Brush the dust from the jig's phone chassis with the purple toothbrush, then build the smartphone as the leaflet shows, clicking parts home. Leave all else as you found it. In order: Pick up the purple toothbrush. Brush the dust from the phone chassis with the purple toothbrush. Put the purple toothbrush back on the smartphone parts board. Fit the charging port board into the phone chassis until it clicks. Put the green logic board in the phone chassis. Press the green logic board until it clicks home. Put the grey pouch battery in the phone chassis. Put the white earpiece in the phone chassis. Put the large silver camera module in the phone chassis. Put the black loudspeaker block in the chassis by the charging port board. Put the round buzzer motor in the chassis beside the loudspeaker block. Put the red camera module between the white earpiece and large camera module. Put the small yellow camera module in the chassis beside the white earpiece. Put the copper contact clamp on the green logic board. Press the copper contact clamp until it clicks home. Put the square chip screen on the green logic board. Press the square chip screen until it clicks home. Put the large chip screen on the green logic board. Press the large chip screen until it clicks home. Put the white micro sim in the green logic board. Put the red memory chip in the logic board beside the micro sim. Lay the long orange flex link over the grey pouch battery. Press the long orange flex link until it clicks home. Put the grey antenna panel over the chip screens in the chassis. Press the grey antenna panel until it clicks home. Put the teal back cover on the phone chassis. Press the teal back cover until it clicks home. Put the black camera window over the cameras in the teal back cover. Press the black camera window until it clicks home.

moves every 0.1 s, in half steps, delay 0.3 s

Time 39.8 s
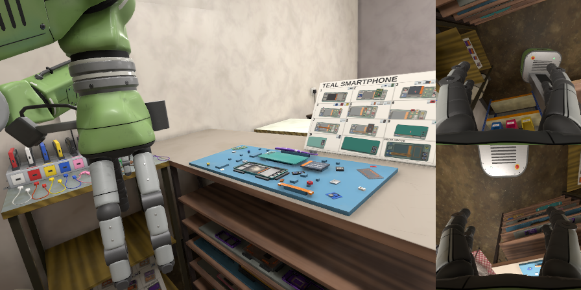C513 R474533312500600500464500593126t518426647i518574647m482574647r482426647e443490244 L440538403500600500536500407126t518574647i518426647m482426647r482574647e407494335

R499500498 L499498498
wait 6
B501501501
B505504503
R499498498 B513510507
B521517512
B529524517
B536529521
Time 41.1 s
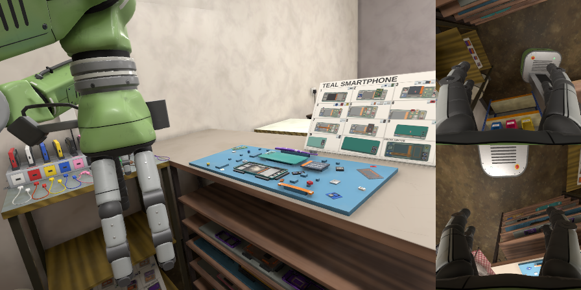C513 R474533313500600500464500593126t518426647i518574647m482574647r482426647e444490245 L440538403500600500536500407126t518574647i518426647m482426647r482574647e408494336

B542534524
B546538527
B549541529
B551542531
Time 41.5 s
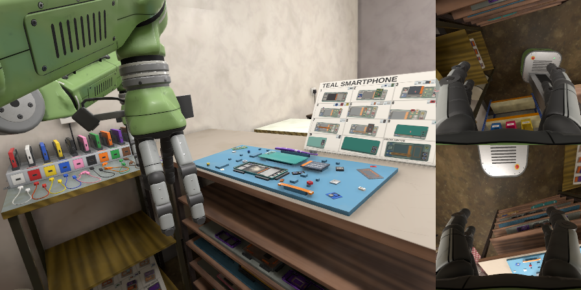C513 R480533332500600500459500591126t518426647i518574647m482574647r482426647e453490260 L441538421500600500541500409126t518574647i518426647m482426647r482574647e412494349

B551543531
B551543531
B550542530
B548539528
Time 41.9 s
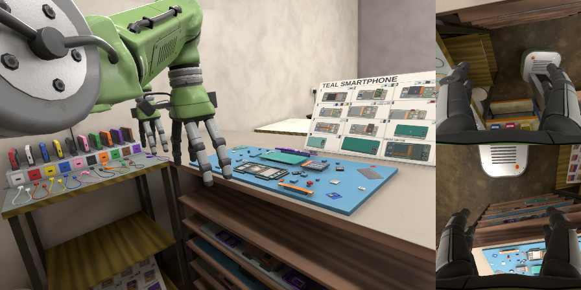C513 R488533360500600500452500588126t518426647i518574647m482574647r482426647e467490289 L442538445500600500548500412126t518574647i518426647m482426647r482574647e419494374

B544535526
B538531522
B532526519
B525520515
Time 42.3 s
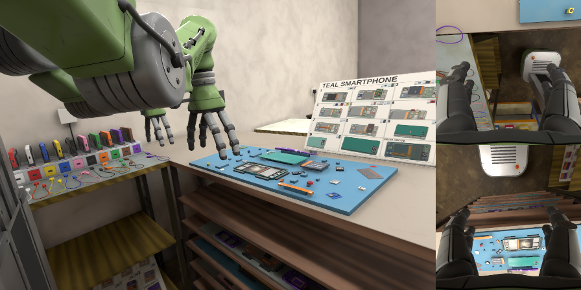C513 R493533396500600499443500582126t518426647i518574647m482574647r482426647e479490319 L439538476500600500557500418126t518574647i518426647m482426647r482574647e423494400

B517514510
B509508505
Le502520506
hold
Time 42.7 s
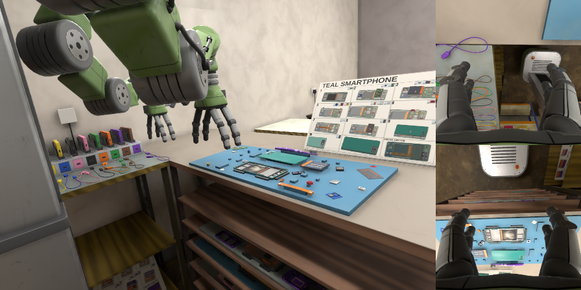C513 R495533415500600499439500579126t518426647i518574647m482574647r482426647e485490339 L437538492500600500561500421126t518574647i518426647m482426647r482574647e425494416

hold
hold
hold
hold
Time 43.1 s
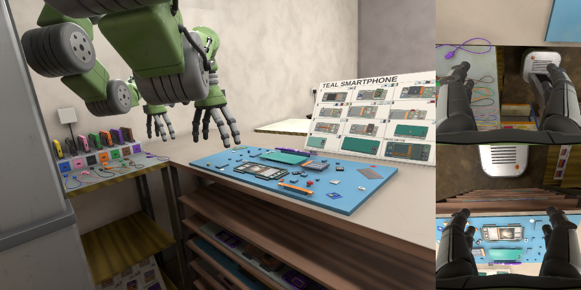C513 R495533416500600500438500579126t518426647i518574647m482574647r482426647e486490342 L436538493500600500562500421126t518574647i518426647m482426647r482574647e425495419

hold
hold
hold
hold
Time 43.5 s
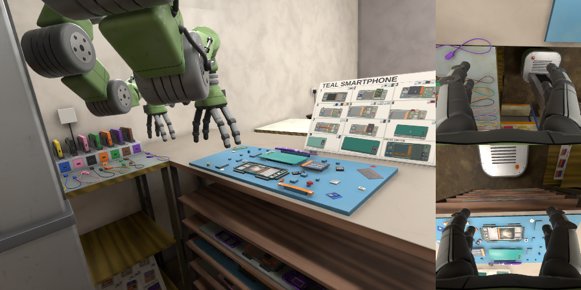C513 R495533417500600500438500579126t518426647i518574647m482574647r482426647e486490343 L436538493500600500562500421126t518574647i518426647m482426647r482574647e425495420

E491504
E468515
E436530
E410542
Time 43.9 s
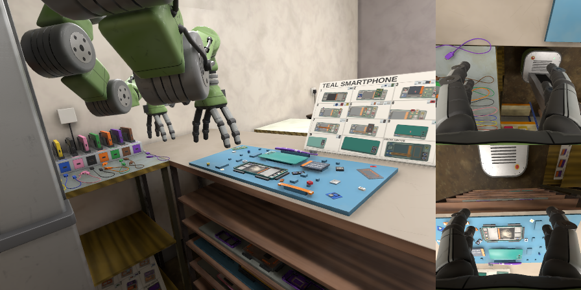C513 R495533417500600500438500579126t518426647i518574647m482574647r482426647e486490343 L436538493500600500562500421126t518574647i518426647m482426647r482574647e425495420

E401546
E414540
E444526
hold
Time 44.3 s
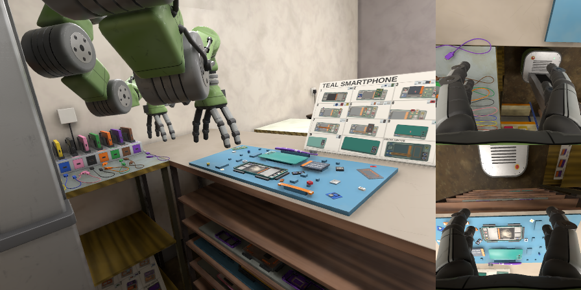C513 R495533417500600500438500579126t518426647i518574647m482574647r482426647e486490343 L436538493500600500562500421126t518574647i518426647m482426647r482574647e425495420

hold
hold
hold
hold
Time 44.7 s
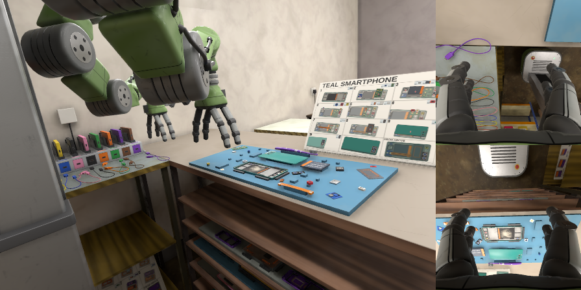C513 R495533417500600500438500579126t518426647i518574647m482574647r482426647e486490343 L436538493500600500562500421126t518574647i518426647m482426647r482574647e425495420

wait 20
R501500498
R508502499500498497500
R516504500502496494500
R523504503503494490500
R530506503503492487500
R539508505502490484500e500500497
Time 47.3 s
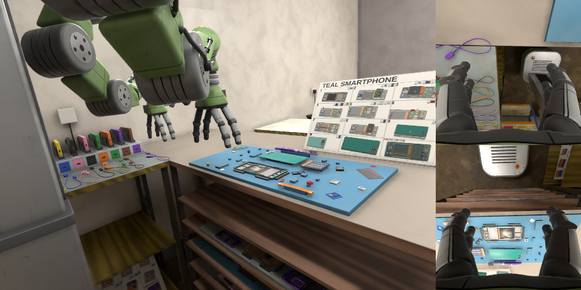C513 R496533417501600500438501578126t518426647i518574647m482574647r482426647e486490343 L436538493500600500562500421126t518574647i518426647m482426647r482574647e425495420

R548508507505486481500e501500496
R555508507504484478500e501502496
R561506510504482475500e501504496
R567504512502480471500e501502496
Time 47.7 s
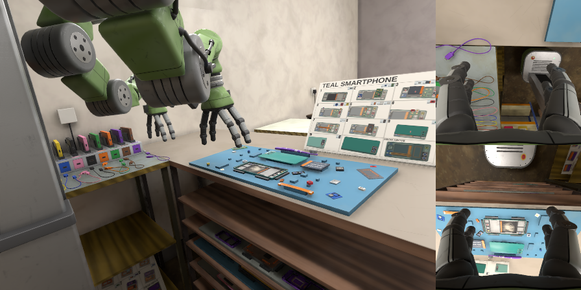C513 R501534418508600501435504575126t518426647i518574647m482574647r482426647e486490343 L436538493500600500562500421126t518574647i518426647m482426647r482574647e425495420

R573504514503478467500e501504496
R576500516504476465500e501504493
R578496518503474464500e501504493
R581492520501470460500e501504493
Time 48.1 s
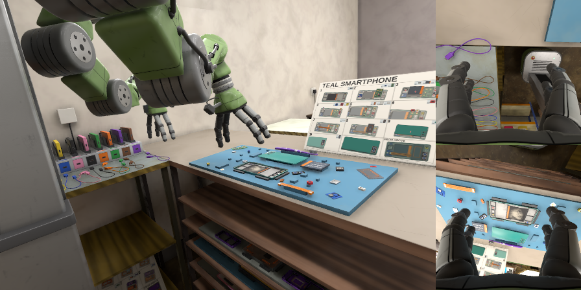C513 R516536421527596506426516565126t518426647i518574647m482574647r482426647e486491343 L436538493500600500562500421126t518574647i518426647m482426647r482574647e425495420

R581488523499468459500e501506493
R579482526499466456500e501506493
R573478529497464455500e499506492
R568476533497460452500e500506490
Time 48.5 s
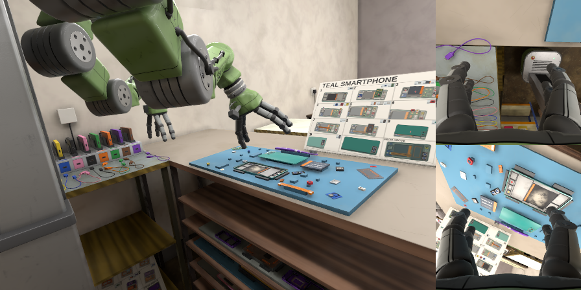C513 R534536426549586515421536550126t518426647i518574647m482574647r482426647e486491342 L436538493500600500562500421126t518574647i518426647m482426647r482574647e425495420

R561472535495458451500e499506489
R552470538494458449500e500506490
R542468540494456449500e499508492
R531470542492454448500e499508489
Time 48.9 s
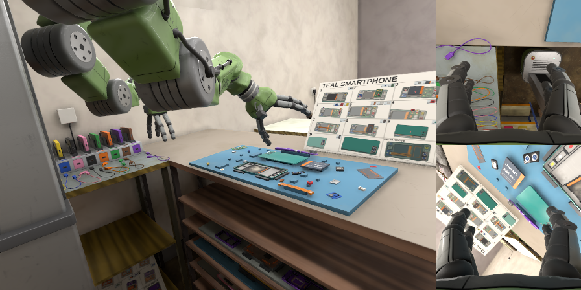C513 R551531433568568529427562528126t518426647i518574647m482574647r482426647e487492341 L436538493500600500562500421126t518574647i518426647m482426647r482574647e425495420

R518472542491452447500e497508490
R504474544488450447500e497506490
R490480543488450447500e497506490
R476486540489448449500e497508490
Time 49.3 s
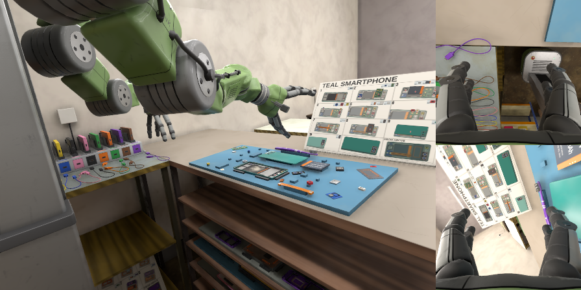C513 R561524443576543549449586503126t518426647i518574647m482574647r482426647e487494340 L436538493500600500562500421126t518574647i518426647m482426647r482574647e425495420

R463496534489448449500e497508490
R458502528491448450500
R457512520490448454500
R463524509489450459500e504506501
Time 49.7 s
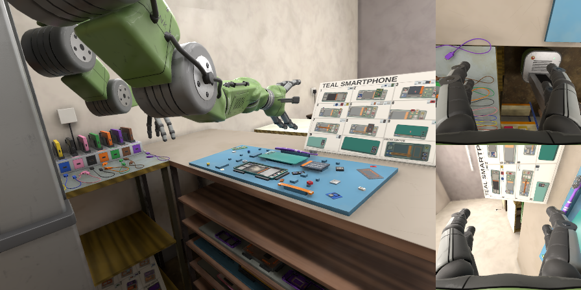C513 R559519453565521573488598482126t518426647i518574647m482574647r482426647e486495338 L436538493500600500562500421126t518574647i518426647m482426647r482574647e425495420

R473536499487452467500e508508506
R482546494481454475500e516504515
R492544491476454479500e526498523
R493538492470452477500e532492527
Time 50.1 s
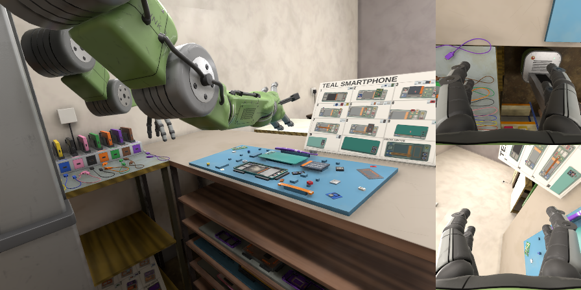C513 R550521459540509591530593478126t518426647i518574647m482574647r482426647e487496338 L436538493500600500562500421126t518574647i518426647m482426647r482574647e425495420

R491526493467450471500e537488531
R485512490464448464500e538484530
R478502486465446460500
R478494480466442456500
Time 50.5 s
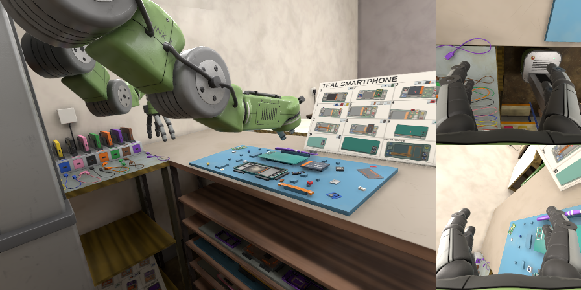C513 R547530458513518597550583478126t518426647i518574647m482574647r482426647e491496342 L436538493500600500562500421126t518574647i518426647m482426647r482574647e425495420

R482492471467442454500
R492490461469444455500
R501492453469446455500
R511490447468448457500e524478524
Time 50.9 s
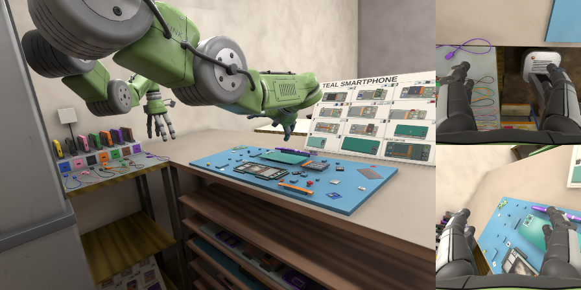C513 R542533455482546587582556487126t518426647i518574647m482574647r482426647e499492348 L436538493500600500562500421126t518574647i518426647m482426647r482574647e425495420

R520488442467452461500e523478523
R528484438467458464500e521476519
R535480436467460464500e519476518
R540476435467464467500e518478516
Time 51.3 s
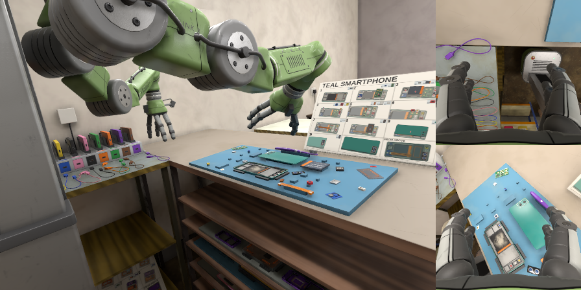C513 R542533444472572563596526513126t518426647i518574647m482574647r482426647e504486352 L436538493500600500562500421126t518574647i518426647m482426647r482574647e425495420

R542472436469468471500e516478515
R542470439470472474500e515480514
R541468444471476475500
R538466448473480479500
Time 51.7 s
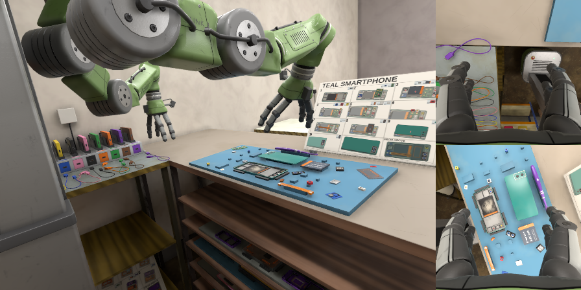C513 R549531432477589539594509534126t518426647i518574647m482574647r482426647e507482355 L436538493500600500562500421126t518574647i518426647m482426647r482574647e425495420

R534466453476482482500
R529468459480484484500
R526470464481486488500e508490509
R522474469483490489500e505494506
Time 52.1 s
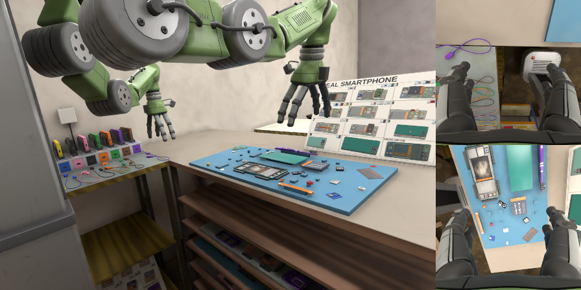C513 R560524417492599513586501551126t518426647i518574647m482574647r482426647e510478357 L436538493500600500562500421126t518574647i518426647m482426647r482574647e425495420

R517480475487494490500e503496505
R511486483492496494500e502496504
R506492489495496496500e503498502
Re503500502
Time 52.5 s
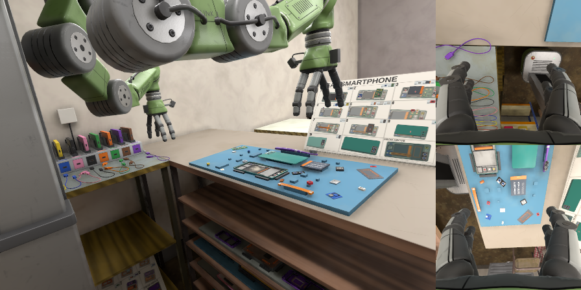C513 R566518409500600500580500559126t518426647i518574647m482574647r482426647e511475359 L436538493500600500562500421126t518574647i518426647m482426647r482574647e425495420

hold
R497498498
hold
hold
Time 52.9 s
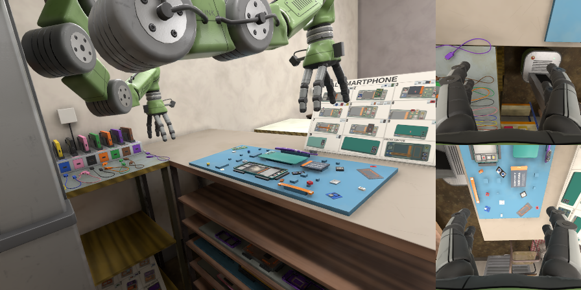C513 R569516406504600495578500562126t518426647i518574647m482574647r482426647e512475359 L436538493500600500562500421126t518574647i518426647m482426647r482574647e425495420

R498498499500502500500 L514494495500508500500
R498498496 L532490492500520500500
R498498496 L557482486502534501500
Re500502500 L578474482500546503500e509480505
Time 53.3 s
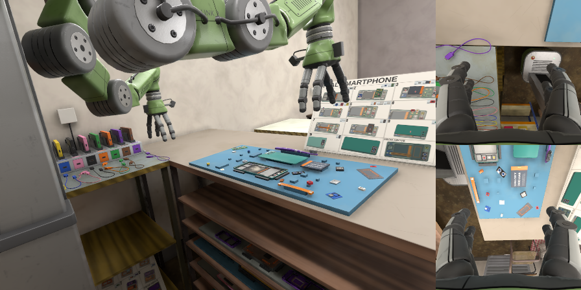C513 R569516406505600495578500562126t518426647i518574647m482574647r482426647e511475359 L436538493500600500562500421126t518574647i518426647m482426647r482574647e425495420

L594470480500556503500
L604468477500562503500
L605468476499564502500
L607466477499564502500
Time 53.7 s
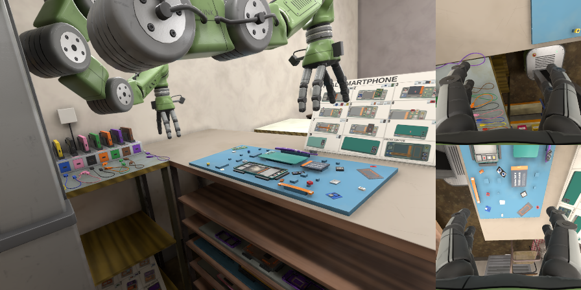C513 R569515406505600494579500561126t518426647i518574647m482574647r482426647e511474359 L448534491498600501541501409126t518574647i518426647m482426647r482574647e426493420

L606466478499564502500
L607466477500564500500
L605466476500564500500
L604466477499564502500
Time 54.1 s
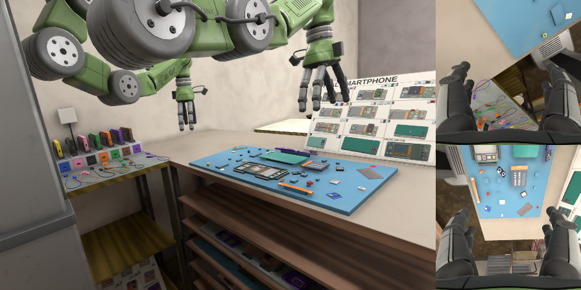C513 R569515406505600494579500561126t518426647i518574647m482574647r482426647e511475359 L471528487496600502495502400126t518574647i518426647m482426647r482574647e432488424

L600468479500562503500
L593470479500556500500
L572476483500544500500
L550482488500532500500
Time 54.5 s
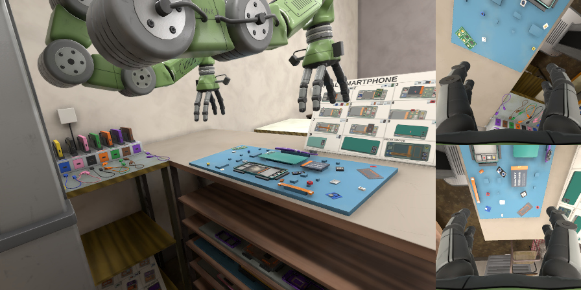C513 R569515406505600494579500561126t518426647i518574647m482574647r482426647e511475359 L491522483495600503454501411126t518574647i518426647m482426647r482574647e443483430

L526488493501518498500
hold
hold
L497500498
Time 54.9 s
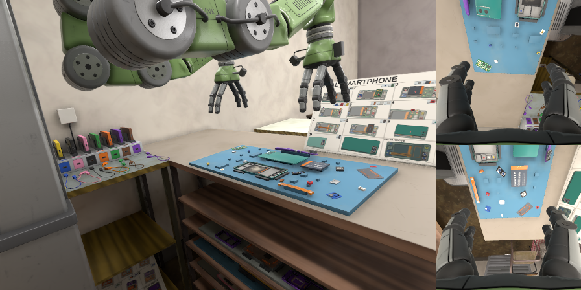C513 R569515406504600494579500561126t518426647i518574647m482574647r482426647e511475359 L511516479495600505423499436126t518574647i518426647m482426647r482574647e454479433

hold
hold
R498502499 L498502499
R498514499e503512502 L498514499e500502500
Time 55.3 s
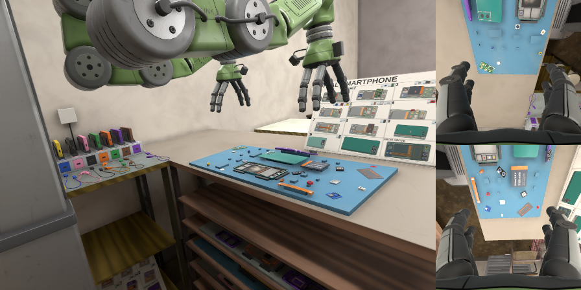C513 R569515406505600494579500561126t518426647i518574647m482574647r482426647e511475359 L512515478496600506421500439126t518574647i518426647m482426647r482574647e455479433

R498524499e503520502 L497524500e498510499
R498522499e503520502 L496522499e502516501
R497518498e503518502 L497518498e503518502
R497514498e503516502 L498514499e503516502
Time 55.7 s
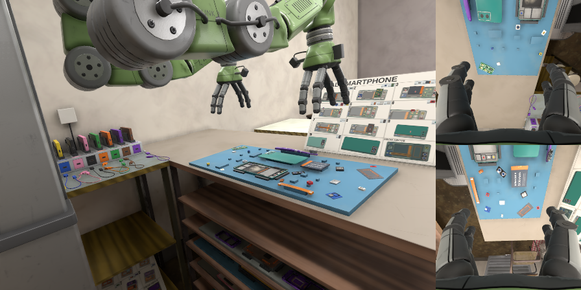C513 R569518406504600494579500561126t518426647i518574647m482574647r482426647e511476359 L512518478496600506421500438126t518574647i518426647m482426647r482574647e454480433

R498514499e503516502 L498514499e503516502
R498516499e503516502 L498514499e503516502
R498514499e503516502 L498514499e503516502
R498514499e503516502 L498514499e503516502
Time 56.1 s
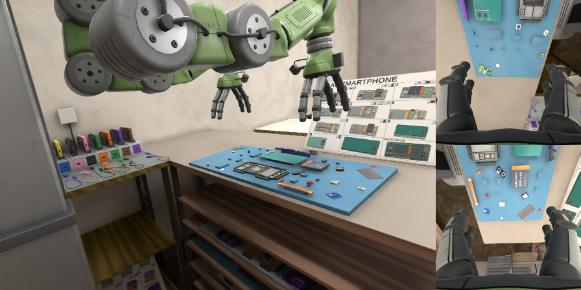C513 R569522406504600494579500561126t518426647i518574647m482574647r482426647e511480359 L512522479496600506421500438126t518574647i518426647m482426647r482574647e454483433

R498514499e503516502 L498514499e503516502
R497512498e503516502 L498512499e503514502
Re503510502 Le503508502
Re503504502 Le503504502
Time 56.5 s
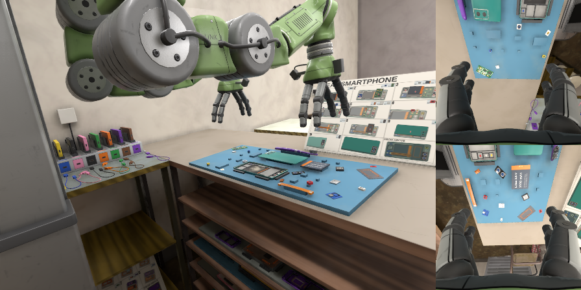C513 R569525406504600494579500561126t518426647i518574647m482574647r482426647e511483359 L512525479496600506421500438126t518574647i518426647m482426647r482574647e454487433

R498498499
hold
hold
hold
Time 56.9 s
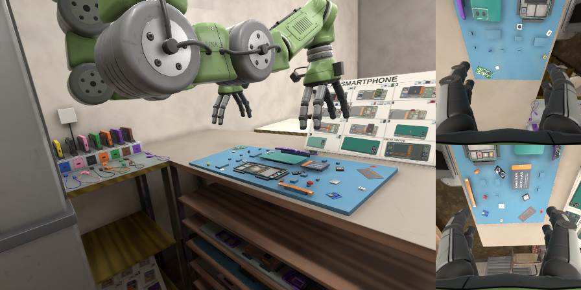C513 R569526406504600494579500561126t518426647i518574647m482574647r482426647e511486359 L512527479496600506421500438126t518574647i518426647m482426647r482574647e454489433

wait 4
R497498498 L495498496
hold
R497498498
hold
hold
hold
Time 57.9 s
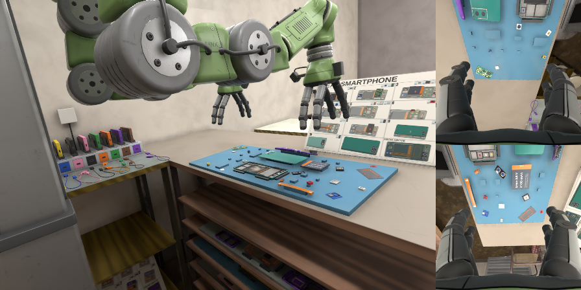C513 R569526406504600494579500561126t518426647i518574647m482574647r482426647e511486359 L511526478496600506421500438126t518574647i518426647m482426647r482574647e454489433

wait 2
Rt500505500i500495500m500495500r500505500 L516508492498500499500t500494500i500506500m500506500r500494500
Rt500511500i500489500m500489500r500511500 L538520487t500489500i500511500m500511500r500489500e523500506
Rt500511500i500489500m500489500r500511500 L563536481498500499500t500489500i500512500m500512500r500488500e538496507
Rt500510500i500489500m500489500r500511500 L582548476497500498500t500491500i500511500m500511500r500489500e549498505
Rt500507500i500489500m500489500r500511500 L596556471t500493500i500511500m500511500r500489500
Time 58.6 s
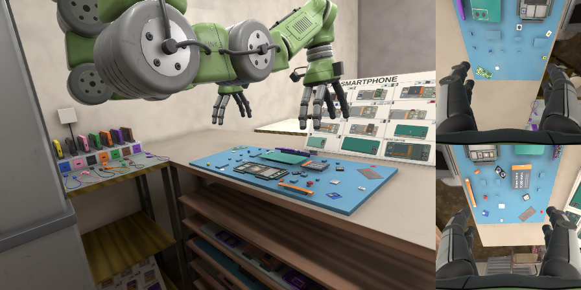C513 R568526406504600494579500561126t518427647i518573647m482573647r482427647e511486359 L513527478496600505421500438126t518573647i518427647m482427647r482573647e455489433

Rt500505500i500489500m500489500r500511500 L602558470498500496500t500495500i500511500m500511500r500489500
Rt500505500i500489500m500489500r500511500 L603558469497500495500t500495500i500511500m500511500r500489500
R497500498t500506500i500489499m500489499r500511499 L601558468t500494500i500511498m500511498r500489498
Rt500507500i500489495m500489495r500511495 L597556469499502494500t500492500i500511494m500511494r500489494
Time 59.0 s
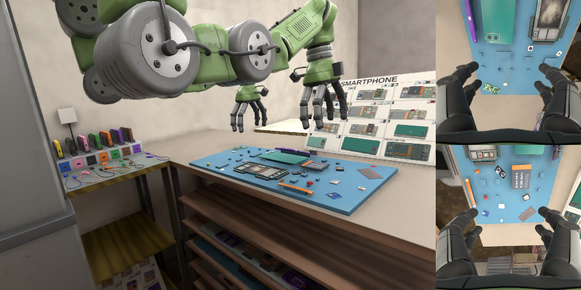C513 R568526406505600495579500561101t518441647i518558647m482558647r482442647e511486359 L530537473496600503421499438101t518559647i518442647m482442647r482558647e465489435

Rt500508499i500489489m500489489r500512489 L592552473498502493500t500491499i500512488m500512488r500488488
Rt500509498i500488485m500488485r500512485 L572540480t500491498i500513486m500513486r500487486
Rt500509495i500489489m500489489r500511489 L548526484499500494500t500491495i500511490m500511490r500489490
Rt500509492i500489494m500489494r500510494 L522514492t500491491i500511495m500511495r500490495
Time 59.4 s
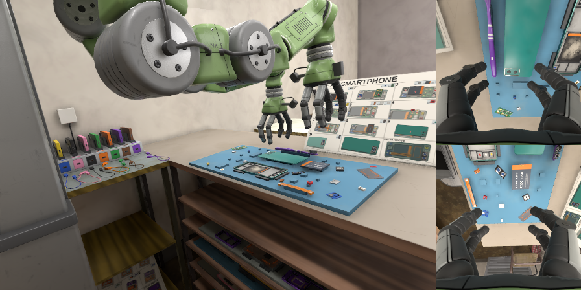C513 R568527405505600494579500561079t518448647i518544646m482544646r482456646e511486359 L552550467497600501421498439079t518552647i518457645m482457645r482543645e482486436

Rt500510488i500490498m500490498r500510498 L505502497t500490487i500509498m500509498r500491498
Rt500511489i500494499m500494499r500506499 Lt500489489i500506499m500506499r500494499
Rt500509492i500495499m500495499r500505499 Lt500491493i500504499m500504499r500495499
Rt500508497i500497500m500497500r500503500 Lt500493497i500502500m500502500
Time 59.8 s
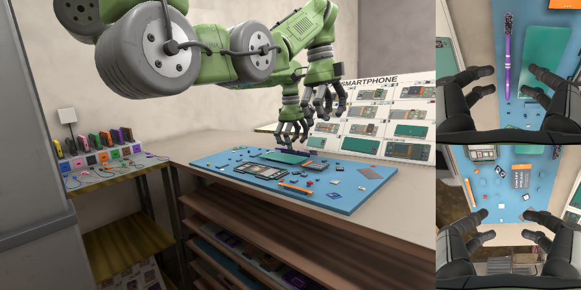C513 R569527405504600495579500561056t518459643i518531632m482531632r482470632e511486358 L563557464499600499421499439054t518541643i518470632m482470632r482530632e492481437

Rt500507499 Lt500493499r500498500
Rt500503500i500499500m500499500r500501500 Lt500496500i500501500m500501500r500499500
Rt500504498i500495497m500495497r500505497 Lt500495498i500506497m500506497r500494497
Rt500503500i500500499m500500499r500500499 L494498501t500498500i500501500m500501500r500500501
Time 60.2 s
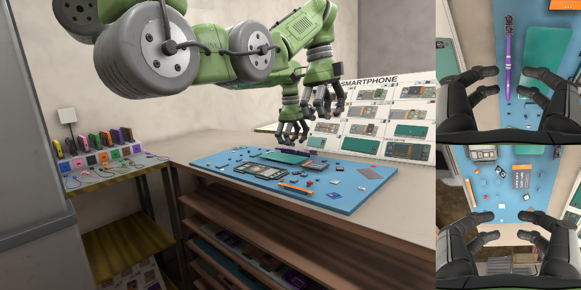C513 R568526405504600495579500561035t518471631i518522630m482522630r482478630e511486359 L564557463500600500421500439034t518528631i518478630m482478630r482522630e492481437

Rt500502499i500496499m500496499r500504499 Lt500498499i500504499m500504499r500496499
Rt500501501i500502502m500502502r500498502 Lt500500501i500497501m500497501r500503501
Li500498501m500498501r500502501
hold
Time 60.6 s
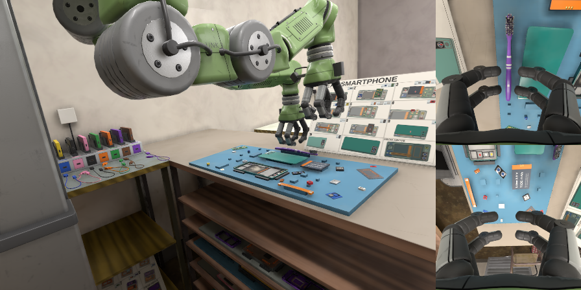C513 R569527405504600494579500561026t518477630i518519629m482519629r482481629e511486359 L564557464500600500421500439025t518522630i518481629m482481629r482518629e492481437

hold
Ri500501500m500501500r500499500
hold
hold
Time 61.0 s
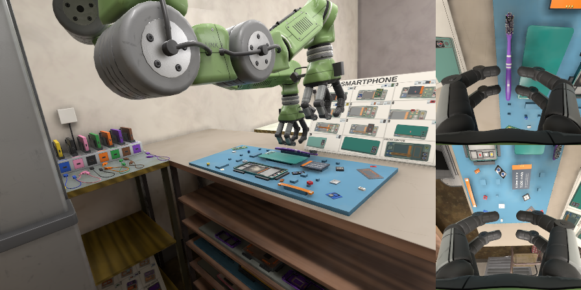C513 R569527405504600495579500561026t518479631i518521631m482521631r482479631e511486359 L564557464500600500421500439026t518521630i518480630m482480630r482520631e492481437

hold
L496518502
L496538505
L498540503500498500500
L497528500
L497514498
hold
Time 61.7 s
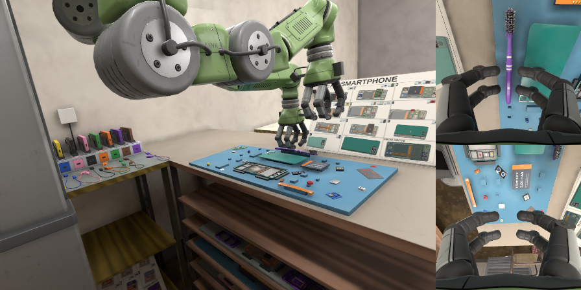C513 R568527405504600495579500561026t518479631i518521631m482521631r482479631e511486359 L563560464500600500421500439026t518521630i518479630m482479630r482520631e493481438

hold
hold
hold
hold
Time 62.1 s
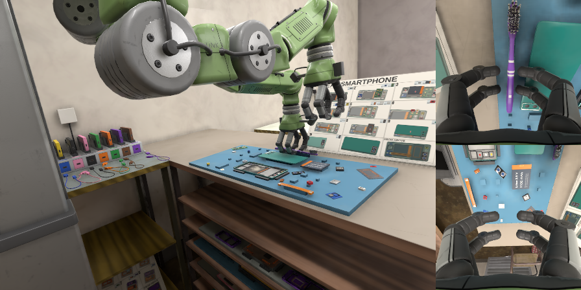C513 R569527405504600494579500561026t518479631i518521631m482521631r482479631e511486358 L564565465500600500421500438026t518521630i518479630m482479630r482520631e494481438

hold
L494498498
hold
hold
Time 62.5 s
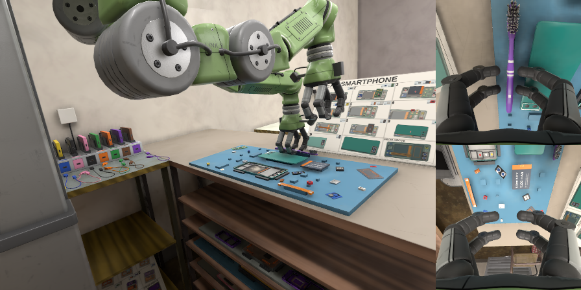C513 R569527405504600495579500561026t518479631i518521631m482521631r482479631e511486359 L564565464500600500421500438026t518521630i518479630m482479630r482520631e494481438

hold
hold
hold
Lt500496500i500503500m500503500r500497500
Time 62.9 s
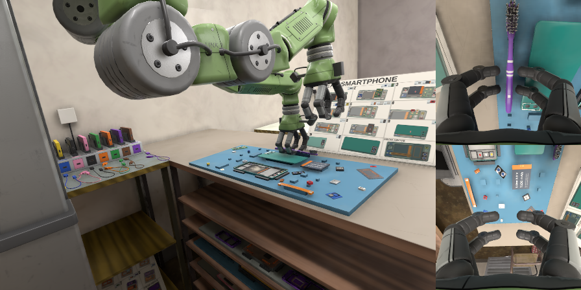C513 R569527405504600495579500561026t518479631i518521631m482521631r482479631e511486359 L564565464500600500421500438026t518521630i518479630m482479630r482520631e494481438

Lt500494500i500505500m500505500r500495500
Lr500495500
Lt500497500i500505500m500505500r500495500
Lt500498500i500505500m500505500r500495500
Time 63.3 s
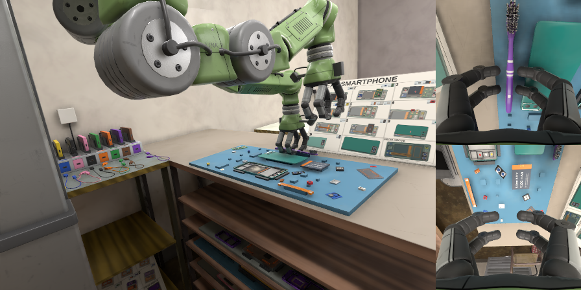C513 R569527405504600495579500561026t518479631i518521631m482521631r482479631e511486359 L564565464500600500421500438022t518519630i518481631m482481630r482519631e494481438

Lt500498500i500505500m500505500r500495500
Lt500497500i500505500m500505500r500495500
Lt500499500i500500499m500499500r500500499
Lt500499499i500503498m500503498r500496497
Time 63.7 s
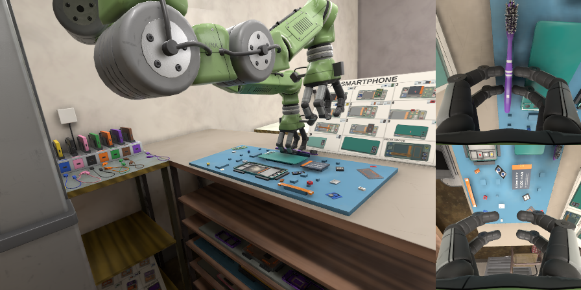C513 R569527405504600495579500561026t518479631i518521631m482521631r482479631e511486359 L564565464500600500421500438012t518515630i518487631m482486631r482514631e494481438

Lt500498498i500506496m500507496r500493496
Lt500496497i500509495m500510495r500491495
Li500508496
Li500507497m500507496
Li500506497
hold
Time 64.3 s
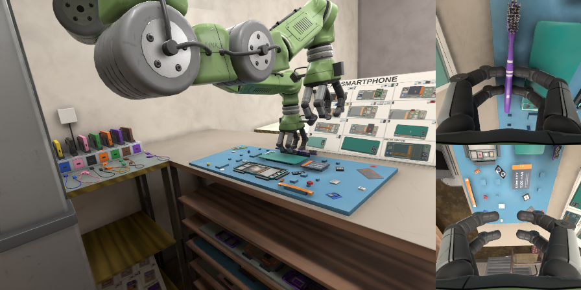C513 R569527405504600494579500561026t518479631i518521631m482521631r482479631e511486359 L564565464500600500421500438009t518514630i518489630m482488630r482512630e494481438

L496494499
L494476498
R497498500502500501500 L492458497495500496500
R489502507513500510500 L481446488480500484500e449542506
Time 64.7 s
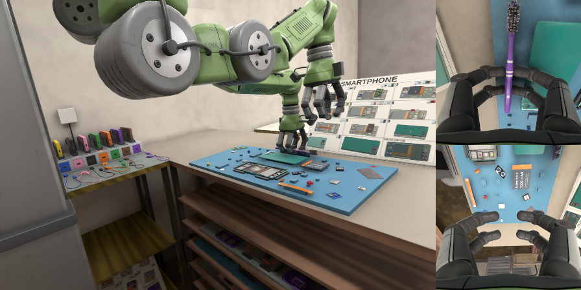C513 R569527405504600495579500561026t518479631i518521631m482521631r482479631e511486359 L564565464500600500421500438008t518513630i518489630m482488630r482512630e494481438

R483508515524500518500 L469440478462500470500
R475514529539500531500 L457442471448500459500
R468520538554500542500 L455444467439500455500
R466522544561500548500 L454448464434502451500
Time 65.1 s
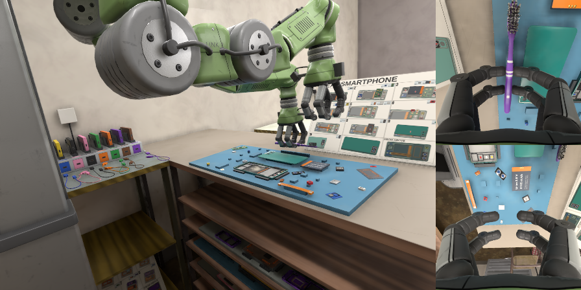C513 R568527406503600496579500561026t518479631i518521631m482521631r482479631e511486358 L563559464503600497421500438008t518513630i518489630m482488630r482512630e488486438

R464526546563500549500 L457448464433502450500
R466528547566500549500e516542480 L457450464433500450500
R464530546567502550500e517550485 L458450462433500450500e465526503
R463528547566502552500e509528492 L458452462434500451500e451534495
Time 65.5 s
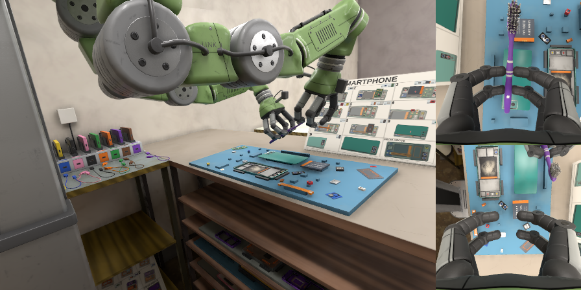C513 R561531415474591532579501562026t518479631i518521631m482521631r482479631e514488353 L554545455535582455421501438008t518513630i518489630m482488630r482512630e468497441

R462528549566500549500e525542504 L460452464437500451500e474522495
R459530552564500548500 L466464469448500459500
R458528554558500546500 L477472477462500470500
R457520555539502531500 L487486487478500483500
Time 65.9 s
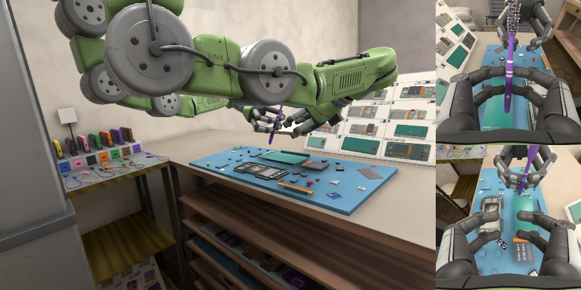C513 R553536426447551567579501562026t518479631i518521631m482521631r482479631e517495350 L547533446557536427421500438008t518513630i518489630m482488630r482512630e454504440

R457508555519502515500
R461502543508502506500
R472500526
R484498510 L497496498
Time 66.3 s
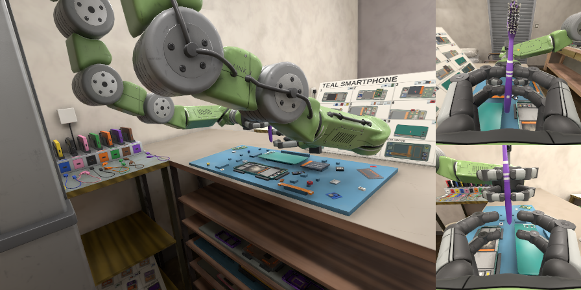C513 R544540438438504578578500562026t518479631i518521631m482521631r482479631e522504355 L542526441562502421421500438008t518513630i518489630m482488630r482512630e449507438

R493498502
Le502512504
Le502512504
L498500499
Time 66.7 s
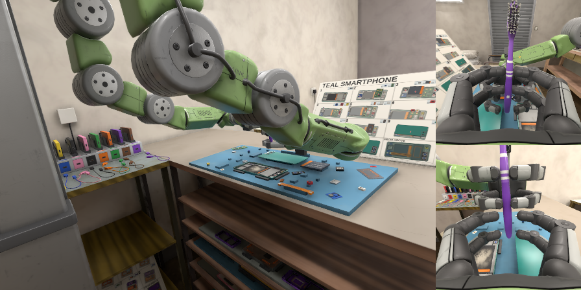C513 R538540445439499579579500562026t518479631i518521631m482521631r482479631e520505358 L541526441562500421421500438008t518513630i518489630m482488630r482512630e450507438

hold
R498498499
hold
hold
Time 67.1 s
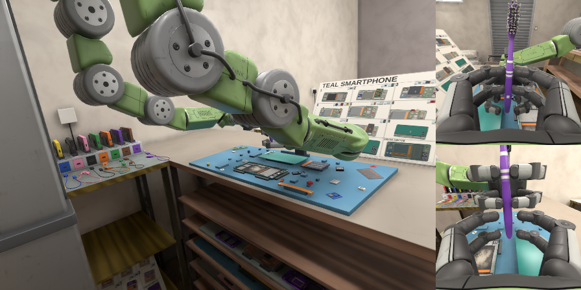C513 R539540445439499579579500561026t518479631i518521631m482521631r482479631e520505358 L542526441562500421421500438008t518513630i518489630m482488630r482512630e449508438

L501498498
hold
hold
hold
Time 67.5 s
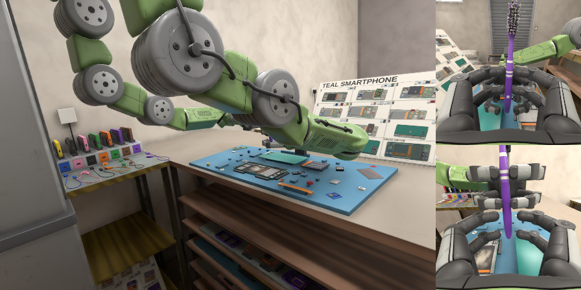C513 R539540445439499579579500561026t518479631i518521631m482521631r482479631e520505358 L542526441562500421421500438008t518513630i518489630m482488630r482512630e449508437

Rt500506500i500495500m500495500r500505500
hold
Ri500495500m500495500r500505500
Rt500503500i500495500m500495500r500505500
Ri500495500m500495500r500505500
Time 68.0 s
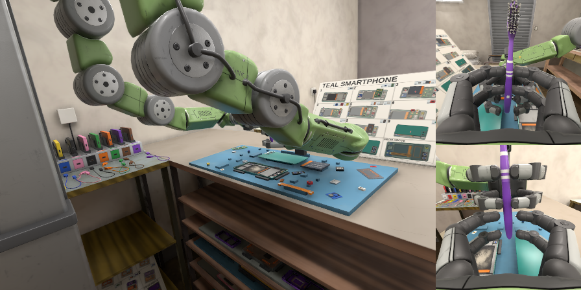C513 R539540445439499579579500561021t518482631i518519631m482519631r482481631e520505358 L542526441562500421421500438008t518513630i518489630m482488630r482512630e450508438

Rt500503500i500495500m500495500r500505500
Rt500503500i500495500m500499500r500505500
Rt500500499i500498498m500497498r500502498
Rt500503497i500493495m500492495r500507495
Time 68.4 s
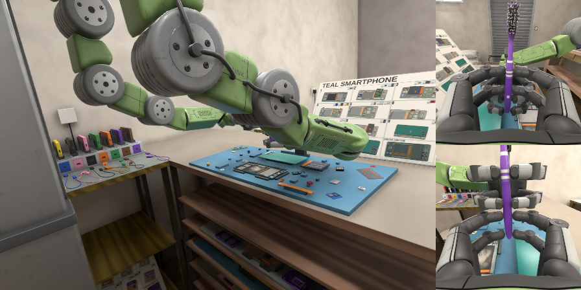C513 R539540445439499579579500561012t518486631i518513631m482514631r482487631e520505358 L542526441562500421421500438008t518513630i518489630m482488630r482512630e450508438

Rt500506495i500489493m500487493r500511493
Rt500507495i500488493m500487493r500512493
Rt500506496
Rm500489494
hold
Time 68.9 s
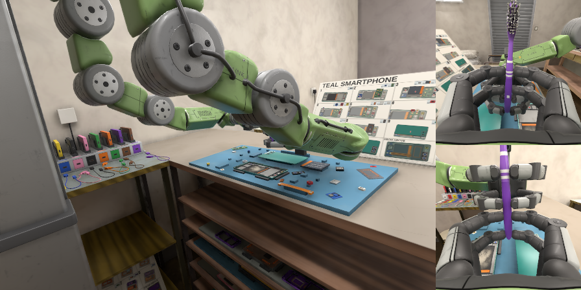C513 R539540446439499579579500561008t518487630i518511630m482512630r482488630e520505358 L542526441562500421421500438008t518513630i518489630m482488630r482512630e450508438

hold
L498500499t500498499i500503499m500504498r500495498
R500502497 L498502499t500499500i500501500m500501500r500499500
Lt500501500i500499500m500499500r500501500
R498502499 L497502500t500502500i500499500m500499500r500501500
Lt500502499i500498499m500498499r500502499
R497502498 L494502501t500503499i500497499m500497499r500502499
L483500515t500506500i500492500m500493500r500507499
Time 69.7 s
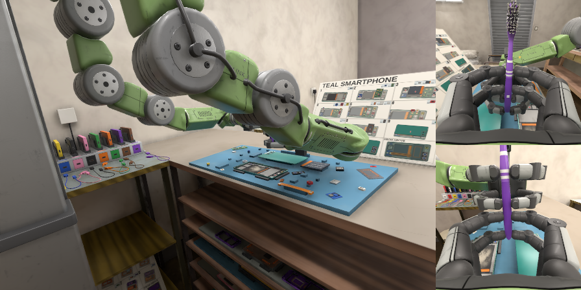C513 R539541445439499579579500561008t518487629i518511630m482512630r482488630e520505358 L542526441562500421421500438010t518514630i518488630m482487631r482513631e450508438

R498498496498500496500 L471500533t500505501r500506500
R501498486489500489500 L454498556t500503501
R506502469475500480500 L443498570
R513504451459498468500 L449500562m500499500
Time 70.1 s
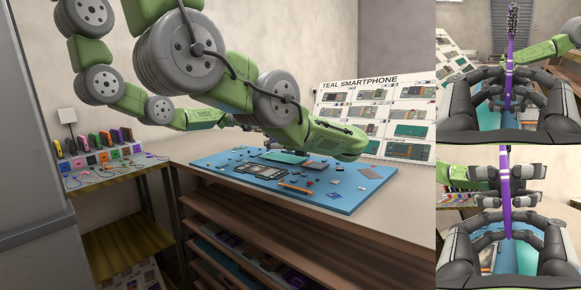C513 R539541445439499579579500561008t518487629i518511630m482512630r482488630e520506358 L540527443562500421421500438018t518518629i518484630m482484630r482516630e449508438

R515504438446498458500 L463498544
R517506432439500452500 L477498523
R516508431437500451500
R508512435434500451500
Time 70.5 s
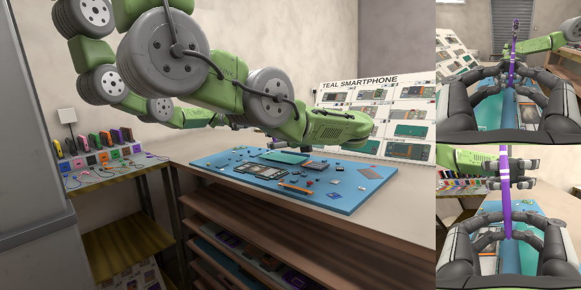C513 R540543439440522577579500562008t518487629i518511630m482512630r482488630e515504353 L531527456562500421421500438026t518521630i518479630m482480630r482521630e448506445

R498518440434502451500 L501498498
R489522446434502451500
R484524449434502451500
R481526450434502451500
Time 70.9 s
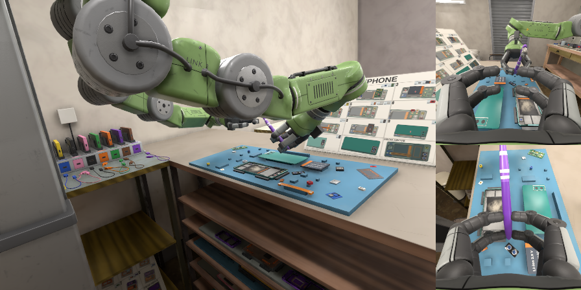C513 R544546426455567559579500561008t518487629i518511630m482512630r482488630e506499348 L528527459562500421421500438026t518521630i518479630m482479630r482521630e447506447

R483530451437502454500
R487532462450502463500
R490538474466502476500
R495532486484500488500
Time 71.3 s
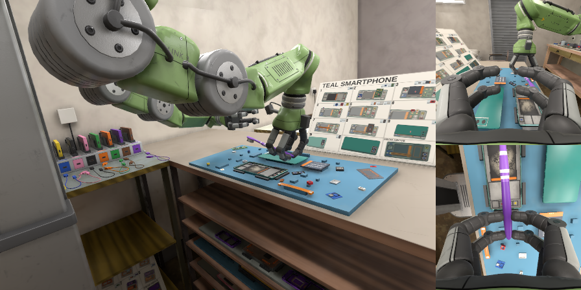C513 R542553412490599513581500559008t518487629i518511630m482512630r482488630e496497347 L528527459562500421421500438026t518521630i518479630m482479630r482521630e448505447

R498524493
R497512498
R497506498500500500500
hold
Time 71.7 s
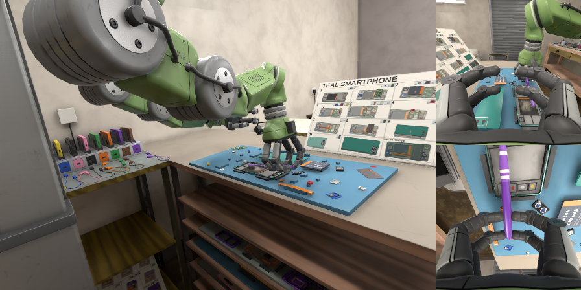C513 R541560406510599486582500558008t518487629i518511630m482512630r482488630e494498349 L528527459562500421421500438026t518521630i518479630m482479630r482521630e448505447

Rt500505498i500490495
R500498500
R508498503
R518500506498502499500
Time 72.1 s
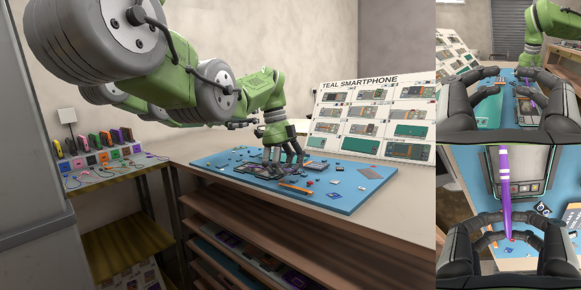C513 R541561405510599486582499558007t518487629i518511629m482512630r482488630e494499348 L528527459562500421421500438026t518521630i518479630m482479630r482521630e448505447

R530500513
R535498520
R531498519
R521500512i500491496m500488493r500512493
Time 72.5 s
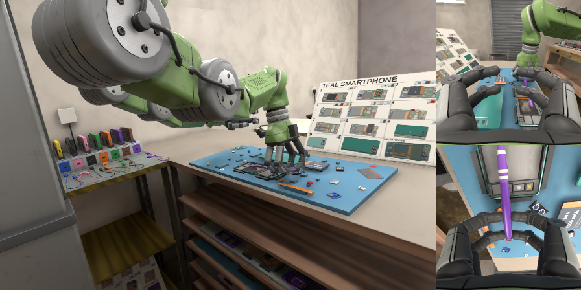C513 R544561407510598486582500557008t518487629i518510629m482512630r482488630e495499350 L528527459562500421421500438026t518521630i518479630m482479630r482521630e448505447

R504500498501500498500
R485498486
R471498475e480510477
R464500472
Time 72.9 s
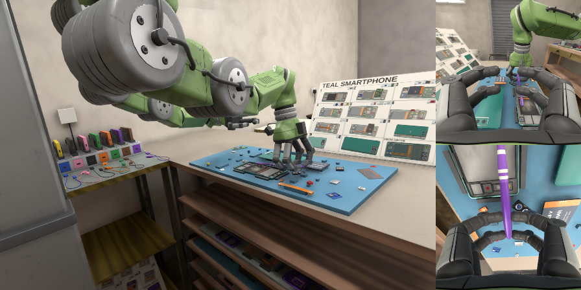C513 R550561411510599486582500557008t518487629i518510629m482512630r482488630e499498356 L528527459562500421421500438026t518521630i518479630m482479630r482521630e448505447

R467500477
R477500487
R493502499
R510500513
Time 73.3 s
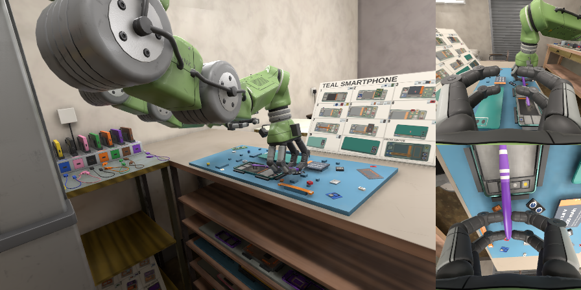C513 R544561406511599487582499557008t518487629i518511629m482512630r482488630e495500350 L528527459562500421421500438026t518521630i518479630m482479630r482521630e447506447

R524498524
R529500528
R526500525
R516498518
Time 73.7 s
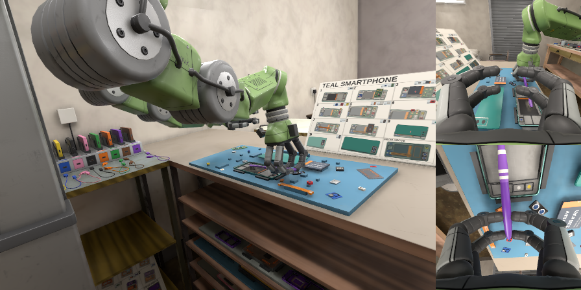C513 R544561407510599487582499557008t518487629i518510629m482512630r482488630e495500350 L528527459562500421421500438026t518521630i518479630m482479630r482521630e448506447

R499498504
R483498489
R469500478
R463500473
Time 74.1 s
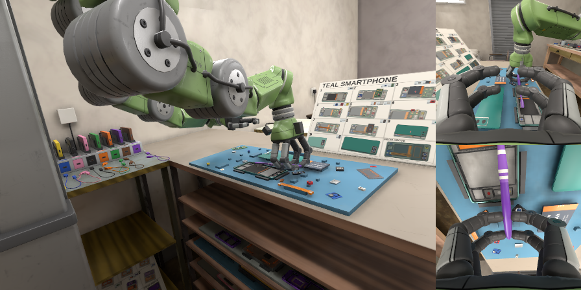C513 R548561412510599486582500557008t518487629i518510629m482512630r482488630e499499356 L528527459562500421421500438026t518521630i518479630m482479630r482521630e447506447

R468500475
R481500482
R497500495
R515500507
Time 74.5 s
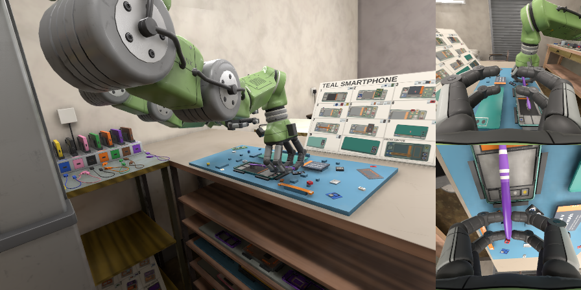C513 R542561408511599487582499557008t518487629i518511629m482512630r482488630e495499351 L528527459562500421421500438026t518521630i518479630m482479630r482521630e447506447

R529500515
R537498521
R532498517
R524496511t500505499i500492497m500488492r500513492
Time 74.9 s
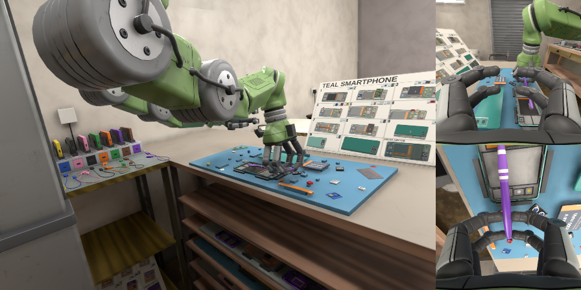C513 R543561408510599487582499557008t518487629i518510629m482512630r482488630e495499350 L528527459562500421421500438026t518521630i518479630m482479630r482521630e448506447

R515482504
R509468502
R513464503
R518466504
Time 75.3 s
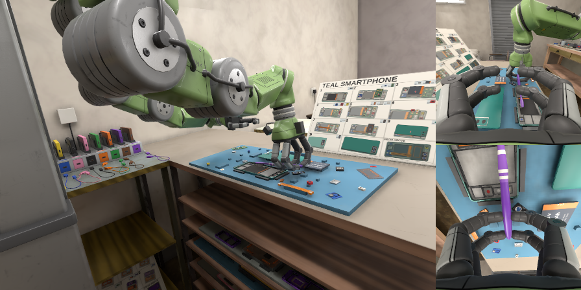C513 R549561412510599486582500557008t518487630i518510629m482512630r482488630e499499356 L528527459562500421421500438026t518521630i518479630m482479630r482521630e447506447

R513478503
hold
Rt500505497i500491495m500488494
hold
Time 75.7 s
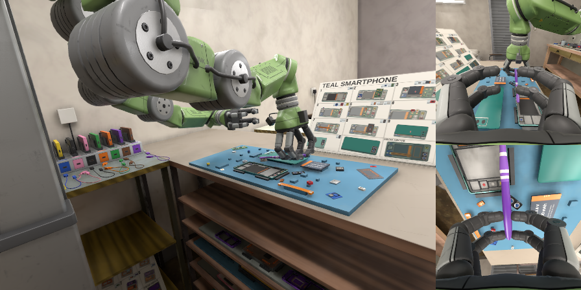C513 R552554413511599486582499557008t518487631i518511630m482512629r482488630e501496358 L528527459562500421421500438026t518521630i518479630m482479630r482521630e447506447

R498496499502500501500
R495494503513500510500
R493490509525498520500
R488486516542496530500
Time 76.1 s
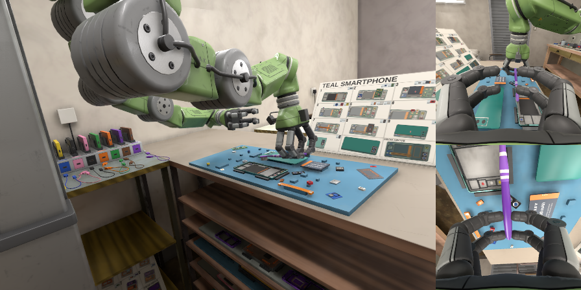C513 R553554413510599486582499557008t518487630i518511630m482512630r482489630e501495358 L528527459562500421421500438026t518521630i518479630m482479630r482521630e447506447

R486480522555496540500
R482480524563496546500
R482480526564496548500
R481482531565496550500
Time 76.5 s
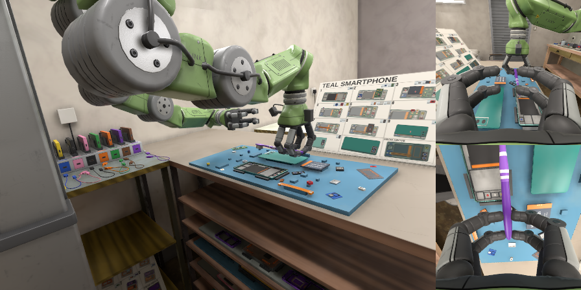C513 R550551417493599509581500559008t518487630i518511630m482512630r482489630e502495355 L528527459562500421421500438026t518521630i518479630m482479630r482521630e447506447

R482482539565496550500
R481484551565498550500
R479486560563500552500
R480488565562502551500
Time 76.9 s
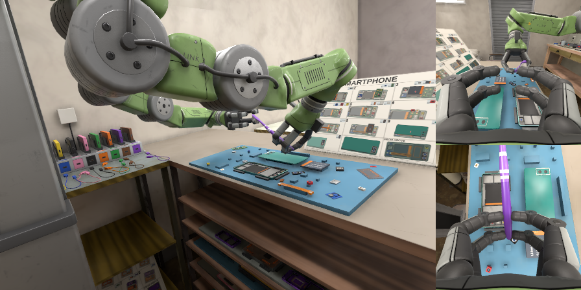C513 R545547425460576551579501561008t518487630i518511630m482512630r482489630e506496349 L528527459562500421421500438026t518521630i518479630m482479630r482521630e447506447

R481488564559502548500 L499498494
R482490552548502540500 L508498483
R486494537533502529500 L521496470
R491496518516502515500 L534496450
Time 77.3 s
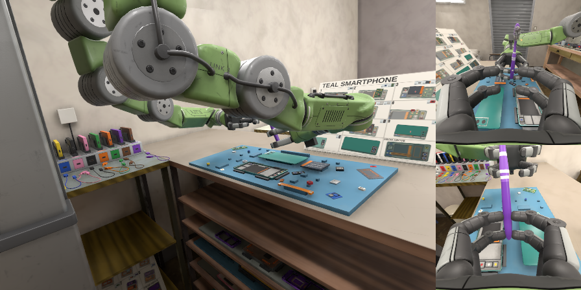C513 R541542439440527575578502562008t518487630i518511630m482512630r482489630e514500352 L528527459562500421421500438026t518521630i518479630m482479630r482521630e447506447

R495498503506502505500 L544496438
R495498496 L544496438
L536496447
L524498463
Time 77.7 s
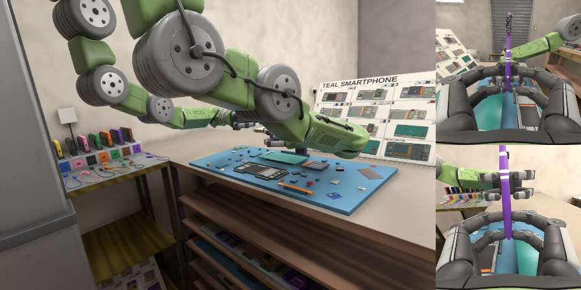C513 R539540446438500579579503562008t518487630i518511630m482512630r482489630e521503358 L534527451562500421421500438026t518521630i518479630m482479630r482521630e448507443

Rt500506496i500490495m500489494r500512493 L515498481
L506498492
hold
L497498498
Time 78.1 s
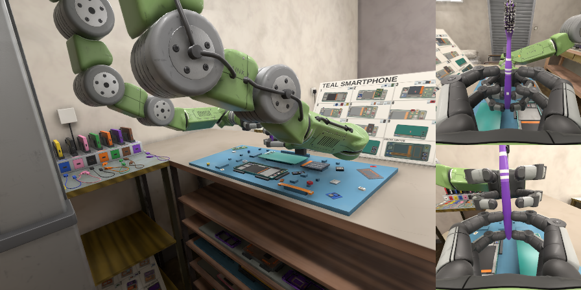C513 R539540445438500579579503561008t518487630i518511630m482512630r482489630e520504358 L541526442561500421421500439026t518521630i518479630m482479630r482521630e449509438

hold
Lt500497500i500502500m500503500r500498500
Lt500495500i500505500m500505500r500496500
Lt500495500r500496500
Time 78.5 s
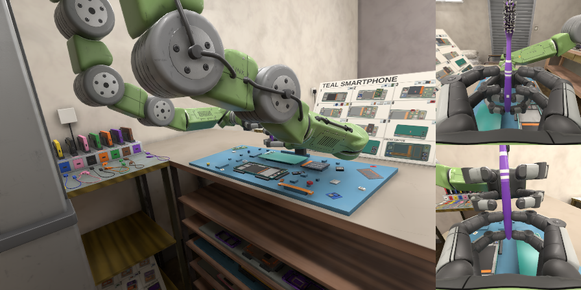C513 R539540446438500579579503562008t518487630i518511630m482512630r482489630e520504358 L542526441562500421421500438026t518521630i518479630m482479630r482521630e449509437

Lt500496500i500505500m500505500r500496500
Li500505500m500505500r500496500
Lt500498500i500505500m500505500r500496500
Lt500497500i500505500m500505500r500496500
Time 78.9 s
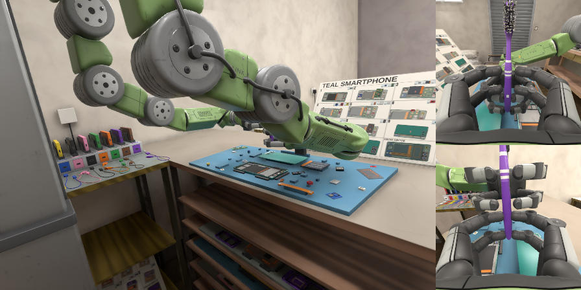C513 R539540445438500579579503562008t518487630i518511630m482512630r482489630e520504358 L542526441562500421421500438017t518516630i518483630m482484630r482517630e449509437

Lt500497500i500502500m500499500r500496500
Lt500500499i500501499m500502499r500499499
Lt500499498i500505497m500505497r500496498
Lt500497497i500508495m500509495r500493496
Lm500509495
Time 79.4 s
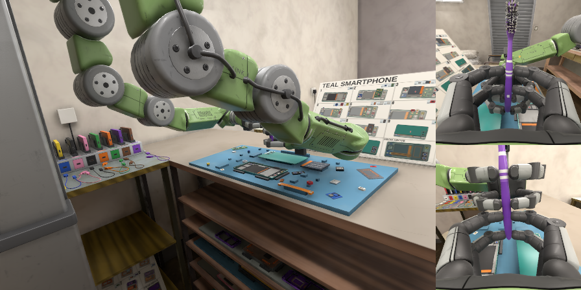C513 R539540445438500579579503562008t518487630i518511630m482512630r482489630e520504358 L542526441562500421421500438010t518514631i518488631m482488631r482514631e449509437

Lt500496498m500508496
hold
hold
R500498500t500503498i500495497m500494498r500506497 L500498500
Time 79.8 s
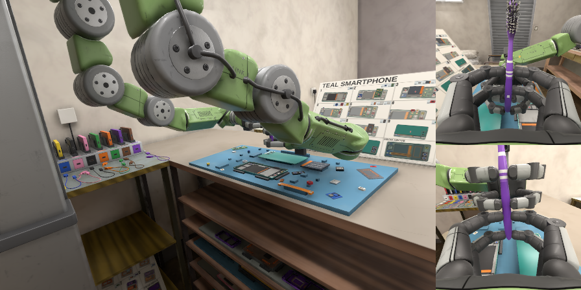C513 R538540445438500579579503562008t518487630i518510630m482512630r482489630e520504358 L542526441562500421421500438008t518513630i518489629m482489630r482513630e449509437

Rt500499500i500499500m500499500r500501500 Lr500493496
R502498501i500501500m500501500r500499500 L500498500
Rt500499500i500502500m500501500r500499500 L500500500
R500498500t500498499m500502499r500499499 L502498501
R502498497t500497499i500503499m500502499r500498499
R514498483t500493500i500508500m500508500r500492500
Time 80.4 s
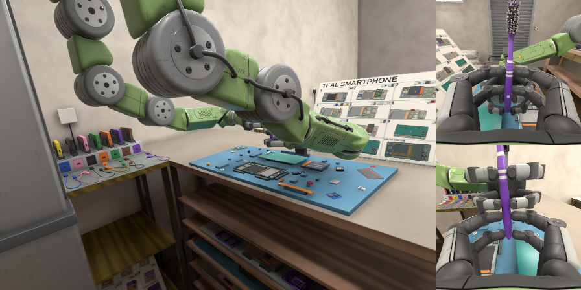C513 R539540446438500579579503562010t518485630i518511631m482513630r482487630e521504358 L542526441562500421421500438008t518513630i518489629m482489630r482513630e450509438

R526500464497498498500t500496501m500507501r500493501 L500500500502500501500
R534500443491494488500m500505501 L505508506511500509500
R538502428483486476500 L513518513524500518500
R532504423470478461500 L521528522539500531500
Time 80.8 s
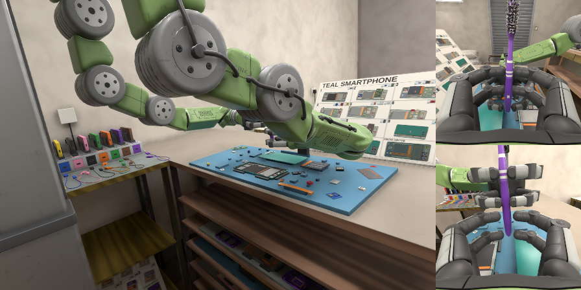C513 R541540444438500579579503562021t518480630i518517630m482518630r482482630e522503358 L543526442562500421421500438008t518513630i518489629m482489630r482513629e450509438

R525506426459470448500i500501500 L531536529552500541500
R519508426456466443500 L534540534558498546500
R517508427454466442500 L534542537561498548500
R515510428457466441500 L536544536561498548500
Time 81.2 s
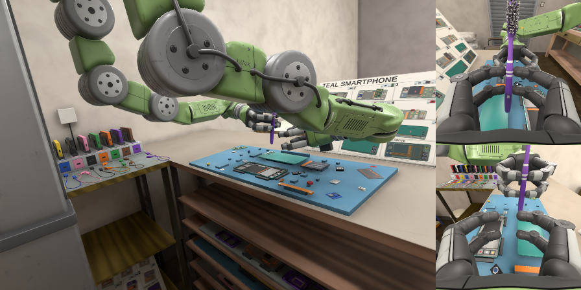C513 R549542429433526569571498570025t518479631i518520631m482521631r482479631e525499354 L546532446559527424421500439008t518513630i518489629m482489630r482513629e453506440

R515512425461464439500 L537546534563498549500
R515518423468458440500 L538548532563498549500
R517522420478452440500 L539546531561498548500
R516526421486448443500 L536548528560498544500
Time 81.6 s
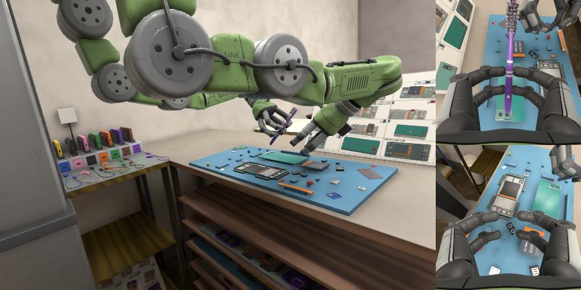C513 R553546412441572538550496586026t518479631i518521631m482521631r482479631e522493353 L554544454541574447422499438008t518513630i518489629m482489630r482513629e464498442

R513528421491448447500 L533548523555500540500
R514532420492448448500 L522548514539500528500
R513532421493448447500 L509546507522500514500
R508530438493458457500 L499540502511500506500
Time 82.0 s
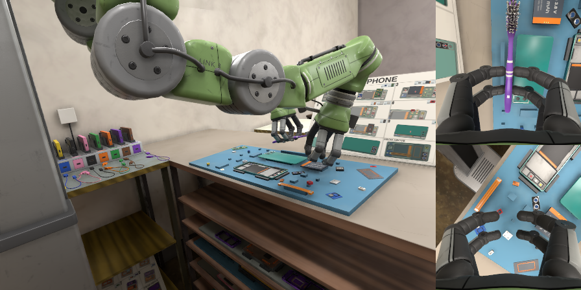C513 R558552395470595511516494599026t518479631i518521631m482521631r482479631e512498350 L562555462511598485422499437008t518513630i518489629m482489630r482513629e482488440

R501526460494472472500e454528474 L496526499
R499518482497486485500e475510486 L494514498e504498501
R499506494
hold
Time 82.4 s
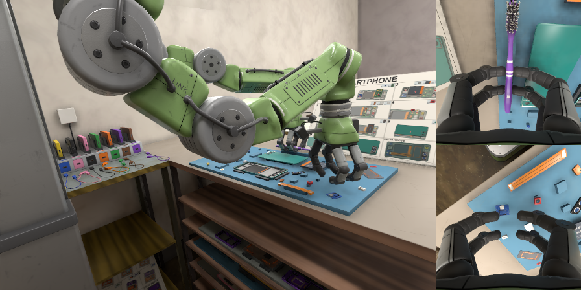C513 R562559380501600502482498598026t518479631i518521631m482521631r482479631e497513341 L564564465500600500422500437008t518513630i518489629m482489630r482513629e494481438

hold
R497500500
hold
hold
R496500502
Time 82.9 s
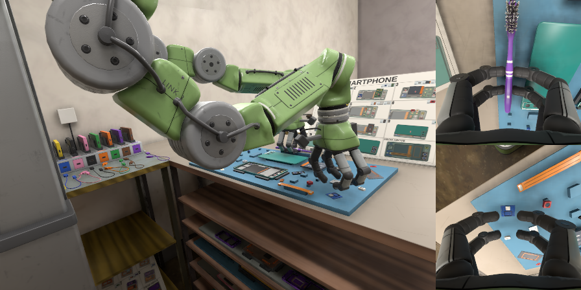C513 R562560378505600501478500598026t518479631i518521631m482521631r482479631e494514339 L564565465500600500422500437008t518513629i518489629m482489630r482513629e494481438

hold
R499500502
hold
hold
Lt500498500i500504499m500505498r500496498
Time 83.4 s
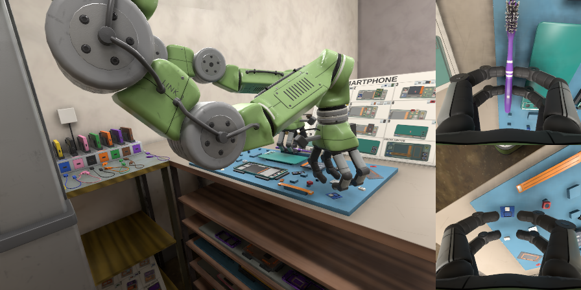C513 R562560378505600501478500598026t518479631i518521631m482521631r482479631e493514339 L564565465500600500422500437008t518513629i518489629m482489630r482513629e494481438

Lt500499500i500501500m500501500r500499500
Lt500501500i500499500m500499500r500501500
Lt500502500m500499500r500501500
Lt500503500i500498499m500498499r500502500
Lt500503500i500498499m500498499r500503500
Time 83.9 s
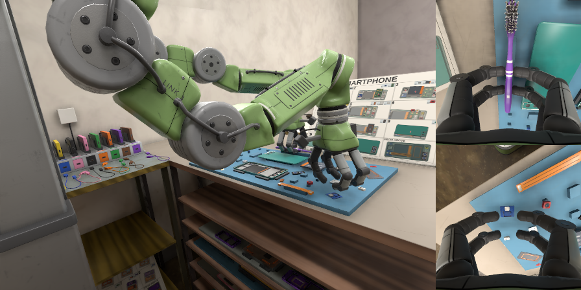C513 R562561379505600501478500598026t518479631i518521631m482521631r482479631e494514340 L564565465500600500422500437009t518513629i518488630m482488630r482513629e494481438

Lt500506502i500493500m500493500r500507501
Lt500504501r500508502
Lt500503501r500506502
Lr500502501
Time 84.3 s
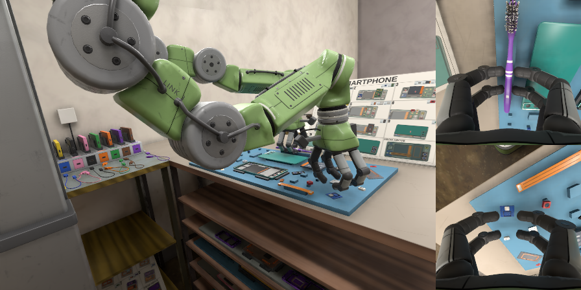C513 R562561379505600501478500598026t518479631i518521631m482521631r482479631e494514340 L564565465500600500422500437014t518516629i518486630m482486630r482514628e494481438

Li500499501r500500501
Lr500499500
hold
hold
hold
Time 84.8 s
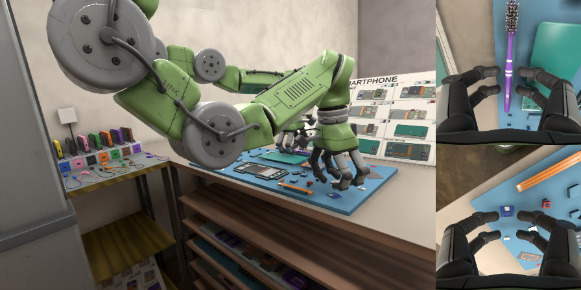C513 R562561379505600501478500598026t518479631i518521631m482521631r482479631e494514340 L564565465500600500422500437025t518520630i518480631m482480631r482520631e494481438

hold
hold
L494498501
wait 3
R507498511t500505500i500496500m500496500r500504500 L496478499t500505500i500496500m500496500r500505500
R518498519i500495500m500495500r500505500 L492460504500506500500t500508501i500492500m500492500r500508500
R522498524i500495500m500495500r500505500e519496512 L477460526500530500500i500493500m500493500e478514508
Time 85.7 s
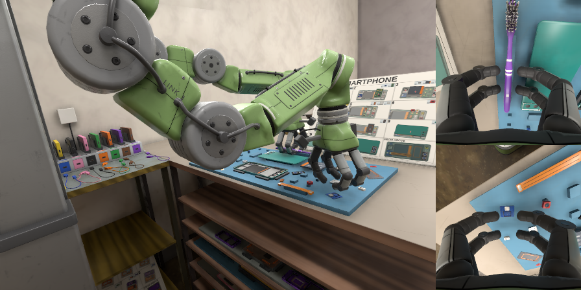C513 R562561379505600501478500598026t518479631i518521631m482521631r482479631e494514340 L564565465500600500422500437025t518520630i518480631m482480631r482520630e494481438

R520498523t500500499i500498499m500498499r500502499e528494519 L459472549500556500500e470524519
R512498514t500502498i500495497m500495497r500505497e520498513 L443484570500576500500t500501500e462528529
Rt500498500i500499500m500499500r500501500e508498506 L434494581499590502500e463528534
R497498500t500501500i500496499m500496499r500504499 L429500584499598502500
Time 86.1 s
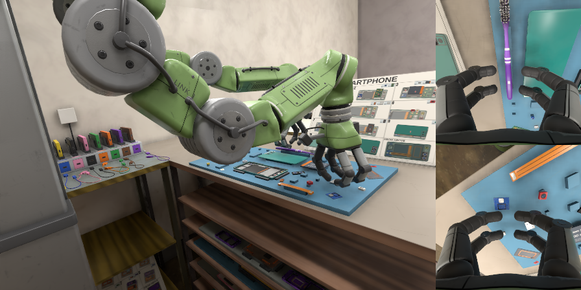C513 R566561382505600501478500598017t518484631i518517631m482516631r482484631e497513342 L561559468500600500414500450039t518528631i518473631m482473631r482527631e491483439

Rt500501502i500501502m500501502r500499502 L432498584500600500500
Rt500502500i500498500m500498500r500502500 L432498584500598500500
Rt500501500i500502501m500502501r500498501 L432498584502598501500
L432500584502598501500
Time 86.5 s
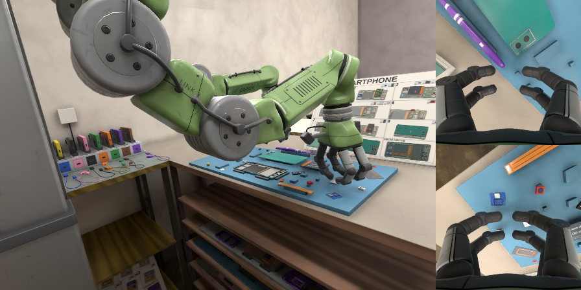C513 R567560384505600501478500598014t518484630i518514629m482513629r482487629e499513343 L548558486500600499401500515040t518528631i518472631m482472631r482528631e482490445

L435498584500598500500
L436498579500594500500
L442500571503586500500
L460510548503560500500
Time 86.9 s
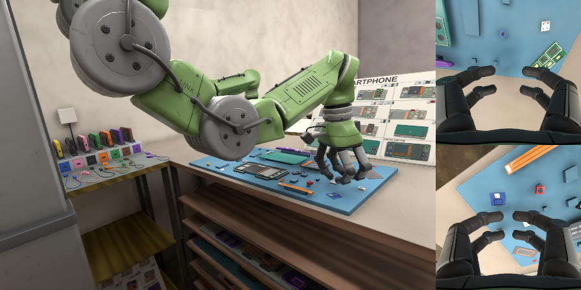C513 R567560384505600501478500598013t518486630i518515630m482514630r482486630e499513343 L533558504500600499436501577040t518528631i518472631m482472631r482528631e475493453

L479516524502530501500
L489512507502512501500
hold
hold
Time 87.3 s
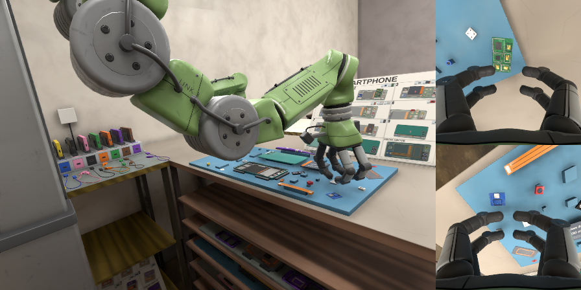C513 R567560384505600501478500598014t518486630i518515630m482515630r482485630e499513343 L523559518500600499484501599040t518528631i518472631m482472631r482528631e470492461

hold
hold
hold
L500500497
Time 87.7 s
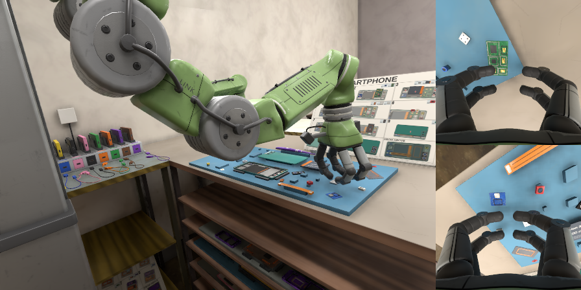C513 R567560384505600501478500598014t518486630i518515630m482515630r482485630e499513343 L523560518500600500487500599040t518528631i518472631m482472631r482528631e470493462

R500498497 L501500496
hold
hold
hold
B496500500
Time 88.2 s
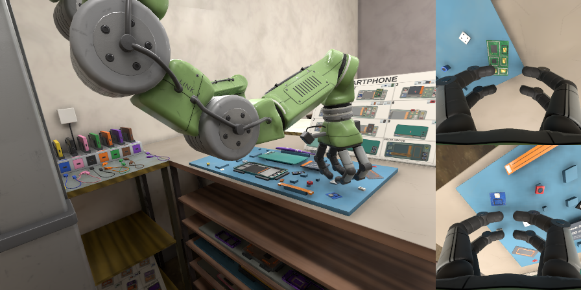C513 R568560384505600501478500598014t518486630i518515630m482515630r482485630e499513343 L523561518500600500487500599040t518528631i518472631m482472631r482528631e470493462

B487498500
B479497500
B480497500
B489499500
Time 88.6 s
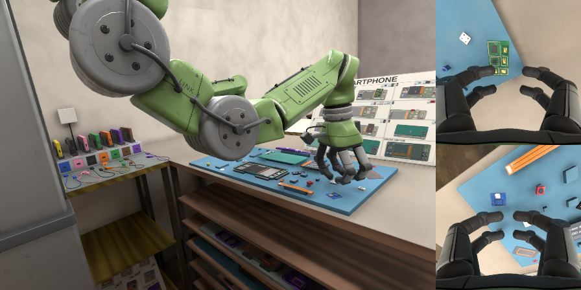C513 R567561383505600501478500598014t518486630i518515630m482515630r482485630e499513343 L523561518500600500487500599040t518528631i518472631m482472631r482528631e470493461

hold
hold
R510506510
hold
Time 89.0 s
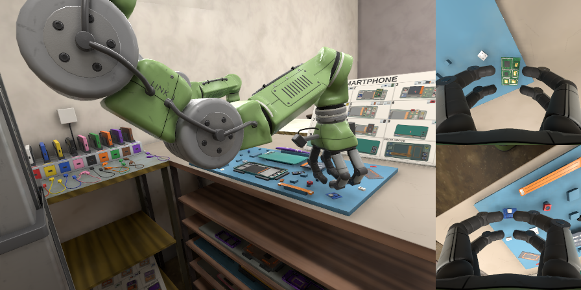C513 R561559377506600502478500598014t518485630i518515630m482515630r482485630e494513338 L516559511501600501487499599040t518528631i518472631m482472631r482528631e464493456

hold
hold
hold
hold
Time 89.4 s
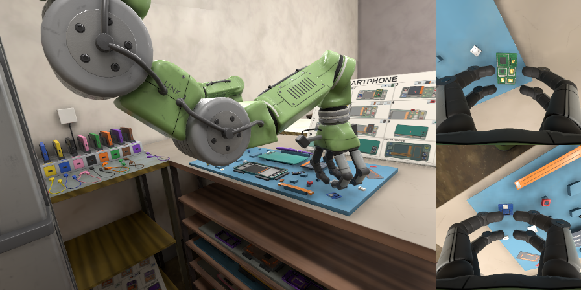C513 R563561379505600501478500598014t518485630i518515630m482515630r482485630e495513338 L519562514499600500487500599040t518528631i518472631m482472631r482528631e465492456

hold
hold
hold
hold
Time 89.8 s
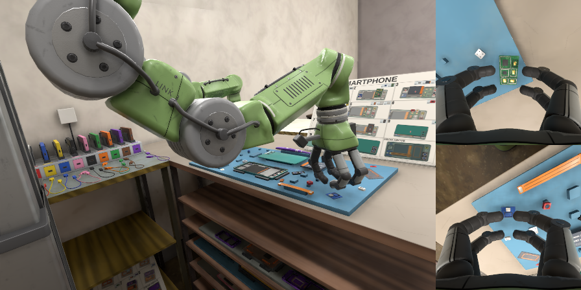C513 R562560378505600501478500598014t518485630i518515630m482515630r482485630e494513338 L517560512500600500487500599040t518528631i518472631m482472631r482528631e465493456

hold
hold
hold
hold
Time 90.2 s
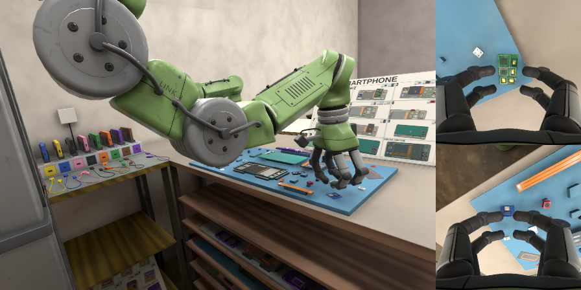C513 R562560379505600501478500598014t518485630i518515630m482515630r482485630e494513338 L518561513500600500487500599040t518528631i518472631m482472631r482528631e465493456

hold
hold
R497498498
hold
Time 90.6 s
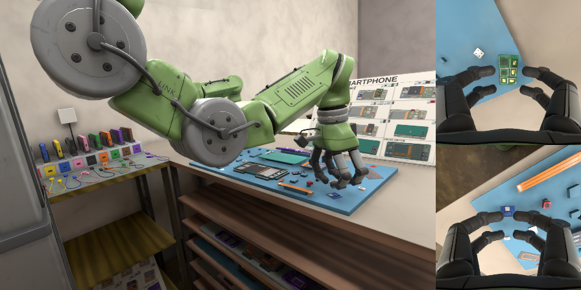C513 R562560378505600501478500598014t518485630i518515630m482515630r482485630e494513338 L518561513500600500487500599040t518528631i518472631m482472631r482528631e465493456

hold
R500514497
R502528497
R502530497
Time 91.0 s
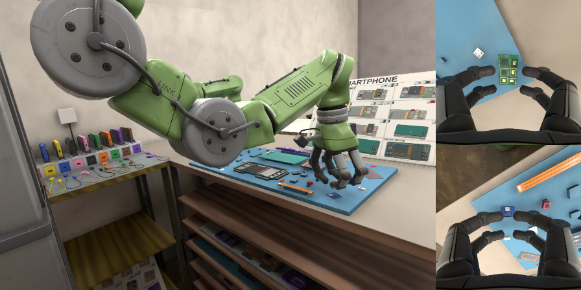C513 R562560378505600501478500598014t518485630i518515630m482515630r482485630e494513338 L518561513500600500487500599040t518528631i518472631m482472631r482528631e465493456

R500522497
R497510498
hold
hold
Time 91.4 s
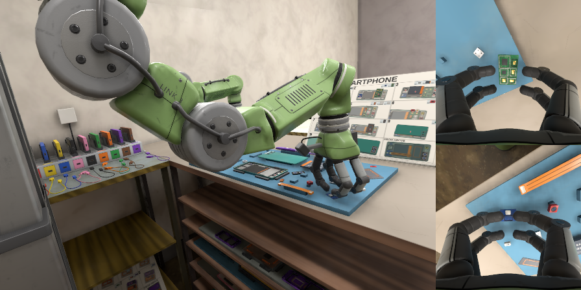C513 R563565378505600501478500598014t518485630i518515630m482515630r482485630e494514338 L518561513500600500487500599040t518528631i518472631m482472631r482528631e465493456

hold
Rt500503500i500498500m500498500r500502500
Rt500505500i500495500m500495500r500505500
hold
Rt500504500i500495500m500495500r500505500
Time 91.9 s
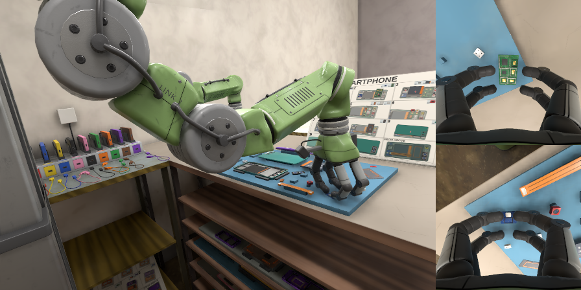C513 R562566378505600501478500598014t518485630i518515630m482515630r482485630e493515337 L518561513500600500487500599040t518528631i518472631m482472631r482528631e465493456

Ri500495500m500495500r500505500
Rt500500501i500498500m500495500r500505500
Rt500498500i500500499m500495500r500505500
Rt500501499i500497498m500498499r500501499
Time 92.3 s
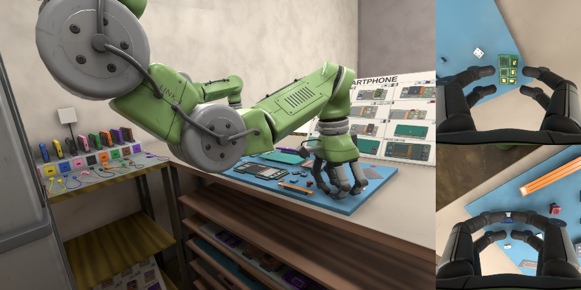C513 R562566378505600501478500598005t518490630i518511630m482511630r482489630e493515337 L518561513500600500487500599040t518528631i518472631m482472631r482528631e465493456

Rt500504498i500493497m500495497r500505497
Rt500505498
hold
hold
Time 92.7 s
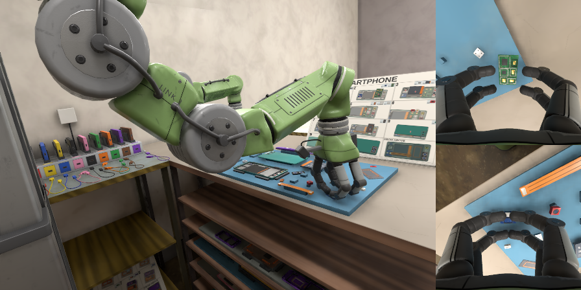C513 R562566378505600501478500598004t518490631i518509630m482506631r482493631e493515337 L518561513500600500487500599040t518528631i518472631m482472631r482528631e465493456

R498480499 L498496496
R495460503500502500500
R477456526500514500500
R457464552500528500500
R440480577500540500500
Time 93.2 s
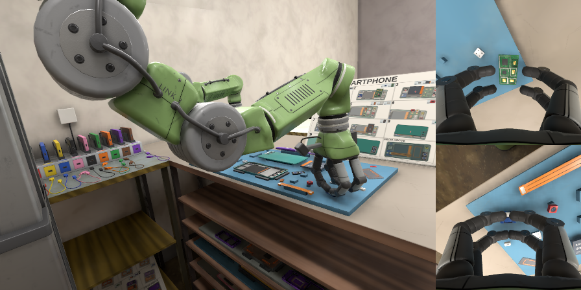C513 R562563378505600501478500598003t518490631i518509631m482506630r482494630e494514338 L518560512500600500487500599040t518528631i518472631m482472631r482528631e465493456

R427492593500548500500
R422498599500552503500 L498498499
R422500599502552501500
R422500599502552501500
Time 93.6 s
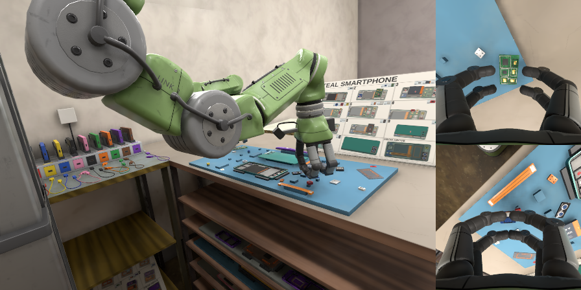C513 R554557389506600500497500600003t518490631i518509631m482506630r482494630e492510340 L518560512500600500487500599040t518528631i518472631m482472631r482528631e465493456

R422498599502552501500e504482554
R422498599502552501500e503484561
R422498599503552500500
R425498596503550500500
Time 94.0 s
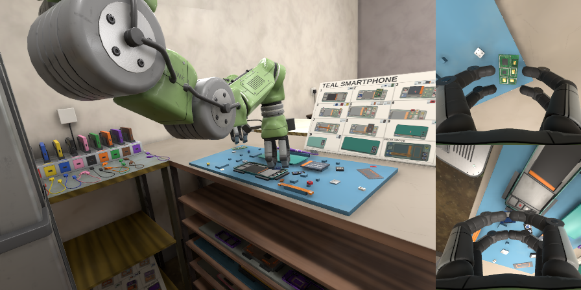C513 R536558413505600497539501592003t518490631i518509631m482506630r482494630e492506348 L518560512500600500487500599040t518528631i518472631m482472631r482528631e465493456

R431500585502546501500
R450508560503534502500
R474514533504520501500
R491512511
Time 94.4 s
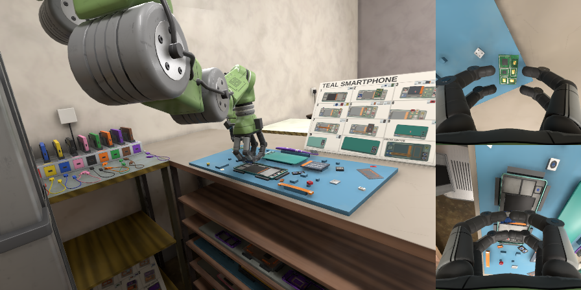C513 R521558431505600495567500574003t518490631i518509631m482506630r482494630e491501362 L518560513500600500487500599040t518528631i518472631m482472631r482528631e465493456

hold
hold
hold
R500500497500500500500
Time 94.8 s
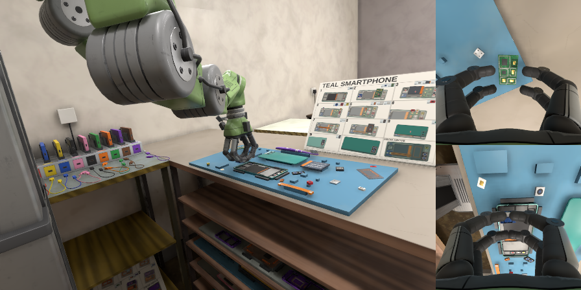C513 R514560441504600495579500561003t518490631i518509631m482506630r482494630e491499369 L517561513500600500487500599040t518528631i518472631m482472631r482528631e465493456

hold
hold
R500498497i500493495
hold
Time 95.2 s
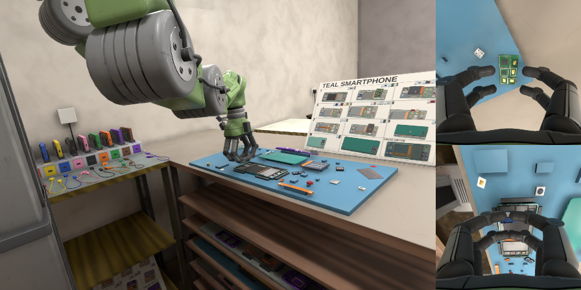C513 R514560441503600496579500562003t518490631i518509631m482506630r482494630e491499369 L518560513500600500487500599040t518528631i518472631m482472631r482528631e465493456

hold
hold
hold
Ri500496499m500495497
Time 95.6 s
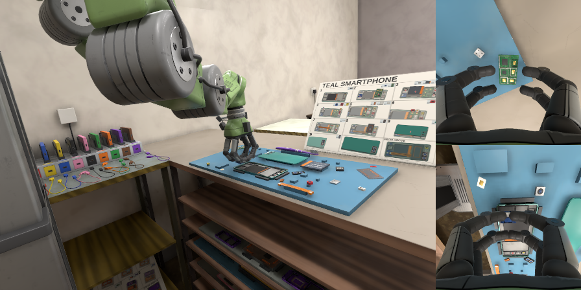C513 R514560441503600496579500562003t518490631i518509631m482506630r482494630e491499369 L518560513500600500487500599040t518528631i518472631m482472631r482528631e465493456

R501498496
hold
Rr500505497
Rt500503499
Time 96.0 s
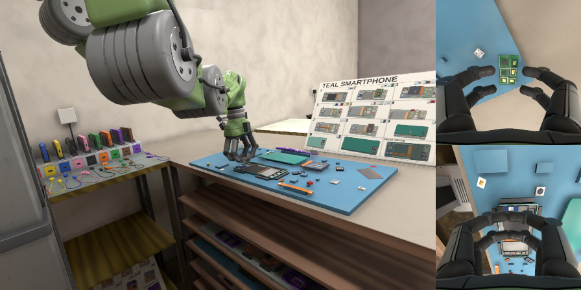C513 R514560441503600496579500562000t518493630i518505628m482506630r482494630e491499369 L518560513500600500487500599040t518528631i518472631m482472631r482528631e465493456

hold
Rt500501499i500499500m500497499r500503499
Rt500501499
hold
Rm500497498r500503498
hold
Rm500498498
R500500497500502500500r500502498
R502508501500508500500t500499499i500501500m500501499r500499499
R505514504500512500500t500495500i500506501m500506500r500494500
R505510504500510500500t500493501i500509501m500509501r500491501
Rt500494501i500508501
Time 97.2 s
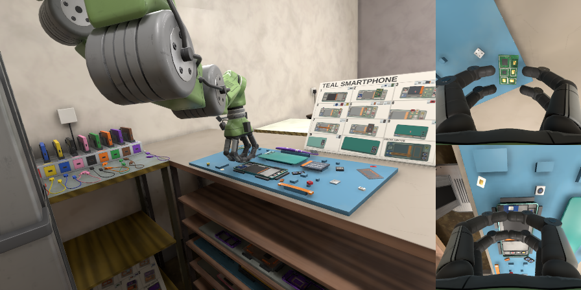C513 R514560440503600496579500561000t518493630i518506629m482507630r482494630e491499369 L518560513500600500487500599040t518528631i518472631m482472631r482528631e465493456

hold
hold
hold
hold
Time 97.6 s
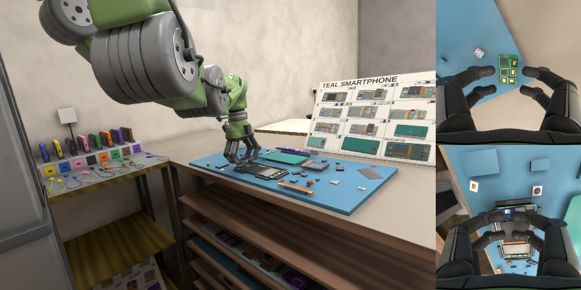C513 R515562442503600495583500556011t518486631i518513630m482514631r482486631e491499370 L518560513500600500487500599040t518528631i518472631m482472631r482528631e465493456

Rm500499500
Rr500501500
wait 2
R498506496
R498512496502502501500
R500514497502504501500
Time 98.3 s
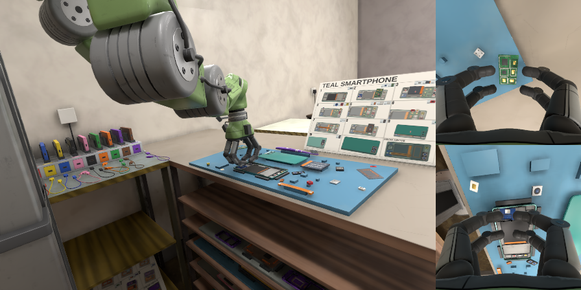C513 R515562442503600495583500556014t518485631i518515631m482515631r482485631e491499370 L518560513500600500487500599040t518528631i518472631m482472631r482528631e465493456

R501510498
hold
R500500497
hold
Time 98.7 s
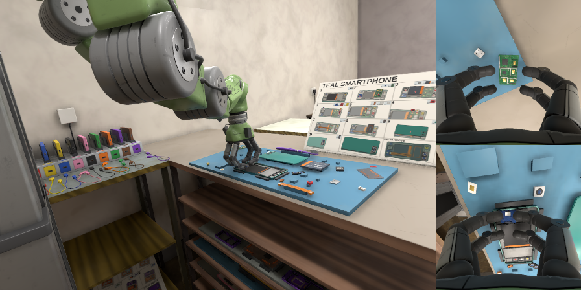C513 R515565442502600496584500555014t518485631i518515631m482515631r482485631e491500370 L518560513500600500487500599040t518528631i518472631m482472631r482528631e465493456

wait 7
Rt500505500i500495500m500495500r500505500
hold
Ri500495500m500495500r500505500
Rt500503500i500495500m500494500r500505500
Rt500503500i500495500m500495500r500505500
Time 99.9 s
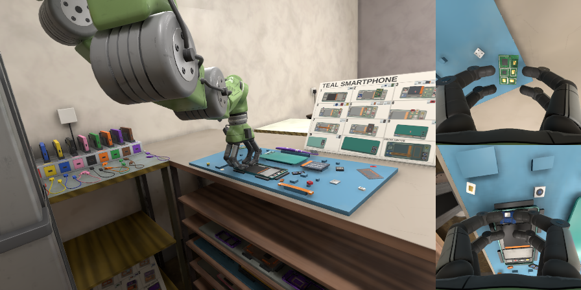C513 R515565442502600496584500554012t518486631i518514631m482514631r482486631e491500370 L518560513500600500487500599040t518528631i518472631m482472631r482528631e465493456

Rt500499500i500499499m500499499r500501499
Rt500501498i500496497m500498497r500503497
Rt500502498i500495496m500496497r500504497
Rt500503498
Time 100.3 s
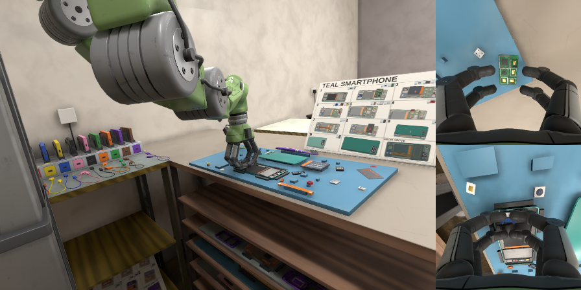C513 R515565442502600496584500554003t518490631i518509631m482507631r482492631e491500370 L518560513500600500487500599040t518528631i518472631m482472631r482528631e465493456

Rt500504498i500494497m500496498r500504498
hold
hold
R500496497
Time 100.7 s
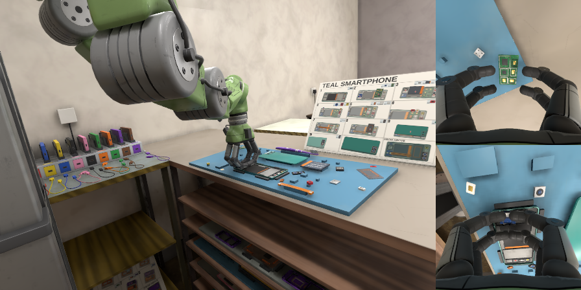C513 R515565442502600496584500554004t518489630i518509631m482506630r482494629e491500370 L518560513500600500487500599040t518528631i518472631m482472631r482528631e465493456

R498494496
R495494491500492500500
R490496487498482499500
R492500491
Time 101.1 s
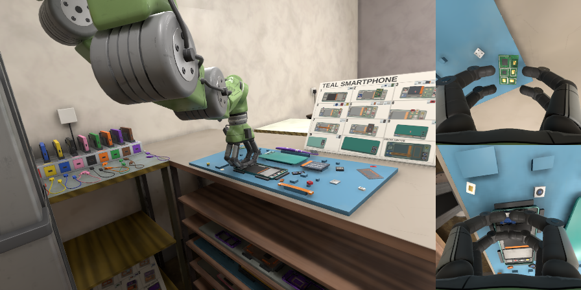C513 R515565442502600496584500554004t518490630i518509631m482506629r482494629e491500370 L518560513500600500487500599040t518528631i518472631m482472631r482528631e465493456

R495502496500496500500
R500502497
R501502498
hold
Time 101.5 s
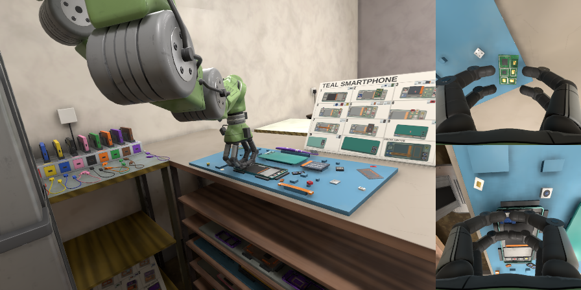C513 R514565440503600495579500561003t518490631i518509631m482506629r482494629e490500369 L518560513500600500487500599040t518528631i518472631m482472631r482528631e465493456

hold
hold
Rt500502499i500497498m500498499r500502499
Rt500499500i500499500m500499500r500501500
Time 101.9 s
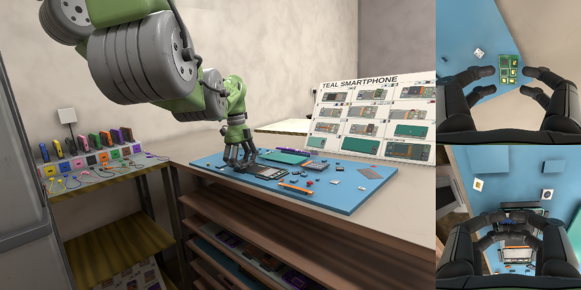C513 R514565440503600495579500561003t518490631i518509631m482506629r482494629e491500369 L518560513500600500487500599040t518528631i518472631m482472631r482528631e465493456

Ri500501500m500501500r500499500
Rt500498500i500502500m500502500r500498500
Rt500497500i500504500m500503500r500497500
Rt500497500i500505500m500506500r500494500
hold
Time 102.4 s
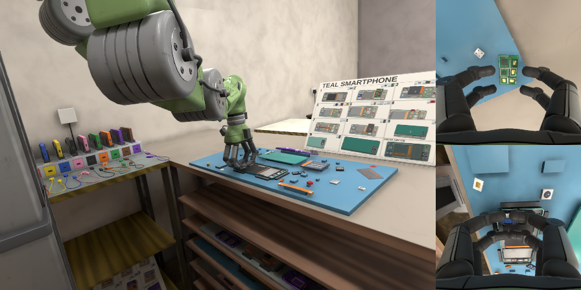C513 R514565440503600495579500561004t518489631i518509631m482507630r482493630e491500369 L518560513500600500487500599040t518528631i518472631m482472631r482528631e465493456

Rm500505501r500495501
hold
hold
hold
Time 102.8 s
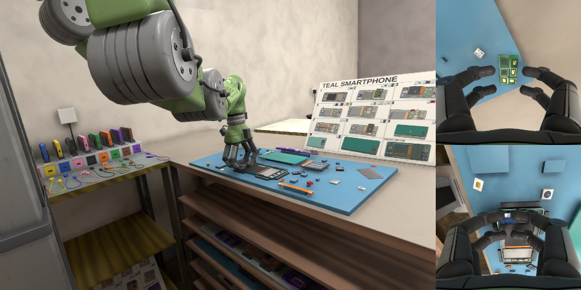C513 R514565440503600495579500561011t518486631i518513631m482511630r482489630e491500369 L518560513500600500487500599040t518528631i518472631m482472631r482528631e465493456

hold
R498488496t500495500i500505500m500505500r500495500
R501478496t500490501i500510500m500511500r500490500
R501474498t500485500i500515500m500515500r500485500
R504476498501500498500t500484504i500518505m500518505r500482505
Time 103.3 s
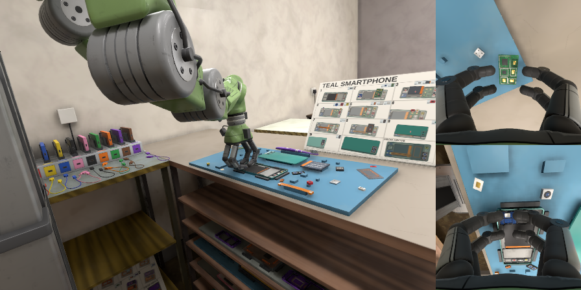C513 R514565440503600495579500561013t518486631i518515631m482514631r482486631e491500369 L518560513500600500487500599040t518528631i518472631m482472631r482528631e465493456

R509480502t500485509i500518512m500514510r500485510
R515486504500500497500t500484515i500516515m500516515r500484515
R518492506i500510510m500510511
R521496509501500496500m500506506r500494506
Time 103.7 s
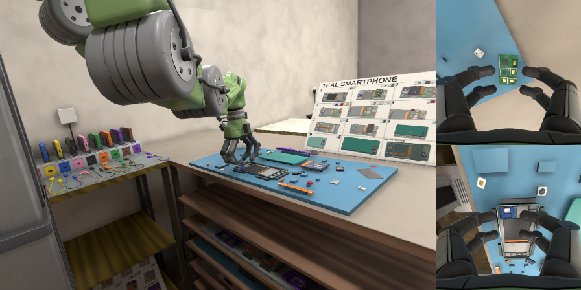C513 R514560440504600496579500561042t518471632i518528632m482529632r482472632e491499368 L518560513500600500487500599040t518528631i518472631m482472631r482528631e465493456

R523496510t500496502
R524496508501500496500t500500499
R524496508501500496500t500501499
R524498508501500496500
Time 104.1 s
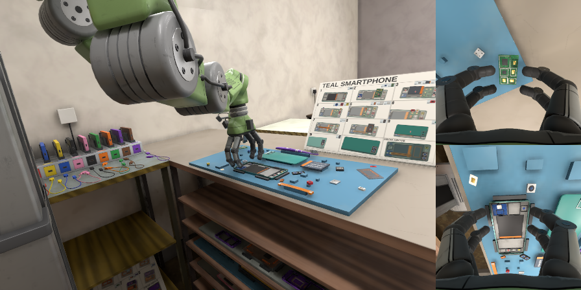C513 R518559442506600496579498561074t518455647i518545646m482545646r482455646e492498371 L518560513500600500487500599040t518528631i518472631m482472631r482528631e465493456

R518506506
R510510503501498498500
R503510500
R500508497501500498500
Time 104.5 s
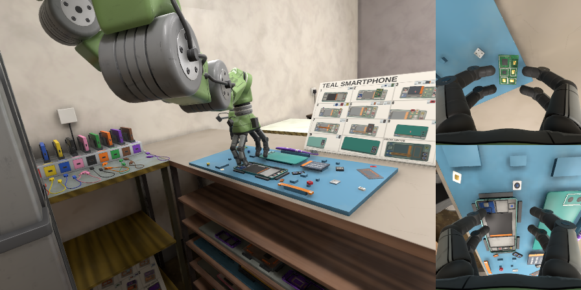C513 R524559445508600496579496561074t518455646i518545646m482545647r482455647e494497374 L518560513500600500487500599040t518528631i518472631m482472631r482528631e465493456

R500506497
R500506500
R500512500
R500518497t500500501
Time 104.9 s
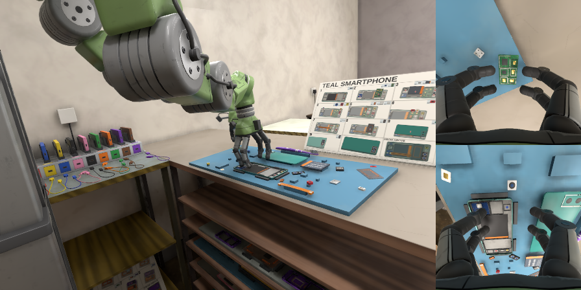C513 R525561446509599496579495562074t518455646i518545646m482545647r482455647e494497374 L518560513500600500487500599040t518528631i518472631m482472631r482528631e465493456

R498524496
R498528496t501501501
R498534493
R498538493t501502501
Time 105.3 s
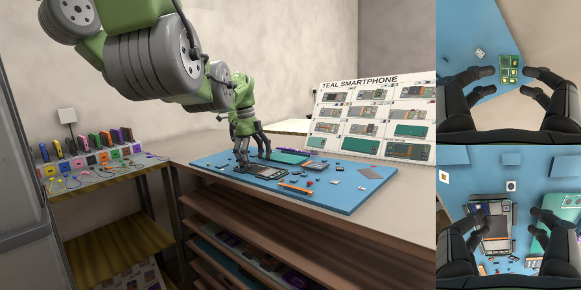C513 R525561446509600497579495562075t518454646i518545646m482545647r482455647e495497375 L517560512500600500487500599040t518528631i518472631m482472631r482528631e465493456

Rt502503502
R496534492
R496520492
R495502494t502504502
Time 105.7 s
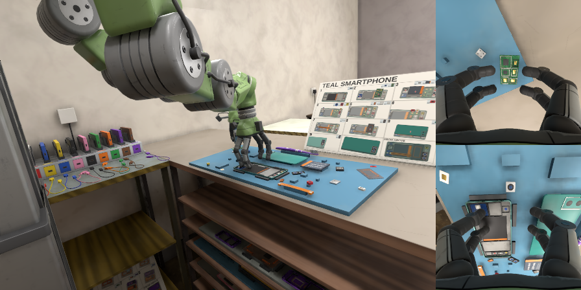C513 R525562447506600497578497562076t518453645i518545646m482545647r482455647e496496376 L517560512500600500487500599040t518528631i518472631m482472631r482528631e465493456

R495484496t501504502e487508490
R497468498e491502493
R497470498e495498496
Rt499499499
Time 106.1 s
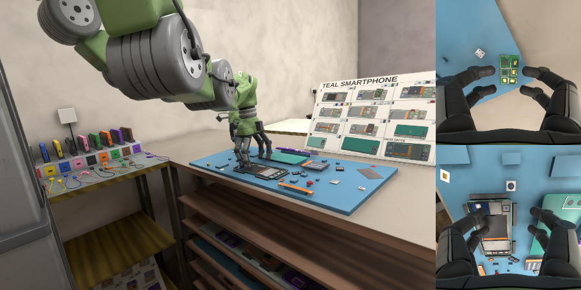C513 R525561446506600496578498562074t519455647i518545646m482545647r482455647e496496376 L518560512500600500487500599040t518528631i518472631m482472631r482528631e465493456

R498498493t499498499
Rt499498499
R504500495t500502496i500497497m500498498r500503498
R518498486t500504494i500495495m500495495r500505495
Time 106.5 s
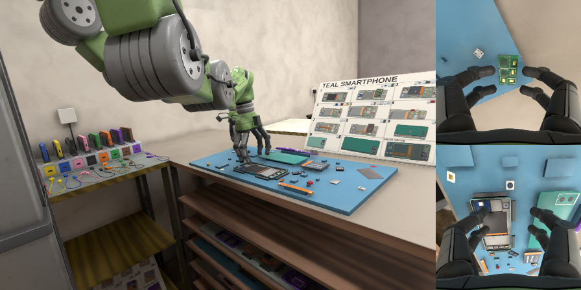C513 R525557446509600496579495562072t519457648i518545646m482545647r482455647e495497375 L517560513500600500487500599040t518528631i518472631m482472631r482528631e465493456

R538496474500500503500t500505493i500494493m500495493r500505493
R564494456502500504500t500505493i500495493m500496493r500504493
R586492442502500504500t500504497i500499500m500499500r500501500
R597494434503500505500t500503500i500496500m500495500r500505500
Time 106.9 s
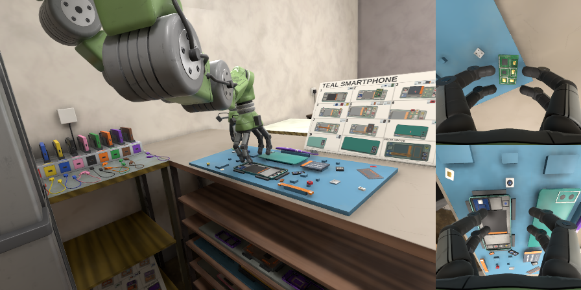C513 R527557445509599496579495562067t519458644i518542644m482542645r482458645e495497374 L518560513500600500487500599040t518528631i518472631m482472631r482528631e465493456

R604492432503500505500t500499501i500499498m500498497r500502497
R607492431501498506500t500500501i500500499m500499499r500501499
R606492433501498506500t500502501i500496499m500497499r500503499
R599496435502500504500t500500498i500501500m500502500r500498500
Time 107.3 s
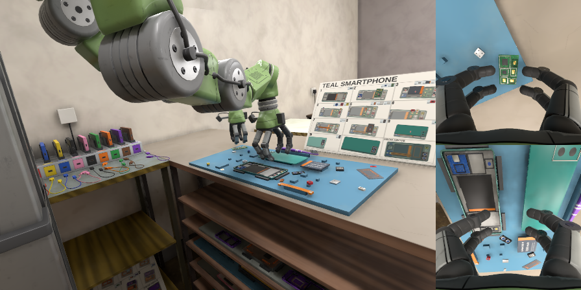C513 R544556434506600498579497561058t519464639i518537640m482538641r482462641e502498368 L518560512500600500487500599040t518528631i518472631m482472631r482528631e465493456

R587500441502500504500t500501499i500497499m500497499r500503499
R555514462t500498498i500502498m500502498r500498498e534506496 Le503494502
R522526482t500501499i500499499m500499499r500501499
R502520494t500504498i500495499m500495499r500505499
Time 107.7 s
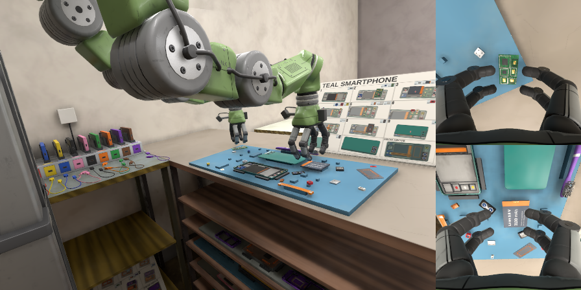C513 R564555422501600499578499562054t519464640i518535639m482535639r482465639e512496364 L518560513500600500487500599040t518528631i518472631m482472631r482528631e465493456

Rt500500499i500502499m500501499r500499499
hold
R498500499i500504500
hold
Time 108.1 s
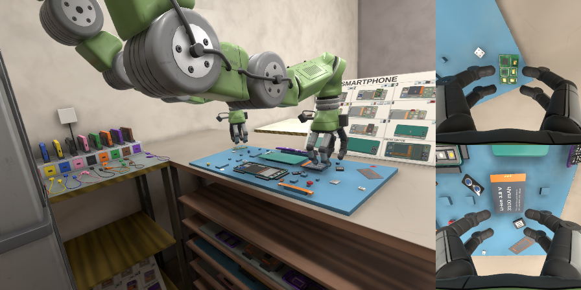C513 R574559415499600500578500562053t518465637i518534637m482534637r482466637e517498363 L518560512500600500487500599040t518528631i518472631m482472631r482528631e465493456

hold
hold
hold
hold
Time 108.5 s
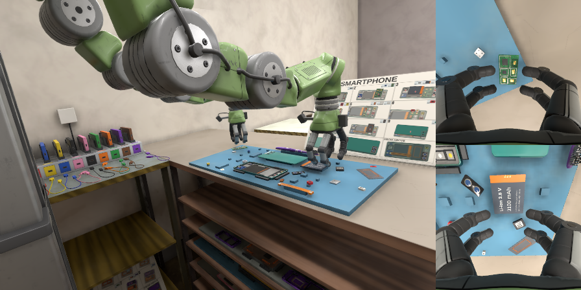C513 R574559415500600500578500562057t518464636i518536637m482536637r482464636e517498363 L518560512500600500487500599040t518528631i518472631m482472631r482528631e465493456

L497516498
L497532498
L497534498
L498524496
L498512496
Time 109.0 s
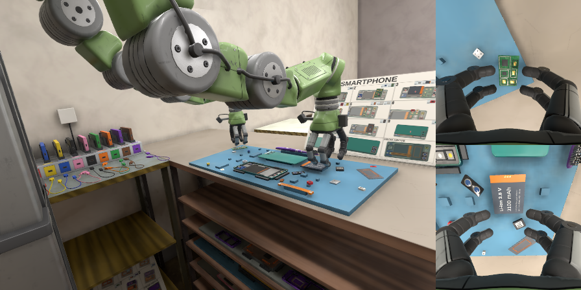C513 R574559415500600500578500562057t518464637i518536637m482536637r482464636e517498363 L517563512500600500487500599040t518528631i518472631m482472631r482528631e465493456

L498502496
hold
hold
Lt500496500i500503500m500503500r500497500
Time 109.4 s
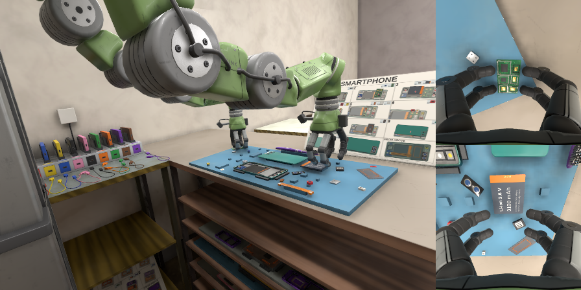C513 R574559415500600500578500562057t518464637i518536637m482536637r482464636e517498363 L517567512500600500487500599040t518528631i518472631m482472630r482528630e465493456

Lt500494500i500505500m500505500r500495500
hold
Li500505500m500505500r500495500
Lt500503500i500501500m500501500r500499500
Lt500500499i500504499m500503499r500497499
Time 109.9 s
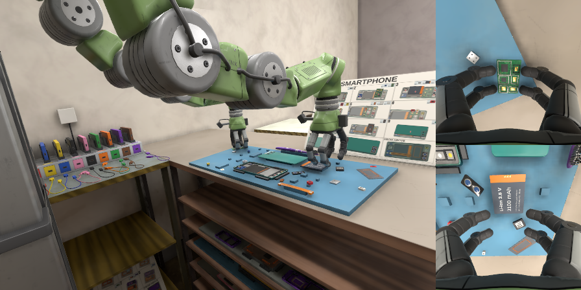C513 R574559415500600500578500562057t518464637i518536637m482536637r482464636e517498363 L517567512500600500487500599035t518525631i518474630m482474630r482526630e465493456

Lt500499498i500505498m500505498r500495498
Li500505498
hold
hold
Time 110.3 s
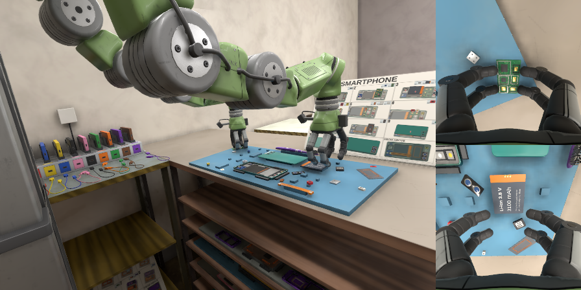C513 R574559415500600500578500562057t518464637i518536637m482536637r482464636e517498363 L518567512500600500487500599033t518525631i518476631m482476631r482524631e465493456

L497480498
L498458493
L503448470500496500500
L508454441500490500500
L513472409500484500500
L517488384500480500500
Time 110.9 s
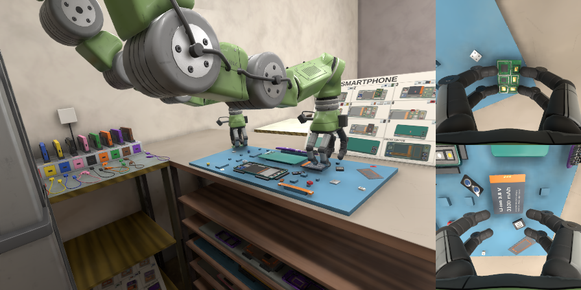C513 R574559416500600500578500562057t518464637i518536637m482536637r482464636e517498363 L517563512500600500487500599032t518524630i518477630m482477630r482524631e464494455

L520498374499480502500
L520500374499480502500e488528435
L520500374497478500500e490526439
L519500375497478500500
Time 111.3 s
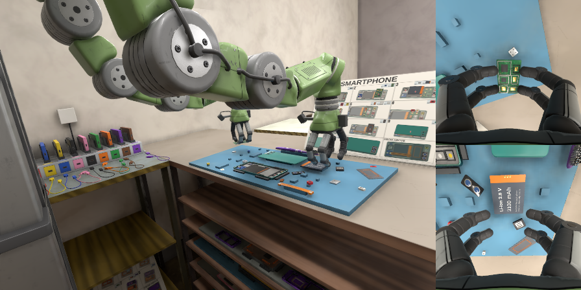C513 R574559416500600500578500562057t518464637i518536637m482536637r482464636e517498363 L520557498500600501478499598032t518524630i518477630m482477630r482524631e461500443

L519500375497478500500
L520500374497478500500
L520500374498478499500
L519500375500478500500
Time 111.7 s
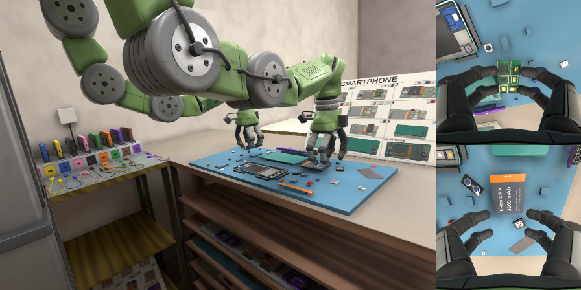C513 R574559415500600500578500562057t518464637i518536637m482536637r482464636e517497363 L525557468500600501462499592032t518524630i518477630m482477630r482524631e458506429

L518500380499480502500
L517502391497482500500
L511512425497488500500
L505520458498492499500
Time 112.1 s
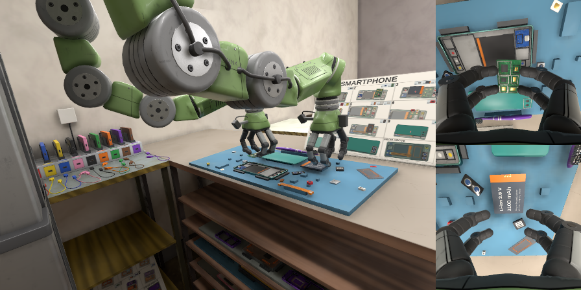C513 R574559415500600500578500562057t518464637i518536637m482536637r482464636e517497363 L529557442500600501447499585032t518524630i518477630m482477630r482524631e456507418

R497498500 L501514483
hold
hold
hold
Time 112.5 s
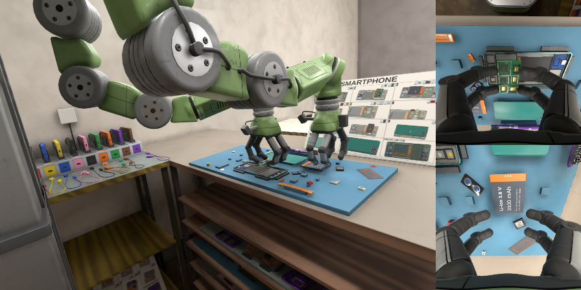C513 R574559415500600500578500562057t518464637i518536637m482536637r482464636e517497363 L532559425500600501439499579032t518524630i518477630m482477630r482524631e456507412

hold
hold
hold
hold
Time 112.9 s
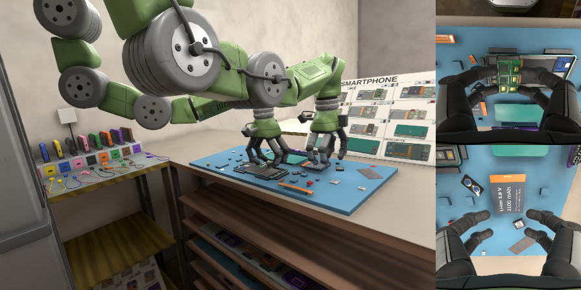C513 R574559415500600500578500562057t518464637i518536637m482536637r482464636e517497363 L532560424500600501438500579032t518524630i518477630m482477630r482524631e456507412

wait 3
L497500500
hold
Lt500499500
hold
hold
L498512499r500494497
L498526499
L497526500
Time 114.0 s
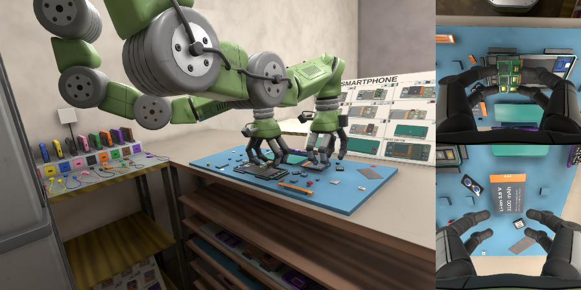C513 R574559415500600500578500562057t518464637i518536637m482536637r482464636e517497363 L532560425500600500439500579032t518525630i518477630m482477630r482524631e456507412

L499518502500498500500
L498510499
L498502499500500500500
Lt500498499r500495498
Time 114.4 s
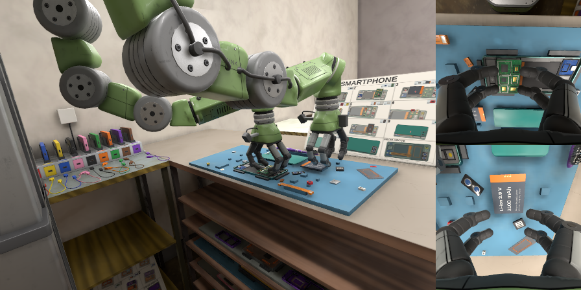C513 R574559415500600500578500562057t518464637i518536637m482536637r482464636e517497363 L532564425500600500439500579032t518525630i518477630m482477630r482524631e456508412

hold
Lt500499499i500503499m500503498r500496498
Lt500499500i500501500m500501500r500499500
Lt500501500i500499500m500499500r500501500
Lt500502500i500498500r500502500
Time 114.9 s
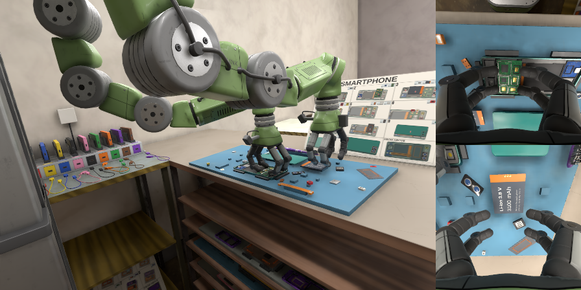C513 R574559415500600500578500562057t518464637i518536637m482536637r482464636e517497363 L532566425500600500438500579032t518525630i518477630m482477630r482523630e456509412

Lt500503500m500498500
Lt500502500i500498500m500498500r500502500
Li500498500m500498500
hold
Lt500499500
hold
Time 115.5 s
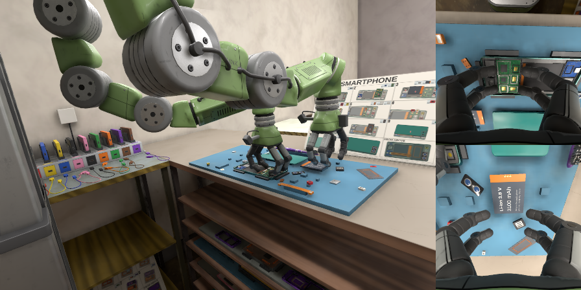C513 R574559415500600500578500562057t518464637i518536637m482536637r482464636e517497363 L532566425500600500438500579036t518527630i518475630m482475631r482526630e456509412

hold
L497482500t500505500i500495500m500494500r500506500
L496464502t500509505i500489507m500489507r500511507
L493460509505500497500t500512512i500484515m500485514r500516515
L488466521512500491500t500513515i500486514m500486514r500514515
L484478536519500482500i500492509
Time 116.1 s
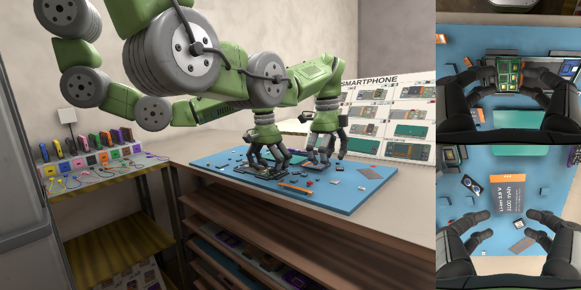C513 R574559415500600500578500562057t518464637i518536637m482536637r482464636e517497363 L532563425500600500438500579041t518529630i518471631m482471631r482529630e456508412

L479492547524500478500
L481504541522500482500t500503502
L486510527515500487500t500501500
L495510513t500501500
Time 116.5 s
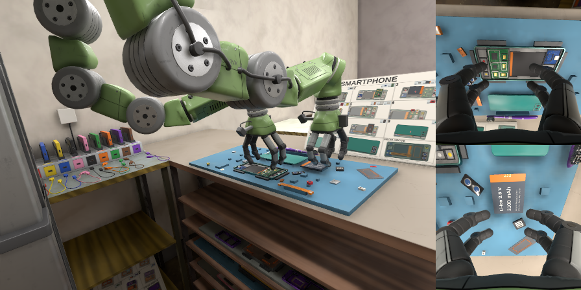C513 R574559415500600500578500562057t518464637i518536637m482536637r482464636e517497363 L531558429507599508438498578071t518543645i518455646m482455645r482545646e451509412

L498510503
L498506499
L495506496
L495510496
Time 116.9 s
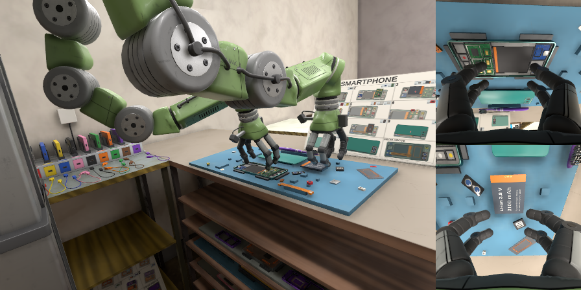C513 R574559415500600500578500562057t518464637i518536637m482536637r482464636e517497363 L528559436517597520438495578074t518545647i518455647m482455646r482545647e443514411

L494516498502500501500
L494522498
L494526498i500498501
L493532499
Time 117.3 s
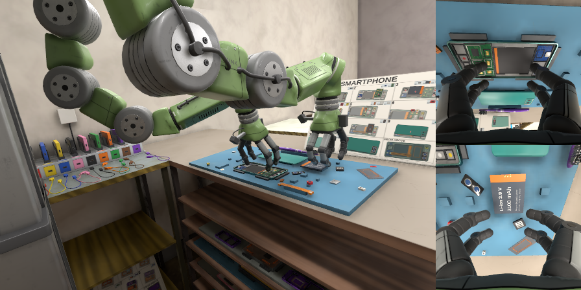C513 R574559415500600500578500562057t518464637i518536637m482536637r482464636e517497363 L528560436518597519438496578073t518545647i518456646m482455646r482545647e442514411

L492534501
L490534500i500496503
L490532500i500495503
L492518501i500494503
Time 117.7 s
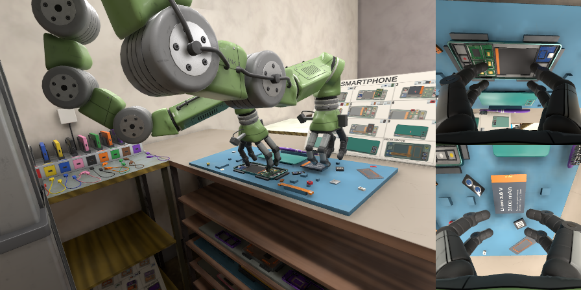C513 R573559415500600500578500562057t518464637i518536637m482536637r482464636e517497363 L529561436519596518437498578071t518545647i518458645m482455646r482545647e442514411

L492500501
L493482499i500494503e502500497
L495468496i500495502e505498497
L498470496i500498501e507494498
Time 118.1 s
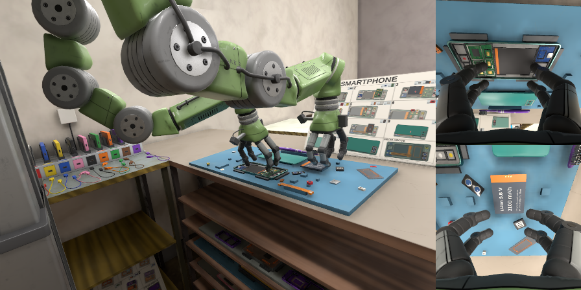C513 R574559415500600500578500562057t518464637i518536637m482536637r482464636e517497363 L528561436518597518437497578073t518545647i518456646m482455646r482545647e443514411

L497486498i500503499e504496498
hold
Li500503499
hold
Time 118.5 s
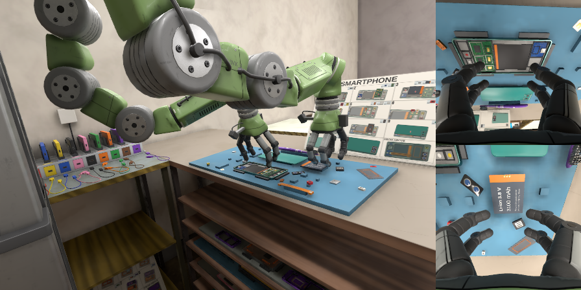C513 R574559415500600500578500562057t518464637i518536637m482536637r482464636e517498363 L528556436517597520438495578078t518545647i518451648m482455646r482545647e443514411

hold
hold
L498500499
hold
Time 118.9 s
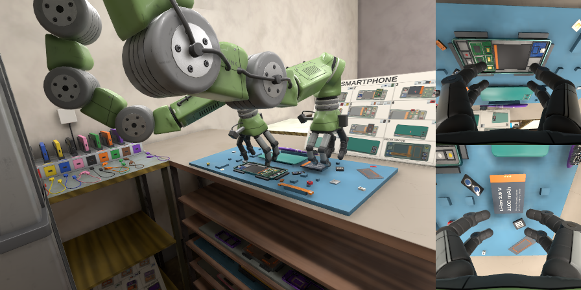C513 R574559415500600500578500562057t518464637i518536637m482536637r482464636e517498363 L528556436517597520438495578074t518545647i518454647m482455646r482545647e443514411

hold
R490496510 L490498515498484499500t500498498i500502499m500504496r500497497
R481492521 L479496534494464498500t500493492i500508491m500510489r500492490
R473486532 L463496557491440498500t500489487i500512485m500513485r500488484
R469486537 L452494577488422499500t500489486i500511485m500511488r500489487
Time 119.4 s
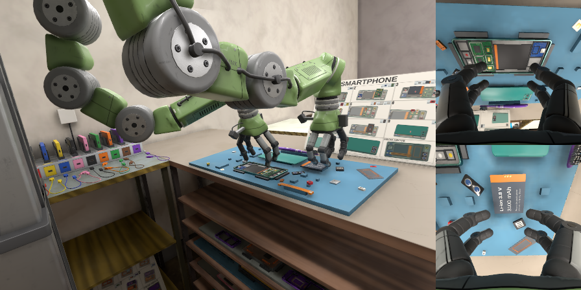C513 R574559415500600500578500562057t518464637i518536637m482536637r482464636e517498363 L528556436517597520438494578074t518545647i518455647m482455646r482545647e443514411

R476498527 L447494588486410499500t500491491i500510491m500510494r500489493
R487512513 L443494593486404499500t500494496i500510497m500510498r500489498
R495512503 L443494595486400499500i500511500m500512500r500488500
R498504499 L445496594486402499500t500496500i500512500m500507500r500490500
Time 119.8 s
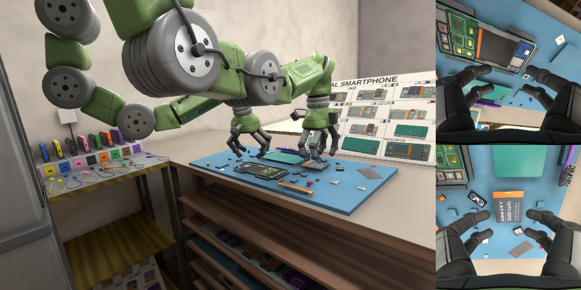C513 R570557420500600500578500562057t518464637i518536637m482536637r482464636e515496366 L523556445511597520415499553054t518535637i518466636m482467634r482534635e443512414

L449500585487410500500t500495500i500505500m500505500r500495500
L455506571490424500500t500495500i500505500m500504500r500497500e506488541
L470522542496454499500t500494500m500503500r500498500
L488532516498482499500t500495500i500502500
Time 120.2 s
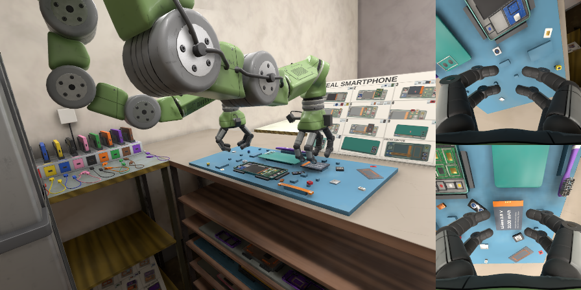C513 R568559423500600500578500562057t518464637i518536637m482536637r482464636e515496367 L510555466500599512401502484034t518528631i518477631m482479631r482521631e444506422

L497520500t500495500
L500506497t500499499i500502499m500501499r500498499
Lt500498499i500505498m500505498r500495498
Lt500499500i500501500m500501500r500499500
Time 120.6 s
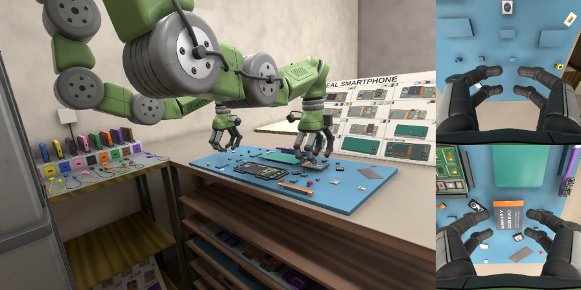C513 R568559423500600500578500562057t518464637i518536637m482536637r482464636e515497367 L502558478497600504419500442022t518521631i518483631m482484631r482517631e445506428

Lt500497499i500503499m500503499r500497499
Lt500498500i500497501m500497501r500503501
hold
R497498500 L500498497t500500501
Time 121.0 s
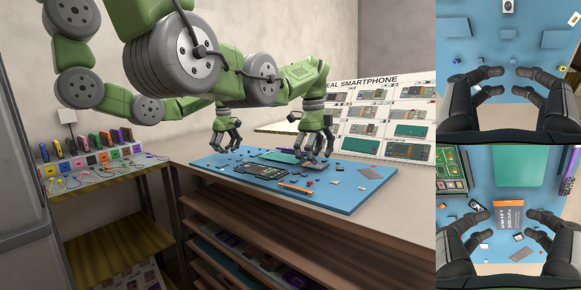C513 R568559423500600500578500562057t518464637i518536637m482536637r482464636e515497367 L503560478497600504419500442015t518518630i518487630m482487629r482513630e444506428

Li500499500
hold
hold
hold
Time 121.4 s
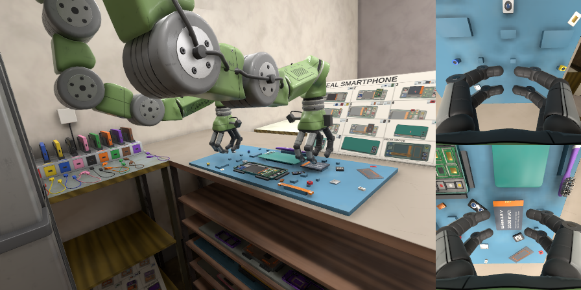C513 R568559423500600500578500562057t518464637i518536637m482536637r482464636e515497367 L503560478497600504419500442016t518516630i518484631m482484630r482515630e444506427

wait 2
R498514499
R498526499
R498526499
R498518499
R498510499
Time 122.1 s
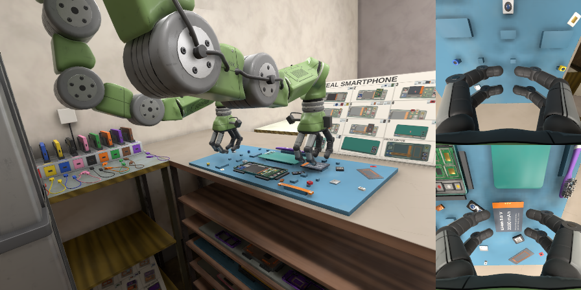C513 R567561424500600500578500562057t518464637i518536637m482536637r482464636e515497367 L503560478497600504419500442016t518516631i518484630m482484630r482516630e444506427

hold
hold
Rt500502498i500497496m500497496r500503496
Rt500506494i500492494m500492494r500508494
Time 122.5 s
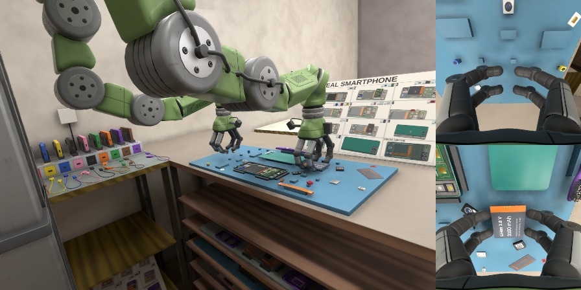C513 R567565424500600500578500562057t518464637i518536637m482536637r482464636e515499367 L503560478497600504419500442016t518516631i518484630m482484630r482516631e444506427

Ri500494495m500495495r500505495
Rt500502498i500501500m500501500r500499500
Rt500499503i500499501m500498501r500502501
Rt500500503i500496500m500496500r500504500
hold
Rt500503499i500495497m500495497r500505497
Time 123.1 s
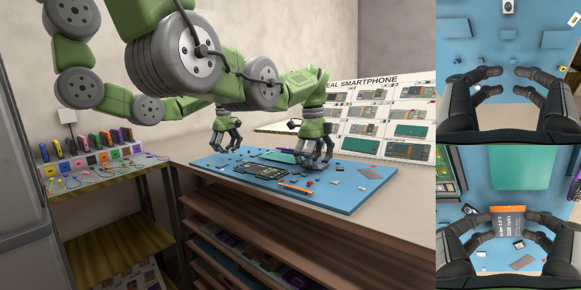C513 R567565424500600500578500562047t518468631i518531632m482532632r482468632e515499367 L503560478497600504419500442016t518516631i518484630m482484630r482516631e444506427

L498498499
hold
hold
R497480498
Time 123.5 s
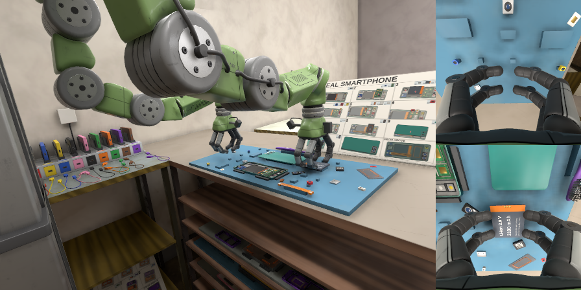C513 R567564424500600500578500562048t519467634i518531633m482531632r482468633e515499367 L503560478497600504419500442016t518516631i518484630m482484630r482516631e444506427

R497462498500494500500
R488456503501476498500
R476464504500454500500
R465478509500432500500
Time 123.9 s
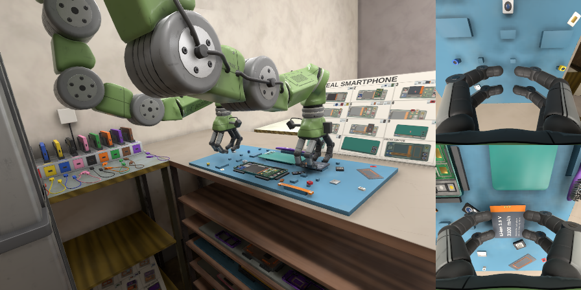C513 R567563424500600500578500562048t519467633i518531632m482531631r482468632e515498367 L503560478497600504419500442016t518516631i518484630m482484630r482516631e444506427

R460492509500420500500
R457498510500414500500
R457500510500414500500
R456500511500414500500
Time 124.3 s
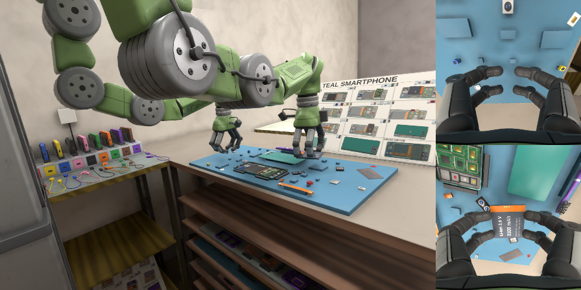C513 R563556425500600500554500584048t519467633i518531632m482531631r482468632e512498366 L503560478497600504419500442016t518516631i518484630m482484630r482516631e444506427

R455498508499414502500t500504498i500496499m500496499
R455498508499412502500
R457498510500412500500
R457500510500414500500
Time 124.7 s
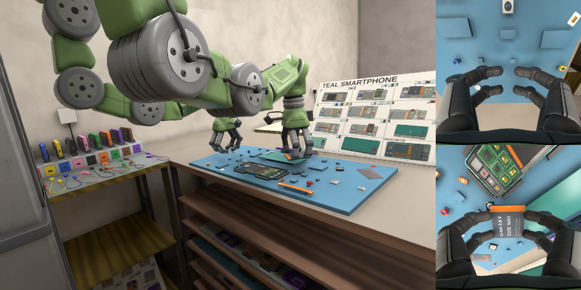C513 R555556427500600500501500600048t519467633i518531632m482531631r482468632e507501366 L503560478497600504419500442016t518516631i518484630m482484630r482516631e444506427

R457500510500414500500
R457498510500414500500
R457498510499414502500
R457498510499414502500
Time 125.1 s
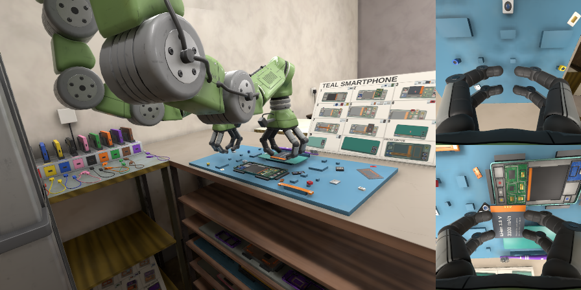C513 R545556430500600500434500575048t519468633i518532632m482532632r482469631e503504365 L503560478497600504419500442016t518516631i518484630m482484630r482516631e444506427

R458498508502412501500
R457500510502414501500
R458500508500414500500
R460500509500418500500
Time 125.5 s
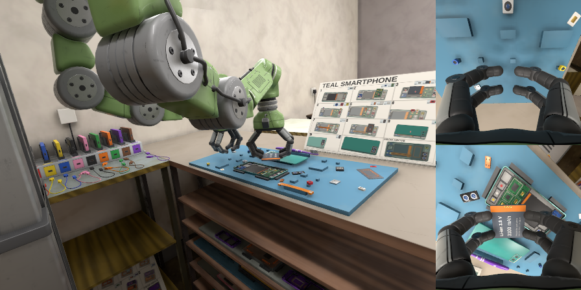C513 R536556432500600500402500520048t519468633i518532632m482532632r482469631e499506366 L503560478497600504419500442016t518516631i518484630m482484630r482516631e444506427

R464504507500428500500
R476516504500452500500
R489528501500478500500
R497520498
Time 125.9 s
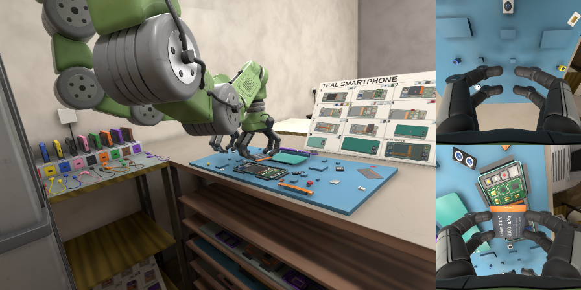C513 R528556434500600500407500464048t519468633i518532632m482532632r482469631e496508365 L503560478497600504419500442016t518516631i518484630m482484630r482516631e444506427

R500506497
hold
hold
hold
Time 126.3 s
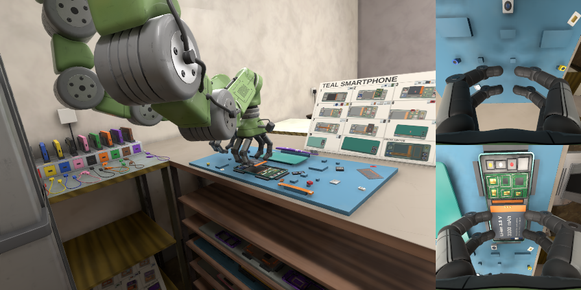C513 R523561436500600499422500438048t519468633i518532632m482532632r482469631e494511365 L503560478497600504419500442016t518516631i518484630m482484630r482516631e444506427

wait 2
R500510497
R502522497
R502522497
R500514497
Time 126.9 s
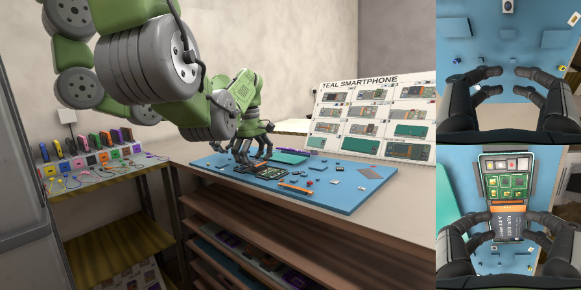C513 R524561436500600500421500438048t519468633i518532632m482532632r482469631e494511365 L502560478497600504419500442016t518516631i518484630m482484630r482516631e444506427

R498506499
hold
hold
Rt500502499i500496499m500496500r500503500
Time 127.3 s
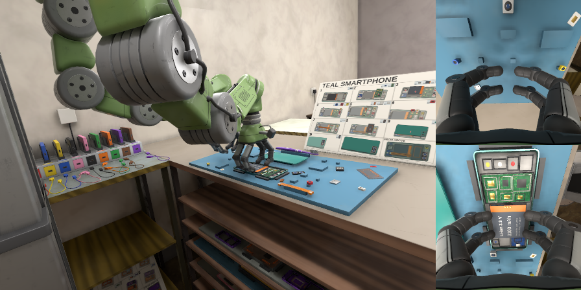C513 R524565435500600500421500438048t519468633i518532632m482532632r482469631e494512365 L503560478497600504419500442016t518516631i518484630m482484630r482516631e444506427

Rt500501500i500499500m500499500r500501500
Rt500499501i500501501m500501501r500500501
Rt500499502i500502502m500502502r500498502
Rt500497503i500503503m500503503r500497503
Rt500496504i500502503m500503503r500497503
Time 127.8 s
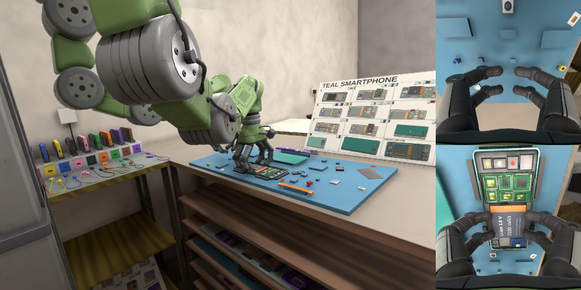C513 R524565435500600500421500438048t519468632i518532632m482532632r482469632e494512365 L503560478497600504419500442016t518516631i518484630m482484630r482516631e444506427

Ri500502503m500503503r500498503
Ri500503503m500503503
Rt500496501r500498502
Ri500504502m500504502r500497502
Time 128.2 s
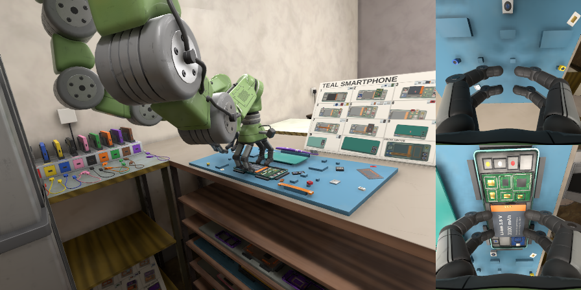C513 R524565435500600500421500438049t519468635i518533635m482533635r482467634e494512365 L502560478497600504419500442016t518516631i518484630m482484630r482516631e444506427

Rt500496500i500504502
R498498496t500496499i500505501m500505501
R498490496t500497499i500505501m500505501r500496501
R498490496t500500499r500496501
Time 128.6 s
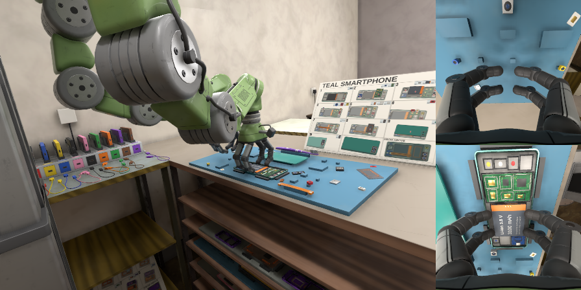C513 R524564436500600500421500438051t519467635i518533636m482534636r482467636e494512365 L502560478497600504419500442016t518516631i518484630m482484630r482516631e445506428

Rt500501502i500501500m500501500r500499500
Ri500499499m500499499
R498498499m500498499
R501494498t500502497i500497496m500496496r500502496
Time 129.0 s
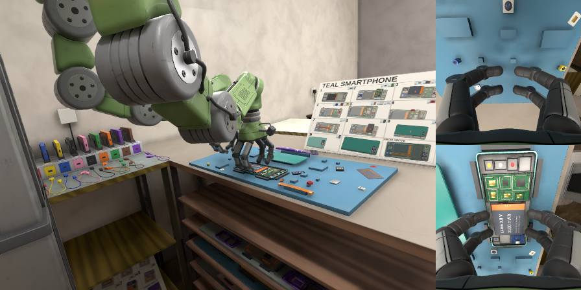C513 R524563435500600500421500438058t519464635i518538637m482538637r482464637e494511365 L503560478497600504419500442016t518516631i518484630m482484630r482516631e444506428

R502480497t500508494i500492494m500492494r500508494
R506464492500506500500t500511495i500488495m500488495r500511495
R529464469502528501500i500489497m500489497r500511497
R557476443503552500500i500490499m500490499r500509499
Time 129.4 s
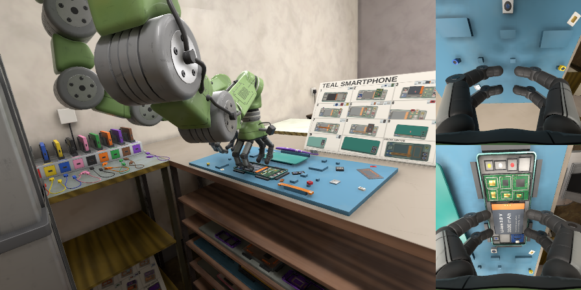C513 R524562435500600500421500438053t519466635i518535635m482535635r482465635e494511365 L502560478497600504419500442016t518516631i518484630m482484630r482516631e444506427

R579488425503570500500t500502499i500494499m500495499
R588496416501578498500t500504500i500495500m500495500r500506500
R592500415501582498500t500505500i500495500m500495500r500505500
R592500415501582498500r500505500
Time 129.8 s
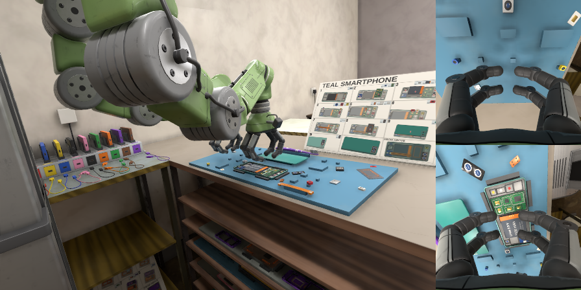C513 R530556429500600501411500455032t519475631i518523631m482523631r482476631e496510361 L502560478497600504419500442016t518516631i518484630m482484630r482516631e444506427

R589500415501582498500t500503500m500497500
R589498415503582500500t500504500
R589498415501582498500t500500499i500498499m500498499r500502499
R589498415501582498500t500502498i500494498m500494498r500505497
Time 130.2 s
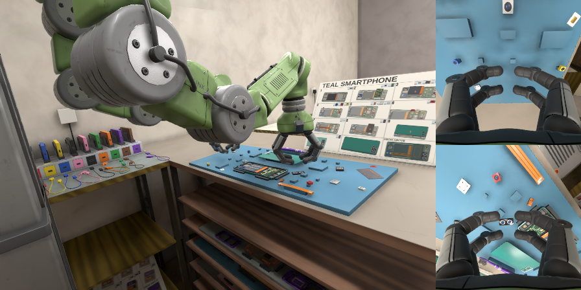C513 R550556411501600502401501514021t519480631i518517631m482518630r482483631e500509353 L503560478497600504419500442016t518516631i518484630m482484630r482516631e444506428

R587500418501578498500t500500499i500499500m500499500r500501500e535496484
R578502426501570498500t500502501i500501501m500501501r500498501e535496487
R550514453500546497500t500501501e523504493 Le502498501
R522524479500522497500
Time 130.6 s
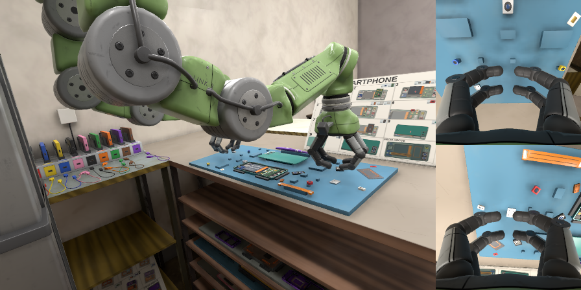C513 R572556391503600503433500574015t519483630i518514629m482513629r482487629e506507348 L503560478497600504419500442016t518516631i518484630m482484630r482516631e444506427

R505520494
hold
hold
R497498500500500500500
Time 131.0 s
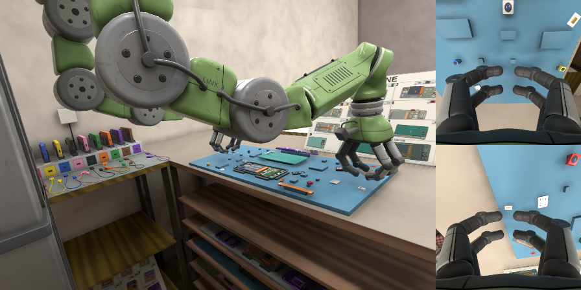C513 R582560382504600502458499591016t519484631i518515631m482515631r482484631e511508346 L503560478497600504419500442016t518516631i518484630m482484630r482516631e444506427

hold
hold
hold
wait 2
R498514499
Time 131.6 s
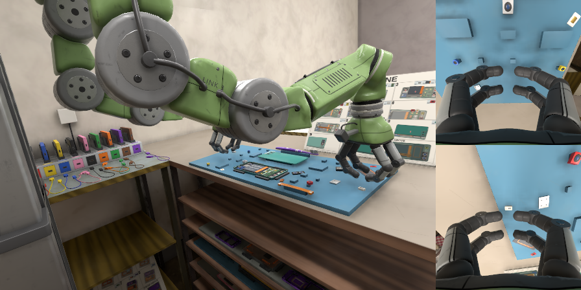C513 R582560382504600502458500591016t519484630i518515631m482515631r482484631e511508346 L503560478497600504419500442016t518516631i518484630m482484630r482516631e444506427

R498528499
R498528499
R498520499
R497510500
hold
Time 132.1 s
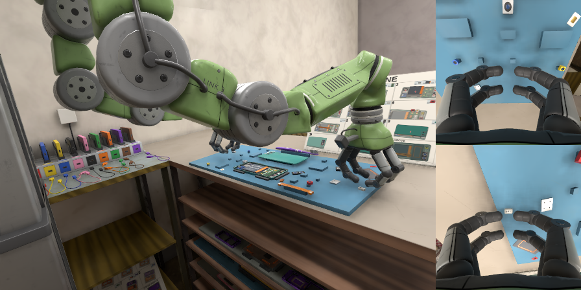C513 R582564382504600502458500591016t519484630i518515631m482515631r482484631e511509345 L503560478497600504419500442016t518516631i518484630m482484630r482516631e444506427

hold
hold
Rt500506500i500495500m500495500r500505500
R498500499
Ri500495500m500495500r500505500
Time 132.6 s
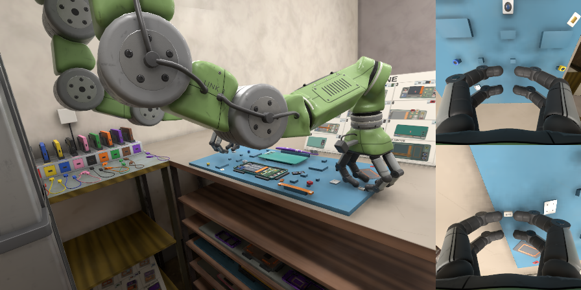C513 R582566383504600502458500591016t519484630i518515631m482515631r482484631e511510345 L503560478497600504419500442016t518516631i518484630m482484630r482516631e444506427

Rt500499500i500499500m500495500r500505500
Rm500495500r500505500
Rm500495500r500505500
Rt500501499i500498499m500499499r500501499
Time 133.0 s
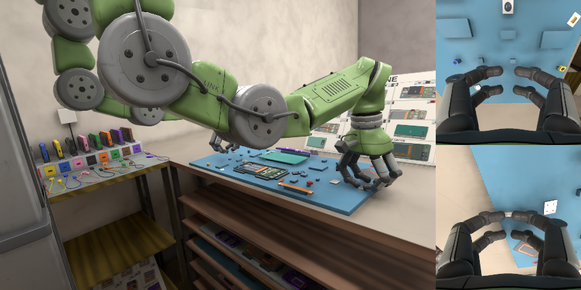C513 R582566383504600502458500591008t519488631i518513631m482511631r482489631e511510345 L503560478497600504419500442016t518516631i518484630m482484630r482516631e444506427

R498498499t500504498i500495497m500497497r500503497
Rt500505498i500493497m500495497r500505497
hold
Rt500504498m500496498
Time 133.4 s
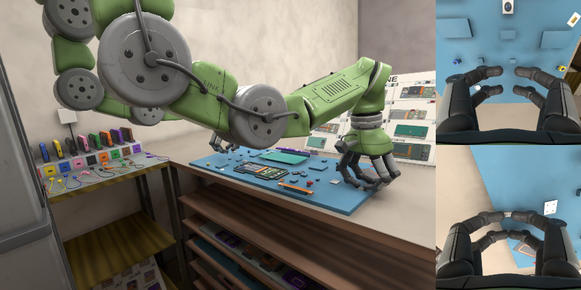C513 R582566382504600502458500591009t519487631i518512631m482507631r482493631e511510345 L503560478497600504419500442016t518516631i518484630m482484630r482516631e444506427

hold
hold
R498482499
R496464502500504500500
R480456515500518500500
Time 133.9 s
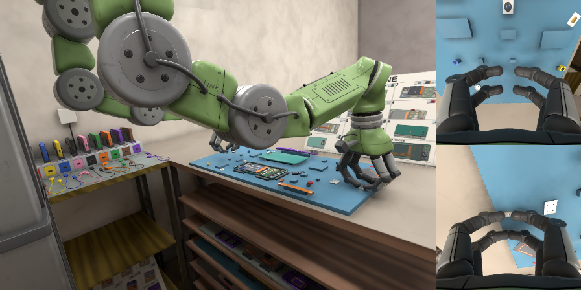C513 R582566382504600502458500591008t519488631i518512631m482506630r482494630e511510345 L503560478497600504419500442016t518516631i518484630m482484630r482516631e444506427

R462460529500534500500
R440476547500554500500
R424492562500570500500
R414500568500578500500
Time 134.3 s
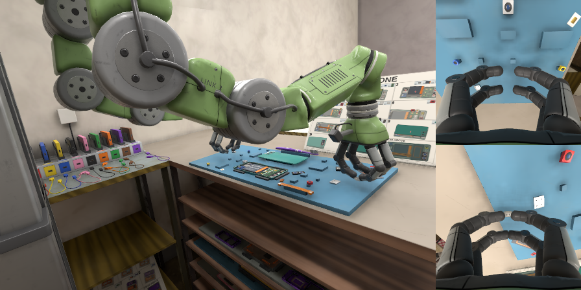C513 R579559385505600502466500594008t519488631i518512631m482506630r482494630e510508346 L503560478497600504419500442016t518516631i518484630m482484630r482516631e444506427

R415500570500580500500
R416498569502580501500
R417498567502578501500
R421500565502574501500
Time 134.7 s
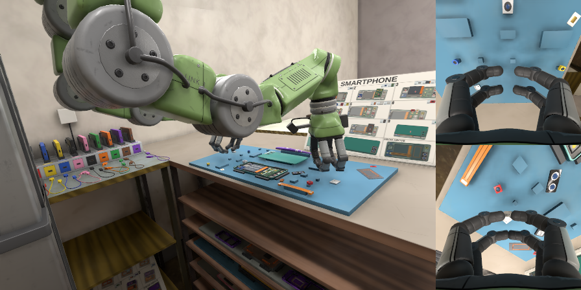C513 R566558396506600499510500600008t519488631i518512631m482506630r482494630e503506348 L503560478497600504419500442016t518516631i518484630m482484630r482516631e444506427

R430502557502566501500e490486525
R453508537502546501500e495496519
R475516519502524501500e500504510 Le502498501
R491512505502510501500
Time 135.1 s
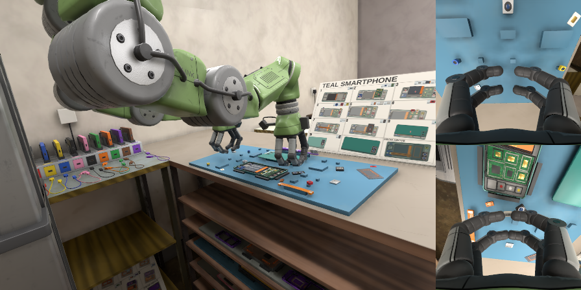C513 R546558413505600496567500574008t519488631i518512631m482506630r482494630e497502352 L503560478497600504419500442016t518516631i518484630m482484630r482516631e445506428

hold
R500500497
hold
hold
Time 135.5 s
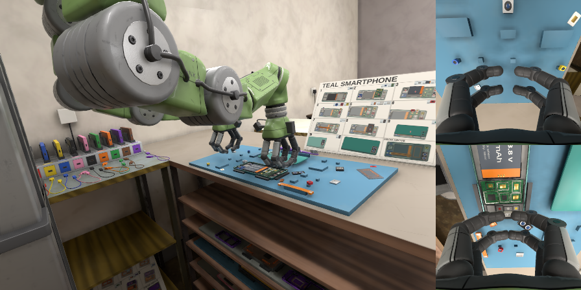C513 R541560417504600495579500562008t519488631i518512631m482506630r482494630e496502355 L503560478497600504419500442016t518516631i518484630m482484630r482516631e444506427

hold
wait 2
R500512497
R501524498
R501524498500498500500
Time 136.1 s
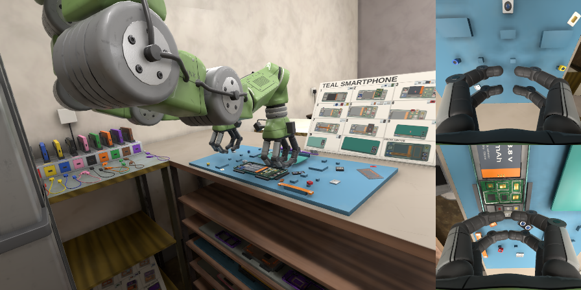C513 R541560417504600496579500562008t519488631i518512631m482506630r482494630e496502355 L503560478497600504419500442016t518516631i518484630m482484630r482516631e444506427

R500518497
R498510499
R498502499
hold
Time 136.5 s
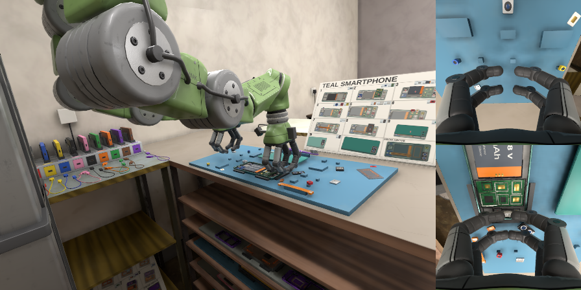C513 R542565417503600495578500562008t519488631i518512631m482506630r482494630e497503355 L503560478497600504419500442016t518516631i518484630m482484630r482516631e444506427

hold
Rt500503498i500495497m500497498r500503498
Rt500501499i500498499m500499499r500501499
Rt500499500i500501500m500501500r500499500
Rt500498500i500502500m500501500r500499500
Rt500498500i500503500m500502500r500498500
Rt500497500i500503500m500507500r500494500
Rt500499500
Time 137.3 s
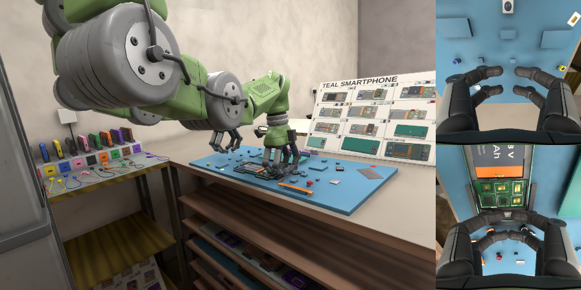C513 R542566417504600496578500563008t519487631i518512631m482507630r482493630e496504355 L503560478497600504419500442016t518516631i518484630m482484630r482516631e444506427

Rm500505501r500495501
Rt500501500
Ri500500499
Rm500501500r500499500
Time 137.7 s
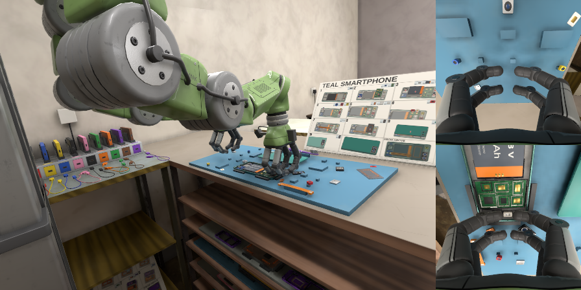C513 R542566417504600496578500563014t519485631i518515631m482512630r482488630e496504355 L503560478497600504419500442016t518516631i518484630m482484630r482516631e444506427

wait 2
R500480497t500495500i500505500m500505500r500495500
R504462498500494500500m500505500 L501498496
R517460501500474500500 L513496480
R533468500500450500500 L527492463
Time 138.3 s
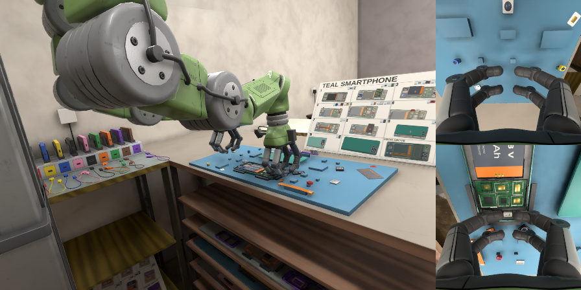C513 R542565416503600496578500563014t519485631i518515630m482514630r482485631e496504355 L503560478497600504419500442016t518516631i518484630m482484630r482516631e444506427

R550482501500428500500 L544488440
R564494502500412500500 L555490426
R569498503500404500500 L544500440
R567498502500404500500 L524510466
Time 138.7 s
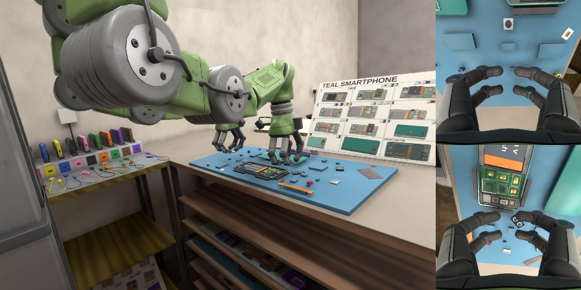C513 R545558417504600496565500576023t519481631i518520630m482519631r482481631e498501356 L505559474497600504419500442016t518516631i518484630m482484630r482516631e445505426

R564498502500404500500 L510510485
R564498502501402498500
R566498503501402498500
R566498503501404498500
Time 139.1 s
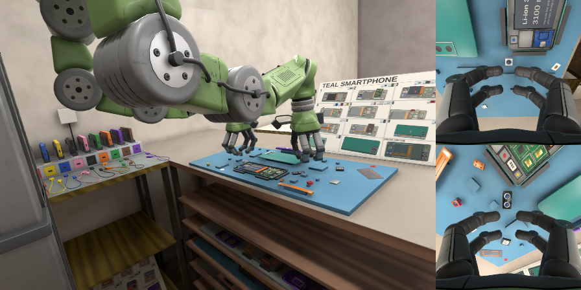C513 R562558418505600500493500600023t519480631i518520631m482519631r482481631e506502360 L515560462497600504419500442016t518516631i518484630m482484630r482516631e449504423

R563498501501410498500
R556500500501418498500 L498500499
R538508500501442498500
R518514499500468497500
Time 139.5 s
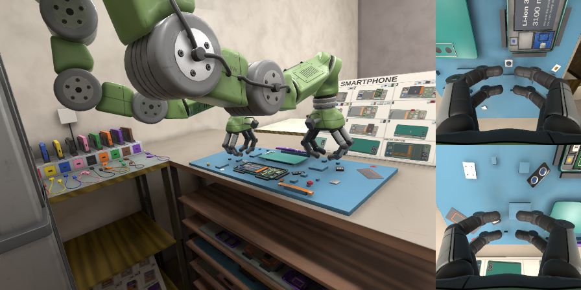C513 R574558419503600503435500576023t519480631i518520631m482519631r482481631e516501364 L515560462497600504419500442016t518516631i518484630m482484630r482516631e449504423

R504512498500488497500
R498502499
hold
hold
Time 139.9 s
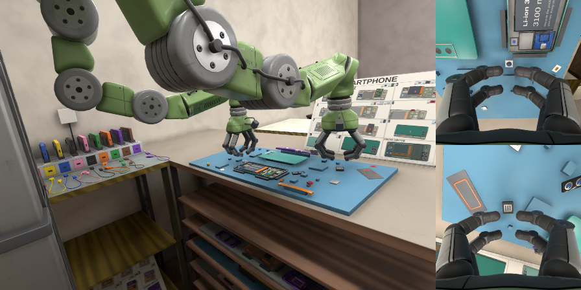C513 R584560419502600504409500540023t519480631i518520631m482519631r482481631e523499366 L515560462497600504419500442016t518516631i518484630m482484630r482516631e449504423

hold
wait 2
L497512498500498500500
L496524499
L497526500500498500500
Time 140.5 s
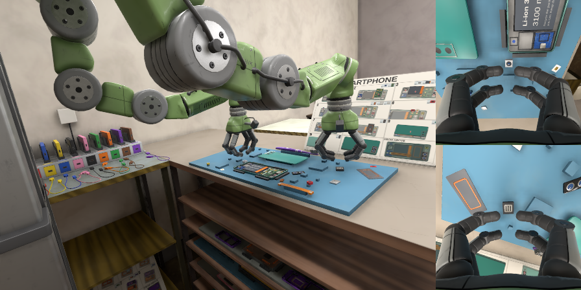C513 R584560419502600505409500541023t519480631i518520631m482519631r482481631e523499366 L515560462497600504419500442016t518516631i518484630m482484630r482516631e449504423

L498520499
L498510499
hold
hold
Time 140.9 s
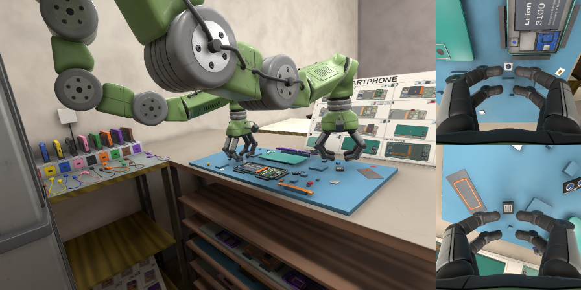C513 R584560419502600505409500541023t519480631i518520631m482519631r482481631e523499366 L515564462497600504419500441016t518516631i518484630m482484630r482516631e449506423

hold
Lt500494500i500505500m500505500r500495500
hold
Li500505500r500495500
Lt500499500i500502500m500505500r500495500
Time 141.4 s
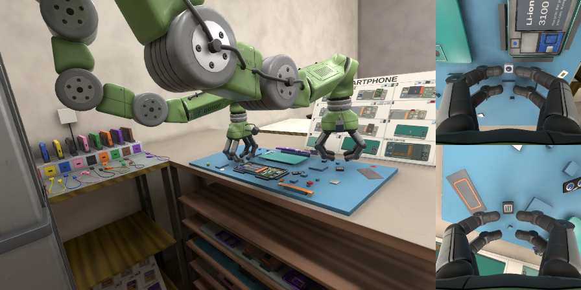C513 R584560419502600505409500541023t519480631i518520631m482519631r482481631e523499366 L515566462497600504420500441016t518516631i518484630m482484630r482516631e449506423

Lt500501499i500500499m500505500r500495500
Lm500505500r500495500
Lm500505500r500495500
Lt500498499i500503499m500501499r500498499
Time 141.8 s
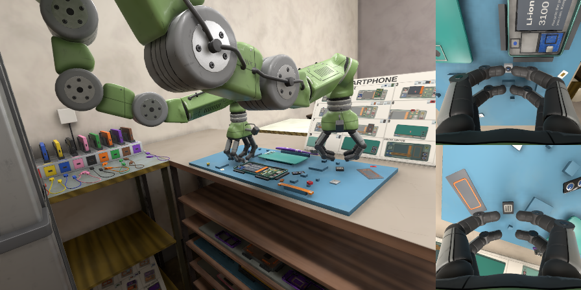C513 R584560419502600505409500541023t519480631i518520631m482519631r482481631e523499366 L515566462497600504420500441008t518512631i518487631m482490630r482510631e449506423

Lt500496499i500506498m500504497r500496497
Lt500499500i500500501m500501499r500499499
Lt500498499i500503498m500504498r500496498
Lt500496498i500505497m500506498r500494497
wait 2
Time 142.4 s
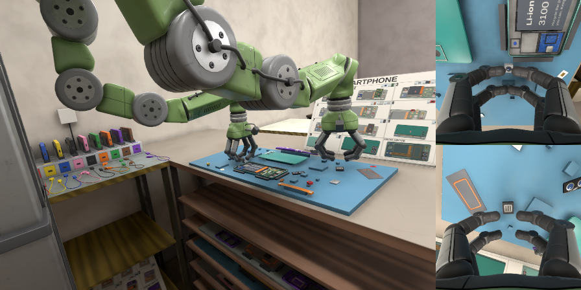C513 R584560419502600505409500541023t519480631i518520631m482519631r482481631e523499366 L515565462497600504420500441008t518512631i518488631m482493630r482506630e449506423

L498482499
L501464493
L508458471500498500500i500506497m500506497r500494497
Re503496502 L517466442e508492483
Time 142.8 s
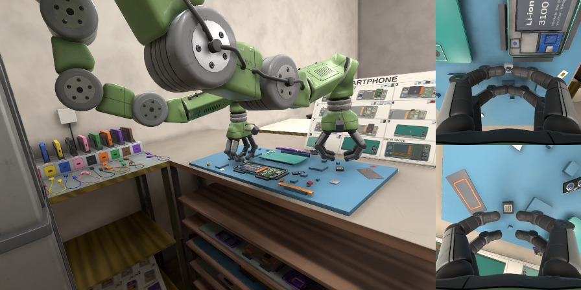C513 R584560419502600505409500541023t519480631i518520631m482519631r482481631e523499366 L515566462497600504420500441008t518512631i518487631m482494630r482506630e449506423

L525480416500498500500
L533492396500498500500
L535498390500498500500
L535498390500498500500
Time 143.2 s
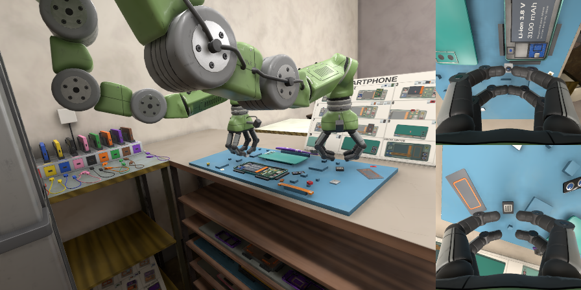C513 R584560419502600505409500541023t519480631i518520631m482519631r482481631e523499366 L517558456497600504420500440008t518512631i518488631m482494630r482506630e449504421

L531500395
L528500405498498499500
L520508435
L511516466497498500500
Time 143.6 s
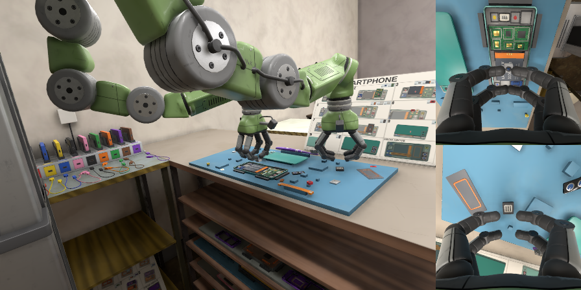C513 R584560419502600505409500541023t519480631i518520631m482519631r482481631e523499366 L525557433497600505421500439008t518512631i518488631m482494630r482506630e451502414

L501514488
hold
hold
hold
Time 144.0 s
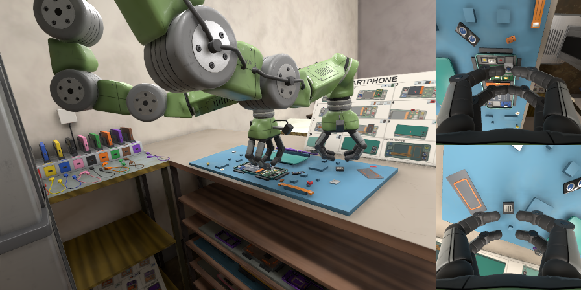C513 R584560419502600505409500541023t519480631i518520631m482519631r482481631e523499366 L530559419496600505422500438008t518512631i518488631m482494630r482506630e455501410

hold
hold
hold
L497498500
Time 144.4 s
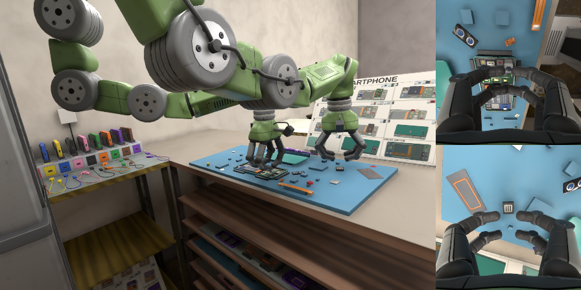C513 R584560419502600505409500541023t519480631i518520631m482519631r482481631e523499366 L529560418496600504422500437008t518512631i518488631m482494630r482506630e455501410

hold
L497498500
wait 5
R497514500 L497510500
R497528500 L497522500
R497528500 L497522500501502498500
R498518499 L498516499
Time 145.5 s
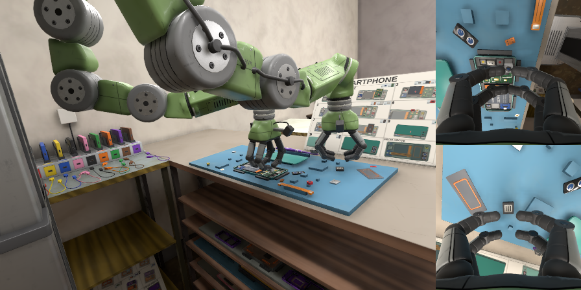C513 R584560419502600505409500541023t519480631i518520631m482519631r482481631e523499366 L529560419496600504422500438008t518512631i518488631m482494630r482506630e455501410

R498508499 L498508499
hold
R497498500
hold
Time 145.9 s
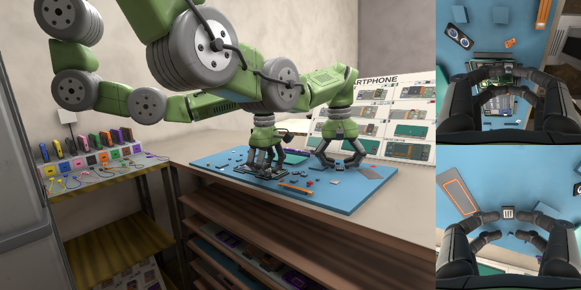C513 R584566419502600505409500541023t519480631i518520631m482519631r482481631e523500366 L529565419497600504421500438008t518512631i518487631m482494630r482506630e454503409

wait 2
Rt500506500i500495500m500495500r500505500 Lt500498499i500503499m500503499r500497499
Lt500499500i500501500m500501500r500499500
Rt500505500i500495500m500495500r500505500 Lt500501500i500499500m500499500r500501500
Rt500501500i500498500m500498500r500502500 Lt500502500i500498500m500498500r500502500
Rt500500498i500497498m500498498r500503498 Lt500503500i500497500m500498499r500502499
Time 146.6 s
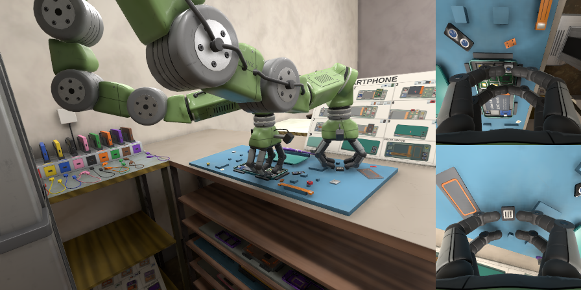C513 R584566419502600505409500541021t519482631i518519631m482518631r482482631e523500366 L529565419497600504421500438008t518512631i518488631m482494631r482506631e454503409

Rt500502497i500494496m500496497r500504497 Lt500503500i500496500m500493500r500507500
Ri500495497 Lt500501500i500499500r500507500
Rt500504499i500494498m500496499r500504499 Li500501500m500495500
Rm500498500r500502500
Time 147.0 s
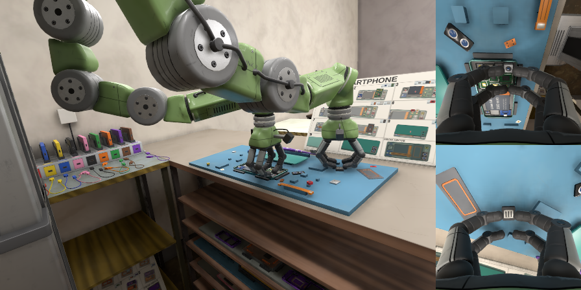C513 R584566419502600505409500541015t519485631i518516631m482514630r482486631e523500366 L529565419497600504421500438012t518513631i518486631m482492631r482508631e454503409

hold
Rt500504498
hold
hold
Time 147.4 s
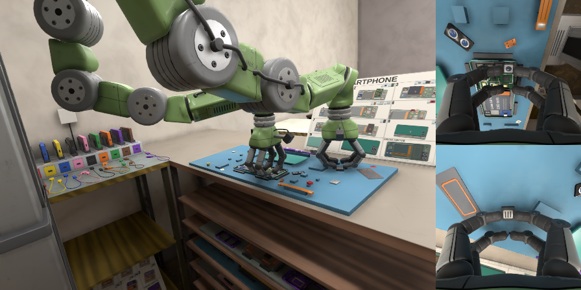C513 R584566419502600505409500541015t519485631i518516631m482510628r482491628e523500366 L529565419497600504421500438013t518515631i518485631m482486631r482515631e454503409

L497480500i500499500m500499500
R497496498e503496502 L497462508500504500500e505494504
R496478499 L495462539500516500500
R490460503500496500500 L492474572500528500500
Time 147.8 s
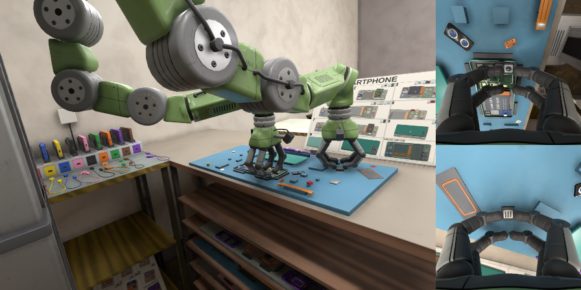C513 R584566419502600505409500541015t519485631i518516631m482509628r482491628e523500366 L529564419497600504421500438013t518515631i518486631m482486631r482515631e454503409

R469458514500486500500 L490486601500538500500
R439466526500474500500 L489494618500544500500
R412478541500462500500 L488498623500548500500
R395492547500454500500 L488500623500548500500
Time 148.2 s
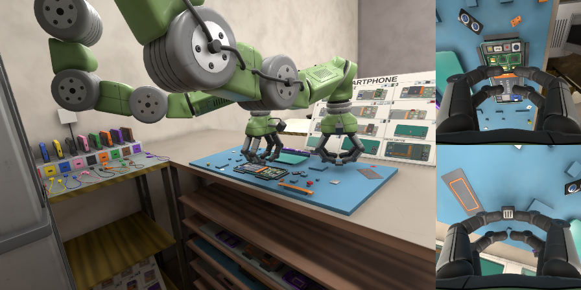C513 R583561419502600505408500538015t519485631i518516631m482509628r482491628e523499366 L529558429498600505413500451014t518515631i518485631m482485631r482515631e454502412

R388498549499450502500 L488498623502548501500
R388500549499448502500 L488498623503548500500
R388500549499448502500 L489498621501548498500
R388500549499448502500 L489500618501548498500
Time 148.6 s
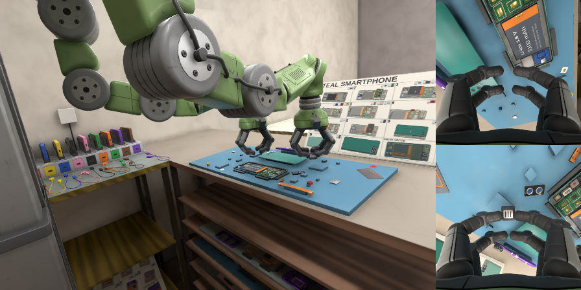C513 R563558428501600506400501510015t519485631i518516631m482509628r482491628e513502366 L527557456499600504401500484014t518515631i518485631m482485631r482515631e456503422

R388498549502450501500 L489498615503546500500
R389500548502450501500 L489500605503542500500
R393498546500452503500 L493508573503530500500
R404500542500456503500 L496516538503516500500
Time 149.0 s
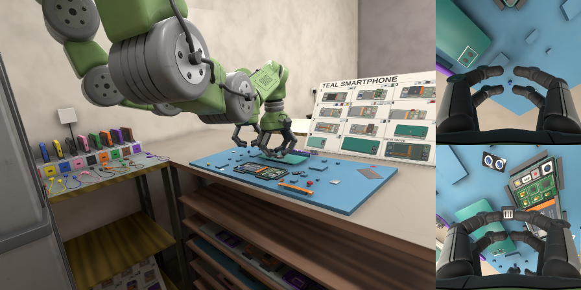C513 R539557439499600505404500471015t519485631i518516631m482509628r482491628e503504369 L525557482501600504402500519014t518515631i518485631m482485631r482515631e460502434

R433510527500470500500 L499512512
R466516511500484500500
R486512502502494501500
hold
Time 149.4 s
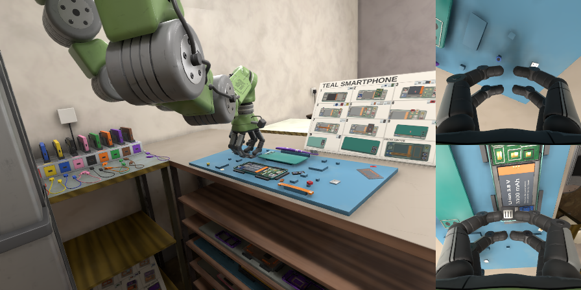C513 R520558449497600504418500443015t519485631i518516631m482509628r482491628e495504373 L523559496501600504407500537014t518515631i518485631m482485631r482515631e463499444

hold
hold
hold
L500498497
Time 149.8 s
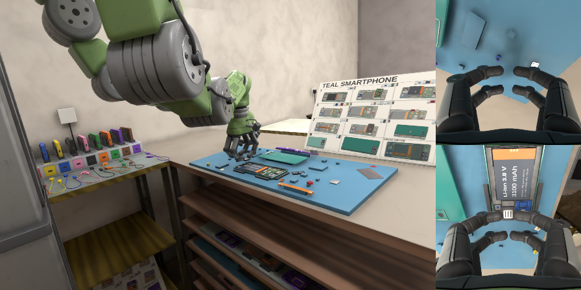C513 R515560450497600504422500437015t519485631i518516631m482509628r482491628e493504374 L523560497502600505407500537014t518515631i518485631m482485631r482515631e463499444

hold
R501498496
hold
hold
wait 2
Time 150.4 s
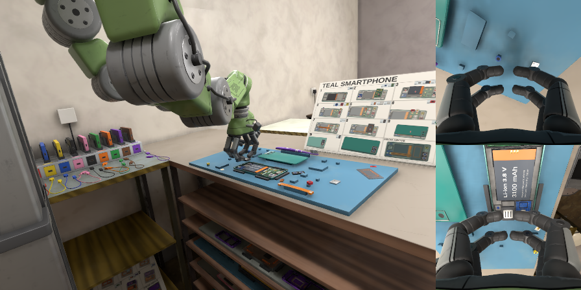C513 R515560450497600504422500438015t519485631i518516631m482509628r482491628e494505374 L523560496502600505407500537014t518515631i518485631m482485631r482515631e463499444

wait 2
R500512497
R500524497
R498524496
R500516497
R500508497
hold
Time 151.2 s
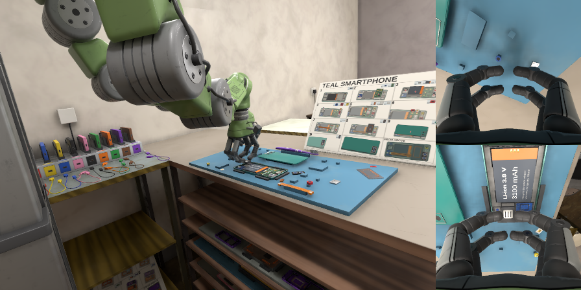C513 R515563450497600504422500438015t519485631i518516631m482509628r482491628e494505374 L523560496502600505407500537014t518515631i518485631m482485631r482515631e463499444

hold
Rt500502499i500497498
Rt500501500i500499500
Rt500499500i500501500m500501500r500499500
Rt500498500i500502500m500502500r500498500
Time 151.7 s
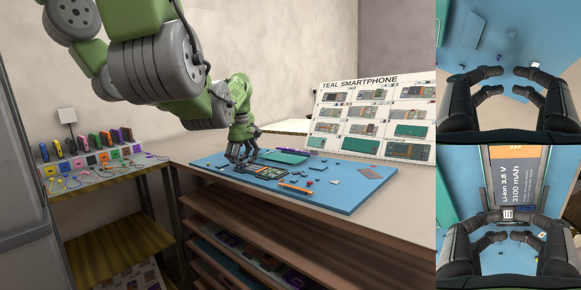C513 R515565450497600504422500438015t519485631i518516631m482509628r482491628e493506374 L523560496502600505407500537014t518515631i518485631m482485631r482515631e463499444

Rt500497500i500503500m500503500r500497500
Rt500497500m500506501r500494501
Rt500499500i500501500m500506502r500494502
Rm500505502r500495502
Rr500497501
Rm500502501
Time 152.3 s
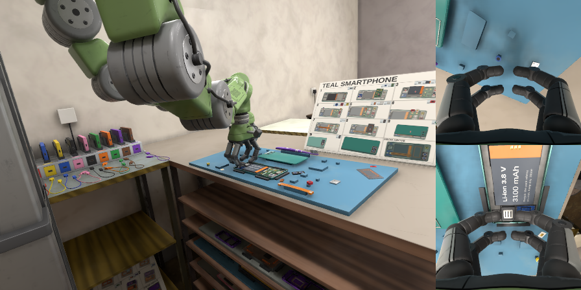C513 R515565450497600504422500438020t519482631i518518631m482512628r482488629e493506374 L523560496502600505407500537014t518515631i518485631m482485631r482515631e463499444

R500494497r500499500
R500484497
R500482497
hold
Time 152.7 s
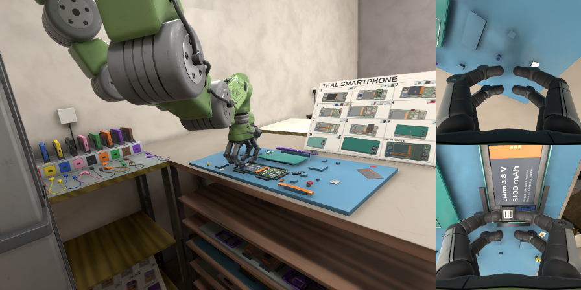C513 R515565450497600504422500438021t519482631i518518631m482517630r482483630e493506374 L523560496502600505407500537014t518515631i518485631m482485631r482515631e463499444

hold
hold
R500482497t500503499i500497499m500497500r500502500
R503468490500508500500i500496498m500497499r500503499 L500498497
R520470468500532500500t500502500i500497500m500498500r500502500 L506498489
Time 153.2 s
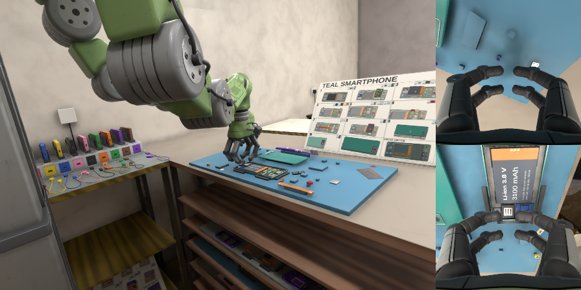C513 R515563450497600504422500438021t519482631i518518631m482518630r482482630e494505374 L523560496502600505407500537014t518515631i518485631m482485631r482515631e463499444

R540482442500556500500t500501499i500498499m500498499r500502499 L510498480
R556492422500574500500t500503499i500496498m500495498r500504498 L513498477
R563496412500586500500t500499500i500499500m500499500r500501500 L513498480
R566498409499592502500t500501499i500497499m500497499r500503499 L508498486
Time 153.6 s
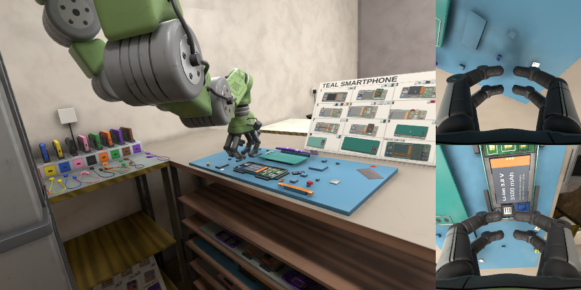C513 R517558448497600505416500446015t519484630i518515630m482515630r482485630e494505372 L524560496502600505407500537014t518515631i518485631m482485631r482515631e463499443

R566500409499594502500t500499501i500502502m500502502r500498502
R565500411498592499500m500502501
R565500411498592499500
R565500411498592499500
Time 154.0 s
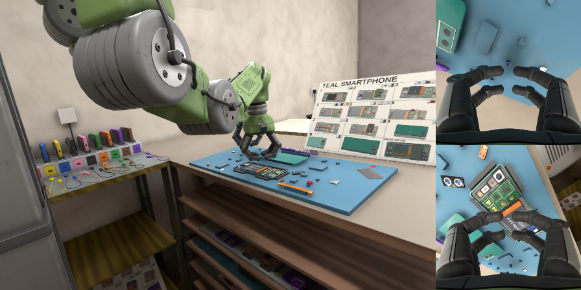C513 R530557430500600506400500504012t519485630i518513629m482513629r482487629e495506359 L527560492502600505407500537014t518515631i518485631m482485631r482515631e464499442

R565500411500590500500
R561500416500586500500
R553500425497578500500
R534510450497552500500
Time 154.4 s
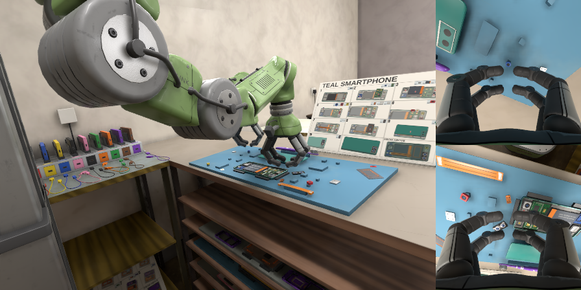C513 R545557411504600505426500568014t519485631i518515631m482515630r482485631e495506348 L527560492502600505407500537014t518515631i518485631m482485631r482515631e464499442

R517518475498526499500
R505512491
R500502497
hold
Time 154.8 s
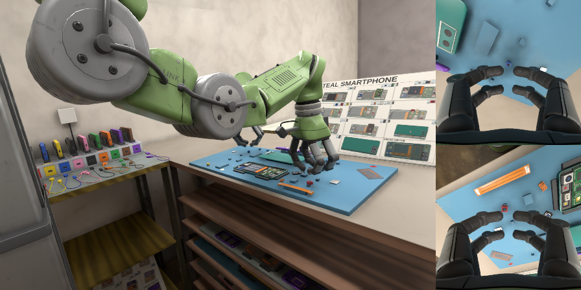C513 R555558396504600502469499595014t519485631i518515631m482515630r482485631e496505343 L527560492502600505407500537014t518515631i518485631m482485631r482515631e464499442

R498500499500500500500
hold
hold
R497498500
hold
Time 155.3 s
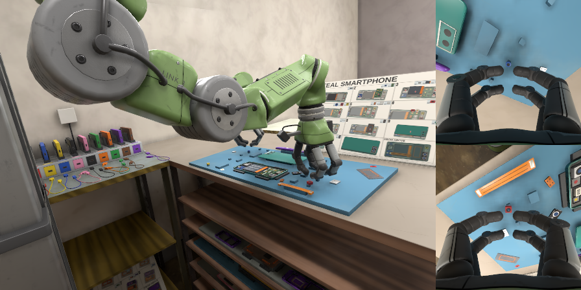C513 R557560394505600501476500597014t519485631i518515631m482515630r482485631e495506343 L527560492502600505407500537014t518515631i518485631m482485631r482515631e464499442

hold
hold
hold
R498500499
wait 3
L498510499
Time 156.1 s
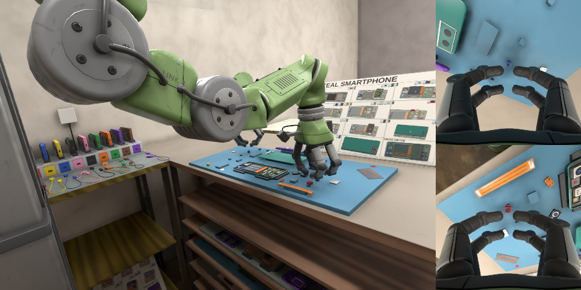C513 R557560395505600501476500597014t519485631i518515631m482515630r482485631e495506343 L527560492502600505407500537014t518515631i518485631m482485631r482515631e464499442

L498520499
L498520499
L498512499
L498506499
hold
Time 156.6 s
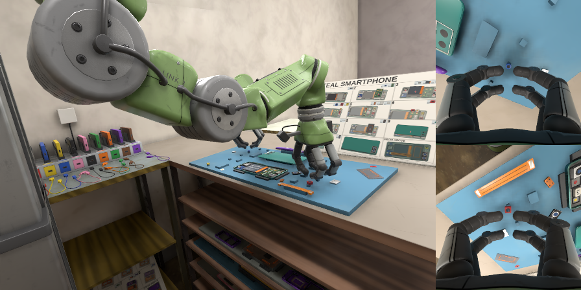C513 R557560395505600501476500597014t519485631i518515631m482515630r482485631e495506343 L527563492502600505407500537014t518515631i518485631m482485631r482515631e464499442

hold
hold
hold
Lt500495500i500505500m500505500r500494500
hold
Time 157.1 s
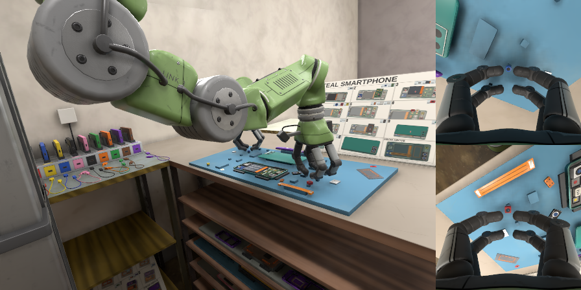C513 R557560395505600501476500597014t519485631i518515631m482515630r482485631e495506343 L527564492502600505407500537014t518515631i518485631m482485631r482515631e464500442

Lt500495500i500505500m500505500
Lt500496500i500505500m500505500r500494500
Lt500496500i500505500m500505500r500494500
Lt500501499i500501499m500505500
Lt500499498i500504497m500502499r500498498
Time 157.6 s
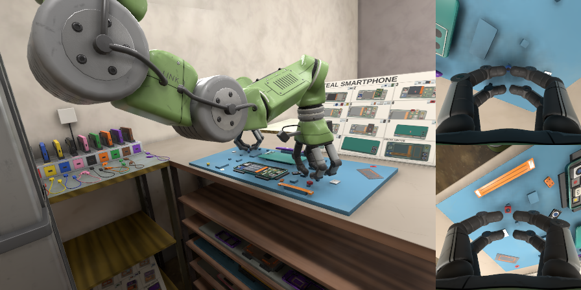C513 R557560395505600501476500597014t519485631i518515631m482515630r482485631e496506343 L527564492502600505407500537004t518509631i518489631m482490631r482509631e464500442

Lt500496496i500507495m500504496r500496495
Li500506497m500504496
Lm500504497r500495497
hold
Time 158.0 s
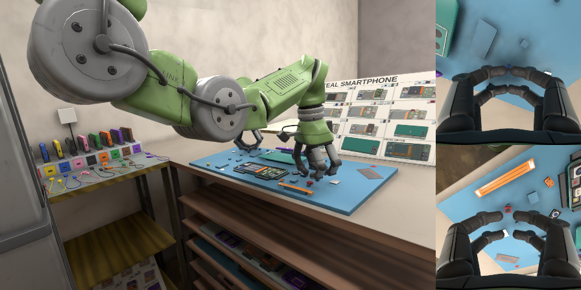C513 R557560395505600501476500597014t519485631i518515631m482515630r482485631e496506343 L527564492502600505407500537004t518510631i518490631m482493631r482506631e464500442

Li500507496
hold
L498488499500502500500
L498470496
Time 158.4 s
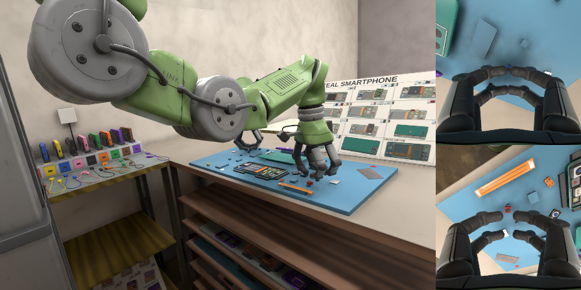C513 R557560395505600501476500597014t519485631i518515631m482515630r482485631e495506343 L527564492502600505407500537003t518509631i518490631m482493629r482505630e464500442

L497462475500504500500
L495468438500510500500
L491482404500518500500
L491492384500522500500
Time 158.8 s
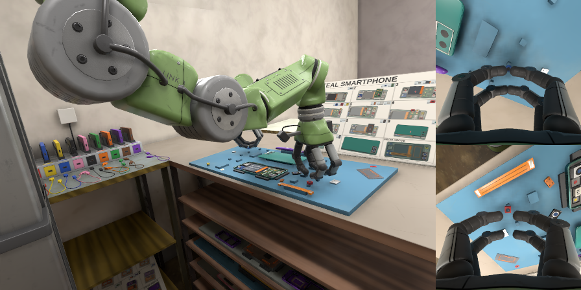C513 R557560395505600501476500597014t519485631i518515631m482515630r482485631e495506343 L527560492502600505408500538003t518509631i518490631m482493629r482505630e464499442

L489498377499524502500
L491500381497522500500
L494506404497518500500
L496516441499512502500
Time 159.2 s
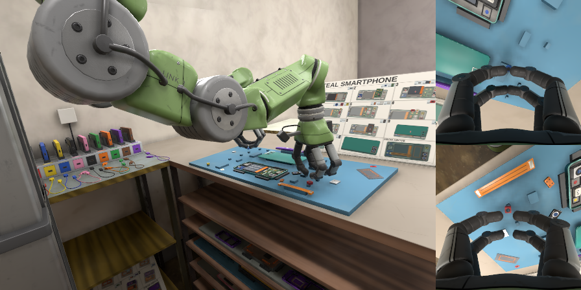C513 R557560395505600501476500597014t519485631i518515631m482515630r482485631e495506343 L526557475503600505412500548003t518509631i518490631m482493629r482505630e458504431

L497518472
L499510489
L498502496
hold
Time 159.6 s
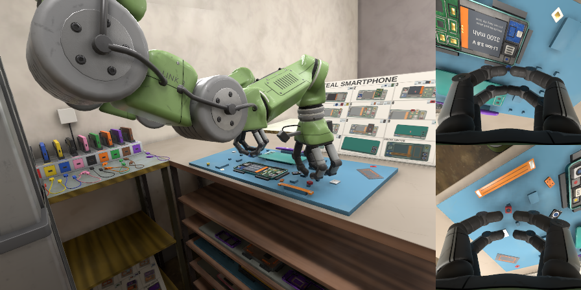C513 R557560394505600501476500597014t519485631i518515631m482515630r482485631e496506343 L524558455503600505419500559003t518509631i518490631m482493629r482505630e452507421

hold
hold
hold
hold
R498508499e502512501 L500512500e502498501
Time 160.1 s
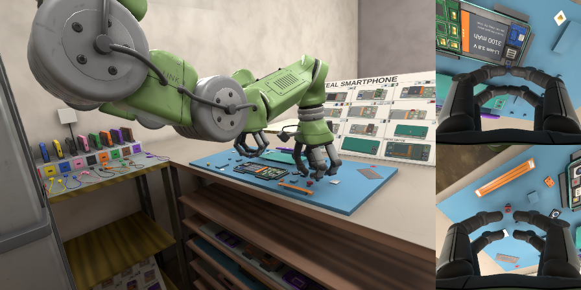C513 R557560395505600501476500597014t519485631i518515631m482515630r482485631e496506343 L524560453503600504420500560003t518509631i518490631m482493629r482505630e452508421

R498518499 L500522500
R498518499 L498522499
R500512500 L498516499
R497506500 L498508499
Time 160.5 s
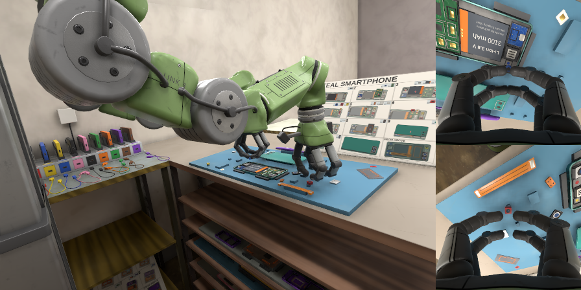C513 R557562394505600501476500597014t519485631i518515631m482515630r482485631e496507343 L524562453503600504420500560003t518509631i518490631m482493629r482505630e452508421

hold
hold
R498500499 Lt500496498
Rt500503500i500497500m500497500r500503500 Lt500497499i500506497m500503499r500497499
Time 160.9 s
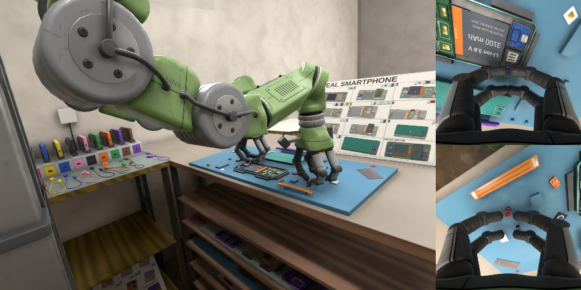C513 R557564395505600501476500597014t519485631i518515631m482515630r482485631e496508343 L525565453503600504420500560003t518509631i518490631m482493629r482505630e452509421

Rt500506500i500495500m500495500r500505500 Lt500499500i500502499m500501500r500499500
Ri500495500r500505500 Lt500501500i500499500m500499500r500501500
Rt500504500i500495500m500495500r500505500 Lt500501499i500498500
Rt500498500i500499500m500495500r500505500 Lt500502499i500497500m500498499r500502499
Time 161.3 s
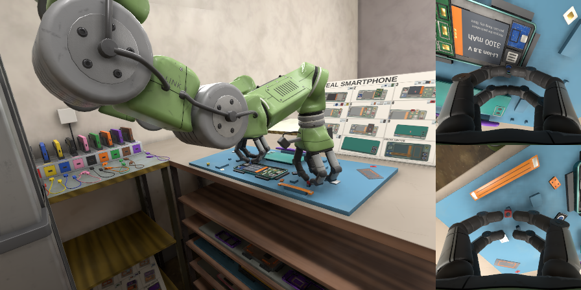C513 R557564395505600501476500597011t519486631i518514631m482514630r482486631e496508343 L525565453503600504420500560003t518510631i518490631m482493630r482506630e452509421

Rm500495500r500505500 Lt500505500i500495500m500494500r500507500
Rt500500499i500498499m500499500r500501500 Lt500504500r500507500
R498498499t500504499i500495498m500498498r500503498
Rt500505498i500493497m500496497r500504497
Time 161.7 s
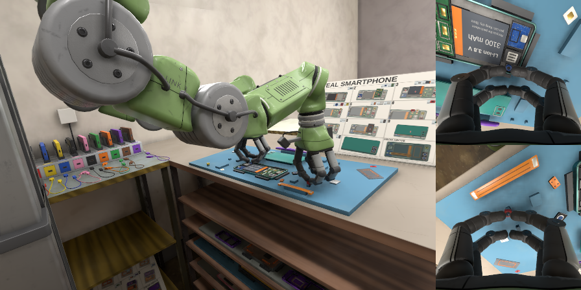C513 R557564395505600501476500597006t519489631i518511631m482508631r482492631e496508343 L525565453503600504420500560007t518511631i518488631m482491630r482507630e452509421

Rr500504497 Li500500499
Ri500493496r500504497 Lr500501500
hold
hold
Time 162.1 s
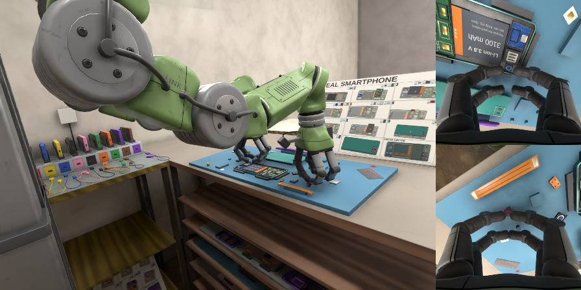C513 R557564395505600501476500597006t519489631i518510631m482507630r482494630e496508343 L525565453503600504420500560014t518515631i518485631m482486630r482513630e452509421

R497484500 L497480500
R493468505500496500500 L492462501500504500500
R482466524500488500500 L461460508500514500500
R466474547500478500500 L425472518500524500500
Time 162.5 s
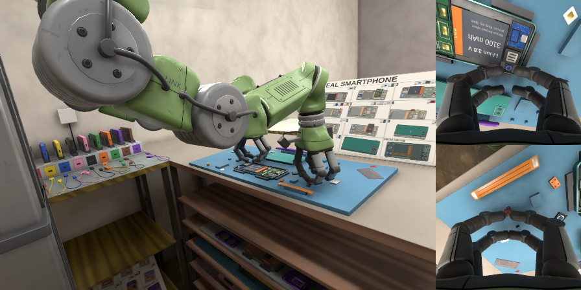C513 R557564394505600501476500597006t519489631i518510631m482506630r482494630e496508343 L524565453503600504420500560013t518515631i518485630m482486630r482514630e452509421

R449484569500468500500 L398486527500534500500
R440492583500460500500 L384496531499540502500
R442498584500460500500 L383500530499540502500
R448502573500464500500 L393502526500536500500
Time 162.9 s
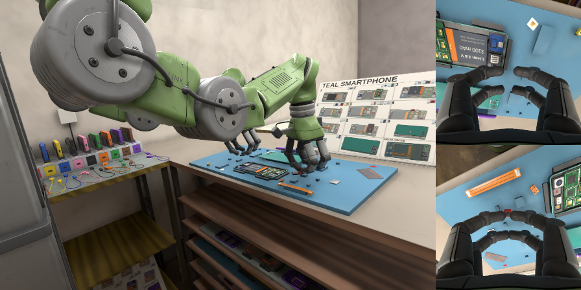C513 R552558402505600502465500594006t519489631i518510631m482506630r482494630e495506345 L514557456504600504428500570013t518515631i518485630m482486630r482514630e446508420

R466510547500476500500 L425510518499526502500
R483516522503488500500 L460518509500516503500
R495512506 L483514502
hold
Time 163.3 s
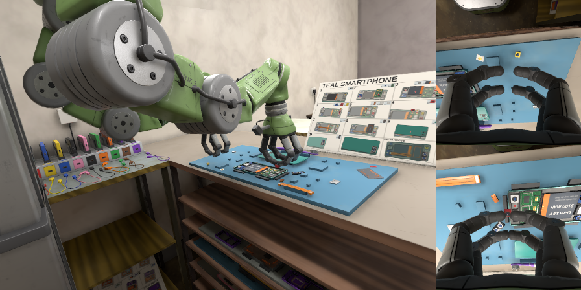C513 R541558417504600502442501582006t519489631i518510631m482506630r482494630e495505352 L493557462506600503448501585013t518515631i518485630m482486630r482514630e429512415

hold
R500498497500500500500
hold
hold
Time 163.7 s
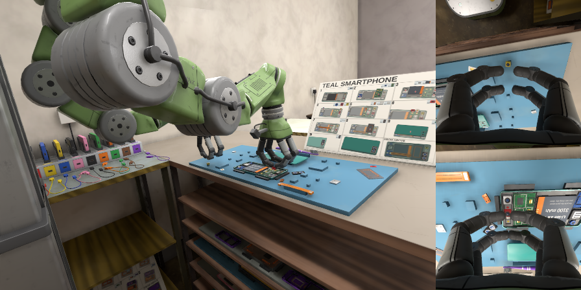C513 R539560420504600503438500578006t519489631i518510631m482506630r482494630e495506354 L488560463505600502454500589013t518515631i518485630m482486630r482514630e427514414

R498500499
hold
hold
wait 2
R498510499 L500510497500504500500
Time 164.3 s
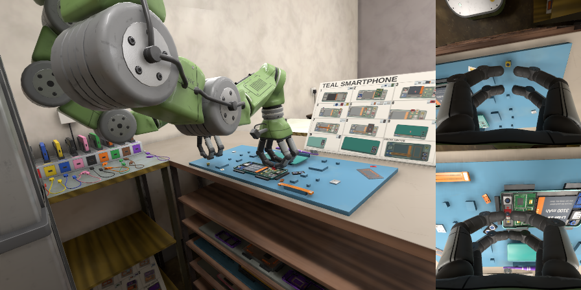C513 R539560420504600503438500578006t519489631i518510631m482506630r482494630e495506354 L488560463504600502454500589013t518515631i518485630m482486630r482514630e427514414

R498520499 L500520497500508500500
R500522497 L500520497
R500516500 L500514497
R500508500
L498502499
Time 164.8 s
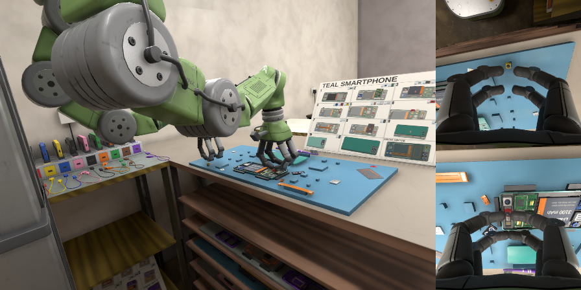C513 R539562420504600503438500578006t519489631i518510631m482506630r482494630e495506354 L488562463504600502456500590013t518515631i518485630m482486630r482514630e427514413

hold
hold
hold
hold
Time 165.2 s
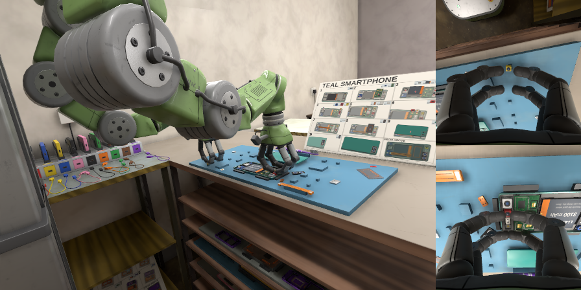C513 R539565421504600503438500578006t519489631i518510631m482506630r482494630e495507354 L488564463504600502457500590013t518515631i518485630m482486630r482514630e426515413

L500498497
hold
L500498497
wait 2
Rt500504498i500495498m500497499r500503499 Lt500497500i500503500m500502500r500498500
Rt500501499i500498499m500499499r500501499 Lt500495500i500505500m500504500r500495500
Rt500499500i500501500m500501500r500499500 Lt500495500
Rt500498500r500499500 Lt500496500i500505500m500504500r500495500
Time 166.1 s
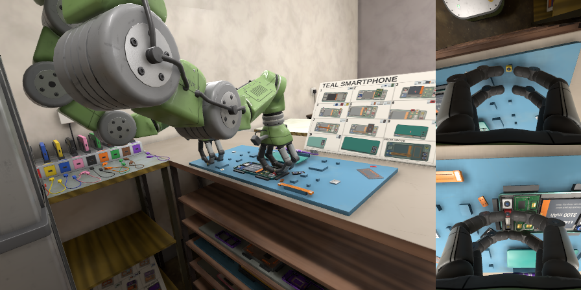C513 R539565421504600503438500578006t519489631i518510631m482506630r482494630e495507354 L488564463504600502457500590013t518515631i518485630m482486630r482514630e426515413

Rt500497500i500503500m500502500r500498500 Lt500496500i500505500m500504500r500495500
Rt500496500i500504500m500506500r500494500 Lt500501500i500501500m500504500r500495500
Rt500498499r500494500 Li500500499m500504500r500496500
Rm500505501 Lt500498498i500503498m500501499r500499499
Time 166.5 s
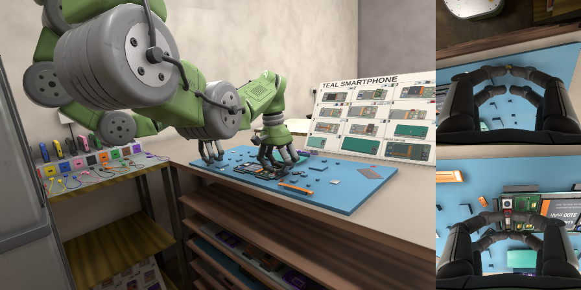C513 R539565421504600503438500578007t519488631i518511631m482507630r482493630e495507354 L488564463504600502457500590004t518510631i518490631m482490630r482510630e426515413

Rr500497501 Lt500495498i500506497m500504497r500496497
Ri500500499 Lt500495498i500507497
Rm500501500
Rt500501500
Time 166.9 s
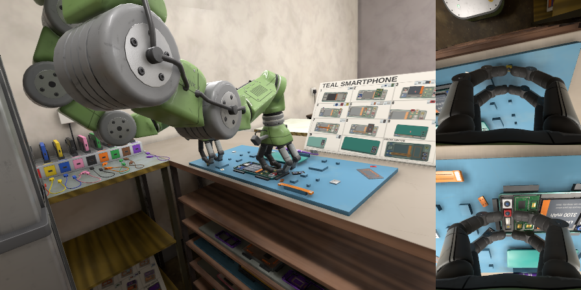C513 R539565421504600503438500578014t519485630i518514631m482513630r482487630e495507354 L488564463504600502457500590004t518510631i518491631m482493631r482506631e426515413

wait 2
R500482497t500496500i500504500m500504500r500496500 L501482498
R502464491500504500500 L505468494
R515462468500526497500 L525466481500498500500
R528472441499552494500 L548474464500494500500
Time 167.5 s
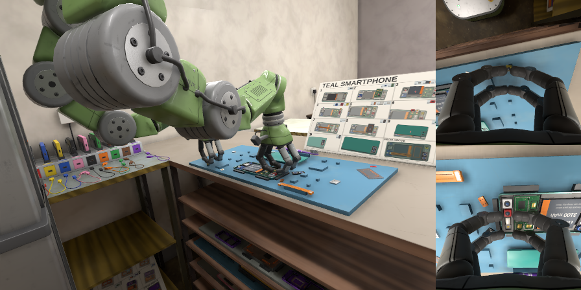C513 R539565421504600503438500578013t519486630i518514630m482514630r482486631e495507354 L488564463504600502457500590003t518510631i518490631m482493629r482506630e426515413

R541484418501574493500 L572482450500490500500
R549494404500588490500 L587492441500490500500
R554500398499594489500 L594498439500490500500
R554500398499594489500 L592500437500488497500
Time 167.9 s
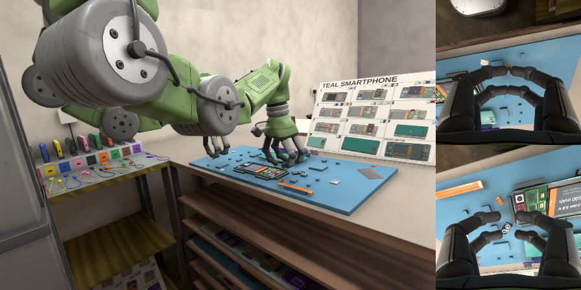C513 R544558412508600502461501592020t519482630i518518631m482518630r482482631e494505350 L495558458504600502454500589003t518510631i518491631m482493629r482506630e429512414

R549500404499590489500 L591500439500488497500
R545500413499582492500 L592498437500488497500
R531506438498558493500 L592498437498490499500
R517514465498532496500 L591498439498490499500
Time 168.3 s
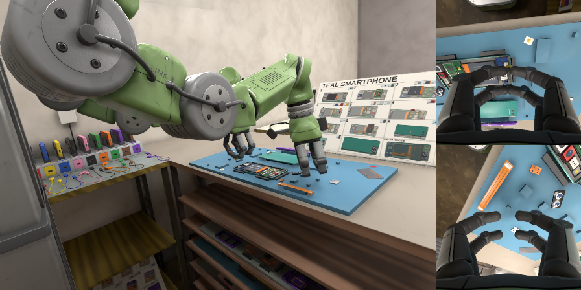C513 R554558393514599495520502598021t519481630i518518631m482518630r482482631e492504341 L513557446504600503448500585003t518510631i518491631m482493629r482506630e440509416

R507510485500514497500 L587498444500490497500
L577500451500490497500
L550508465
L524516483500496497500
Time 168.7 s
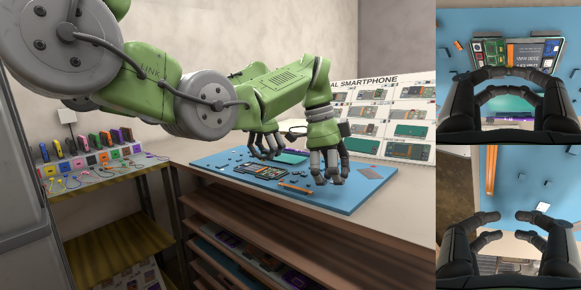C513 R562559379514598488562500579021t519481630i518518631m482518630r482482631e492504339 L536557431503600503440500580003t518510631i518491631m482493629r482506630e456504415

L507512495
L500504500
hold
hold
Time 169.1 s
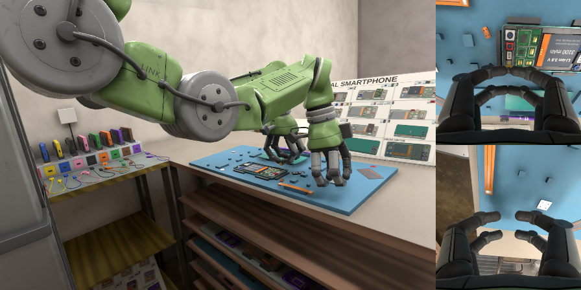C513 R562560378515598488562500578021t519481630i518518631m482518630r482482631e492504338 L545560425503600503437500577003t518510631i518491631m482493629r482506630e466501413

L497498500
hold
hold
hold
hold
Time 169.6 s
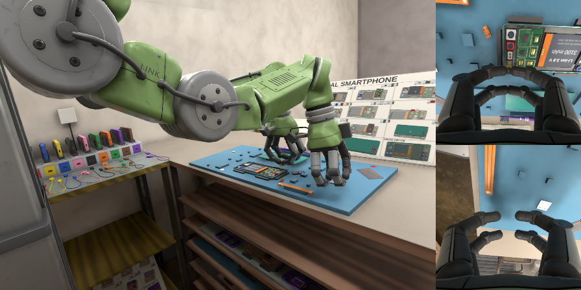C513 R562560378515598488562500578021t519481630i518518631m482518630r482482631e492504339 L546560425504600503437500577003t518510631i518491631m482493629r482506630e466501413

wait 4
L496498502
hold
hold
hold
L498512499
L497522500
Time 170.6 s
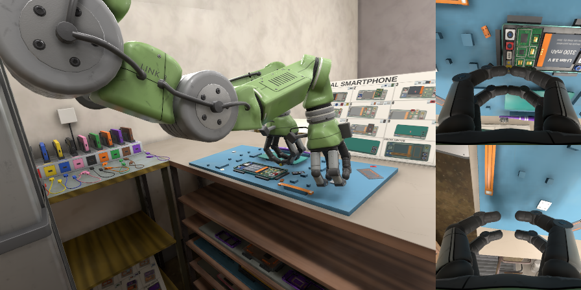C513 R562560378515598488562500578021t519481630i518518631m482518630r482482631e492504339 L545560425504600503437500577003t518510631i518491631m482493629r482506630e466501413

L497522500
L499516502
L498508499
hold
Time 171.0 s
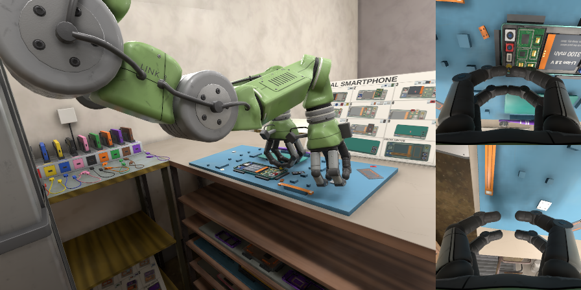C513 R562560378515598488562500578021t519481630i518518631m482518630r482482631e492504339 L545563425504600503437500577003t518510631i518491631m482493629r482506630e466502413

hold
hold
Lt500498499i500504498m500502499r500498499
Lt500500499i500501500m500501500r500499500
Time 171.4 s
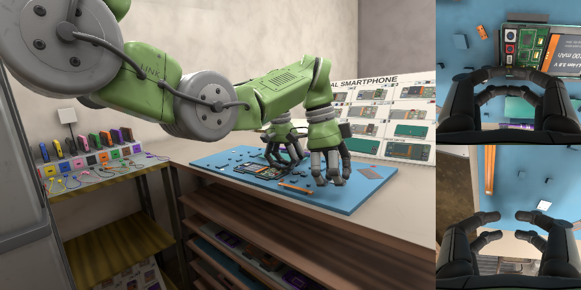C513 R562560378515598488562500578021t519481630i518518631m482518630r482482631e492504339 L545565425504600503437500577003t518510631i518491631m482493629r482506630e466503413

Lt500501500i500499500m500499500r500501500
Lt500502500i500498500m500498500r500502500
Lt500503500i500497500m500497500r500503500
Lt500504500i500495500m500494500r500507500
hold
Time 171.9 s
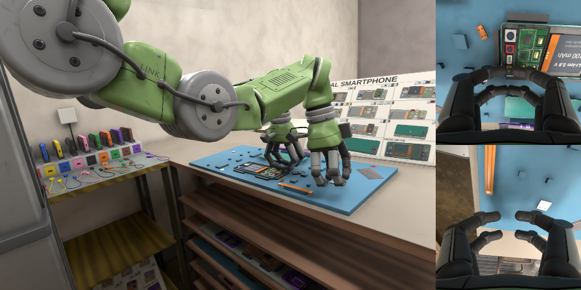C513 R562560378515598488562500578021t519481630i518518631m482518630r482482631e492504339 L545565425504600503437500577003t518510631i518491631m482493630r482506630e466503413

hold
Li500499499
Lt500500499
Lm500499501
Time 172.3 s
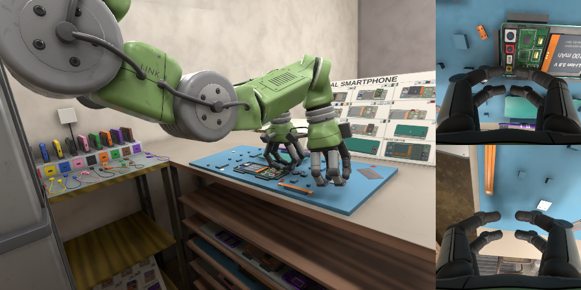C513 R562560378515598488562500578021t519481630i518518631m482518630r482482631e492504339 L545565425504600503437500577012t518514631i518486631m482488630r482512630e466503413

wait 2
L499480502t500502500i500499500m500498500r500502500
L495464506500496500500
L482462529500480500500i500499500
R495498503 L467472555500460500500
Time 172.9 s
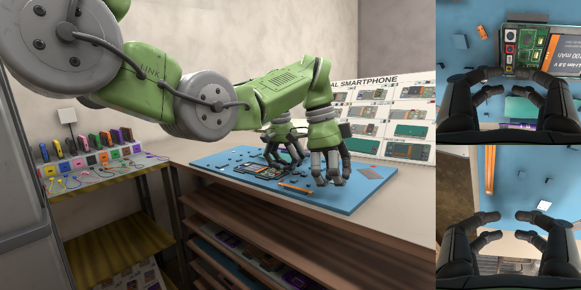C513 R562560378515598488562500578021t519481630i518518631m482518630r482482631e492504339 L545565425504600503437500577013t518514630i518485630m482486631r482514630e466503413

R484498518 L454484581500444500500
R470496535 L446494598500432500500
R452494559 L444498604500428500500
R437492578 L444500604499428502500
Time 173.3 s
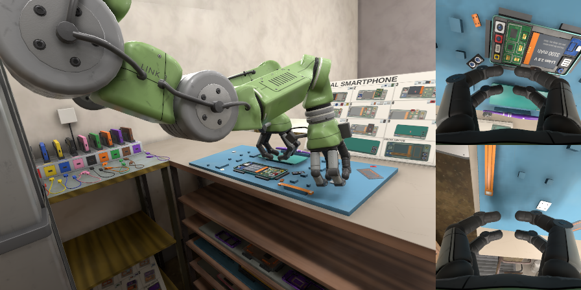C513 R561560379515598488562500578021t519481630i518518631m482518630r482482631e492504339 L541558434504600504422501563016t518516630i518484630m482484631r482516630e464501415

R431490585 L446500602502428501500
R434494581 L446498602502428501500
R452502559 L446498602502428501500
R470510535 L447498603502426501500
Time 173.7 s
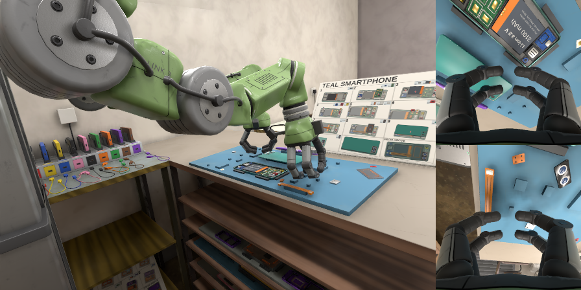C513 R551558393515598488562500578021t519481630i518518631m482518630r482482631e491502341 L529557456501600504401500514016t518516630i518484630m482484631r482516630e458500422

R486508515 L447498601502428501500e494490546
R496502502 L447498601503428500500e495490549
L448498596503432500500e496486550
L452498587500438500500e500482548
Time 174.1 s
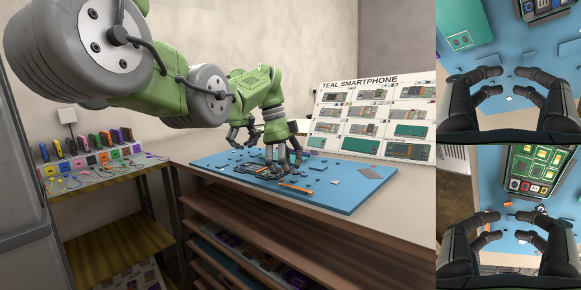C513 R542559404515598488562500578021t519481630i518518631m482518630r482482631e491501346 L518557479498600504408500460016t518516630i518484630m482484631r482516630e456497431

L467508558500458500500e500492536
L482516529503478500500
L494512508
L498502499
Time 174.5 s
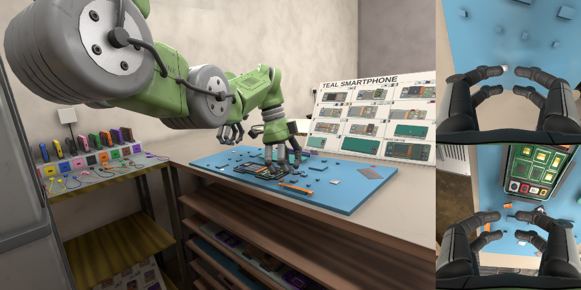C513 R542560404515598488562500578021t519481630i518518631m482518630r482482631e490501347 L508558497496600503434499425016t518516630i518484630m482484631r482516630e455494442

hold
L500498497500500500500
L500498497
hold
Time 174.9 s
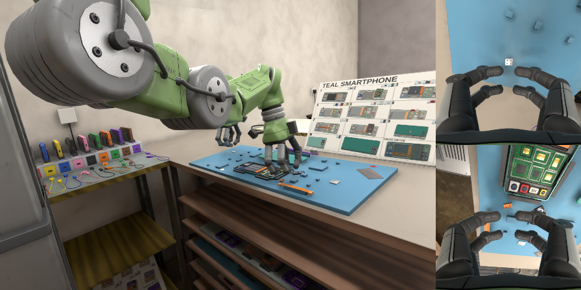C513 R542559404515598488562500578021t519481630i518518631m482518630r482482631e490501346 L506560501496600503442500419016t518516630i518484630m482484631r482516630e455495444

hold
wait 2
L501498496
hold
hold
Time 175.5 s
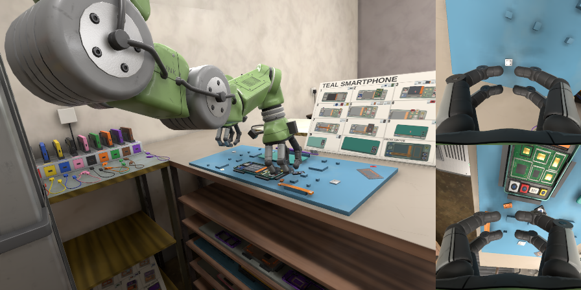C513 R542560404515598488562500578021t519481630i518518631m482518630r482482631e491501347 L506560501496600503442500419016t518516630i518484630m482484631r482516630e455495444

hold
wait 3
R498514499
R498530499
R500532497
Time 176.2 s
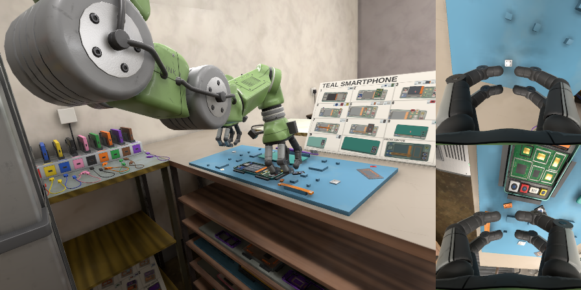C513 R542560404515598488562500578021t519481630i518518631m482518630r482482631e491501347 L507560501496600503442500419016t518516630i518484630m482484631r482516630e455495444

R500522497
R500510497500502500500
R498502499
hold
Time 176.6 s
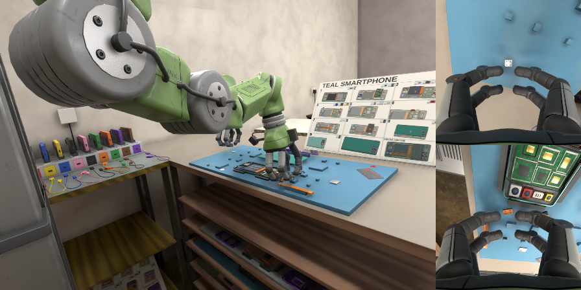C513 R542565404515598488562500578021t519481630i518518631m482518630r482482631e491503347 L507560501496600503442500419016t518516630i518484630m482484631r482516630e455495444

hold
Rt500503500i500497500m500497500r500503500
Rt500506500i500495500m500495500r500505500
Ri500495500r500505500
Ri500495500m500495500r500505500
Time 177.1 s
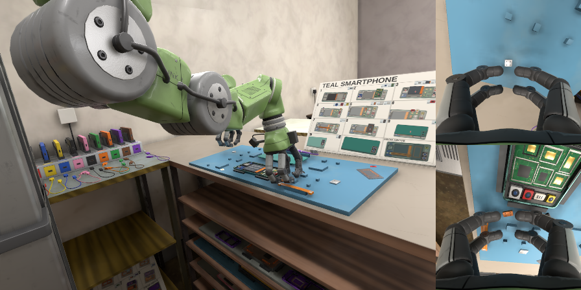C513 R542566404515598488563500578021t519482630i518518631m482518630r482482631e491504347 L507560501496600503442500419016t518516630i518484630m482484631r482516630e455495444

Rt500502500i500495500m500495500r500505500
Rt500499500i500499499m500499499r500501499
Rt500501498i500496497m500498498r500503497
Rt500502498i500495496m500497497r500503497
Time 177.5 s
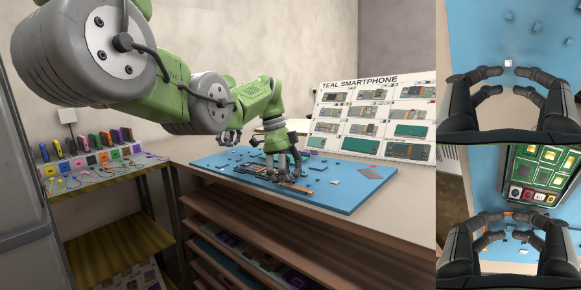C513 R542566404515598488563500578011t519487630i518513631m482513631r482488631e491504347 L507560501496600503442500419016t518516630i518484630m482484631r482516630e455495444

Rt500504498i500494497m500496498r500504498
Ri500495498
hold
hold
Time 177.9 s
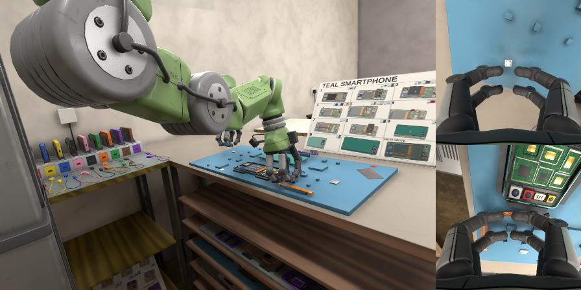C513 R542566404515598488563500578011t519486630i518513630m482510629r482491629e491504347 L507560501496600503442500419016t518516630i518484630m482484631r482516630e455495444

R498482499
R498464503
R490458525500508500500
R480464548500516500500
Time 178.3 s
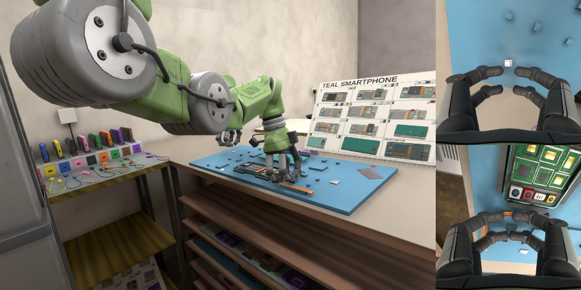C513 R542566404515598488563500578010t519487630i518513631m482508628r482493628e491504347 L507560501496600503442500419016t518516630i518484630m482484631r482516630e455495444

R472478572500522500500
R467492581500524500500
R474506563500520500500
R486512535503512500500
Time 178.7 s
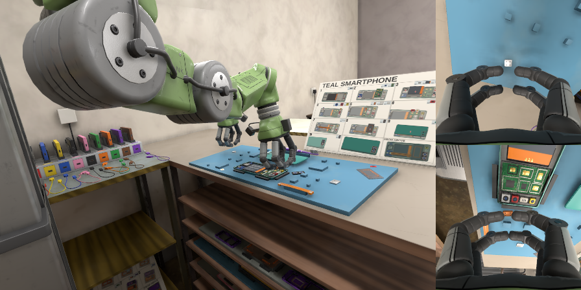C513 R539558412514598487569500573010t519487630i518513631m482508628r482493628e492499351 L507560501496600503442500419016t518516630i518484630m482484631r482516630e455495444

R493510512503504500500
hold
hold
hold
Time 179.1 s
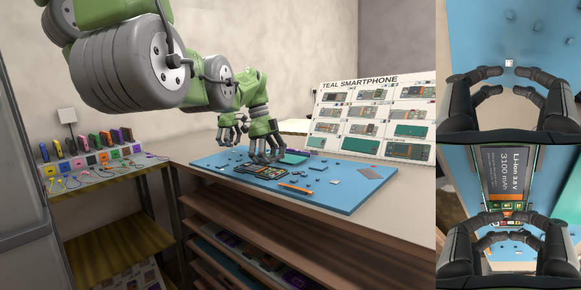C513 R534560424512598485577500563010t519487630i518513631m482508628r482493628e494496362 L507560501496600503442500419016t518516630i518484630m482484631r482516630e455495444

hold
hold
R500498497
hold
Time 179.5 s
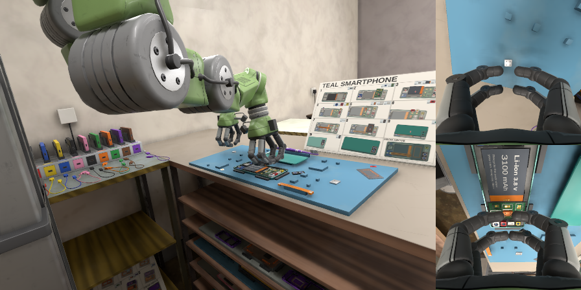C513 R534560423512598485577500564010t519487630i518513631m482508628r482493628e494496362 L507560501496600503442500419016t518516630i518484630m482484631r482516630e455495444

hold
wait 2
R498512496500502500500 L498514499
R498522496 L497528498
R498524496 L498530496
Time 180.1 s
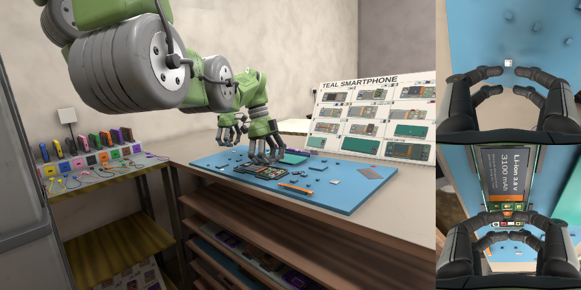C513 R534560423512598485577500564010t519487630i518513631m482508628r482493628e494496362 L507560501496600503442500419016t518516630i518484630m482484631r482516630e455495444

R500516497 L500522497
R500508497
R500502497
hold
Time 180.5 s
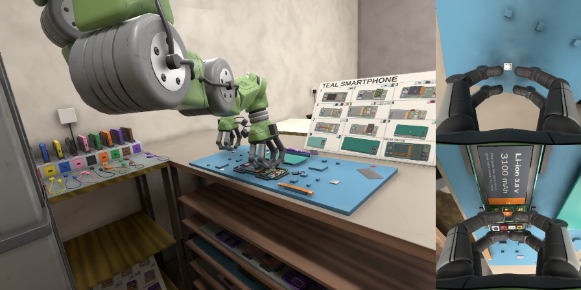C513 R534563423512598485578500563010t519487630i518513631m482508628r482493628e494498362 L506565501496600503442500419016t518516630i518484630m482484631r482516630e455497444

hold
hold
Rt500502499i500495498 Lt500497500i500503500m500503500r500498500
Rt500501499i500498499 Lt500494500i500505500m500505500r500495500
Rt500499500i500501500m500501500r500499500 Lm500505500
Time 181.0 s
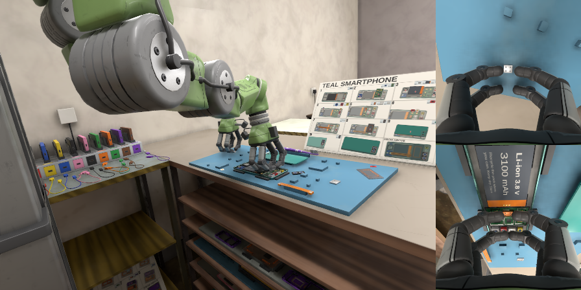C513 R534565423512598485578500563010t519487630i518513631m482508628r482493628e494498362 L506566501496600503442500419016t518516630i518484630m482484631r482516630e455497444

Rt500498500i500502500m500502500r500498500 Lt500496500i500505500m500505500r500495500
Rt500497500i500503500m500503500r500497500 Lt500502500i500501500m500505500r500495500
Rt500498500m500505501r500494501 Li500500499m500505500r500495500
Rm500505502r500494502 Lm500505500r500495500
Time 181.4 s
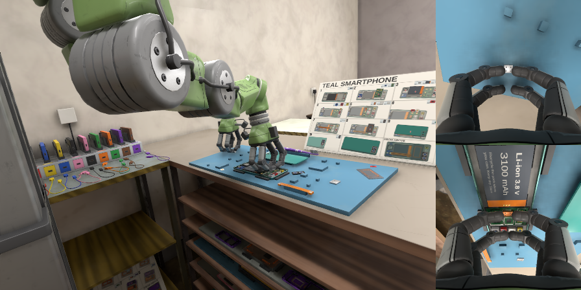C513 R534565423512598485578500563011t519486630i518513631m482508628r482492628e494498362 L506566501496600503442500419008t518512631i518487631m482488631r482512630e455497444

Rt500501500m500504502 Lt500499499i500502499m500501499r500500499
Rm500503502 Lt500496498i500506498m500503497r500497498
Rr500498501 Lt500494500i500505500m500503499r500497500
Li500504501
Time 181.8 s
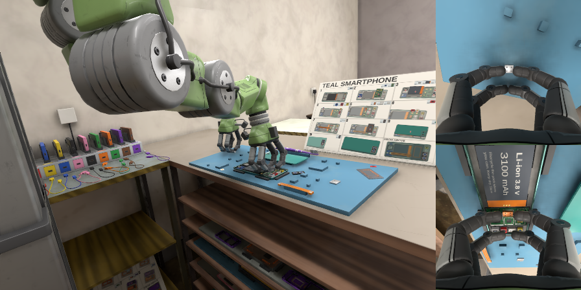C513 R534565423512598485578500563016t519484630i518516631m482513629r482487629e494498362 L506566501496600503442500419010t518514631i518488630m482493631r482507631e455497444

Lt500496501i500504501m500503501
Lt500496501
Lt500499499i500503498m500504497r500496497
Lt500497498i500506497m500507496r500492496
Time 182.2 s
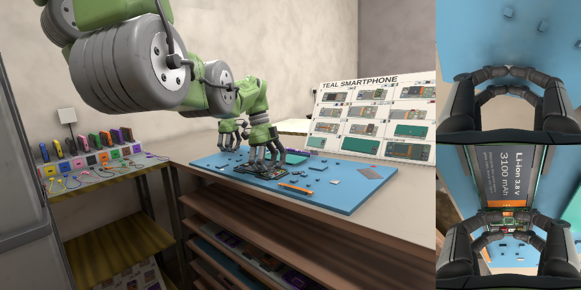C513 R534565423512598485578500563015t519485630i518516631m482515630r482485630e494498362 L506566501496600503442500419000t518508630i518493630m482493631r482506631e455497444

Lm500508496
L498500499
Li500505497m500507496r500493496
hold
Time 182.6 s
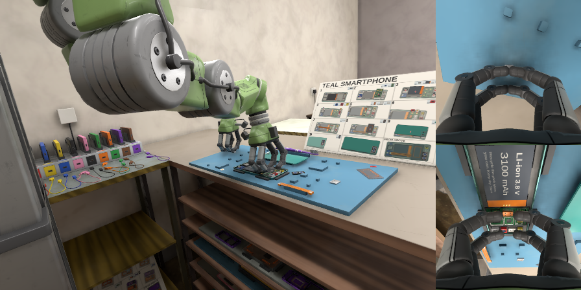C513 R534565423512598485578500563015t519485630i518516631m482515630r482485630e494498362 L506566501496600503442500419000t518507630i518495630m482494631r482506631e455497444

hold
Lt500497498
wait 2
Lt500498499i500503498m500505497r500494497
Lt500502500i500498499m500499498r500501498
Lt500508501i500491500m500492499r500508499
Lt500509501i500490500m500490499r500510499
L500498497t500508501i500492501
Lt500506501
hold
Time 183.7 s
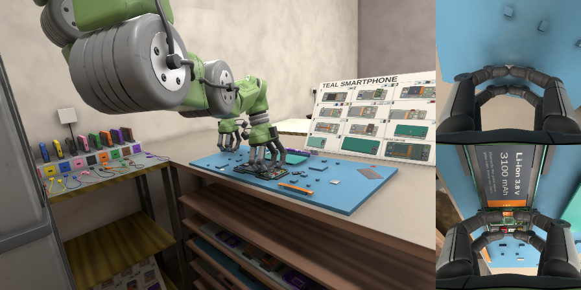C513 R534565423512598485578500563015t519485630i518516631m482515630r482485630e494498362 L506566501496600503442500419000t518508630i518494630m482493631r482506631e455497444

hold
L500494497
L500484497
L500474497t500499500
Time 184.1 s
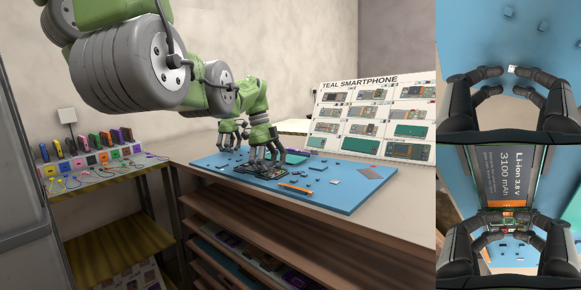C513 R534565423512598485578500563015t519485630i518516631m482515630r482485630e494498362 L506566501496600503442500419016t518517630i518485630m482484630r482516630e455497444

L498472499t500498500
L497478498
hold
L500496497
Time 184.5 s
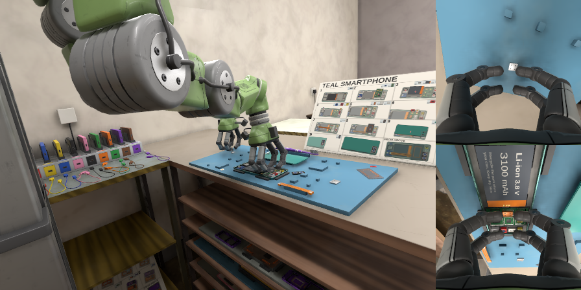C513 R534565423512598485578500563015t519485630i518516631m482515630r482485630e494498362 L507563501496600503442500419017t518518631i518485630m482484630r482516630e455496443

hold
hold
R500488497t500494500i500505500m500506500r500494500
R500476497t500489501i500511500m500512500r500489500
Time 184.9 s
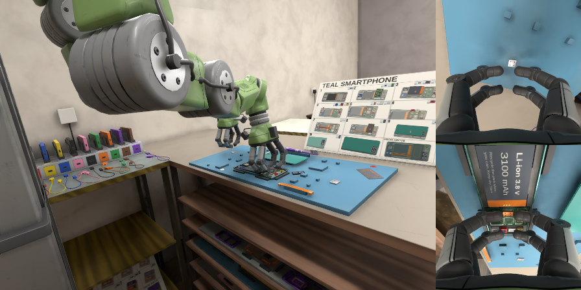C513 R534565423512598485578500563015t519485630i518516631m482515630r482485630e494498362 L506561501496600503442500419015t518516631i518485630m482484630r482516630e455495443

R498474496t500484502i500516500m500516500r500484500
R495476496t500484506i500518508m500518508r500482508
R492480491500500503500t500485512i500518515m500519515r500482515
R489484489t500487514i500511513m500511513r500489513
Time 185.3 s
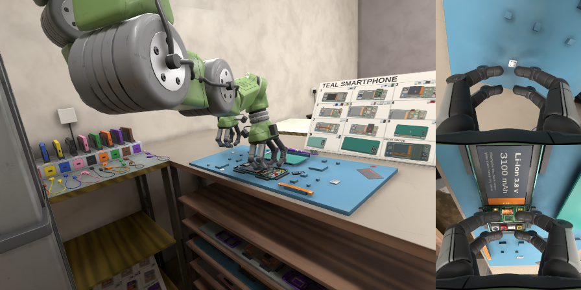C513 R534562423512598485578500563025t519479630i518520631m482520631r482480630e494497362 L506561501496600503442500419015t518516631i518485630m482484630r482516630e455495443

R485490486500500503500t500492509i500508508m500508508r500492508
R482494484499500504500
R481496482501500506500t500497501
R480498480501500506500t500500499
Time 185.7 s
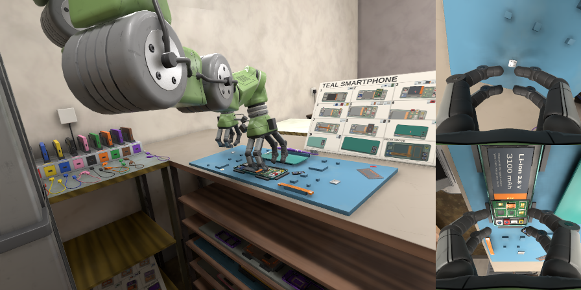C513 R533559422511598486578500563063t519462640i518540642m482540642r482460641e494495360 L506561501496600503442500419015t518516631i518485630m482484630r482516630e455495443

R480498480501502506500t500499500
R479498481501502506500
R484504485
R490512490499500502500
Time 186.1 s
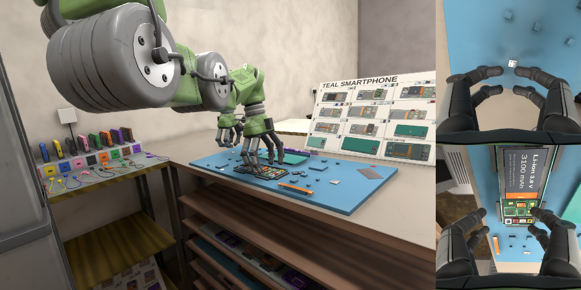C513 R529557419508599486578503563074t519455647i518545647m482545646r482455646e492495357 L506561501496600503442500419015t518516631i518485630m482484630r482516630e455495443

R495516493
R498514499
R498514499
R498518496
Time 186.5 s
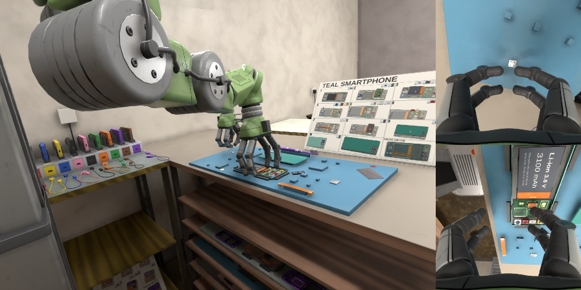C513 R525559416505599486578505562075t519455647i518545647m482545646r482455646e490495354 L506561501496600503442500419015t518516631i518485630m482484630r482516630e455495443

R497524495
R497530495
R495532494i500502502
R493534492i500503503
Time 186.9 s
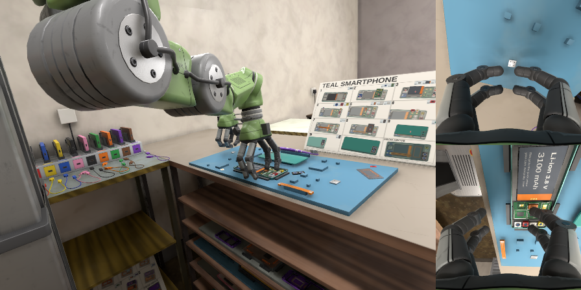C513 R526560416506599487578503562073t519455647i518544646m482545646r482455646e490496354 L506561500496600503442500419015t518516631i518485630m482484630r482516630e455495443

R493534492i500504504
R493530492i500505504
R493516492i500506504
R494498495i500506504
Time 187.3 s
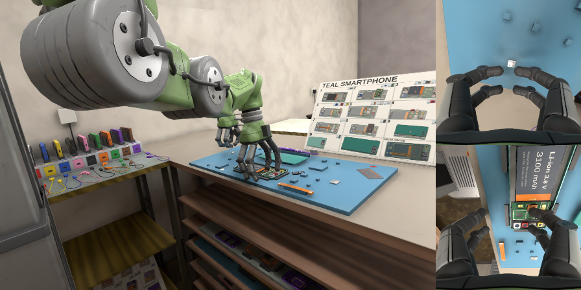C513 R526561416507599489578501562072t519455647i518542644m482545646r482455646e490497353 L506561500496600503442500419015t518516631i518485630m482484630r482516630e455495444

R497482498i500506504
R498468499493498505500
R500472497i500501500
Ri500497498
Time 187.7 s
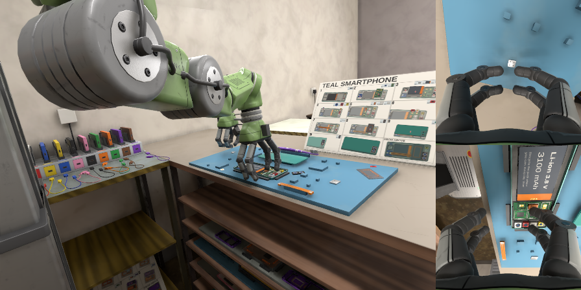C513 R525560416507599489578502562074t519455647i518544647m482545646r482455646e490497352 L506561500496600503442500419015t518516631i518485630m482484630r482516630e455495444

Ri500496498
hold
hold
hold
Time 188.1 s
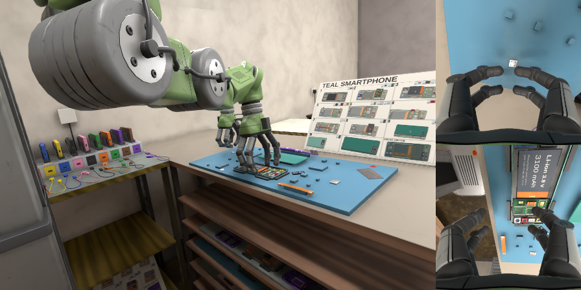C513 R525556416505599486578505563077t519455647i518548648m482545646r482455646e490494354 L506561501496600503442500419015t518516631i518485630m482484630r482516630e455495443

R514498488t500505495i500495495m500494494r500507493 L498488499
R532496479503502500500t500509490i500490487m500489486r500513485 L498478499
R553496465t500512486i500488485m500488485r500512486 L500488497
R571498451504502501500t500511489i500490489m500489490r500510491 L500506497
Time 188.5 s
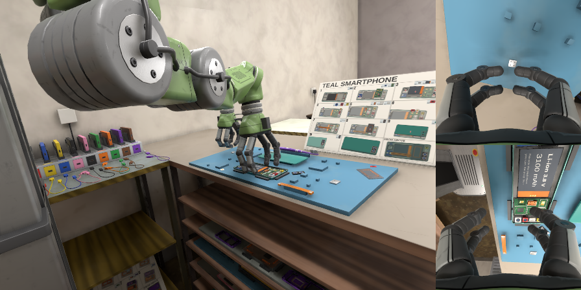C513 R525556416505599486578505563074t519455647i518545647m482545646r482455646e491494354 L506561501496600503442500419015t518516631i518485630m482484630r482516630e455495443

R587496444506502499500t500508493i500490495m500489496r500510497 L500510497
R594496441506502499500i500490498m500490499r500510499
R592496440506504499500t500503499i500494499m500494499r500506499
R592496440506504499500t500505500i500494500m500495500r500505500
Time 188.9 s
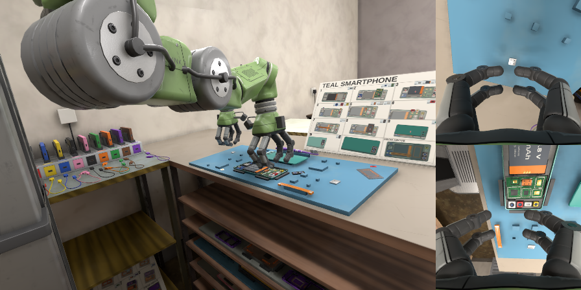C513 R534555410504599487578505562051t519466635i518533634m482532633r482468633e493495351 L506559501496600503442500419015t518516631i518485630m482484630r482516630e455494444

R594494441506502499500t500506500i500496500r500503500
R591496442504502498500t500503499i500499499m500499499r500502499
R581504449504502498500t500504499i500496498m500496498r500505498
R564512456503502500500t500503500i500499500m500499500r500501500
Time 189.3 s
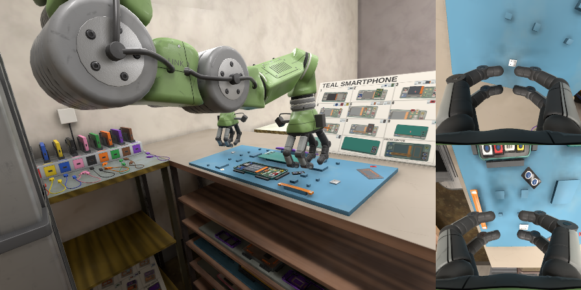C513 R554555398503600492580502560035t519473631i518523631m482522631r482478631e499496348 L506560501496600503442500419015t518516631i518485630m482484630r482516630e455495444

R537524476t500501500i500497500m500497500r500502500
R512530491t500501501i500501501m500501501r500498501
R498520499
hold
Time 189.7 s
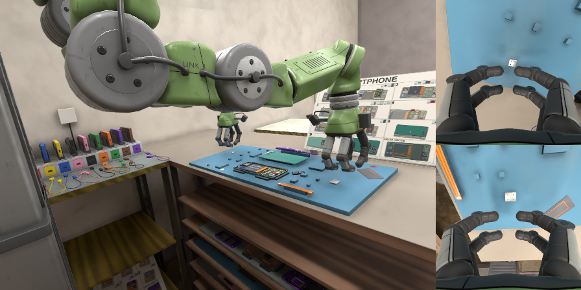C513 R574556386502600496581501559024t519479630i518519630m482519630r482482630e507496347 L507560501496600503442500419015t518516631i518485630m482484630r482516630e455495443

hold
R498500499
hold
hold
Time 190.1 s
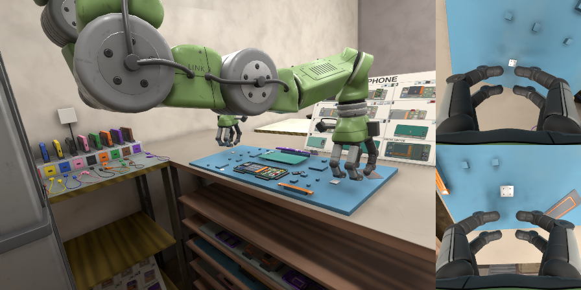C513 R576560385503600495581500559024t519480631i518520630m482519630r482481630e508498347 L506560501496600503442500419015t518516631i518485630m482484630r482516630e455495443

hold
hold
L497504495500510500500
L495512493500518500500
L495520493500518500500
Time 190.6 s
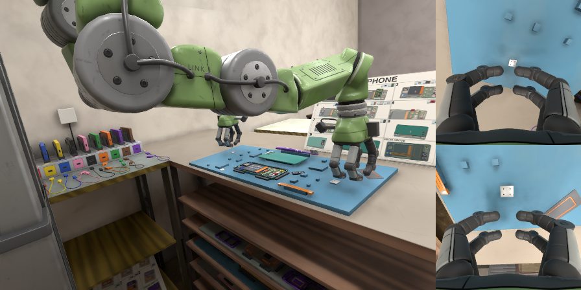C513 R576560385503600495581500559024t519480631i518520630m482519630r482480631e508498347 L507560501496600503442500419015t518516631i518485630m482484630r482516630e455495443

L497524495500516500500
L497522495500510500500
L497516498
hold
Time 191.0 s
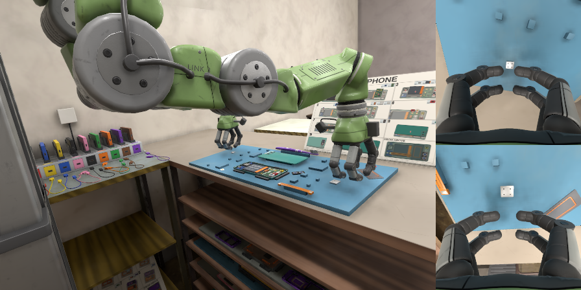C513 R576560385503600495581500559024t519480631i518520630m482519630r482480631e508498347 L506562500496600503434500425015t518516631i518485630m482484630r482516630e454496443

L498502499
hold
hold
Lt500497500i500503500m500502500r500498500
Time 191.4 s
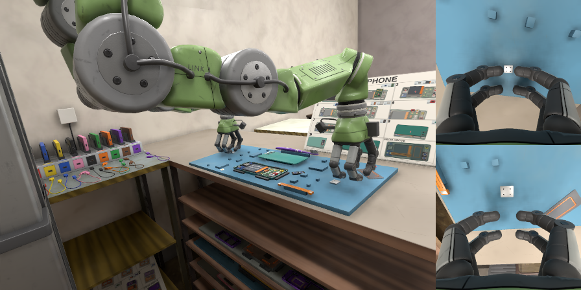C513 R576560385503600495581500559024t519480631i518520630m482519630r482480631e508498347 L506566500496600503431500428015t518516631i518485630m482484630r482516630e454498442

Lt500495500i500505500m500505500r500495500
hold
Lt500496500i500505500m500505500r500495500
Lt500501500i500501500m500505500r500495500
Li500500499m500505500r500495500
Lt500501499i500500499m500505500r500495500
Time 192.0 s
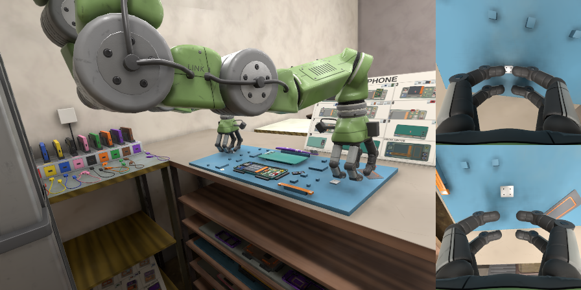C513 R576560385503600495581500559024t519480631i518520630m482519630r482480631e508498347 L506566500496600503431500428009t518513631i518488631m482486630r482513630e454498442

Lm500505500r500496500
Lt500497498i500504498m500502498r500498498
Lt500497500i500502500m500502500r500498500
Lt500499500i500501500m500501499r500499499
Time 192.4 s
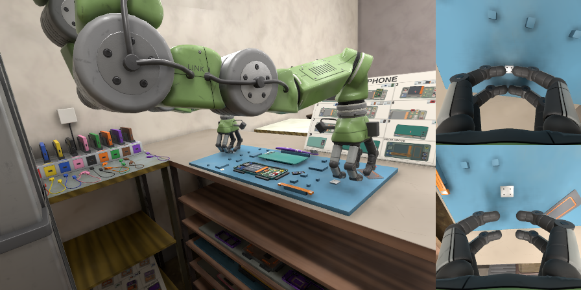C513 R576560385503600495581500559024t519480631i518520630m482519630r482480631e508498347 L506566499496600503431500428009t518513631i518488630m482492631r482507631e454498442

Lt500497499i500504498m500505498r500496498
Lt500496497i500506496m500507496r500494496
L498498499i500506497
Lr500494497
Lt500496498
hold
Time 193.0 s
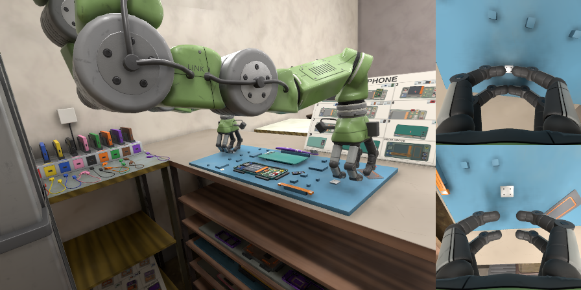C513 R576560385503600495581500559024t519480631i518520630m482519630r482480631e508498347 L506566499496600503431500428008t518512631i518488631m482494630r482506630e454498442

L498496499
L500478497
L501460493
L507456468500502500500
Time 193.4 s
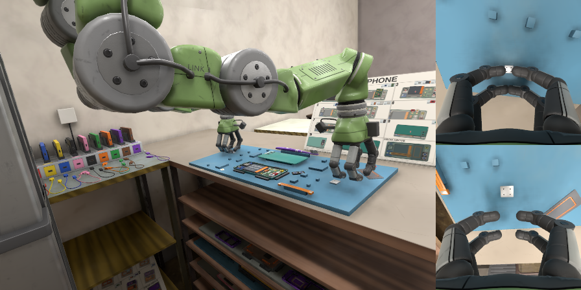C513 R576560385503600495581500559024t519480631i518520630m482519630r482480631e508498347 L506566500496600503431500428008t518512631i518488631m482494630r482506630e454498442

L519462436500504500500
L530478409500506500500
L538492390500508500500
L540500381499508502500
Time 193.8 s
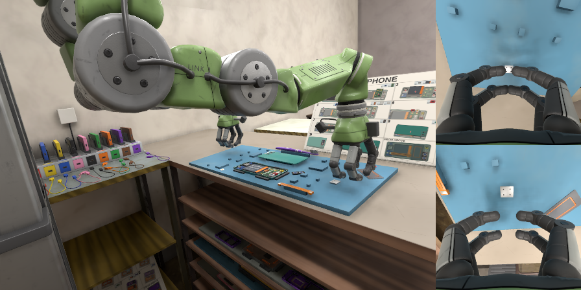C513 R576560385503600495581500559024t519480631i518520630m482519630r482480631e508498347 L507559495497600504430500428008t518512631i518488631m482494630r482506630e453496440

L540500381499506502500
L540498384499506502500
L540498384498508499500e508502461
L541500382498508499500e510502462
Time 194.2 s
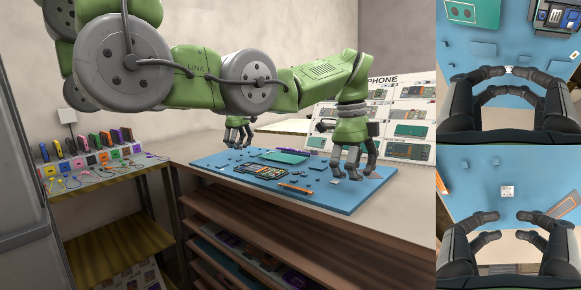C513 R576560385503600495581500559024t519480631i518520630m482519630r482480631e508498347 L516557472496600504427500432008t518512631i518488631m482494630r482506630e452497429

L538500383498506499500e516500464
L537498387497506500500
L534502397497506500500
L523510429498506499500
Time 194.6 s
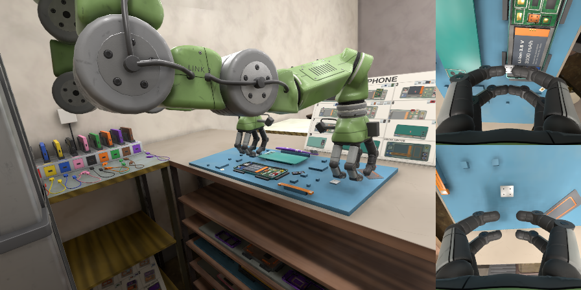C513 R576560385503600495581500559024t519480631i518520630m482519630r482480631e508498347 L525557446497600505423501436008t518512631i518488631m482494630r482506630e453497420

L511516463
L503514487
L500504497
hold
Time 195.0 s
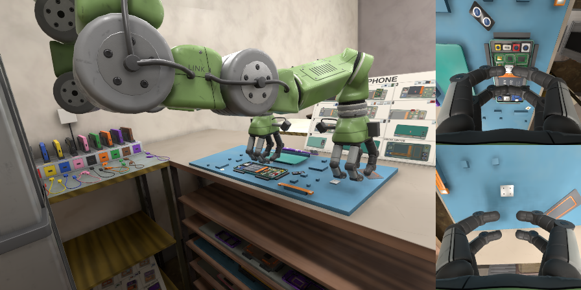C513 R576560385503600495581500559024t519480631i518520630m482519630r482480631e508498347 L531558429497600505421500439008t518512631i518488631m482494630r482506630e457496413

L497498500
hold
hold
L496498502
hold
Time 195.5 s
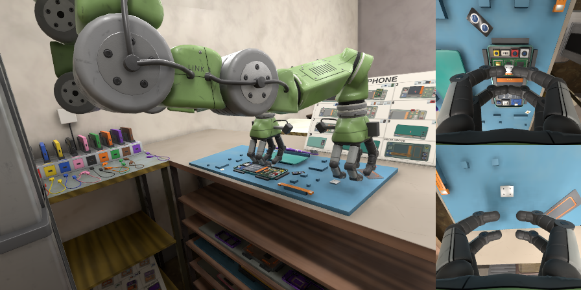C513 R576560385503600495581500559024t519480631i518520630m482519630r482480631e508498347 L532560427497600504420500439008t518512631i518488631m482494630r482506630e457497412

L496500502
hold
hold
hold
hold
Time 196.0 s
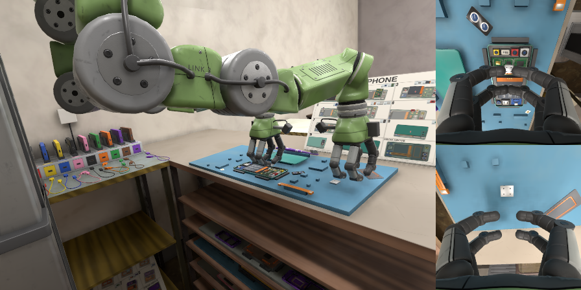C513 R576560385503600495581500559024t519480631i518520630m482519630r482480631e508498347 L531560427497600504420500439008t518512631i518488631m482494630r482506630e457497413

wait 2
L497510500
L497522500
L497524500
L500516500
L498508499
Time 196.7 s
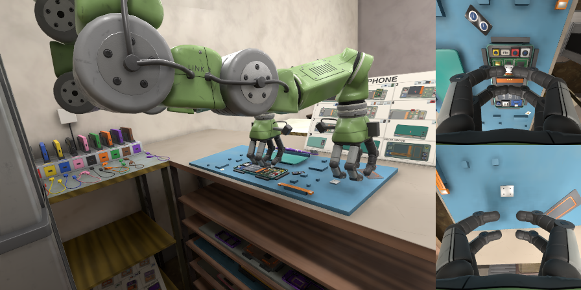C513 R576560385503600495581500559024t519480631i518520630m482519630r482480631e508498347 L531562427497600504421500439008t518512631i518488631m482494630r482506630e457497413

hold
L497498500
hold
Lt500497498i500505497m500504498r500495498
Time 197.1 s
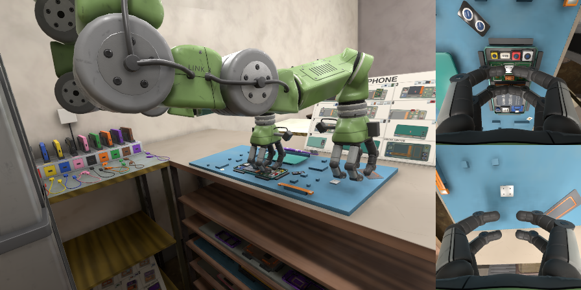C513 R576560385503600495581500559024t519480631i518520630m482519630r482480631e508498347 L532565427497600504420500439008t518512631i518488631m482494630r482506630e457499413

Lt500499499i500502499m500502499r500498499
Lt500501500i500499500m500499500r500501500
Lt500502500i500498500m500499500
Lt500503500i500497500m500498500r500502500
Lt500503500i500496500m500493500r500507500
Lt500501500i500499500
hold
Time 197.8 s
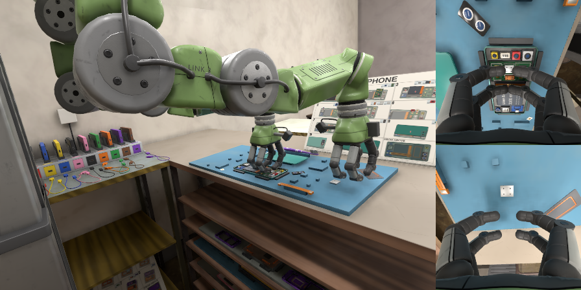C513 R576560385503600495581500559024t519480631i518520630m482519630r482480631e508498347 L531565427497600504420500439009t518513631i518488631m482493631r482507631e457499413

Lt500499500
hold
hold
L497488500t500504500i500495500m500495500r500505500
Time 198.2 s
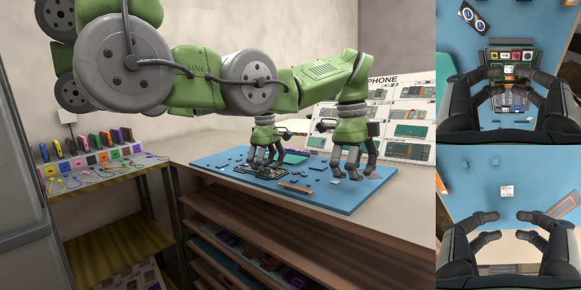C513 R576560385503600495581500559024t519480631i518520630m482519630r482480631e508498347 L531565427497600504420500439014t518515631i518485631m482487631r482513631e457499413

L497478500t500511501i500490500m500489500r500511500
L496474499t500515500i500485500m500484500r500516500
L494474498t500516503i500482505m500482505r500518505
L492478494500500503500t500514509i500485511m500482512r500518512
L488484493t500514514i500484514m500484514r500516514
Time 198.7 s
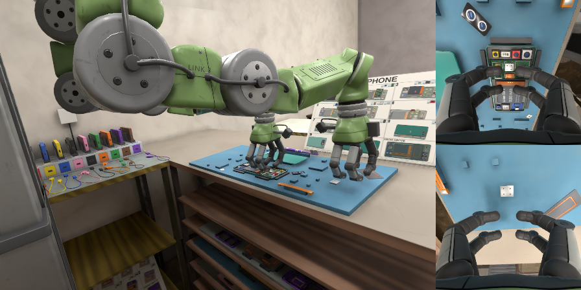C513 R576560385503600495581500559024t519480631i518520630m482519630r482480631e508498347 L532563427497600504420500439021t518519631i518482631m482482631r482518631e457498413

L482490491500500503500m500490510
L480492487499500504500t500505506r500504505
L477496484t500502502i500498502
L475498486499500504500t500501500
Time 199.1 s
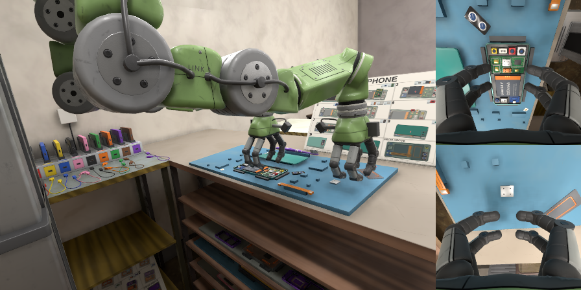C513 R576560385503600495581500559024t519480631i518520630m482519630r482480631e508498347 L531559426496600504421500439057t518537638i518463639m482462639r482538639e456496412

L474500485501500506500t500501500
L475498486499500504500t500501500
L481504488
L486512492500498503500
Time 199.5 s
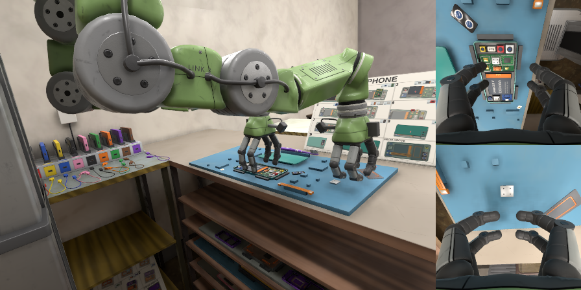C513 R576560385503600495581500559024t519480631i518520630m482519630r482480631e508498347 L526557423493600504421497439073t518544647i518455646m482455646r482545647e453495411

L492514497
L497514498
L498514499
L496518499
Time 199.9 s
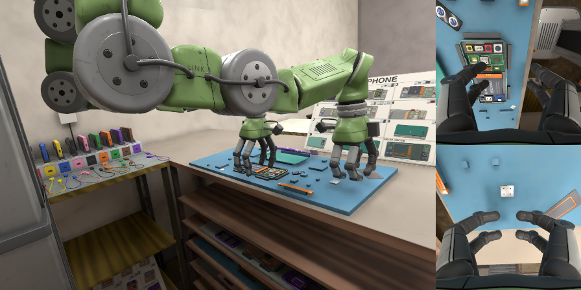C513 R576560385503600495581500559024t519480631i518520630m482519630r482480631e508498347 L522558421491600504421495439074t518545647i518455647m482455647r482545647e451495410

L494524498499502502500
L494528498
L492532497i500498502
L492534497
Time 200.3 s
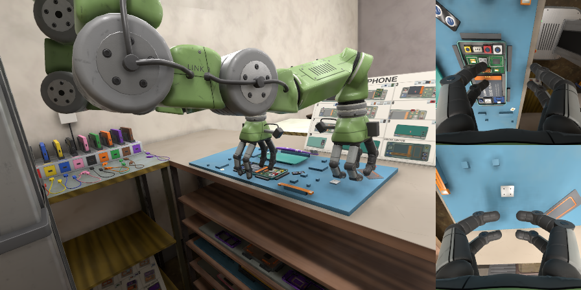C513 R576560385503600496581500559024t519480631i518520630m482519630r482480631e509498347 L522560421492600504421497438073t518545647i518456645m482455647r482545647e450496410

L491534495i500497504
L491530495
L492516497i500496505
L494496498i500495505e516494502
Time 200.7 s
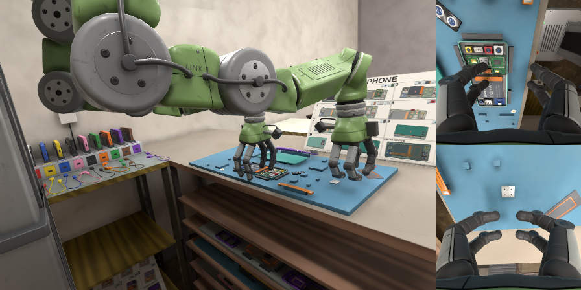C513 R576560385503600495581500559024t519480631i518520630m482519630r482480631e509498347 L522561421495600505421499439072t518545647i518457644m482455647r482545647e449497410

L496480499e516490502
L497468500i500496502
L497472500i500500499
Li500502498
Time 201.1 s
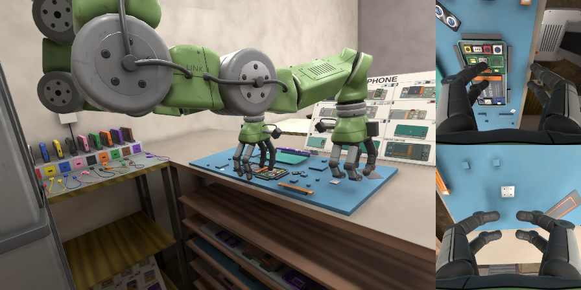C513 R576560385503600495581500559024t519480631i518520630m482519630r482480631e509498347 L522560421494600505421498439073t518545647i518456647m482455647r482545647e449497410

Li500503498
hold
R496498502 L497500500t500497498m500503498r500497498
R490500513 L489498511500504500500t500493492i500506493m500509490r500492490
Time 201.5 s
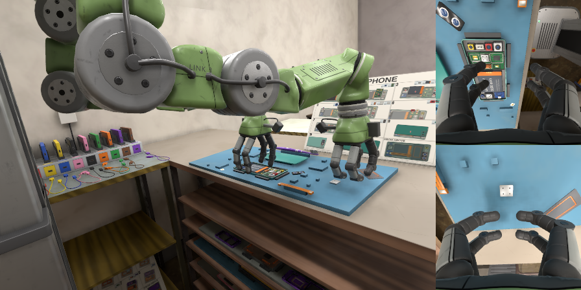C513 R576560385503600495581500559024t519480631i518520630m482519630r482480631e508498347 L522556421491600504421495439075t518545647i518454648m482455647r482545647e450495410

R481500521 L476498527503510500500t500489487i500511486m500512484r500488484
R476498527e496498505 L459496546506516499500t500489487i500512485m500511487r500489487e467520507
R475496526e492500507 L442494561506522499500t500491492i500510490m500510493r500490493
R482498516 L433494572507528501500t500495496i500510496m500510498r500490498
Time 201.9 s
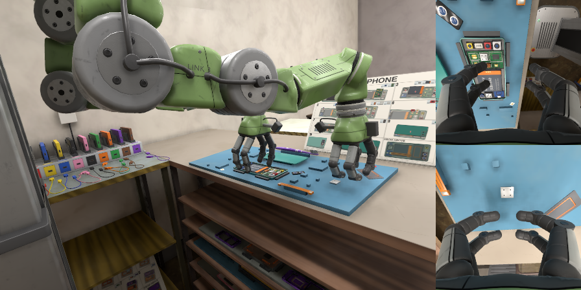C513 R576560386503600496581500559024t519480631i518520630m482519630r482480631e508498347 L521556422491599504420495440068t518541644i518457646m482460644r482541644e450495410

R493498505 L430494577509530502500i500510498m500512499r500490499
L429494581509530502500t500497499i500512500m500512500r500488500
L430498580509528502500t500494500i500505500m500505500r500494500
L437504570507526501500t500491500i500505500m500504500r500495500
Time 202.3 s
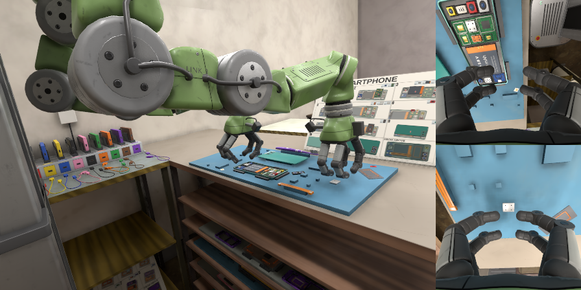C513 R571560391503600495581500559024t519480631i518520630m482519630r482480631e506498348 L510555434492599509412498453041t518529632i518472631m482473631r482527631e440499411

L447510558507522501500t500494500i500501499m500501499r500499499
L469520534507512501500t500500499i500505498m500505498r500495498
L486528512504504501500t500500499i500502500m500501500r500498500
L496520502t500495500i500503500
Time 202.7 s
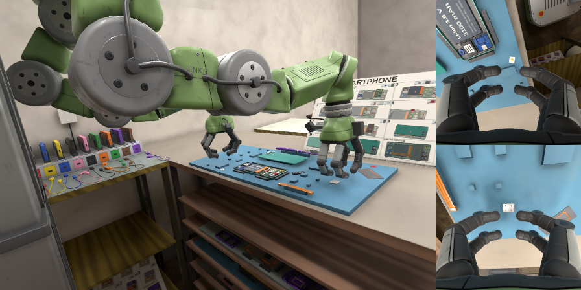C513 R571560391503600495581500559024t519480631i518520630m482519630r482480631e507498349 L496555451495599516404500473026t518523631i518481631m482483631r482517631e429503411

L500506500500500500500i500501501m500499501
Lt500499500i500501500m500501500r500499499
R498498499 Lt500498499i500505498m500505498r500495498
Lt500498500i500500501m500500501r500501500
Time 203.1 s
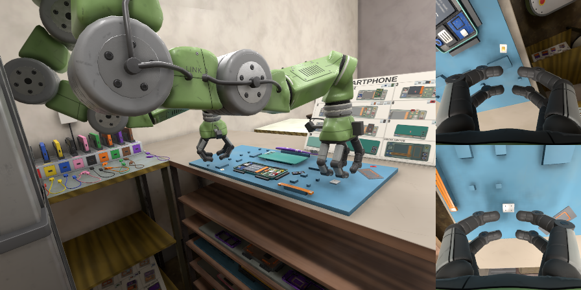C513 R571560391503600495581500559024t519480631i518520630m482519630r482480631e507498349 L492559456496598519402500479020t518520630i518484630m482485630r482515631e426506410

Li500499501m500499501r500501501
Li500498501
L500500497
Lm500499500r500501500
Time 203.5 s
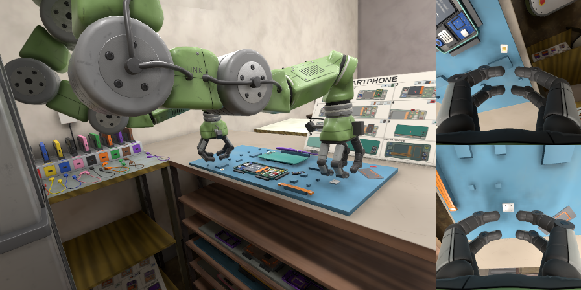C513 R571560391503600495581500559024t519480631i518520630m482519630r482480631e507498349 L492559456496598518402500479014t518517630i518487630m482487630r482513630e426506410

hold
hold
hold
hold
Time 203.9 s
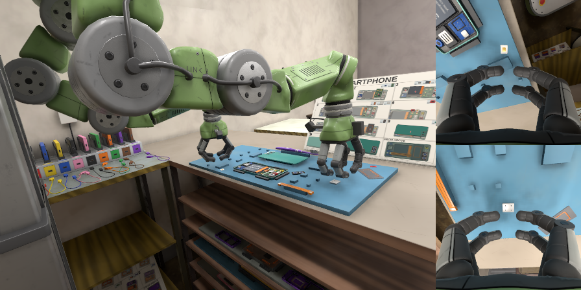C513 R571560391503600495581500559024t519480631i518520630m482519630r482480631e507498349 L492559456496598519402500479013t518515631i518485631m482486631r482514631e426506410

hold
R498514499
R498530499501502498500
R498530499
R498522499
R498512499500500500500
hold
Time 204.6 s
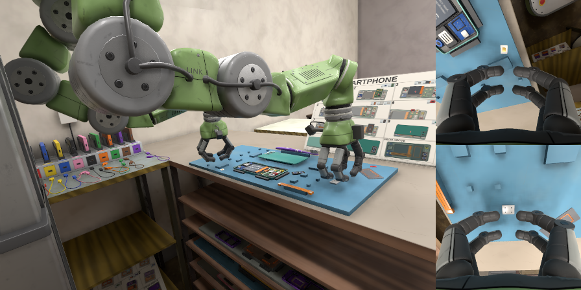C513 R571563391503600496581500558024t519480631i518520630m482519630r482480631e507499348 L492559456496598518402500479013t518515630i518485631m482485631r482515631e426506410

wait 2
Rt500506500i500495500m500495500r500505500
hold
Ri500495500m500495500r500505500
Rt499500500i500498500m500496500r500504500
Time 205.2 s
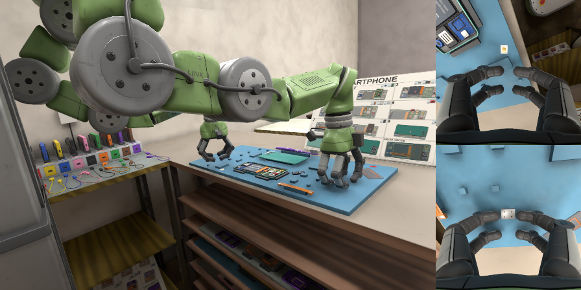C513 R572567391503600496581500558024t519480631i518520630m482519630r482480631e507500348 L492559456496598518402500479013t518515630i518485631m482485631r482515631e426506410

Rt500500498i500496498m500498499r500502499
Rt500502498i500494497m500497498r500504498
Ri500495497
Rt500504498i500494497m500496498r500504498
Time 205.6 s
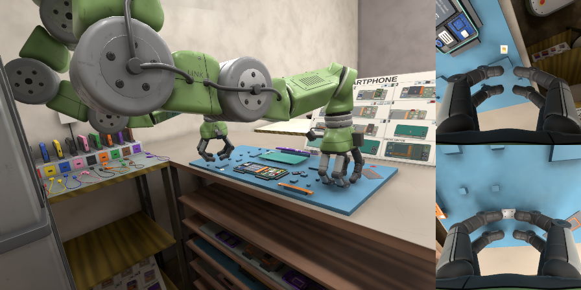C513 R572567391503600496581500558016t519484631i518517631m482514630r482486631e507500348 L492559456496598518402500479013t518515630i518485631m482485631r482515631e426506410

Rt500505498m500497499
hold
hold
R497480500
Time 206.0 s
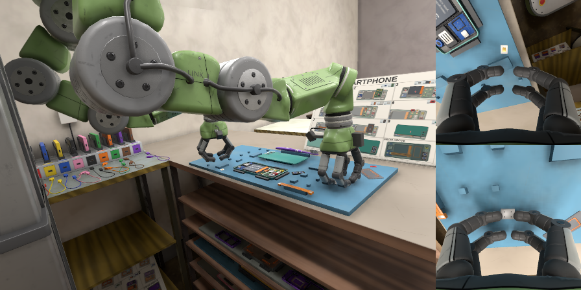C513 R572567391503600496581500558016t519484631i518516630m482511629r482489629e507500348 L492559456496598518402500479013t518515630i518485631m482485631r482515631e426506410

R493462502
R475454516
R451460530500498500500
R426476546500496500500
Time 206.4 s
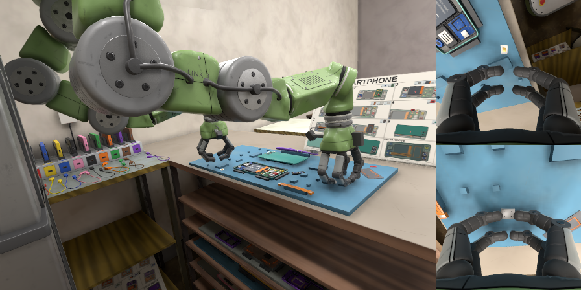C513 R571565391503600496581500558016t519484631i518516631m482509628r482491628e506500348 L492559456496598518402500479013t518515630i518485631m482485631r482515631e426506410

R408492560499496502500
R400498566499496502500
R401500565502496501500
R405502560502496501500
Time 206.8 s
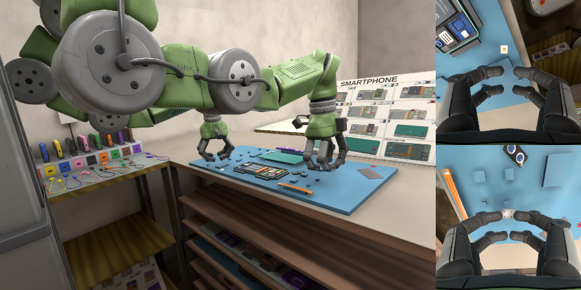C513 R562558397504600496581499559016t519484631i518516631m482509628r482491628e501497348 L492559456496598519402500479013t518515630i518485631m482485631r482515631e426506410

R414502555
R440510537500498503500
R468516521
R487514507
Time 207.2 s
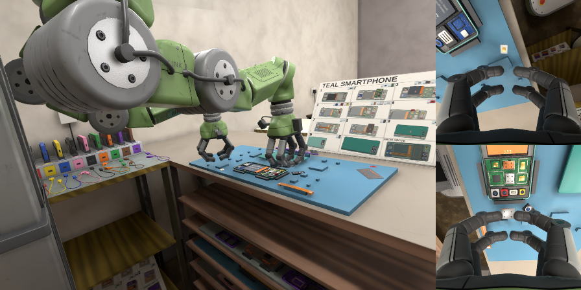C513 R541558411504600496579499562016t519484631i518516631m482509628r482491628e494495350 L492559456496598518402500479013t518515630i518485631m482485631r482515631e426506410

hold
hold
hold
hold
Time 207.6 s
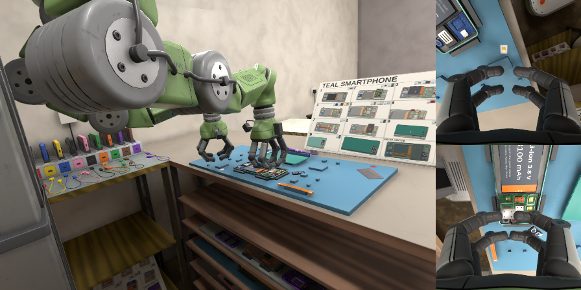C513 R533560417503600496578500562016t519484631i518516631m482509628r482491628e492496352 L492559456496598518402500479013t518515630i518485631m482485631r482515631e426506410

hold
hold
R500510497
R500522497501498498500
R500522497
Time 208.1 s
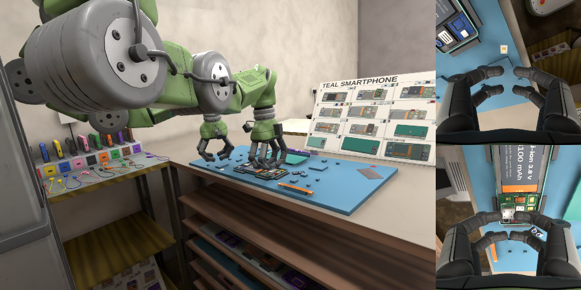C513 R532560417503600496578500562016t519484631i518516631m482509628r482491628e492496352 L492559456496598518402500479013t518515630i518485631m482485631r482515631e426506410

R500516497
R498508499
hold
R498500499
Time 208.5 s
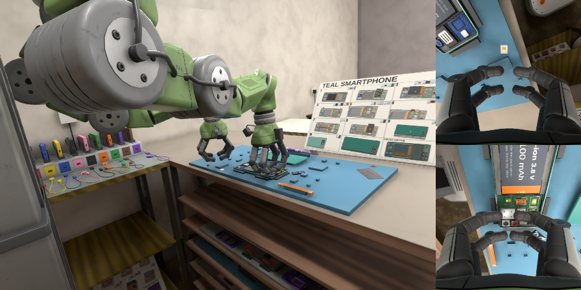C513 R533563416503600496578500563016t519484631i518516631m482509628r482491628e492497352 L492559456496598518402500479013t518515630i518485631m482485631r482515631e426506410

hold
Rt500503498i500495498
Rt500501499i500498499
Rt500499500i500501500m500501500r500499500
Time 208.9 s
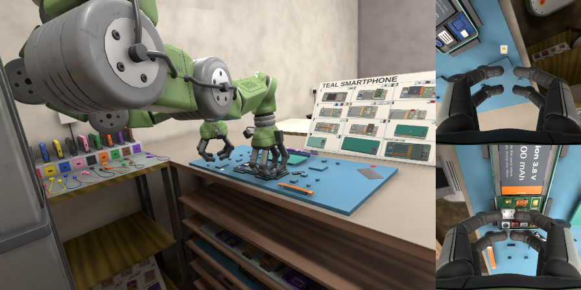C513 R533565416504600496578500563016t519484631i518516631m482509628r482491628e492498352 L492559456496598518402500479013t518515630i518485631m482485631r482515631e426506410

Rt500498500m500502500r500498500
Rt500497500i500503500m500503500r500497500
Rt500497500i500503500m500503500r500497500
Rt500497500m500503500r500497500
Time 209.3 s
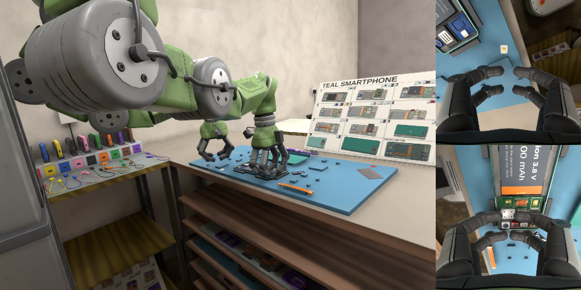C513 R533565416503600496578500563016t519484630i518516631m482509628r482491628e492498352 L492559456496598518402500479013t518515630i518485631m482485631r482515631e426506410

Rt500497501i500501500
hold
Ri500499500
hold
hold
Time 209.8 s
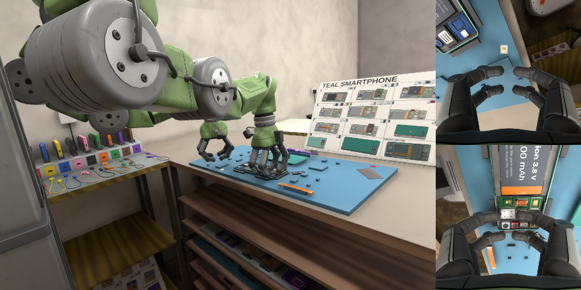C513 R533565416504600496578500563023t519480630i518519631m482513628r482487628e492498352 L492559456496598518402500479013t518515630i518485631m482485631r482515631e426506410

R498488499t500494500i500505500m500507501r500493501
R498476499t500487501i500510500m500514502r500486502
R502470501t500486502i500515503m500519505r500481505
R506472502498500499500t500488508i500515509m500520512r500480512
R512476507498500496500t500487515i500514514m500516515r500484515
R516486512498500496500i500509511
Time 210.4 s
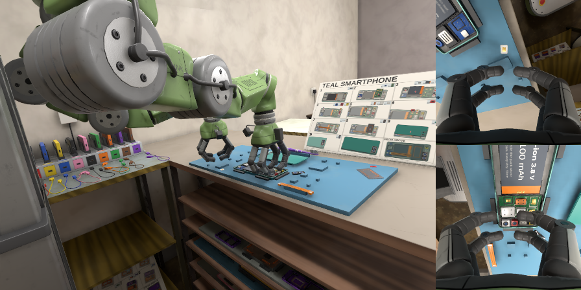C513 R533563416504600496578499563033t519474631i518522631m482519629r482481629e492497352 L492559456496598518402500479013t518515630i518485631m482485631r482515631e426506410

R520492516498500493500i500508507m500507507r500493507
R524496518496500492500t500497502m500504503r500496503
R524498518496500492500t500499500
R524498518499500492500t500500499
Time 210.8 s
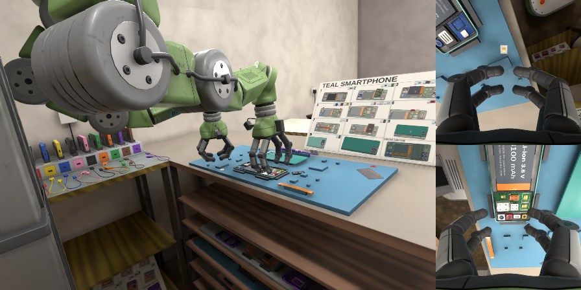C513 R535558418505600496578499563065t519458643i518539642m482540642r482460642e494495354 L492559456496598518402500479013t518515630i518485631m482485631r482515631e426506410

R517504514499498494500
R511510509
R506512502500500497500
R501514498
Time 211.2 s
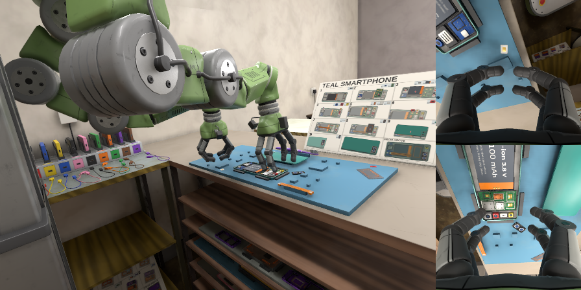C513 R541558422511599493578496563075t519455647i518545646m482545647r482455647e496494359 L492559456496598518402500479013t518515630i518485631m482485631r482515631e426506410

R497514498
R497518498
R497524498t500500501 L498500499
R498530496
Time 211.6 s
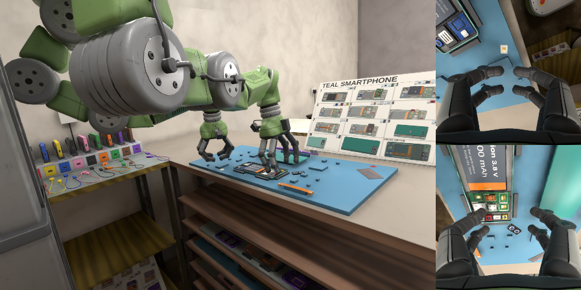C513 R543560424513599492577495564075t519455646i518545646m482545647r482455647e497495361 L492559456496598518402500479013t518515630i518485631m482485631r482515631e426506410

R497536495
R497540495t501501502 L502500501
hold
hold
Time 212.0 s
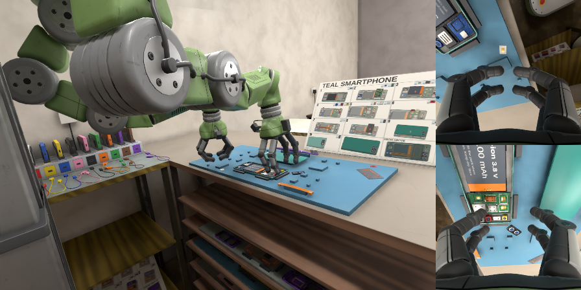C513 R543560424511599493577496564075t518455646i518545646m482545647r482455647e498495362 L492559455496598519402500479013t518515630i518485631m482485631r482515631e426506410

R497520495t502501503
R497502495
R497484498
R497470498
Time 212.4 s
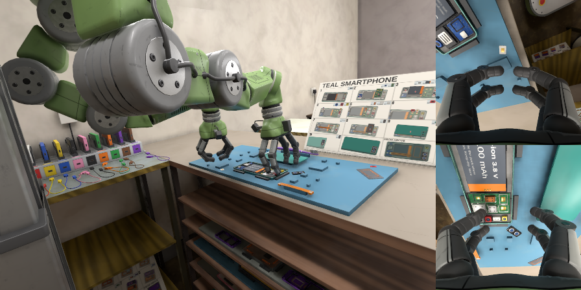C513 R543561424509599492577498564075t518454646i518545646m482545647r482455647e499495363 L492559455496598519402500479013t518515630i518485631m482485631r482515631e426506410

R497472498t500500499
hold
R497496498
Rt499499499
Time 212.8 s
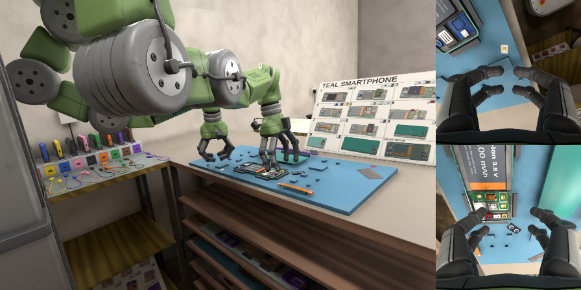C513 R543558424512599492577496564074t519455648i518545646m482545647r482455647e497494361 L492560456496598518402500479013t518515630i518485631m482485631r482515631e426506410

R504500498500498500500t499502498i500497498m500498498r500503498 L501500498
R520500498500482500500t499507492i500491491m500492491r500508491 L506500492
R541498494500462500500t500511487i500487484m500488484r500512484 L511500483
R569496490498438499500t500511486i500489487m500489486r500511486 L512498479
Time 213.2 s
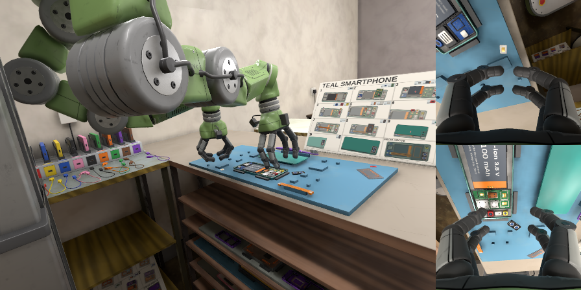C513 R542556424513599492577495563074t519455647i518545646m482545647r482455647e497494361 L492559456496598518402500479013t518515630i518485631m482485631r482515631e426506410

R593494489498416499500t500509491i500490492m500490492r500510492 L512498481
R607496487498404499500i500490498m500489498r500511498 L507500488
R612496486498398499500t500503499i500489500m500489500r500512500
R614494487497396498500t500503499i500490500m500489500r500511500
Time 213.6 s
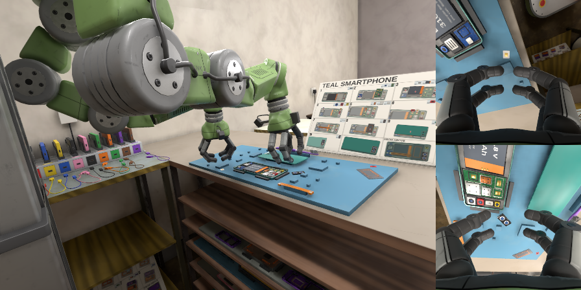C513 R551556423514599495557496582049t518466635i518532633m482532633r482468633e500495361 L494559453496598519402500479013t518515630i518485631m482485631r482515631e426506410

R614494487497396498500t500506500i500495500m500494500r500505500 L498498499
R614494487497396498500t500506500i500496500m500496500r500503500
R612494486498396499500t500507500i500498500
R605498488498404499500t500500499i500495498m500496498r500505498
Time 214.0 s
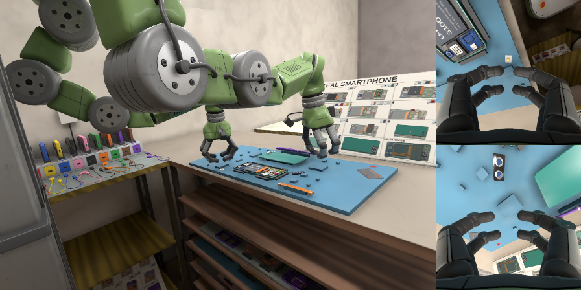C513 R575555421514599504487497599032t518472631i518520631m482521631r482480631e512496363 L495559452496598519402500479013t518515630i518485631m482485631r482515631e427506410

R593502491500416497500t500501500i500499500m500499500r500501500
R558516494500444497500r500501500
R524528496500474497500t500504499i500498499m500497499r500502499
R502524497t500503500i500501500m500501500r500499500
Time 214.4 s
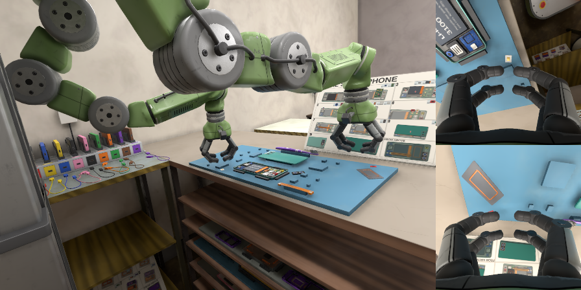C513 R597555419508599511428499570022t518479631i518517631m482517631r482483631e532490366 L495559452496598519402500479013t518515630i518485631m482485631r482515631e427506410

Rt500504500
hold
hold
hold
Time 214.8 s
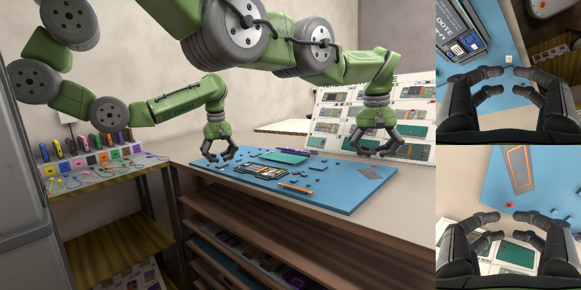C513 R608560418505599512409500541018t518481630i518515630m482514630r482485630e540485368 L495559452496598519402500479013t518515630i518485631m482485631r482515631e426506410

hold
hold
hold
R496498499
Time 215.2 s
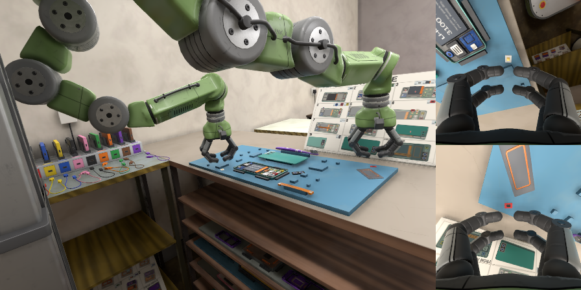C513 R607560418506599512409500541017t518484630i518516630m482516630r482484630e540486368 L495559452496598519402500479013t518515630i518485631m482485631r482515631e427506410

hold
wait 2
L498518499
L498534499
L497536500
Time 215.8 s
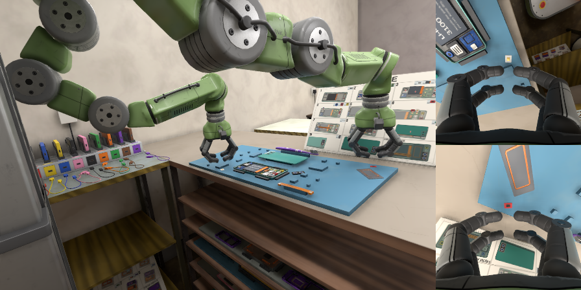C513 R607560418506599512409500541017t518484630i518516630m482516630r482484630e540486368 L495559452496598519402500479013t518515630i518485631m482485631r482515631e427506410

L497526500
L498512499
hold
hold
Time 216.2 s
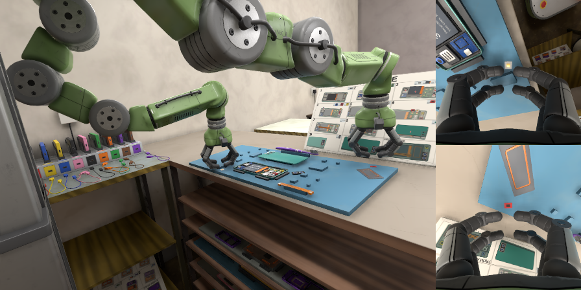C513 R607560418506599512409500541017t518484630i518516630m482516630r482484630e540486368 L495565452496598518402500479013t518515630i518485631m482485631r482515631e426508410

Lt500497500i500503500m500503500r500497500
Lt500495500i500505500m500505500r500495500
hold
Lt500496500i500505500m500505500r500495500
Lt500501500i500501500m500505500r500495500
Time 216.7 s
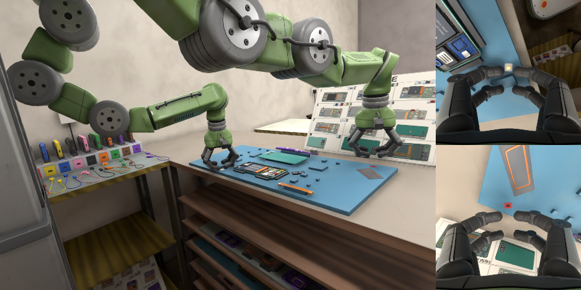C513 R607560418506599512409500541017t518484630i518516630m482516630r482484630e540486368 L495566452496598518402500479011t518513630i518486630m482486630r482514630e426508410

L497502500m500505500r500495500
Lt500500499m500502500r500498500
Lt500497499i500504498m500502498r500498498
Lt500496498i500507497m500504497r500496497
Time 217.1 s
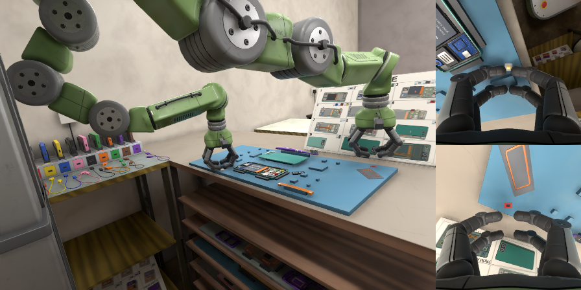C513 R607560418506599512409500541017t518484630i518516630m482516630r482484630e540486368 L495566452496598518402500479007t518511631i518489631m482492631r482508631e426508410

hold
Lt500496498
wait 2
L497498500
L497494500
L498478499500502500500
L504462495500506500500
L528458484500520500500
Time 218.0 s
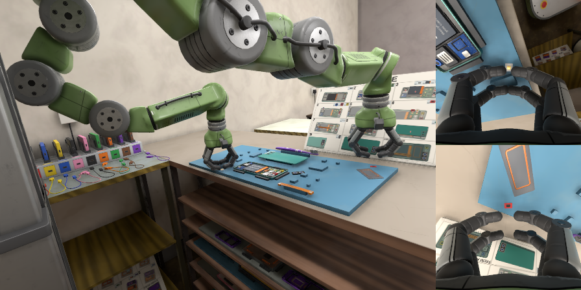C513 R607560418506599512409500541017t518484630i518516630m482516630r482484630e540486368 L495566452496598518402500479006t518511631i518489631m482494630r482506630e426508410

L559464470500540500500
L586478458500558500500
L603492449500572500500
L610498447500576500500
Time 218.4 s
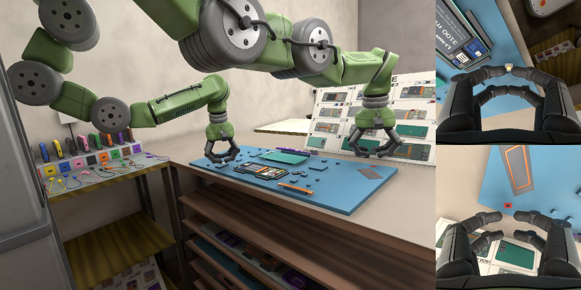C513 R607560418506599512409500541017t518484630i518516630m482516630r482484630e540486368 L499559450498598519401500490006t518511631i518489631m482494630r482506630e428506410

L610498447500578497500
L607498447500576497500
L598500452500570497500
L571504464498550499500
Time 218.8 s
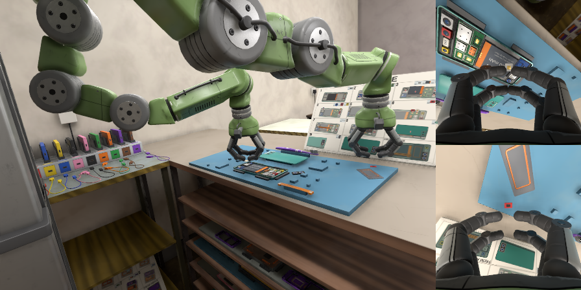C513 R607560418506599512409500541017t518484630i518516630m482516630r482484630e540486368 L522557439507598518409499541006t518511631i518489631m482494630r482506630e441506412

L542510479498530499500
L516508492500514497500
L501502498
hold
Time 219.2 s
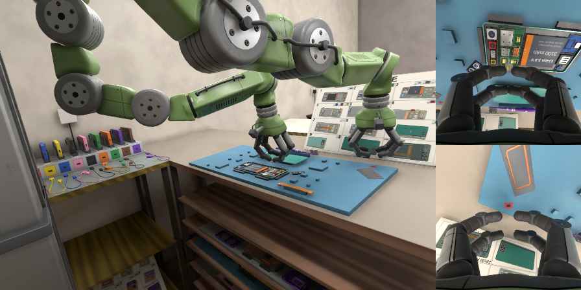C513 R608560418506599513409500541017t518484630i518516630m482516630r482484630e539486368 L541558430513598513435499576006t518511631i518489631m482494630r482506630e455505412

L497498500498500499500
hold
hold
hold
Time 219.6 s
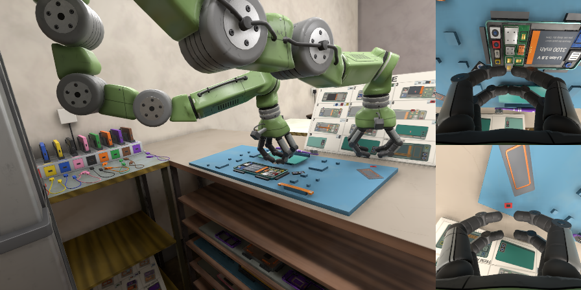C513 R607560418506599513409500541017t518484630i518516630m482516630r482484630e539486368 L542559429515598512438499578006t518511631i518489631m482494630r482506630e456505412

hold
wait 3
R496496499
R494496501
hold
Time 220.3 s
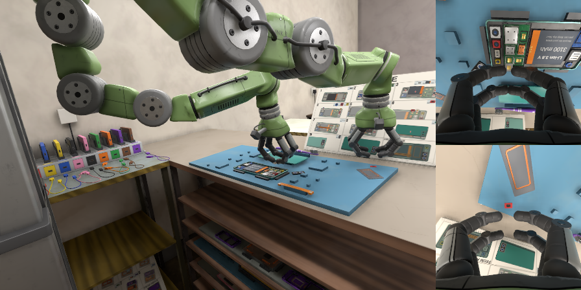C513 R607560418506599512409500541017t518484630i518516630m482516630r482484630e539486368 L542559429515598512438500579006t518511631i518489631m482494630r482506630e457505412

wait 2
R497516498 L497512500
R497532498 L497524500
R496534499 L497524500
R497524500 L497518500
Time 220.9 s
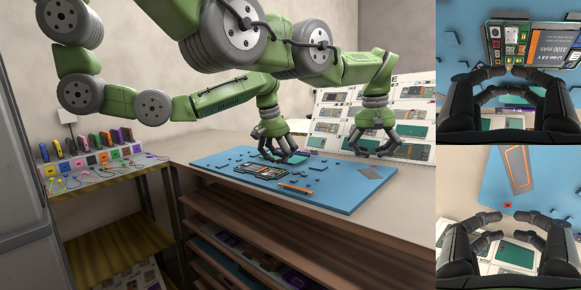C513 R607560418506599513409500541017t518484630i518516630m482516630r482484630e539486368 L542559429515598512438500578006t518511631i518489631m482494630r482506630e457505412

R496512499
R496500499501498498500
hold
R496500499500500500500
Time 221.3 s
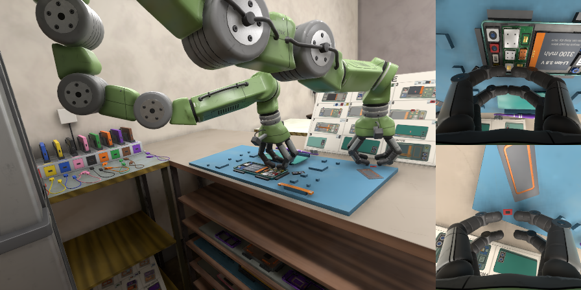C513 R607566418505599512409500541017t518484630i518516630m482516630r482484630e540487369 L542564429515598512438500578006t518511631i518489631m482494630r482506630e456506412

hold
L497500500
hold
Rt501499501
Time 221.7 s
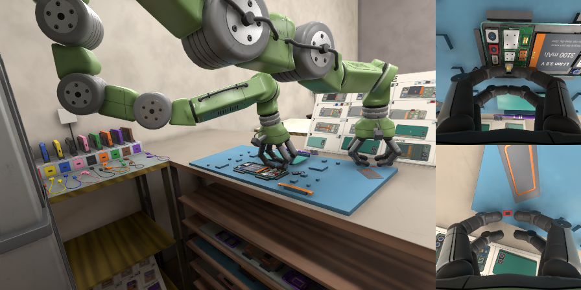C513 R607567418506599513409500541017t518484630i518516630m482516630r482484630e540487369 L542564429515598512438500578006t518511631i518489631m482494630r482506630e456507412

hold
Ri500501501
hold
hold
hold
L500498500
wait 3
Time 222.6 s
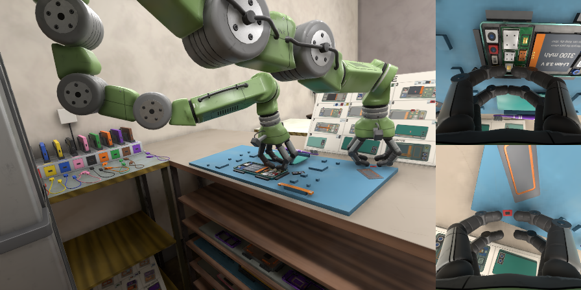C513 R607567418506599513409500541017t519484630i518516630m482516630r482484630e540487369 L542564429515598512438500578006t518511631i518489631m482494630r482506630e456507412

Rt499504500i500496500m500495500r500505500 Lt500498499i500503498m500502499r500498499
Lt500499500i500501500m500501500r500499500
Rt500504500i500495500m500495500 Lt500501500i500499500m500499500r500501500
Rt500503500i500495500m500495500r500505500 Lt500502500i500498500m500498500r500502500
Rt500498500i500500501m500495500r500505500 Lt500503500i500497500m500497500r500503500
Rt500498500m500495500r500505500 Lt500503500i500497500m500494500r500506500
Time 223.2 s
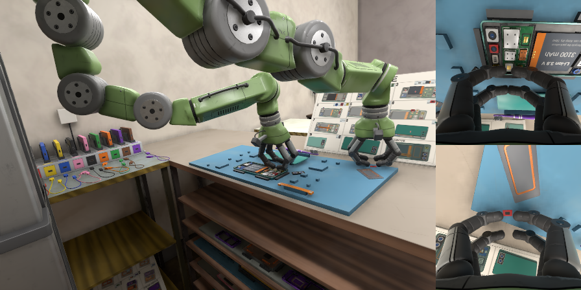C513 R607567418505599513409500541012t518486630i518514630m482513631r482487630e540487369 L542564429515598512438500578006t518511631i518489631m482494630r482507630e456507412

Rm500495500r500505500
Rt500502500i500497499m500498499r500501499 Lm500495501
Rt500505499i500494498m500496497r500504497 Lr500502501
hold
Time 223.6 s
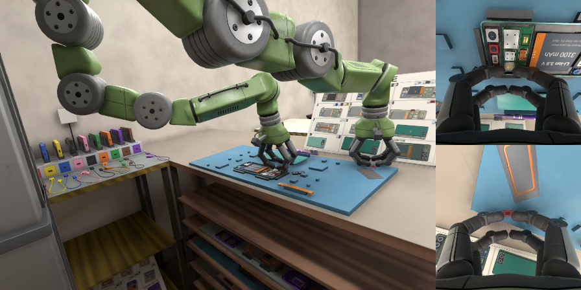C513 R607567418505599513409500541010t518486630i518512630m482508631r482492630e540487369 L542564429515598512438500578011t518514631i518487631m482490630r482510630e456507412

Rm500496497 Li500499500
Ri500493497r500504498
hold
Lt500499500i500499500
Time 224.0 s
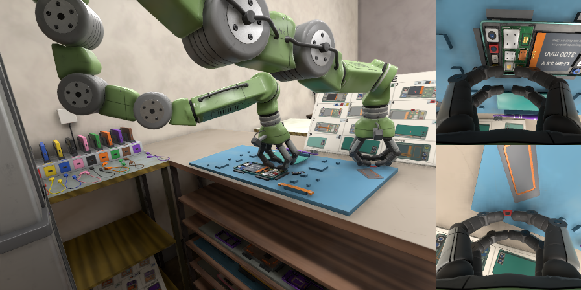C513 R607567418505599513409500541009t518487630i518512631m482506630r482493630e540487369 L542564429515598512438500579013t518515631i518486631m482486631r482514631e456507412

hold
R497498498 L497490500t500505500i500493500m500495500r500506500
R496496499 L497474500t500511501i500486500m500489500r500511500
R496486499 L497460508500490500500t500515500i500483500m500484500r500516500
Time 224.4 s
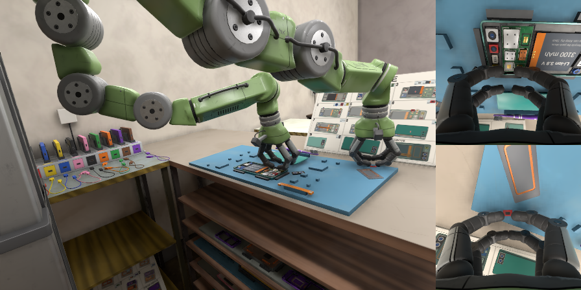C513 R607567418506599512409500541009t518487631i518512631m482506630r482494630e540487369 L542564429515598512438500579013t518515631i518486631m482486631r482514631e456507412

R496472499t500503498i500495497m500498499r500502499 L494454523497474500500t500516504i500483506m500482506r500518506
R484460500500502500500t500503498i500496498 L490464545494452501500t500515510i500485512m500481513r500519513
R462454506500506500500 L488482567489430501500t500516514i500483514m500481514r500519514
R433464514500512500500m500498499 L487494581488416503500t500515511i500487510m500487509r500514509
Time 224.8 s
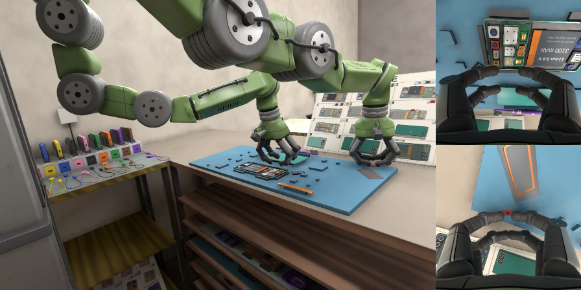C513 R607566418505599512409500541009t518487631i518512631m482506630r482494630e540487369 L542561430515598512437500578029t518522631i518477631m482479631r482521631e457505412

R404482522500518500500 L487498589489410501500i500491505m500492504r500508504
R388496527500522500500i500495498 L485498587489410501500e527482547
R383498526499524502500t500504498m500497499r500503499e423542491 L484498586489410501500e527480549
R383498526499524502500i500494497m500497498r500503498 L486498583490414500500
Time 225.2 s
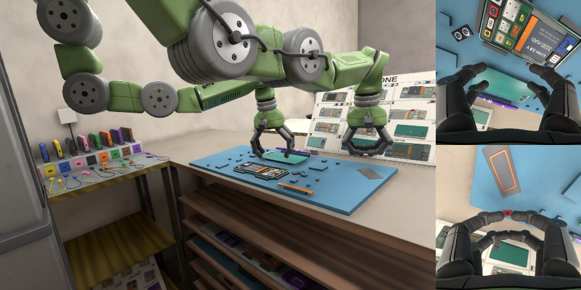C513 R600558419507599513411500545009t518487631i518512631m482506630r482493630e533490367 L541555443508599510408503539076t518545645i518453645m482453645r482547645e461499417

R383502526500522503500t500505498i500493497m500495498r500505498 L487500579490418500500
R383502526500522503500 L490502561492434501500
R383500526499522502500t500505497i500493496 L492508537494460501500
R388500524499522502500 L495508516498480499500
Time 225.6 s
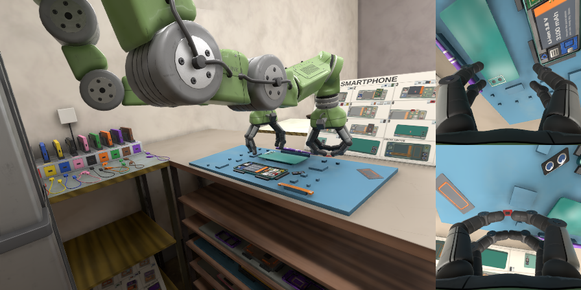C513 R576557425509599511420501560009t518487631i518512631m482506630r482494630e515499364 L538555462501600504404502473084t518550647i518450647m482450647r482550647e466494428

R393500520500520503500 L496504505
R414504516502516501500
R446512511500512500500
R472514506t500504497i500494496m500497498r500503498
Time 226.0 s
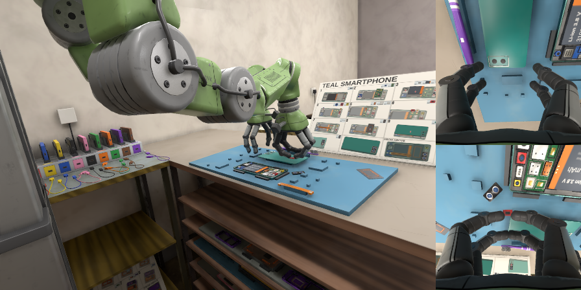C513 R552557430511599509431501572009t518487631i518512631m482506630r482494630e501502361 L536557471500600499419499442084t518550647i518450647m482450647r482550647e468490434

Rt500503498i500495497m500498499r500502499
R497502500500500503500
hold
hold
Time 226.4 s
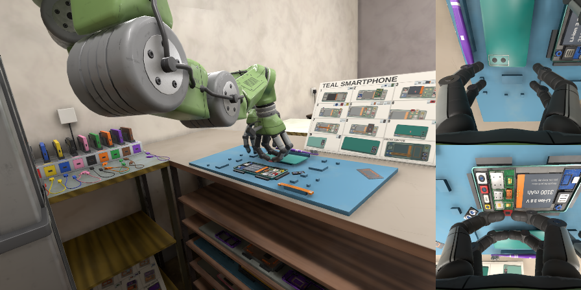C513 R539559433512599509437501578009t518487631i518512631m482506630r482494630e496503360 L536557471500600500419500441084t518550647i518450647m482450647r482550647e468491434

hold
R500498497
L498498499
R501498498
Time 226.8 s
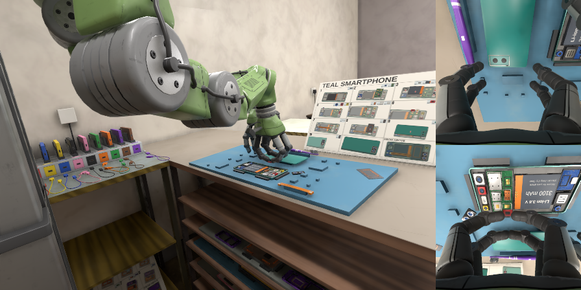C513 R539559433511599509438500578009t518487631i518512631m482506630r482494630e496503360 L536557472500600500419500441084t518550647i518450647m482450647r482550647e468491434

hold
L498498499
hold
hold
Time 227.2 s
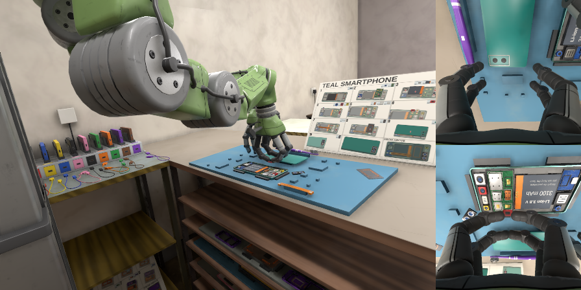C513 R539559433511599509437500578009t518487631i518512631m482506630r482494630e496503360 L536557472500600500419500441084t518550647i518450647m482450647r482550647e468491434

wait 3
R498512499
R498524499
R500524497
R500518497
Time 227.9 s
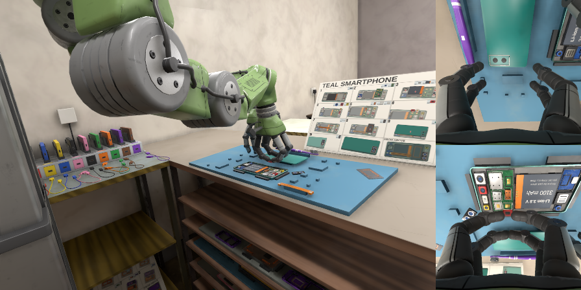C513 R539559433511599509437500578009t518487631i518512631m482506630r482494630e496503360 L536557472500600500419500441084t518550647i518450647m482450647r482550647e468491434

hold
R497502498
hold
hold
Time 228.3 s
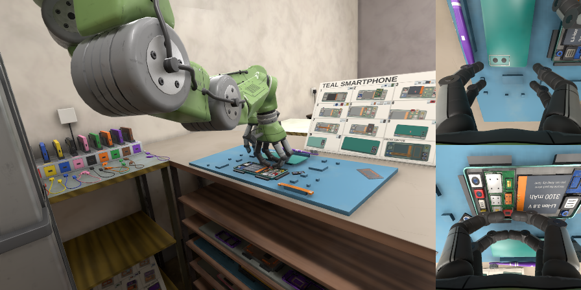C513 R539564433510599509437500578009t518487631i518512631m482506630r482494630e496505360 L536557472500600500419500441084t518550647i518450647m482450647r482550647e468491434

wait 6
Rt500502499i500497499m500499499r500501499
Rt500500501i500499500m500499500r500501500
Rt500499500i500501500m500501500r500499500
Rt500498500i500502500m500502500r500498500
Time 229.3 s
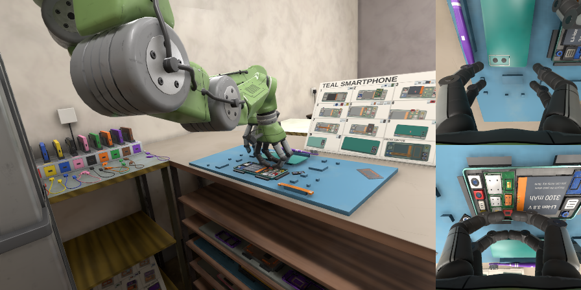C513 R539565433511599509437500578009t518487631i518512631m482506630r482494630e496505359 L536557472500600500419500441084t518550647i518450647m482450647r482550647e468491434

Rt500497500i500503500m500503500r500497500
Rt500497500i500503500m500507500r500493500
Rt500499499
Ri500501499m500505500
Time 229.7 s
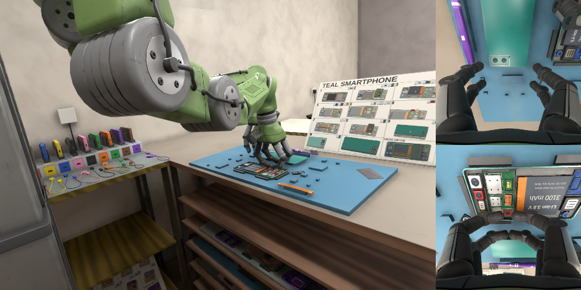C513 R539565433511599509437500578011t518486631i518513631m482508631r482492630e496505359 L536557472500600500419500441084t518550647i518450647m482450647r482550647e468491434

Rt500501499
Rr500499500
hold
hold
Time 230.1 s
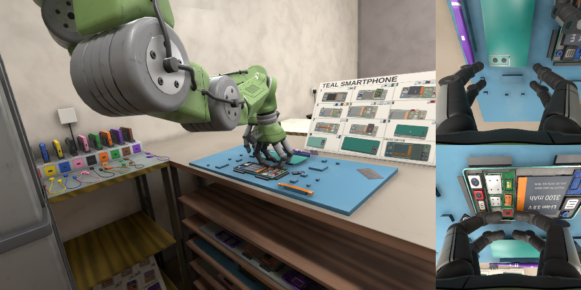C513 R539565433511599509437500578015t518484631i518515631m482514631r482486630e496505359 L536557472500600500419500441084t518550647i518450647m482450647r482550647e468491434

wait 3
R498490499t500495500i500505500m500506500r500494500
R498482499t500488502i500511500m500512500r500488500
R500480497t500485501i500516500m500516500r500484500
R501482496t500485505i500518507m500518507r500482507
R502484494t500486511i500519515m500518515r500481515
R503486492t500482514i500517514m500518514r500482514
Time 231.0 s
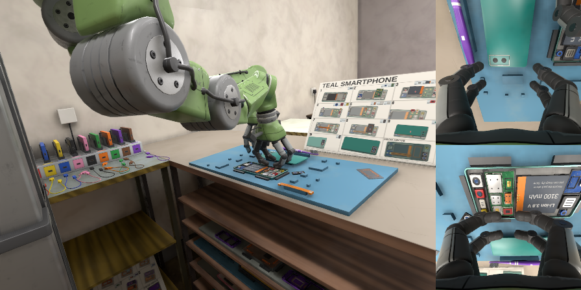C513 R539563433511599509438500578020t518482630i518518630m482517631r482483631e496504359 L536557472500600500419500441084t518550647i518450647m482450647r482550647e468491434

R507490491498500499500t500481510i500517509m500518509r500482509
R507494488t500481504i500517503m500517503r500483503
R508496486497500500500t500482501i500518501m500517501r500483501
R511496483t500482500i500518500m500518500r500483500
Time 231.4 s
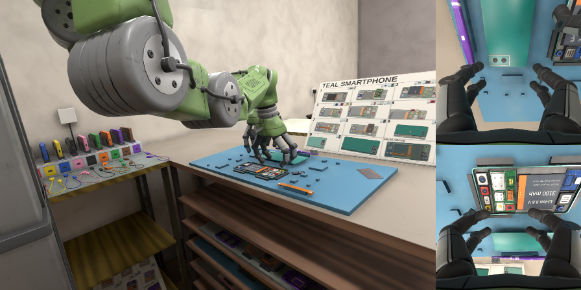C513 R540559432511599509437500578068t519459642i518543644m482543644r482457644e496503359 L536557472500600500419500441084t518550647i518450647m482450647r482550647e468491434

R512496484497500500500i500514500m500514500r500486500
R511498483
R511498483497500500500t500497500i500503500
R511498483
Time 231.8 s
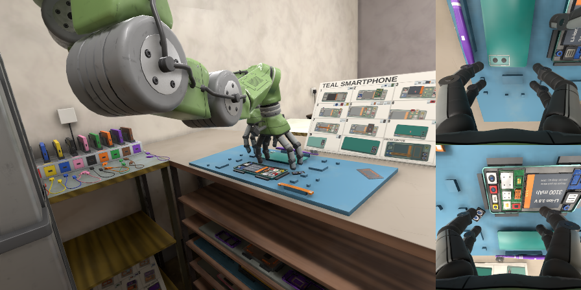C513 R542559429511599507437501578114t519435647i518565647m482565647r482435647e496503358 L536557472500600500419500441084t518550647i518450647m482450647r482550647e468491434

R512498484
R511498483497500500500
R512498481
R512498484497500500500
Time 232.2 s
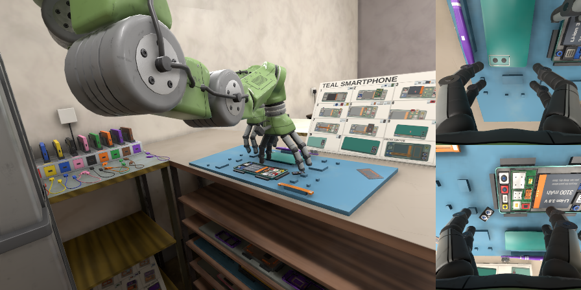C513 R545558426510599505437502578126t519427647i518573647m482573647r482427647e497503357 L536557472500600500419500441084t518550647i518450647m482450647r482550647e468491434

R511500483
R511498483498500499500
R511498483498500499500
R510500485497500500500
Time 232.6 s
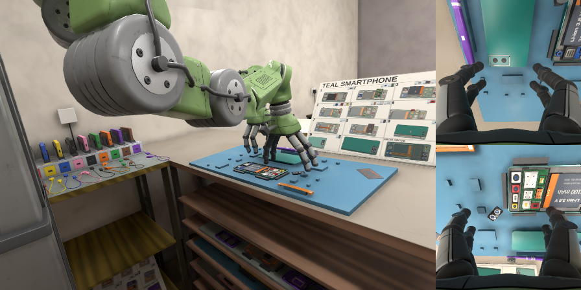C513 R548558423510599504437503578126t519427647i518573647m482573647r482427647e498503357 L536557472500600500419500441084t518550647i518450647m482450647r482550647e468491434

R507506488
R503510492
R500512497
R498510499498500499500
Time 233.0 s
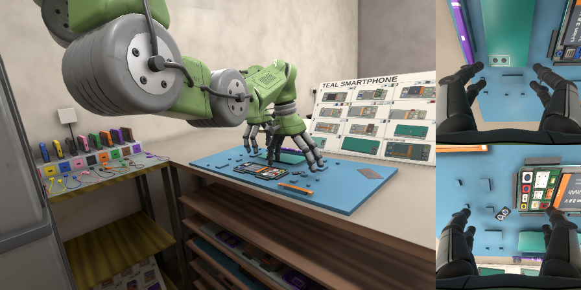C513 R550558420510599503437504578126t519427647i518573647m482573647r482427647e499503356 L536557472500600500419500441084t518550647i518450647m482450647r482550647e468491434

hold
hold
R497500498
R495500496
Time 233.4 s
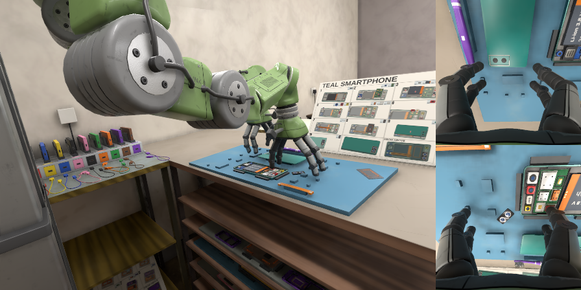C513 R551561419510600502437505578126t519427647i518573647m482573647r482427647e499503356 L536557472500600500419500441084t518550647i518450647m482450647r482550647e468491434

hold
R497496498
R497488498
R498480499
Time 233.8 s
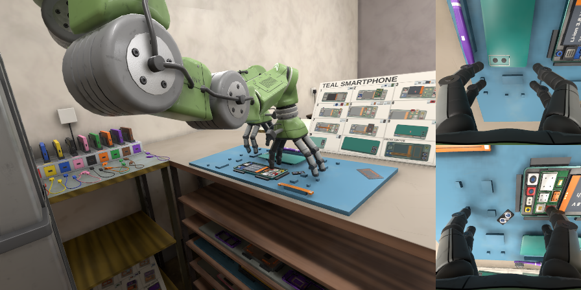C513 R551561418510600501437505578126t519427647i518573647m482573647r482427647e499504355 L536557472500600500419500441084t518550647i518450647m482450647r482550647e468491434

R498470499
R498466499
R498478499
R498492499
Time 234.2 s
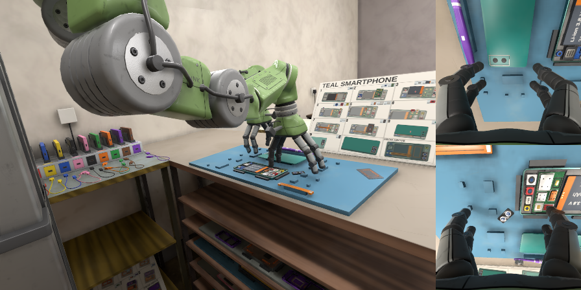C513 R551558418510599501437505578126t519427647i518573647m482573647r482427647e498503355 L536557472500600500419500441084t518550647i518450647m482450647r482550647e468491434

R498498499
hold
hold
hold
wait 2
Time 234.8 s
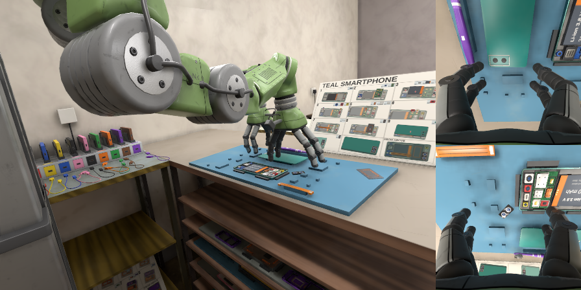C513 R551554418510599501437505578126t519427647i518573647m482573647r482427647e499501355 L536557472500600500419500441084t518550647i518450647m482450647r482550647e468491434

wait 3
R494498488502518501500t500506500i500495500m500495500r500505500 L492498507
R490498474503538502500t500511500i500489500m500490500r500510500 L486498515
R485498458503562502500t500511500i500489500m500490500r500511500 L482498516
R482498445503582505500t500509499i500489499m500490499r500510499 L485498513
R478498437503596505500t500506499i500489499m500490499r500510499e481500462 L489498507
R478498434503600505500t500505500i500489500m500490500r500510500e478510463 L496498502
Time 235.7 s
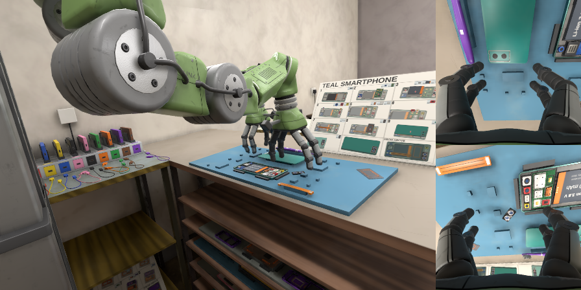C513 R550554416509600501448504586119t519433647i518568647m482567647r482432647e498501353 L535557473500600500419500441084t518550647i518450647m482450647r482550647e468491435

R479498433504602508500t500505500i500488500m500489500r500511500e478516463 Le503498502
R480500434504602508500t500507500i500487496m500488498r500512498e477518462 Le503494502
R481504440503594505500t500508500i500488492m500489495r500511495
R482512448502580504500t500508500i500487486m500488489r500512489
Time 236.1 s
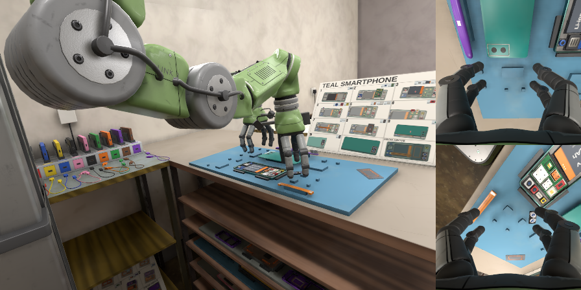C513 R545554401505600499522500597092t519444646i518552646m482553647r482447647e492501345 L533557475500600500419500441084t518550647i518450647m482450647r482550647e467491436

R487526467500548503500t500508498i500488488m500487486r500513486
R494534485500518503500t500508494i500489492m500489489r500511489
R498524496t500509491i500490497m500490494r500510494
R500508500500502500500t500510488i500490499m500491498r500509498
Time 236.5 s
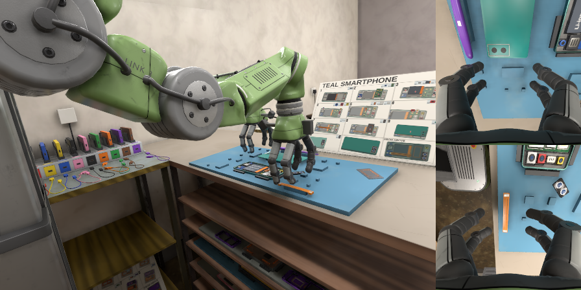C513 R542555390501600500573499568069t519452646i518537639m482539642r482461642e486502336 L533557475500600500419500441084t518550647i518450647m482450647r482550647e467491436

Rt500511490i500488500m500488500r500512500
Rt500509494i500495500m500489500r500511500
Rt500508497i500495500m500495500r500505500
Rt500507499m500496500r500504500
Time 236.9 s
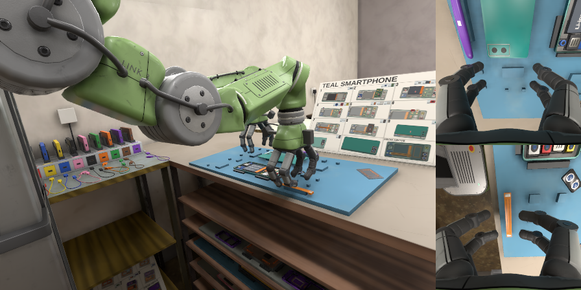C513 R541560389500600500579500561044t519464637i518524631m482526631r482474631e486504335 L533557475500600500419500441084t518550647i518450647m482450647r482550647e467491436

Rt500510500i500497500
R498500499t500501499i500498499m500497499r500503499
Rt500502498i500494497m500494497r500506497
Rt500504500i500499500m500500499r500501500
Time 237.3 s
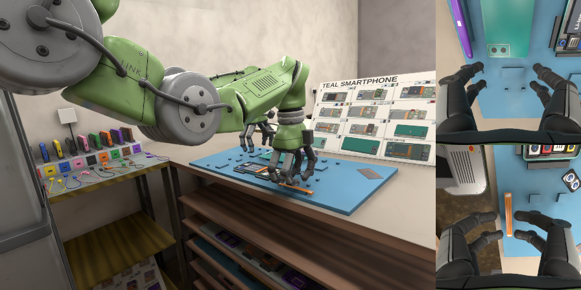C513 R541560389500600500579500561024t519476631i518516631m482516631r482484631e485504335 L533557475500600500419500441084t518550647i518450647m482450647r482550647e467491436

Rt500503500i500499500m500499500r500501500
Rt500504499i500497499m500497499r500503499
Rt500501500i500502500m500501501r500498500
Rt500503501i500502501m500502501
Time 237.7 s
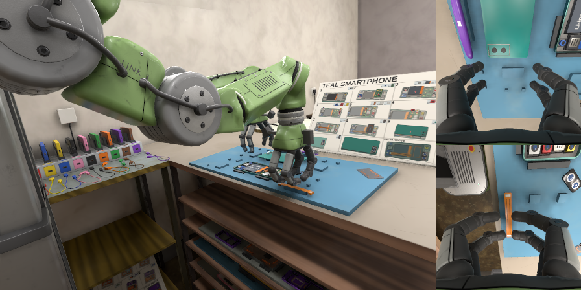C513 R541560389500600500579500561015t519482630i518513630m482513629r482487630e485504335 L533557475500600500419500441084t518550647i518450647m482450647r482550647e467491436

Rt500502501r500497501
hold
hold
Ri500501500
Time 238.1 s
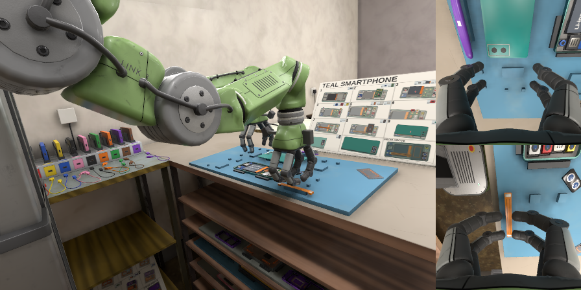C513 R541560389500600500579500561014t519484630i518513630m482513630r482487630e485504335 L533557475500600500419500441084t518550647i518450647m482450647r482550647e467491436

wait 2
R498510499
R498522499
R497522500500498500500
R498514499
R498508499
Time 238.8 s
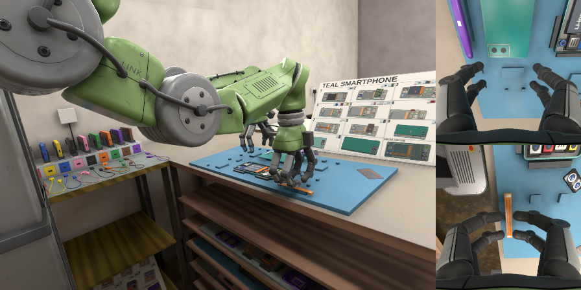C513 R541562389500600500579500561014t519485630i518515631m482514630r482486630e485504335 L533557475500600500419500441084t518550647i518450647m482450647r482550647e467491436

hold
hold
hold
Rt500505500i500495500m500495500r500504500
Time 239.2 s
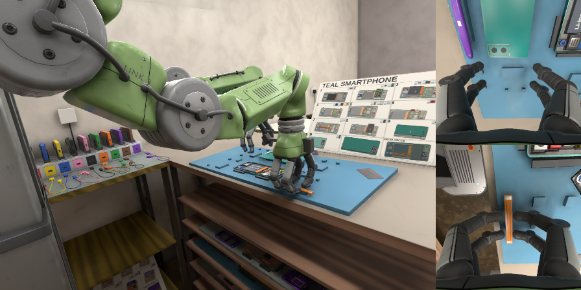C513 R541565389500600500579500562014t519485630i518515631m482514630r482486630e485506335 L533557475500600500419500441084t518550647i518450647m482450647r482550647e467491436

hold
Rt500505500i500495500m500495500r500505500
Rt500504500i500495500m500495500r500505500
Rt500499500i500499500m500499500r500501500
Rt500501498i500496497m500496497r500503497
Rt500502497i500495496m500495496r500505496
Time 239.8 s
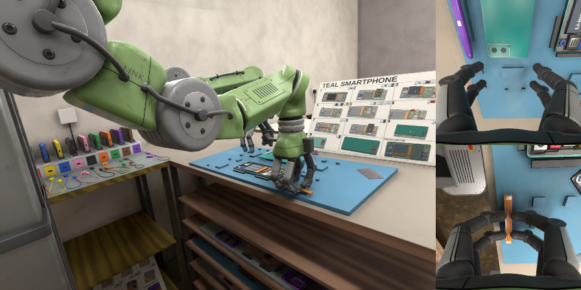C513 R541565389500600500579500562005t519490631i518511631m482511631r482489630e485506335 L533557475500600500419500441084t518550647i518450647m482450647r482550647e467491436

hold
Rt500502499r500504498
hold
hold
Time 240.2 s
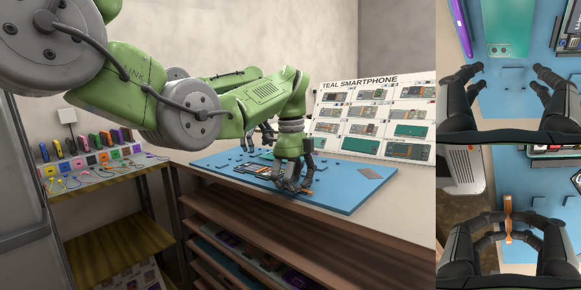C513 R541565389500600500579500562005t519490630i518510630m482510631r482490630e485506335 L533557475500600500419500441084t518550647i518450647m482450647r482550647e467491436

R497480500
R495462506
R483460532
R469472559
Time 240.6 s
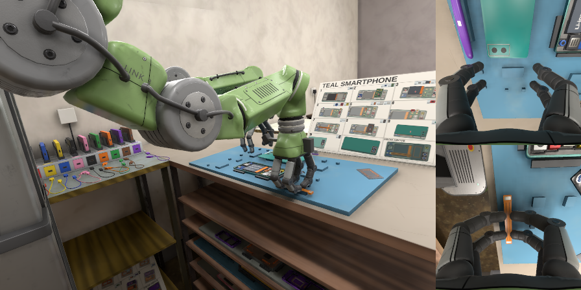C513 R541565389500600500579500562005t519490630i518510630m482510630r482490630e485506335 L533557475500600500419500441084t518550647i518450647m482450647r482550647e467491436

R459484585
R450494600
R448498606
R448498606
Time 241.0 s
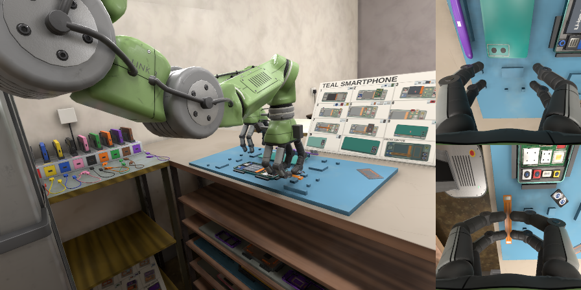C513 R537558398500600500579500562005t519490630i518510630m482510630r482489630e487502338 L533557475500600500419500441084t518550647i518450647m482450647r482550647e467491436

R448498602
R453500590
R469510559
R484518530
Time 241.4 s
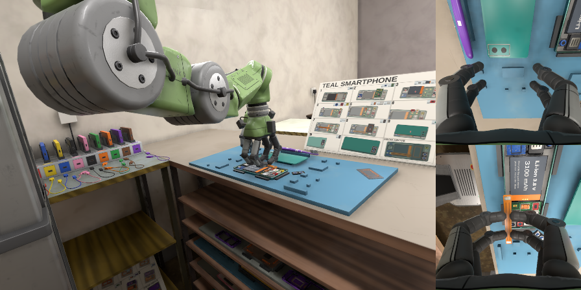C513 R526557421500600499579500562005t519490630i518510630m482510630r482489630e491500350 L533557476500600500419500441084t518550647i518450647m482450647r482550647e467491436

R495514509
hold
R500500497
hold
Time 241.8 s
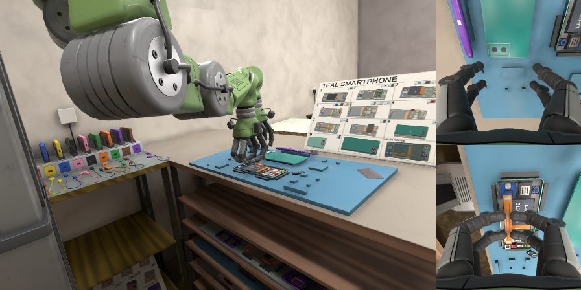C513 R520560432500600499579500562005t519490630i518510630m482510630r482489630e492498360 L533557476500600500419500441084t518550647i518450647m482450647r482550647e467491436

hold
hold
hold
R498498499
hold
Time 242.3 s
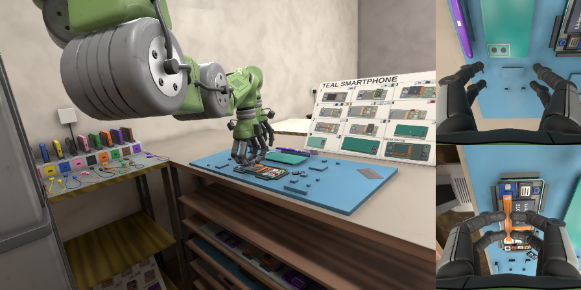C513 R520560432500600500579500562005t519490630i518510630m482510630r482489630e492499360 L533557475500600500419500441084t518550647i518450647m482450647r482550647e467491436

Ri500496498m500495498r500505497
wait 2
R500512497
R500524497
R500524497
R500516500
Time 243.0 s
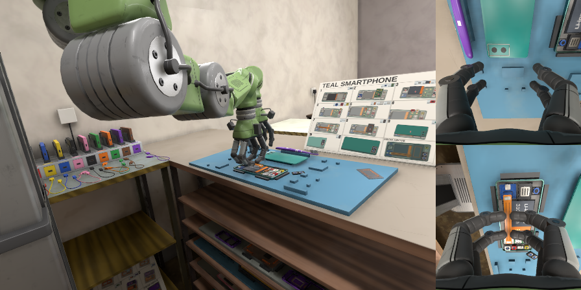C513 R520560432500600500579500562005t519490630i518510630m482510630r482490630e492499360 L533557475500600500419500441084t518550647i518450647m482450647r482550647e467491436

hold
hold
hold
Ri500497498m500496498r500504497
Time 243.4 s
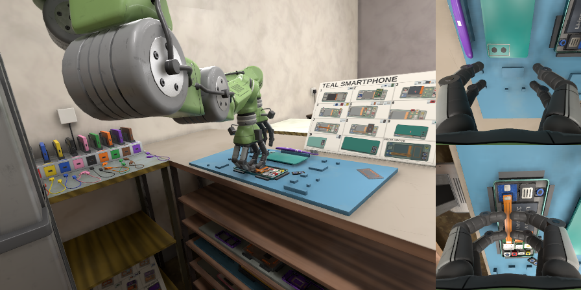C513 R520565432500600500579500562005t519490630i518510630m482510630r482490630e492501360 L533557475500600500419500441084t518550647i518450647m482450647r482550647e467491436

Rt500501499i500499499m500499499r500501499
Rt500499500i500501500m500501500r500499500
Rt500498500i500502500m500502500
Rt500497500i500503500m500503500r500497500
Rt500497500i500503500m500504500r500497500
Rm500503500
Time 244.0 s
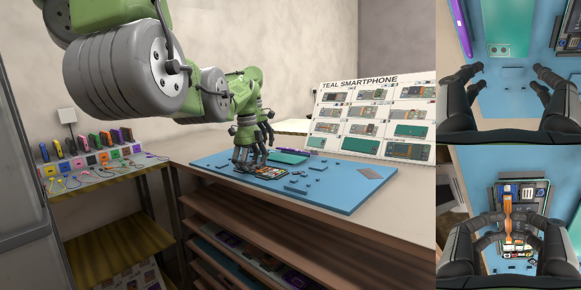C513 R520565432500600500579500562005t519490630i518510630m482510630r482489630e492501360 L533557475500600500419500441084t518550647i518450647m482450647r482550647e467491436

Ri500502500
hold
hold
hold
R500490497t500494500i500505500m500505500r500494500
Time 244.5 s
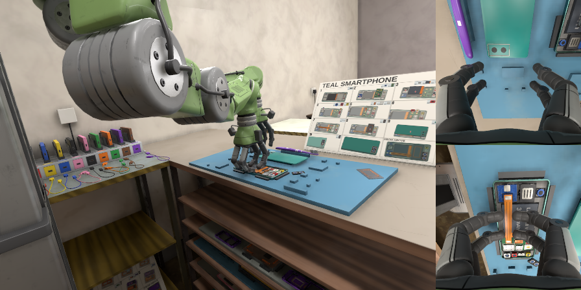C513 R520565432500600500579500562012t519486630i518514630m482514630r482486630e492501360 L533557475500600500419500441084t518550647i518450647m482450647r482550647e467491436

R500478497t500489501i500511500m500511500r500489500
R498474499t500484500i500516500m500516500r500484500
R497474498t500484505i500518507m500518507r500482507
R494476498t500486510i500519514m500519514r500481514
R491482495500500503500t500485515i500512513m500512513r500488513
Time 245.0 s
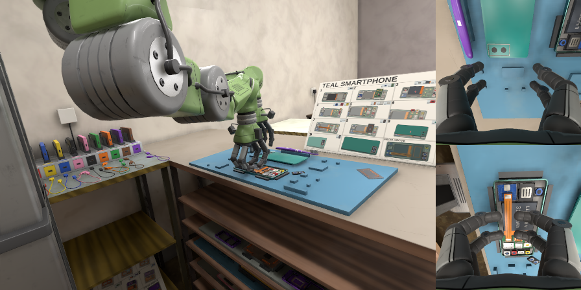C513 R520563432500600500579500562022t519481630i518519630m482519630r482481630e492500360 L533557476500600500419500441084t518550647i518450647m482450647r482550647e467491436

R487486495502500504500i500507508m500507508r500493508
R482490494503500505500i500504504m500504504r500496504
R478492493505500507500t500497502
R476496492504500508500t500499500
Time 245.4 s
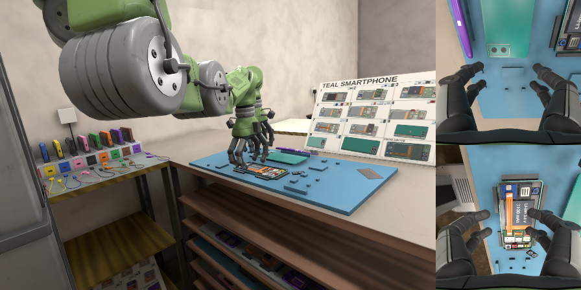C513 R519559432500600500579500562060t519463638i518539641m482539641r482461641e491498360 L533557475500600500419500441084t518550647i518450647m482450647r482550647e467491436

R473498492504500508500
R473500492504500508500e494512488 Le503498502
R476498492504500508500t500501500e495514486
R476500492504500508500
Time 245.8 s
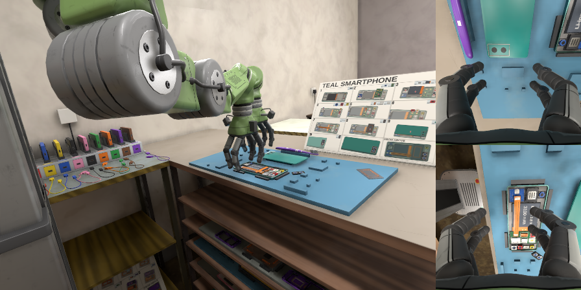C513 R515557431495600503578502562075t519454647i518545646m482545647r482455646e490498357 L533557475500600500419500441084t518550647i518450647m482450647r482550647e467491436

R482504494503500505500
R488512496503500502500
R492514497
R497514498
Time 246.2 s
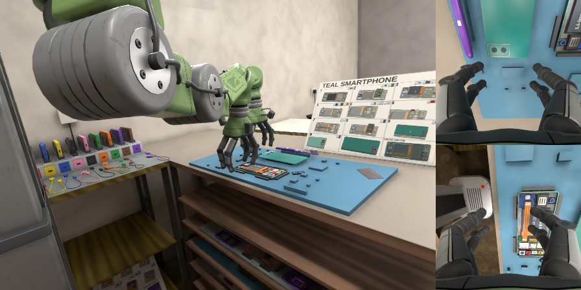C513 R509557430489599506578505562074t519455647i518545646m482545647r482455647e489500354 L533557475500600500419500441084t518550647i518450647m482450647r482550647e467490436

R498514499
R497518498
R497522495
R497526495m500502501
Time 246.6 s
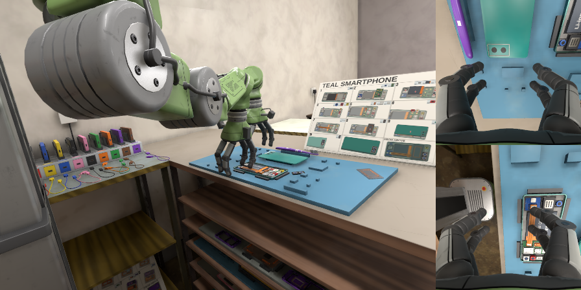C513 R508559429488599508578505562074t519455647i518545646m482545647r482455647e488501352 L533557475500600500419500441084t518550647i518450647m482450647r482550647e467490436

R497530495m500502502
R495534494
Rm500504503
R493530492m500505504
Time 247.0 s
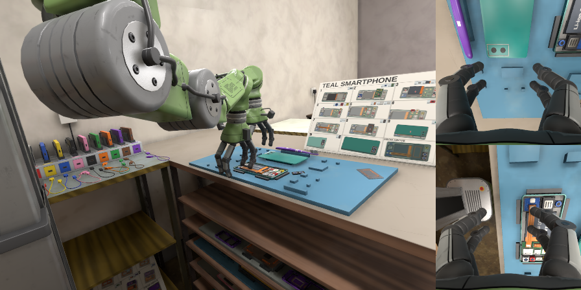C513 R508561430490599509579502562074t519455647i518545646m482543645r482455647e488502352 L533557475500600500419500441084t518550647i518450647m482450647r482550647e467490436

R495514494m500505504
R498496493494498511500m500506505
R498480496
R500468497m500505502
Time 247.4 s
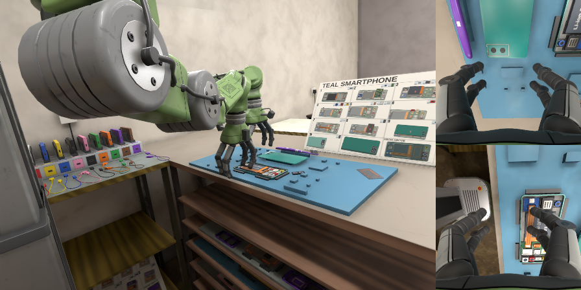C513 R508561430492599510579500562074t519455647i518545646m482543644r482455647e487502352 L533557475500600500419500441084t518550647i518450647m482450647r482550647e467490436

R500472497m500500499
R498488496m500497498
hold
hold
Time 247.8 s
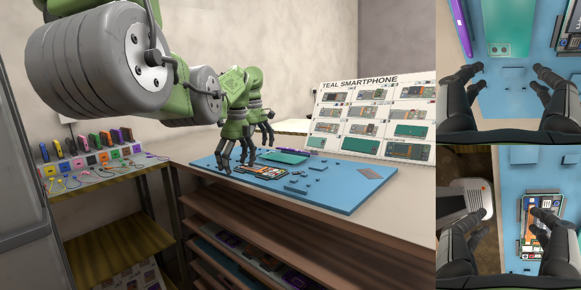C513 R508557430488599508578504562074t519455647i518545646m482548649r482455647e488500352 L533557476500600500419500441084t518550647i518450647m482450647r482550647e467491436

hold
hold
hold
R498500499
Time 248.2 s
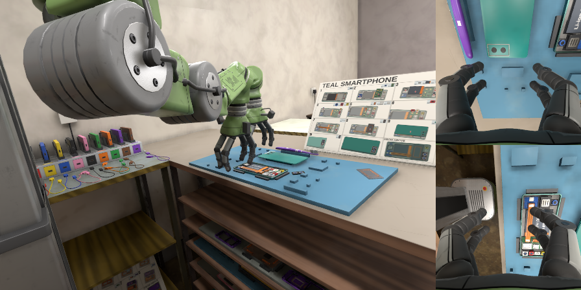C513 R508556429488599508578505562074t519455647i518545646m482545647r482455647e488499353 L533557475500600500419500441084t518550647i518450647m482450647r482550647e467490436

L497498498
hold
hold
hold
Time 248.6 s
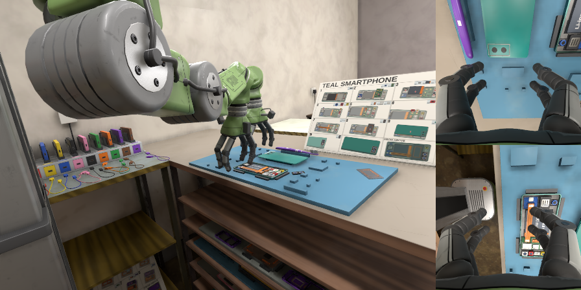C513 R508556430487599507578505562074t519455647i518545646m482545647r482455647e488499353 L533557476500600500419500441084t518550647i518450647m482450647r482550647e467490436

hold
hold
R500500497
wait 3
R518498494501486498500t500505494i500494494m500495494r500506494
R541498486501468498500t500509489i500489486m500489487r500511486
R568498477502448497500t500512485i500488485m500488485r500512485
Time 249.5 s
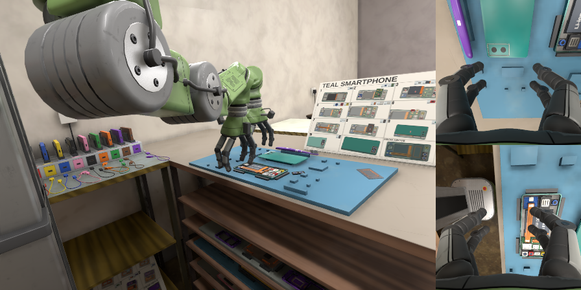C513 R508556429487599507578505562074t519455647i518545646m482545647r482455647e488499353 L533557475500600500419500441084t518550647i518450647m482450647r482550647e467490436

R589496471504430495500t500511489i500489490m500489489r500510490
R605496466505418494500i500496496m500497495r500503496
R611496465505414494500i500497499m500497499r500503499
R612496463503412492500t500502500r500501499
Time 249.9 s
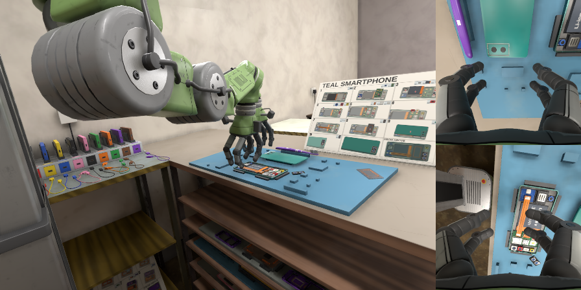C513 R516556427487599506562504578053t519465636i518534635m482534636r482466635e491500354 L533557475500600500419500441084t518550647i518450647m482450647r482550647e467491436

R611496462503410492500t500495506i500494498m500494498r500506498
R611496462505410491500t500494504i500498500m500498500r500502500
R612496463506412492500t500502498m500499500
R612496463503412492500t500508495i500499500m500498500r500501500
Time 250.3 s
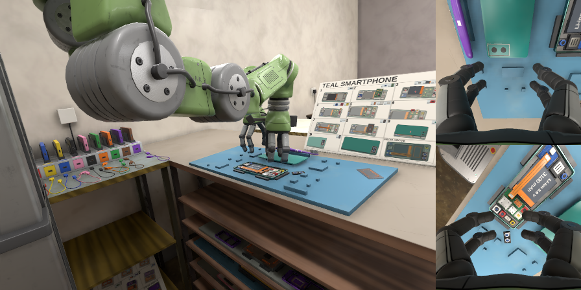C513 R540555420488599501504499600041t519472631i518529631m482529631r482471631e501501357 L533557475500600500419500441084t518550647i518450647m482450647r482550647e467491436

R612494463505412491500t500501496i500501500m500501500r500499500
R612496463505410491500t500501499i500500499m500499500r500501500
R610496464505412491500i500501500m500501500r500499500
R600502466503420492500
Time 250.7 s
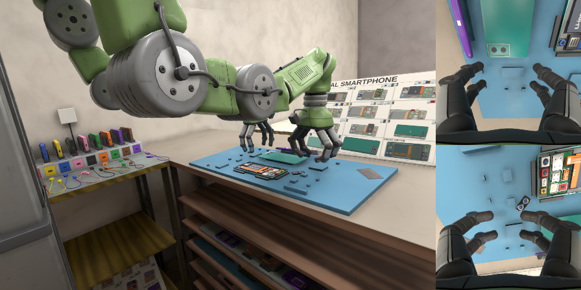C513 R565555412492600499442497581038t519472631i518526631m482526630r482473630e513502360 L533557475500600500419500441084t518550647i518450647m482450647r482550647e466491435

R583510471503434492500
R551524484502460494500
R518532494501484496500
R500522500
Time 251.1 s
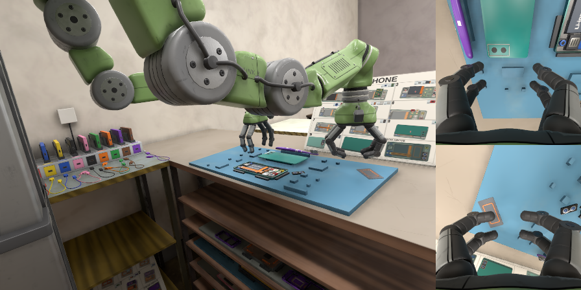C513 R586555405497600499407498537038t519472630i518526630m482526630r482473630e527501361 L533557475500600500419500441084t518550647i518450647m482450647r482550647e466491435

R496506502
R496498502501500498500
hold
hold
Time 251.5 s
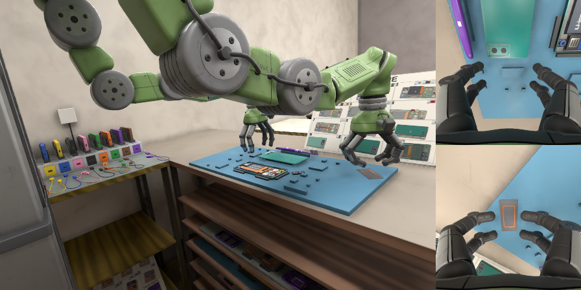C513 R596561402499600500401499512038t519473630i518527630m482527630r482473630e530502361 L533557475500600500419500441084t518550647i518450647m482450647r482550647e466491435

hold
hold
hold
hold
hold
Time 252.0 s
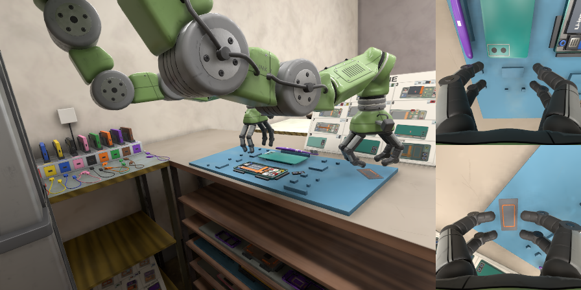C513 R596561402500600500401500512038t519473630i518527630m482527630r482473630e530502361 L533557475500600500419500441084t518550647i518450647m482450647r482550647e466491435

R496496499
hold
R496498499
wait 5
R498516499
R498532499
R498534499
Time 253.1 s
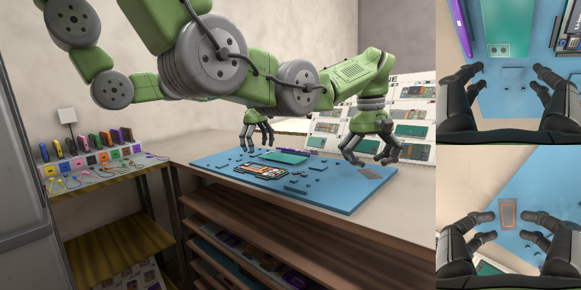C513 R595560402500600500401500512038t519473630i518527630m482527630r482473630e530502361 L533557475500600500419500441084t518550647i518450647m482450647r482550647e466491435

R498524499
R496512499
R496502499
hold
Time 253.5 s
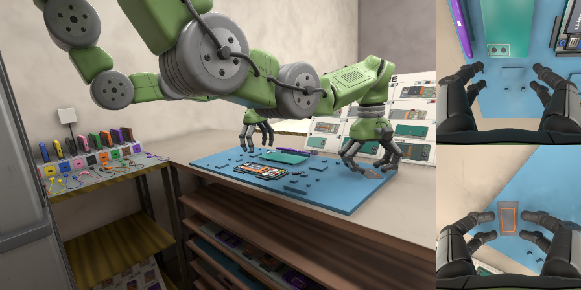C513 R595566402500600500401500512038t519473630i518527630m482527630r482473630e530504361 L533557475500600500419500441084t518550647i518450647m482450647r482550647e466491435

hold
Rt500503500i500498500m500498500r500502500
Rt500506500i500495500m500495500r500505500
hold
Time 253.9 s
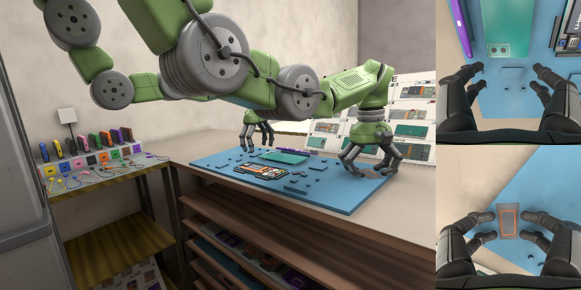C513 R595567402500600500401500512038t519473630i518527630m482527630r482473630e530504361 L533557475500600500419500441084t518550647i518450647m482450647r482550647e466491435

Ri500496500m500495500r500504500
Rt500497500i500500501r500504500
Rt500499499i500497499m500497499r500502499
Rt500501499i500495498m500495498r500504498
hold
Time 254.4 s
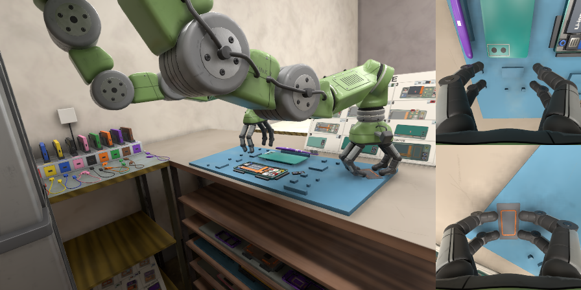C513 R595567402500600500401500512030t519477630i518523630m482523630r482477630e530504361 L533557475500600500419500441084t518550647i518450647m482450647r482550647e466491435

hold
R498482499
R496462499
R479450507500506500500
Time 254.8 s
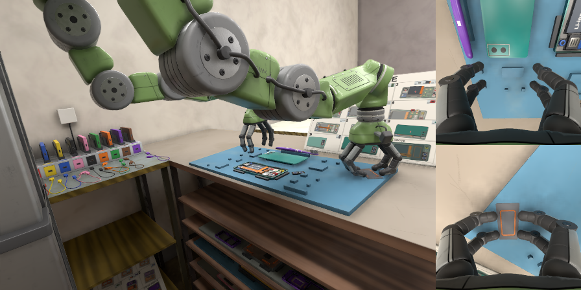C513 R595568402500600500401500512030t519476630i518522630m482522630r482477630e530504361 L533557475500600500419500441084t518550647i518450647m482450647r482550647e466491435

R456452514500514500500t500502499r500505498
R426468523500524500500
R403486533500534500500
R392498537499538502500
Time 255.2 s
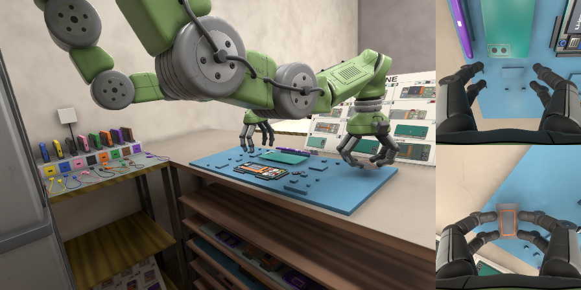C513 R594561403500600500401500514030t519476630i518522630m482522630r482477630e528503361 L533557475500600500419500441084t518550647i518450647m482450647r482550647e466491435

R389500538499538502500
R389500538500538503500
R389500538500538503500
R389500538500538503500
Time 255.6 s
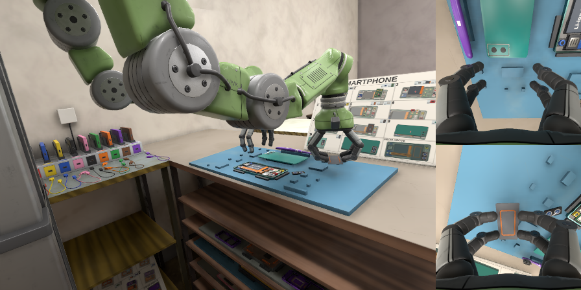C513 R572557410501600500408501539030t519476630i518522630m482522630r482477630e516506360 L533557475500600500419500441084t518550647i518450647m482450647r482550647e466491435

R389500538500538503500
R396500536500536500500
R407502531500532500500
R437512522500522503500
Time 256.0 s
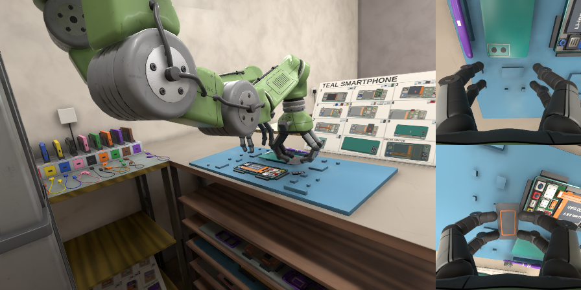C513 R552557417501600500420500560030t519476630i518522630m482522630r482477630e503508358 L533557475500600500419500441084t518550647i518450647m482450647r482550647e467490436

R470520509500512503500
R490514503
R496506499
hold
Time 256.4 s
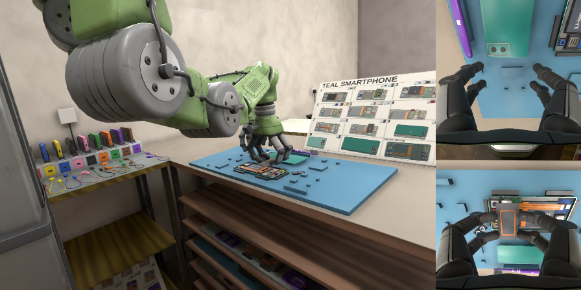C513 R533559424501600500436501577030t519476630i518522630m482522630r482477630e495507357 L533557475500600500419500441084t518550647i518450647m482450647r482550647e467490436

hold
hold
hold
hold
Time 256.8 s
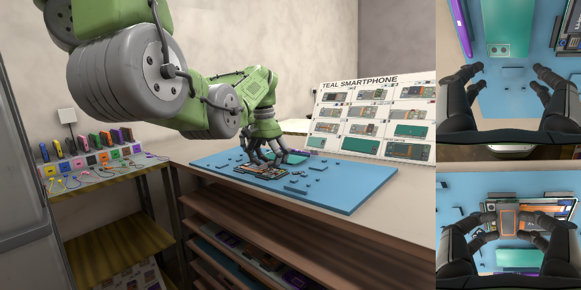C513 R532561425500600500437500578030t519476630i518522630m482522630r482477630e495508357 L533557475500600500419500441084t518550647i518450647m482450647r482550647e467491436

hold
hold
R500498497
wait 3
R500510500
R500522500
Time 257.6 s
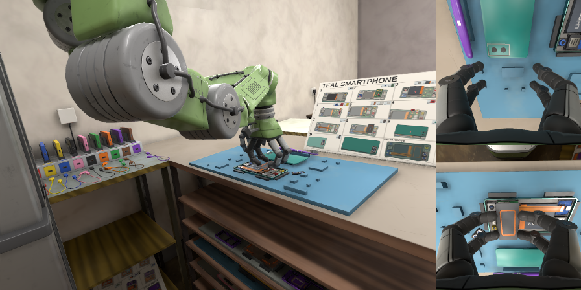C513 R532560424500600500437500578030t519476630i518522630m482522630r482477630e495508357 L533557475500600500419500441084t518550647i518450647m482450647r482550647e467491436

R500522497
R500514497
R498506499
hold
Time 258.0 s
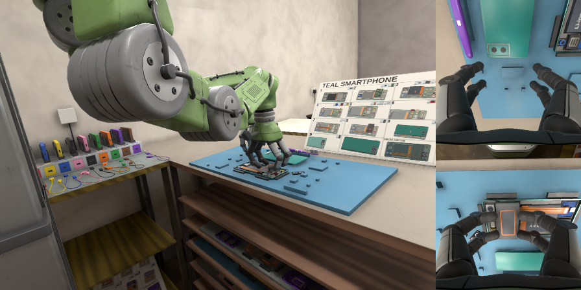C513 R533563425500600500437500578030t519476630i518522630m482522630r482477630e495509357 L533557475500600500419500441084t518550647i518450647m482450647r482550647e467491436

hold
Ri500497499m500497499r500504499
Rt500501500i500499500m500499500r500501500
Rt500499500i500501500m500501500r500499500
Rt500498500i500502500m500502500r500498500
hold
Ri500502500m500503500
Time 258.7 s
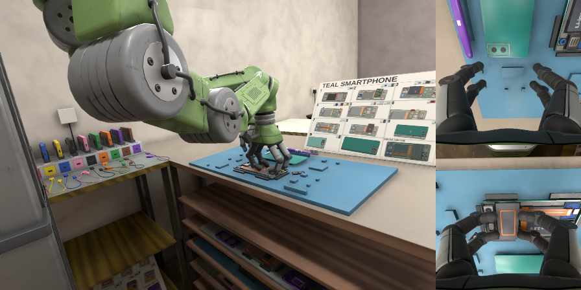C513 R533565425500600500437500578031t519476630i518523630m482522630r482476630e495510357 L533557475500600500419500441084t518550647i518450647m482450647r482550647e467491436

Rm500502500
Ri500501500
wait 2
R498484499t500495500i500506500m500505500r500495500
R500470497t500491505i500511506m500511506r500489506
R501466493t500488510i500516513m500516513r500484513
R501470486496500502500t500486515i500515515m500515515r500484515
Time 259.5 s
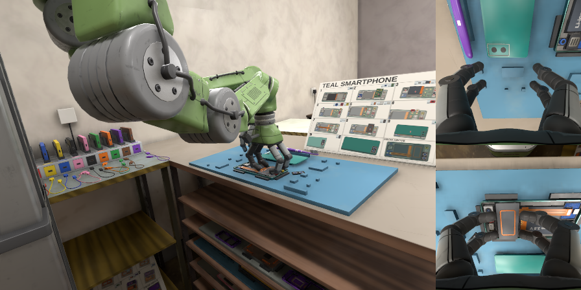C513 R532565425500600500437500578035t519474630i518525630m482526631r482475630e495510357 L533557475500600500419500441084t518550647i518450647m482450647r482550647e467491436

R505478474493500502500
R508488463492500504500
R509496459492500504500t500498502r500500501
R509498459490500503500
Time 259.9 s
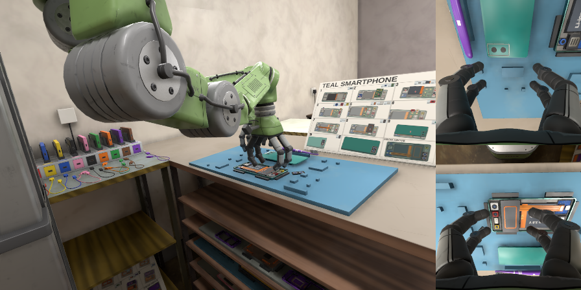C513 R533559423500600499437500578064t519461640i518541642m482542643r482458642e495507357 L533557475500600500419500441084t518550647i518450647m482450647r482550647e467491436

R507504468493500502500
R504510478494500501500
R501514486
R499514494
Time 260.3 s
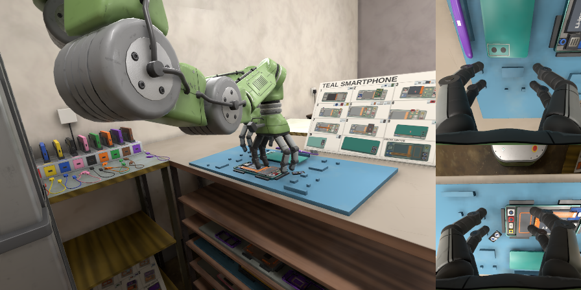C513 R535557414497600493437504577074t519455647i518545647m482545647r482455647e495505355 L533557475500600500419500441084t518550647i518450647m482450647r482550647e467491436

R498514499
R498518496m500501500
R499524494
R498530496
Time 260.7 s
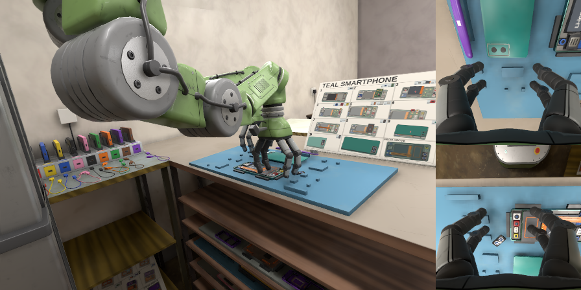C513 R536559412497600491437505577074t519455647i518545647m482544646r482455646e495506353 L533557475500600500419500441084t518550647i518450647m482450647r482550647e467490436

R499532494494502501500m500502502
R499534494m500503503
R499534494m500503504
R499530494m500504505
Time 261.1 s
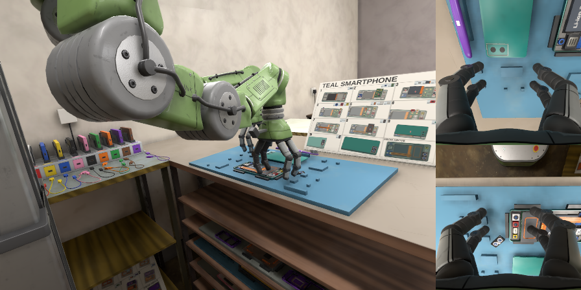C513 R535561412497600494436502577074t519455647i518545647m482543644r482455646e495507353 L533556475500600500419500441084t518550647i518450647m482450647r482550647e467490436

R499514494
R501496496m500505506
R500482497m500505504
R498470499
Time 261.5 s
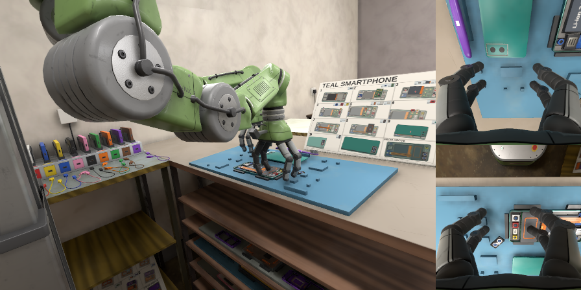C513 R535561412497600496436501577074t519455647i518545647m482543643r482455646e495508352 L532556475500600500419500441084t518550647i518450647m482450647r482550647e467490436

R497472500m500501500
Rm500498498
Rm500497498
Rm500498498
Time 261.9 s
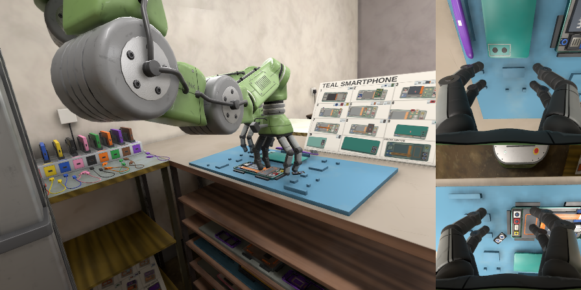C513 R536556412496600492437504578074t519455647i518545647m482548649r482455646e495505353 L533557476500600500419500441084t518550647i518450647m482450647r482550647e467491436

hold
hold
R498498499
hold
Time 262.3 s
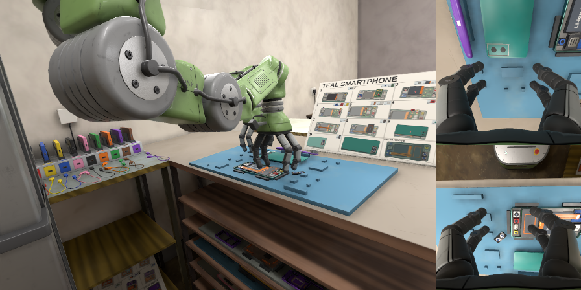C513 R536556412497600491437505578074t519455647i518545647m482545647r482455646e496504354 L533557475500600500419500441084t518550647i518450647m482450647r482550647e467491436

hold
hold
hold
R516498492501516498500t500502498i500497498m500497498r500503498 L510498485
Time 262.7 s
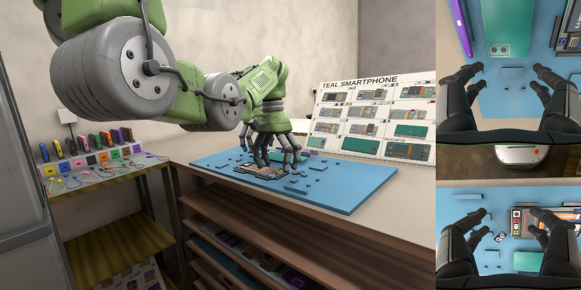C513 R536556412497600491437505578074t519455647i518545647m482545647r482455646e496504354 L533557475500600500419500441084t518550647i518450647m482450647r482550647e467490436

R536498483502534494500t500507492i500492490m500492490r500509491 L523494467
R562496472504556488500t500511487i500488484m500487484r500513484e507498498 L540492445e526498483
R582494463505574484500t500512487i500489487m500489487r500511487e509496495 L553490429e536500477
R594494457508586481500t500509491i500490493m500490493r500510492 L559488422
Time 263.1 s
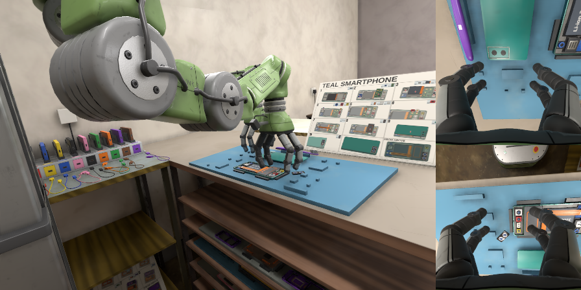C513 R538555411497600491444505583070t519457646i518543646m482543645r482457645e496504354 L535557473500600500419500441084t518550647i518450647m482450647r482550647e467490435

R598494455508592481500i500490498m500490498r500510498 L556488425
R592500460506586482500t500503498i500494499m500494499r500506499 L537502450
R579506468504574482500t500503500i500494500m500495500r500505500 L517516475
R546520480503546487500t500505500i500496500m500496500r500504500
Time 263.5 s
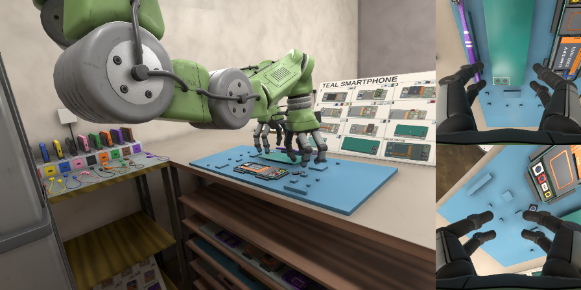C513 R557555403505600495498505600042t519471631i518528631m482529631r482472631e500503351 L546555459500600500419500441084t518550647i518450647m482450647r482550647e473489430

R516530492501518493500t500505500 L497504500
R498522499i500499499m500499499r500501499
R496506499501500498500t500504499i500496498m500496498r500504498 L496498499
Rt500503500i500499500m500499500r500501500
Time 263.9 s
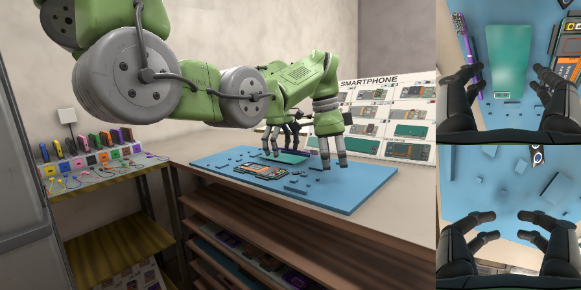C513 R571558398512599494542501591030t519475631i518521631m482522631r482478631e505503351 L550557454500600500419500441084t518550647i518450647m482450647r482550647e477488428

Rt500500499i500497500m500497500r500503500
Rt500501501i500501501m500501501r500499501
hold
hold
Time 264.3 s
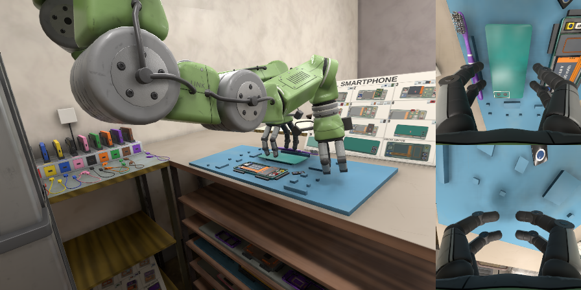C513 R571560397513599494543500591024t519479630i518519630m482519630r482481629e505504351 L550557454500600500419500441084t518550647i518450647m482450647r482550647e477488428

R497498500
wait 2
L496514499500498500500
L496528499
L496530499500498500500
L498520499
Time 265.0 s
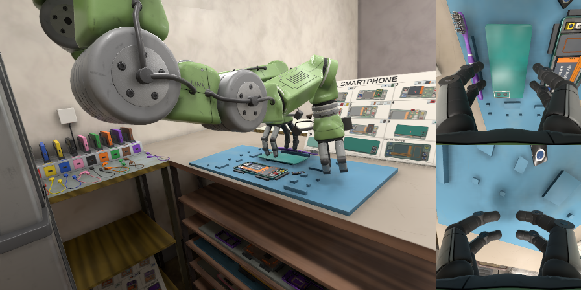C513 R571560398513599494542500591024t519480631i518520631m482520630r482480630e505504351 L550557454500600500419500441084t518550647i518450647m482450647r482550647e477488428

L498510499
hold
L496498499
hold
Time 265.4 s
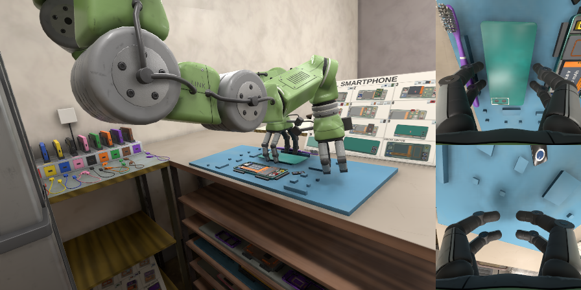C513 R571560398513599494542500591024t519480631i518520631m482520630r482480630e505504351 L550562454500600500420500440084t518550647i518450647m482450647r482550647e477490428

hold
hold
hold
Lt500493499i500505500m500505500r500495500
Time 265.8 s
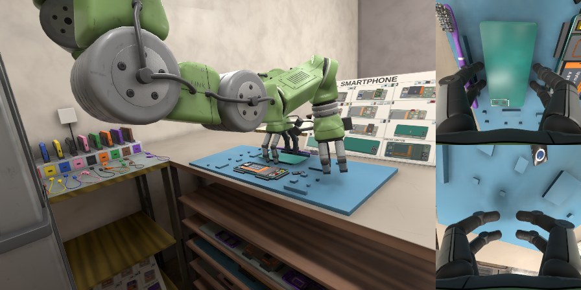C513 R571560398513599494542500591024t519480631i518520631m482520630r482480630e505504351 L550563454500600500420500440084t518550647i518450647m482450647r482550647e477491428

hold
Lt500495499m500505500r500495500
Lt500503500i500501499m500505497r500495497
Lt500503501i500502500m500502500r500498500
Lt500497501i500507500m500507501r500493501
Lt500492500i500513500m500512501r500487501
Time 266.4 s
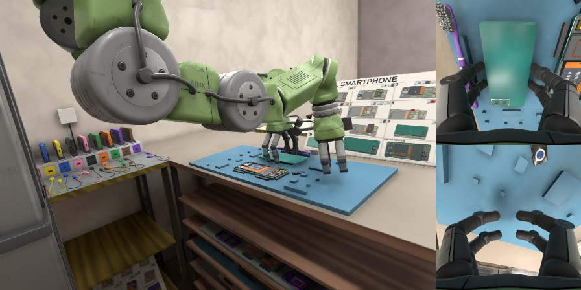C513 R571560398513599494542500591024t519480631i518520631m482520630r482480630e505504351 L550563454500600500420500440076t518545646i518453647m482453647r482546647e477491428

Lt500491499i500514499m500515499r500485499
Lm500514499r500485499
hold
hold
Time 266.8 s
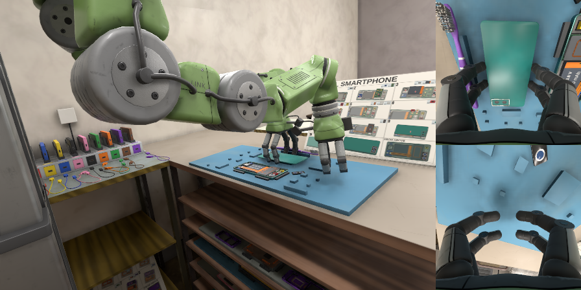C513 R571560398513599494542500591024t519480631i518520631m482520630r482480630e505504351 L550563454500600500420500440074t518545647i518455647m482455647r482545647e477491428

Lt500493500
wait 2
L498478499
L497458498500504500500
L494454495500522500500
L487464490500544500500
L484478488500564500500
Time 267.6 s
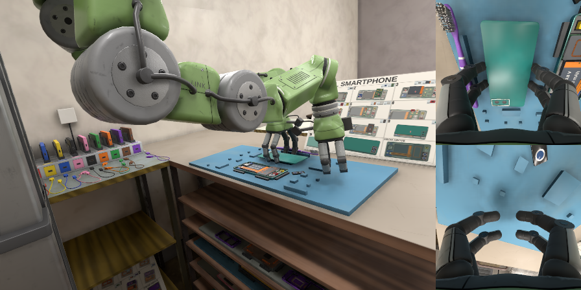C513 R571560398513599494542500591024t519480631i518520631m482520630r482480630e505504351 L550561454500600500420500440073t518545647i518456646m482456647r482545647e477490428

L482492484500580500500
L481500482500586500500
L481500482500586500500
L480500484502586501500
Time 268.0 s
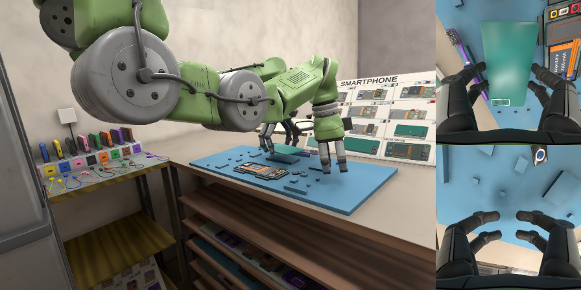C513 R571560398513599494542500591024t519480631i518520631m482520630r482480630e505504351 L549554452501600500408501460073t518545647i518456646m482456647r482545647e475489426

L481498482500586500500
L481498482499586502500
L480498484499586502500
L482500484500586500500
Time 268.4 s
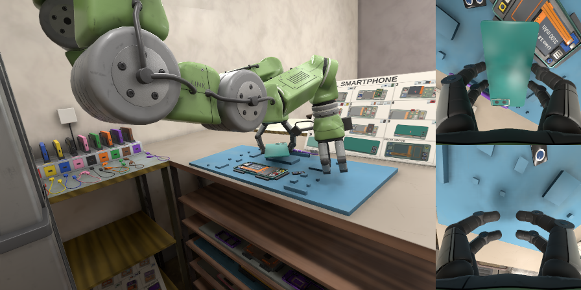C513 R571560398513599494542500591024t519480631i518520631m482520630r482480630e505504351 L544554449501600500405501530073t518545647i518456646m482456647r482545647e470494424

L482500484500586500500
L481498482500586500500
L480498484500588500500
L480500484500588500500
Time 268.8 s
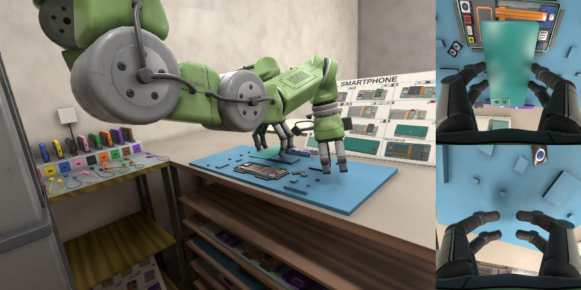C513 R571560398513599494542500591024t519480631i518520631m482520630r482480630e505504351 L541554445501600500442500582073t518545647i518456646m482456647r482545647e467498422

L481500482502586501500
L481498482502586501500
L482498484500586500500
L484500485499582502500
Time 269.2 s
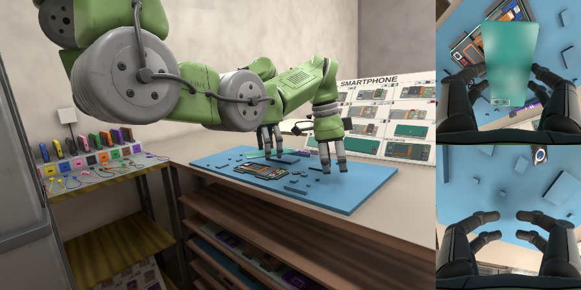C513 R571560398513599494542500591024t519480631i518520631m482520630r482480630e505504351 L537554441501600500504500600073t518545647i518456646m482456647r482545647e463502420

L483506486499572502500
L487518490500546500500
L494528495500520500500
L497520498500506500500
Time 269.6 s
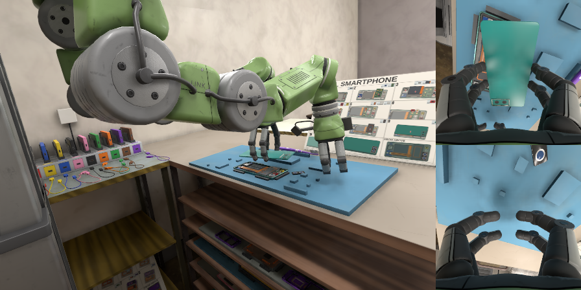C513 R571560398513599494542500591024t519480631i518520631m482520630r482480630e505504351 L534554438500600500562500578073t518545647i518456646m482456647r482545647e460505418

hold
hold
L497498500
hold
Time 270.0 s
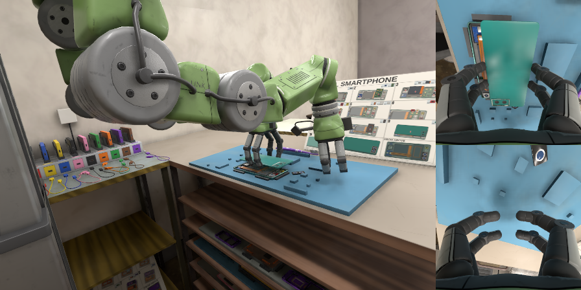C513 R571560398513599494542500591024t519480631i518520631m482520630r482480630e505504351 L532558437500600500578500563073t518545647i518456646m482456647r482545647e459509417

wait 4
L487500490
L476502482
L470506477500502500500
L473512479
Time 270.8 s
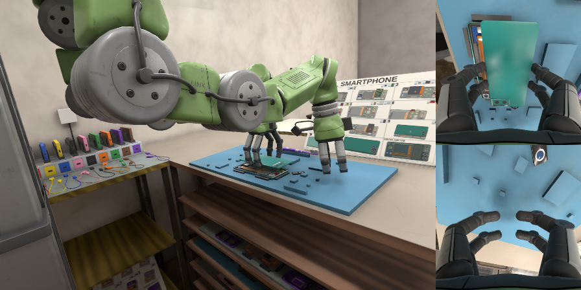C513 R571560398513599494542500591024t519480631i518520631m482520630r482480630e505504351 L532558437500600500578500563073t518545647i518456646m482456647r482545647e459509417

L483516486
L494514495
L498510499
L500502500
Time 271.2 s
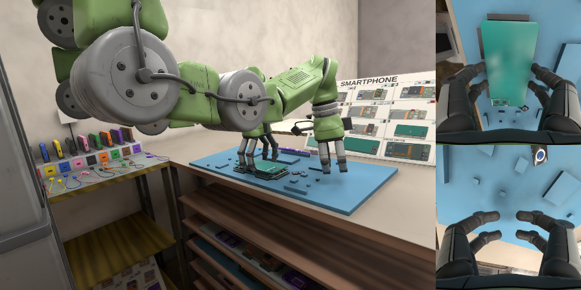C513 R571560398513599494542500591024t519480631i518520631m482520630r482480630e505504351 L527561432500600500578500562073t518545647i518456646m482456647r482545647e453511415

hold
hold
Lt500495500i500510500m500510499r500489499
Lt500498500i500503500m500503500r500496500
Lt500501500i500499500m500499500r500501500
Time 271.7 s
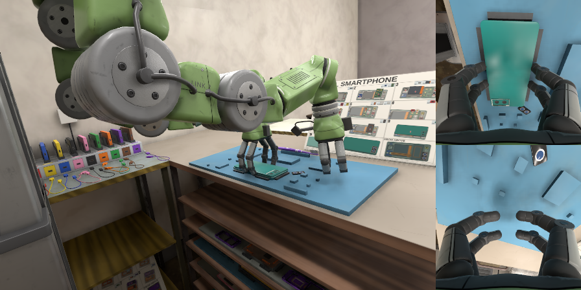C513 R571560398513599494542500591024t519480631i518520631m482520630r482480630e505504351 L526562432500600500578500562073t518545647i518456646m482456647r482545647e452512415

Lt500501500i500499500m500499500r500501500
Lt500502500i500498500m500498500r500502500
Lt500503500i500498500m500498500r500502500
Li500498500m500498500r500502500
Li500498500m500498500
hold
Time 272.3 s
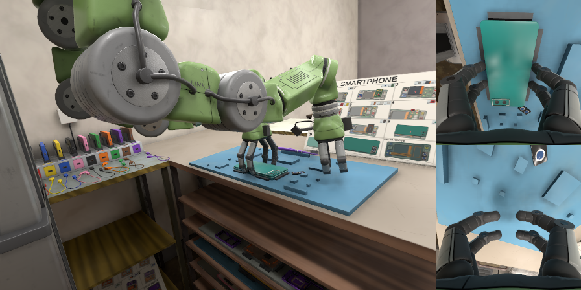C513 R571560398513599494542500591024t519480631i518520631m482520630r482480630e505504351 L527562432500600500578500562078t518547647i518453647m482453647r482547647e452512415

hold
L499482502t500498500i500502500m500502500r500498500
L501466508503500500500t500494500i500508500m500508500r500492500
L515466532513500503500t500497500i500502500m500502500r500498500
L528480552521500506500t500498500i500503500m500503500r500497500
L527494549518500506500t500495500i500508500m500508500r500492500
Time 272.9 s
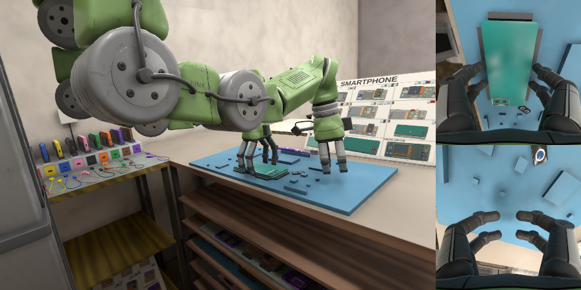C513 R571560398513599494542500591024t519480631i518520631m482520630r482480630e505504351 L527562432500600500578500562082t518549647i518451647m482451647r482548647e453511415

L517508534513500505500t500501500i500501500m500501500r500499500
L505512516t500501500i500498500m500498500r500502500
L499512504r500505500
L496512499
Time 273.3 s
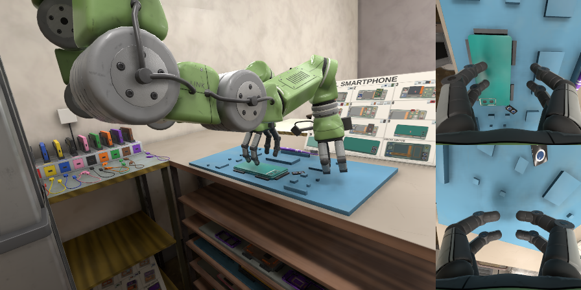C513 R571560398513599494542500591024t519480631i518520631m482520630r482480630e505504351 L531557441496599510578497562071t518544647i518457647m482457647r482543647e460508417

L496518499501500498500m500498500
L496524499m500497501
L496528499
L497532498m500497502
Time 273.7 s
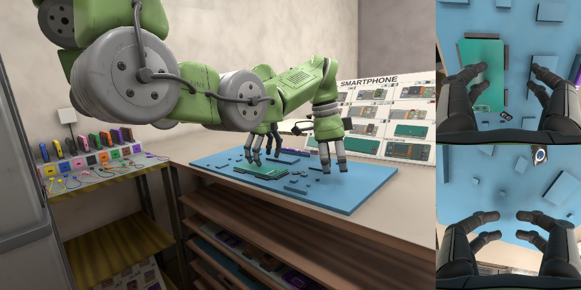C513 R571560398513599494542500591024t519480631i518520631m482520630r482480630e505504351 L532559443495599513579496562073t518545647i518456647m482457646r482544647e461508417

L495536496m500497503
hold
L492532497
L494516495m500498505
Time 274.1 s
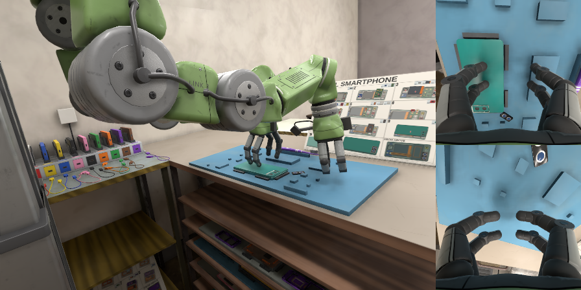C513 R571560397513599494542500591024t519480631i518520631m482520630r482480630e505504351 L533560444496599512579496561073t518545647i518455647m482456644r482545647e462508418

L495498496
L495480496m500496505
L495468496m500495503
L497472498m500499500
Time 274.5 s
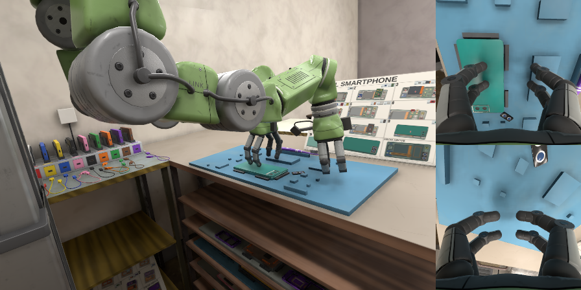C513 R571560398513599494542500591024t519480631i518520631m482520630r482480630e505504351 L533560444495599511579497561074t518545647i518455647m482456644r482545647e462508418

L496486499m500502498
L496496499
Lm500501498
hold
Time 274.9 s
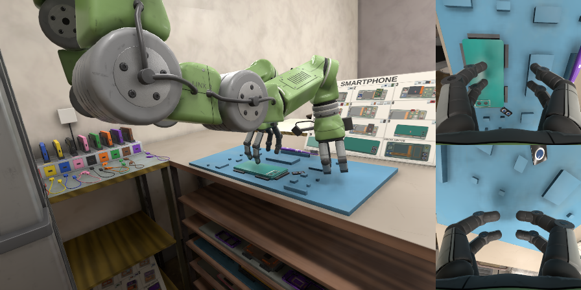C513 R571560398513599494542500591024t519480631i518520631m482520630r482480630e505504351 L533555443495599513579495562074t518545647i518455647m482452649r482545647e461507417

hold
R489498511 L483498515
R477496526 L463494534
R462492542 L442490558
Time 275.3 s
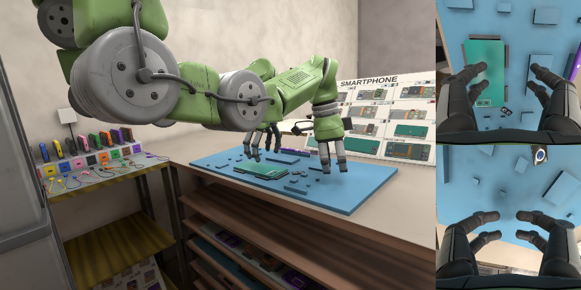C513 R571560398513599494542500591024t519480631i518520631m482520630r482480630e505504351 L532555443496599514579495562074t518545647i518455647m482455647r482545647e461507417

R453490554 L426488579
R448490563 L415488589
R452492561 L413488592
R468502541 L415488589
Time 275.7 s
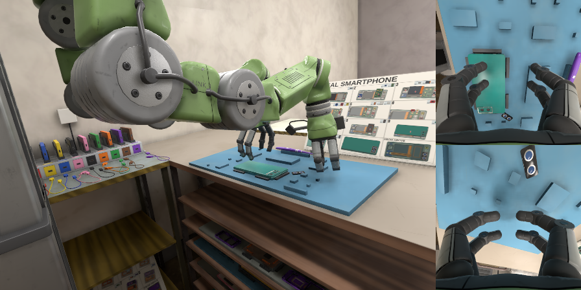C513 R568559401513599494542500591024t519480631i518520631m482520630r482480630e504504353 L528554448496599514579495562074t518545647i518455647m482455647r482545647e456508419

R484512518 L423488582
R493510505 L443496560
L466504534
L485506513
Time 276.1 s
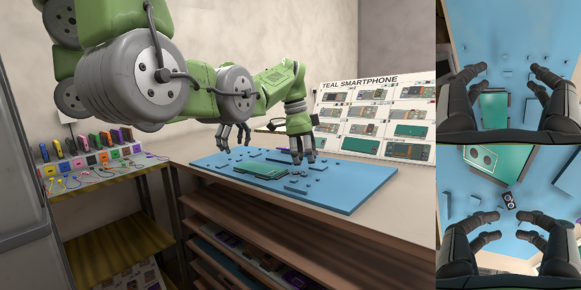C513 R558558415513599494542500591024t519480631i518520631m482520630r482480630e502502358 L508551470496599513579495562074t518545647i518455647m482455647r482545647e446510423

hold
L498500499
hold
hold
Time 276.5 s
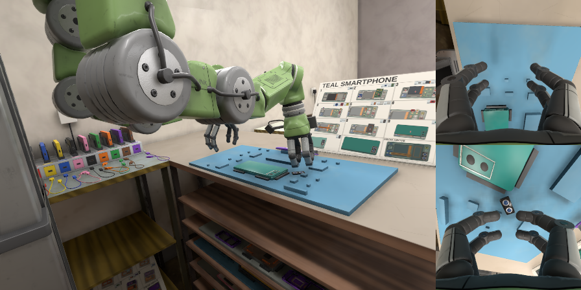C513 R557560416513599494542500591024t519480631i518520631m482520630r482480630e502502358 L499551479496599513579495562074t518545647i518455647m482455647r482545647e443511426

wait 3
R498516499
R500530497
R500530497
R498522499
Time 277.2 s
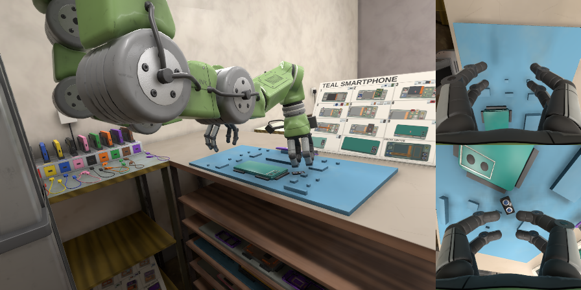C513 R557560416513599494542500591024t519480631i518520631m482520630r482480630e502502358 L499552479496599514579495562074t518545647i518455647m482455647r482545647e443512426

R498512499
hold
hold
hold
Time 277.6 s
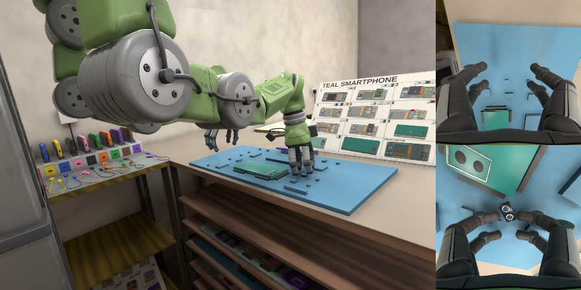C513 R557566415512599494542500591024t519480631i518520631m482520630r482480630e502504358 L499552479496599514579495562074t518545647i518455647m482455647r482545647e443512426

Rt500505500i500495500m500495500r500505500
hold
Rt500505500i500495500m500495500
Rt500503500i500495500m500495500r500505500
Rt500503500i500495500m500495500r500505500
Rt500500499i500499500
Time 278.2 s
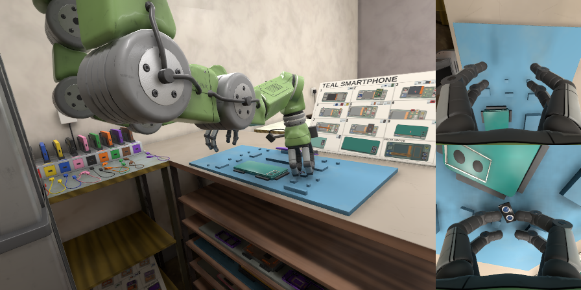C513 R557566415513599494542500591017t519484631i518517631m482517631r482483630e502505358 L499552479496599514579495562074t518545647i518455647m482455647r482545647e443512426

Ri500497498m500498499r500501499
Rt500502497i500494496m500497497r500502497
Rr500502498
Rt500505498i500493497m500497498r500503498
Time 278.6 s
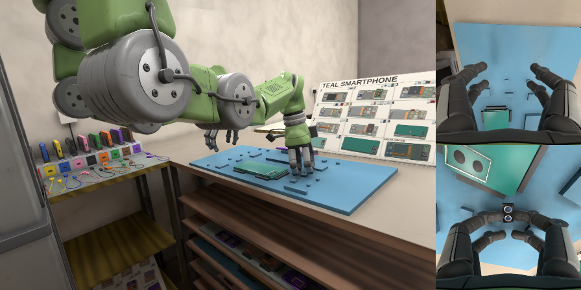C513 R557566415513599494542500591012t519486631i518514632m482512631r482489630e502505358 L499552479496599514579495562074t518545647i518455647m482455647r482545647e443512426

Rm500498500r500503500
Rr500502500
Rt500504498
R498490499
R498472499
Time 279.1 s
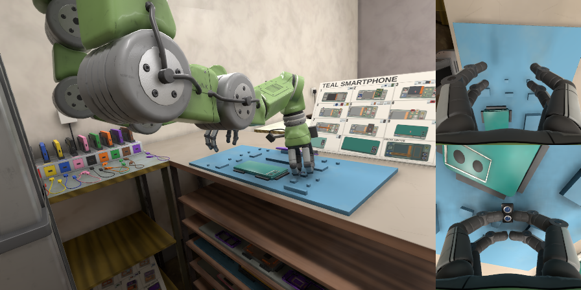C513 R557566415513599494542500591012t519485631i518513631m482508628r482492628e502505358 L499552479496599514579495562074t518545647i518455647m482455647r482545647e443512426

R494460501500490500500
R486458505500474500500
R475468509500452500500
R466484514500432500500
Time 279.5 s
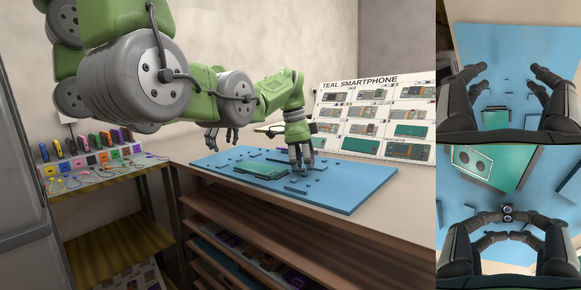C513 R557564415513599494542500591012t519485631i518513631m482508628r482492628e502504358 L499552479496599514579495562074t518545647i518455647m482455647r482545647e443512426

R464496517498422499500
R462500519500420500500
R464498517500422500500
R465498516500426500500
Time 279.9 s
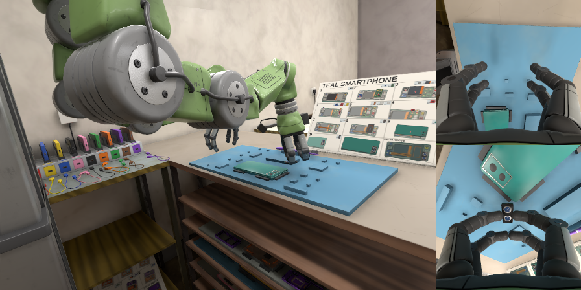C513 R553557418514599499510499599012t519485631i518513631m482508628r482492628e499503356 L499552479496599514579495562074t518545647i518455647m482455647r482545647e443512426

R473504512499440502500
R481510508499460502500
R489510504500480500500
hold
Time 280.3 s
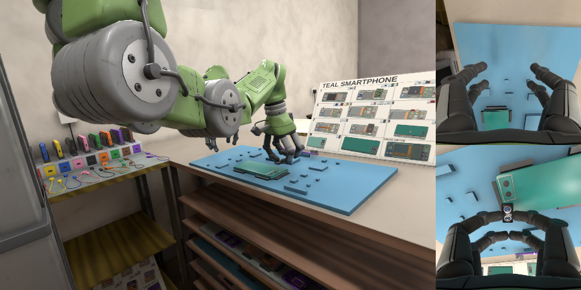C513 R544557423512599507449500586012t519485631i518513631m482508628r482492628e495506354 L499552479496599514579495562074t518545647i518455647m482455647r482545647e443512426

R500500497502498501500
hold
hold
hold
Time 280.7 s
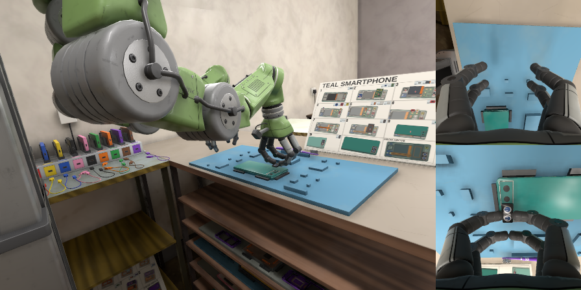C513 R542559424511599509437500578012t519485631i518513631m482508628r482492628e495508353 L499552479496599514579495562074t518545647i518455647m482455647r482545647e443512426

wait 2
R489500491
R478502483
R473508479
R476514482
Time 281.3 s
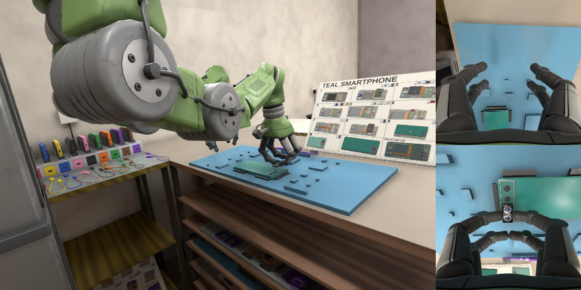C513 R542559423510599509437499578012t519485631i518513631m482508628r482492628e495508353 L499552479496599514579495562074t518545647i518455647m482455647r482545647e443512426

R487518487
R495516493
hold
hold
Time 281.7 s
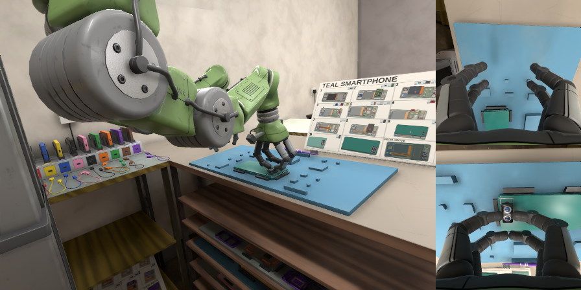C513 R537561420511599509437500578012t519485631i518513631m482508628r482492628e491509349 L499552479496599514579495562074t518545647i518455647m482455647r482545647e443512426

R498500499
hold
Rt500503499i500495498
Rt500501500i500498499
Rt500499500i500501500m500501500r500499500
Rt500498500i500502500m500502500r500498500
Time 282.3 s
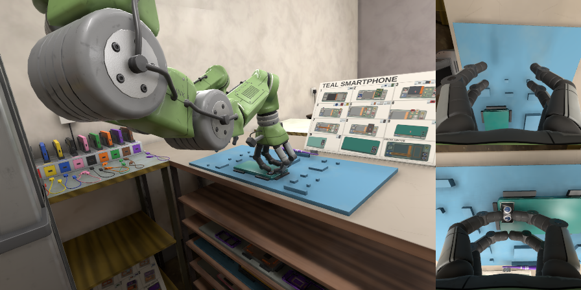C513 R537563420510599509437500578012t519485631i518513631m482508628r482492628e491510348 L499552479496599514579495562074t518545647i518455647m482455647r482545647e443512426

Rt500497500i500503500m500503500r500497500
Rt500497500i500503500m500503500r500497500
Rt500497500i500503500m500503500r500497500
Ri500501500
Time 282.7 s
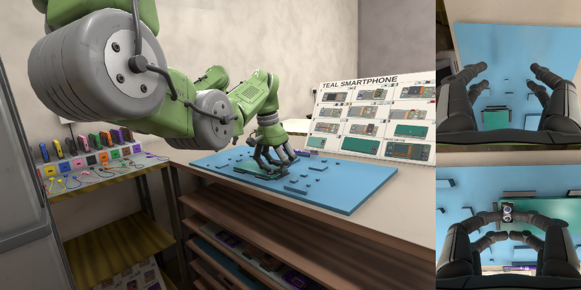C513 R537563419510599509437500578013t519485631i518514631m482508628r482492628e491510348 L499552479496599514579495562074t518545647i518455647m482455647r482545647e443512426

Rt500501500m500504501r500496501
Rm500504502r500496502
Rm500504502
hold
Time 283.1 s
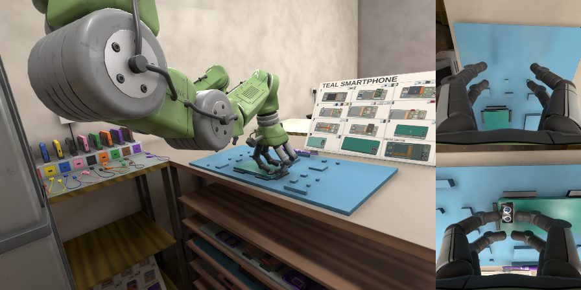C513 R537563420510599509437500578020t519481631i518517631m482512628r482488628e491510348 L499552479496599514579495562074t518545647i518455647m482455647r482545647e443512426

Rr500499501
R498496499t500498500i500502500m500503501r500496501
R498486499t500492500i500508499m500509500r500491500
R498476499t500487501i500513500m500514500r500486500
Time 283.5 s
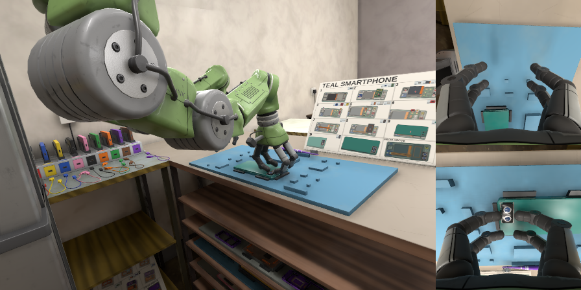C513 R537563420510599509437499578018t519483631i518517631m482516630r482485630e491510348 L499552479496599514579495562074t518545647i518455647m482455647r482545647e443512426

R499472494498500499500t500485504i500517505m500517505r500483505
R500474490497500500500t500486509i500518512m500518512r500482512
R498480486495500503500t500485514i500513514m500513514r500486514
R499486479492500507500i500507509
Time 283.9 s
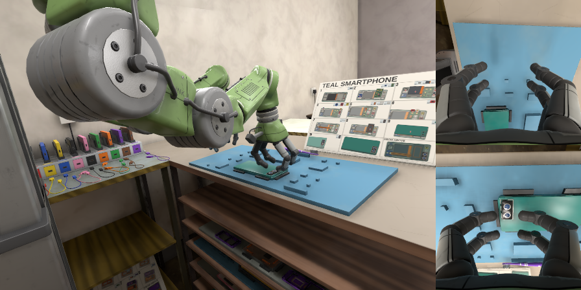C513 R537560419511599509437500578037t519473631i518526631m482526631r482474631e491509348 L499552479496599514579495562074t518545647i518455647m482455647r482545647e443512426

R499492472491500508500i500505505m500505505r500495505
R499496469488500509500t499497502
R497498468488500509500t499499500
R499498466488500509500
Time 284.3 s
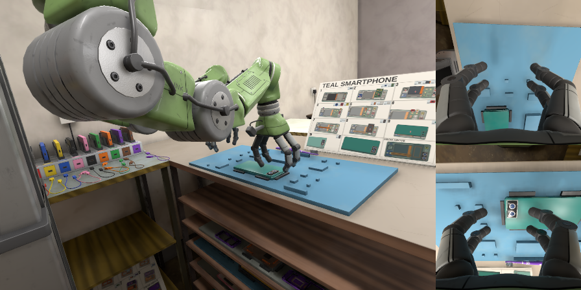C513 R537556417508599505437501578069t519457645i518542644m482542644r482458644e491507349 L499552479496599514579495562074t518545647i518455647m482455647r482545647e443512426

R499498466488500509500
R499500469488500509500
R498506476492500507500
R498512483495500503500
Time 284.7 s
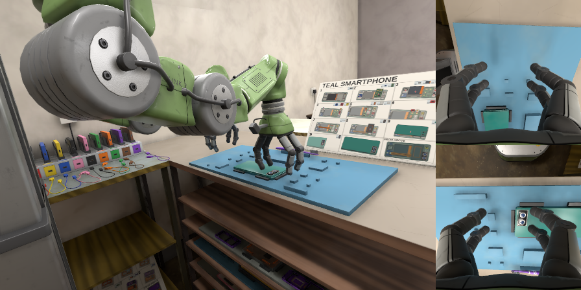C513 R537556409501600496437504577074t518455647i518545646m482545646r482455646e492504348 L499552479496599514579495562074t518545647i518455647m482455647r482545647e443512426

R499512492
R498512496499500502500
R498514499
R498518496
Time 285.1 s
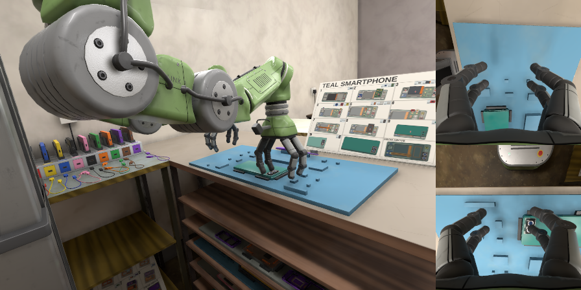C513 R537558404497600491437505577074t518455646i518545646m482545646r482455646e493503348 L499552479496599514579495562074t518545647i518455647m482455647r482545647e443512426

R498522496
R498528496
R499532494m500502502
R498534493m500503503
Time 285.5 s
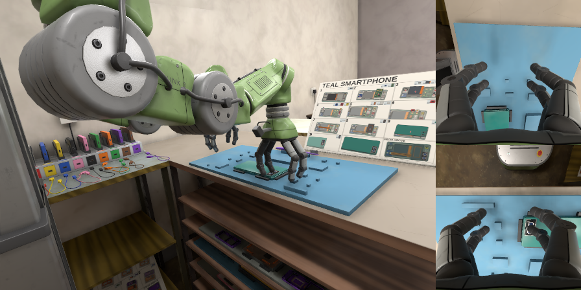C513 R537559404497600492437504577074t518455646i518545646m482544645r482455646e493504348 L499552479496599514579495562074t518545647i518455647m482455647r482545647e443512426

R499534492m500503504
R501530493m500504505
R501516493m500505505
R499498494m500505506
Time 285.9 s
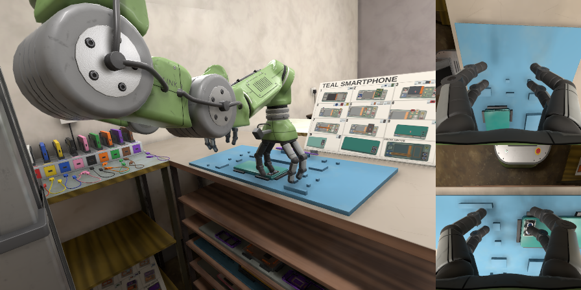C513 R536560405497600495436501577074t518455646i518545646m482543643r482455646e493505347 L499551479496599514579495562074t518545647i518455647m482455647r482545647e443512426

R500482497m500505504
R498470499
R496472499m500501500
Rm500498498
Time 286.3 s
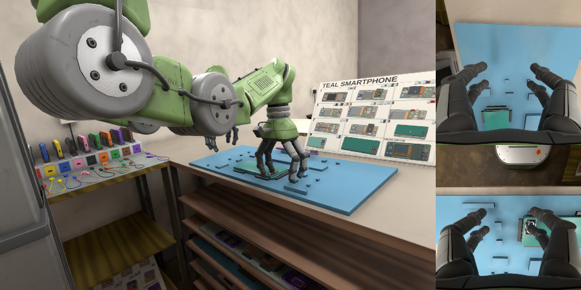C513 R537558404496600493436503577074t518455646i518545646m482545648r482455646e493504347 L499552479496599514579495562074t518545647i518455647m482455647r482545647e443512426

Rm500497498
R500500497m500498498
hold
hold
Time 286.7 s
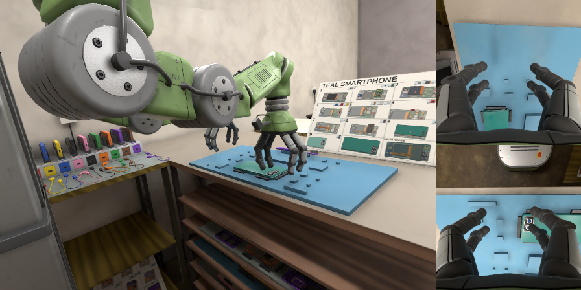C513 R537554404496600491437505577074t518455646i518545646m482547649r482455646e493501348 L499552479496599514578495562074t518545647i518455647m482455647r482545647e443512426

R500500500
hold
hold
R516496492
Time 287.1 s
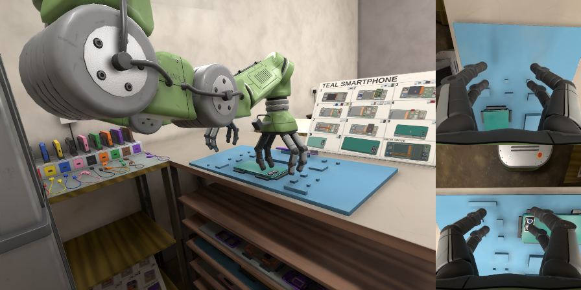C513 R537555404496599490437505577074t518455646i518545646m482545647r482455646e493501348 L499552479496599514579495562074t518545647i518455647m482455647r482545647e443512426

R537492486
R563488478
R581484472
R590482469
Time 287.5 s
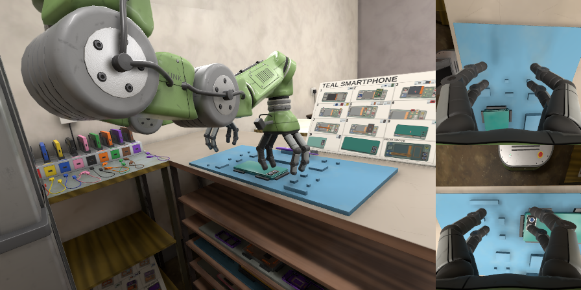C513 R539554403496599491437505577074t518455646i518545646m482545647r482455646e494501348 L499552479496599514579495562074t518545647i518455647m482455647r482545647e443512426

R589482468
R569486473
R545490482
R522494492 L497498498
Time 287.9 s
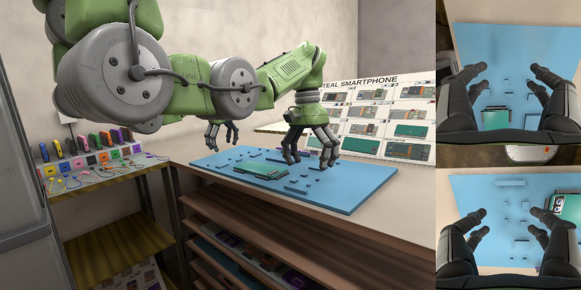C513 R557551398496599491437505577074t518455646i518545646m482545647r482455646e502499351 L499552479496599514579495562074t518545647i518455647m482455647r482545647e443512426

R505496497
hold
hold
hold
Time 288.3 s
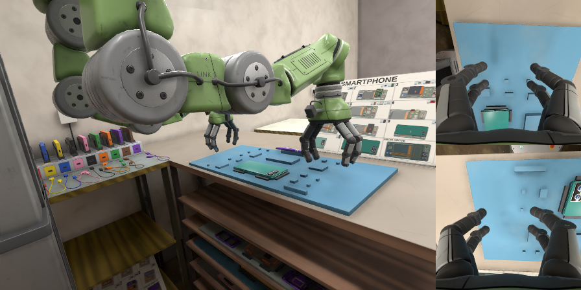C513 R566549395496599491437505577074t518455646i518545646m482545647r482455646e508498352 L499552479496599514579495562074t518545647i518455647m482455647r482545647e443512425

hold
hold
R496498499
hold
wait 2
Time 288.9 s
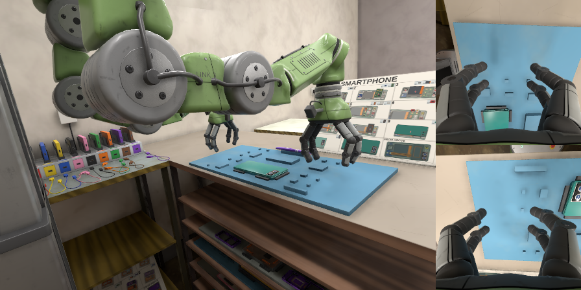C513 R566549395496599491437505577074t518455646i518545646m482545647r482455646e508498352 L499552479496599514579495562074t518545647i518455647m482455647r482545647e443512425

hold
hold
hold
hold
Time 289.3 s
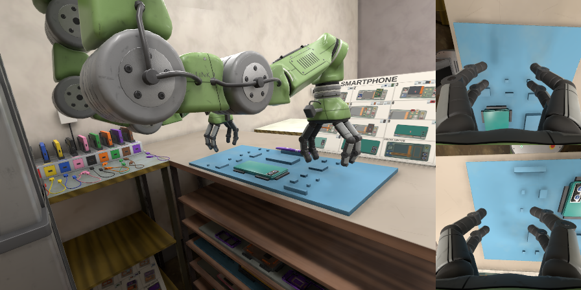C513 R565549395496599491437505577074t518455646i518545646m482545647r482455646e508498352 L499552479496599514579495562074t518545647i518455647m482455647r482545647e443512425

hold
hold
hold
hold
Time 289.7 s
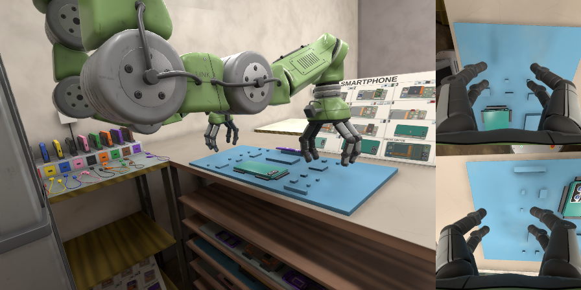C513 R565549395496599491437505577074t518455646i518545646m482545647r482455646e508498352 L499552479496599514579495562074t518545647i518455647m482455647r482545647e443512425

done
